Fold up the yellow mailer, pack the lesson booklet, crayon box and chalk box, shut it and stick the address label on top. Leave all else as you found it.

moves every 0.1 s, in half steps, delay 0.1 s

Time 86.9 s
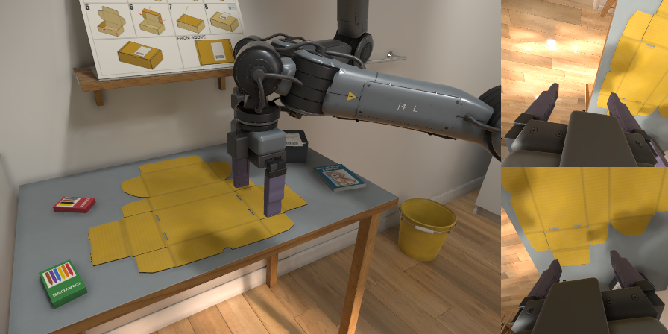C527 R499587455500600500450500587094e570535500 L501582376500600500450500587094e589542361

hold
R500496500 L500496500
R500484500e500484500 L500484500e500484500
R500468500e502466499 L500468500e500466500
R500454500e499456502 L500454500e500458500
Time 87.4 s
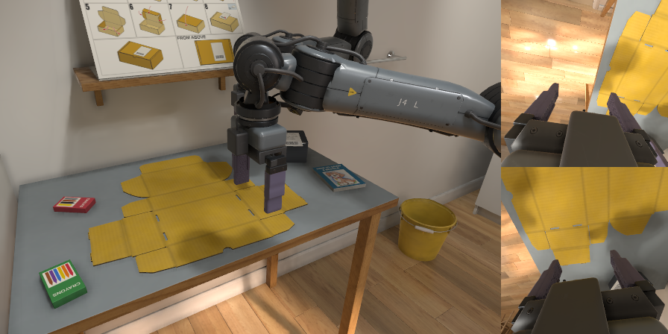C527 R499583455500600500450500587094e569532501 L501578376500600500450500587094e589538361

R500450500e496456507 L500450500e498458499
R500454500e495458505 L500454500e498458499
R500458500e498458501 L500458500e500460500
R500460500e501460498 L500462500e500460500
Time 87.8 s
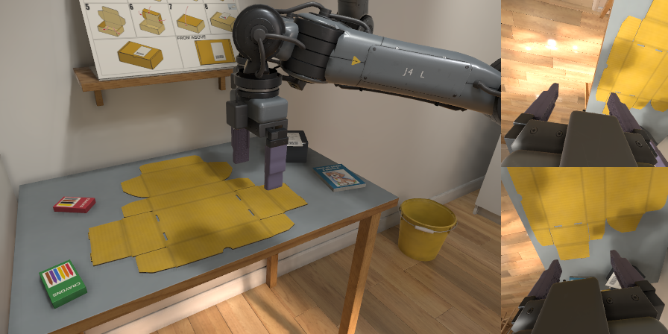C527 R499573455500600500450500587094e568522502 L501567376500600500450500587094e589529361

R500460500e501460498 L500462500e500460500
R500462500e501460498 L500462500e500460500
R500470500e504462493 L500468500e502460501
R500482500e507474488 L500482500e503470503
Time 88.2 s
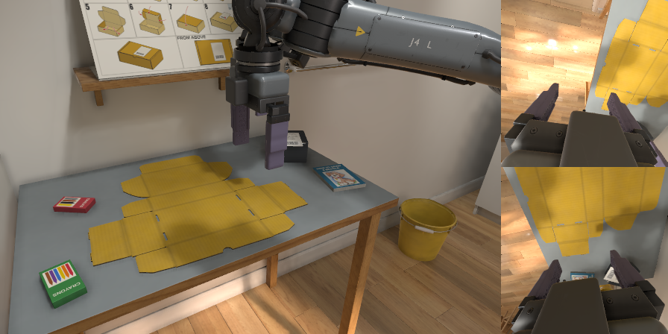C527 R499565456500600500450500587094e569513501 L501559376500600500450500587094e589520361

Re504490493
hold
R500500500
L500498500
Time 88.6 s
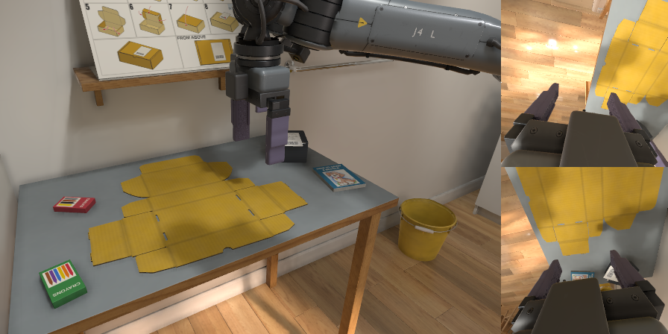C527 R499564455500600500450500587094e570512500 L501559376500600500450500587094e589518361

hold
Re512500490
Re530502475
Re540502464
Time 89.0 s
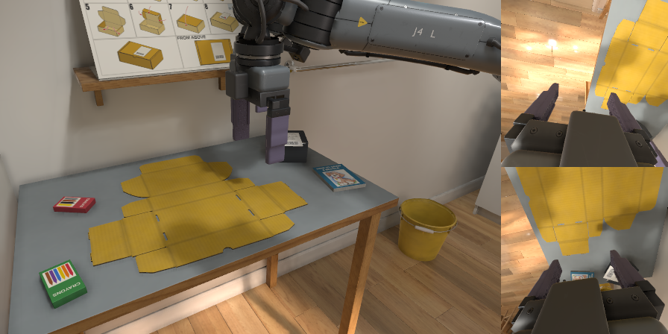C527 R499564455500600500450500587094e573512498 L501559376500600500450500587094e589518361

Re541502462
Re539500460
Re534500459
Re529500457
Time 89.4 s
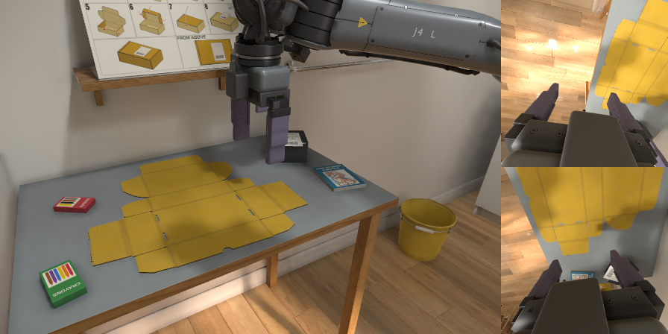C527 R499564455500600500450500587094e581512489 L501559376500600500450500587094e589518361

Re527500455
Re523500454
Re519500455
Re516500454
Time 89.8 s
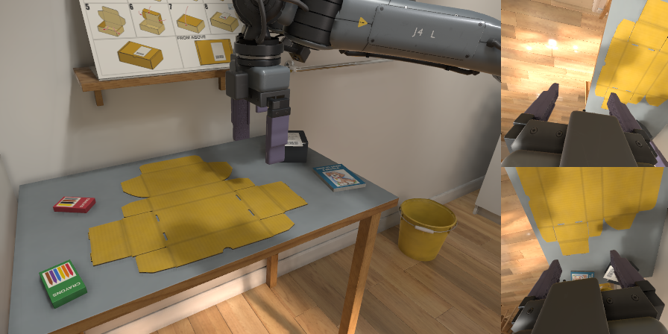C527 R499564455500600500450500587094e586513479 L501559376500600500450500587094e589518361

R506502498500504500460e516496467 L508504498500502500460
R518510497500514500460e519490495 L523514492500506500460
R536518494500530500460 L546530485500510500460
R551528490500544500500 L571544478500514500500
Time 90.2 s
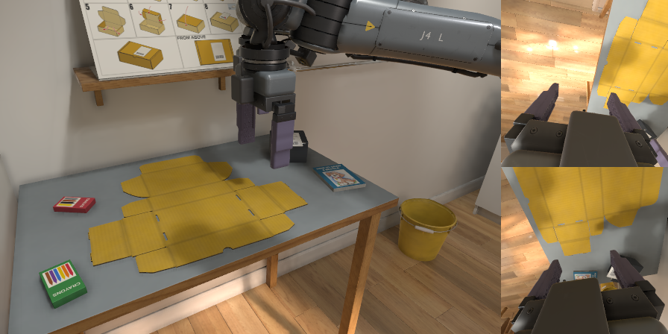C527 R503566454500600500461500592092e590510477 L506562375500600500454500589085e595520360

R565534486500554500460 L586554472500518500460
R571536486500558500460 L591556469500520500460
R569536487500560500460 L591556469500520500460
R569536485500560500460 L591558469500520500460
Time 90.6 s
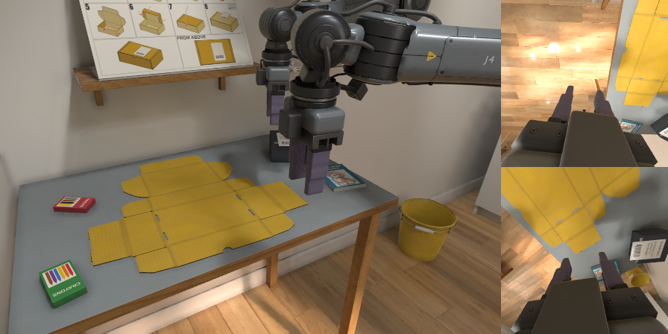C527 R517574451500600500503500600047e596503492 L526574368500600500468500595027e616521359

R569536485498558501460 L591558469500520500500
R570538485498554501467 L591558469500520500500
R578540482500538500500 L591558469500520500500
R583542483500510500500 L591556469500522500500
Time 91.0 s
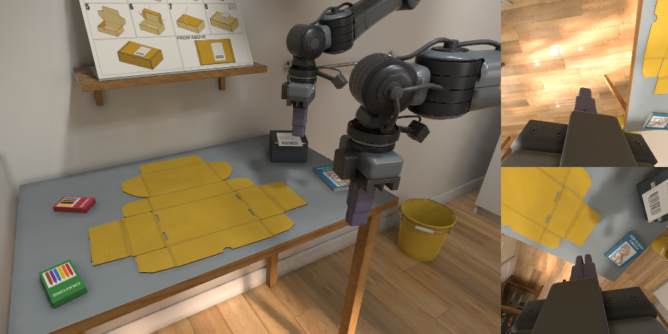C527 R533583448500600500540500591000e595498505 L546587360500600501483499598000e636518361

R588546482500486500500 L589556471500520500500
R595550478499470498500 L587554470498518499500
R594550480500460500500 L572546474498516501500
R594548480500458500500 L551532482500512500500
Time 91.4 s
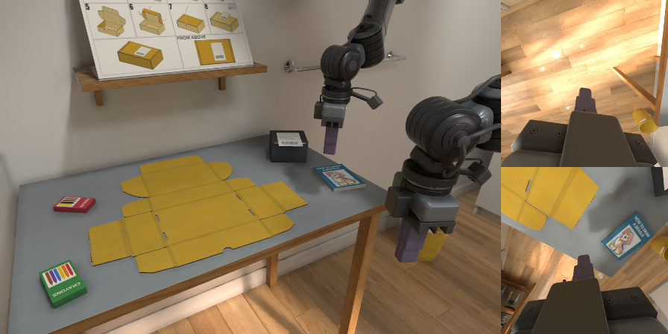C527 R554594443500600500522500598000e589497512 L564599354500600500497500600000e649512363

R583542483500464500500 L529518492500506500500
R561532487499472498500 L509506495500502500500
R537520492499482498500
R515508496 L498500501
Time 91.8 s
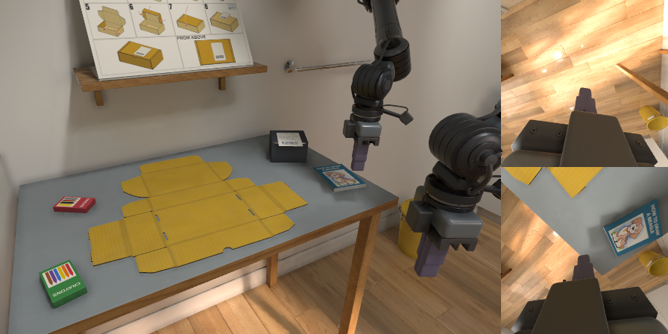C527 R567601441500600501501499600000e587499512 L568601353500600500500500600000e651511364

hold
L500500500
hold
B501500498
B504501493
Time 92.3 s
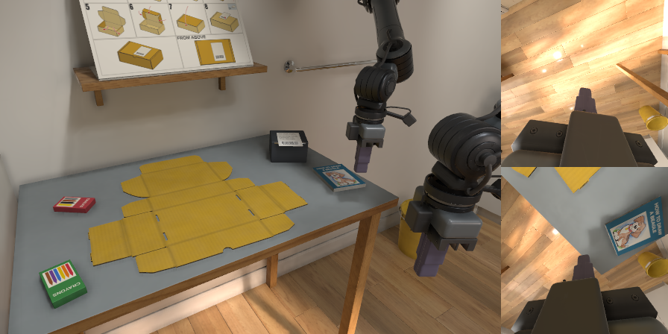C527 R568601440500600500500500600000e587499511 L568601353500600500500500600000e651511364

B508503484
B513504475
B517505467
B521506459
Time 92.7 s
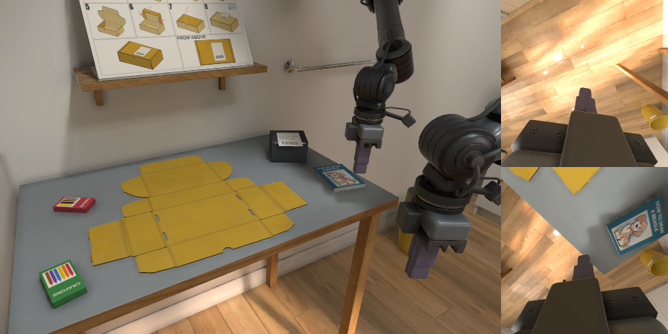C527 R567601439500600500505500600000e589499509 L563601351500600500505500600000e646511358

B525508451
B529508444
B533509438
B535509433
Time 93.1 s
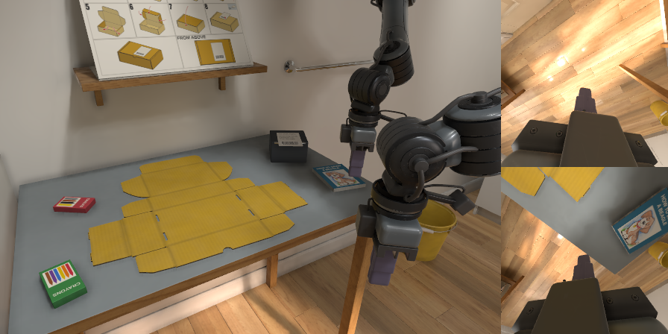C527 R562601434500600500519500598000e594499500 L545601348500600500519500598000e629511343

B537510428
B539510425
B540510422
B541510420
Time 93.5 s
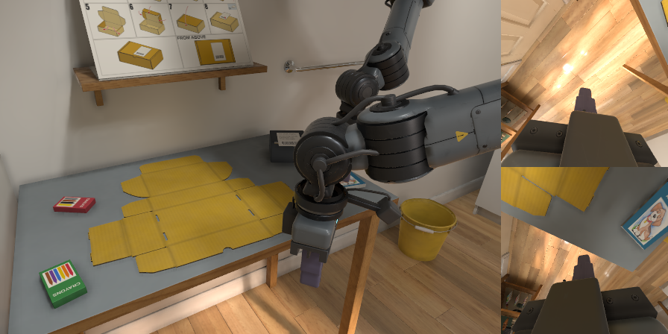C527 R554601428501600500540500592000e599499486 L518601348500600500540500592000e599511325

B542511420
B542511421
B541510422
B539510423
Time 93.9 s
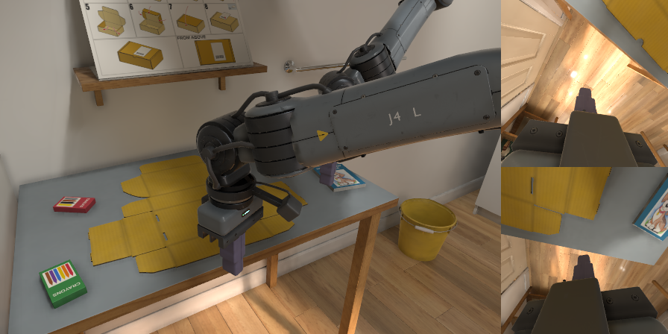C527 R542601424500600500562500579000e601499469 L489601355500600500561500579000e561511313

B538510427
B536510432
B533509436
B529508442
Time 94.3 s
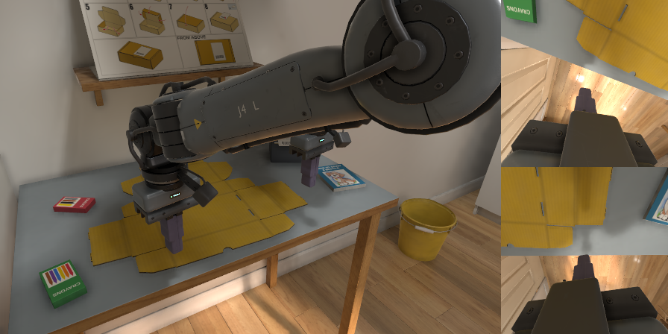C527 R530601423500600500579500561000e598499450 L461601370500600500579500561000e517511311

B526507449
B523506456
B519506464
B514505472
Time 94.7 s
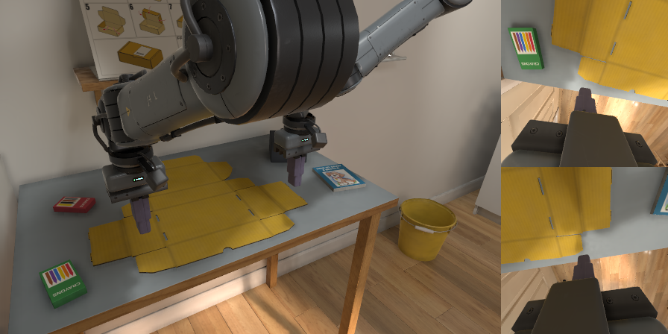C527 R523601424500600500588500548000e594499441 L447601382500600500588500548000e495511315

B509503481
B505501490
hold
hold
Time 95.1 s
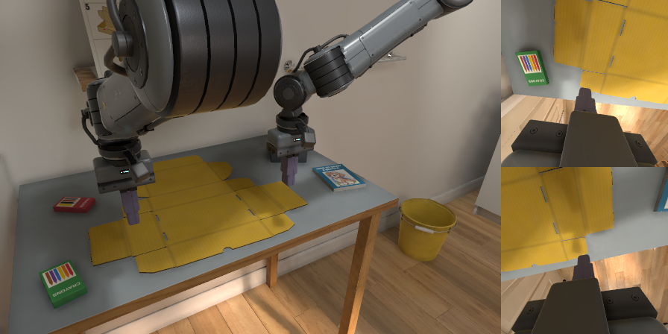C527 R521601424500600500590500544000e593499439 L443601386500600500590500544000e489511316

hold
hold
hold
R506518500 L496518495
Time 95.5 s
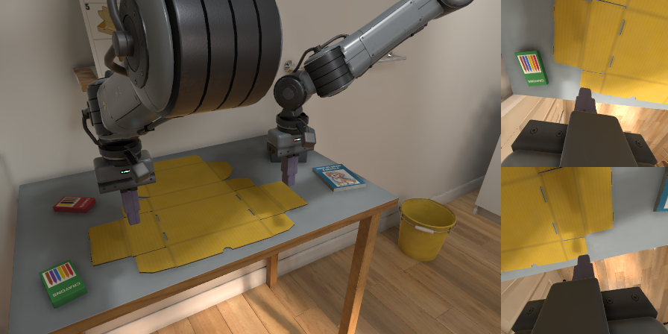C527 R521601424500600500590500544000e593499439 L443601386500600500590500544000e489511316

R513538501 L490538488
R519562503 L483560482
R524578504501498502500 L480576481
R519576503 L483576482
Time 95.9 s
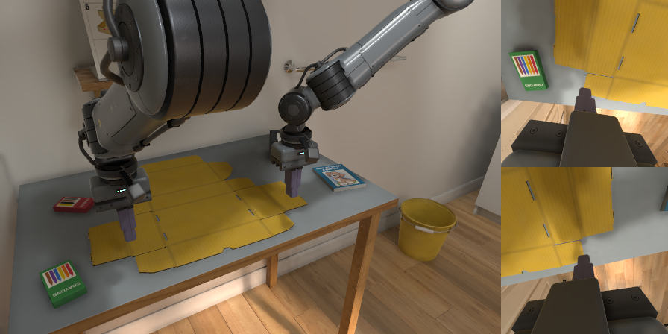C527 R525612425501600500590499544000e592500437 L440611383500600500590500544000e488513318

R513564501 L488566487500498500500
R504548501 L494550493
R500532500 L502534499
R493518498 L509518504
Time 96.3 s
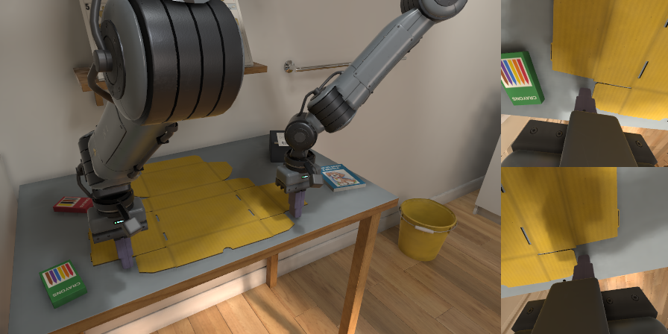C527 R527625425500600500589500545000e587503435 L438625381500600500589500545000e483515323

R488508493 L512506507
R485500490 L514500506
R483496490 L514496504
R483488492 L516486506
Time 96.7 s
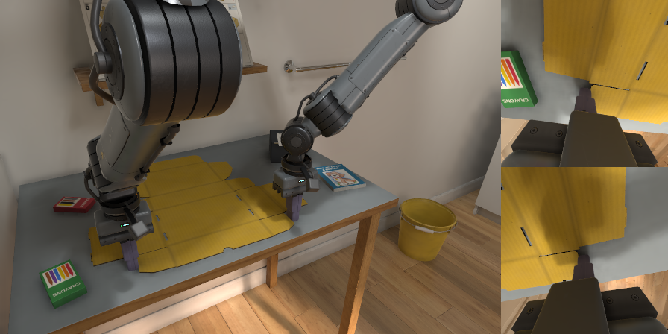C527 R525626424501600501589499545000e584505434 L440626382499600500589501545000e482516324

R481476493 L519478507
R478464489 L522470511
R475462486 L524466512
R480470489e508496506 L519474509
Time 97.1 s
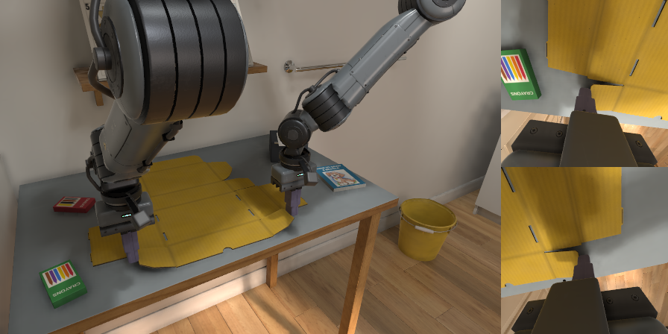C527 R524620423502600501590498544000e586503434 L441619382498600499589502545000e484514320

R488484495 L509490504
R505506503 L495510495
R519524509 L482524488
R519532509 L481532491
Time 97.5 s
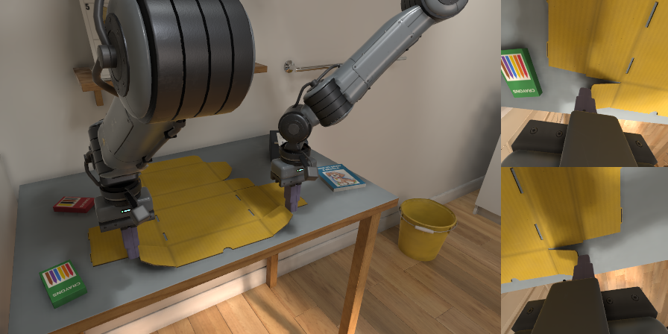C527 R525621424500600500589500545000e588503435 L440621381500600500589500545000e484515321

R510532506 L491532496
R493520498 L505520503
R486506494499500502500 L514506506501500498500
R483490490496500507500 L517490510504500493500
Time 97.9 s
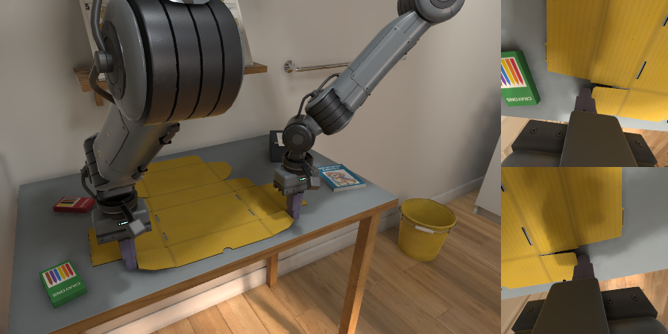C527 R525625424500600500589500545000e586504435 L440625382500600500589500545000e483516323

R479476491492500515500 L522476513506500486500
R472466487487500522500 L529468515513502478500
R464462483485500529500 L536466519515502471500
R455466479486500531500 L543472521514500469500
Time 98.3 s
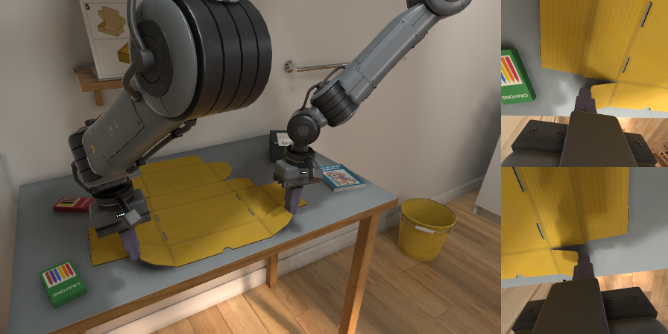C527 R522619422486599493588515544000e592500436 L443618383515599507588484544000e491516329

R447472475486500531500 L550480523515500471500
R449482475489500522500 L548486522511500480500
R451490474495500512500 L548490524506500490500
R451500474499500502500 L548500522
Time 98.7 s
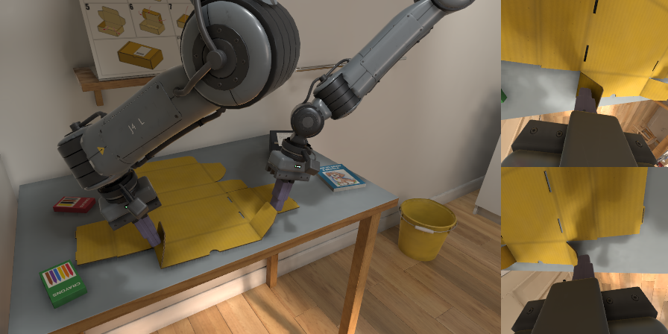C527 R511615417471595486584533542000e591500435 L454615389529594515585467542000e498515339

R454510475501500496500 L546510523499500502500
R459522478504500493500 L541522522496500507500
R466530481504500491500 L534530518494500510500
R476534488504500491500 L524534510496500509500
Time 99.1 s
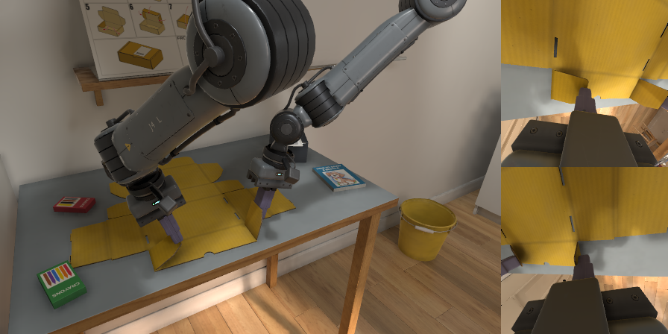C527 R502618412475596487586528543000e582505430 L463619394525596512586472543000e498514333

R483540492504500493500 L512532505498500507500
R493526498 L505524503499500504500
R500514500 L502516501
R501508502
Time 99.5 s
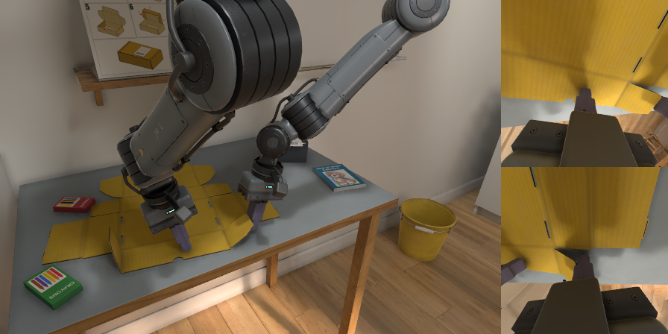C527 R500624412478597489587524543000e576508429 L465625394522597511587476543000e495515332

R500502500
R504492501501500498500 L496492499498500501500
R511480503e517494508 L493480496499500502500
R517460510503500495500 L485460492497500505500
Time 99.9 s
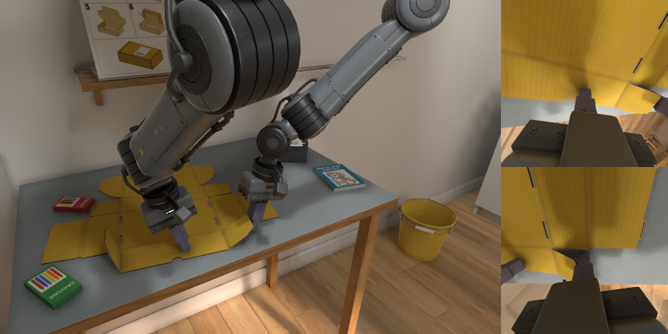C527 R501623412479597490587523543000e577508430 L464623394521597510587477543000e495515331

R521444517504500493500 L477444492496500507500
R517440524504500491500 L469440500496500509500
R511444539506500490500 L460444513494500510500
R503458563506500490500 L447458533494500510500
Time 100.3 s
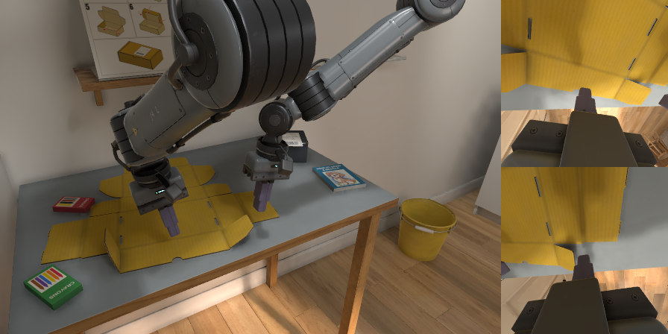C527 R504612416485599492588517544000e584505431 L459612393515599508588483544000e497513326

R499476577504500493500 L439476548496500507500
R495488570503500495500 L446488546497500505500
R497496549503500495500 L464494533499500504500
R498500523 L483498513499500502500
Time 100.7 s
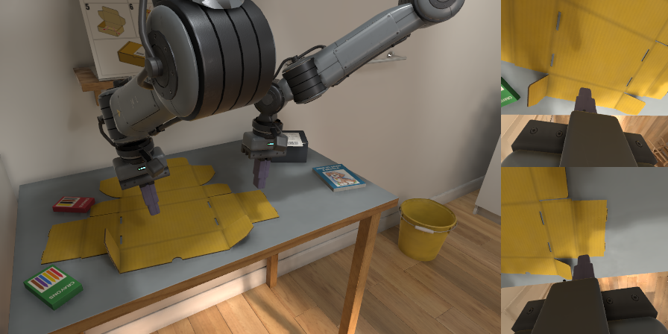C527 R504606431490599495589511544000e586504435 L447607403510599505589489544000e489516330

hold
hold
hold
R495498483501502498500 L495500483501504498500
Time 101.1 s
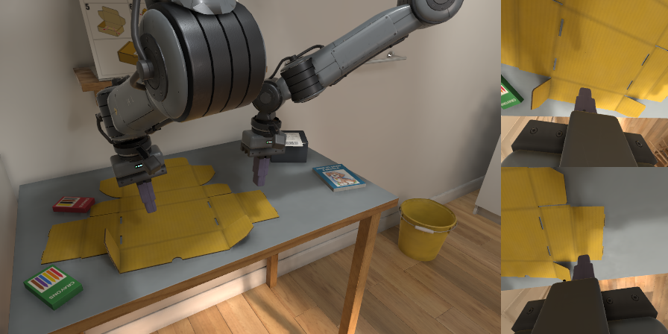C527 R504606432491599496589510544000e586504436 L446606404509599505589490544000e487517332

R487498462501506496500 L488500464504510493500
R477496434502510493500 L483506445505514488500
R476494420504512491500 L483518438505516488500
R482494422504512491500 L489546453504512491500
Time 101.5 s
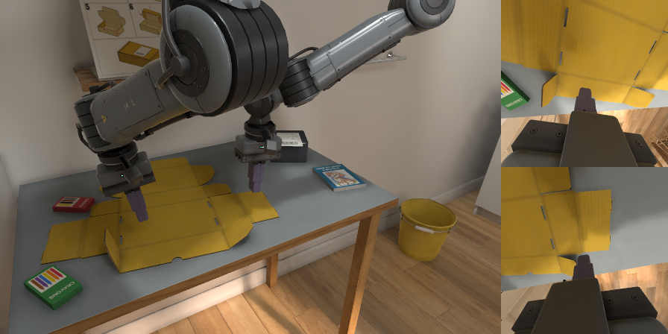C527 R500606420495600498592505538000e578509434 L443608393517598507592482535000e493516336

R498498434504510491500e459518487 L495570474501506496500
R519506466505508495500 L498572492
R531518491501504498500 L499564496
R527538501 L500546500
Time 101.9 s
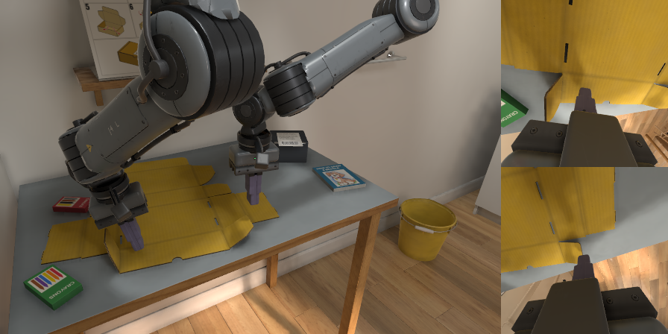C527 R502606411499600500594500533000e574511432 L442621390519598507592479532000e487518336

R511552503 L501526502
R500554500500500500500 L498512501
R498548501 L498512501502500499500
R489534499498500507500
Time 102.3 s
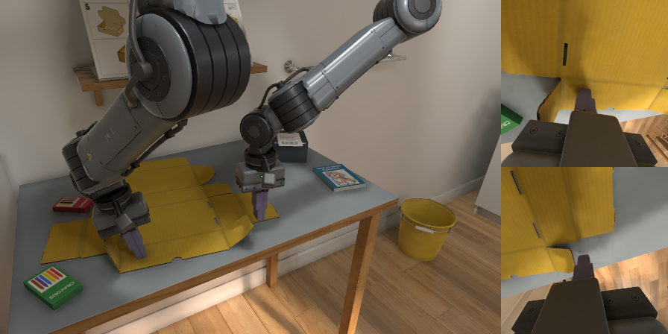C527 R504619411500600500594500533000e571510429 L442625390520598507592479532000e484519337

R480516495496500514500
R475496492493500521500
R468482490489500528500
R461474488488500530500
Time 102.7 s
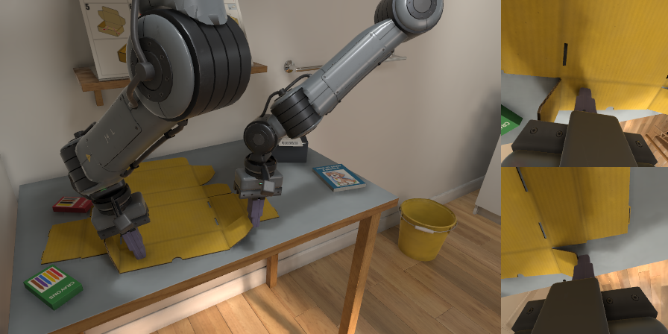C527 R500619410486599495593515533000e575509428 L442625390520598507592479532000e484519337

R452472484490500530500
R450480483492500523500
R452488484496500514500
R448496483e465516495
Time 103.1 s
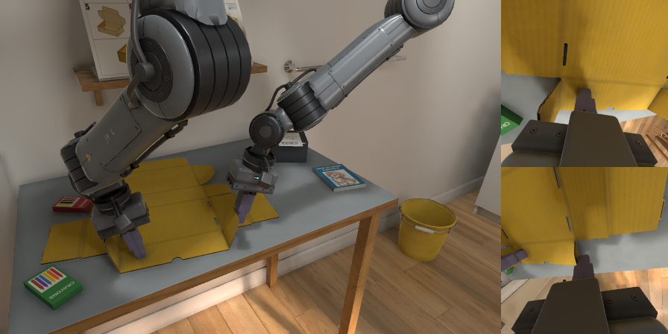C527 R491615406470595490590532531000e577507428 L442625390520598507592479532000e484519337

R448508483501500498500
R454520484502500493500
R461528486504500491500
R473532491504500491500
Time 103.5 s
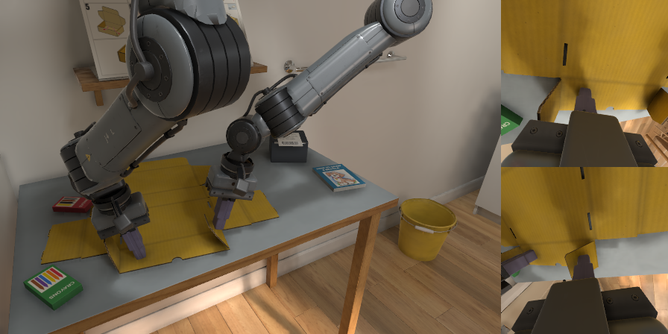C527 R479619402473596491591528531000e564512425 L442625390520598507592479532000e484519337

R482532495502500491500
R493526498
R498518501501500498500
R501510502
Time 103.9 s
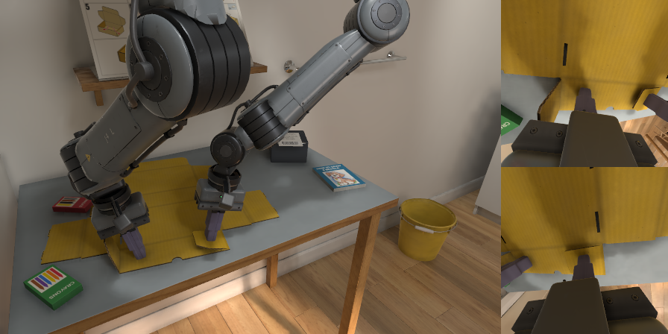C527 R477624401477597492592524532000e557514424 L442625390520598507592478532000e484519337

R501506502 L498508501
L498498501499500502500
L496480499497500505500
L491446498498500509500
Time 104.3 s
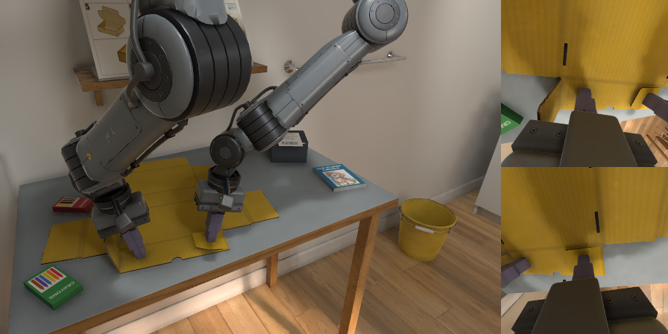C527 R477624401477597492592524532000e556514424 L442624390519598506593480532000e484519336

L491426496497500511500
L495448497
hold
hold
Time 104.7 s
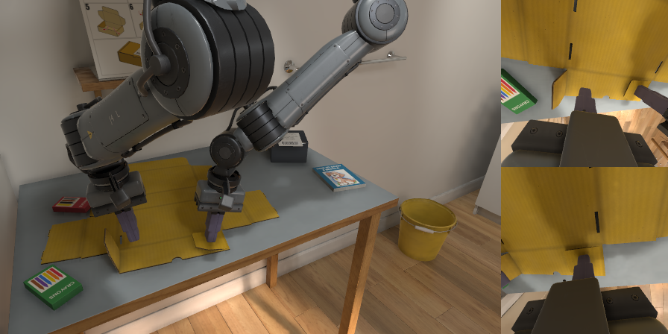C527 R477624401477597492592524532000e556514424 L440613389514599505594485532000e489517332

hold
L482472495498500507500
L461448488496500514500
L440460477494500514500
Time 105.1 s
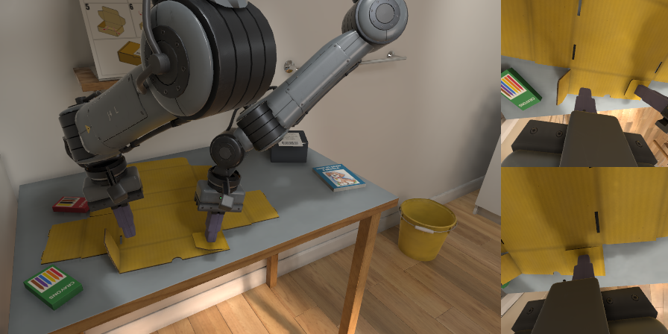C527 R477624401477597492592524532000e556514424 L436607388509600503594491533000e489516328

L428488472496500514500
L436514478497500511500
L461532486498500507500
L484536496
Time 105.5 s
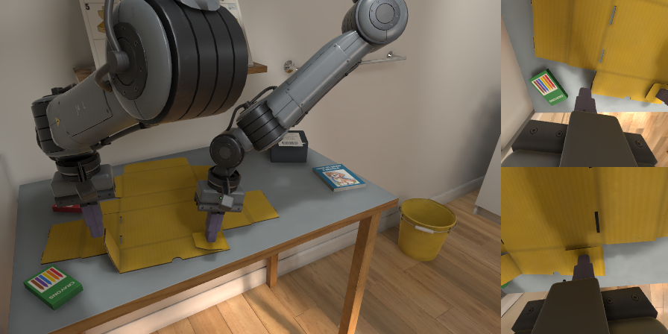C527 R477624401477597492592524532000e556514424 L424608383501600501594499533000e483516326

L498532501501500496500e493508521
L502520501504500484500
L502508501508500477500
L504504501511500472500
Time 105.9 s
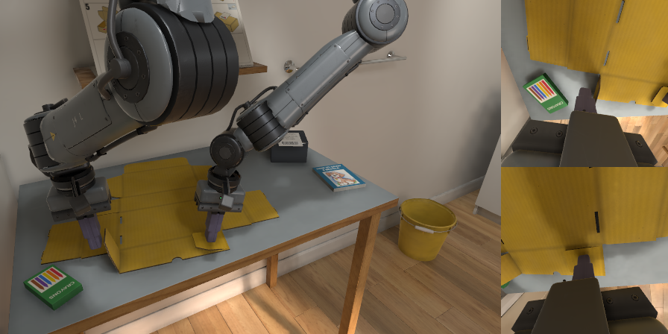C527 R477624401477597492592524532000e556514424 L423614383511599504594489533000e481519335

L509502502512500468500
L517500508509500473500
L526500511507500481500
L539504512
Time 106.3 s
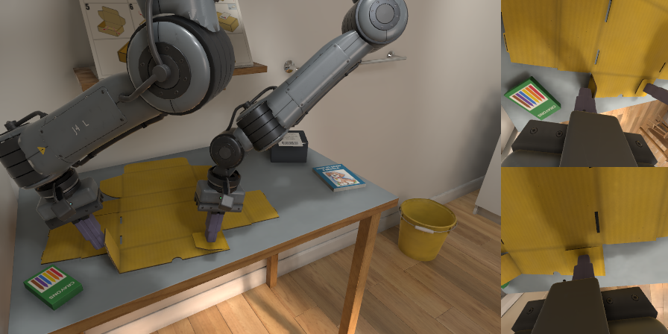C527 R477624401477597492592524532000e556514424 L426614384529595510590470531000e480520348

L546508516
L546518514497500505500
L539526514496500509500
L532532510496500509500
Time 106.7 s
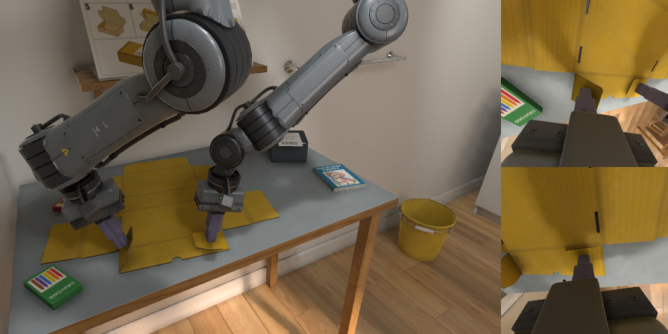C527 R477624401477597492592524532000e556514424 L437618388527596510590471531000e485519344

L523534508496500509500
L512530505
L505522503
L500512500501500502500
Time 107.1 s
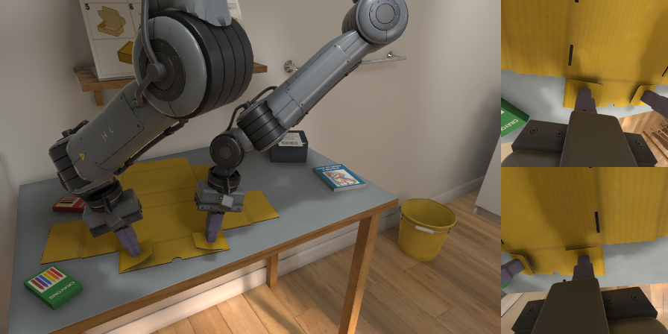C527 R477624401477597492592524532000e556514424 L440624389523597508592475532000e484519340

R501504502
R503500503 L498502499
R507492504 L493494498
R516474506501500496500 L484474494497500505500
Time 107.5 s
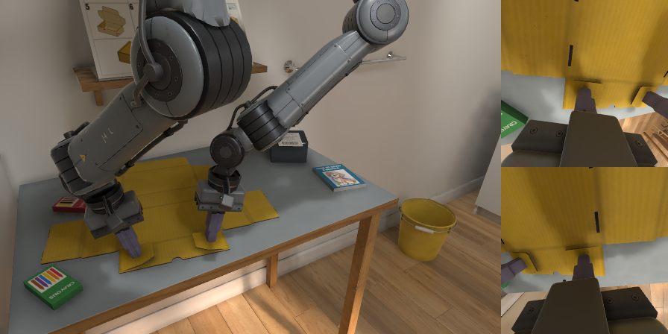C527 R477624402477597492592524532000e556514424 L440624389523597508592476532000e484519340

R521456509502500493500 L477454492498500507500
R522442513504500491500 L476440494498500509500
R519434522504500491500 L474436505496500509500
R511444540504500491500e522500527 L465444524494500510500
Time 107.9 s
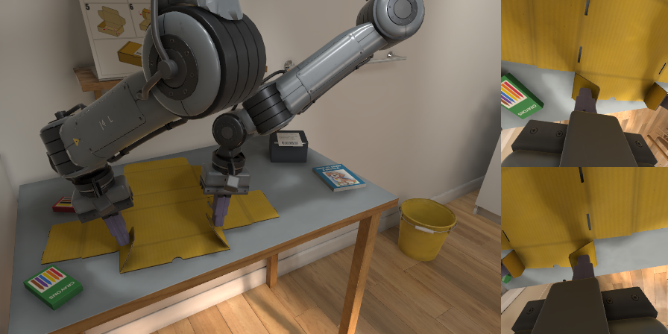C527 R481613404483598494593518532000e563512424 L435613388517598506593482532000e487518338

R505458557505500488500 L458458543496500509500
R498474561504500491500 L461474546498500509500
R498488544503500495500 L470486535498500507500
R500496523501500498500 L486496516
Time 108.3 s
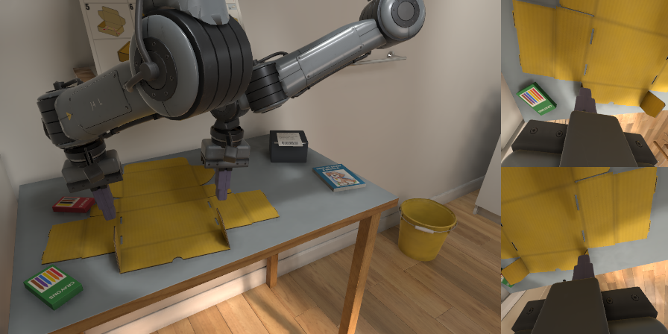C527 R482605416489599496594511532000e567513430 L427605396510599504594489533000e484519338

L495500505
hold
R500500500
R499502502 L501502504
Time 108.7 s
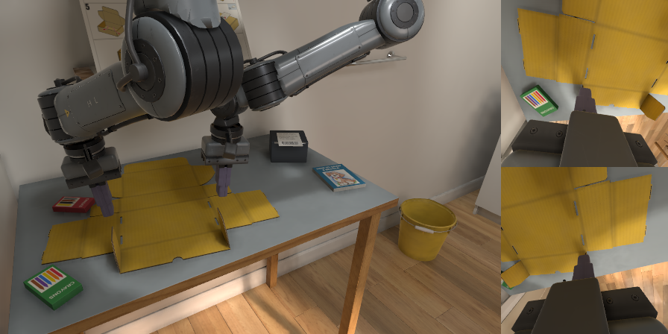C527 R482605417490599497594510533000e567513431 L426605398510599503594490533000e482519339

R488510508502500499500 L506510513502500501500
R475520515504500501500 L509520526505500503500
R459534524507500502500 L515534546505500503500
R450548530509500502500 L520546557507500504500
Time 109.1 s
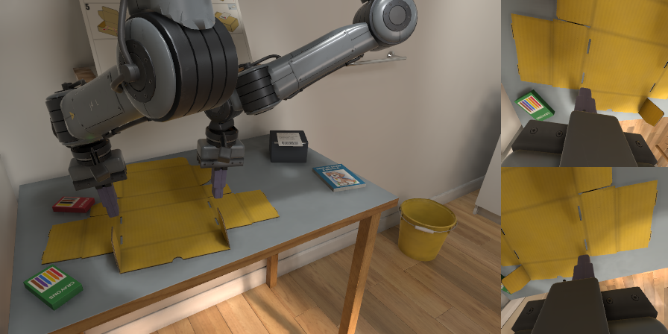C527 R477609420490599500594510533000e561515432 L428609404508599506594490532000e479520339

R454556529508500500500 L518556549507500504500
R466560520 L513560534
R480556510 L508556521502500501500
R491544507 L505544511
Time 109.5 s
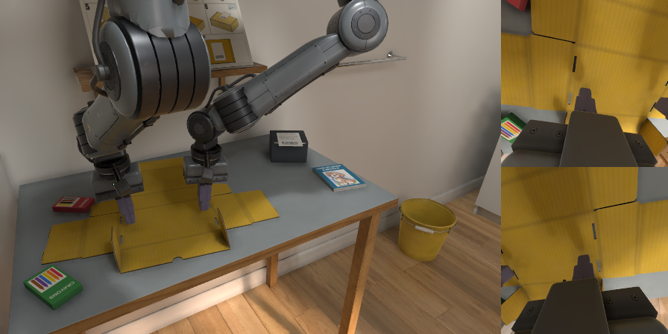C527 R470621425490599504594508533000e551517431 L431621411507599509594491532000e474521342

R501530504501498502500 L507530504500498500500
R509518504 L511518503
R521510509500496500500 L524510506500496500500
R535510515499494498500 L540510508502494499500
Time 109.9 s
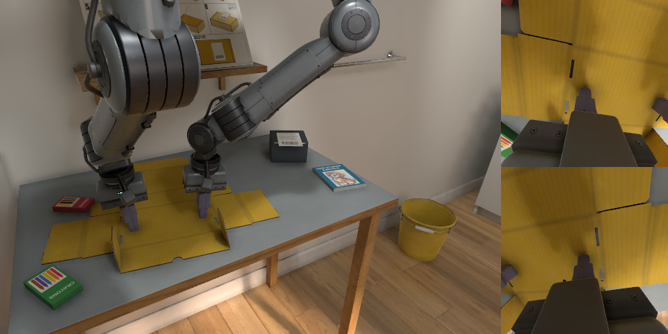C527 R469625426488599503593510535000e548518431 L432625412505599509594492534000e471521345

R550510522501494498500 L555510510501494498500
R554510522503492497500 L561510510501494498500
R553512520501492498500e537498521 L558512509501494498500
R551512521501492498500 L558510507501492496500
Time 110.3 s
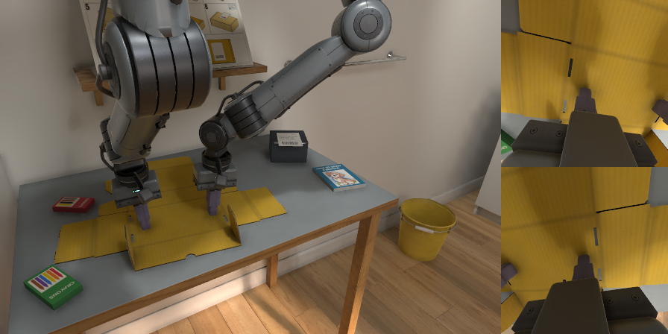C527 R477625429488599502591510540000e555517434 L440625414503600509592494538000e476521343

R554510522501492498500 L560510506501492496500
R554512522501492498500 L560512506501494496500
R551510519503494497500 L555510505501494496500
R547508518503494497500 L549508505501494496500
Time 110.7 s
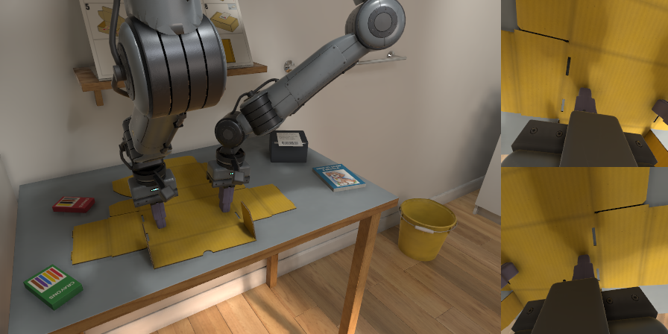C527 R484625432488599501589510544000e561516436 L447625416503600509590493543000e479520343

R535498515 L536498502
R525484516501498498500 L517484501501498496500
R514458521 L488460503
R515440533499500498500 L460440507499500498500
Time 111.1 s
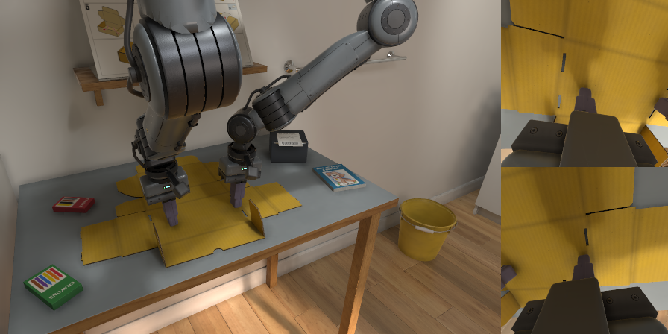C527 R490621436489599502588509546000e569514439 L451621416504599510589492545000e482520341

R524436547497500497500 L448436506496500499500
R530440554497500497500 L440438508496500499500
R526454549499500496500 L446454507496500499500
R520472534 L462472504
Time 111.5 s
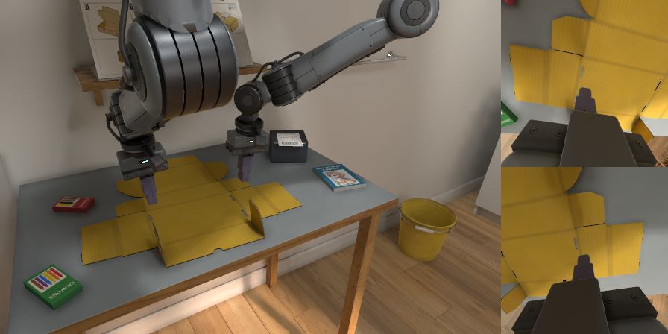C527 R496608447491600500589507546000e579509440 L440608418505600507589492545000e480520342

R511486518499500498500 L480486502
L494496500
hold
hold
R502510516499500498500 L484506502499500502500
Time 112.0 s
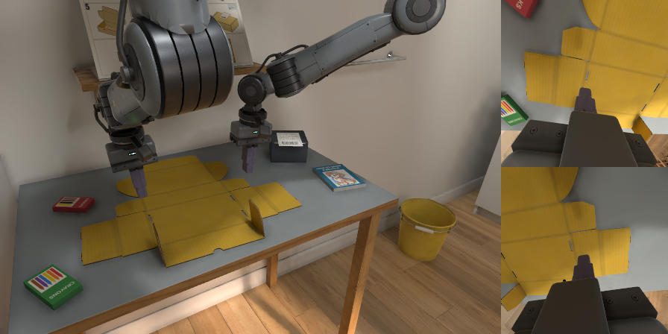C527 R497606449492600500589507546000e581509440 L437606418505600507589493545000e480520343

R507520533500502494500 L462514506497500503500
R510526549500504492500 L437522513495502504500
R512532559499504490500 L422530520493504506500
R512536557500504492500 L417536523493504506500
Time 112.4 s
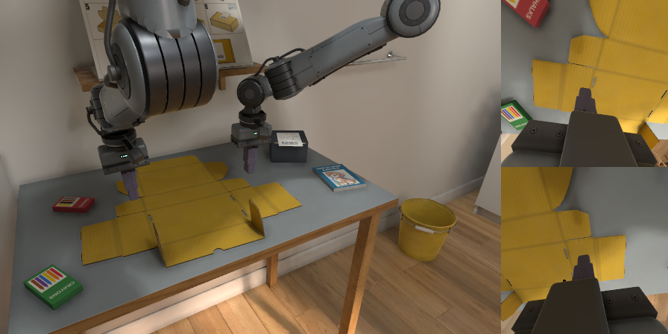C527 R499611457497600500590503544000e576511440 L427610420503600503590496544000e470521350

R506538552 L422542526495502504500
R505542542 L441546527
R502544537 L463548523
R500542521 L483542513
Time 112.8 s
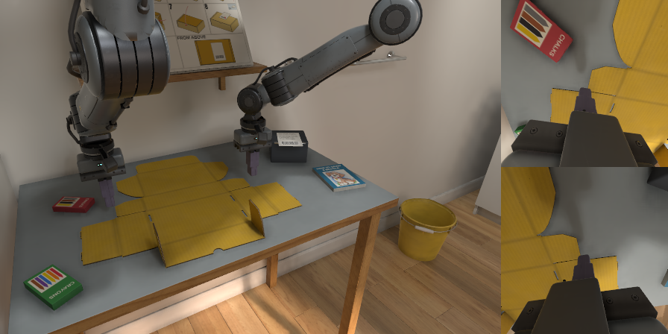C527 R501620468500600500590500543000e570514441 L412620426500600500590500543000e456519363

R498534507 L495532505
R495520497 L507522502
R490508494 L512510505
R486502494 L515502508
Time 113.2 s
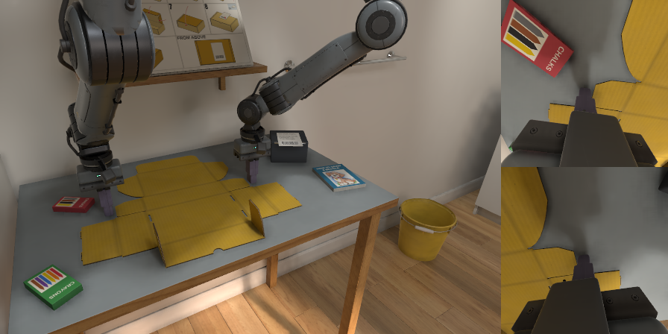C527 R500626469500600500590500543000e566516443 L412626428500600500590500543000e454518368

R485498492 L514498506
R485490492500500500500 L514490506
R483480492e505500503 L517482508
R479468491 L521474509
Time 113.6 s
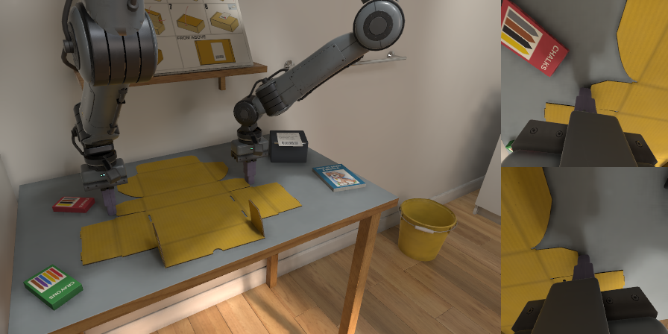C527 R499625469501600501590498543000e566516444 L412625428499600500590501544000e455519366

R478462489 L524468510
R480468489 L521472507
R488480493 L514482504
R504500501 L499502496
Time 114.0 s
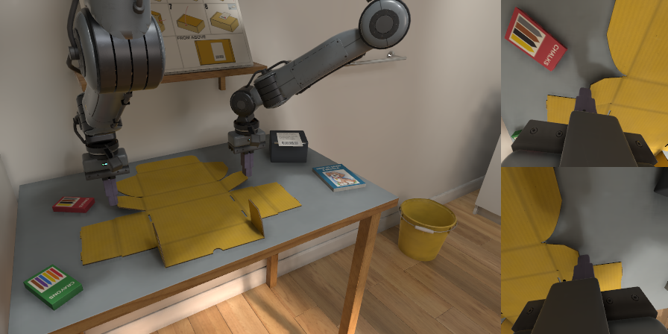C527 R497619468502600501590498543000e568515443 L414619429499600500590501543000e458520363

R519516507 L485520490
R521528509 L478530489
R517534508 L481532493500500500500
R508528506 L490526494
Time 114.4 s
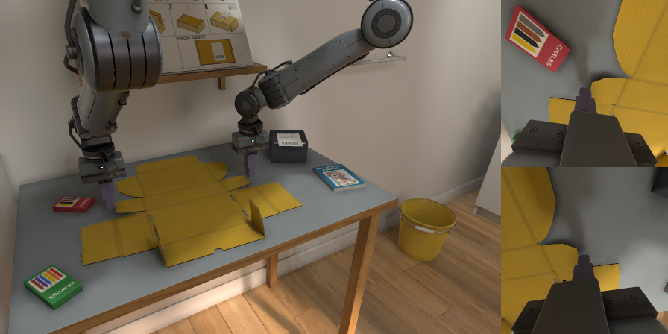C527 R500622469500600500590500543000e568515443 L411623428500600500590500543000e455519366

R504516501 L497516497
R502506499 L500508500
R500502500
hold
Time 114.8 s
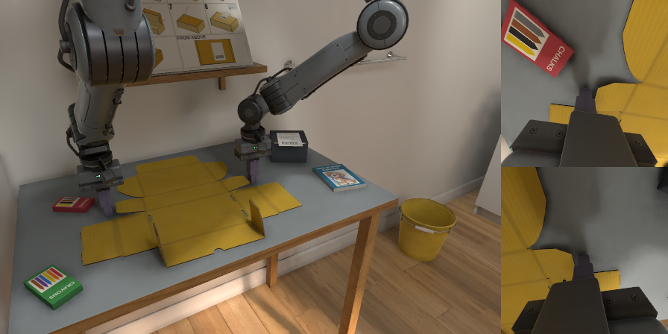C527 R501626470500600500590500543000e567515443 L411626427500600500590500543000e453518367

hold
R495500497 L507500502
R488500495 L512500505
R484494494499500502500 L515496508501500498500
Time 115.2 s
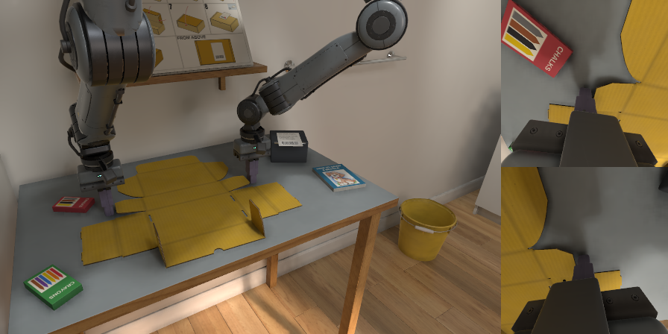C527 R499626469500600500590500543000e567516443 L412626428500600500590500543000e454518367

R481486493498500507500 L517488508502500493500
R481474491493500512500 L521474509506500486500
R473464487489500522500 L526464511511500478500
R469462484487500528500 L531464514513500473500
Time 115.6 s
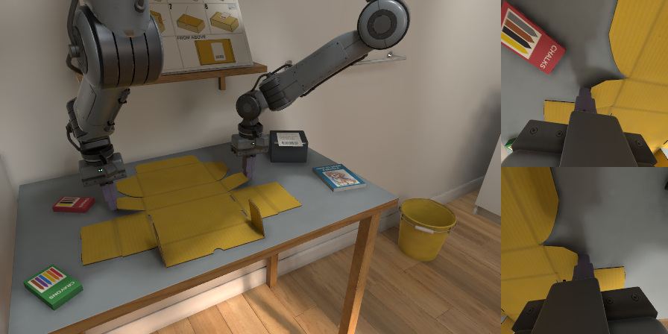C527 R497621468494600497590507543000e567515441 L414621429507600504590492543000e456519366

R464466481486500531500 L537468515515502471500
R459470478487500528500 L542474515513502473500
R462474482489500522500 L540478518511500478500
R462480482493500512500 L541480520506500486500
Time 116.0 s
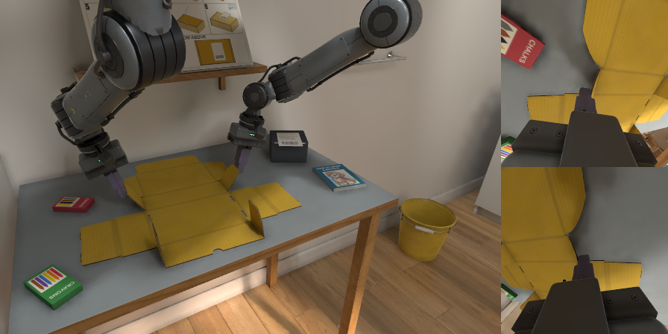C527 R489614465474596487586529541000e567513432 L422614432526596513587471541000e462519369

R459488480497500505500 L541486520
R459498478500500500500 L541498520500500500500
R459506480501500498500 L541508520499500502500
R462518482503500495500 L537520521497500505500
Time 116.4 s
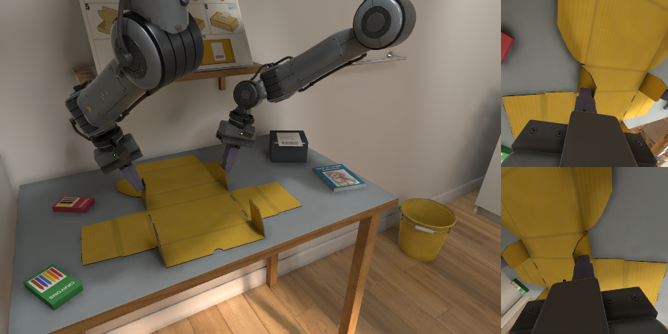C527 R479613460471595486585532541000e562515430 L432613437529595514586468540000e469519370

R466530482504500493500 L531530516496500507500
R476538488504500493500 L524538512496500509500
R486540494504500493500 L517542508496500507500
R493536498504500493500 L509536504497498505500
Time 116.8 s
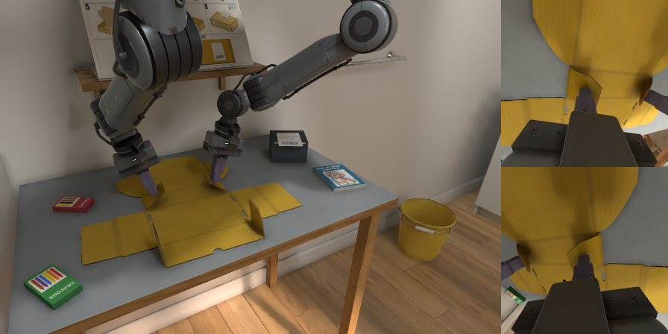C527 R474619457476596488587527541000e557517433 L437619440524596512587473541000e468519370

R498528499 L502528499499498504500
R500518500 L501518498499500502500
R502510499 L499510498
L498504499
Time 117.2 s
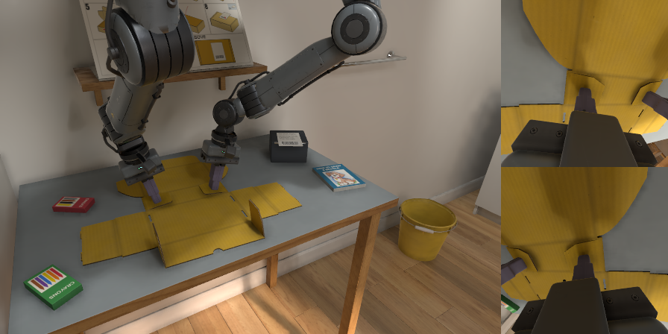C527 R473624457478597490587524542000e554518436 L438624440522597510587476542000e465518373

R504500501502500499500 L497500497502500501500
R509486504506500498500 L490486494504500505500
R517468508512500499500 L483468490507500510500
R522448506518500499500 L482448486511500516500
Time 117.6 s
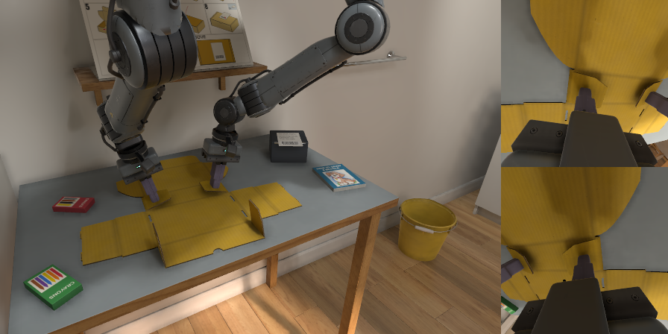C527 R475621458478597494588522543000e558517436 L436621439518597513588478541000e468520368

R528436503523502500500 L484436480513500517500
R531436485522502498500 L493436467512498520500
R533446470521502494500 L500446454508498521500
R531464462515502494500e530490527 L508462454504498515500
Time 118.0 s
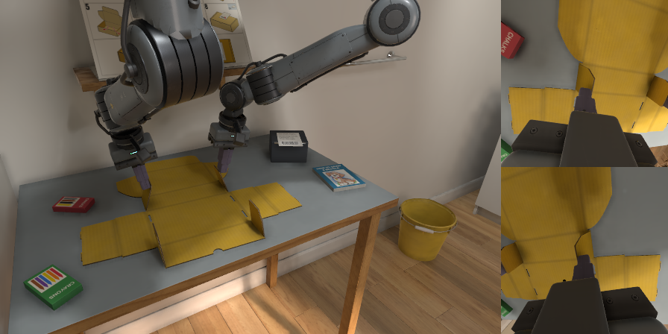C527 R482607455481598511589512545000e571513438 L434608432504598521591488541000e478521350

R524480468509502495500 L510478462503498510500
R512492484 L507490479502500506500
R505498495
hold
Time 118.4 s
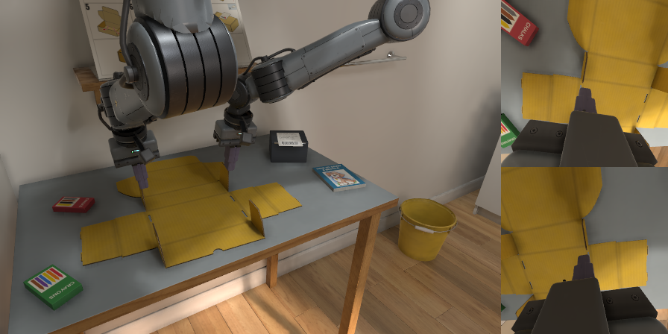C527 R485605450483597515589509544000e573512440 L435605427499597522591492541000e481520343

hold
hold
R497500503501486498540 L520504497499500496500
R496500507500470494540 L542508495496500495500
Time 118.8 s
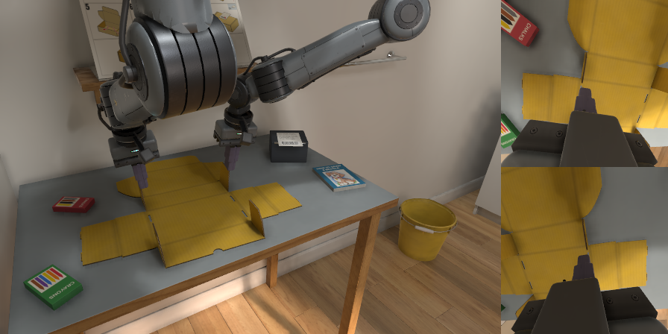C527 R485605451483598514587508548000e574512442 L437605427500598522591491541000e481520342

R496498514500452492540 L568512491495500491500
R494498516501436489540 L587516486492502488500
R495498518501428489540 L594522486492502488500
R493498519499426490540 L582532488495500489500
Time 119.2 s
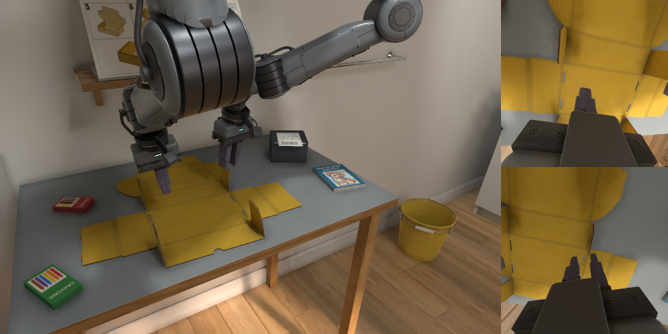C527 R484604454486599508558502582037e574513451 L454609424508598517590486541000e487519340

R493498519501424487540 L556552491495500491500
R493498519501424487530 L531570493
R493498521499426488500 L510566499e490506532
R495500518499428488500 L502554499
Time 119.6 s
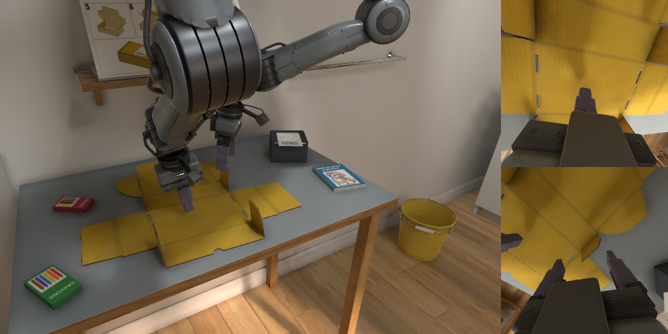C527 R482604459492600502503499600082e570514458 L462622423512598515590483541000e487519344

R495504518501432489500 L500538500
R494510516501440489500 L498520501
R499526511500460492500 L498518501
R499542504499480496500
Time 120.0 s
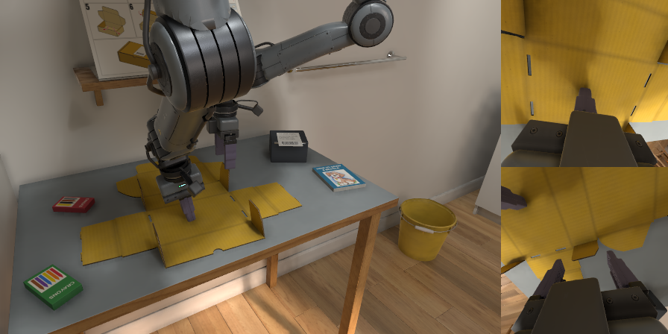C527 R481606462499600500463499593082e565516462 L463625423512598515590483541000e486519347

R502550499499492498500
R501548496500498500500
R507532488 L498518501502500501500
R512512482
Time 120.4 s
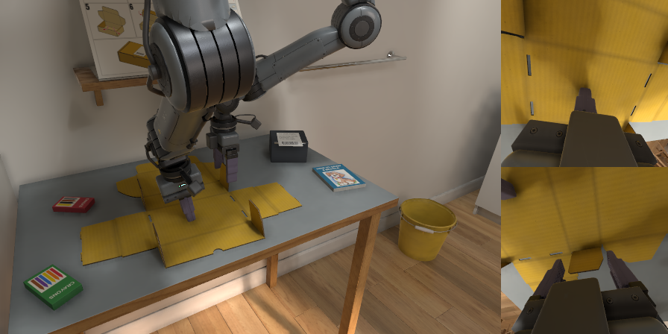C527 R482616461500600500457500590082e560517466 L463625423513598514590483541000e486519347

R513490480
R514478475
R516474469
R519476464498498499482
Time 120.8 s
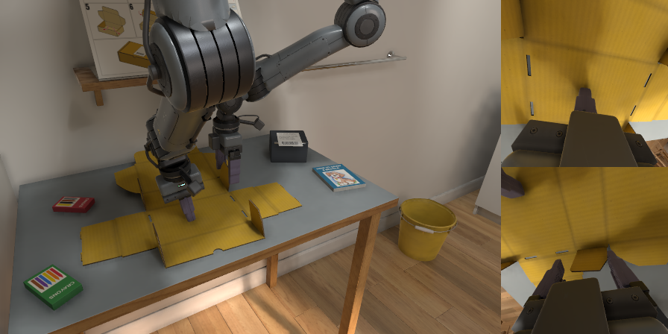C527 R484613457499600501457499591084e563516466 L463625423513598514589482541000e486519347

R522480459
R523484456
R522488459
R521492465
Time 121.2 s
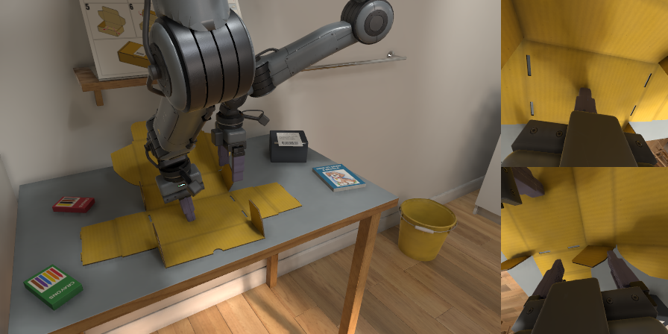C527 R486608451499600502457498590070e567515467 L463625423513598514589482541000e486519347

R519498470495500497480
R513502480495500497467
R510504485498500499500
R508504485498500499480
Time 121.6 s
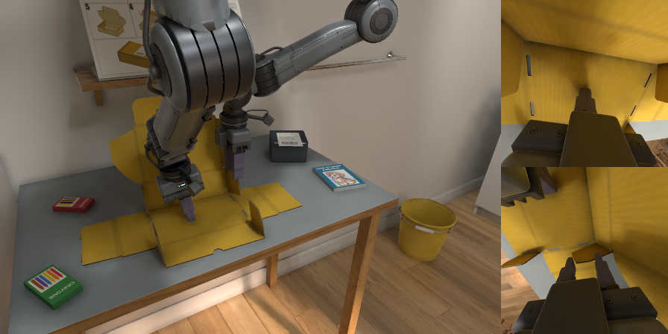C527 R489608446499600501457499590034e568514467 L463625423513598514590482541000e485519347

R508504483500500500500
R509506481
R508508483504500501500
R508510483507500502500
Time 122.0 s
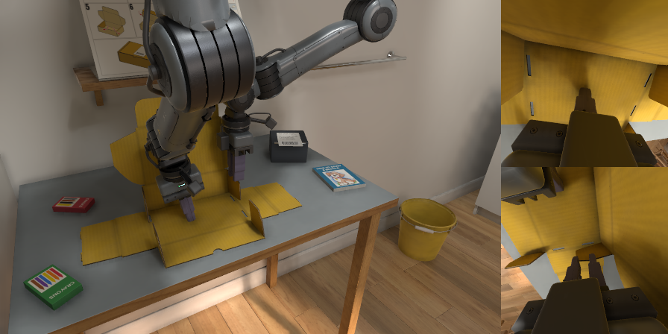C527 R490609443499600503457497590018e568514469 L463625423513598514590482541000e485519347

R507512488
R506512492
R502510499
R502510499500500500500
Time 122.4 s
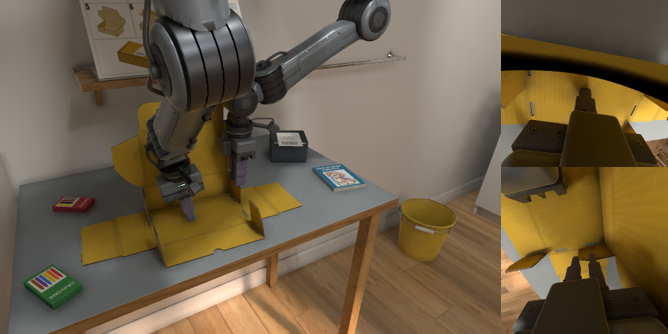C527 R491610441498600505457495590018e566514471 L463625423513598514590482541000e485519347

hold
hold
L498496499
L498470499503500503532
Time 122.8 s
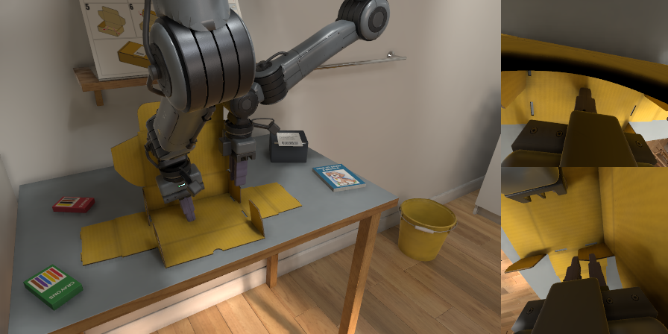C527 R491610441497600506457494590018e566514472 L463625423513598514590482541000e485519347

L494434493504500505500
L489412484507498509500
L473420462514496519500
L458438439523496529500
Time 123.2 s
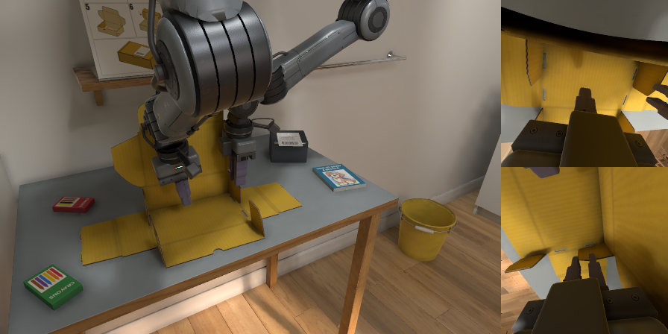C527 R491610441497600505457494590018e566514472 L461611420507598519590486541000e489518338

L457458421533496536500
L464472415540494539500
L484486411547496535500
L501498413552498531500
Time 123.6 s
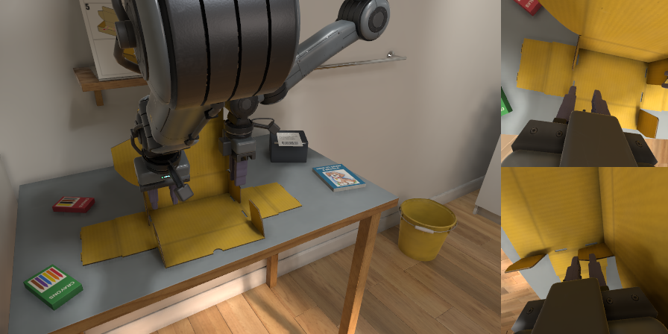C527 R491610441497600505457494590018e566514472 L452602401479586547590499543032e492505306

L511506414554500529500
L516510423553500527500
L516522439553500525500
L512534459551500525500
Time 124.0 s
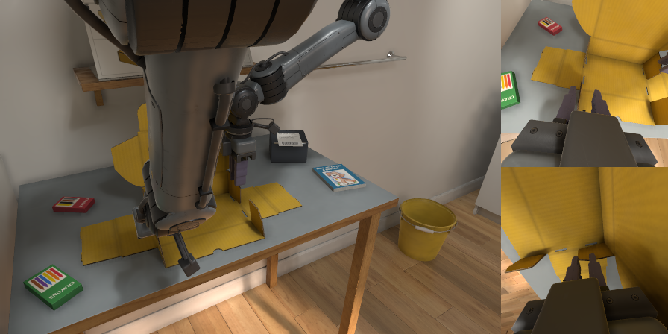C527 R491610441497600505457494590019e566514472 L455605384464555575590500543032e492499298

L506536476546500523500
L504534491538500518500
L499532502531500514500
L491524521519500509500
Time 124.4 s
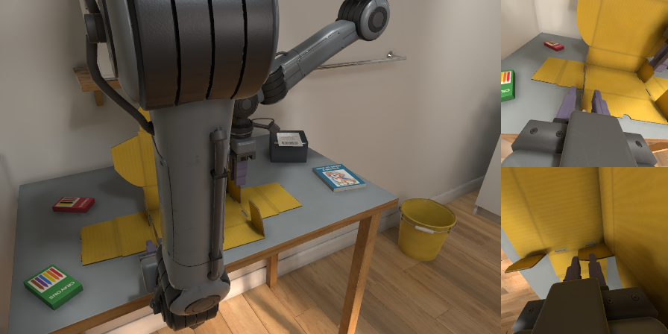C527 R491610441497600505457494590018e566514472 L456613382458524588590500543032e486511315

L482518534507500504500
L484512531
L487508522
L494504510
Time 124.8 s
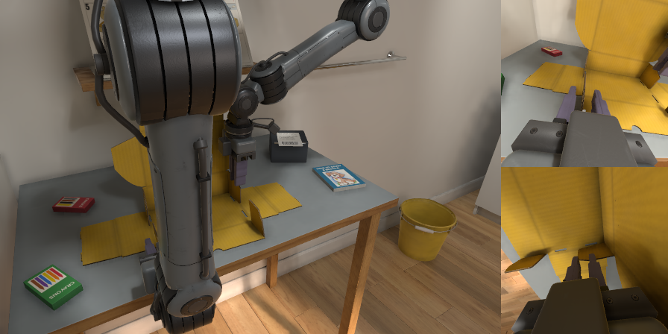C527 R491610441497600505457494590018e566514472 L453616389458520588590500543032e482516324

hold
hold
hold
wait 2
L501502498
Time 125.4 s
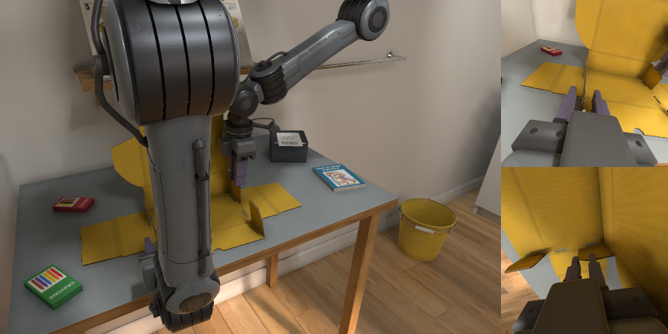C527 R491610441497600505457494590018e566514472 L452616389458521588590500543032e482516324

L501502496
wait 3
L500500500500500500468
hold
hold
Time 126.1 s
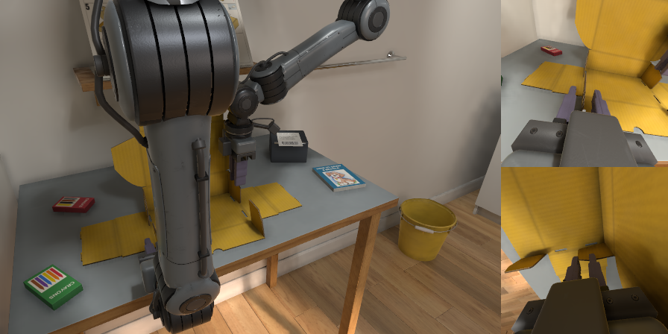C527 R491610441497600505457494590018e566514472 L452616389458521588590500543032e482516324

hold
hold
hold
hold
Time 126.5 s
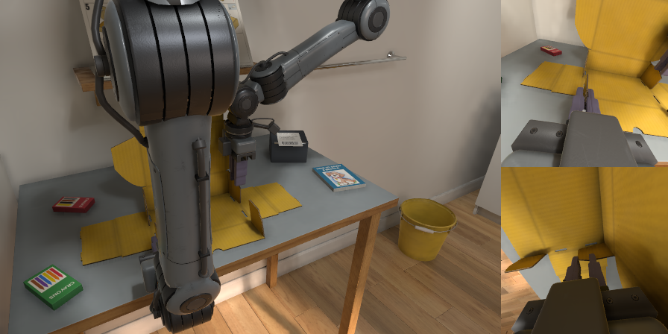C527 R491610441497600505457494590018e566514472 L453616389458521588590500543007e482516324

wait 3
L498498501491500496500
L495496505478500489500
L493494510464500483500
L490492517455500479500
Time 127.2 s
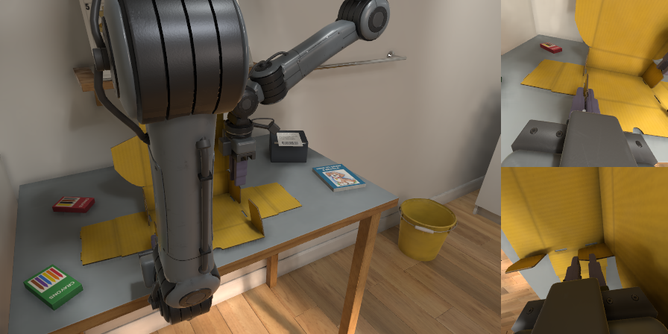C527 R491610441497600505457494590018e566514472 L452616390459529587590500543007e485513318

L489490520452500476500
L489492522451500474500
L490496524449500475500
L490498525449500475500
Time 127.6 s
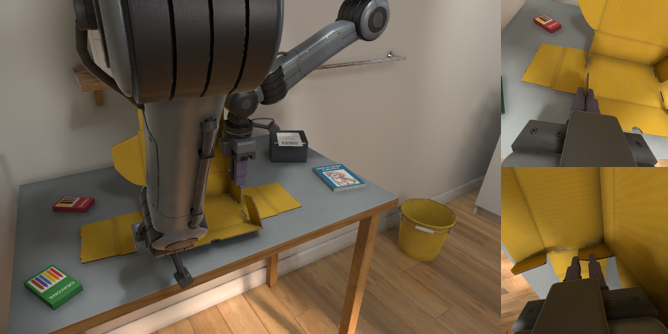C527 R491610441497600506457494590018e566514472 L449614394468568566590500543007e489506306

L490502525449500475500
L491506527449498475500
L491508527451498474500
L493512527451498474500
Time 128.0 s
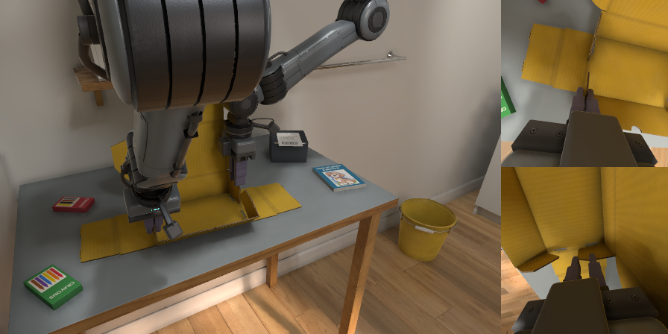C527 R491610441497600506457494590019e566514472 L447614398481591537590501543007e487509311

L494516524454500475500
R502506499498500499509 L496518522456500477500
R503502497 L497520518459498478500
R503498497498502499519 L498522515462498482500
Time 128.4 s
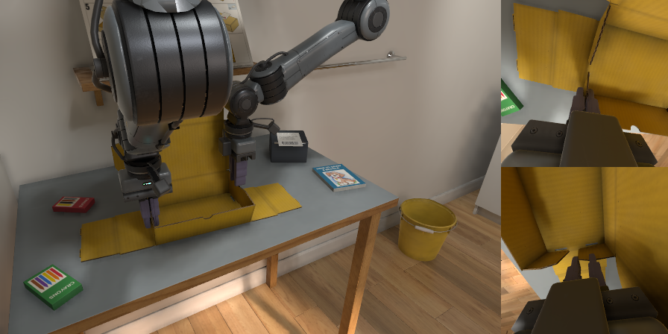C527 R491610441498600505457494590018e566514472 L445615403501600498590500543007e478519334

R504496493496506499500 L499520511471500485500
R503496489495510497521 L502518506480500489500
R503498489495512497500 L503514503490500494500
R505500488493512498500
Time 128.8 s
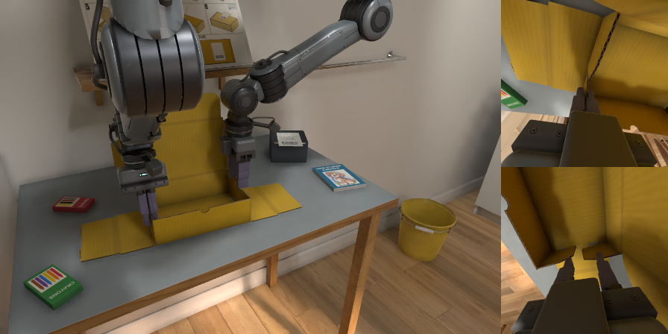C527 R491609439499600503461496592046e567514469 L444617405511597478590500543007e472521345

R506500486495512497500
R503502489498510499500
R502508493498506501500
R503512495
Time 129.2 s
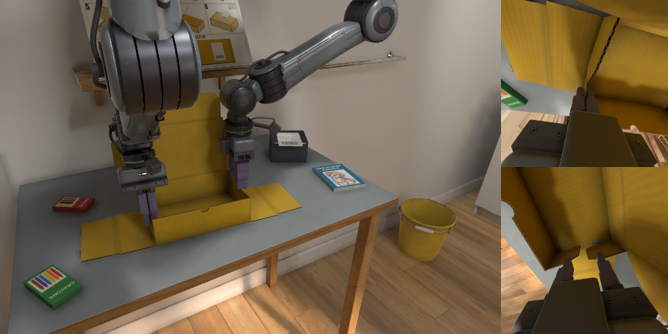C527 R492609437500600500469500595045e568514465 L444617405511597476590500543007e472521346

R503514497
R504518499
hold
R504516501
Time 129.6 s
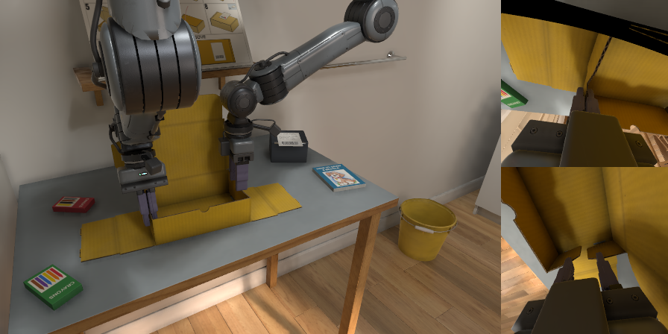C527 R492609436499600500470500595043e568514465 L444617406511596476590500543007e472521346

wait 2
L504510499500500500517
L504508499
R504516501499500498500
L504510499
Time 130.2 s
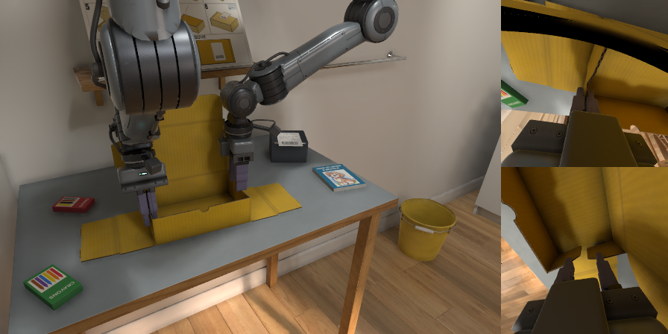C527 R492609436499600500470500595043e568515465 L444617406511596476591500543007e472521347

L502504499502500501500
R505516503502500499507 L495490505
R504514501 L493474510502502501500
R504512501499502498500 L488456516502504501476
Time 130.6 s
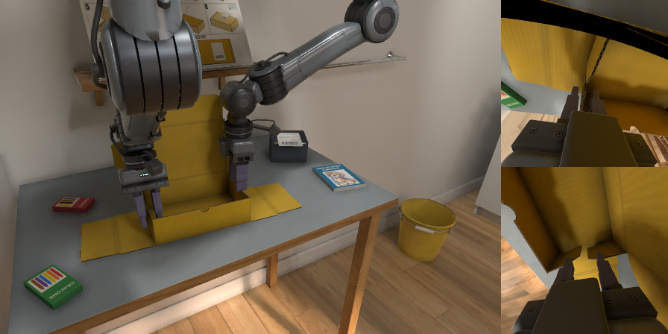C527 R491609436499600500470500596044e568515465 L444617406511597477591500542024e472521346

R504510501499504498500 L481444514502504501500
R505512503502504499500 L471442506505504503500
R505512503502504499500 L448454492512502505500
L427472477516500506500
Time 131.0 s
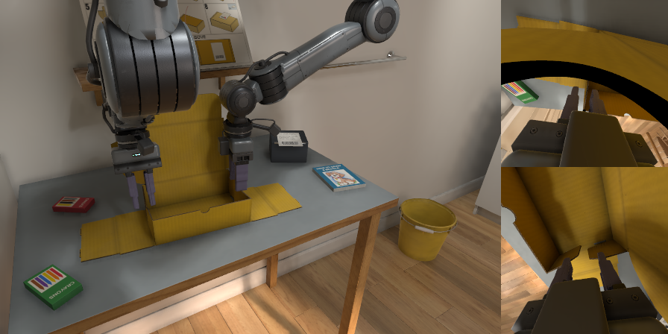C527 R491609436499600500473500596050e569515464 L438604409508598481592500539013e472521342

R502514501 L410496469517500508500
R502516501 L407518470517500508500
R502518501 L403536471514500506500
R502520501 L406544474512500507500
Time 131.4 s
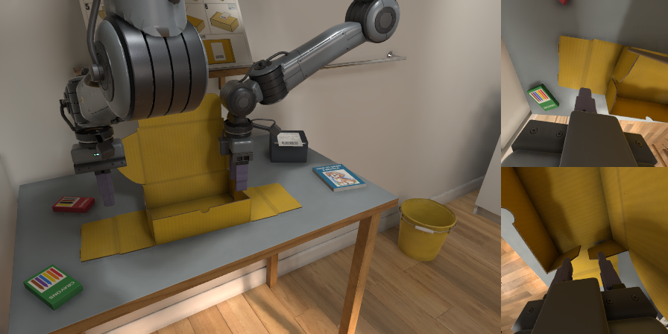C527 R492609436500600500474500596049e568515464 L419605402503600493592500540000e472521342

R502522501 L424538480510500506500
L450526485507500504500
L475512492
L493504496
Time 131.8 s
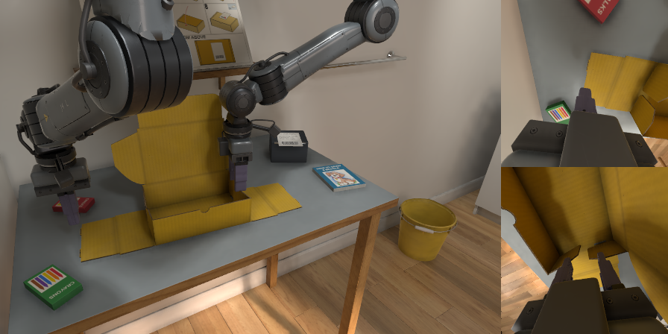C527 R491609436499600500474500597048e568515464 L404612399500600500592500540000e467521346

hold
hold
L497514497
L495530495
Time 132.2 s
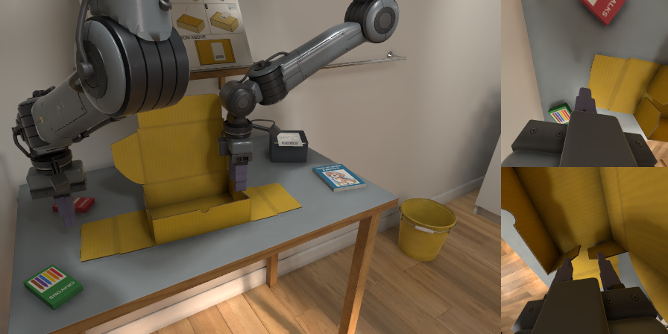C527 R491609436499600500474500597048e568515464 L404613399500600500592500540000e466521346

L491544496
L491552496
L495546497
L502532499
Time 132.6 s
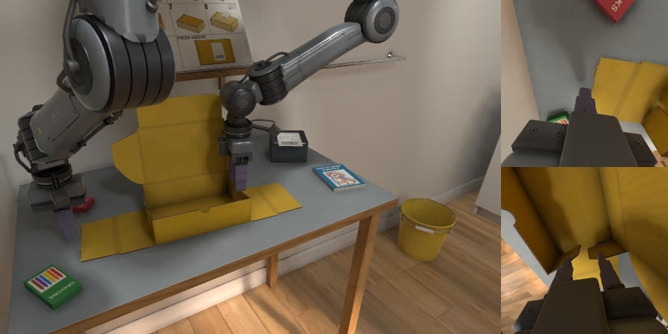C527 R491609436499600500474500597048e568515464 L402623398500600500592500540000e461521349

L509518502
L514506504
L516498506
L516492506501500496500
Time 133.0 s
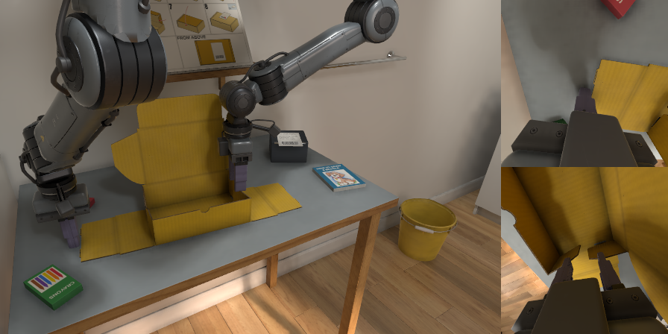C527 R491609436499600500474500597048e568515464 L404626399500600500592500540000e461521350

L512480505504500491500
L516472506507500488500
L522466511509500481500
L528462513511502474500
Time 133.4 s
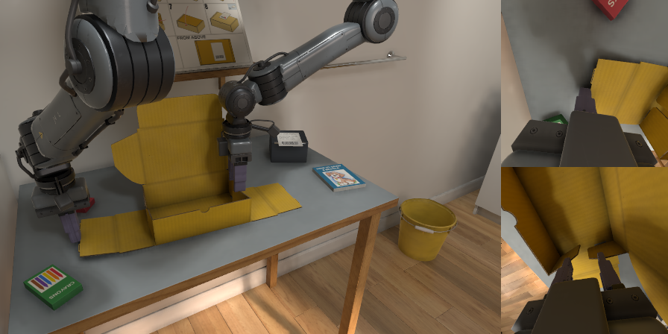C527 R491609436499600500474500597048e568515464 L404621399506600503591493540000e464521351

L533466516512502470500
L537474515514500467500
L542482515516500467500
L545490519516500467500
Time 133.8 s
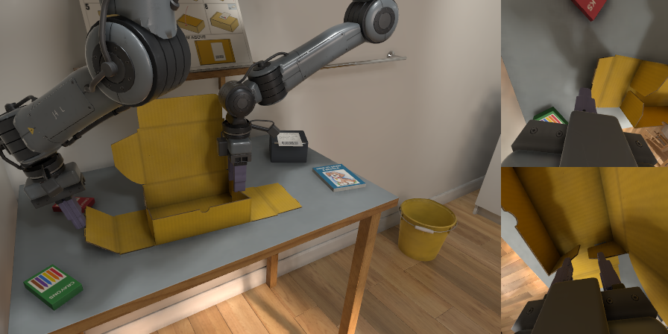C527 R491609436499600500474500597048e568515464 L409613401527596512588471538000e466520362

L550502522512500470500
L542510524510500476500
L523524523508502483500
L507538525
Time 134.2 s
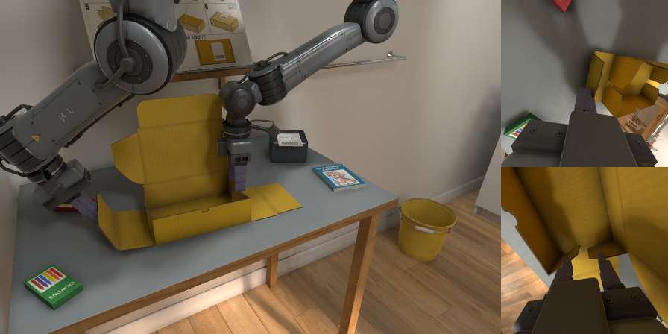C527 R491609436499600500474500597048e568515464 L418614406545587520580451535000e461519368

L494546524501500498500
L494546522
L496528516
L501510512
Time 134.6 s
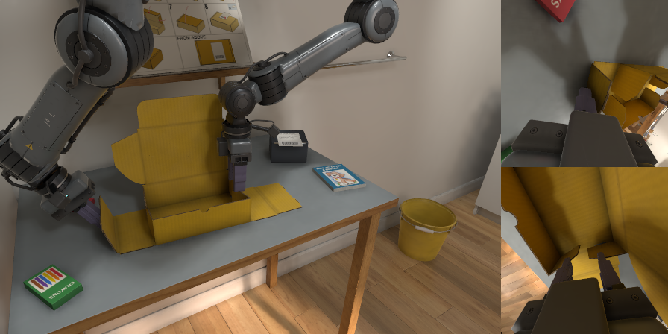C527 R491609436499600500474500597048e568515464 L416623410547586520579449534000e449517369

Le488498495
Le477498486
Le470494481
Le465492485
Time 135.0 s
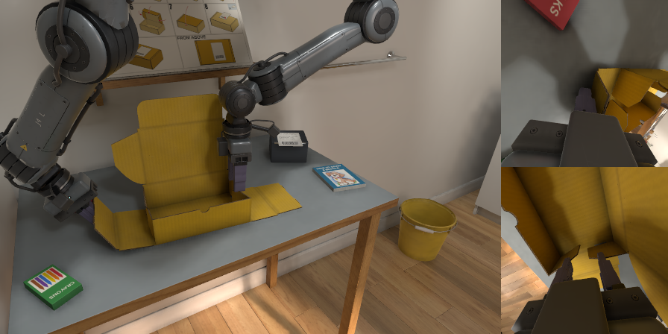C527 R491609436499600500474500597048e568515464 L416623411547586520579449534000e446516368

L502500499e461488486
L502496501500500500540e466490489
L509480502502500499540e500502485
L516464506504500499540
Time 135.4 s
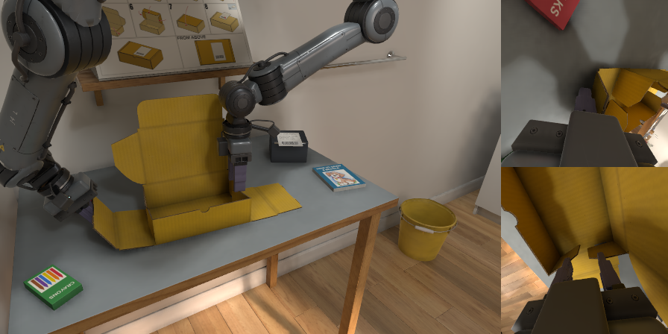C527 R491609436499600500474500597048e568515464 L416623411547586520579449534000e438514365

L525456510506500500540
L538458516511500503539
L548466522518500505500
L553472525522500506500
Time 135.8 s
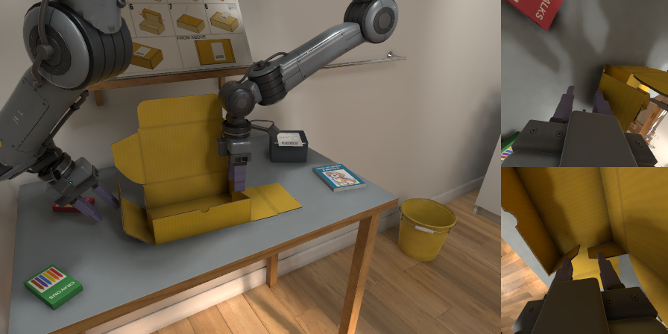C527 R490609436499600500474500597048e568515464 L419613413545586524580449532046e449518361

L553480527523500508500
L553486527523500508500
R510518506 L553490525522500511500
R510516506 L548492524516498514500e569502472
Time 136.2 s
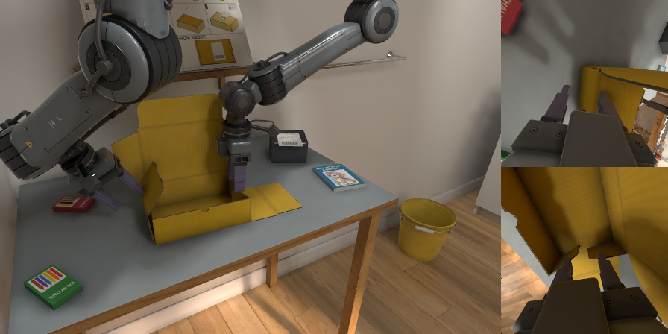C527 R490609436499600500474500597048e568515464 L430608419540583539583449523055e465521359

R510514506 L548496522511496518500
R510512506 L540504518508494523500
L530510510505490526500
R508512506 L518514503500488531500
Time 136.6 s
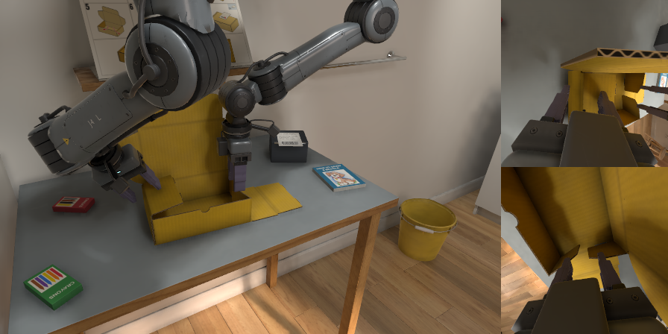C527 R491609436499600500474500597049e568515464 L440607423525584548589461521055e485520349

R507512504 L511518501499486534500
L509520502499484534500
L505522503501484533500
L500524500502486531500
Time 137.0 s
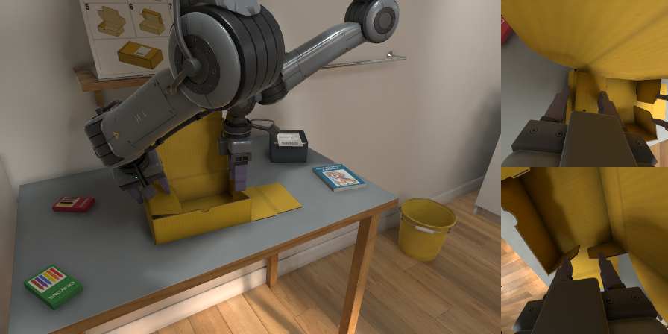C527 R491609436499600500474500597050e568515464 L442610425500586550593482531055e496516341

L498520499503488524500
L498514499501492518500
L499508498501496510500
L499506498501498502497
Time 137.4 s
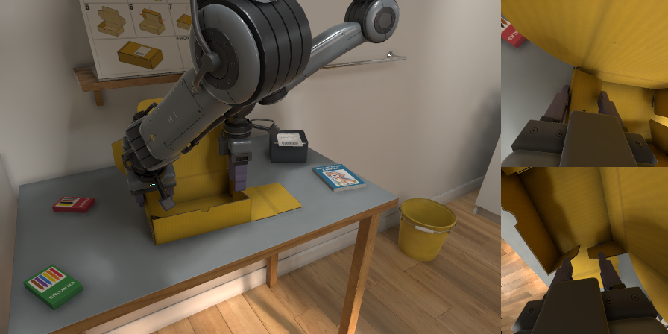C527 R491609436499600500474500596050e568515464 L442613425482584552593497537056e499515340

L501504498500498500496
hold
L501500498498500501509
hold
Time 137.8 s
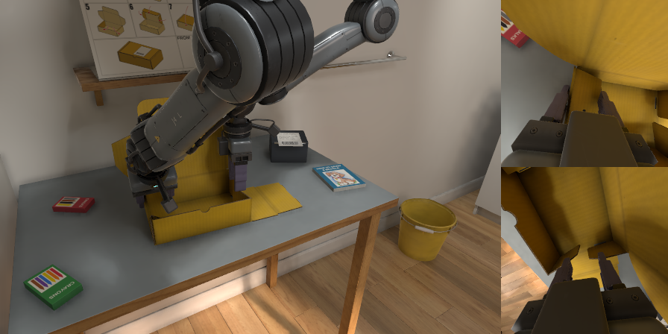C527 R491609436499600500474500596050e568515464 L442614425481584552592497538053e499515340

hold
L500502500
hold
hold
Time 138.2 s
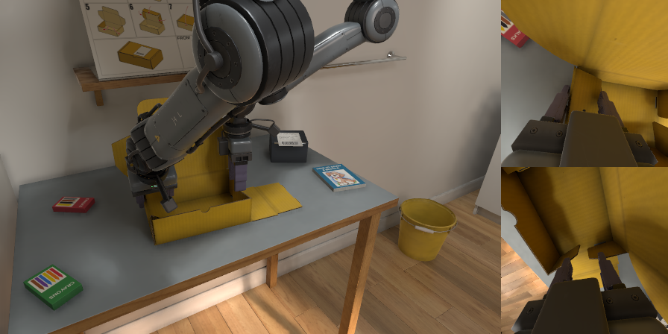C527 R491609436499600500474500596050e568515464 L442614425482584551592497538055e499515340

hold
R505514505502500499489
R505516505506500500500
R505518505511500501500
R506518507511500503500 L502502499500500500490
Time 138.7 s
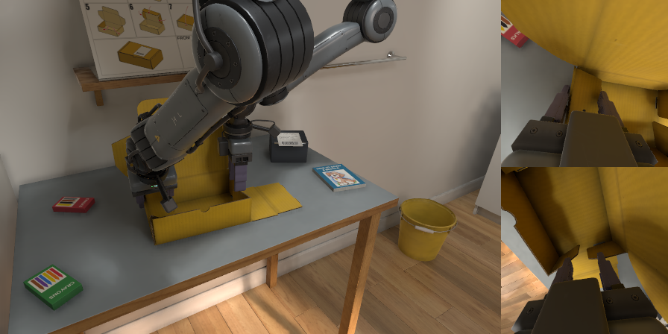C527 R491610437498600504474496597038e566515467 L442614425482584551592497538055e499515340

R505514505509500504500 L499502498500500500490
R505516505509500502500 L498504499500500500490
L496510499501500502490
R504516507504498501500 L493516498499500502490
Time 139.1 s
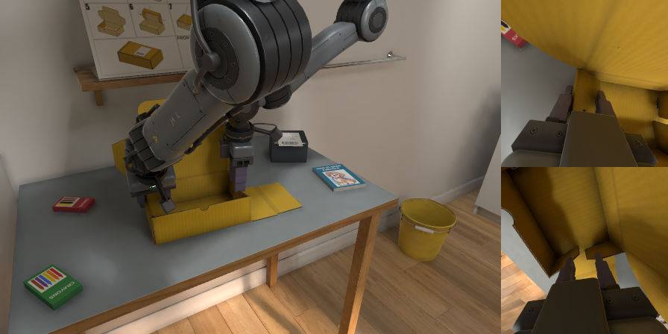C527 R491610437496600508474491596039e564515470 L441615424481584551592497538045e498515340

L487520497499498502460
L481522497499498502460
L481520497499498502460
L485516498
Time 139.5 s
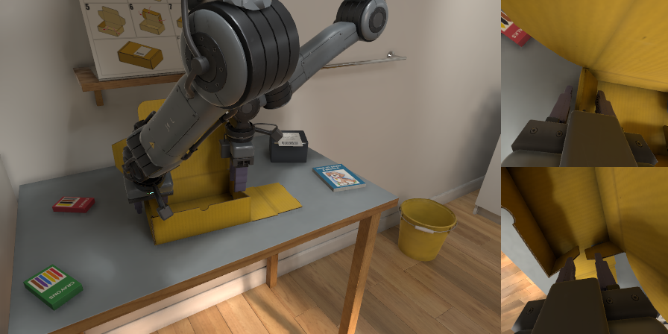C527 R491610437495600508474491596039e565515471 L438619424480584551592499539039e496516341

L489510499501500502468
L489508499
L494504500499498502500
hold
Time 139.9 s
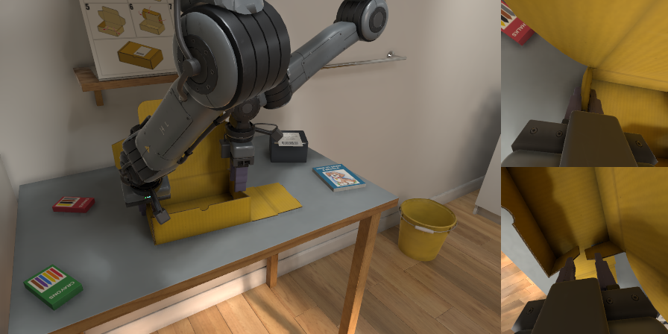C527 R491610437495600508474491596039e565515471 L437620424480584551592499539015e494517342

hold
hold
hold
hold
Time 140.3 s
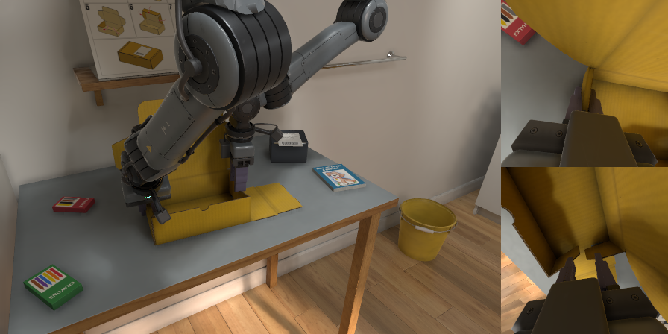C527 R491610437495600508474491596039e565515471 L437620424479584550592499540014e494517342

L496502501501500502508
L496504501
L496506501
L496512501500500500508
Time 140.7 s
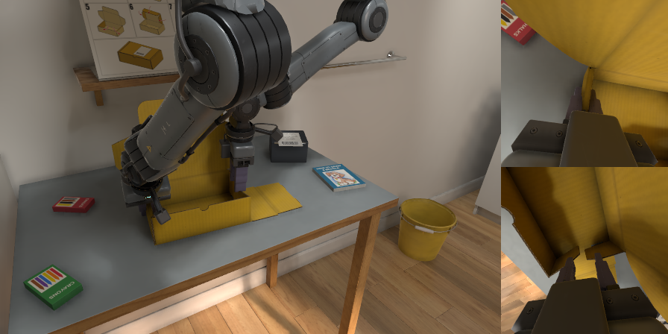C527 R491610437495600508474491596039e565515471 L437620424479584550592500539013e494517342

L496518501
L494522500501500502508
L496524499
L496528499
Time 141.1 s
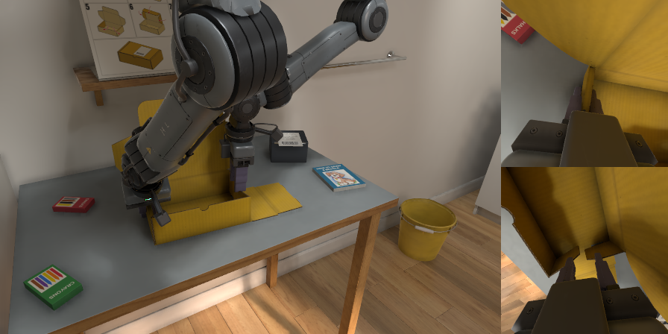C527 R491610437495600508474491596039e565514471 L437622424479584549592500540015e493517344

L496530499502500501508
L496528499
L496526501
hold
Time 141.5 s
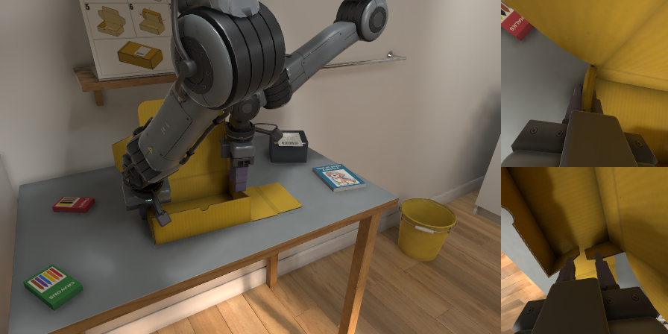C527 R491610437495600508474491596039e565515471 L437623423479586547591501540014e492517344

hold
hold
L495524504507502502508
hold
L495524504
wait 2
L495520504509502504510
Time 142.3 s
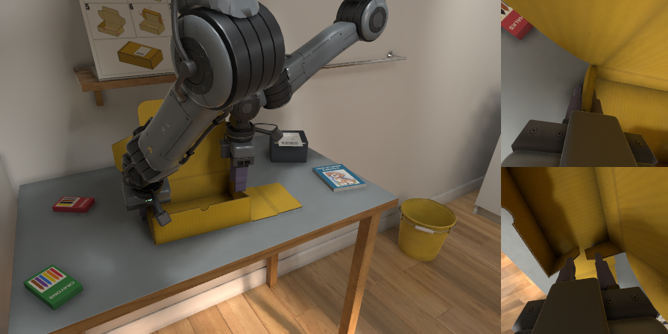C527 R491610437495600508474491596039e565515471 L437623423479586547591500541014e492518344

L495514504509502504505
L495504504
L494496502
R504516507 L494492502
L496492501
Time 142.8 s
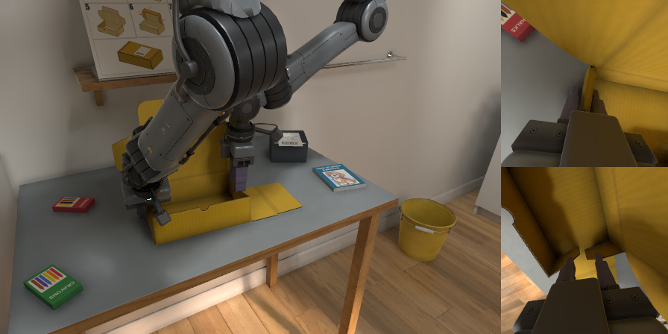C527 R491610437495600508474491596039e565515471 L437622423478585548591500540020e493518344

hold
hold
hold
hold
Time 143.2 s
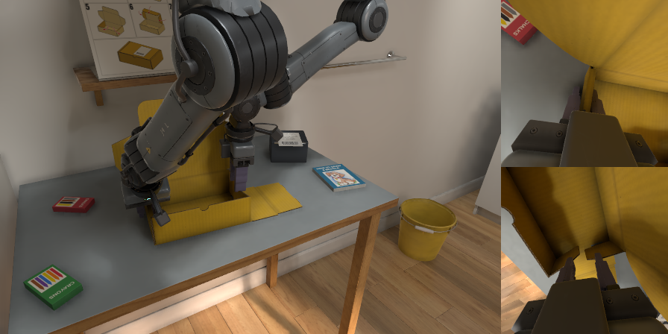C527 R491610437495600508474491596039e565515471 L436621424478584550592500540019e493517343

hold
R506518507
hold
hold
hold
L498500501500500500481
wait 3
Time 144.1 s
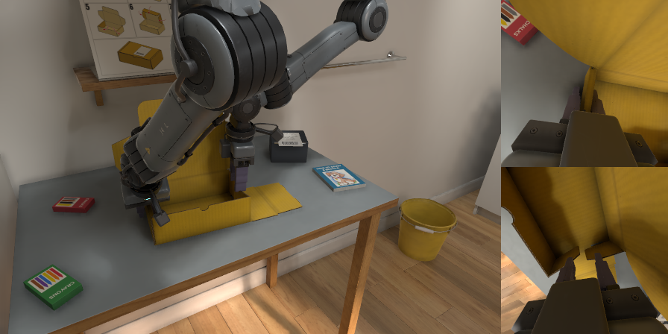C527 R491610437495600508474491596039e565514471 L436621424478584550592500540017e493517343

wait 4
L497502497500500500508
L498504499
L498510499
L498516499
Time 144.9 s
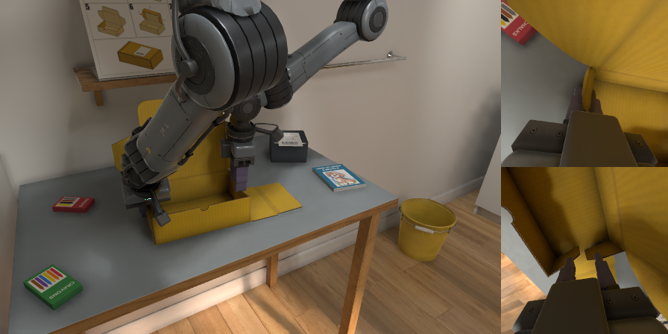C527 R491610437495600508474491596039e565514471 L437622424478584551592500540013e493517343

L498522499
L498526499
L499530498500500500500
L498534501
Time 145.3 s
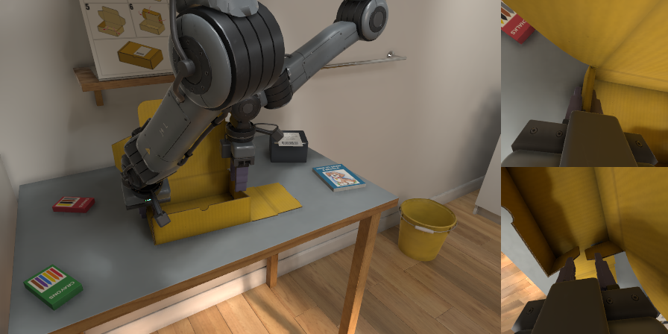C527 R491610437495600508474491596038e565514471 L437623424479584549592500539014e492517344

L498534501
hold
L499532502
hold
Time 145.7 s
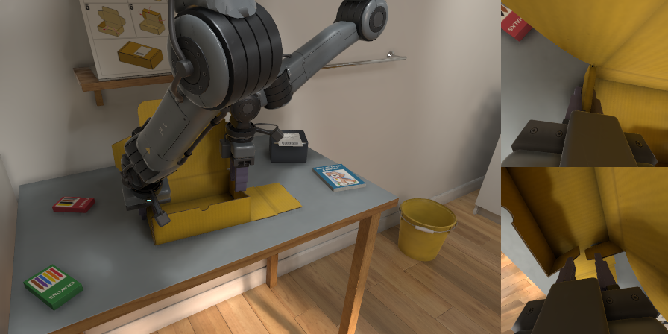C527 R491610437495600508474491596038e565514471 L437623423480586547592500539014e492518344

hold
L499526502507500504510
L497520503507500504505
L499510502
L497500503e502500501
L499494502
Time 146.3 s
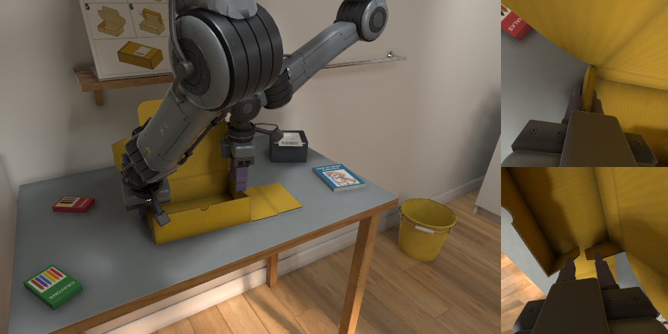C527 R491610437495600508474491596038e565515471 L437623423479586547592500539024e493518344

L499492502
L499494502
L498496501
hold
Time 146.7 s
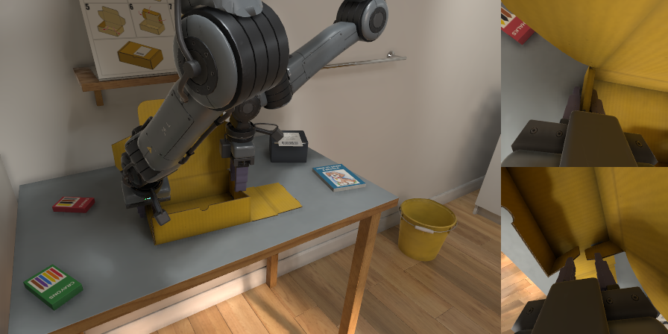C527 R491610437495600508474491596038e565515471 L437621424478584550592500539019e493517343

hold
hold
hold
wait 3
L499500498500500500481
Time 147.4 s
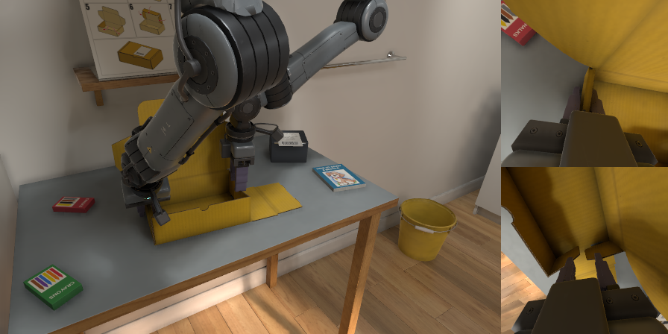C527 R491610437495600508474491596038e565515471 L436621424478584550592500539019e493517343

hold
hold
hold
hold
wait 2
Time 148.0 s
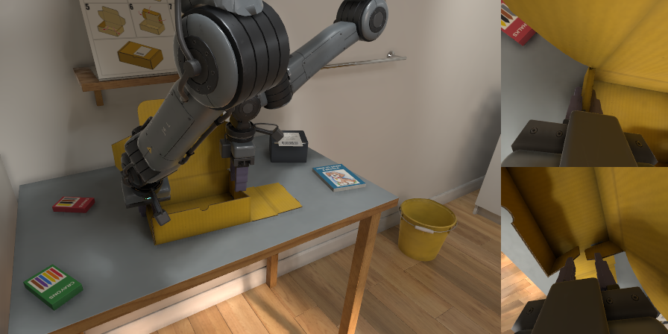C527 R491610437495600508474491596038e565515471 L437621424478584550592500539013e493517343

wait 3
L499502498500500500508
L499506498
L499510498
L499518498
L499524498
L499528498
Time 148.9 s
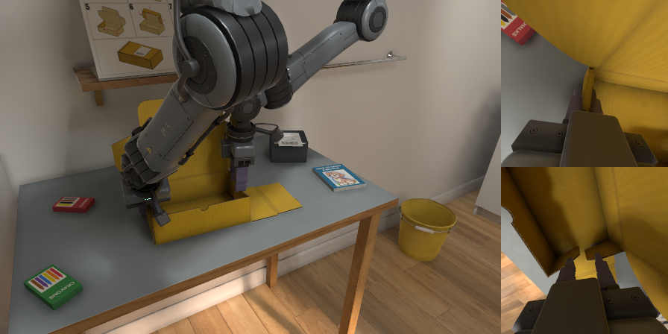C527 R491610437495600508474491596038e565514471 L437622424478584550592500539014e493517344

L499532498
L499534498
L498534501
L498534501
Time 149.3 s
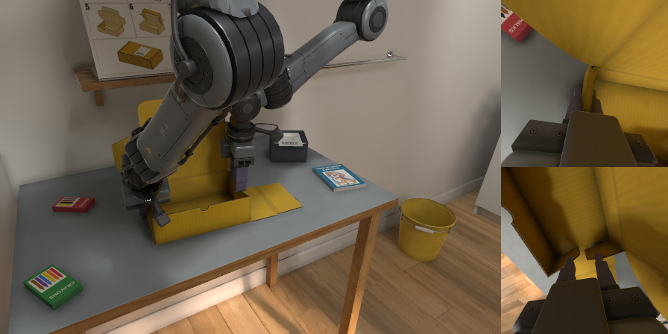C527 R491610437495600508474491596038e565514471 L437623424479585548592500539014e492518345

hold
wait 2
L499528502
L499524502
L499514502
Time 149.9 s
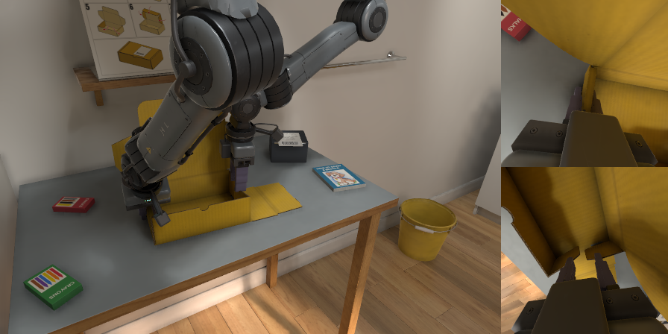C527 R491610437495600508474491596038e565515471 L437623424480586547592500539014e492518345

L498506501
L498500501504500501500
L498496499498500499500
L499496498488500495508
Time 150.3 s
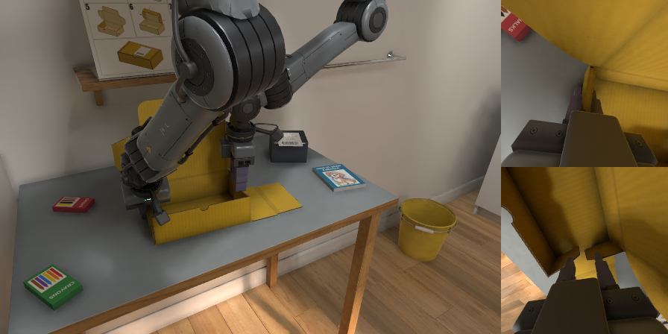C527 R491610437495600508474491596038e565515471 L437623423480586546592500539014e493518344

L499498496479500491500
L501500496474500489500
L501500496473500487500
R504516505504500499500 L499500496478500489500
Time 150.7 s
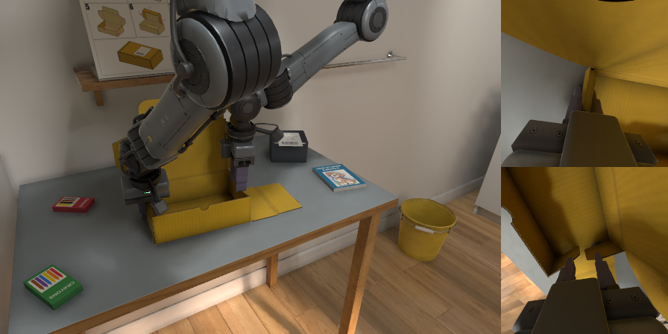C527 R491610437495600508474491596038e565515471 L437623422487594530592500539014e491518348

L499500498486500494500
L499500498493500496500
R504518505504500499500
hold
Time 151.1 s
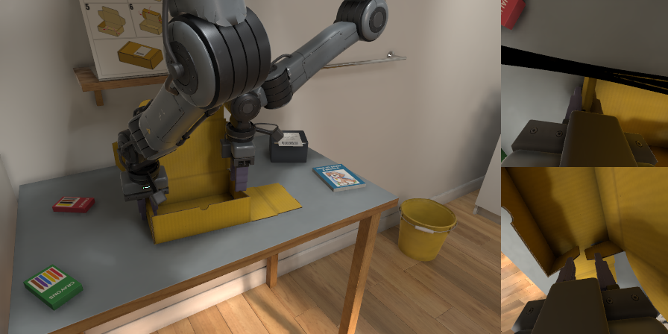C527 R491610437496600508474491596038e565515471 L438623422489596524592500539014e489519349

hold
L498498501499500498511
hold
hold
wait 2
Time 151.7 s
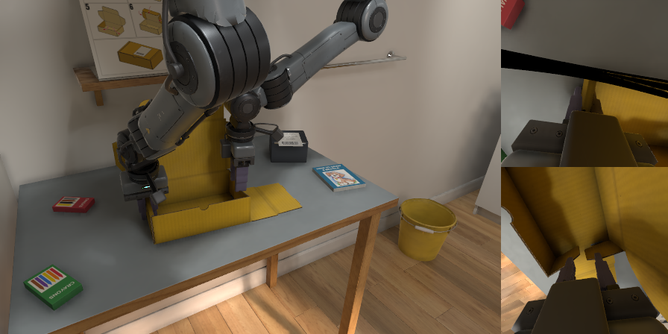C527 R491610437496600508474491596038e565515471 L438623422490597524592500539015e489519349

hold
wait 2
R504516505504500499505
R504514505 L499502498500500500475
R504512505 L499500498
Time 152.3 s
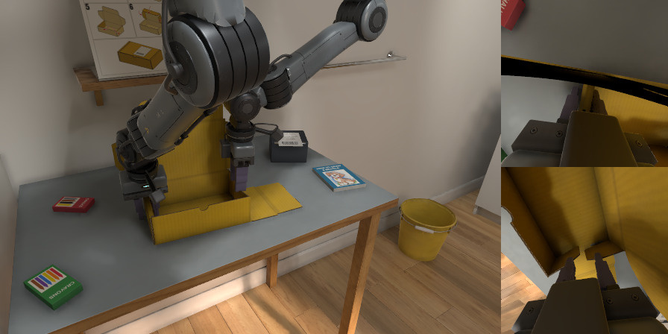C527 R491610437496600509474491596039e564515471 L437623422490597524592500539025e489519350

R503512503
hold
R504512501 L499502498
L499502498
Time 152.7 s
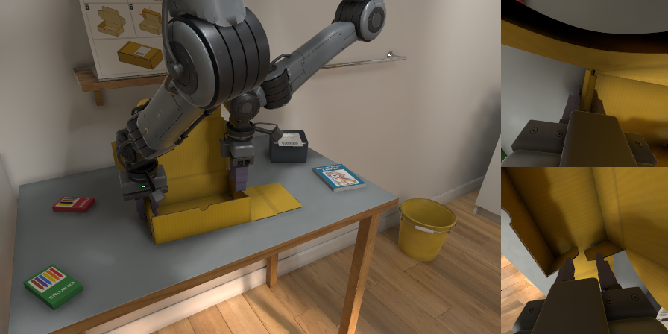C527 R491610438495599510474490596042e564515472 L437623422490597524592500539013e489519350

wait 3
R506514500
R506516500
L499502498500500500500
hold
hold
L499500498500500500510
L499500498502500499505
L500500500505500503500
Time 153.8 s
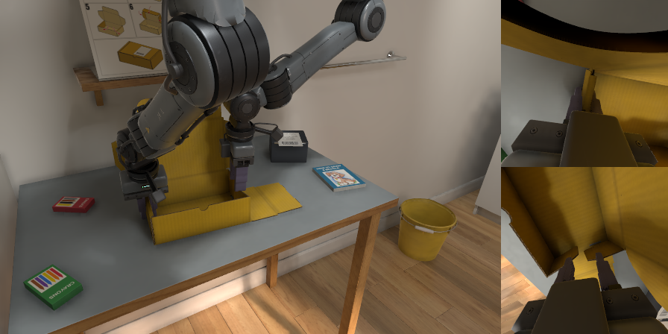C527 R491610437495599510475490596042e564515472 L437623422490597524592500539013e489519350

L498500501510500506500
R506516500 L499498502516500506500
L499498502521500507500
R506516498 L497496503521500509500
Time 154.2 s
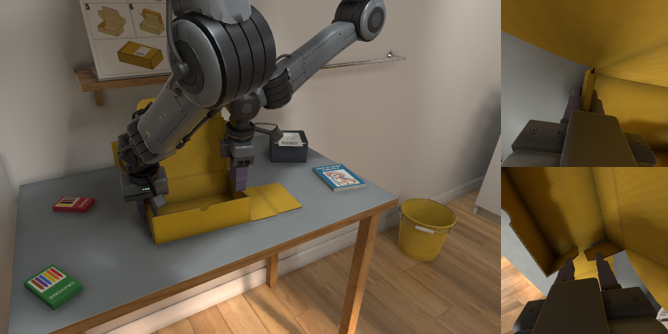C527 R491610437495599510475490596042e564515472 L437622423486593534592500539018e491518347

L497496503519500509500
R508516498 L497496503519500509500
R507516496 L497496503517500508482
L498496501512500505500
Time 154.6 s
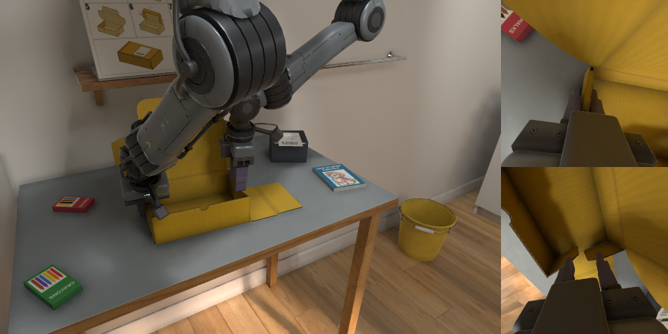C527 R491610437495599510475489596042e564515472 L437621424480586547592500539013e493517344

L498496501509500504500
hold
L499498498
hold
L499500498
hold
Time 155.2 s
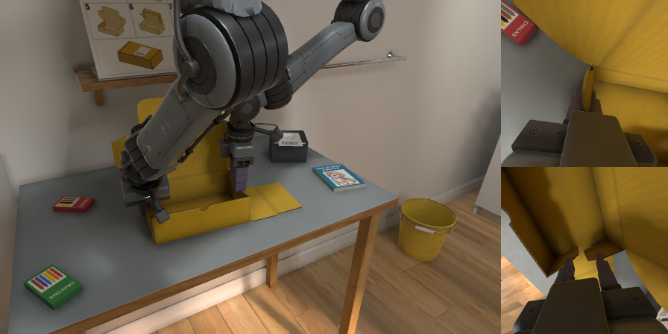C527 R491610437495599510475489596042e564515472 L436621424479585549592500539013e493517344

hold
hold
L499500498502500501510
L499502498502500501505
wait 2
R508516498498498499500
R508516498495498497500
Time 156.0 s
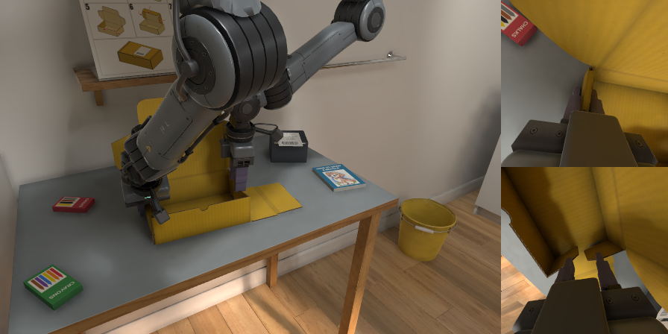C527 R491610437495599510475490596042e564515472 L436621425479584549592500539018e493517344

R508516498495498495500
R508516498494498493500
R508516498495500495500
R508516500495500495500
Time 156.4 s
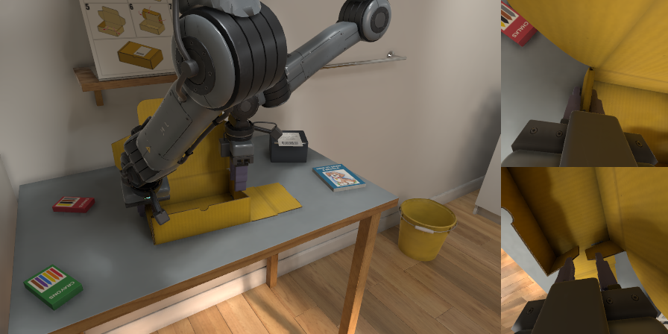C527 R491610437497600505474494596041e566515469 L436621424479584550592500539018e493517343

hold
hold
R506518500
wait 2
L501500498500500500482
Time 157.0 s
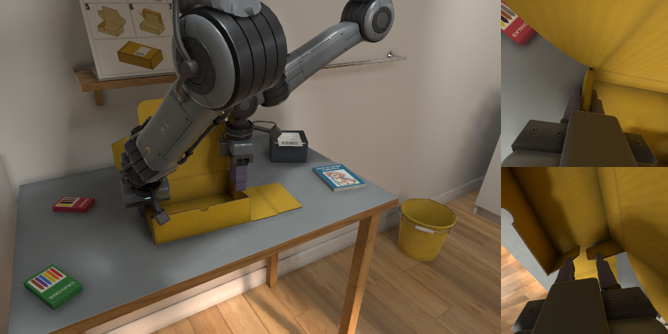C527 R491610437498600504474496597041e567515467 L436621424479584550592500539018e493517343

hold
hold
hold
hold
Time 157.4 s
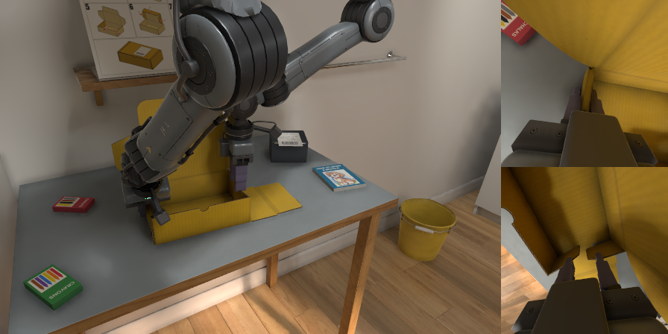C527 R491610437498600504474496597041e567515467 L436621424479584550592500539013e493517343

L499500498
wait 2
L499502498500500500508
L499504498
L499508498
L499514498
L499520498
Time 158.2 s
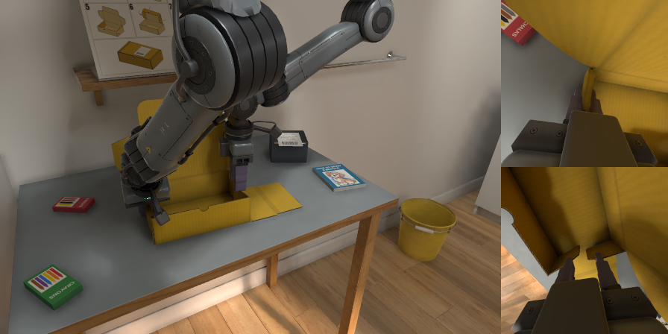C527 R491610437498600504475496597041e567515467 L436622424478584550592500539014e493517344

L499526498500500500508
L499528498
L499526498
R507516502 L499528498
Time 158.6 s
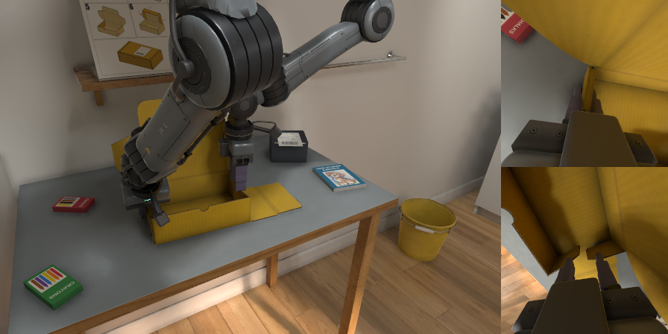C527 R491610437498600504475496597041e567515467 L436623424479585548592500539014e492518344

hold
hold
R507516502499498498500
hold
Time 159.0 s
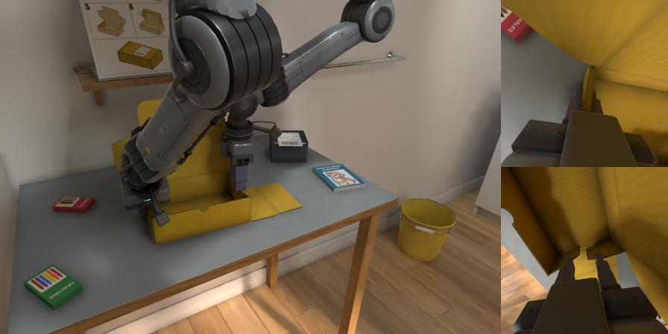C527 R491610437498600503475496597041e567515467 L436623424480586547592500539014e492518345

hold
R507502504 L498524501507500502490
R512488505499500498460 L498522501
R521474507498510499500 L498518501
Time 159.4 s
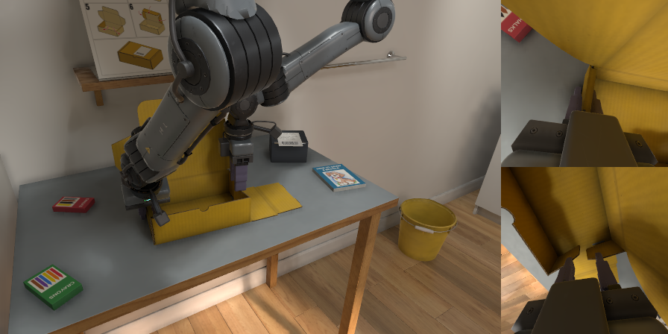C527 R492609437498600503475496597043e567515467 L436623424480586547592500539014e492518345

R528464511498522499500 L498516501
R544474523498542501500 L498514501
R557490528498558501500 L498512501
R566502529498566499500 L498510501507500504500
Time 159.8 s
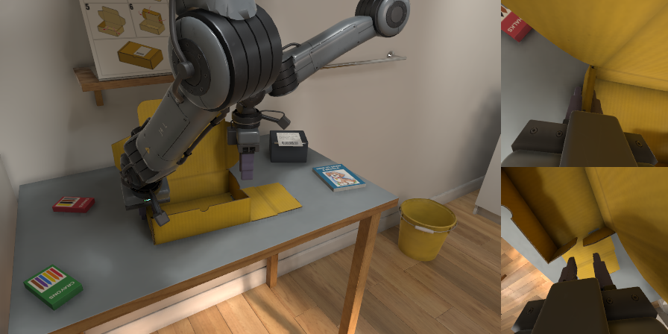C527 R500603441499600501499499600018e580509463 L436623424480586547592500539013e492518345

R564508530498570501500
R562514528500572500500
R559520527500572500500
R557526526500572500500
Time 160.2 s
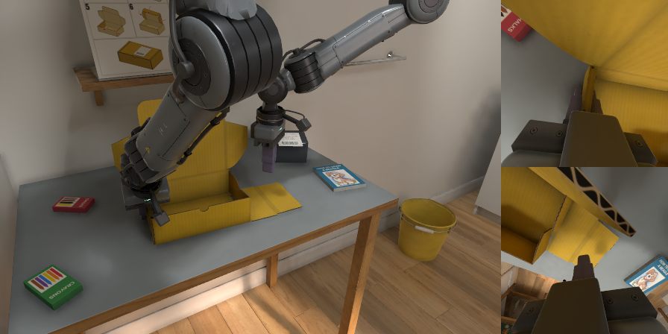C527 R514605447500600500550500586000e592502449 L436623424480586547592500539013e492518345

R556530524500570500500
R552534523500564500500
R547540520500554500500
R535550515502534499500
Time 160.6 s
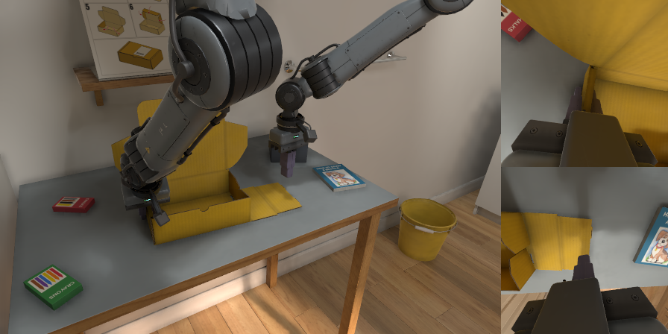C527 R526612452500600499586500550000e592498433 L436623424480586547592500539013e492518345

R521556509502516499500
R510552506500506500500
R502542501
R496526499
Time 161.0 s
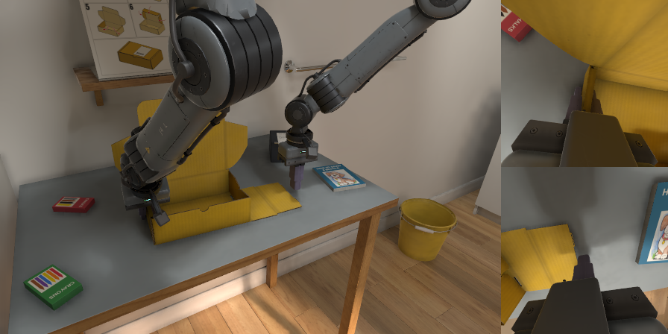C527 R530624454500600500592500539000e587502432 L436623424480586547592500539013e492518345

R488512495
R486502494
R486496494501500502500
R488486495497500505500
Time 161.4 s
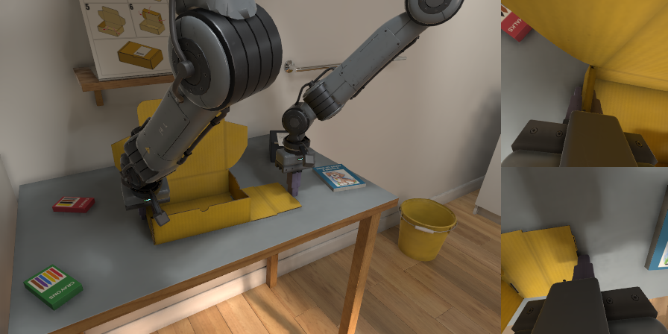C527 R528626453500600500592500539000e585503432 L436623424480586547592500540013e492518345

R486474494494500510500e517486495
R481464491493500519500 L501510502
R476458488490500524500
R469460486487500528500
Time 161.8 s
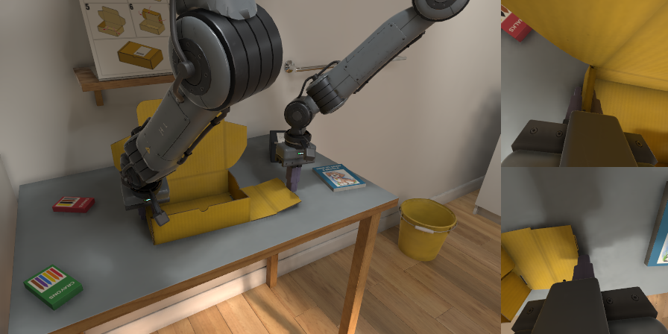C527 R527620452492600496592509539000e590499430 L436623424479586547592500540013e492518345

R465466485486500533500
R462474484485500535500
R458482483485500535500
R458492483486500533500
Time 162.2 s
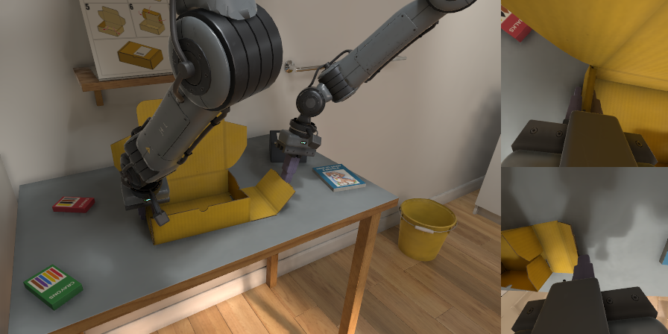C527 R520613449469594487587534537000e592497429 L436623424479586547592500540013e492518345

R461502486489500528500
R468518496492500517500
R475534509496500509500
R483546521
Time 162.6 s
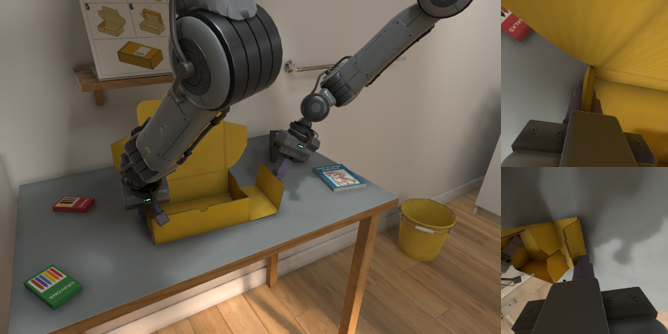C527 R513615448454586480580550534000e588501433 L436623424479586547592500540013e492518345

R490548525
R491534519
R491516511
R495506505500500500500e506502529
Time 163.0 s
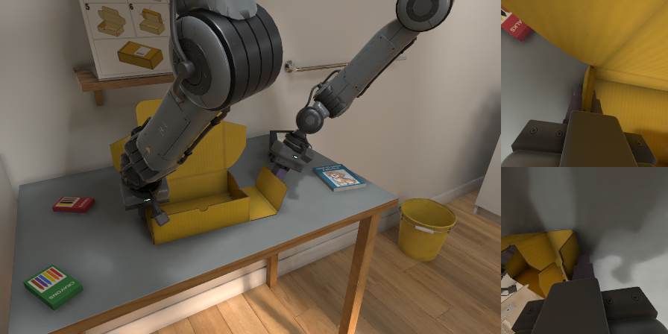C527 R511623452453586480579551534000e584506437 L436623424479586547592500540013e492518345

Re521494552
Re520492559
Re516492558
Re514492558
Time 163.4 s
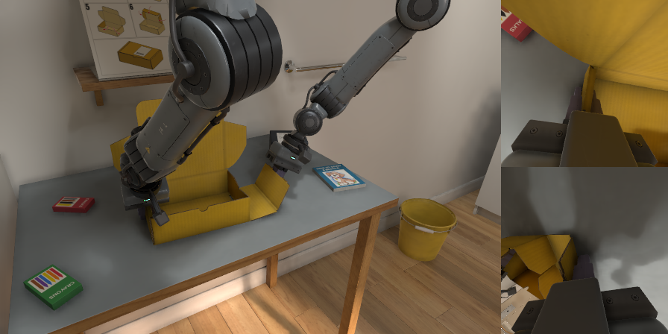C527 R510624452453586480579551534000e588505450 L436623424479586547592500540013e492518345

Re510492557
R500498500500500500540e505492557
R496484499500500500540e509488539
R491466496501500502540e516486514
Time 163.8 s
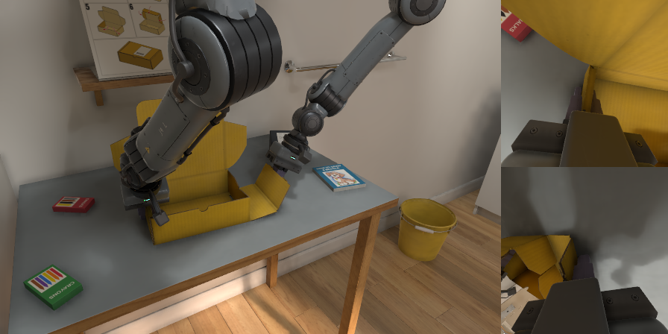C527 R510624452453586480579551534000e589504459 L436623424479586547592500540013e492518345

R483456492505500503540e522484496
R469454486507500504540
R455458481513500509500
R449466479520500511500
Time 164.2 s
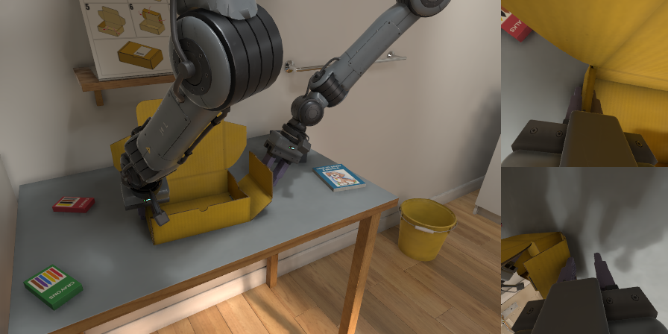C527 R507613451451586484578552536051e594499459 L436623424479586547592501540013e492518345

R447476481524500512500
R445482482524500512500
R447486481521500509500
R449488481520500505500
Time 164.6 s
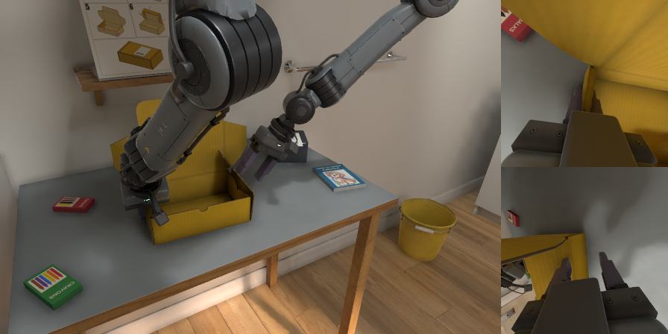C527 R496609447444583497574551544054e593501452 L436623424479586547592500540013e492518345

R453492482522502498500
R460500482523506494500
R472506487523510485500
R483512492523512479500
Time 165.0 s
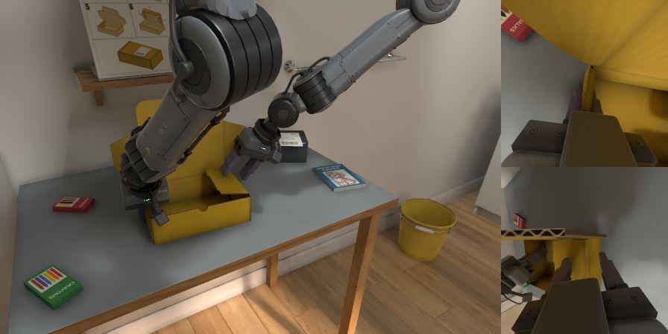C527 R487607444445583511575543550054e587505442 L436623424479586547592500540013e492518345

R490516494525514477500
R497520497525516477500
R498522499525516477500
R498524501525514478500
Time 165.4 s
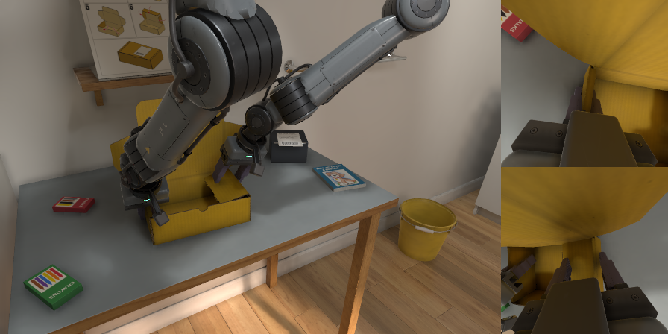C527 R484610442463586534586519547055e571510426 L436623424479586547592500540013e492518345

R501520502520512484500
R503514503516508489500
R503510503509506493500
R502504501
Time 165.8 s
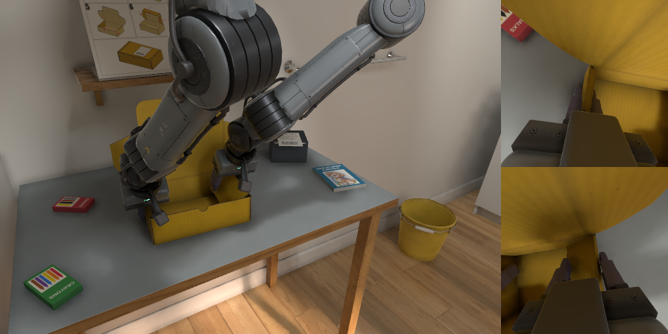C527 R483613443474584548591504542055e560512420 L436623424479586547592500540013e492518345

hold
hold
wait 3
R504502501
hold
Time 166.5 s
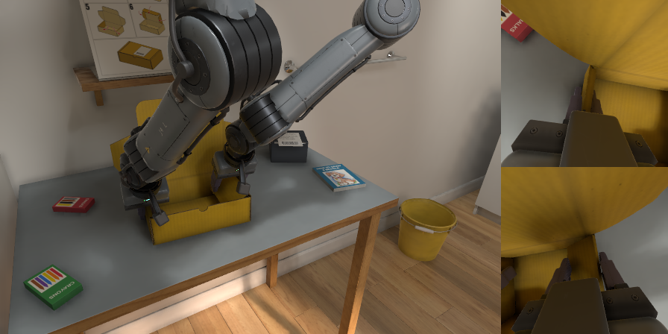C527 R483614443475584549591503541055e560512420 L436623424479586547592500540013e492518345

hold
R502502499
hold
R502502499500500500490
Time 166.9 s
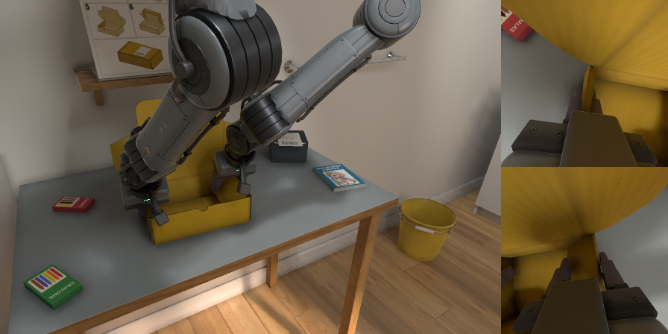C527 R484614443476584549591503541055e560512420 L436623424479586547592500540013e492518345

R502502501500500500490
R505506503501500498490
R508512506
R511516509 L503510503509502504510
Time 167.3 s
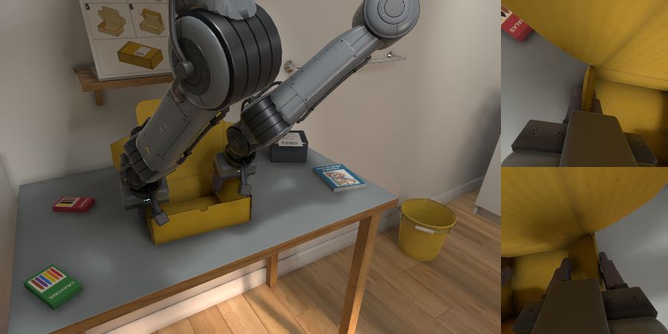C527 R484615443476584549591502541047e559512420 L436623424479586547592500540013e492518345

R512520513501500498460 L502508501509502504509
R514522513501502498460 L502504501
R513518511501502498460 L502498501e506498498
R512514507 L502494501507500502500
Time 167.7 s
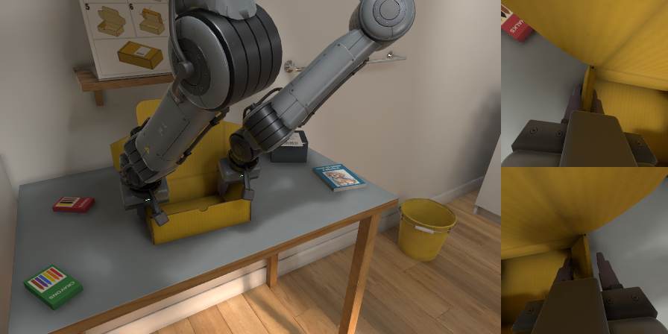C527 R487619446478584550592501540045e558513422 L436623424479585548592500539022e493518345

R508510506 L502494499
R505506503499500498468 L500494500
hold
hold
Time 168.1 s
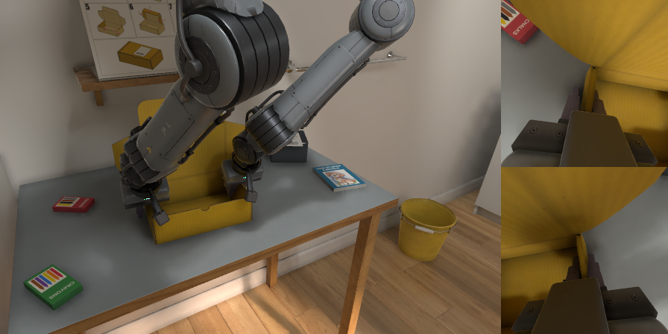C527 R488620446478584550592501540014e558513422 L436622424479584549592500540022e493517344

hold
hold
hold
hold
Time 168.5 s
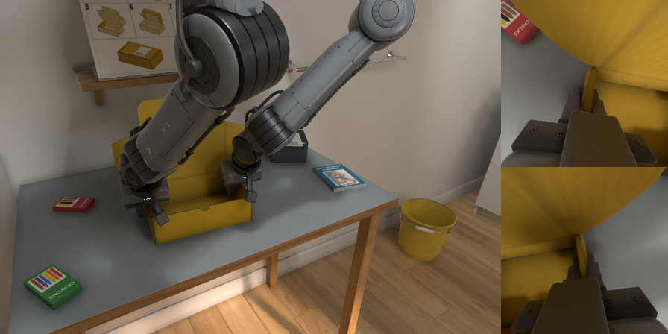C527 R488620446478584550592500540013e558513422 L436622424479584550592500540022e494517344

hold
hold
R498504501500500500508
R498506501
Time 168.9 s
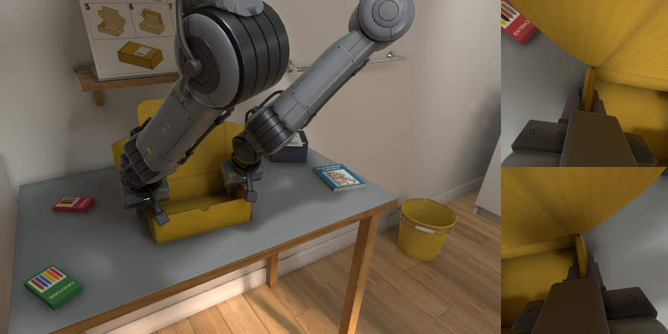C527 R488620446478584550592500540013e558513422 L436622424479584550592500540022e493517344

R498512501 L498500501
R500518500
R500522500500500500508
R500524500
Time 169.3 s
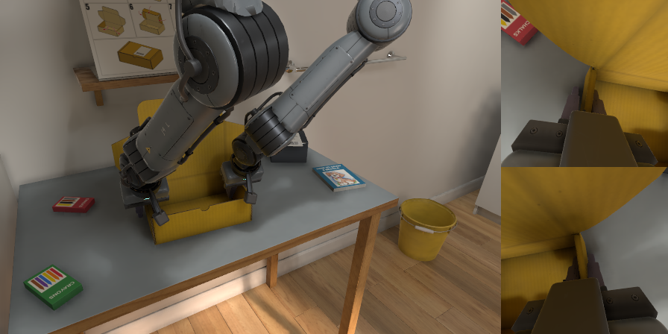C527 R488622446478584549592500540015e557513422 L436622424479584550592500540022e493517344

R501526502
R499526502
R499526504
R499526504
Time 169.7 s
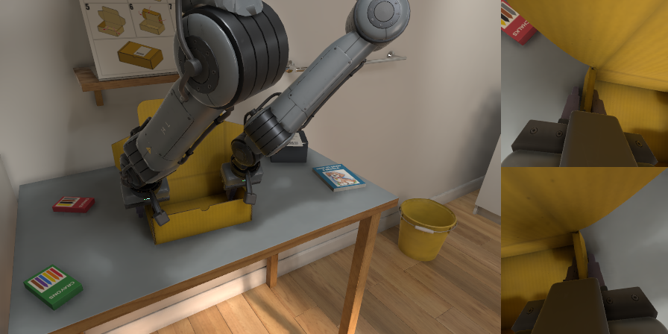C527 R488623446480586547592500539016e557513422 L436622424479584550592500540022e493517344

hold
R500524506
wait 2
R500520506511498503490
R500514506
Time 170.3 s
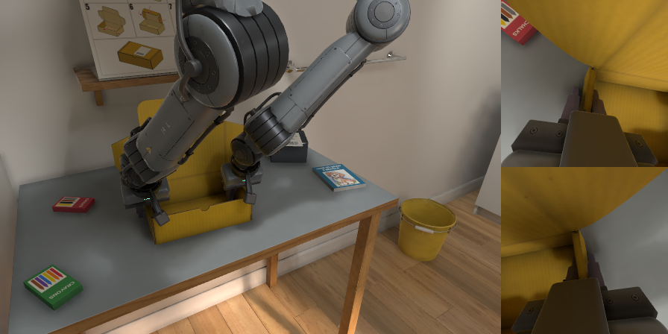C527 R488624446480586546592500539015e557513422 L436622424479584550592500540022e493517344

R500506506e490506507
R500496506
R500492506509498504493
R497490505509500504493
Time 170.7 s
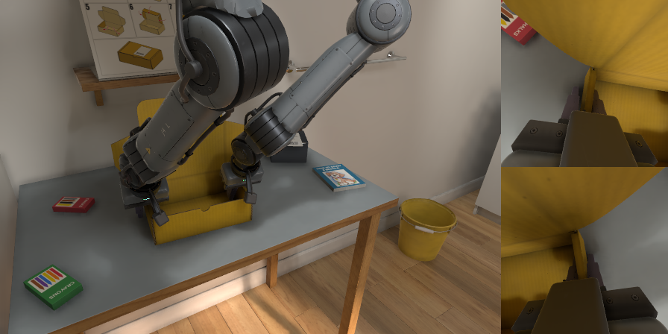C527 R488623446479586547592500540013e558514423 L436622424479584550592500540022e494518344

R499492502507500502493
hold
R500500500500500500500
hold
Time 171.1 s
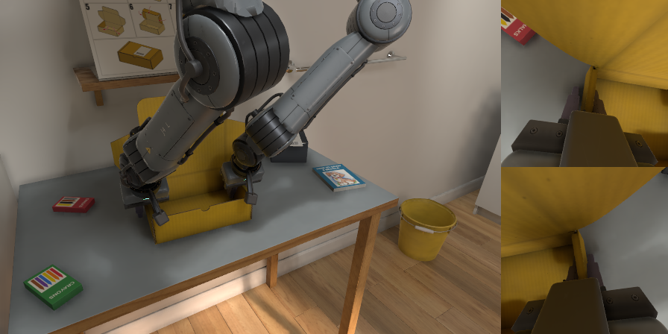C527 R488622446478584550592500540013e557514423 L436621424479584550592500540022e494517344

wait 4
R498500501
hold
hold
R498500499
hold
hold
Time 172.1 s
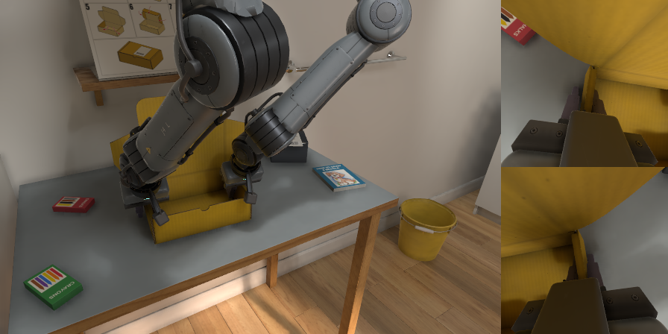C527 R488622446478584550592500540013e557514423 L436622424479584550592500540022e494517344

R501502502500500500506
R501504502
R502508499
R502512499
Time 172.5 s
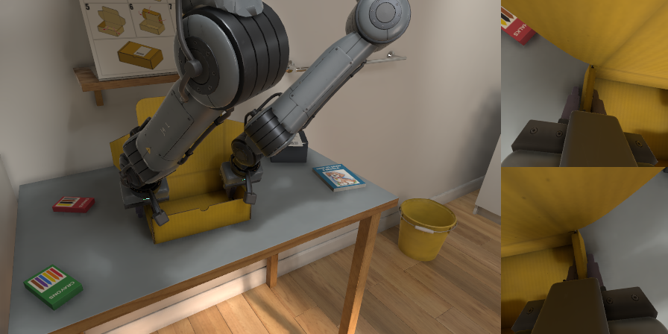C527 R487622447478584550592500540013e557514423 L436622424479584550592500540022e493517344

R502516499
R502520499
R504522499
R503524497
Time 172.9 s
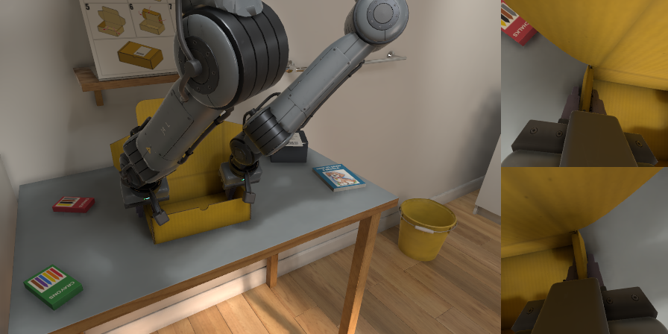C527 R487623447479586547592500540014e556514423 L436622424479584550592500540022e493517344

R503526497
R503526497
R504526499
R504526499
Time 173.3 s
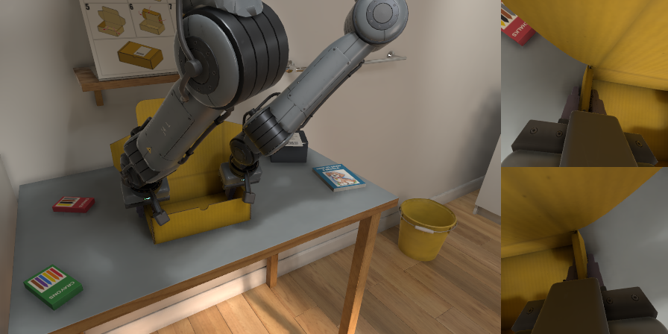C527 R487623447479586546592500540014e556514423 L436622424479584550592500540022e493517344

hold
hold
R504526499509500504514 L499498496500500500506
R504522499
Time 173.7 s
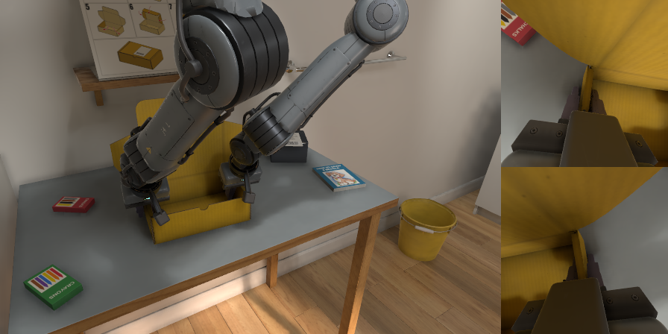C527 R487624447480586546592500540013e556514423 L436622424479584550592500540022e493517344

R504520499 L498496494
R504512499 L500498494
R504506499
R504498499
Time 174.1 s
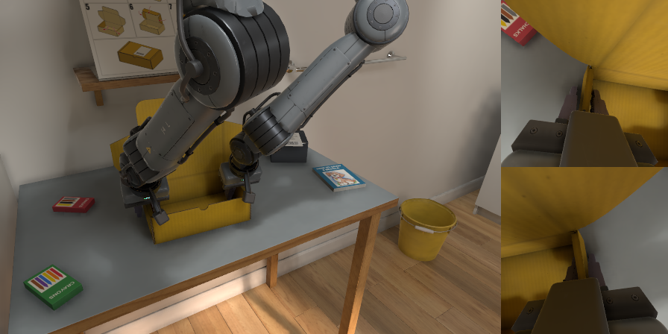C527 R487623447479586546592501540028e557514423 L436621424479584550592500540028e494517344

R505488496507500502500 L501496496498500501500
R506474490500500500500 L504480491493500498500
R507456488493500496500 L507464488488500493500
R509442481483500492500 L510450483481500491500
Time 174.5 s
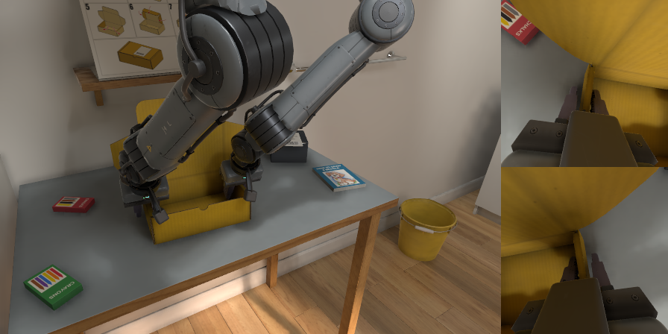C527 R488619445480587546592500540027e562512422 L436618422480586547592500540028e496516342

R511436474476500488500e542482495 L512440476474500489500
R513440472472500487500 L512440470468500488500
R510448470469500486500 L513446472467500486500
R508462477473500487500 L512462476473500487500
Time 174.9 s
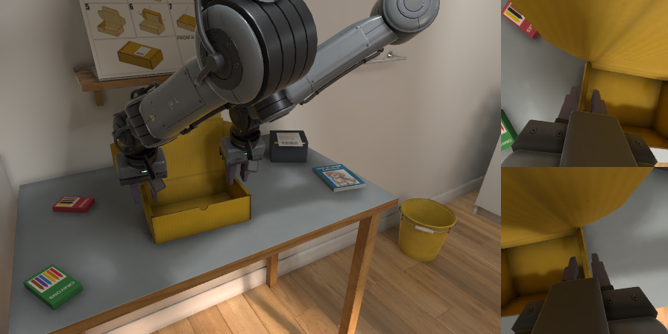C527 R490607440486594531592500540027e568509421 L439607418486594531592500540028e500515339

R506476484481500491500 L506476484481500491500
R504490493489500497500 L504490491488500495500
R501498498
hold
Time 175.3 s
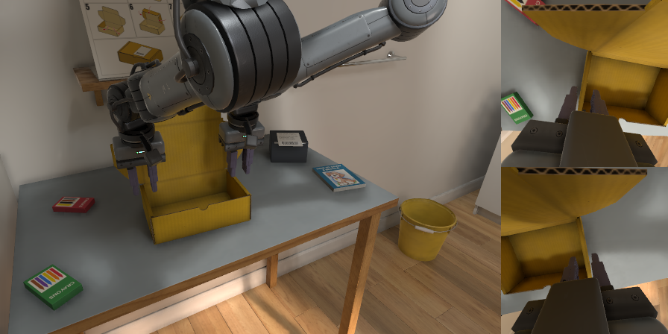C527 R492601436492598516592501540027e570508419 L440600414493598517592500540028e495516337

hold
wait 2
L499502502
hold
hold
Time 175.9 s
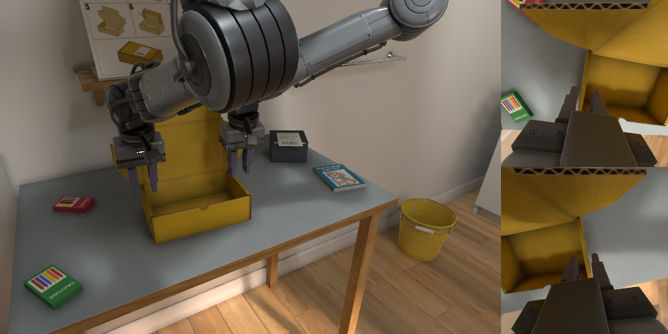C527 R492601436492598516592501540027e570507419 L440601414493598516592500540028e495516337

hold
hold
Le485502490
Le471504477
L498500501e463504473
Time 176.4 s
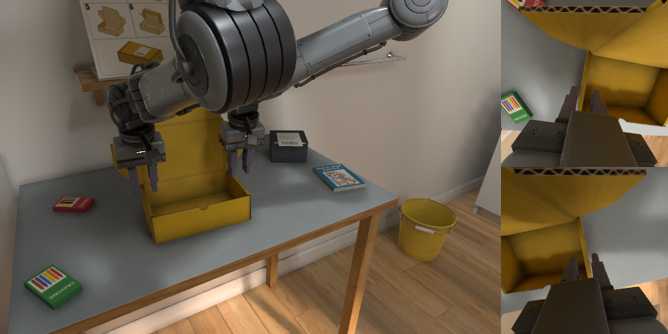C527 R492601437492598516592501540027e570507419 L441601414493598516592500540028e492517335

R500500500499500498472 L499500502500500500472e464504475
R509496502 L510498506e469502479
R521492500498502501500 L527496509499502498500e482502486
R544486500496504501500 L549494518499504496500
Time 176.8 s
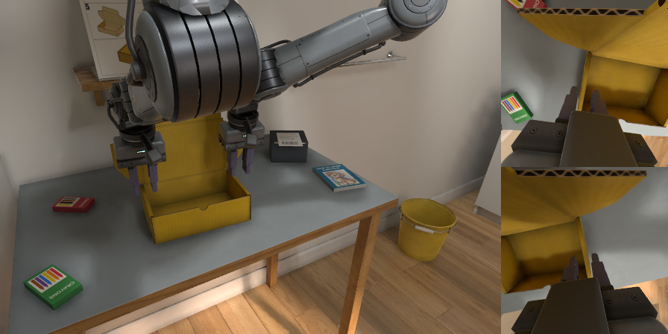C527 R492600437493599515592500540024e570507419 L441601415493598516592500540022e486517331

R558480500496504501500 L566492527496506495500
R573474501494506502500 L582488535496506495500
R584470502492508502500 L598486539494506493500
R592466501492508500500 L608484545494508493500
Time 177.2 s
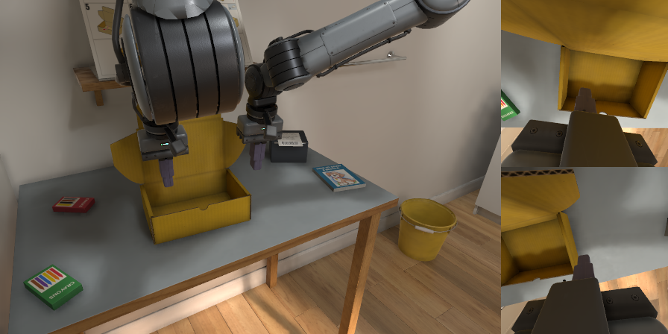C527 R504596436493599512593502537000e582500419 L455599420497599514593498536000e483518330

R594466503492506500500 L608484547494508493500
R594466501490506503500e583416521 L608484545493508491500
R594466503490508503500e584418556 L610484544495508491500
R582470502492506502500e578436601 L598486539496508493500
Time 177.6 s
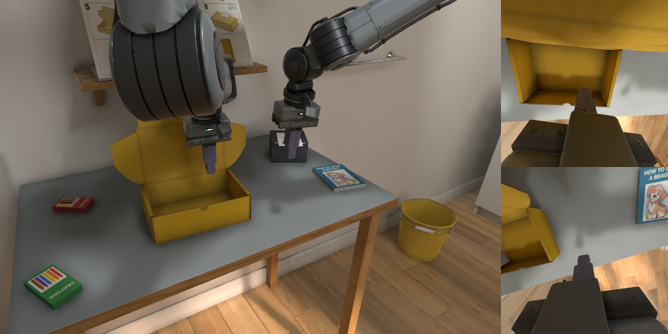C527 R525588436492600506595506531000e601484421 L479595429502600509595495531000e480520338

R567476502494506502500e561456645 L580488534496506495500
R558478500494506502500e540466665 L571490530496506495500
R561478502494506502500e520464663 L573490530495506495500
R565478501494504502500e505462646 L572490528495506495500
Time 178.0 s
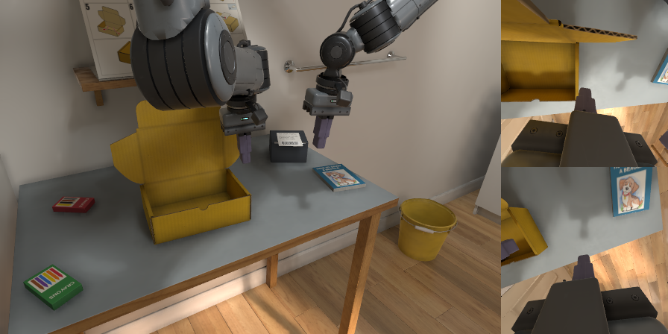C527 R543582437491600501596509526000e615470458 L500592438508600505596491526000e483520351

R552482502494504502500e495468609 L556490524
R535488501e492480569 L540494516499502496500
R516494500498502501500e495490535 L521498507
L507498502499502498500
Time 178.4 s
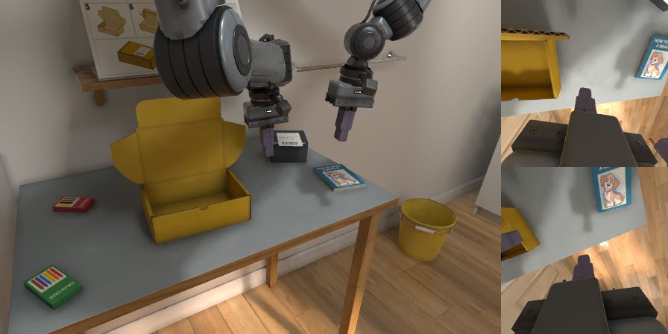C527 R553578437490599498597510523000e614465475 L511591442510599503597490523000e486519356

R500500500
L498500501
hold
B498494501
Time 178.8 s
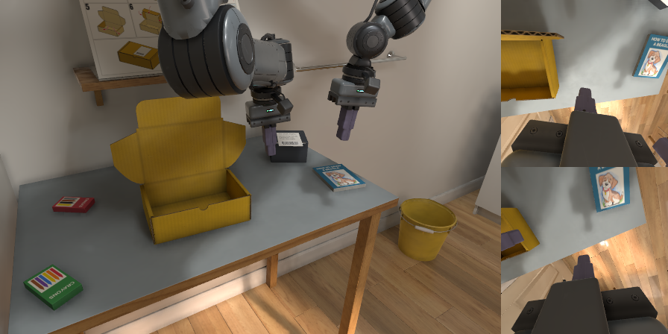C527 R553578437490599498597511523000e615465475 L512591442510599503597489523000e486519356

B493483504
B488470507
B484459509
B482450511
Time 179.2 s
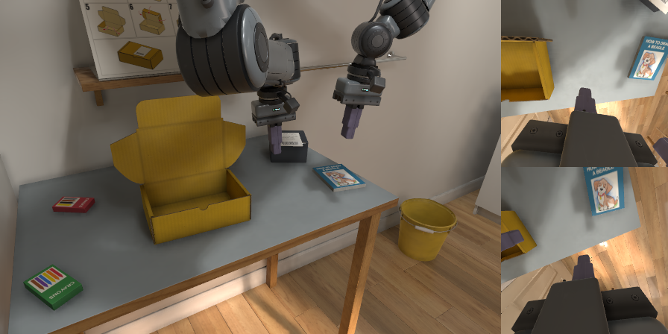C527 R558578441490599498596511524000e620465480 L517591446511599503597489524000e493519360

B480446512
B479446512
B481449511
R499500498 L499500498 B484456510
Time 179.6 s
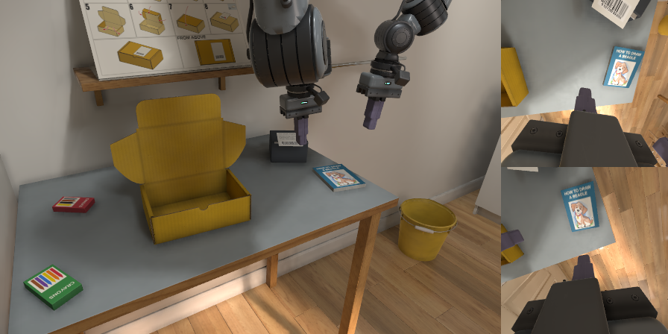C527 R579578460490599497595511528000e641465503 L538590463511599503595489528000e519519377

B488467508
B492480505
hold
hold
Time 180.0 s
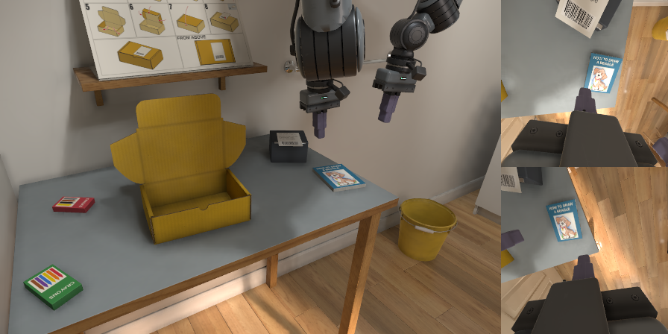C527 R590578469490599497595511530000e648465511 L548590472510599504595489530000e528519384

hold
hold
hold
hold
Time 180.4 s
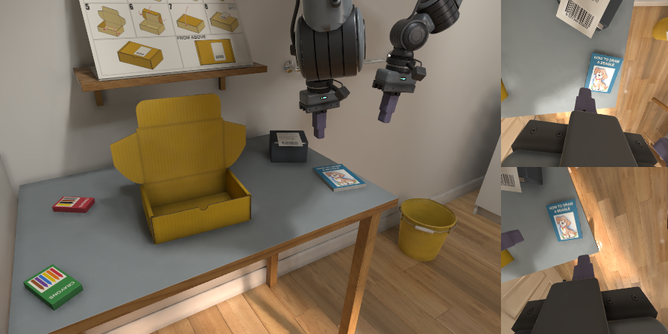C527 R589578469490599497595511530000e647465511 L547590471510599504595489530000e528519383

hold
R500504500 L500504500
R500518500e500518500 L500518500e500518500
R500534500e501534502 L500534500e498536501
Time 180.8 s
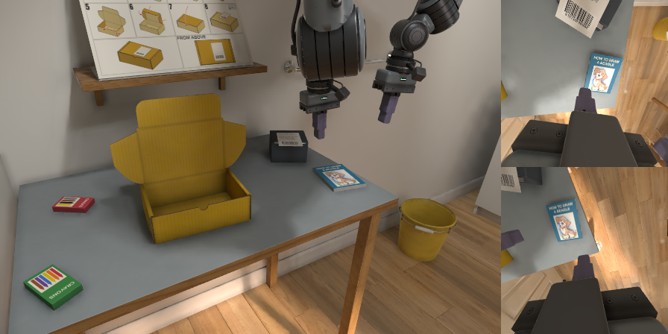C527 R589579469490599497595511530000e647465511 L547591471510599504595489530000e528519383

R500544500e500544500 L499544498e500544500
R500552500e499546496 L500552500e504540501
R500548500e499544498 L500548500e504538501
R500540500e500540500 L500540500e500538500
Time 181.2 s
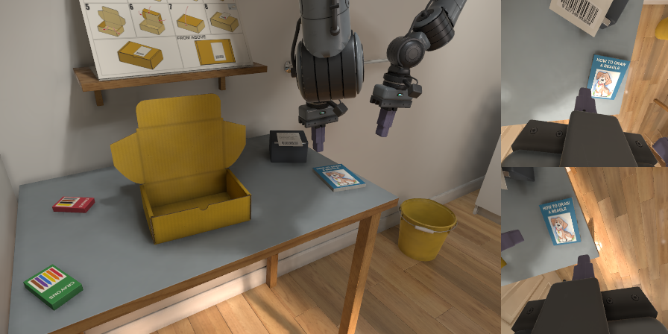C527 R589590469490599497595511530000e647477510 L547603471510599503595489530000e529530384

R500536500e501538502 L501536502e500540500
R500538500e501540502 L500538500e500542500
R500536500e501538502 L500536500e498542499
R500526500e501532504 L500528500e493542498
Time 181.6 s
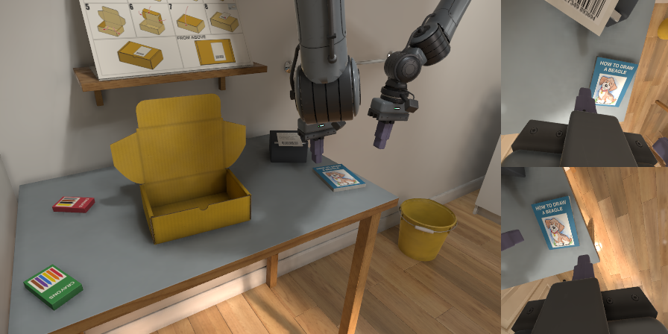C527 R589598469490599497595511530000e647483510 L547610471510599504595489530000e529536384

R500512500
hold
hold
hold
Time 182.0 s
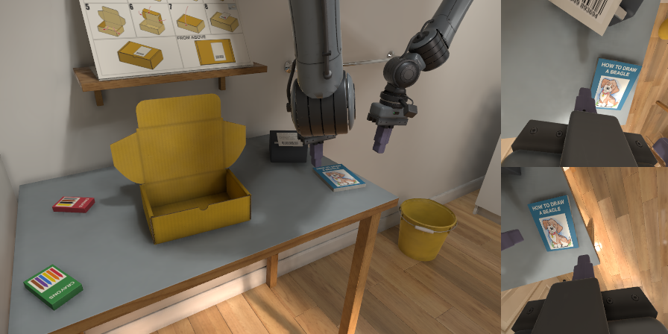C527 R589600469490599497595511530000e647487511 L547613471510599504595489530000e528542383

hold
R496508509e489508520
R491516521e476516540
R486526531e470520548 L500500500
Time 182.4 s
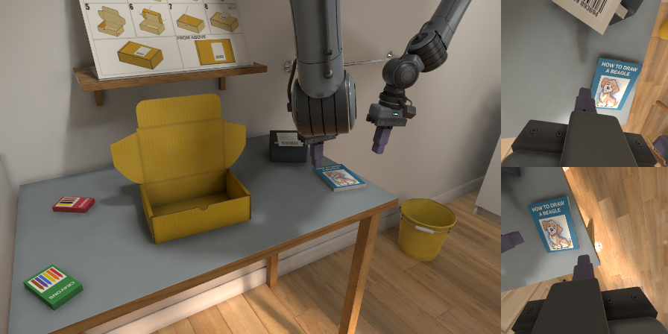C527 R588602471490599497595511530000e645489515 L547613471510599504595489530000e528542383

R483534536e468520548 L502500499
R484536538e465520545
R484536538e468516540 L502500499
R486530531e478512525
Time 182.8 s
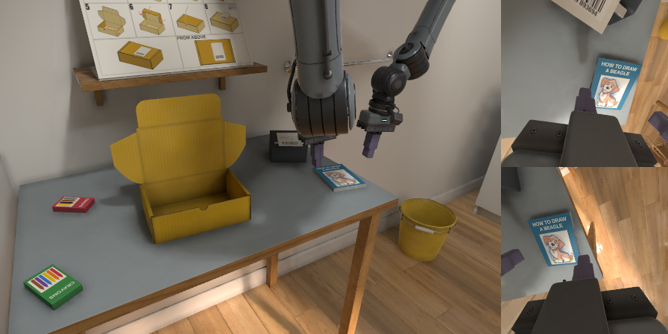C527 R584610479490599497595511530000e638493525 L548613471510599504595489530000e528542383

R491522521 L501500498498500501500
R496512509
hold
hold
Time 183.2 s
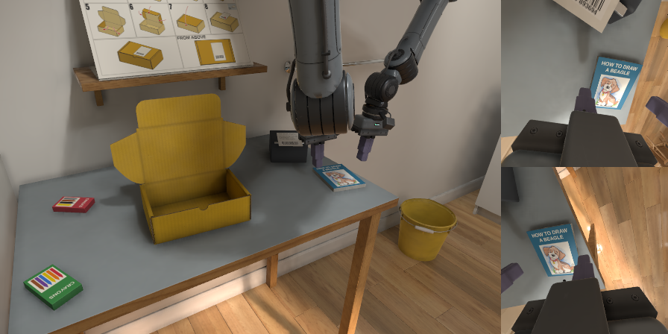C527 R583613482490599497595511530000e636495526 L548613471510599503595490530000e528542384

R500500500
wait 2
Le486504496
hold
Le482504495
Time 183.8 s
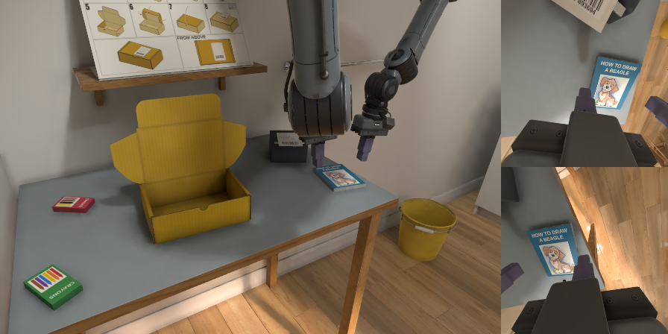C527 R583613482490599497595511530000e636495526 L548613471510599503595490530000e526542383

R500512500 L502510499
R500526500 L500526500
R499538498 L504540499
R499546498 L504546501e504498507
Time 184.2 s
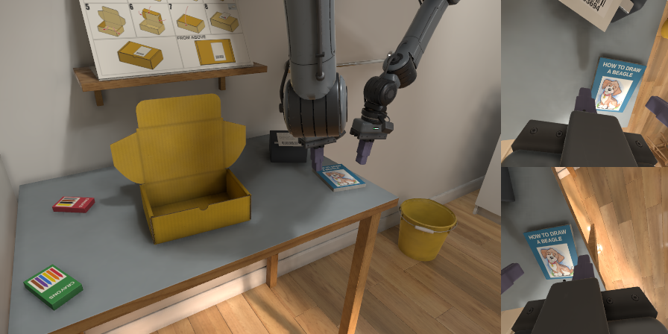C527 R583617482490599497595511530000e636496525 L548617471510599503595490530000e525542383

R497542497 L502542499
R496532499 L500532500
R496520499 L507520502
R491510496 L512510505
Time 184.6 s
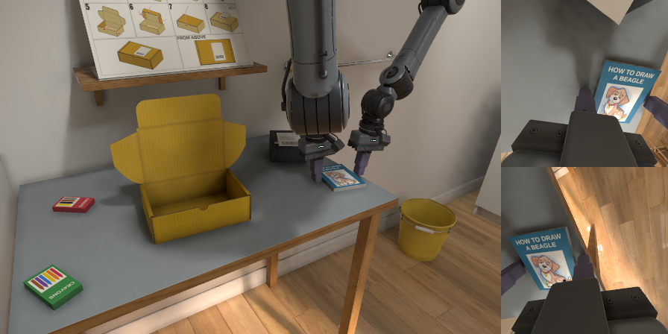C527 R582625481490599497595511530000e635503519 L549625471510599503595490530000e526542386

R484504496 L514504506
R484502496 L514500504
R489494497 L511492503
R491484496 L509482504
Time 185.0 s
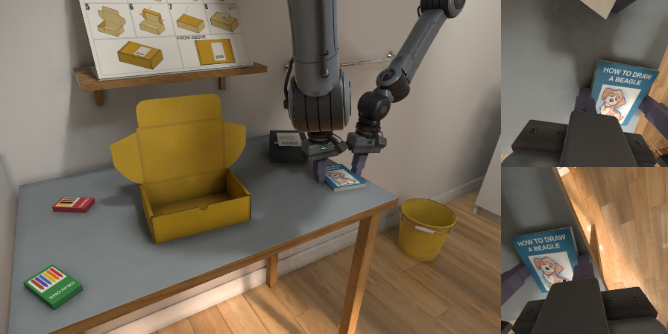C527 R580626481490600497595510530000e635504518 L551626472510600503595490530000e527542387

R486466496 L506466500
R481448493 L502448499
R474434489 L494434493
R466426482 L485424490
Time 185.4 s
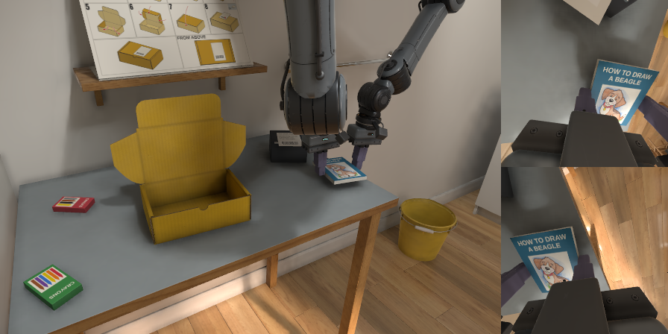C527 R579617480491600498595509530000e636501521 L550617471509600502595491530000e525542385

R456428475e499490511 L474428482
R444440470 L464440475
R429460462497498503500 L449460464503498497500
R416480451 L437480453
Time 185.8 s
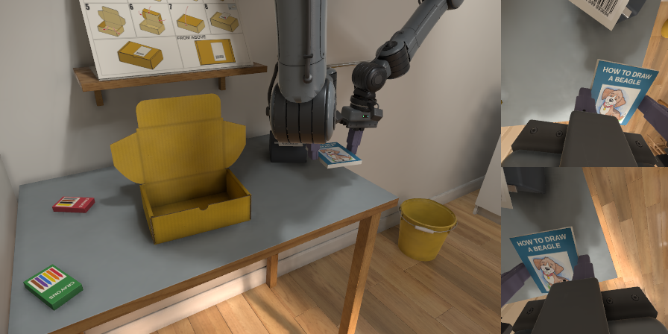C527 R569603474492600498595508530000e636502520 L540603465509600503595491531000e518543375

R408492445497496505500 L429492447501496498500
R406496445499496504500 L425498448501496498500
R404496448499496504500 L426498450501496498500
R404496446499496504500 L425498448501496498500
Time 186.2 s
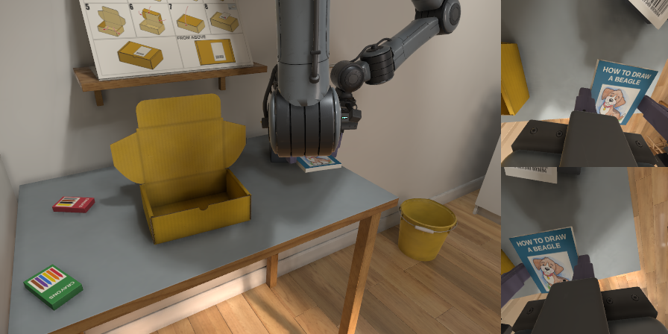C527 R551603463492600497594508533000e626519509 L522602453509600503594491534000e518542362

R404496446499496504500 L425498446501496498500
R404496446497496505500 L425498448
R406496445497494505500 L427500448501496498500
R406496447 L428500449501496498500
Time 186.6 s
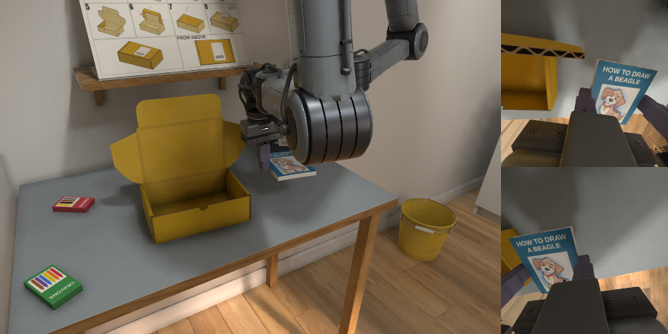C527 R532603452492600497593509536000e605534505 L504602441509600503593490536000e525539353

R403496450499496504500 L423498455501496498500
R400496455499496504500 L422498457
R399496459499496504500 L421500462499496498500
R399496464497496503500 L418500465499496498500
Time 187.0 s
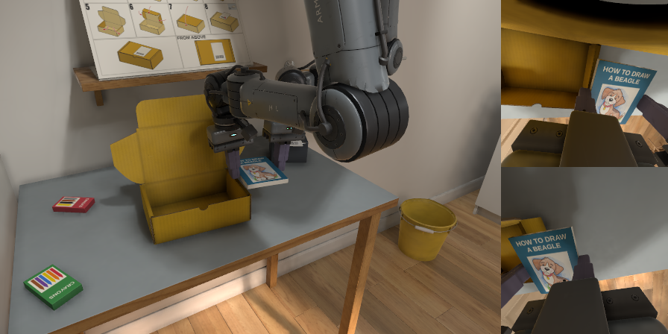C527 R515603444492600497592508539000e591540498 L487602433509600504592491539000e533538355

R397494464497496505500 L416500467
R397496464 L417500469
R399496464 L417500471
R401494463 L419500471
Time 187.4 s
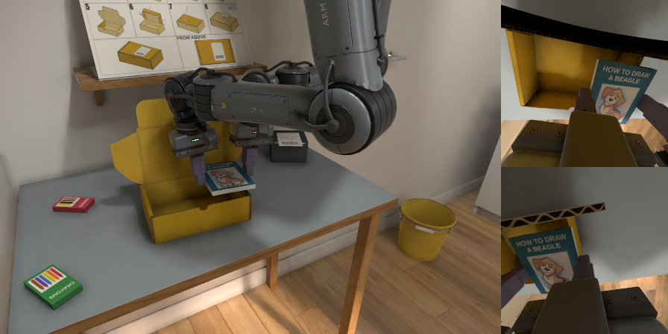C527 R492603437492600497591509540000e572544482 L465602424508600504591491540000e532540368

R415494470 L433500477
R435494476 L454500484
R461496486 L479502493501498498500
L500502500
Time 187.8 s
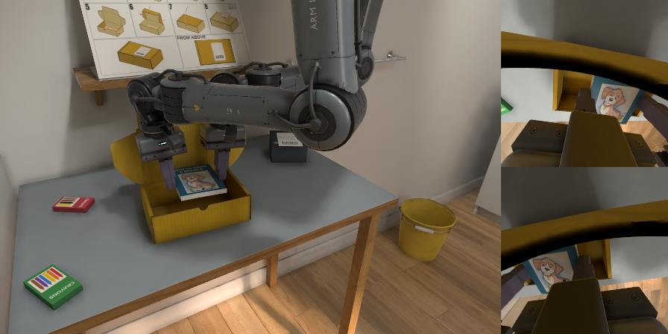C527 R480603432492600497591509540000e562543474 L452602420508600504591491541000e527542374

hold
hold
L509500504501502496500
hold
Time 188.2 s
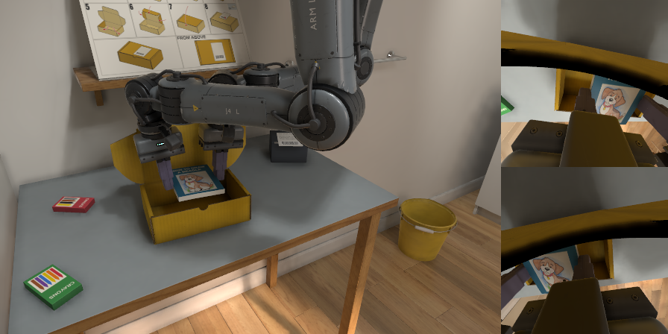C527 R480603432492600497591509540000e562543474 L452602420508600504591491541000e527542374

hold
hold
Re502502506
hold
R491500498 L507506504
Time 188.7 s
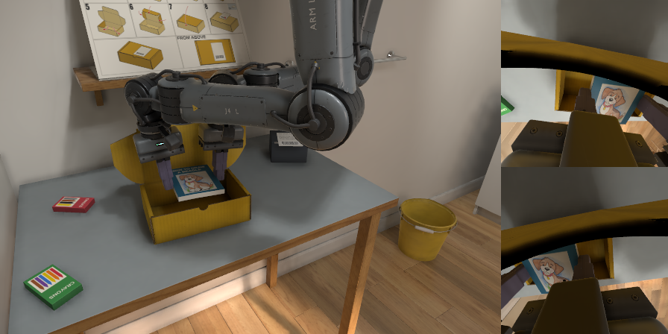C527 R480603432492600497591509541000e562543475 L452602420508600504591491541000e527542374

R489506497 L507512504
R489520497e504500493 L507524504
R491536496e505498488 L508540506
R491546498 L508552506
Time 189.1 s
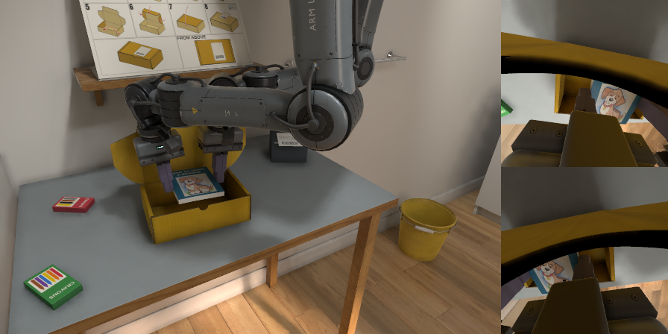C527 R479607433492600496591509541000e563543473 L452606420508600504591491541000e526542375

R489552497 L508558506
R489554499 L506558507
R489550499 L508554506
R490540501 L508546506
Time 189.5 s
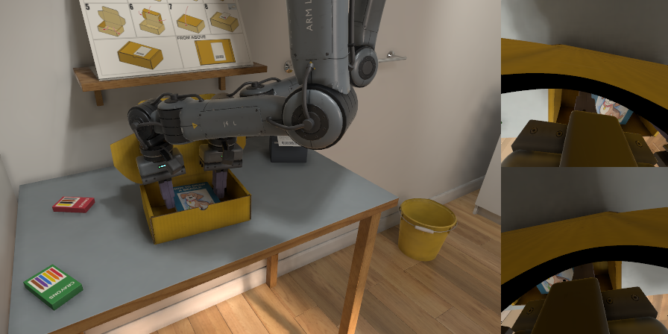C527 R479619433492600496591509540000e563542469 L451618421508600504591491541000e524543377

R491530498 L508536506
R494518500 L504522505
R498506501 L501512502
R502498501 L496502499
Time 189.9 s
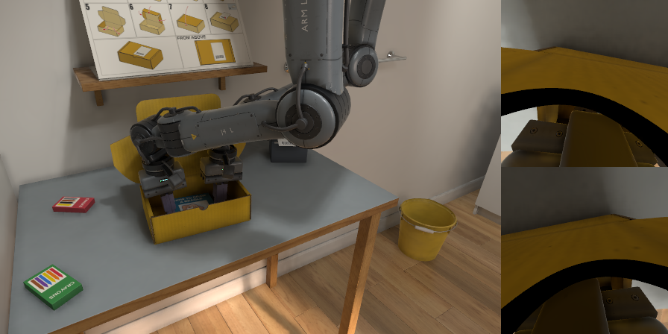C527 R479625434492600496591509540000e563542468 L451624421509600504591490541000e523543378

R507492504 L493492496
R509476504 L490474494
R506456500 L495454495
R503434497 L501434496
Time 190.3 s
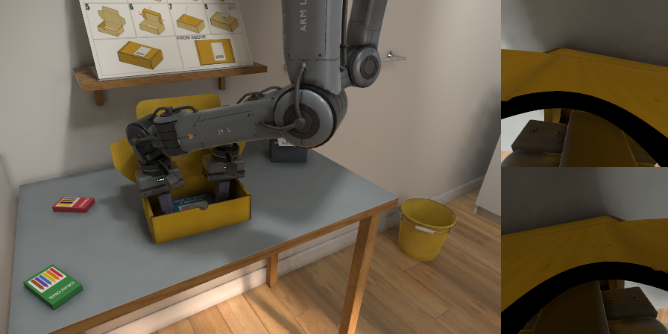C527 R480621434490599496591511540000e566542470 L450621421510599504591490540000e523543378

R503418495 L503418495
R503422495 L502422493
R503440495 L501440496
R501466498 L501466496
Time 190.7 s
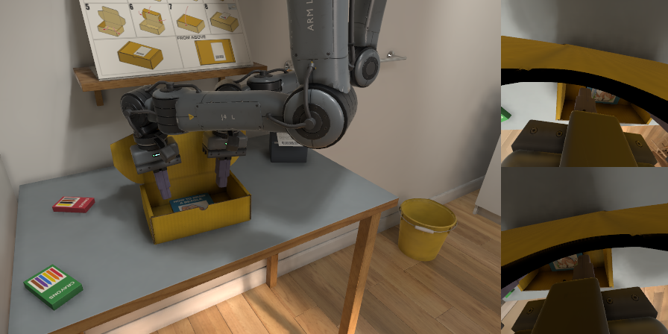C527 R481604433490599496591511540000e565543476 L450604419509599504591490540000e526542377

R500488500 L501488498
R500498500 L502498499
hold
L500500500
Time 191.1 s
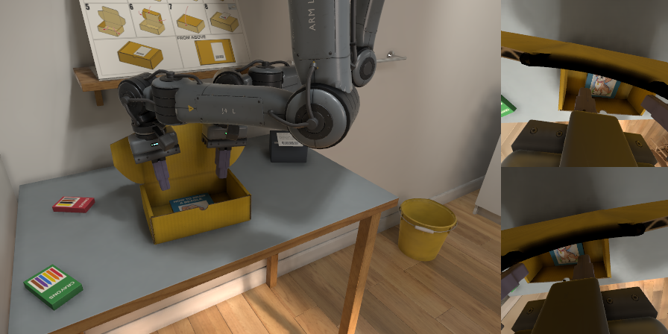C527 R481601433490599496591511540000e565543477 L450602419510599504591489540000e526542377

hold
hold
R498500501 L498500499
hold
hold
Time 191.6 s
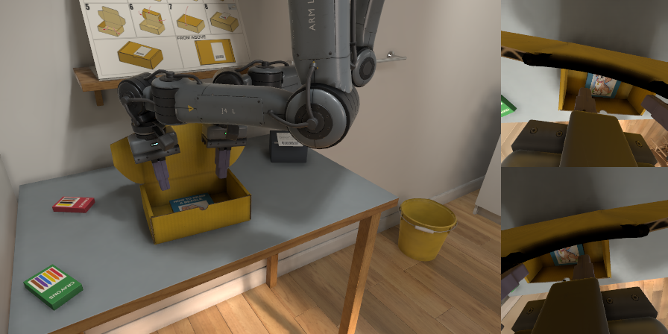C527 R481602433490599496591511540000e565543477 L450602419510599504591489540000e526542377

hold
R504500501 L490500488500496500540
R511498501502500499500 L480500474499492502540
R518498503502500501500 L467500457499488502540
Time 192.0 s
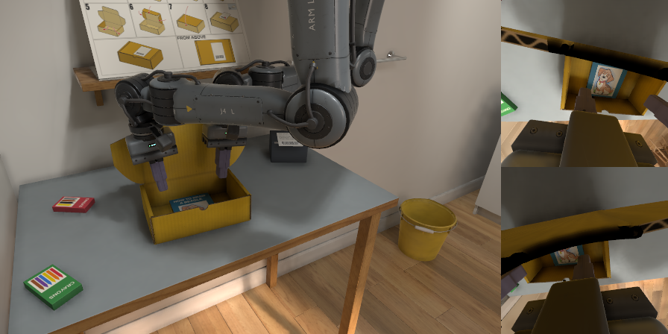C527 R482601433490599496591510540000e565543478 L448602416509600504590490543000e526542377

R523498508505500503500 L454500440499484502540
R530498510505500505500 L442502427499480502540
R534496511505498505500 L430502414497476505540
R536496511505500505500 L427502408497474505540
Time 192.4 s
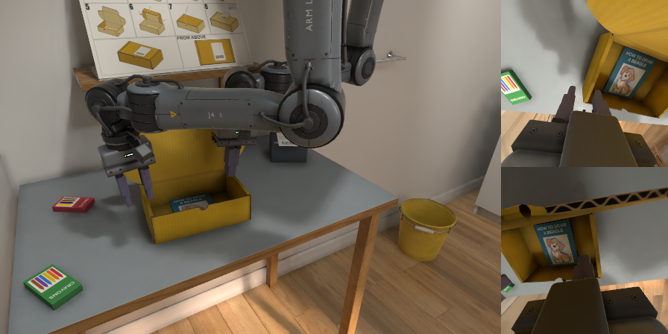C527 R487601435488599499590512541000e567543483 L438602403507600504584492554042e523543379

R536496509507500504500 L428502406497474503531
R536496511507500504500 L429508410497474503500
R536496511505500505500 L432516413495474504500
R538496510505500503500 L439532422495474504500
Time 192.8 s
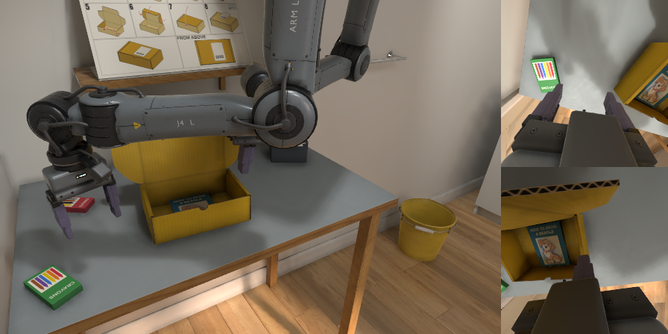C527 R497600437483598505590513542000e567542497 L420604381503600503570495572080e508544379

R536496511505500503500 L445546430495476505500
R532496510505500505500 L458554445497478503500
R527498509505498503500 L470556461497482503500
R521498507504500501500 L480546474497488503500
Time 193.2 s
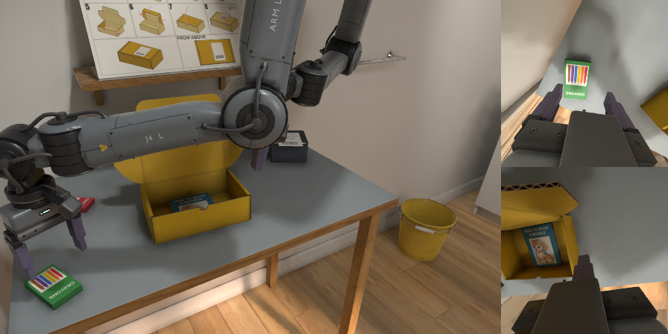C527 R504599439480598509589514543000e564540506 L410615368501600501557499582080e498543377

R516500504 L487534483499490502500
L493518491
hold
hold
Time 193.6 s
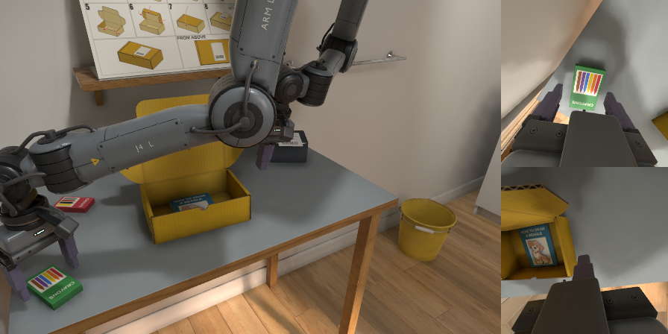C527 R506599440480598510589514543000e562539508 L408620366500600501553500585080e495542376

hold
hold
hold
L501500502
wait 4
L501502502
L501506502
L499508502
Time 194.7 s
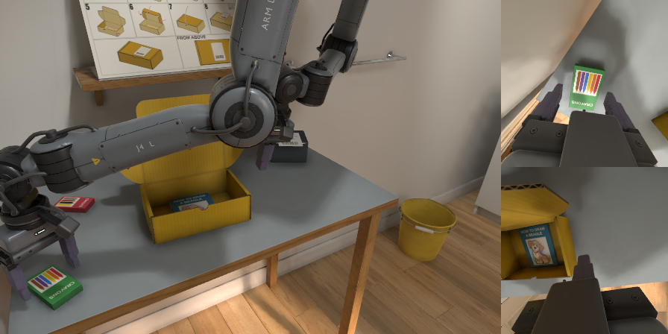C527 R506599440481598510589514543000e562540507 L408620366500600500553500585080e495542376

L499508502
L498508501
L500510500498502501496
L500512500
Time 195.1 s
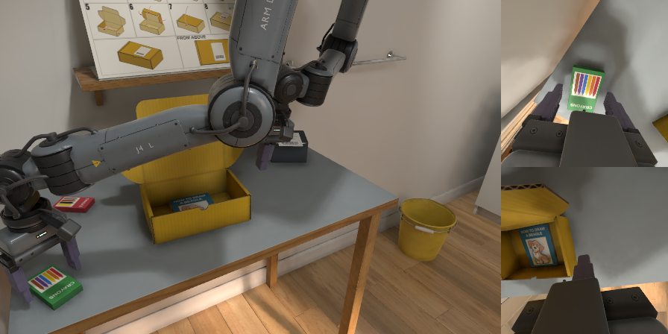C527 R506599440481598510589514543000e562540507 L408622367500600500553500585080e494542376

L500512500500500500496
L499508498
L499508498500500500496
L500508500e494500508
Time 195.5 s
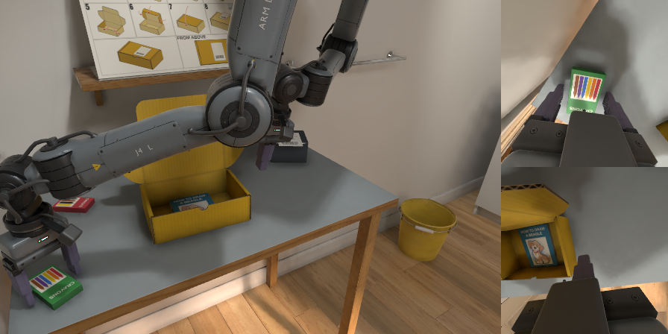C527 R506599440481598510589514543000e562540507 L408624367500600500554500584076e494542376

L500504500500500500496
hold
hold
L500500500
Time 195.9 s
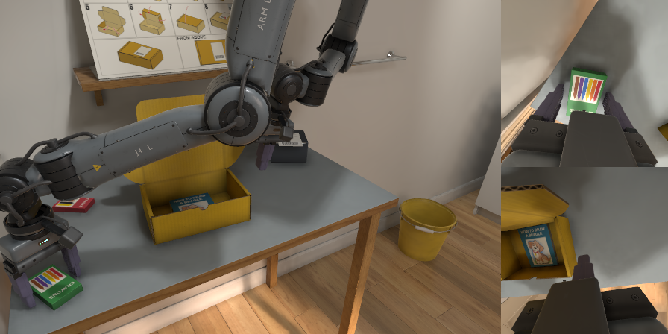C527 R506599440481598510589514543000e562540508 L408625367500600500554500584076e493542377

L501500502500500500496
hold
L500500500500500500496
hold
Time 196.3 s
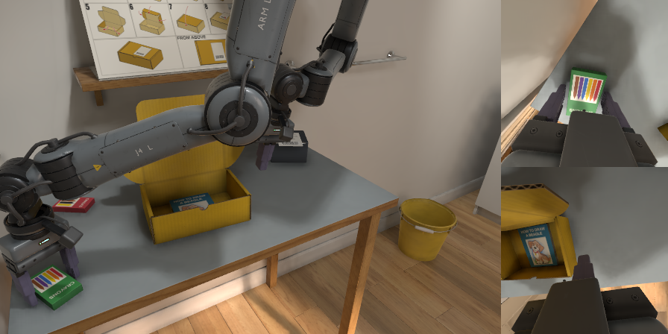C527 R506599440481598510589514543000e562540508 L408625367500600500554500584069e493542377

L500500500500500500496
hold
L500500500500500500496
hold
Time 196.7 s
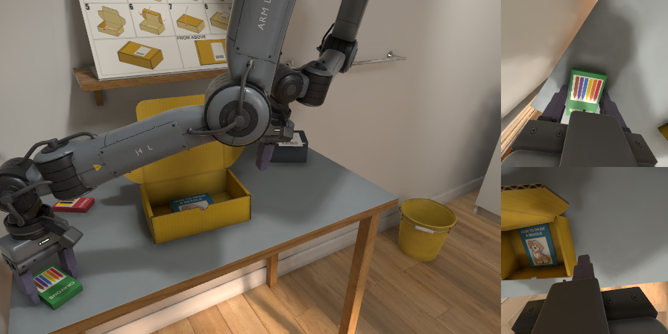C527 R506599440481598510589514543000e562540508 L408625367500600500554500584057e493542377

L500500500500500500496
hold
L500500500500500500496
hold
L500500500500500500496
L500500500500500500505
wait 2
L500492500
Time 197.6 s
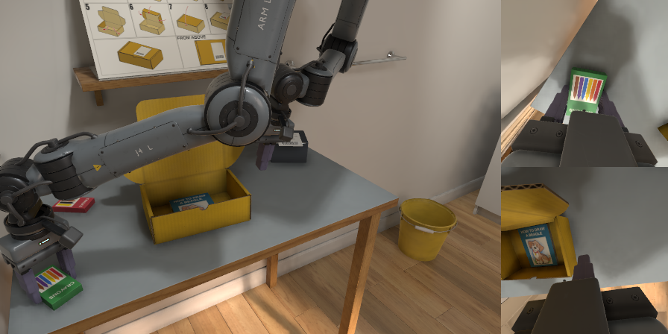C527 R506599440481598510589514543000e562540508 L408625367500600500554500584055e493542377

L500482500
L503466503
L506450507
L512434513
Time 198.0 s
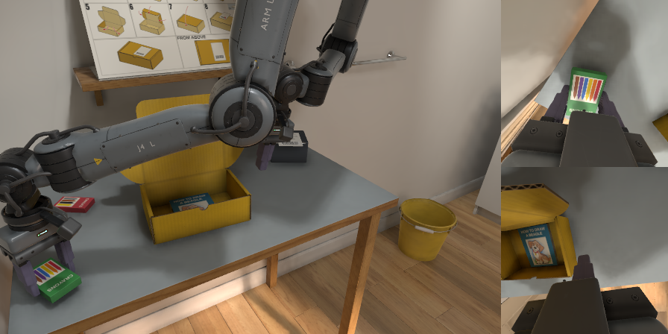C527 R506599440481598510589514543000e562540508 L409618367500600500554500584055e496543377

L519426522
L532434535499506498500
L544446548499512498500
L557468563502518499500
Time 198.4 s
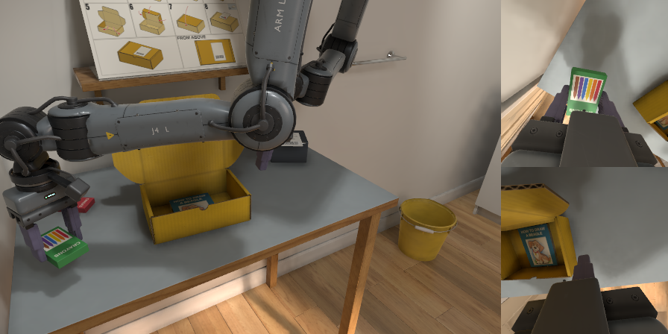C527 R506599440481598510589514543000e562540507 L415603375500600499557501582055e506544376

L564486574502522499500
L569498578499526498500
L572500580500528500500
L572500582502526499500
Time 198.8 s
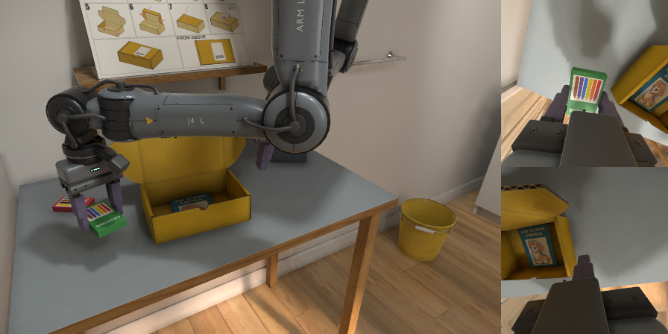C527 R506599440481598510589514543000e562540507 L431602391500600499572501570055e519543373

L573500583502526499500
L571500582500528500500
L570500580500528500500
L567500575502524499500
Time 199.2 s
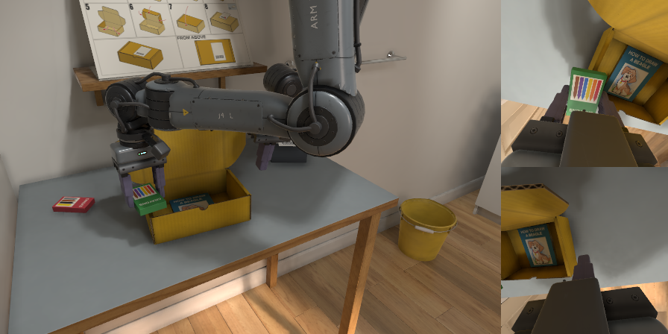C527 R506599440481598510589514543000e562540508 L445602407500600499583501555055e526542368

L561502568501522498500
L544500552500518500500
L528500534500512500500
L513500515
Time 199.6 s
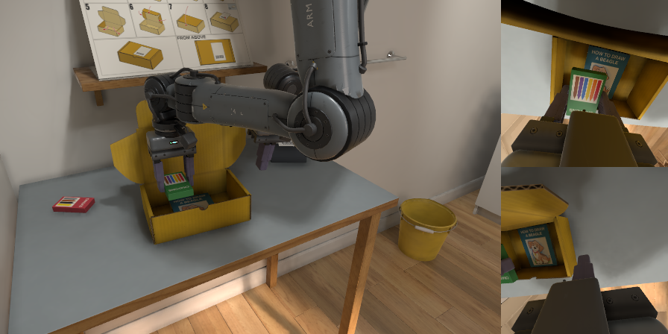C527 R506599440481598510589514543000e562540508 L457602421499600499591501542055e526541362

L504500505
hold
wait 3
L498500499
hold
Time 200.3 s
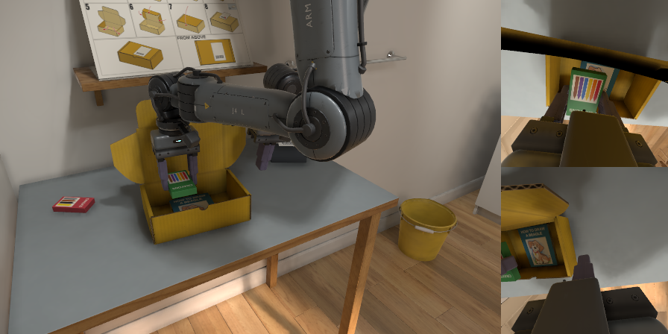C527 R506599440481598510589514543000e562540508 L458602422500600500591500541055e526541362

hold
hold
L499510502
L498524507
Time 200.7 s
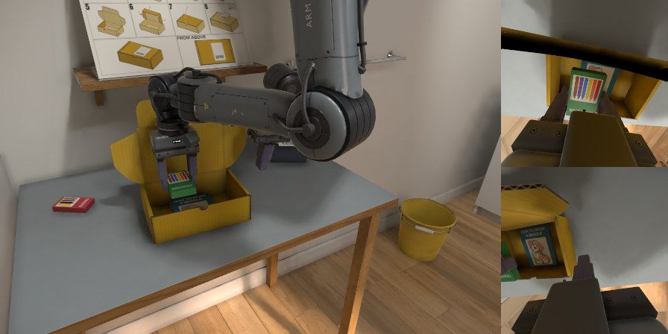C527 R506599440481598510589514543000e562540508 L458602422500600500591500541055e526541362

L496540509
L496554509
L500560506
L501556504500500500511
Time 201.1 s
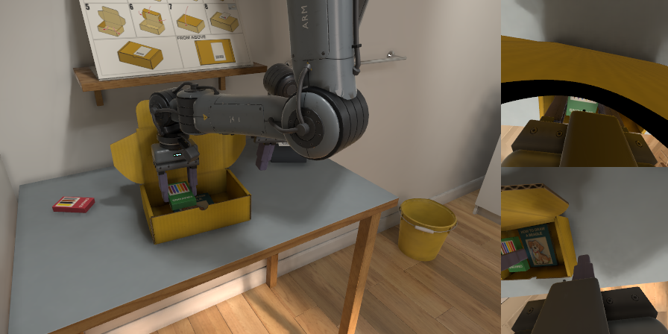C527 R506599440481598510589514543000e562540508 L457612424500600500591500541055e524542365

L498544501
L498530501
L500518500
L502510499
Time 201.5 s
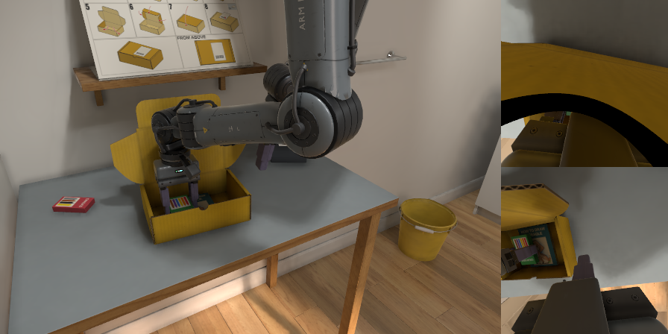C527 R506599440481598510589514543000e562540508 L457621424500600500591500541066e523542367

hold
L500500500
L500496500
L500490500
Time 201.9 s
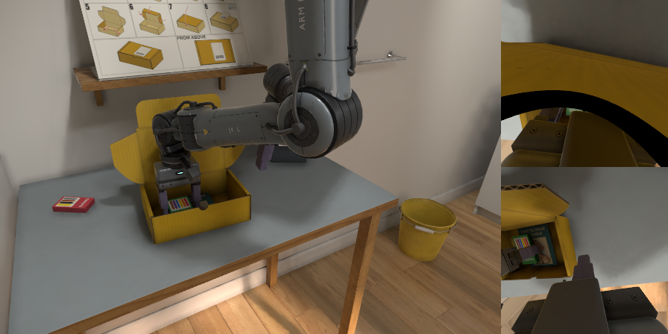C527 R506599440481598510589514543000e562540508 L457622424500600500591500541066e523542367

L501472498
L501454496
L502436493
L504426491
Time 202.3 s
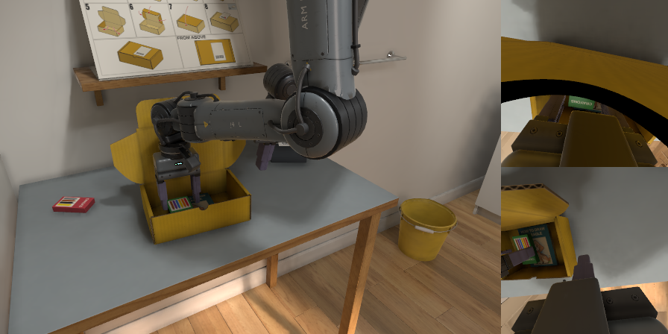C527 R506599440481598510589514543000e562540508 L457614423500600500591500541066e524542366

L506436490
L504454493
L501476496
hold
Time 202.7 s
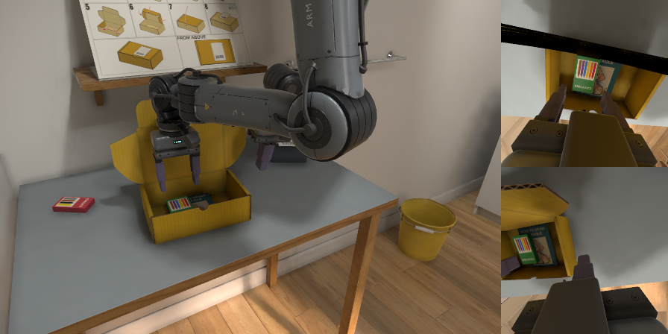C527 R506599440481598510589514543000e562540508 L458601421500600500591500541066e526541362

hold
hold
R500498500 L500498500
R500490500e501490504 L500490500e499490498
R500476500e501474504 L500476500e499474498
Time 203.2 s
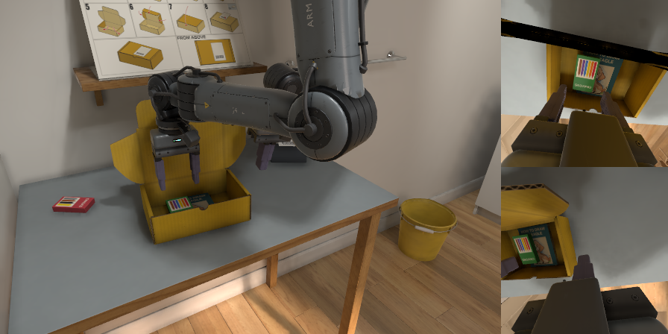C527 R506598440481598510589514543000e562539508 L458600421500600500591500541066e526540362

R500462500e499462502 L500462500e499462498
R500452500e493456504 L500452500e499458498
R500450500e493456506 L500450500e499458498
R500456500e499458502 L500456500e499460498
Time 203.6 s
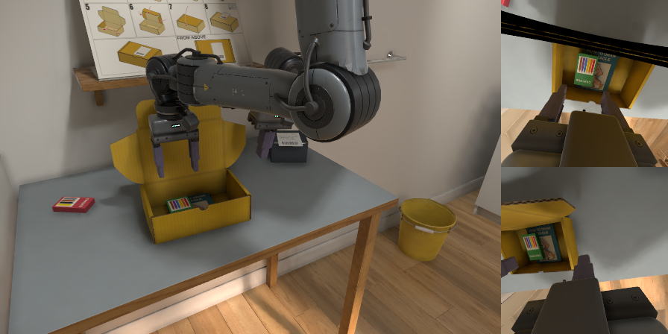C527 R506588440480598510589514543000e561530509 L458590421500600500591500541066e526532362

R500460500e500460500 L500462500e500460500
R500462500e500460500 L500462500e500460500
R500468500e506462498 L500466500e501460502
R500482500e509470495 L500482500e502468501
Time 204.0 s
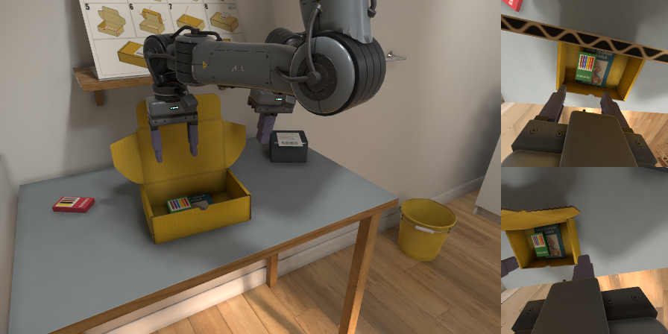C527 R506579440480598510589514543000e562521508 L458582421500600500591500541066e526523362

L500496500e502486501
L500500500e500498500
Le499502498
hold
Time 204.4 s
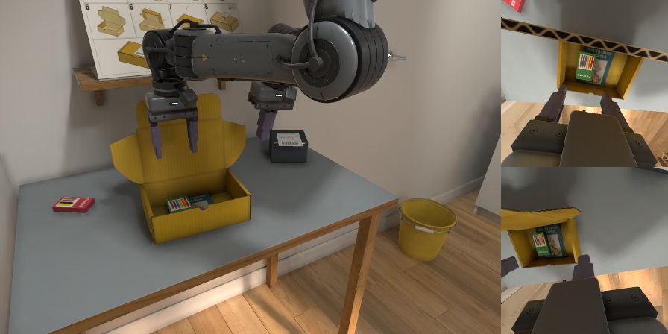C527 R506579440481598510589514543000e563520508 L458581421500600500591500541066e526521362

hold
hold
Le508498508
hold
Le510500514
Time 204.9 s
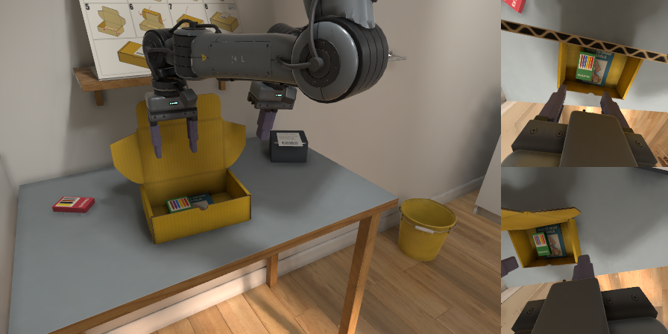C527 R506579440481598510589514543000e563519508 L458581421500600500591500541066e527521363

Le512502520
hold
Le503502520
Le503502526
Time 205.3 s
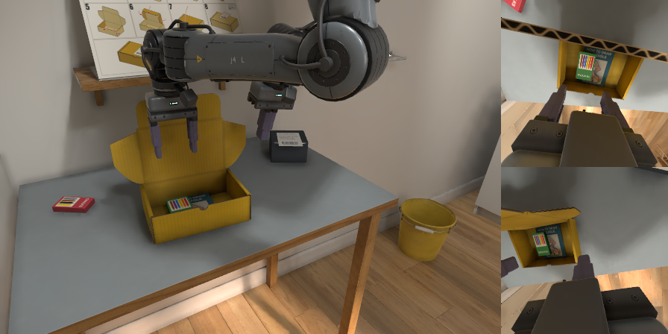C527 R506579440481598510589514543000e563520508 L458581421500600500591500541066e528521365

Le501502525
Le496502524
Le495502526
Le495502528
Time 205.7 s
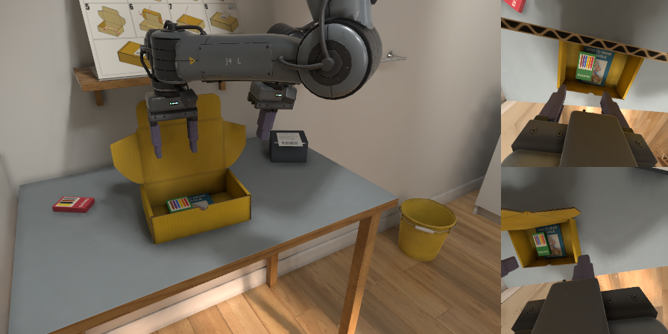C527 R506579440481598510589514543000e563520508 L458581421500600500591500541066e528522370

Le494504531
L500500500500500500508e492502531
R508502500500496500500 L502504491500492500500e497500513
R518508499500494500500 L502508479500482500500
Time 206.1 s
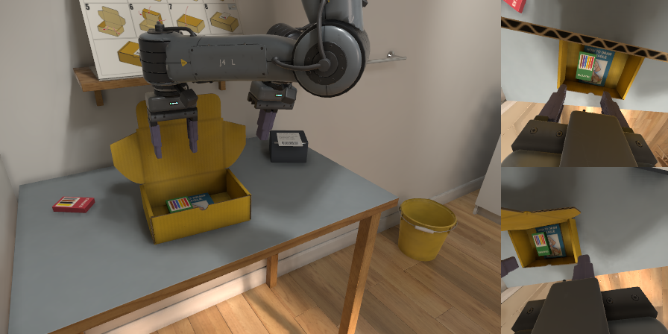C527 R506579440481598510589514543000e563520508 L458581421500600500591500541066e527522376

R533514499500490500500 L506512461500470500500
R546518500500486500500 L506516448500458500500
R558524500500482500500 L507524434500444500500
R567528502500478500500 L507528421500434500500
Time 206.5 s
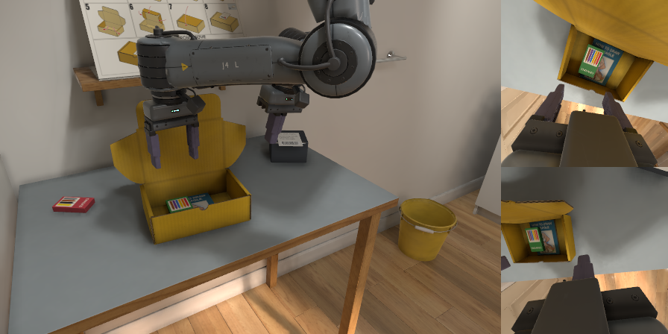C527 R514582440480598508585514551000e567518512 L459585412500600500576500565074e531521368

R571528501500476500500 L510528416500432500500
R571530501500478500500 L510528418500430500500
R571530501500478500500 L508528417501430502500
R571530501500476500500 L508528417501430502500
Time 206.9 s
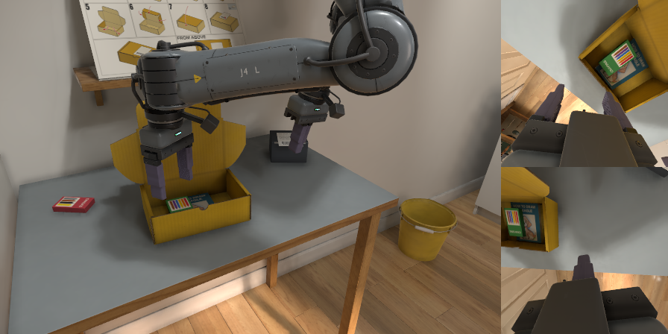C527 R530589440478597504575514565000e569516518 L461591393500600500532500595074e539517360

R571530501500476500500 L508528417500430500500
R569528502500478500500 L509526421500432500500e526490511
R563526501500482500500e493494510 L507524428498440501500e519494509
R551522498500484500500 L506520438498450501500e514496515
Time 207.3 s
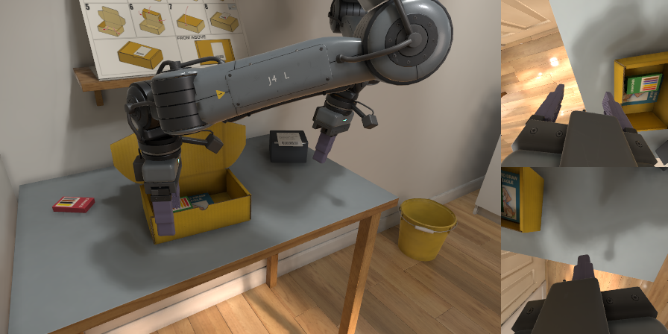C527 R543595440478597501564514576000e570515521 L462596377500600501486500599074e544516362

R535514501500488500500 L505514457500462500500e509500516
R527510501500492500500 L502510470501474502500e505500509
R515506500 L501506483500488500500
R504502499500498500500
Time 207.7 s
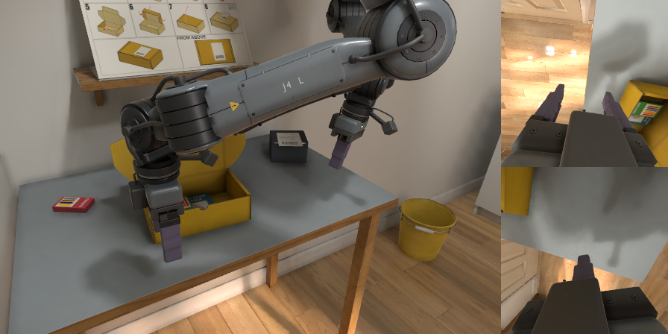C527 R552598440477597499556514582000e568515521 L463600367500600500456499590074e546515365

hold
hold
B500501499
B504504493
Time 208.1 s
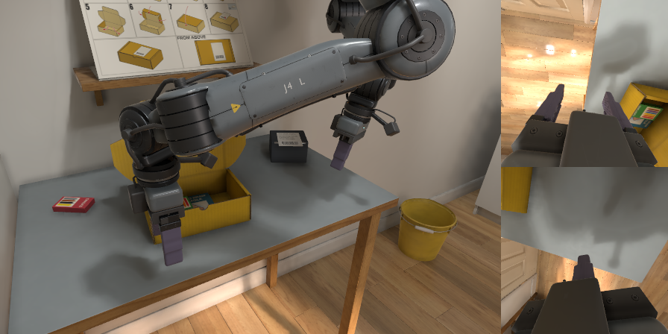C527 R553599440477597499555514582000e568515521 L464600366500600500455500589074e546516366

B510509481
B518515467
B526521454
B532525443
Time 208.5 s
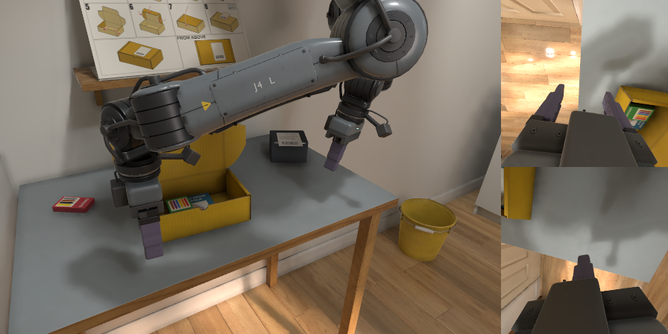C527 R545599438477597501563514576000e567515517 L449600373500600500464500593074e531516365

B536529435
B539531430
B540531428
B539530429
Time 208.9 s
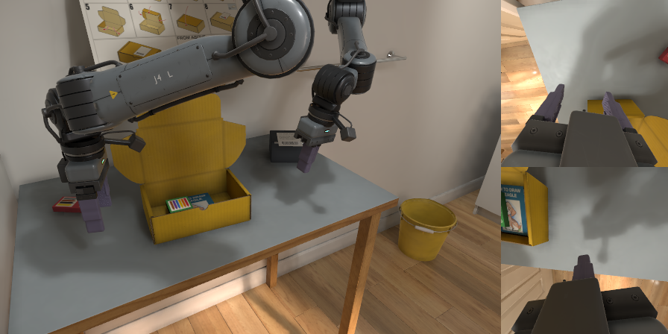C527 R526599436478597506578514561000e565515510 L419600393500600500485500599074e497516368

B537529434
B533526441
B527521451
B520516463
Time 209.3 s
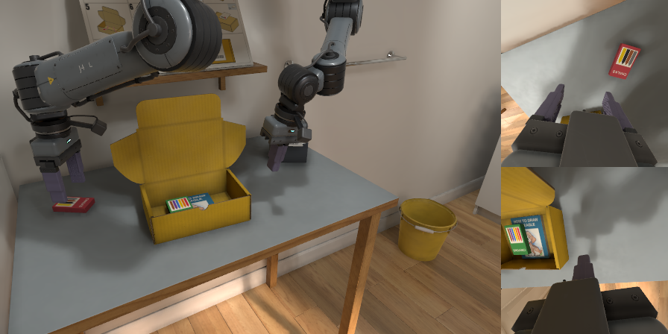C527 R511599439479597509587514548000e563515504 L398600414500600500501500600074e474516375

B512510477
B504504491
hold
hold
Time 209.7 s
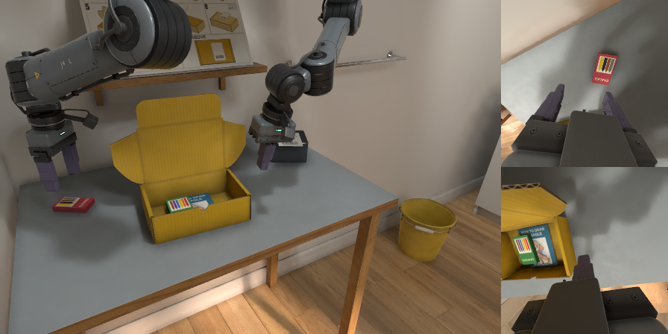C527 R507599440480597511590514542000e561515502 L392600422500600500507500600074e463516380

hold
hold
hold
hold
L496500487
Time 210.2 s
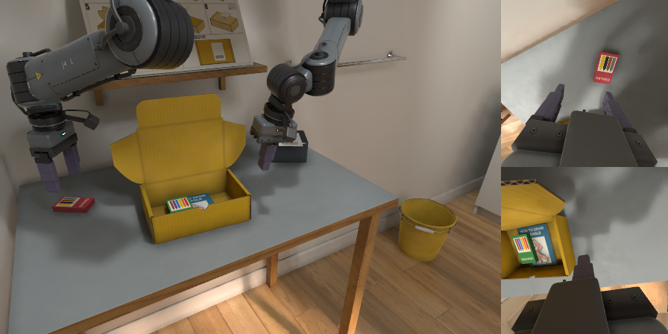C527 R507599440480597511589514543000e561515502 L393600421500600500507500600074e463516379

L494502471
L490504451
L486506435
L481506424
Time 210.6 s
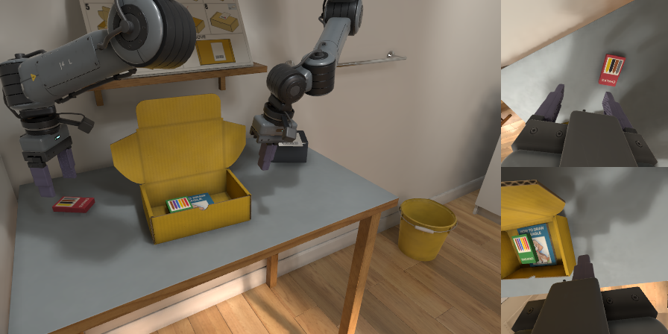C527 R507599440480597511589514543000e561515502 L391601413500600500507500600074e465515380

L481506424
L483506453
L486506487
L490502530
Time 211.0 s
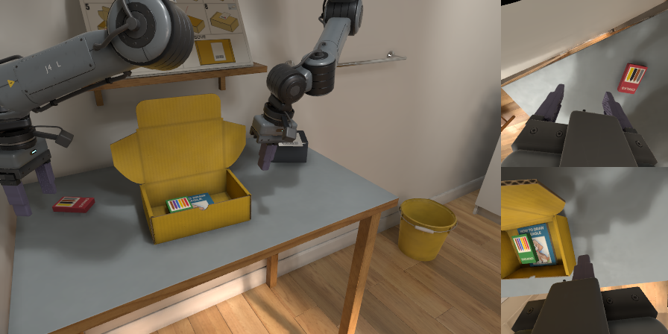C527 R507599439480597511589514542000e561515502 L387602401500600500507500600074e463516380

L494502562
L497510586500498500500
L499520594
L500534589
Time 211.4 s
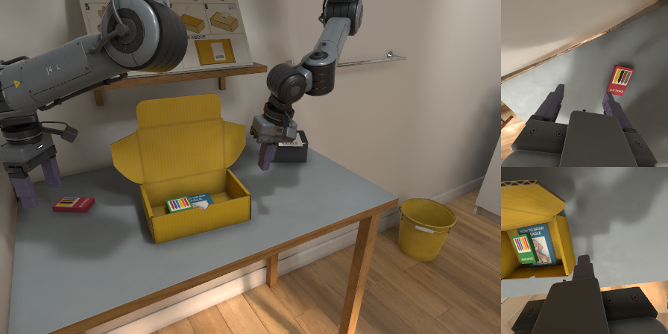C527 R507599440480597511589514543000e561515502 L386604415500600500506500600074e458518381

L499546579
L501552562
L500552546
L500544529
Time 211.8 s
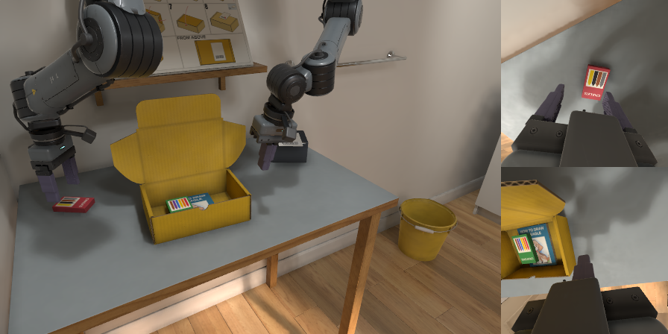C527 R507599440480597511589514543000e561515502 L386613430500600500506500600074e450519382

L499530519
L500516508
hold
hold
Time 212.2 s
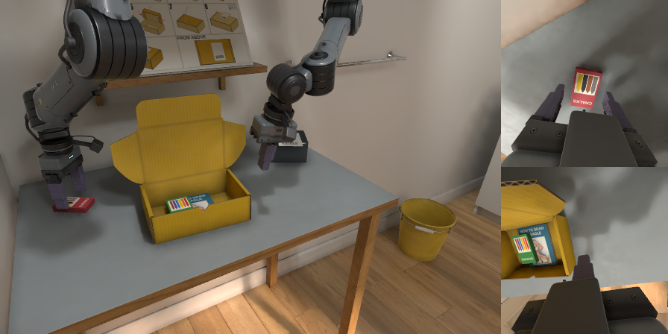C527 R507599440480597511589514543000e561515502 L386620435500600500506500600074e445521384

hold
hold
L502500501
L504500501
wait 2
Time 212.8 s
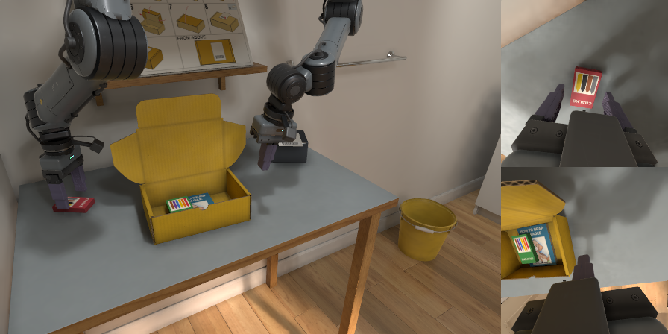C527 R507599440480597511589514542000e561515502 L386620435500600500506500600074e445521384

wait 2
L500502500
L500504500
L498508501
L498510501
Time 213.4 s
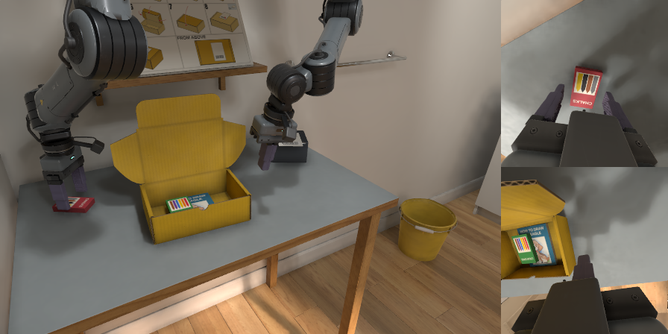C527 R507599440480597511589514542000e561515502 L386621435500600500506500600074e445521384

L501510502
L502510499500500500496e489500497
L500510500
L498508499500500500496
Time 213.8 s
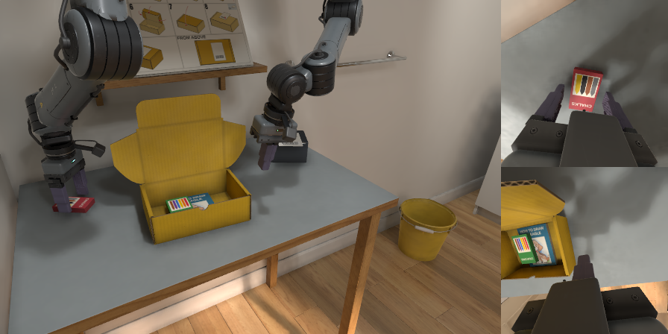C527 R507599440480597511589514543000e561515502 L386623435500600500506500600074e443521384

L500510500500500500496
L502510499
L500506500500500500496
hold
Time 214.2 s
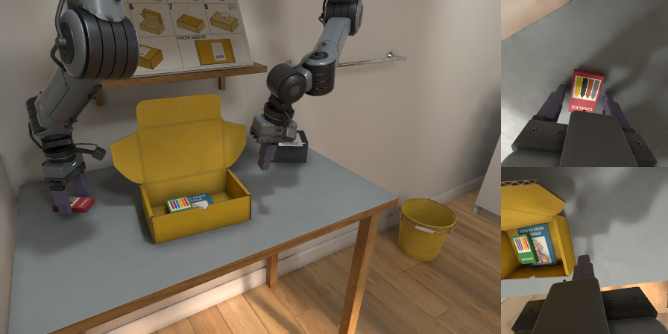C527 R507599440480597511589514542000e561515502 L386625435500600500506500600066e442521385

L500502500500500500496
hold
L500500500500500500496
hold
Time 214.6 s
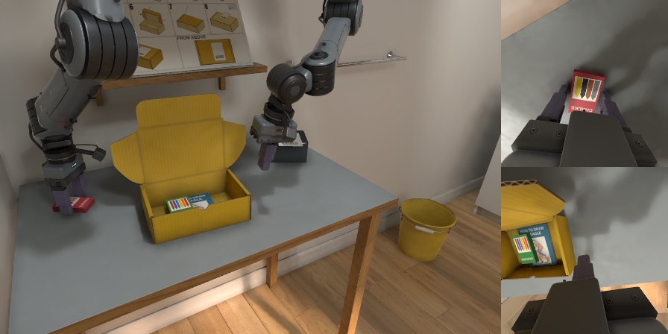C527 R507599440480597511589514543000e561515502 L386625435500600500506500600058e442521385

L500500500500500500496
hold
L500500500500500500496
hold
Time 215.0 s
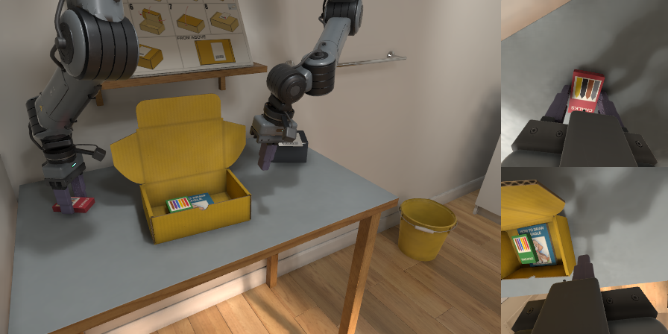C527 R507599440480597511589514543000e561515502 L386625435500600500506500600050e442521385

L500500500500500500496
hold
L500500500500500500496
L500500500500500500505
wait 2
L500492500
L500482500
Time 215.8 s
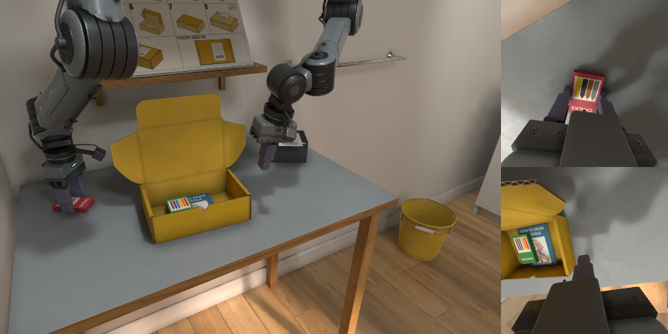C527 R507599440480597511589514543000e561515502 L386625435500600500506500600049e442521385

L496464499
L489446499
L481430497
L475424492500502500500
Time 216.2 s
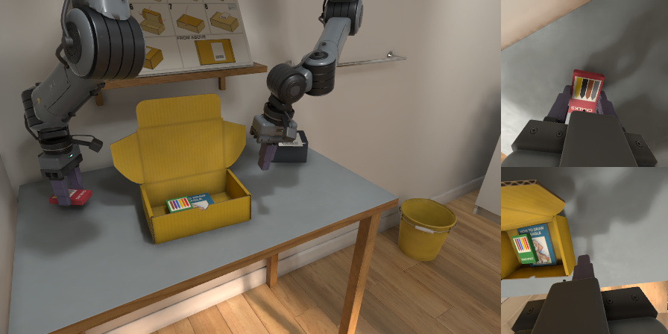C527 R507599440480597511589514542000e561515502 L385616435500600500506500600049e447520384

L479434477498506501500
L491450459500512500500
L513470434500518500500
L530488415500524500500
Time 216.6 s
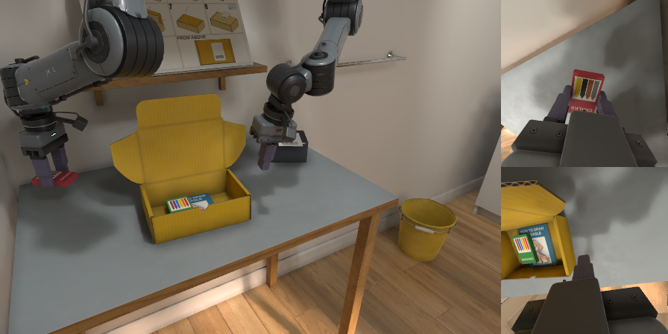C527 R507599440480597511589514542000e561515502 L381603430500600500511500599049e452520386

L539498402500526500500
L543500401500526500500e538470444
L549500407499526498500
L554500419499526498500
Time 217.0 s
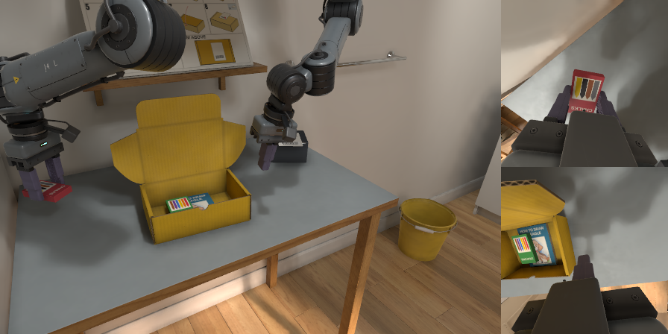C527 R507599440480597511589514542000e561515502 L389602409499600500530500595049e462515376

L567500448500526500500
L578502480500526500500
L589502515500526500500
L596500538500526500500
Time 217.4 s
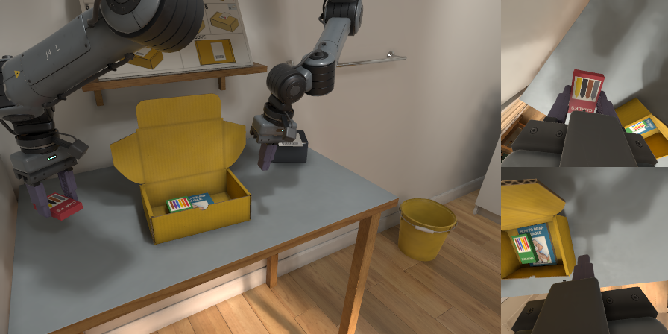C527 R507599439480597511589514542000e561515502 L403602397500600500548500587049e470505363

L599500549500526500500
L599500549500526500500
L601500549500526500500
L603500548502526499500
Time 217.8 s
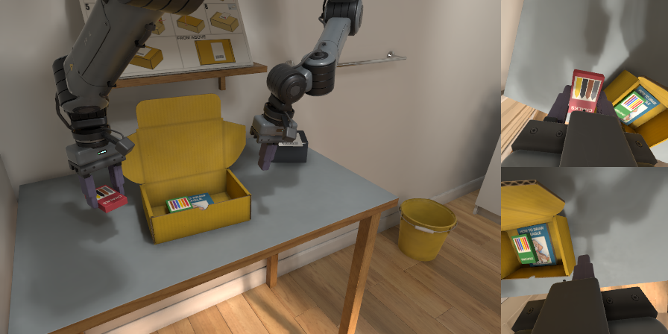C527 R507599440480597511589514542000e561515502 L428602408500600500567500574049e472493350

L603500548502526499500
L603500548500526500500
L603500548500524500500
L601498549500524500500
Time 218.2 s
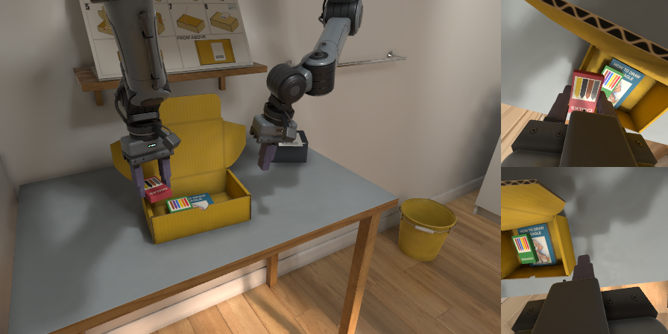C527 R507599440480597511589514543000e561515502 L448602417500600500579500561049e465493347

L595498544500524500500
L586500540500522500500
L566500529499516498500
L543500521499512498500
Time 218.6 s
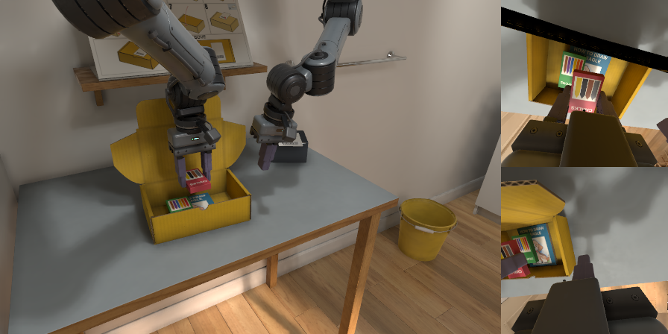C527 R507599440480597511589514543000e561515502 L469602426500600501589500545049e461501353

L522500511
hold
L500498500
hold
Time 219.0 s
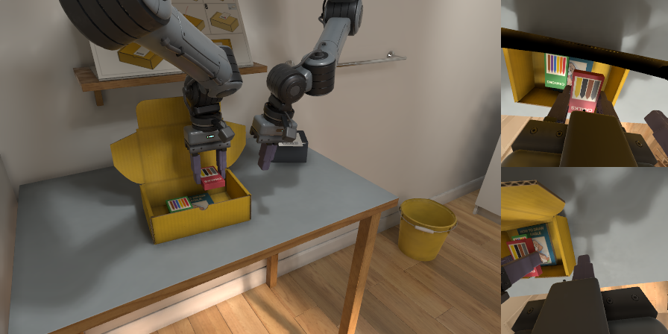C527 R507599440480597511589514543000e561515502 L475602429501600500591499541049e462504356

L498502501
L499512502
L497522505
L496540507
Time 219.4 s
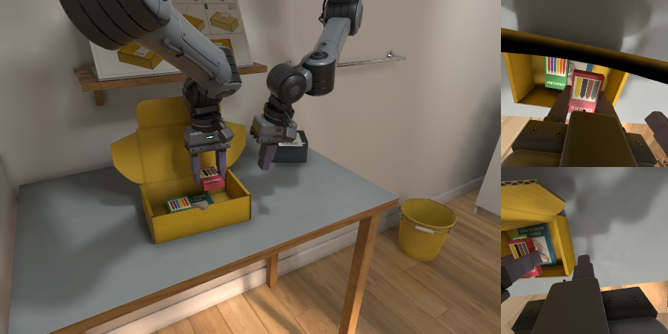C527 R507599440480597511589514542000e561515502 L474603429501600500591499541049e462504357

L494554510
L496558507
L499556502500500500511
L500546500
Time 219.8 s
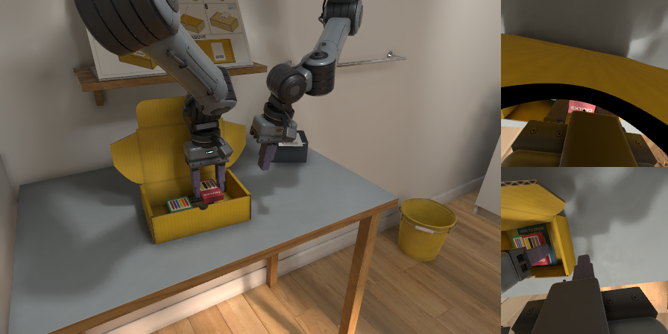C527 R507599440480597511589514542000e561515502 L473615431500600500591500541049e464507363

L500532500
L500518500
L500508500
L500502500
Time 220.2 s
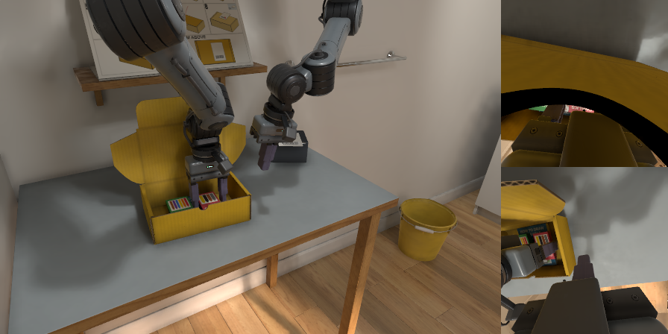C527 R507599440480597511589514543000e561515502 L474622431500600500591500541060e465508365

hold
L500496500
L500488500
L501472498
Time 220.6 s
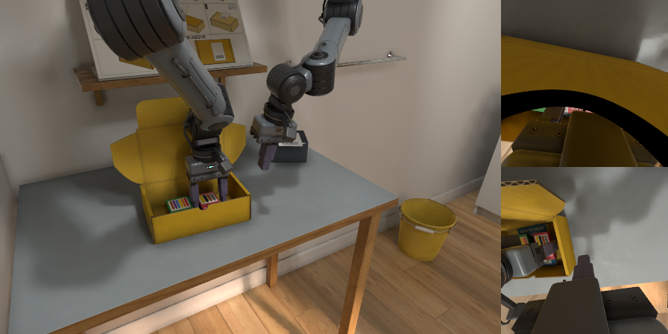C527 R507599440480597511589514543000e561515502 L474621431500600500591500541060e465508365

L503456495
L502436493
L503426489
L506436490
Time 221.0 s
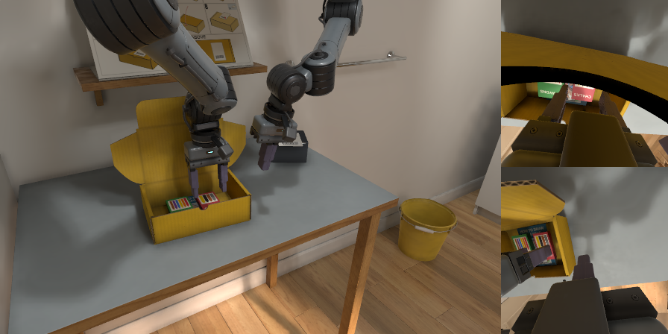C527 R507599440480597511589514543000e561515502 L474607430501600500591499541060e463504358

L504454493
L501476498
hold
hold
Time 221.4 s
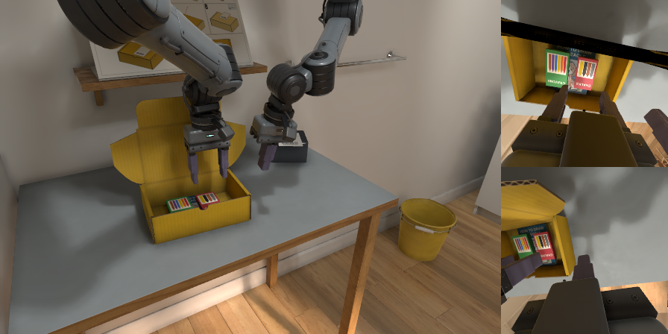C527 R507599440480597511589514543000e561515502 L475601429500600500591499541060e462503356

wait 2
R501500512499498498500 L501500487500498500460
R503502526496498495500 L501500475501498502460
R506504544495498491500 L501500460501496502460
R508506558495496489500 L502500448500494500460
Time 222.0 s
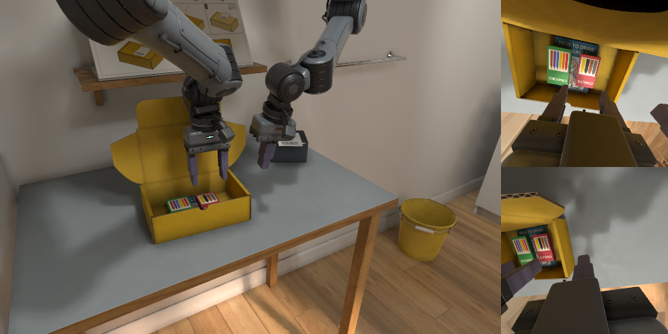C527 R507599442481598509589513543000e566513503 L475601426500600500591500542058e462502354

R506506567492494488500 L501500437500494500460
R508506575492494486500 L502500433500494500471
R509506576494494485500 L501500435500494500500
R507506571494494487500 L500500440500494500500e482466466
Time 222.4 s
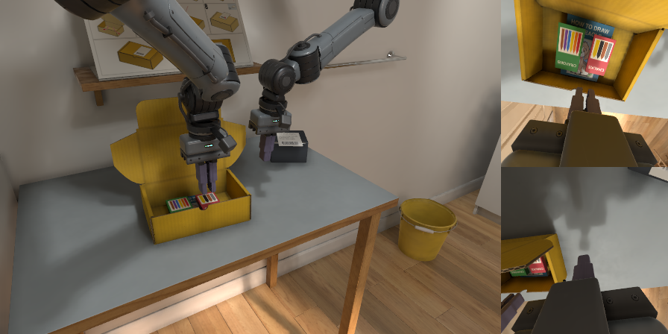C527 R509600457491600504589506546000e584508498 L475601413500600500589500546002e461494345

R505504557495494489500 L501500452500494500500e470478473
R503504541498496492500 L501500466e470488483
R501502525498498494500 L500500479e481494491
hold
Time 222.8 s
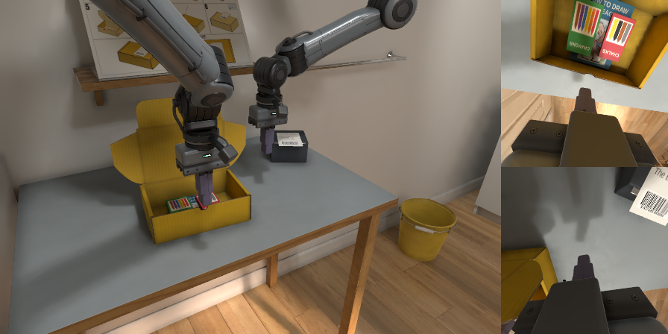C527 R510601469499600500587501549000e589508491 L475601402500600500587500549000e455488339

hold
R500500500
hold
B500499496
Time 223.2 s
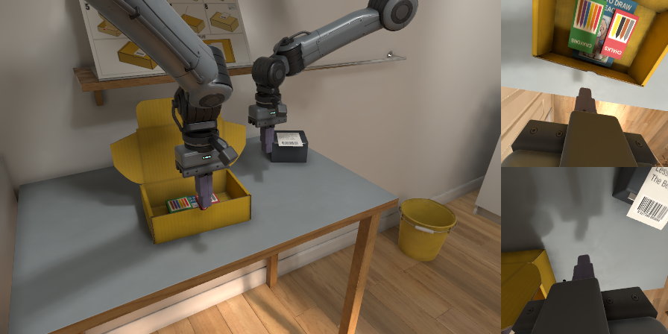C527 R511601470500600500587500549000e588509489 L475601401500600500587500549000e454488339

B500498488
B501497476
B502496464
B503495454
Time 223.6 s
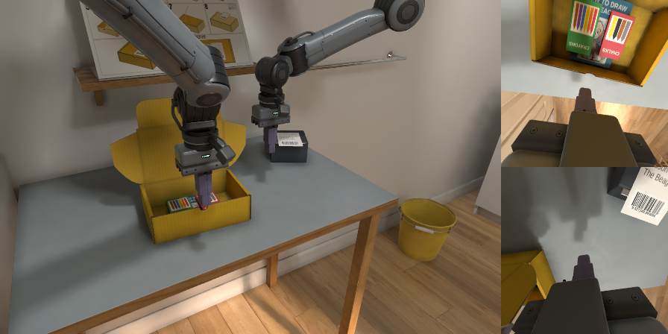C527 R513601470500600500589500545000e591509486 L475601403500600500590500544000e452488341

B503493446
B503492438
B503492431
B503491427
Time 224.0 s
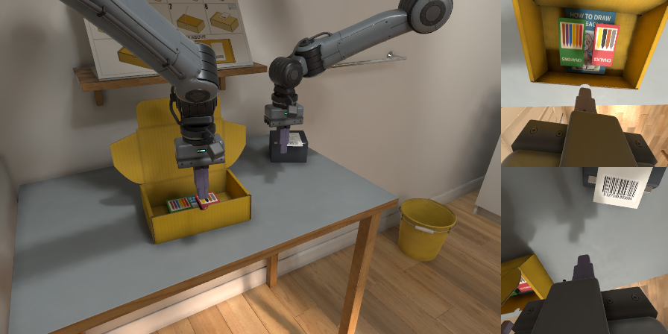C527 R523601469500600499596500529000e601509473 L473601410500600500596500528000e440488352

B503491424
B504491424
B504491425
B503491427
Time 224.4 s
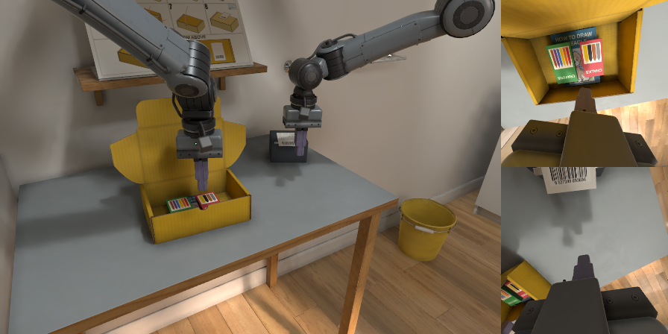C527 R536601465500600499600500503000e613509445 L472601421500600500600500502000e424488376

L500500500 B503492432
B503492438
B503493445
B502495454
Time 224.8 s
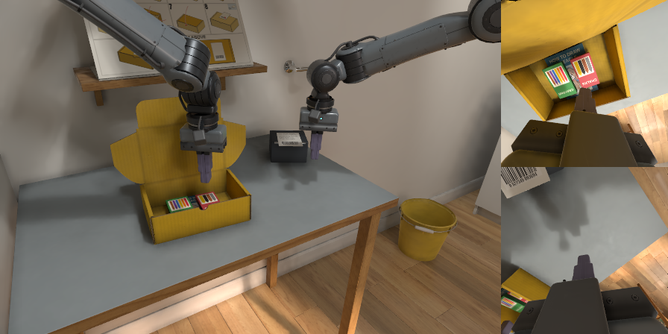C527 R544601460500600500599500485000e616509429 L473601428500600500599500484000e419488390

B502496464
B501497475
B501498486
hold
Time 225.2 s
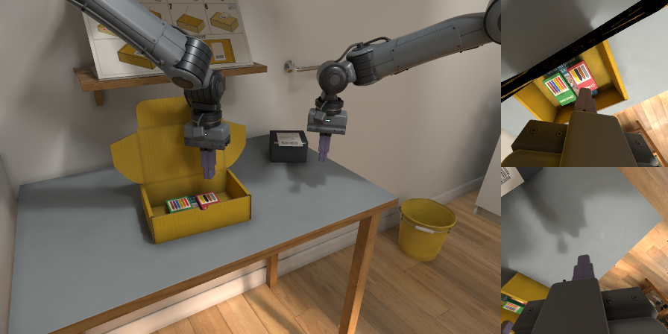C527 R548601456500600500597500475000e617509416 L475601431500600500597500474000e416488401

hold
hold
hold
hold
Re495500489
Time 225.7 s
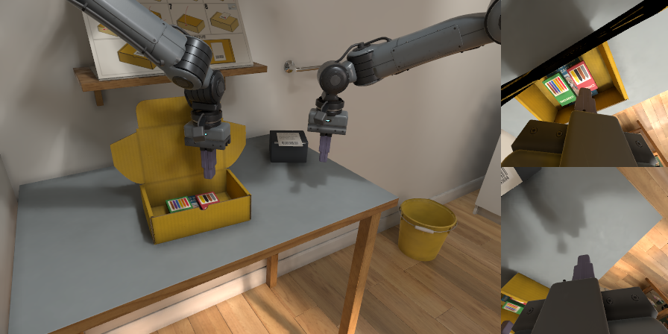C527 R548601456500600500597500475000e617509416 L475601431500600500597500474000e416488401

Re484502465
Re475504449
Re472502445
Re469500448
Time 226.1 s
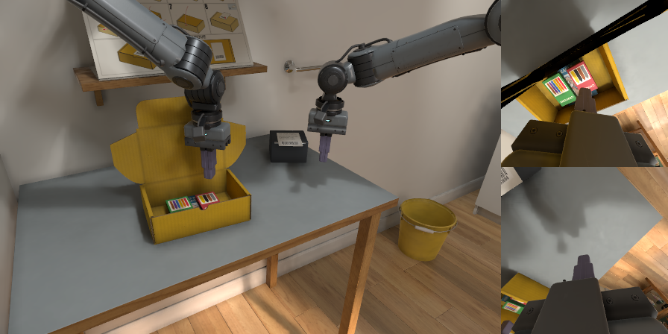C527 R548601456500600499597500475000e612509406 L475601431500600500597500474000e416488401

Re468500453
Re467500457
Re466500462
Re465500464
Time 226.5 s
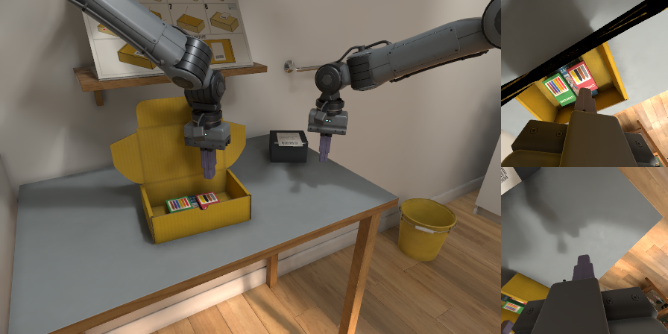C527 R548601456500600499597500475000e606509398 L475601431500600500597500474000e416488401

Re462500467
Re458498470
R494496500500498500500e467498478 L496498499
R482486497501496502500e490500493 L486496496503498497500e477490506
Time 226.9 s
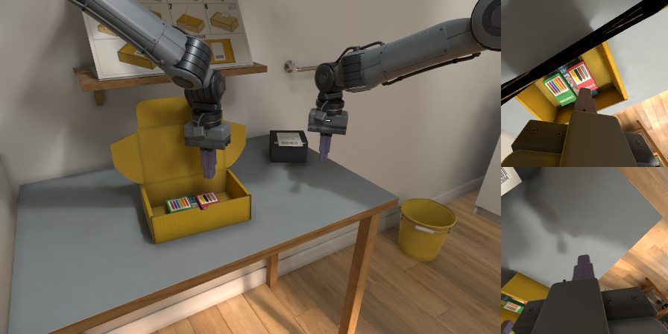C527 R548601456500600499597500475000e595509389 L475601431500600500597500474000e416488402

R467472495501492504500e509500504 L472492489507498494500e449482518
R449456489500488506500e521502515 L456488483508496492500e426474533
R432442486500484508500 L442484479512494490500e410468550
R418430481499482511500 L430480474513494488500e402464567
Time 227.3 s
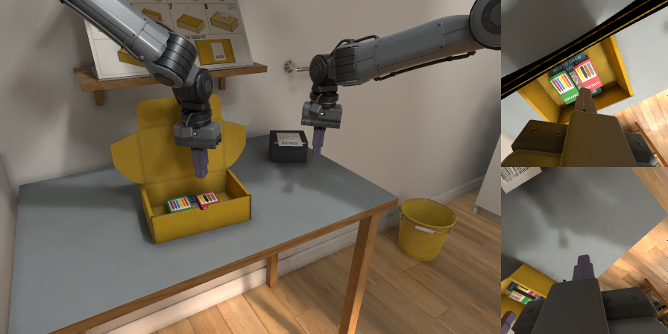C527 R541595455496600499598503480000e597509390 L469599429504600504597497476000e406484405

R409424478497480513500 L422476472515494486500e407462576
R404422477497478513500 L417476471517492487500e423466575
R406420476497478513500 L421478470517492487500e443474570
R407420478497478513500 L422478472517492487500e457482562
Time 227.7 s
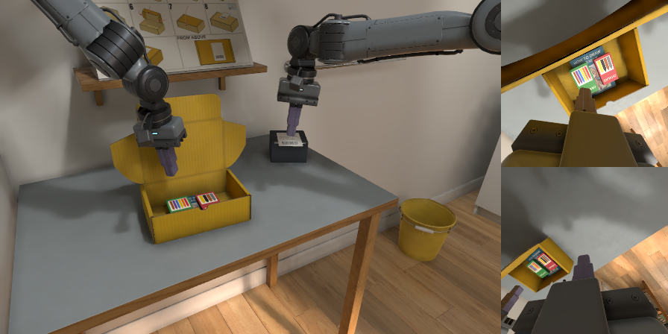C527 R519576450487599497599513498000e600514402 L450594422514597518598490481000e384475425

R404420477496480514500 L419476471517492487500e470488550
R403422479495480512500 L419476471517492487500e481494536
R402430482495478512500 L422478474518492489500e490500524
R398442491495478512500 L425482485518492489500e496502514
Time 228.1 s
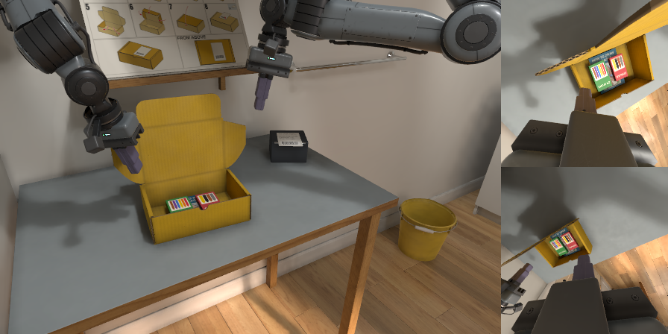C527 R498559445479597492597522513000e586520409 L432588416522592531597482485000e379474434

R393456496493478512500 L432484500518494489500e499498502
R386472509493478512500 L441488520518494489500
R390486514493480510500 L452492536516492489500
R403494517494484510500 L463496546514492492500
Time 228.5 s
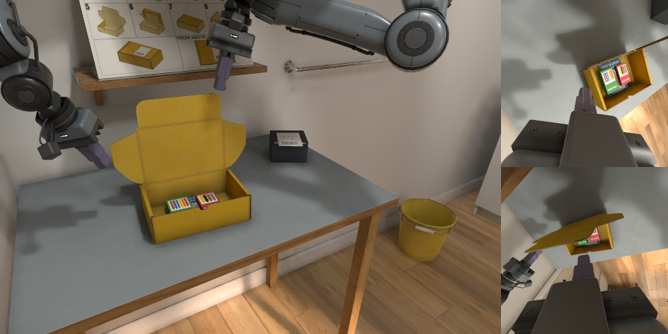C527 R474551446472595483591532528000e560520409 L418585418528585544596474487000e379473434

R423498515496488507500 L473500545513494494500
R445500511497490505500 L485502535509496495500
R467500507499494504500 L490500524
R486500502 L496500509502500499500
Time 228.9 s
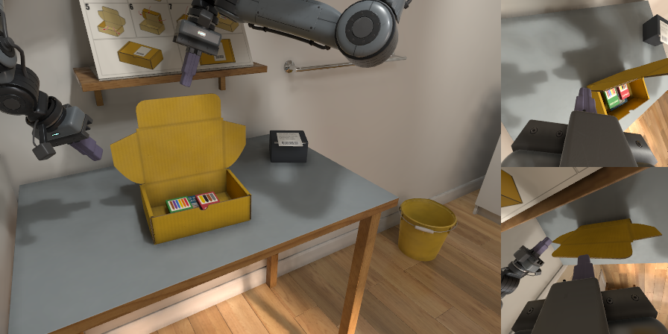C527 R458550449470592477586537535000e547518410 L413585427530580552595471489000e378472436

hold
hold
hold
hold
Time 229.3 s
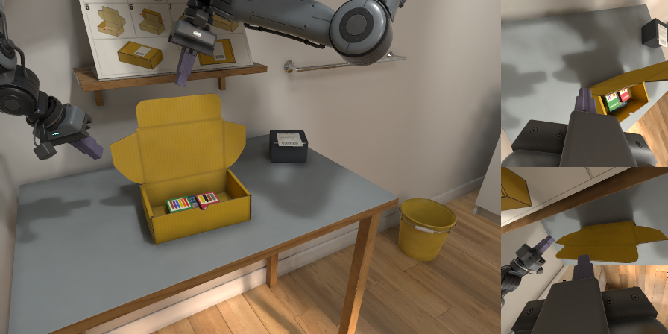C527 R457550449469592477586537535000e547518410 L412585427530580552595471489000e378473435

hold
R502500499
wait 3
R501508498498500499500
R502516493
R505520488496500499500
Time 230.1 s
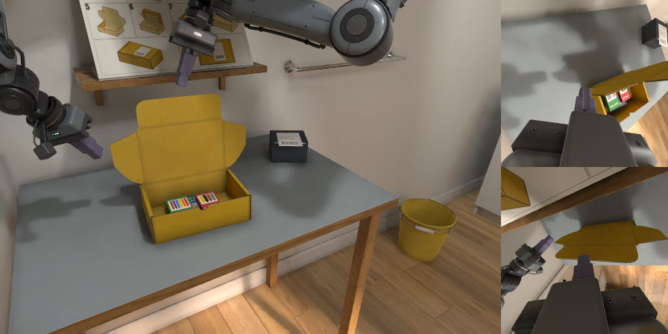C527 R458551449469592477586537535000e547518410 L412585427530580552595471489000e378473435

R508522483495500497500
R510516476499500498500
R513508472502500501500
R515506471505502503500 L500500500
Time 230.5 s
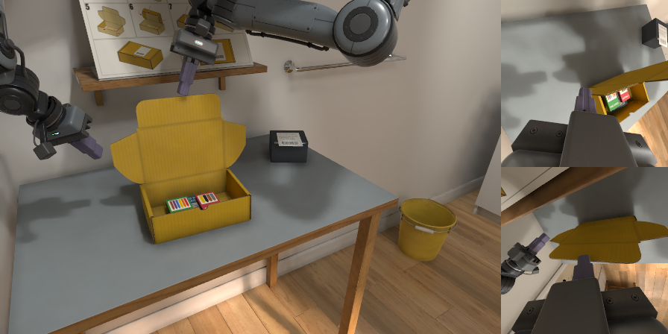C527 R459555444470592475586537534000e551518407 L412585428530580552595471489000e378473435

R515508471507500502500
R515510471509500504500
R514514469509500504500
R514518469514500504500
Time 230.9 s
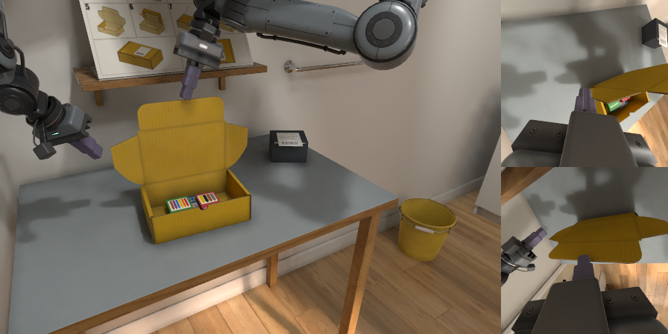C527 R462556439468592480586538535000e558519406 L412585428530580552595471489000e378472435

R514522469519500507500
R514530469521500509500
R512540470524500510500
R510554475528500511500
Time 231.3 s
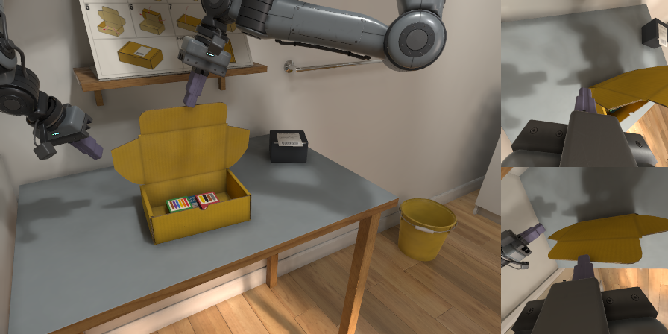C527 R465558431461592494583538541000e576523420 L413585427531580552595471489000e378473435

R507564481530500512500
R506568492528500513500
R504568499526498511500
R500564508524500510500
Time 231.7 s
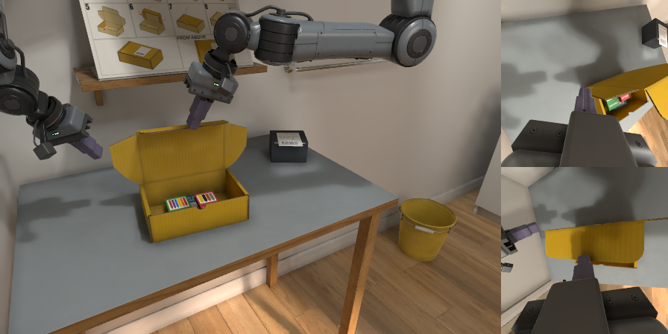C527 R467571427453587513580536549000e577522445 L412585428530580552595471489000e378473435

R497556519519500507500e486500510
R494548524514500504500e498504480
R492540525509500502500e504506468
R495530520e505504472
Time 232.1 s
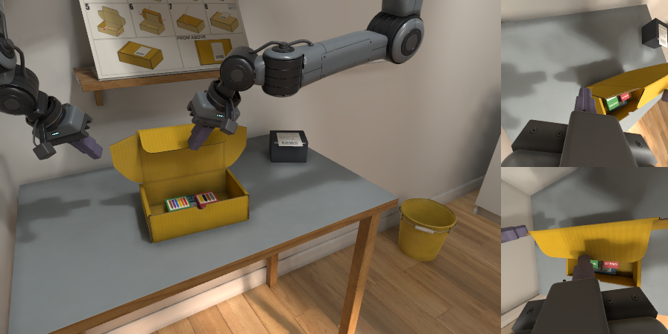C527 R465582431448582524577534553000e576523443 L412585427530580552595471489000e378473436

R499518513e505502480
R508504500498500499500
R519494486495500495500
R537484477490500494500
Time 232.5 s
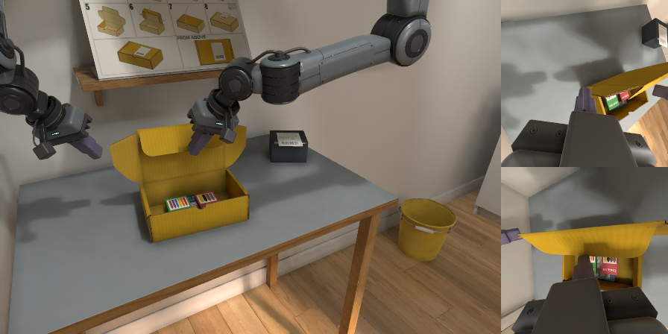C527 R466584432448582523577534554000e578523440 L412585427530580552595471489000e378473435

R553476475488500495500
R570478491488498495500
R577482510493494496500e583480514
R581494538502486499500e593470528
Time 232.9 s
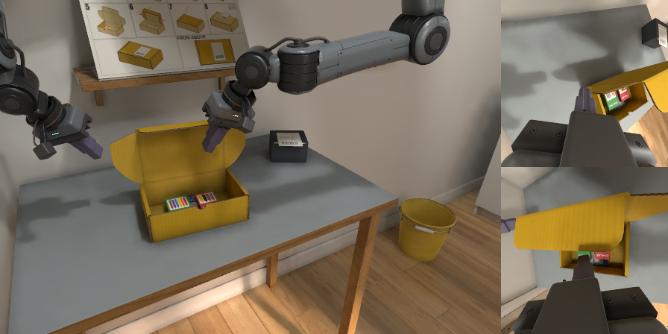C527 R479580428451586516578535552000e593520441 L412585427531580552595471489000e378472436

R581508559509480504500e599460537
R581516573512474507500e597450542
R576520579515472508500e588444546
R564520580515474508500e567446546
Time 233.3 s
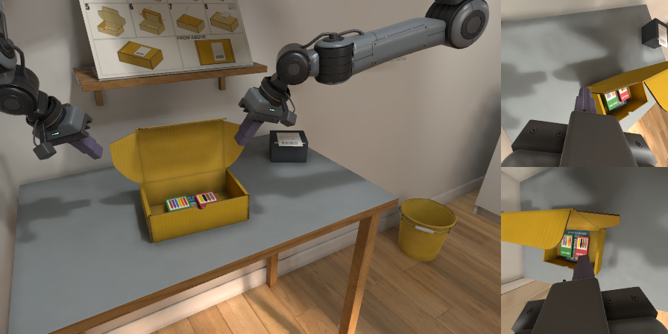C527 R497582442446583514567533566000e614510450 L412585427531580552595471489000e378473436

R547516578512478507500e543456544
R513510577507484504500e513474546
R485506573504492501500e486492546
R470502558
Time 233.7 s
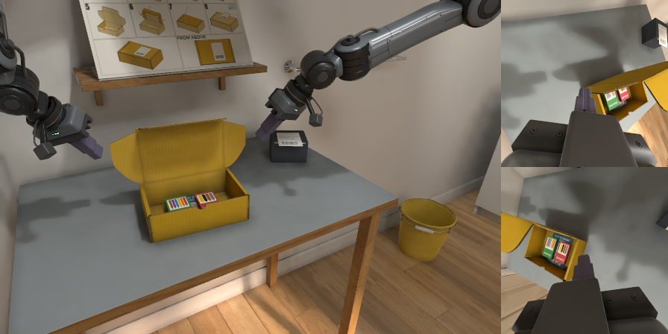C527 R504585459441580512556529578000e618503459 L413585428531580552595471489000e378473435

R475500538500500500500
R489500520
hold
hold
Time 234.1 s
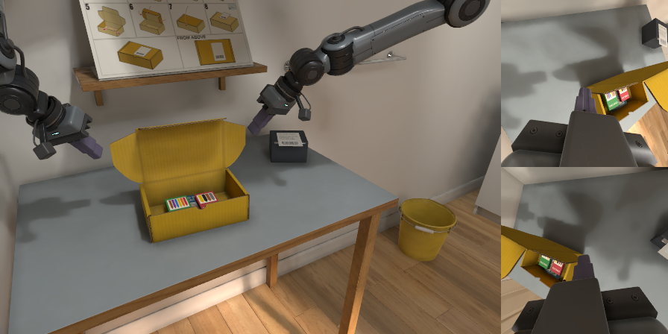C527 R500585466441580512555529578000e615504463 L412585428530580552595471489000e378473436

hold
R491500498 L504500505
R484500496500502500500 L510500512500502500500
R483500492 L514500513
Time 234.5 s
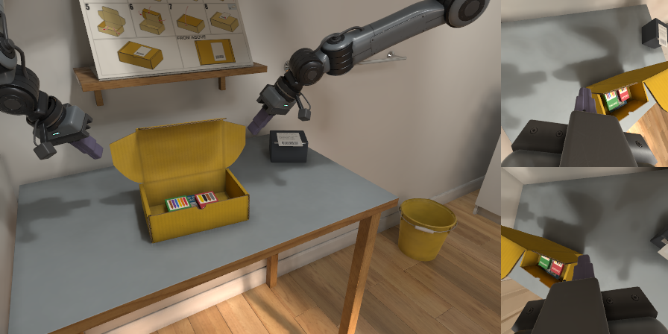C527 R499585466441580512555529578000e614505462 L413585428531580552595471489000e378472436

R488500487500502500500 L519500509500502500500
R497500480 L521500494500502500500
R503500474 L519500480
R510502468 L519502472
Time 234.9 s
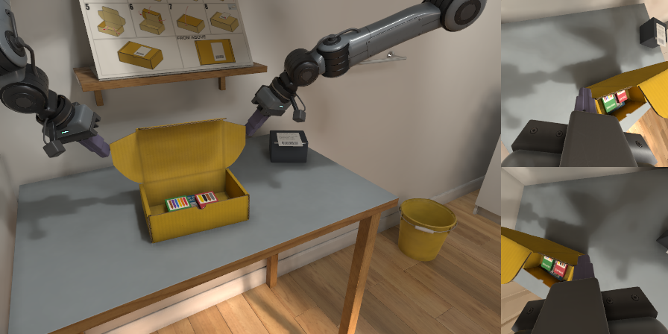C527 R497585463441580513556529577000e613506460 L417585429531580552595471487000e378473436

R509504464e506502486 L519504472
R506506463e503504487 L523506471
R503508458e501506481 L527508472
R497508453e494512479 L536508471
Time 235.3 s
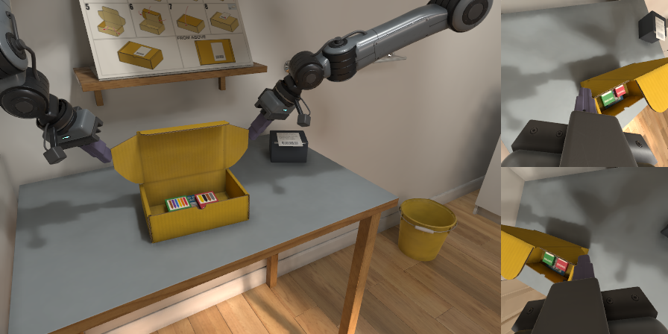C527 R499585457441580513557528577000e614507458 L420586423531580552595472487000e381475432

R488506449e488516478 L544506478
R475504453e476522480 L551504490
R463502458e466524482 L556502501
R454498467e459526487 L558498513
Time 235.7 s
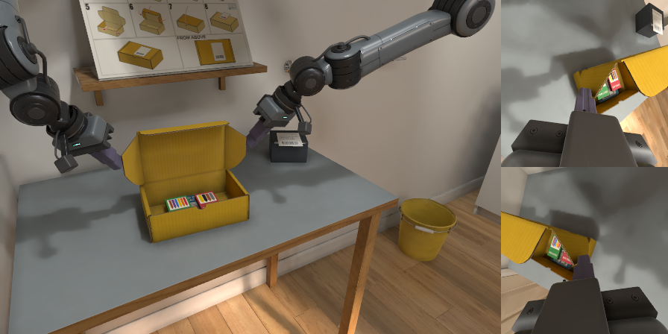C527 R496587445441580513556529577000e610511452 L430587417531580552595471487000e385478426

R447496475e454524492 L552496523
R453496486e460520497 L541496528
R465496495 L527498524
R492498502 L504498507
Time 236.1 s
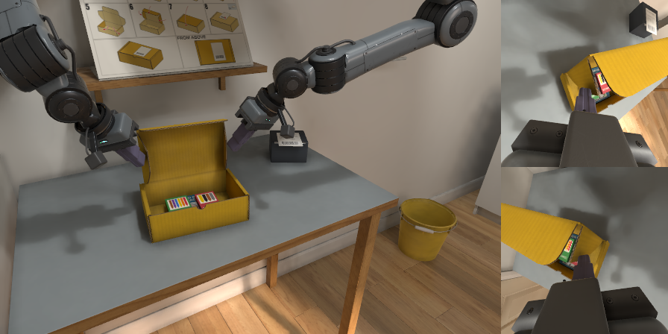C527 R486586441441580513557529577000e602515451 L440586422531580552595471487000e385480428

R517496510 L481498493
R537498523500502500500 L459498488
R541498536500506500500 L446496494499496498500
R526496549500514500500e525484508 L446496513500486500500
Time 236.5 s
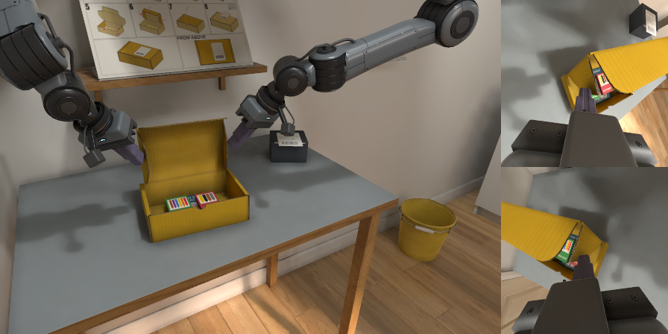C527 R489585443441580513557529577000e606513452 L436585421531580552595471487000e384478428

R509494556500520500500e508494506 L453494532500478500500
R499494548500520500500e498502501 L466494534500480500500
R495496535500516500500e493504498 L478496527500484500500
R496496516500510500500 L489498513500490500500
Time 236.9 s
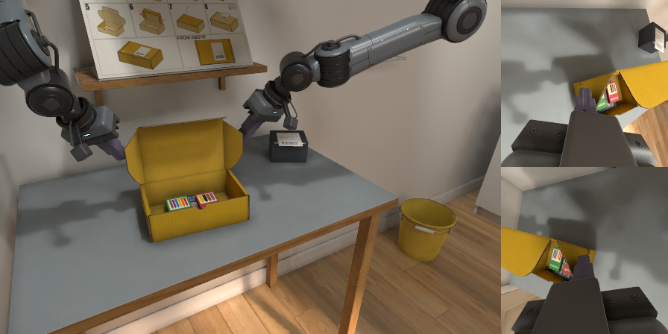C527 R492584454443580520566529569000e608512452 L426584426525580555596471499000e382475430

hold
R500500500
hold
R498500501 L502500501
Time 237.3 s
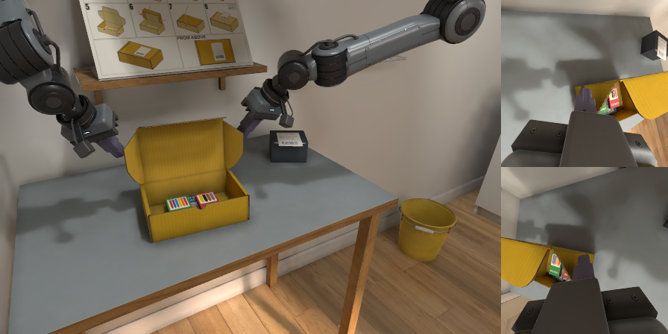C527 R492584456444580523569529566000e608512452 L425584428522580556596471504000e382475430

R494500500500506500500 L504500507500496500500
R489500499500510500500 L508498512500492500500
R482500495500514500500 L514498513500488500500
R478500494500518500500 L521500515500486500500e510514493
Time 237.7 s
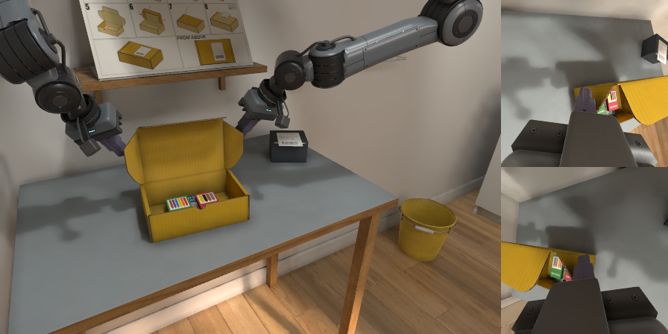C527 R489584456446580527573529561000e605514450 L426584430519580557595471509000e382475429

R475500486500516500500 L525500510500486500500
R478500481502512499500 L528500505500488500500
R486500479502510499500 L526500497500490500500
R492502477500506500500 L523502492
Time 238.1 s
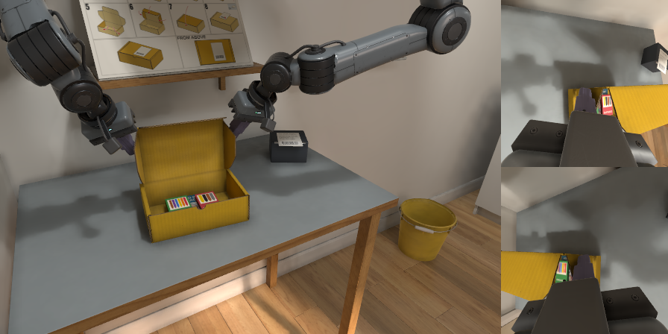C527 R485584453449580532579529554000e599517447 L431584431514580559594471517000e384477427

R499504473 L520504482500498500500
R503506466 L520506474
R507512459 L524512466
R509516456e505506459 L525518464
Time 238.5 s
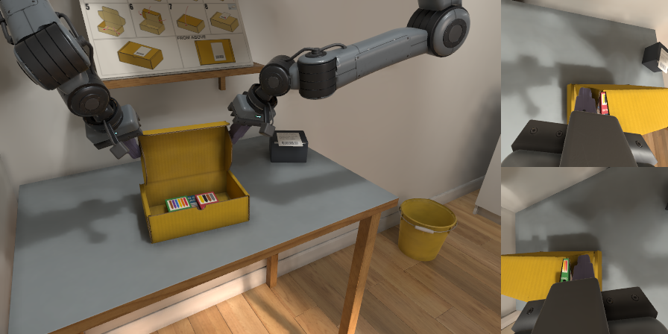C527 R487584448450580534581528552000e597518443 L434584427512580559594472519000e388479423

R510524454498498501500e508506454 L527526461
R511530451e506502455 L527532461
R509536456e504500453 L524536466
R506540461e500502463 L523540471
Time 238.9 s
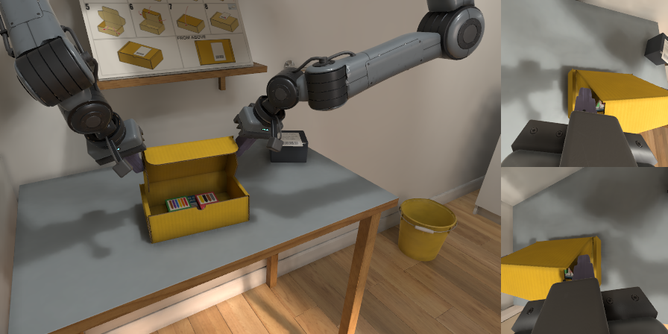C527 R491590438450580534581528552000e599519431 L439590416512580559594472519000e397483414

R505544465e496502478 L520544476
R503544472e492502488 L517546481
R500542477e489502491 L517544485
R498536480e490504493 L515536487
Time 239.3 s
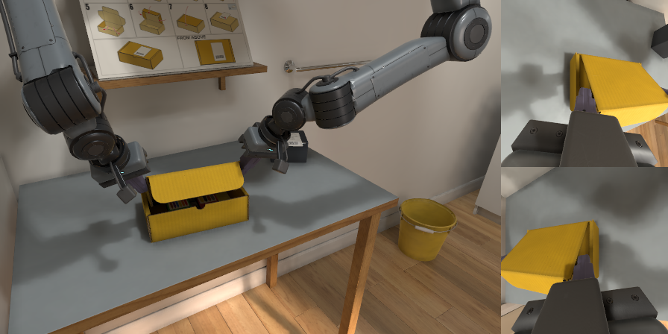C527 R493598432450580534581528552000e598519428 L441598411512580559594472519000e404487410

R496522487 L511524495
R493510491 L508514500
R494504493
hold
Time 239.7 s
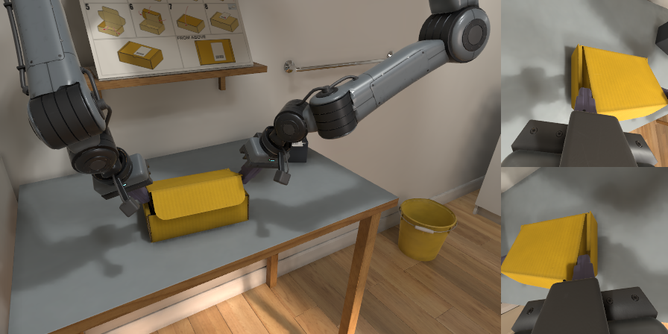C527 R494603431450580534581528552000e597520427 L441603409512580559594472519000e410490408

hold
R501498502 L497500503
R509494510 L487498499
R516486527495494497500 L479492485500500500500
R518476543490492493500 L476484467496500501500
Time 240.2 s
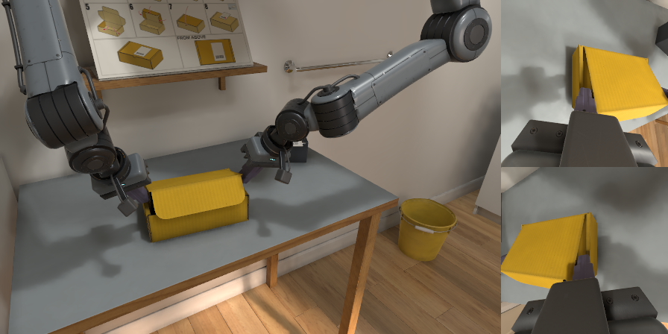C527 R494602431450580533580529552000e598519427 L440602409512580559594471519000e409490408

R507462554484486488500e535482559 L493474446495498504500
R492450560479480485500 L508470433493496506500
R481446557481476483500 L527472434493494506500
R472448549484474481500e478512494 L534474445495494505500
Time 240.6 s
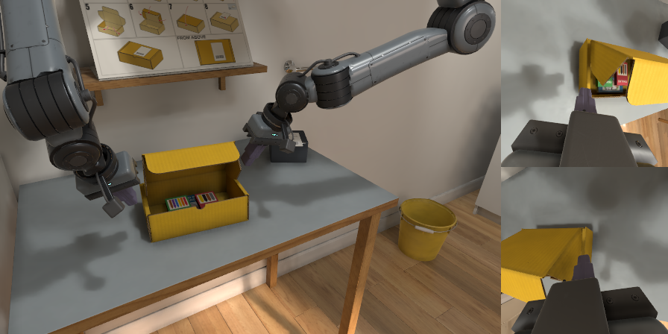C527 R495592444455588516576528558000e605516440 L439596397509583556594475522000e413485401

R463454537489476482500e446526449 L542476455496496507500
R448462514491480484500e418532444 L549478468496496507500e537486469
R432474494494486487500e406528468 L556482486498496507500
R415486472496492495500e413518501 L558488509498496507500
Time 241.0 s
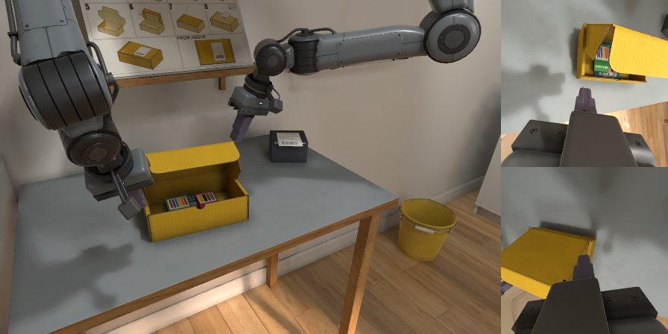C527 R485583450465594503569524568000e589522431 L450591388502584553594480527000e420482395

R412498454 L563490524497496505500
R420508452 L564492530497496505500
R436518458 L560494531499498504500e523496487
R462530469 L558494530499498504500
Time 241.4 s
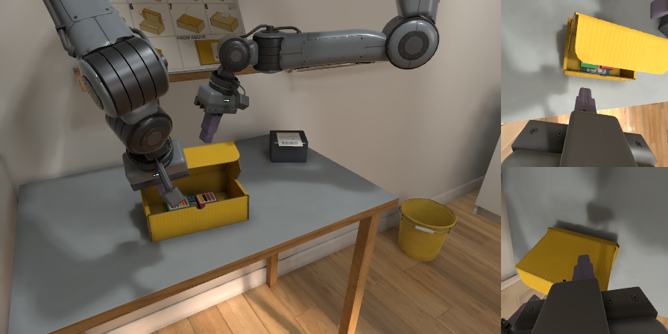C527 R469583442466594501568524570000e577523435 L461589392498585552594485529000e423483394

R482540480 L548492524499498504500
R493542490 L535496515499498502500
R497538497 L517498508
R500534500
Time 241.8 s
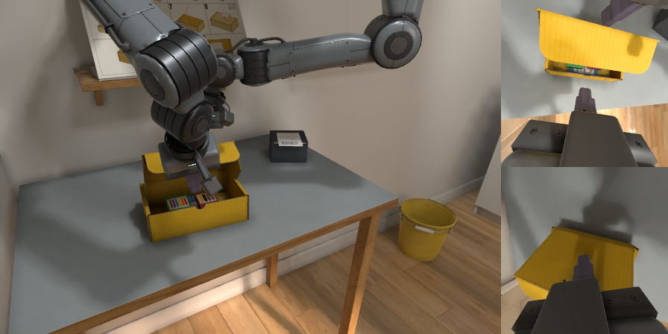C527 R463592438466594501568524570000e570523437 L472588397494586551594488531000e429483392

R501530502
R500524500
R501516498
hold
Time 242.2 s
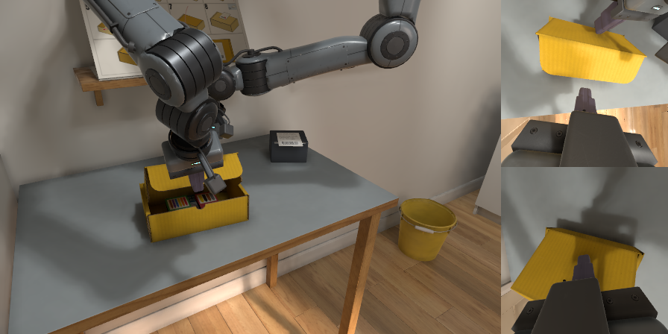C527 R463598438466594501568524570000e569523438 L473588398494586551594488531000e429483392

hold
hold
R500502500 L502506508
L503516518
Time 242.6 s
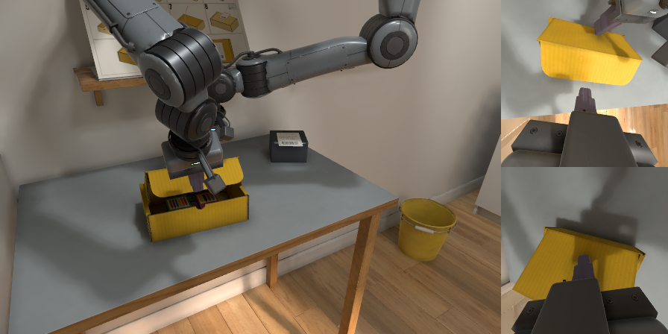C527 R463598438466594501568524570000e569523438 L473588398494586551594488531000e429483392

L500526529
R499502498 L497532534
R499504498 L494532531
R501504498 L494532524
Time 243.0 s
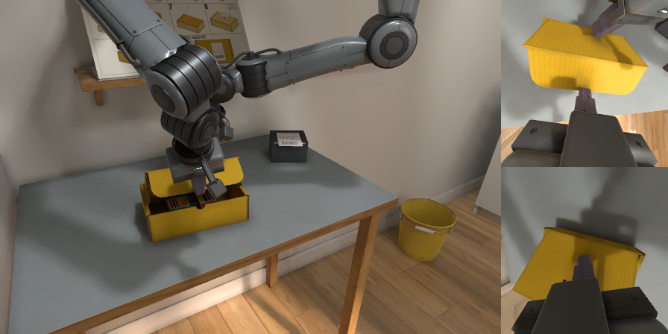C527 R463598438466594501568524570000e569523438 L472595405494586551594488531000e428487395

L492530523
R503506497 L490528524
R503508495 L490526524
R503510495 L493522519
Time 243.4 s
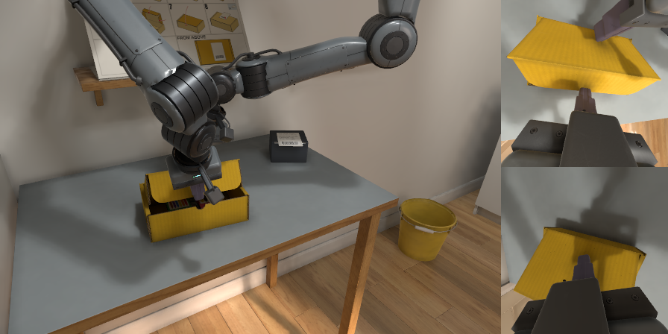C527 R463599438466594501568524570000e569523438 L470601410494586551594488531000e428491398

R502510493 L495516512
R502512493 L499512504
R502514493 L501508496
R502514493 L504502491
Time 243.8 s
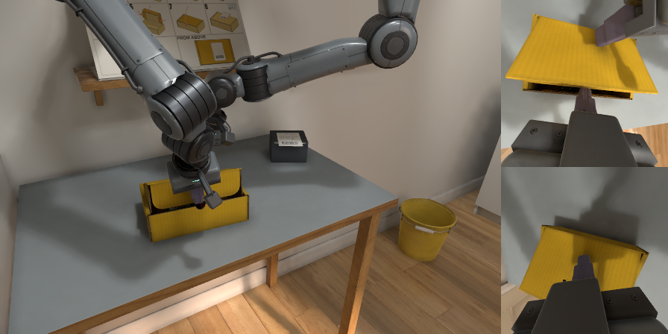C527 R463601437466594501568524570000e569523438 L470604411494586551594488531000e428492399

R502516493 L504494486
R503518495e495500505 L503488481
R503518495 L503482472
R501520496 L505476465
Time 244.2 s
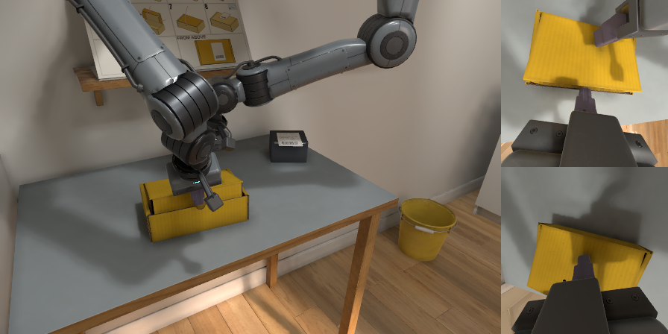C527 R464604435466594501568524570000e568523438 L471602406494586551594488531000e430490397

R501520498 L505476465e507490490
R501518498 L503482472
R502516499 L502492485
R502514499 L502496493
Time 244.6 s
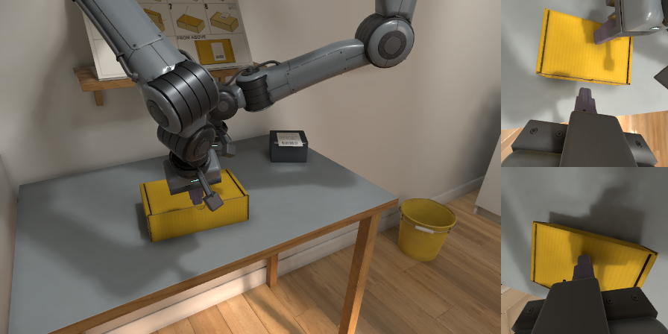C527 R464607435466594501568524570000e567523438 L471598401494586551594488531000e432488395

R502510499
R502504499
R502492499499500498500
R504476501499500496500
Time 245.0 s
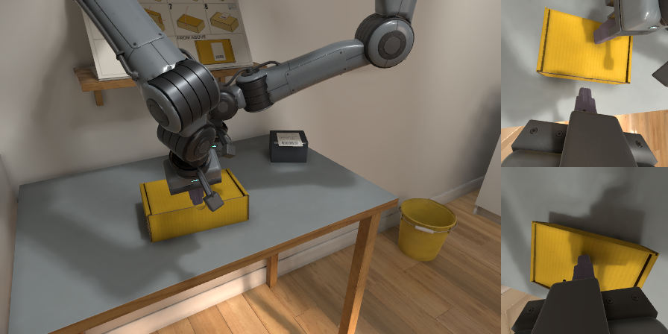C527 R464607435466594501568524570000e567523438 L471598401494586551594488531000e432488395

R515456508497500490500
R528446517495500483500
R539442527493502475500
R545444529490502472500
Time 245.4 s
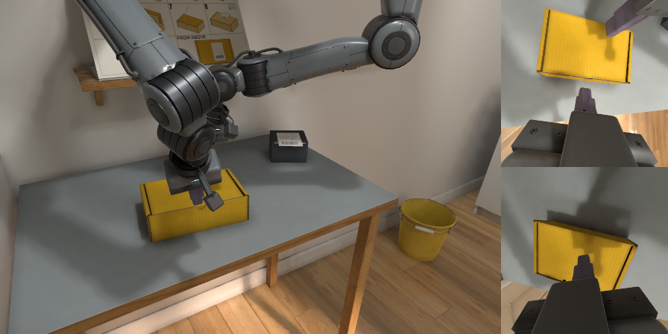C527 R470596438478598497571517568000e570524434 L471598400494586551594488531000e432488395

R540454524491502475500
R530468517495502481500
R515482510
R503494503499500496500
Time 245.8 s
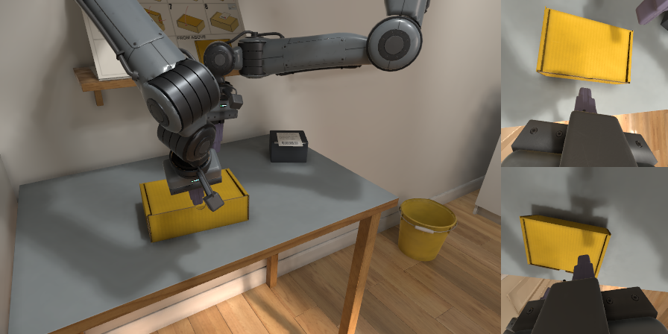C527 R477588442491599493573511567000e568524426 L471598400494586551594488531000e432488395

R500500500
hold
hold
hold
R506498507499508502540 L497498505498500499500
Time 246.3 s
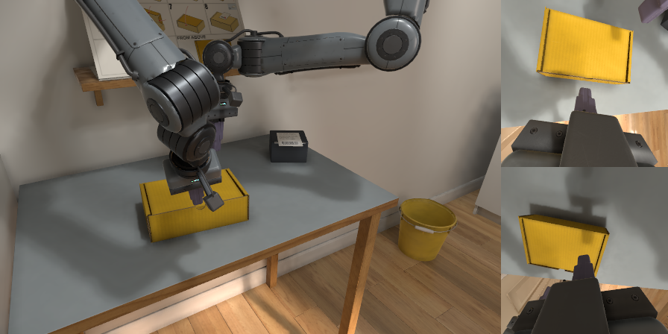C527 R477588442492599493573511567000e567523426 L471598400494586551594488531000e432488395

R514496513498518507540 L494492510496502499500
R524494520495532512540 L492486515493506498500
R537492527492544517540 L491482519491506496500
R543490536490554524540 L484476525489508497500
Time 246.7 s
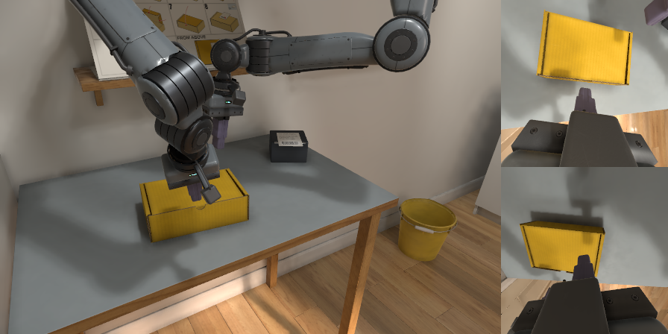C527 R480587445486599492581516556000e572523422 L470596402496587548595488530000e426487396

R549488542490562525540e552482427 L483472530487510497500
R552488546495564526500 L482470532486510496500
R553486548497566528500 L484470533486510496500
R554486545500566529500 L482472534487510497500e436494547
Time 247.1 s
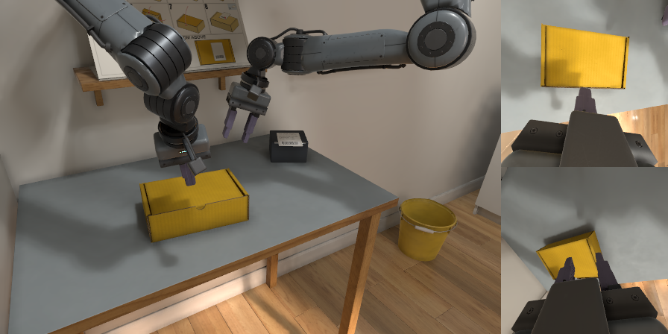C527 R492584455462593499592538508046e586518402 L466589410502592538596488524000e407482404

R552486544504566528500 L482472532485510498500e437502557
R551486548508566527500 L482472534485508498500e441498556
R551486548511566526500 L482470532487508497500e445494557
R552488546515566523500 L484470531487510497500e449498564
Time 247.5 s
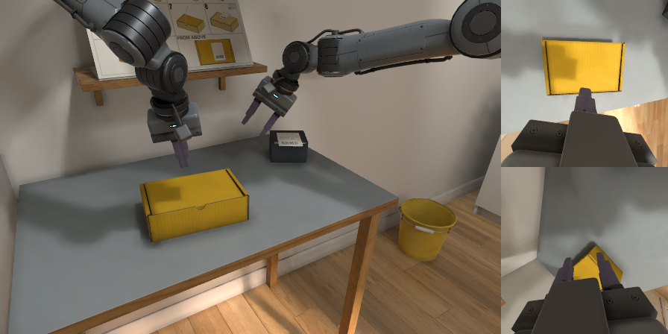C527 R503581465449582525575557466046e595510390 L463583417506596527598489518000e394482416

R552488546519566522500 L482472532485510498500
R552486546520566521500 L481472534485510498500
R552486546523566516500 L482472532485510498500
R552486546525566514500 L482472534485508498500
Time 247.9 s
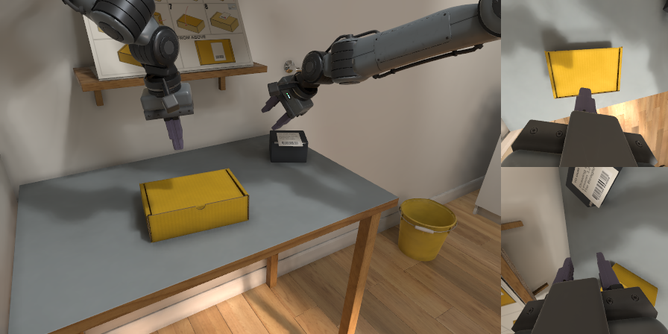C527 R514578474455570555545571447046e593505381 L459577423509598517599489512000e386480426

R550488544526564511500 L482472532485508500500
R546490539523558508500 L485474527487508499500
R535490530520550505500 L487478522489508499500
R524492520516538504500 L491484519494506500500
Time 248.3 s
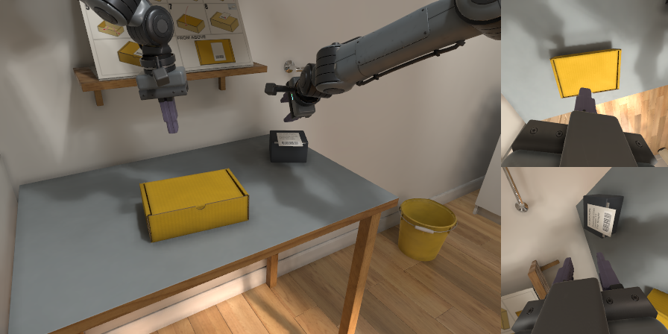C527 R527575485486553584510585448046e575502373 L455570430510599504599490507000e377474441

R516496514509524504500 L493490512496504499500
R510500506504512501500 L497496505
hold
hold
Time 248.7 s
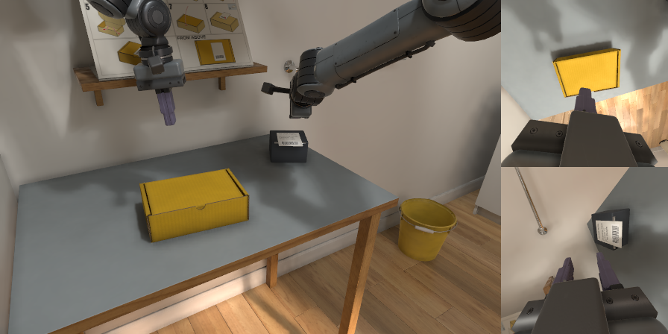C527 R530574487499547588500588453046e569502373 L454568433511599501599489504000e375472445

R500500500
hold
R500508500e502510501 L500510500e502512499
R500524500e502526501 L500524500e502526499
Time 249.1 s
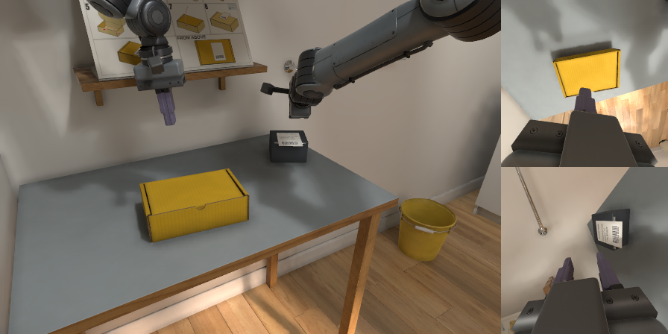C527 R530575487499547588500588453046e569503373 L454569433511599501599489504000e376473445

R500540500e501538502 L500538500e500540500
R498550501e499544502 L500548500e501546502
R500552500e499546502 L500554500e502546501
R501544502e501542502 L500546500e500544500
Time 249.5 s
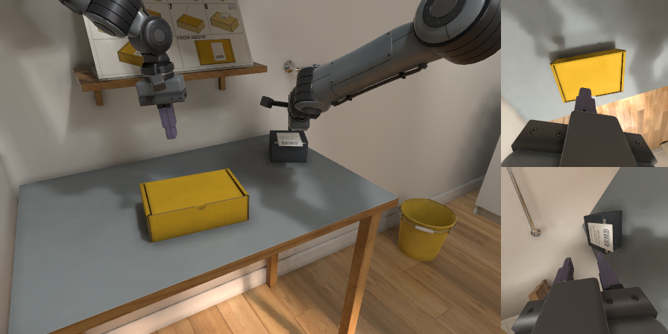C527 R530584487499547588500588453046e569510374 L454578433511599501599489504000e376480445

R500542500e500540500 L500540500e500542500
R500540500e500540500 L500538500e500540500
R500530500e503536495 L500532500e499538498
R500514500e503524495 L500516500e499524498
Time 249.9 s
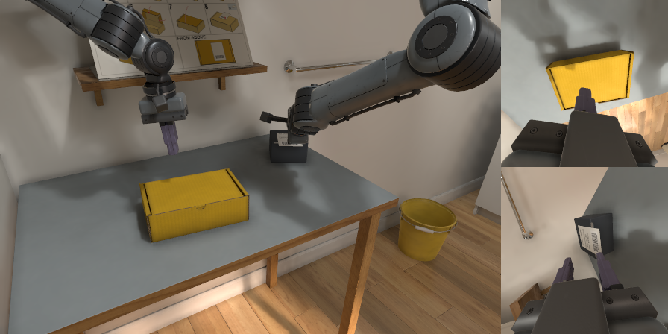C527 R530593487499547588500588453046e569519374 L454587433511599501599489504000e376489445

hold
hold
hold
hold
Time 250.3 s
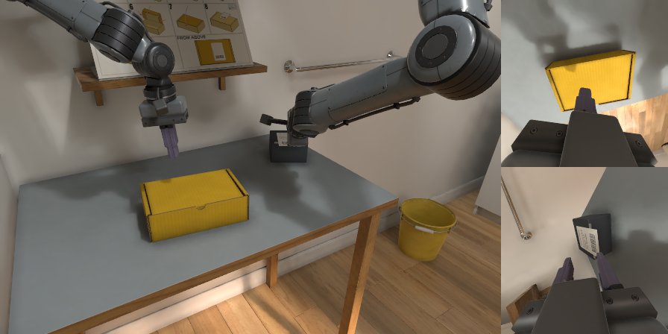C527 R530594487499547588500588453046e569522373 L454588433511599501599489504000e375492445

R501510504502500501500
R502520506508500500500
R503530512512502499500
R503538518515502500500
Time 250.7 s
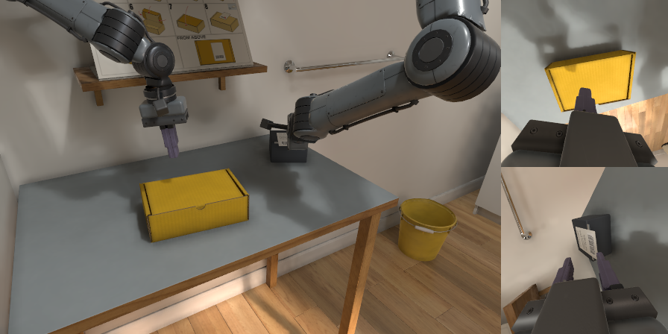C527 R530598488500542591500591458046e568525376 L454588433511599501599489504000e375492445

R503536526515500500500
R502530531511500501500
R501522533
R501514533502500499460
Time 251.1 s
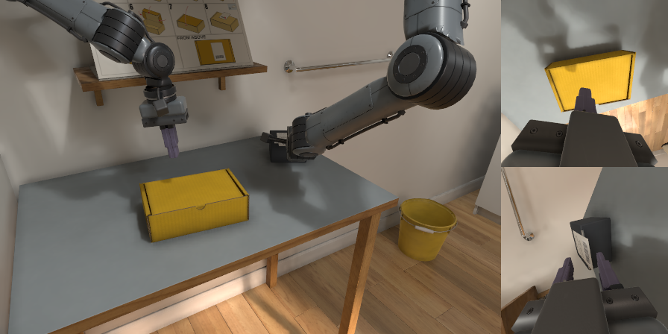C527 R531605495500535594500594465046e565530384 L454588433511599501599489504000e375492445

R501508525500500500460
R500504515500500500460
R500502506
R499500502500500500461
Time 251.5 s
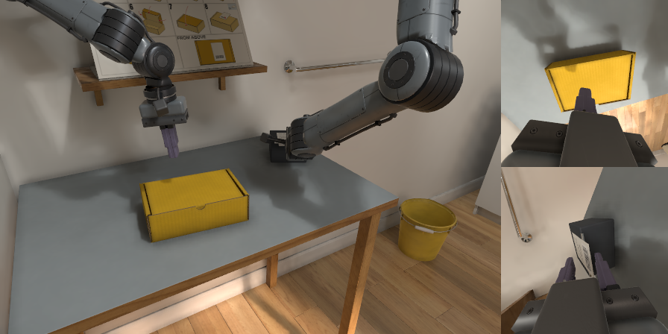C527 R531606499500534594500594466025e565532386 L454588433511599501599489504000e375492445

R500500500
hold
hold
hold
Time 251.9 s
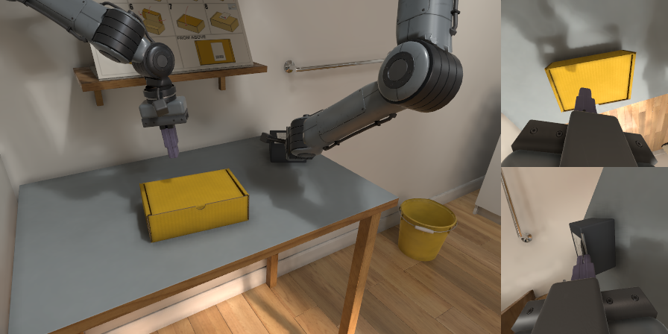C527 R531606499500534594500594466000e565532386 L454588433511599501599489504000e375492445

hold
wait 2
R499498496
R500490492
R500476485
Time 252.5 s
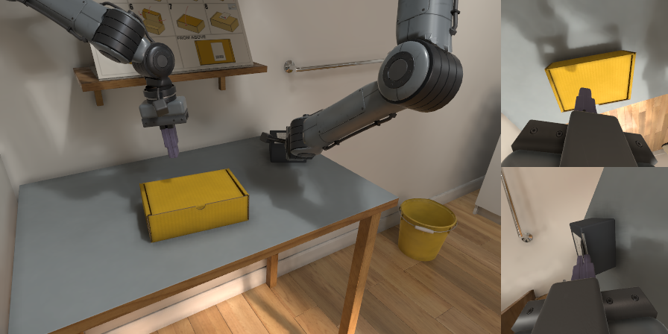C527 R531605498500534594500594466000e565531385 L454588433511599501599489504000e375492445

R499464482
R499450482
R496442478
R482450464500496500500e517474464
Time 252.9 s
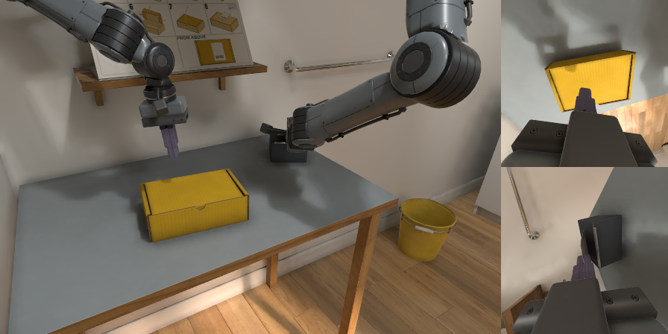C527 R531594494500534594500594466000e567526378 L454588433511599501599489504000e375492445

R462464446500492500500e514474467
R445480428500490500500e504472468
R431494415500488500500
R423500411502486499500
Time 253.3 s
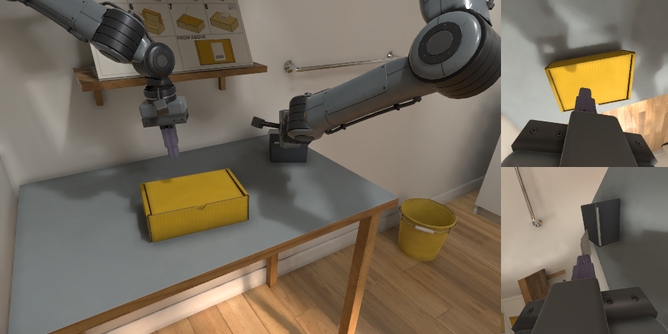C527 R519589479493535593502594465000e569520371 L454588433511599501599489504000e375492445

R423500411502486499500
R423500411500486500500
R423500411500484500500
R423500411500484500500
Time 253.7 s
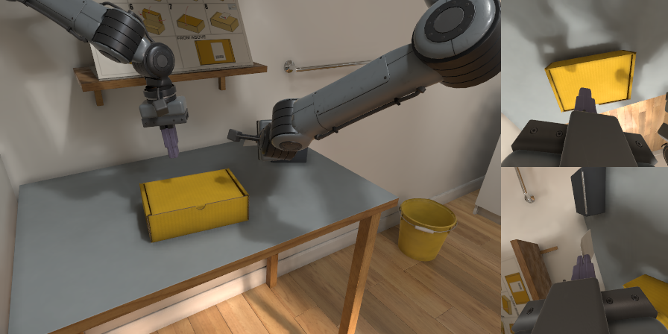C527 R502589459483534592507594466000e566515366 L454588433511599501599489504000e375492445

R425500411500486500500
R423500411500486500500
R423500411501486502500e481492497
R426500413500486500500
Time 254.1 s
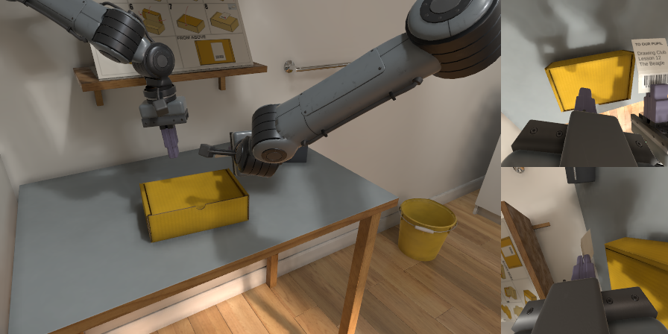C527 R485589439473534590510594467000e561512364 L454588433511599501599489504000e375492445

R431500417500486500500
R444500434500488500500
R463500456500492500500
R481500478
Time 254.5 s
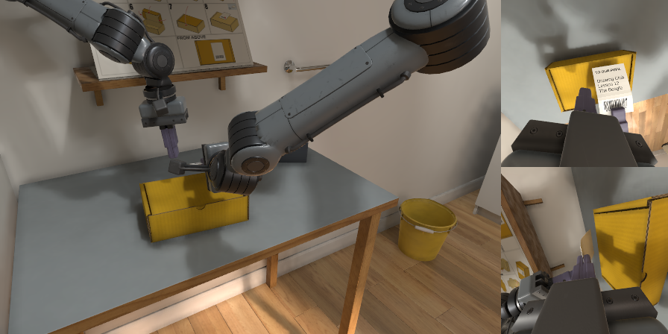C527 R472589425465534587513594469000e555510364 L454588433511599501599489504000e375492445

hold
hold
hold
hold
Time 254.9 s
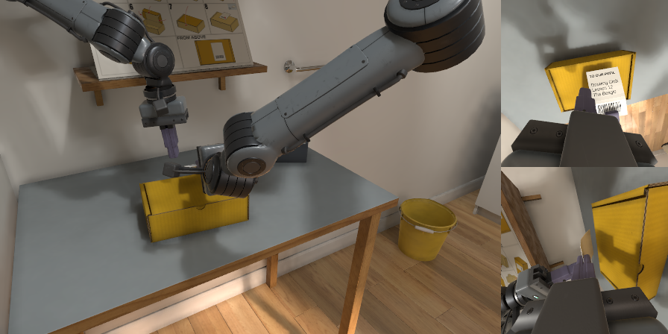C527 R471589424465534587513594468000e554510364 L454588433511599501599489504000e375492445

R501510498 L507508504
R502520493500498500500 L515518510
R506532490 L527530513
R505542488 L533540516498500501500
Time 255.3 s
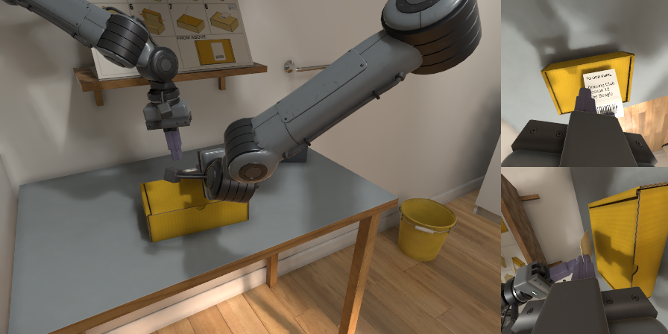C527 R472593422464534587513594469000e553512365 L457592435511599501599489504000e378496443

R503544489 L532544518
R504540493 L526544518
R503534495 L517546508
R501528496 L509544504
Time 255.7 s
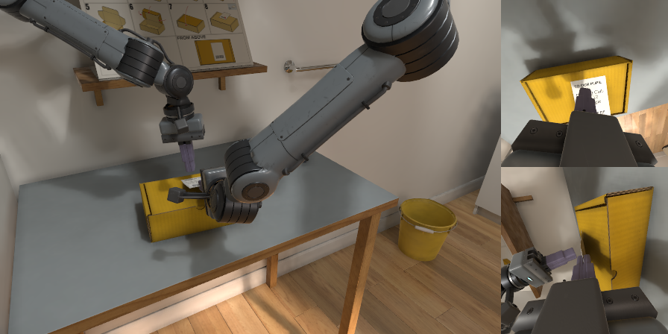C527 R473601421464534587513594469000e550514369 L463601438510599500599490504000e381502442

R499516498 L501536502
R500508500 L500526500
L500516500
L502508499
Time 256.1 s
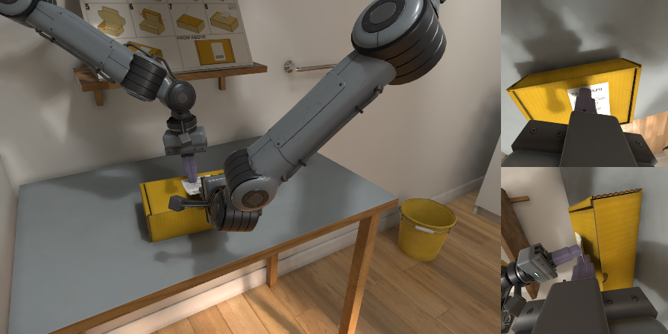C527 R473604420464534587513594469000e547516371 L463608438510599500599490504000e384506442

hold
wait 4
R501500498
hold
hold
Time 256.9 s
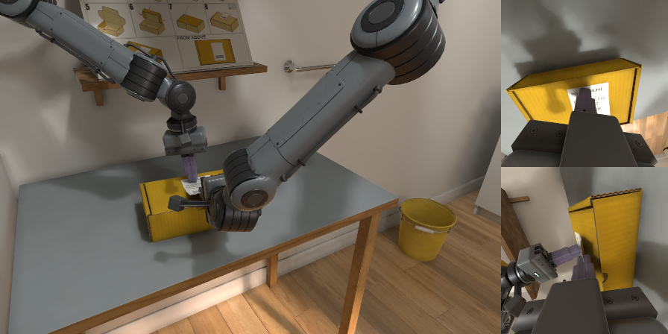C527 R473604420464534587513594469000e547516371 L463608438510599500599490504000e384506442

R501498498500500500512
R501496498
R501498498
R503502497
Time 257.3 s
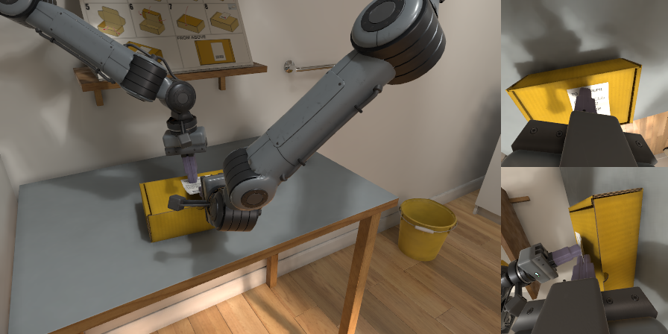C527 R473604420464534587513594469012e547516371 L463608438510599500599490504000e384506442

R503500497
R506496492 L502504499
R511492480498500501500 L504496493
R516488469498500499540 L508488483
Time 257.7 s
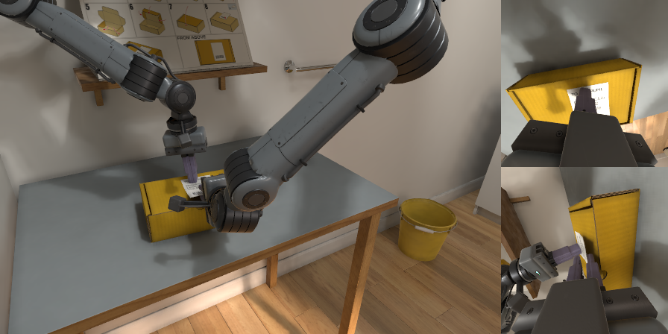C527 R474603418464534587513594468012e548515370 L463607438510599501599490504000e384506441

R518480453495500497540 L514490469
R520472445493500498540 L515496463
R527468439491500496530 L512508468
R528464438488500495500 L511516478
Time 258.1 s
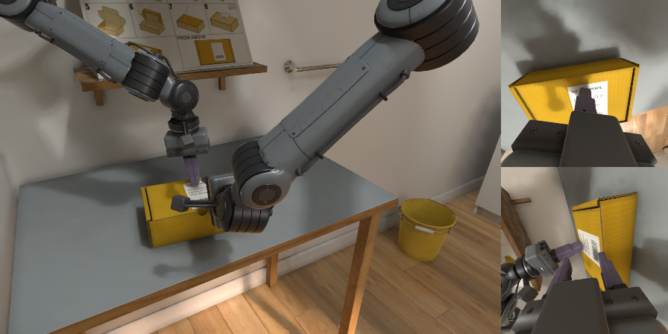C527 R479598406465540585515592463052e554507362 L466607431511599500599489504000e386507437

R524464446488500495500 L504512493
R520468453491500496500e527466476 L501508498
R514478469495500497500 L501502496
R508488483498500499500 L503496489
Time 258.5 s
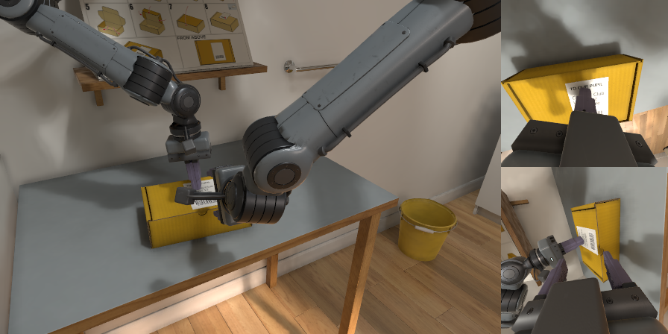C527 R483591396466547582518588457070e560500356 L467608430510599501599490504000e388508435

L510490475
R499498498 L515490465
L517500464
L513512472e517514485
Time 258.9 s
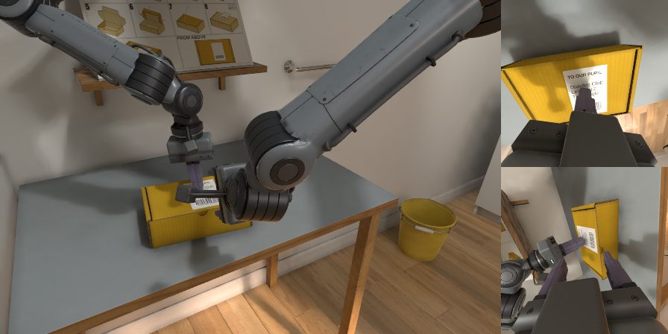C527 R483590396466547582518588456070e560499356 L470607423511599500599489504000e390509431

L506516484
L501512498
L500504500
L498496501500500500540
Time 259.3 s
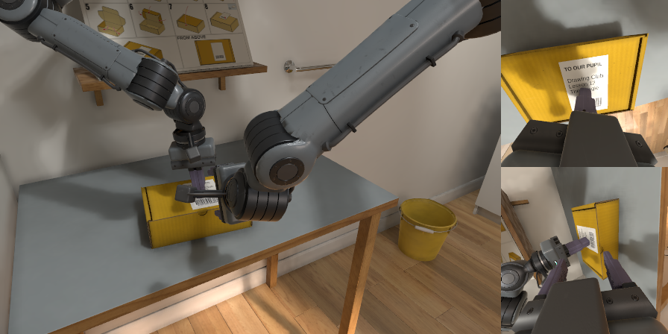C527 R483590396466547582518588456070e560499356 L470608421510599500599490504000e392510430

L491476498500500500540
L481452497500500500540
L466436497500500500540
L455428496500500500540
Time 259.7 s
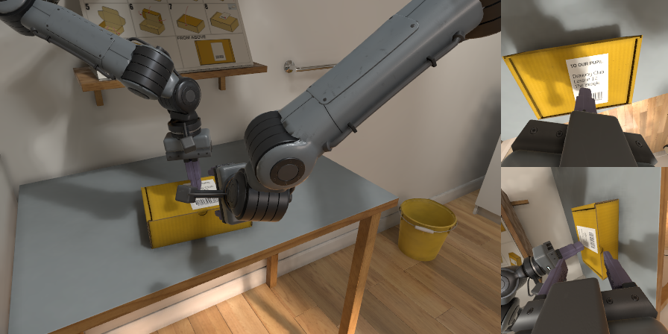C527 R483590396466547582518588457070e560499356 L467601421511599500599489504000e389507430

L451424495500500500540e458448522
L453426494500500500540e464458535
L463444496500500500537e474470532
L475464499e486478518
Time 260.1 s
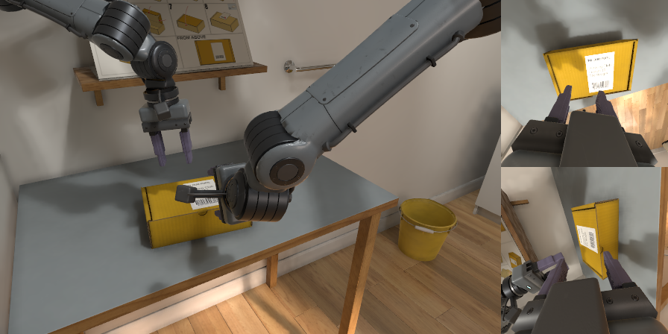C527 R483590396466547582518588456070e560499356 L457585420511599500599489504055e380497435

L489482499
L496494499
hold
hold
hold
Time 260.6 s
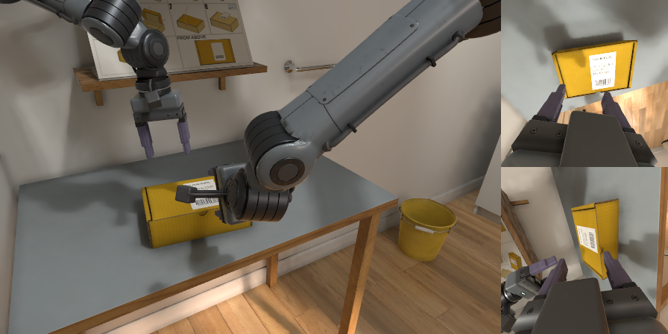C527 R483590396466547582518588457070e560499356 L455581419511599500599489504070e378493438

hold
hold
R500502500
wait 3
L510510497500500500460
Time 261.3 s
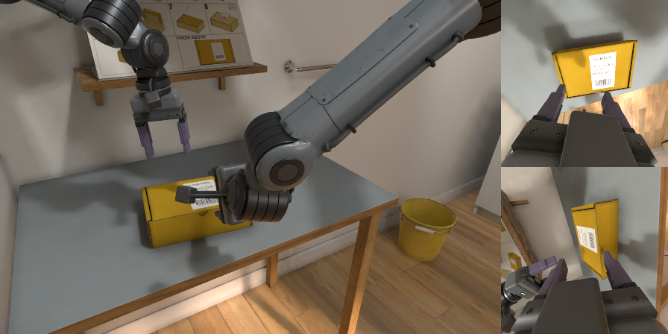C527 R483590396466547582518588456070e560499356 L455581419511599500599489504070e378493438

L519522495500500500460
L533536491500502500460
L541546491
R500500500 L547550489500502500460
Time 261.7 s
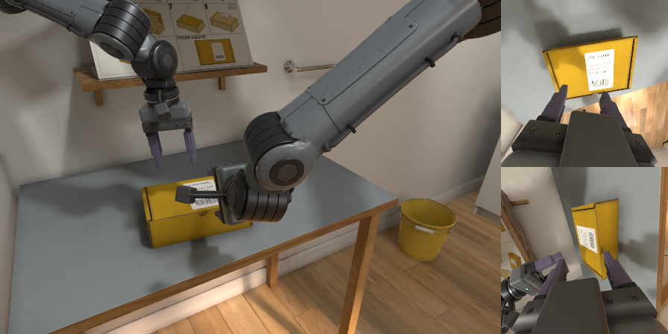C527 R483590396466547582518588456070e560499356 L461589418511599500599489503048e383500433

L546552487500502500460
L542552488500502500467
L537550492
L526548495
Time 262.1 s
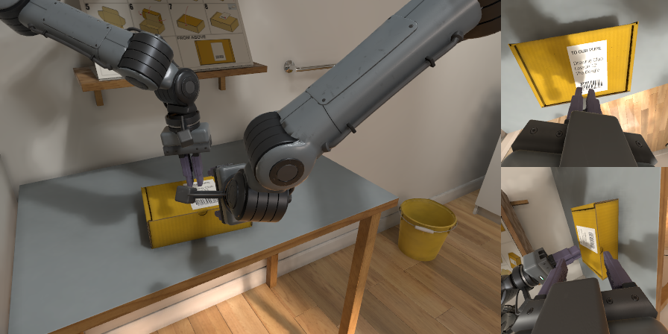C527 R483590396466547582518588456070e560499356 L471600415510599501599490502000e392509427

L513542496
L503534497
L502526499
L500516500
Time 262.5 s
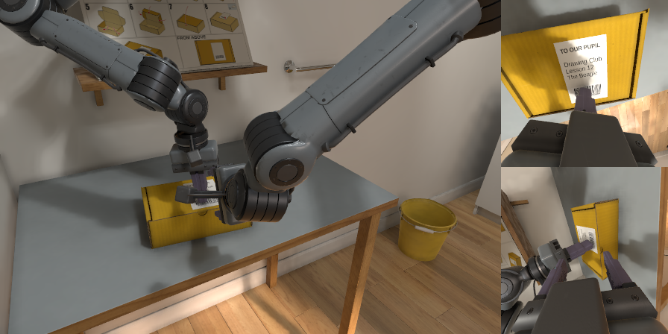C527 R483590396466547582518588456070e560499356 L472608415510599500599490502000e394512427

hold
L498500501
L496490499498500501540e494500508
L485468498498500501540
L470448498500500500540
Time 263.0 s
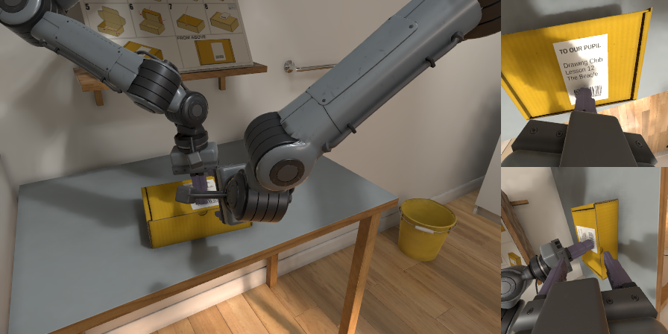C527 R483591396466547582518588457070e560499356 L472608415510599500599490502000e394512428

L454434492500500500540
L443428491500500500540
L438428492500500500540
L440432494502500499540
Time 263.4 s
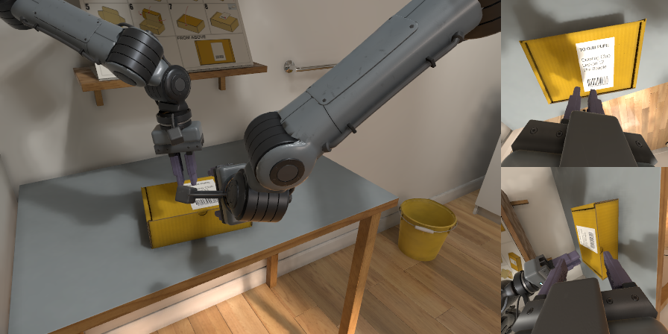C527 R483590396466547582518588456070e560499356 L463594413510599499599490502025e386503430

L455446494502500501531
L470464496
L485482498500500500500
hold
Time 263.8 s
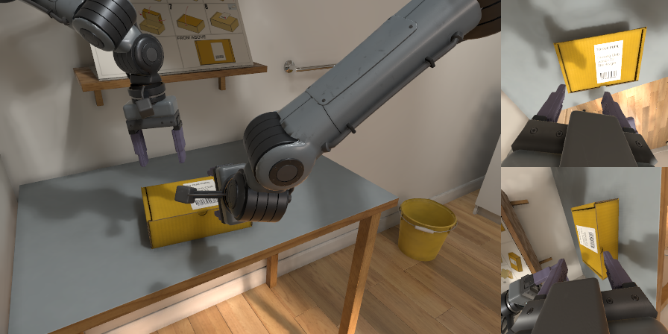C527 R483590396466547582518588457070e560499356 L452581412510599500599490502070e378491435

hold
hold
hold
hold
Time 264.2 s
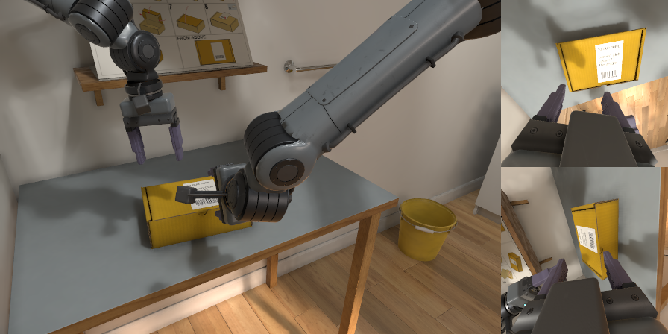C527 R483590396466547582518588457070e560499356 L452581412510599500599490502070e378491435

hold
hold
hold
hold
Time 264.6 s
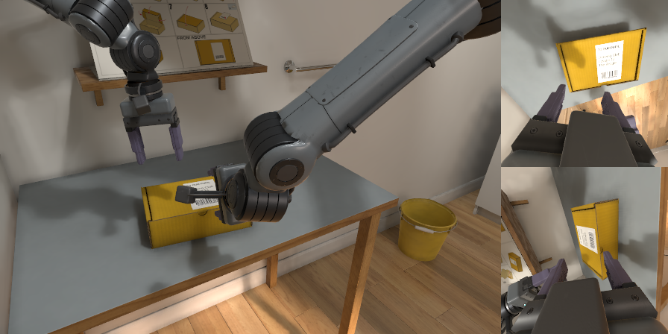C527 R483590396466547582518588456070e560499356 L452581412510599500599490502070e378491435

hold
hold
hold
hold
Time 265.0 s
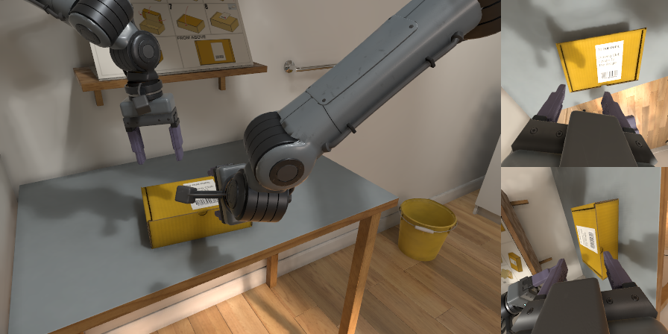C527 R483590396466547582518588456070e560499356 L452581412510599500599490502070e378491435

done
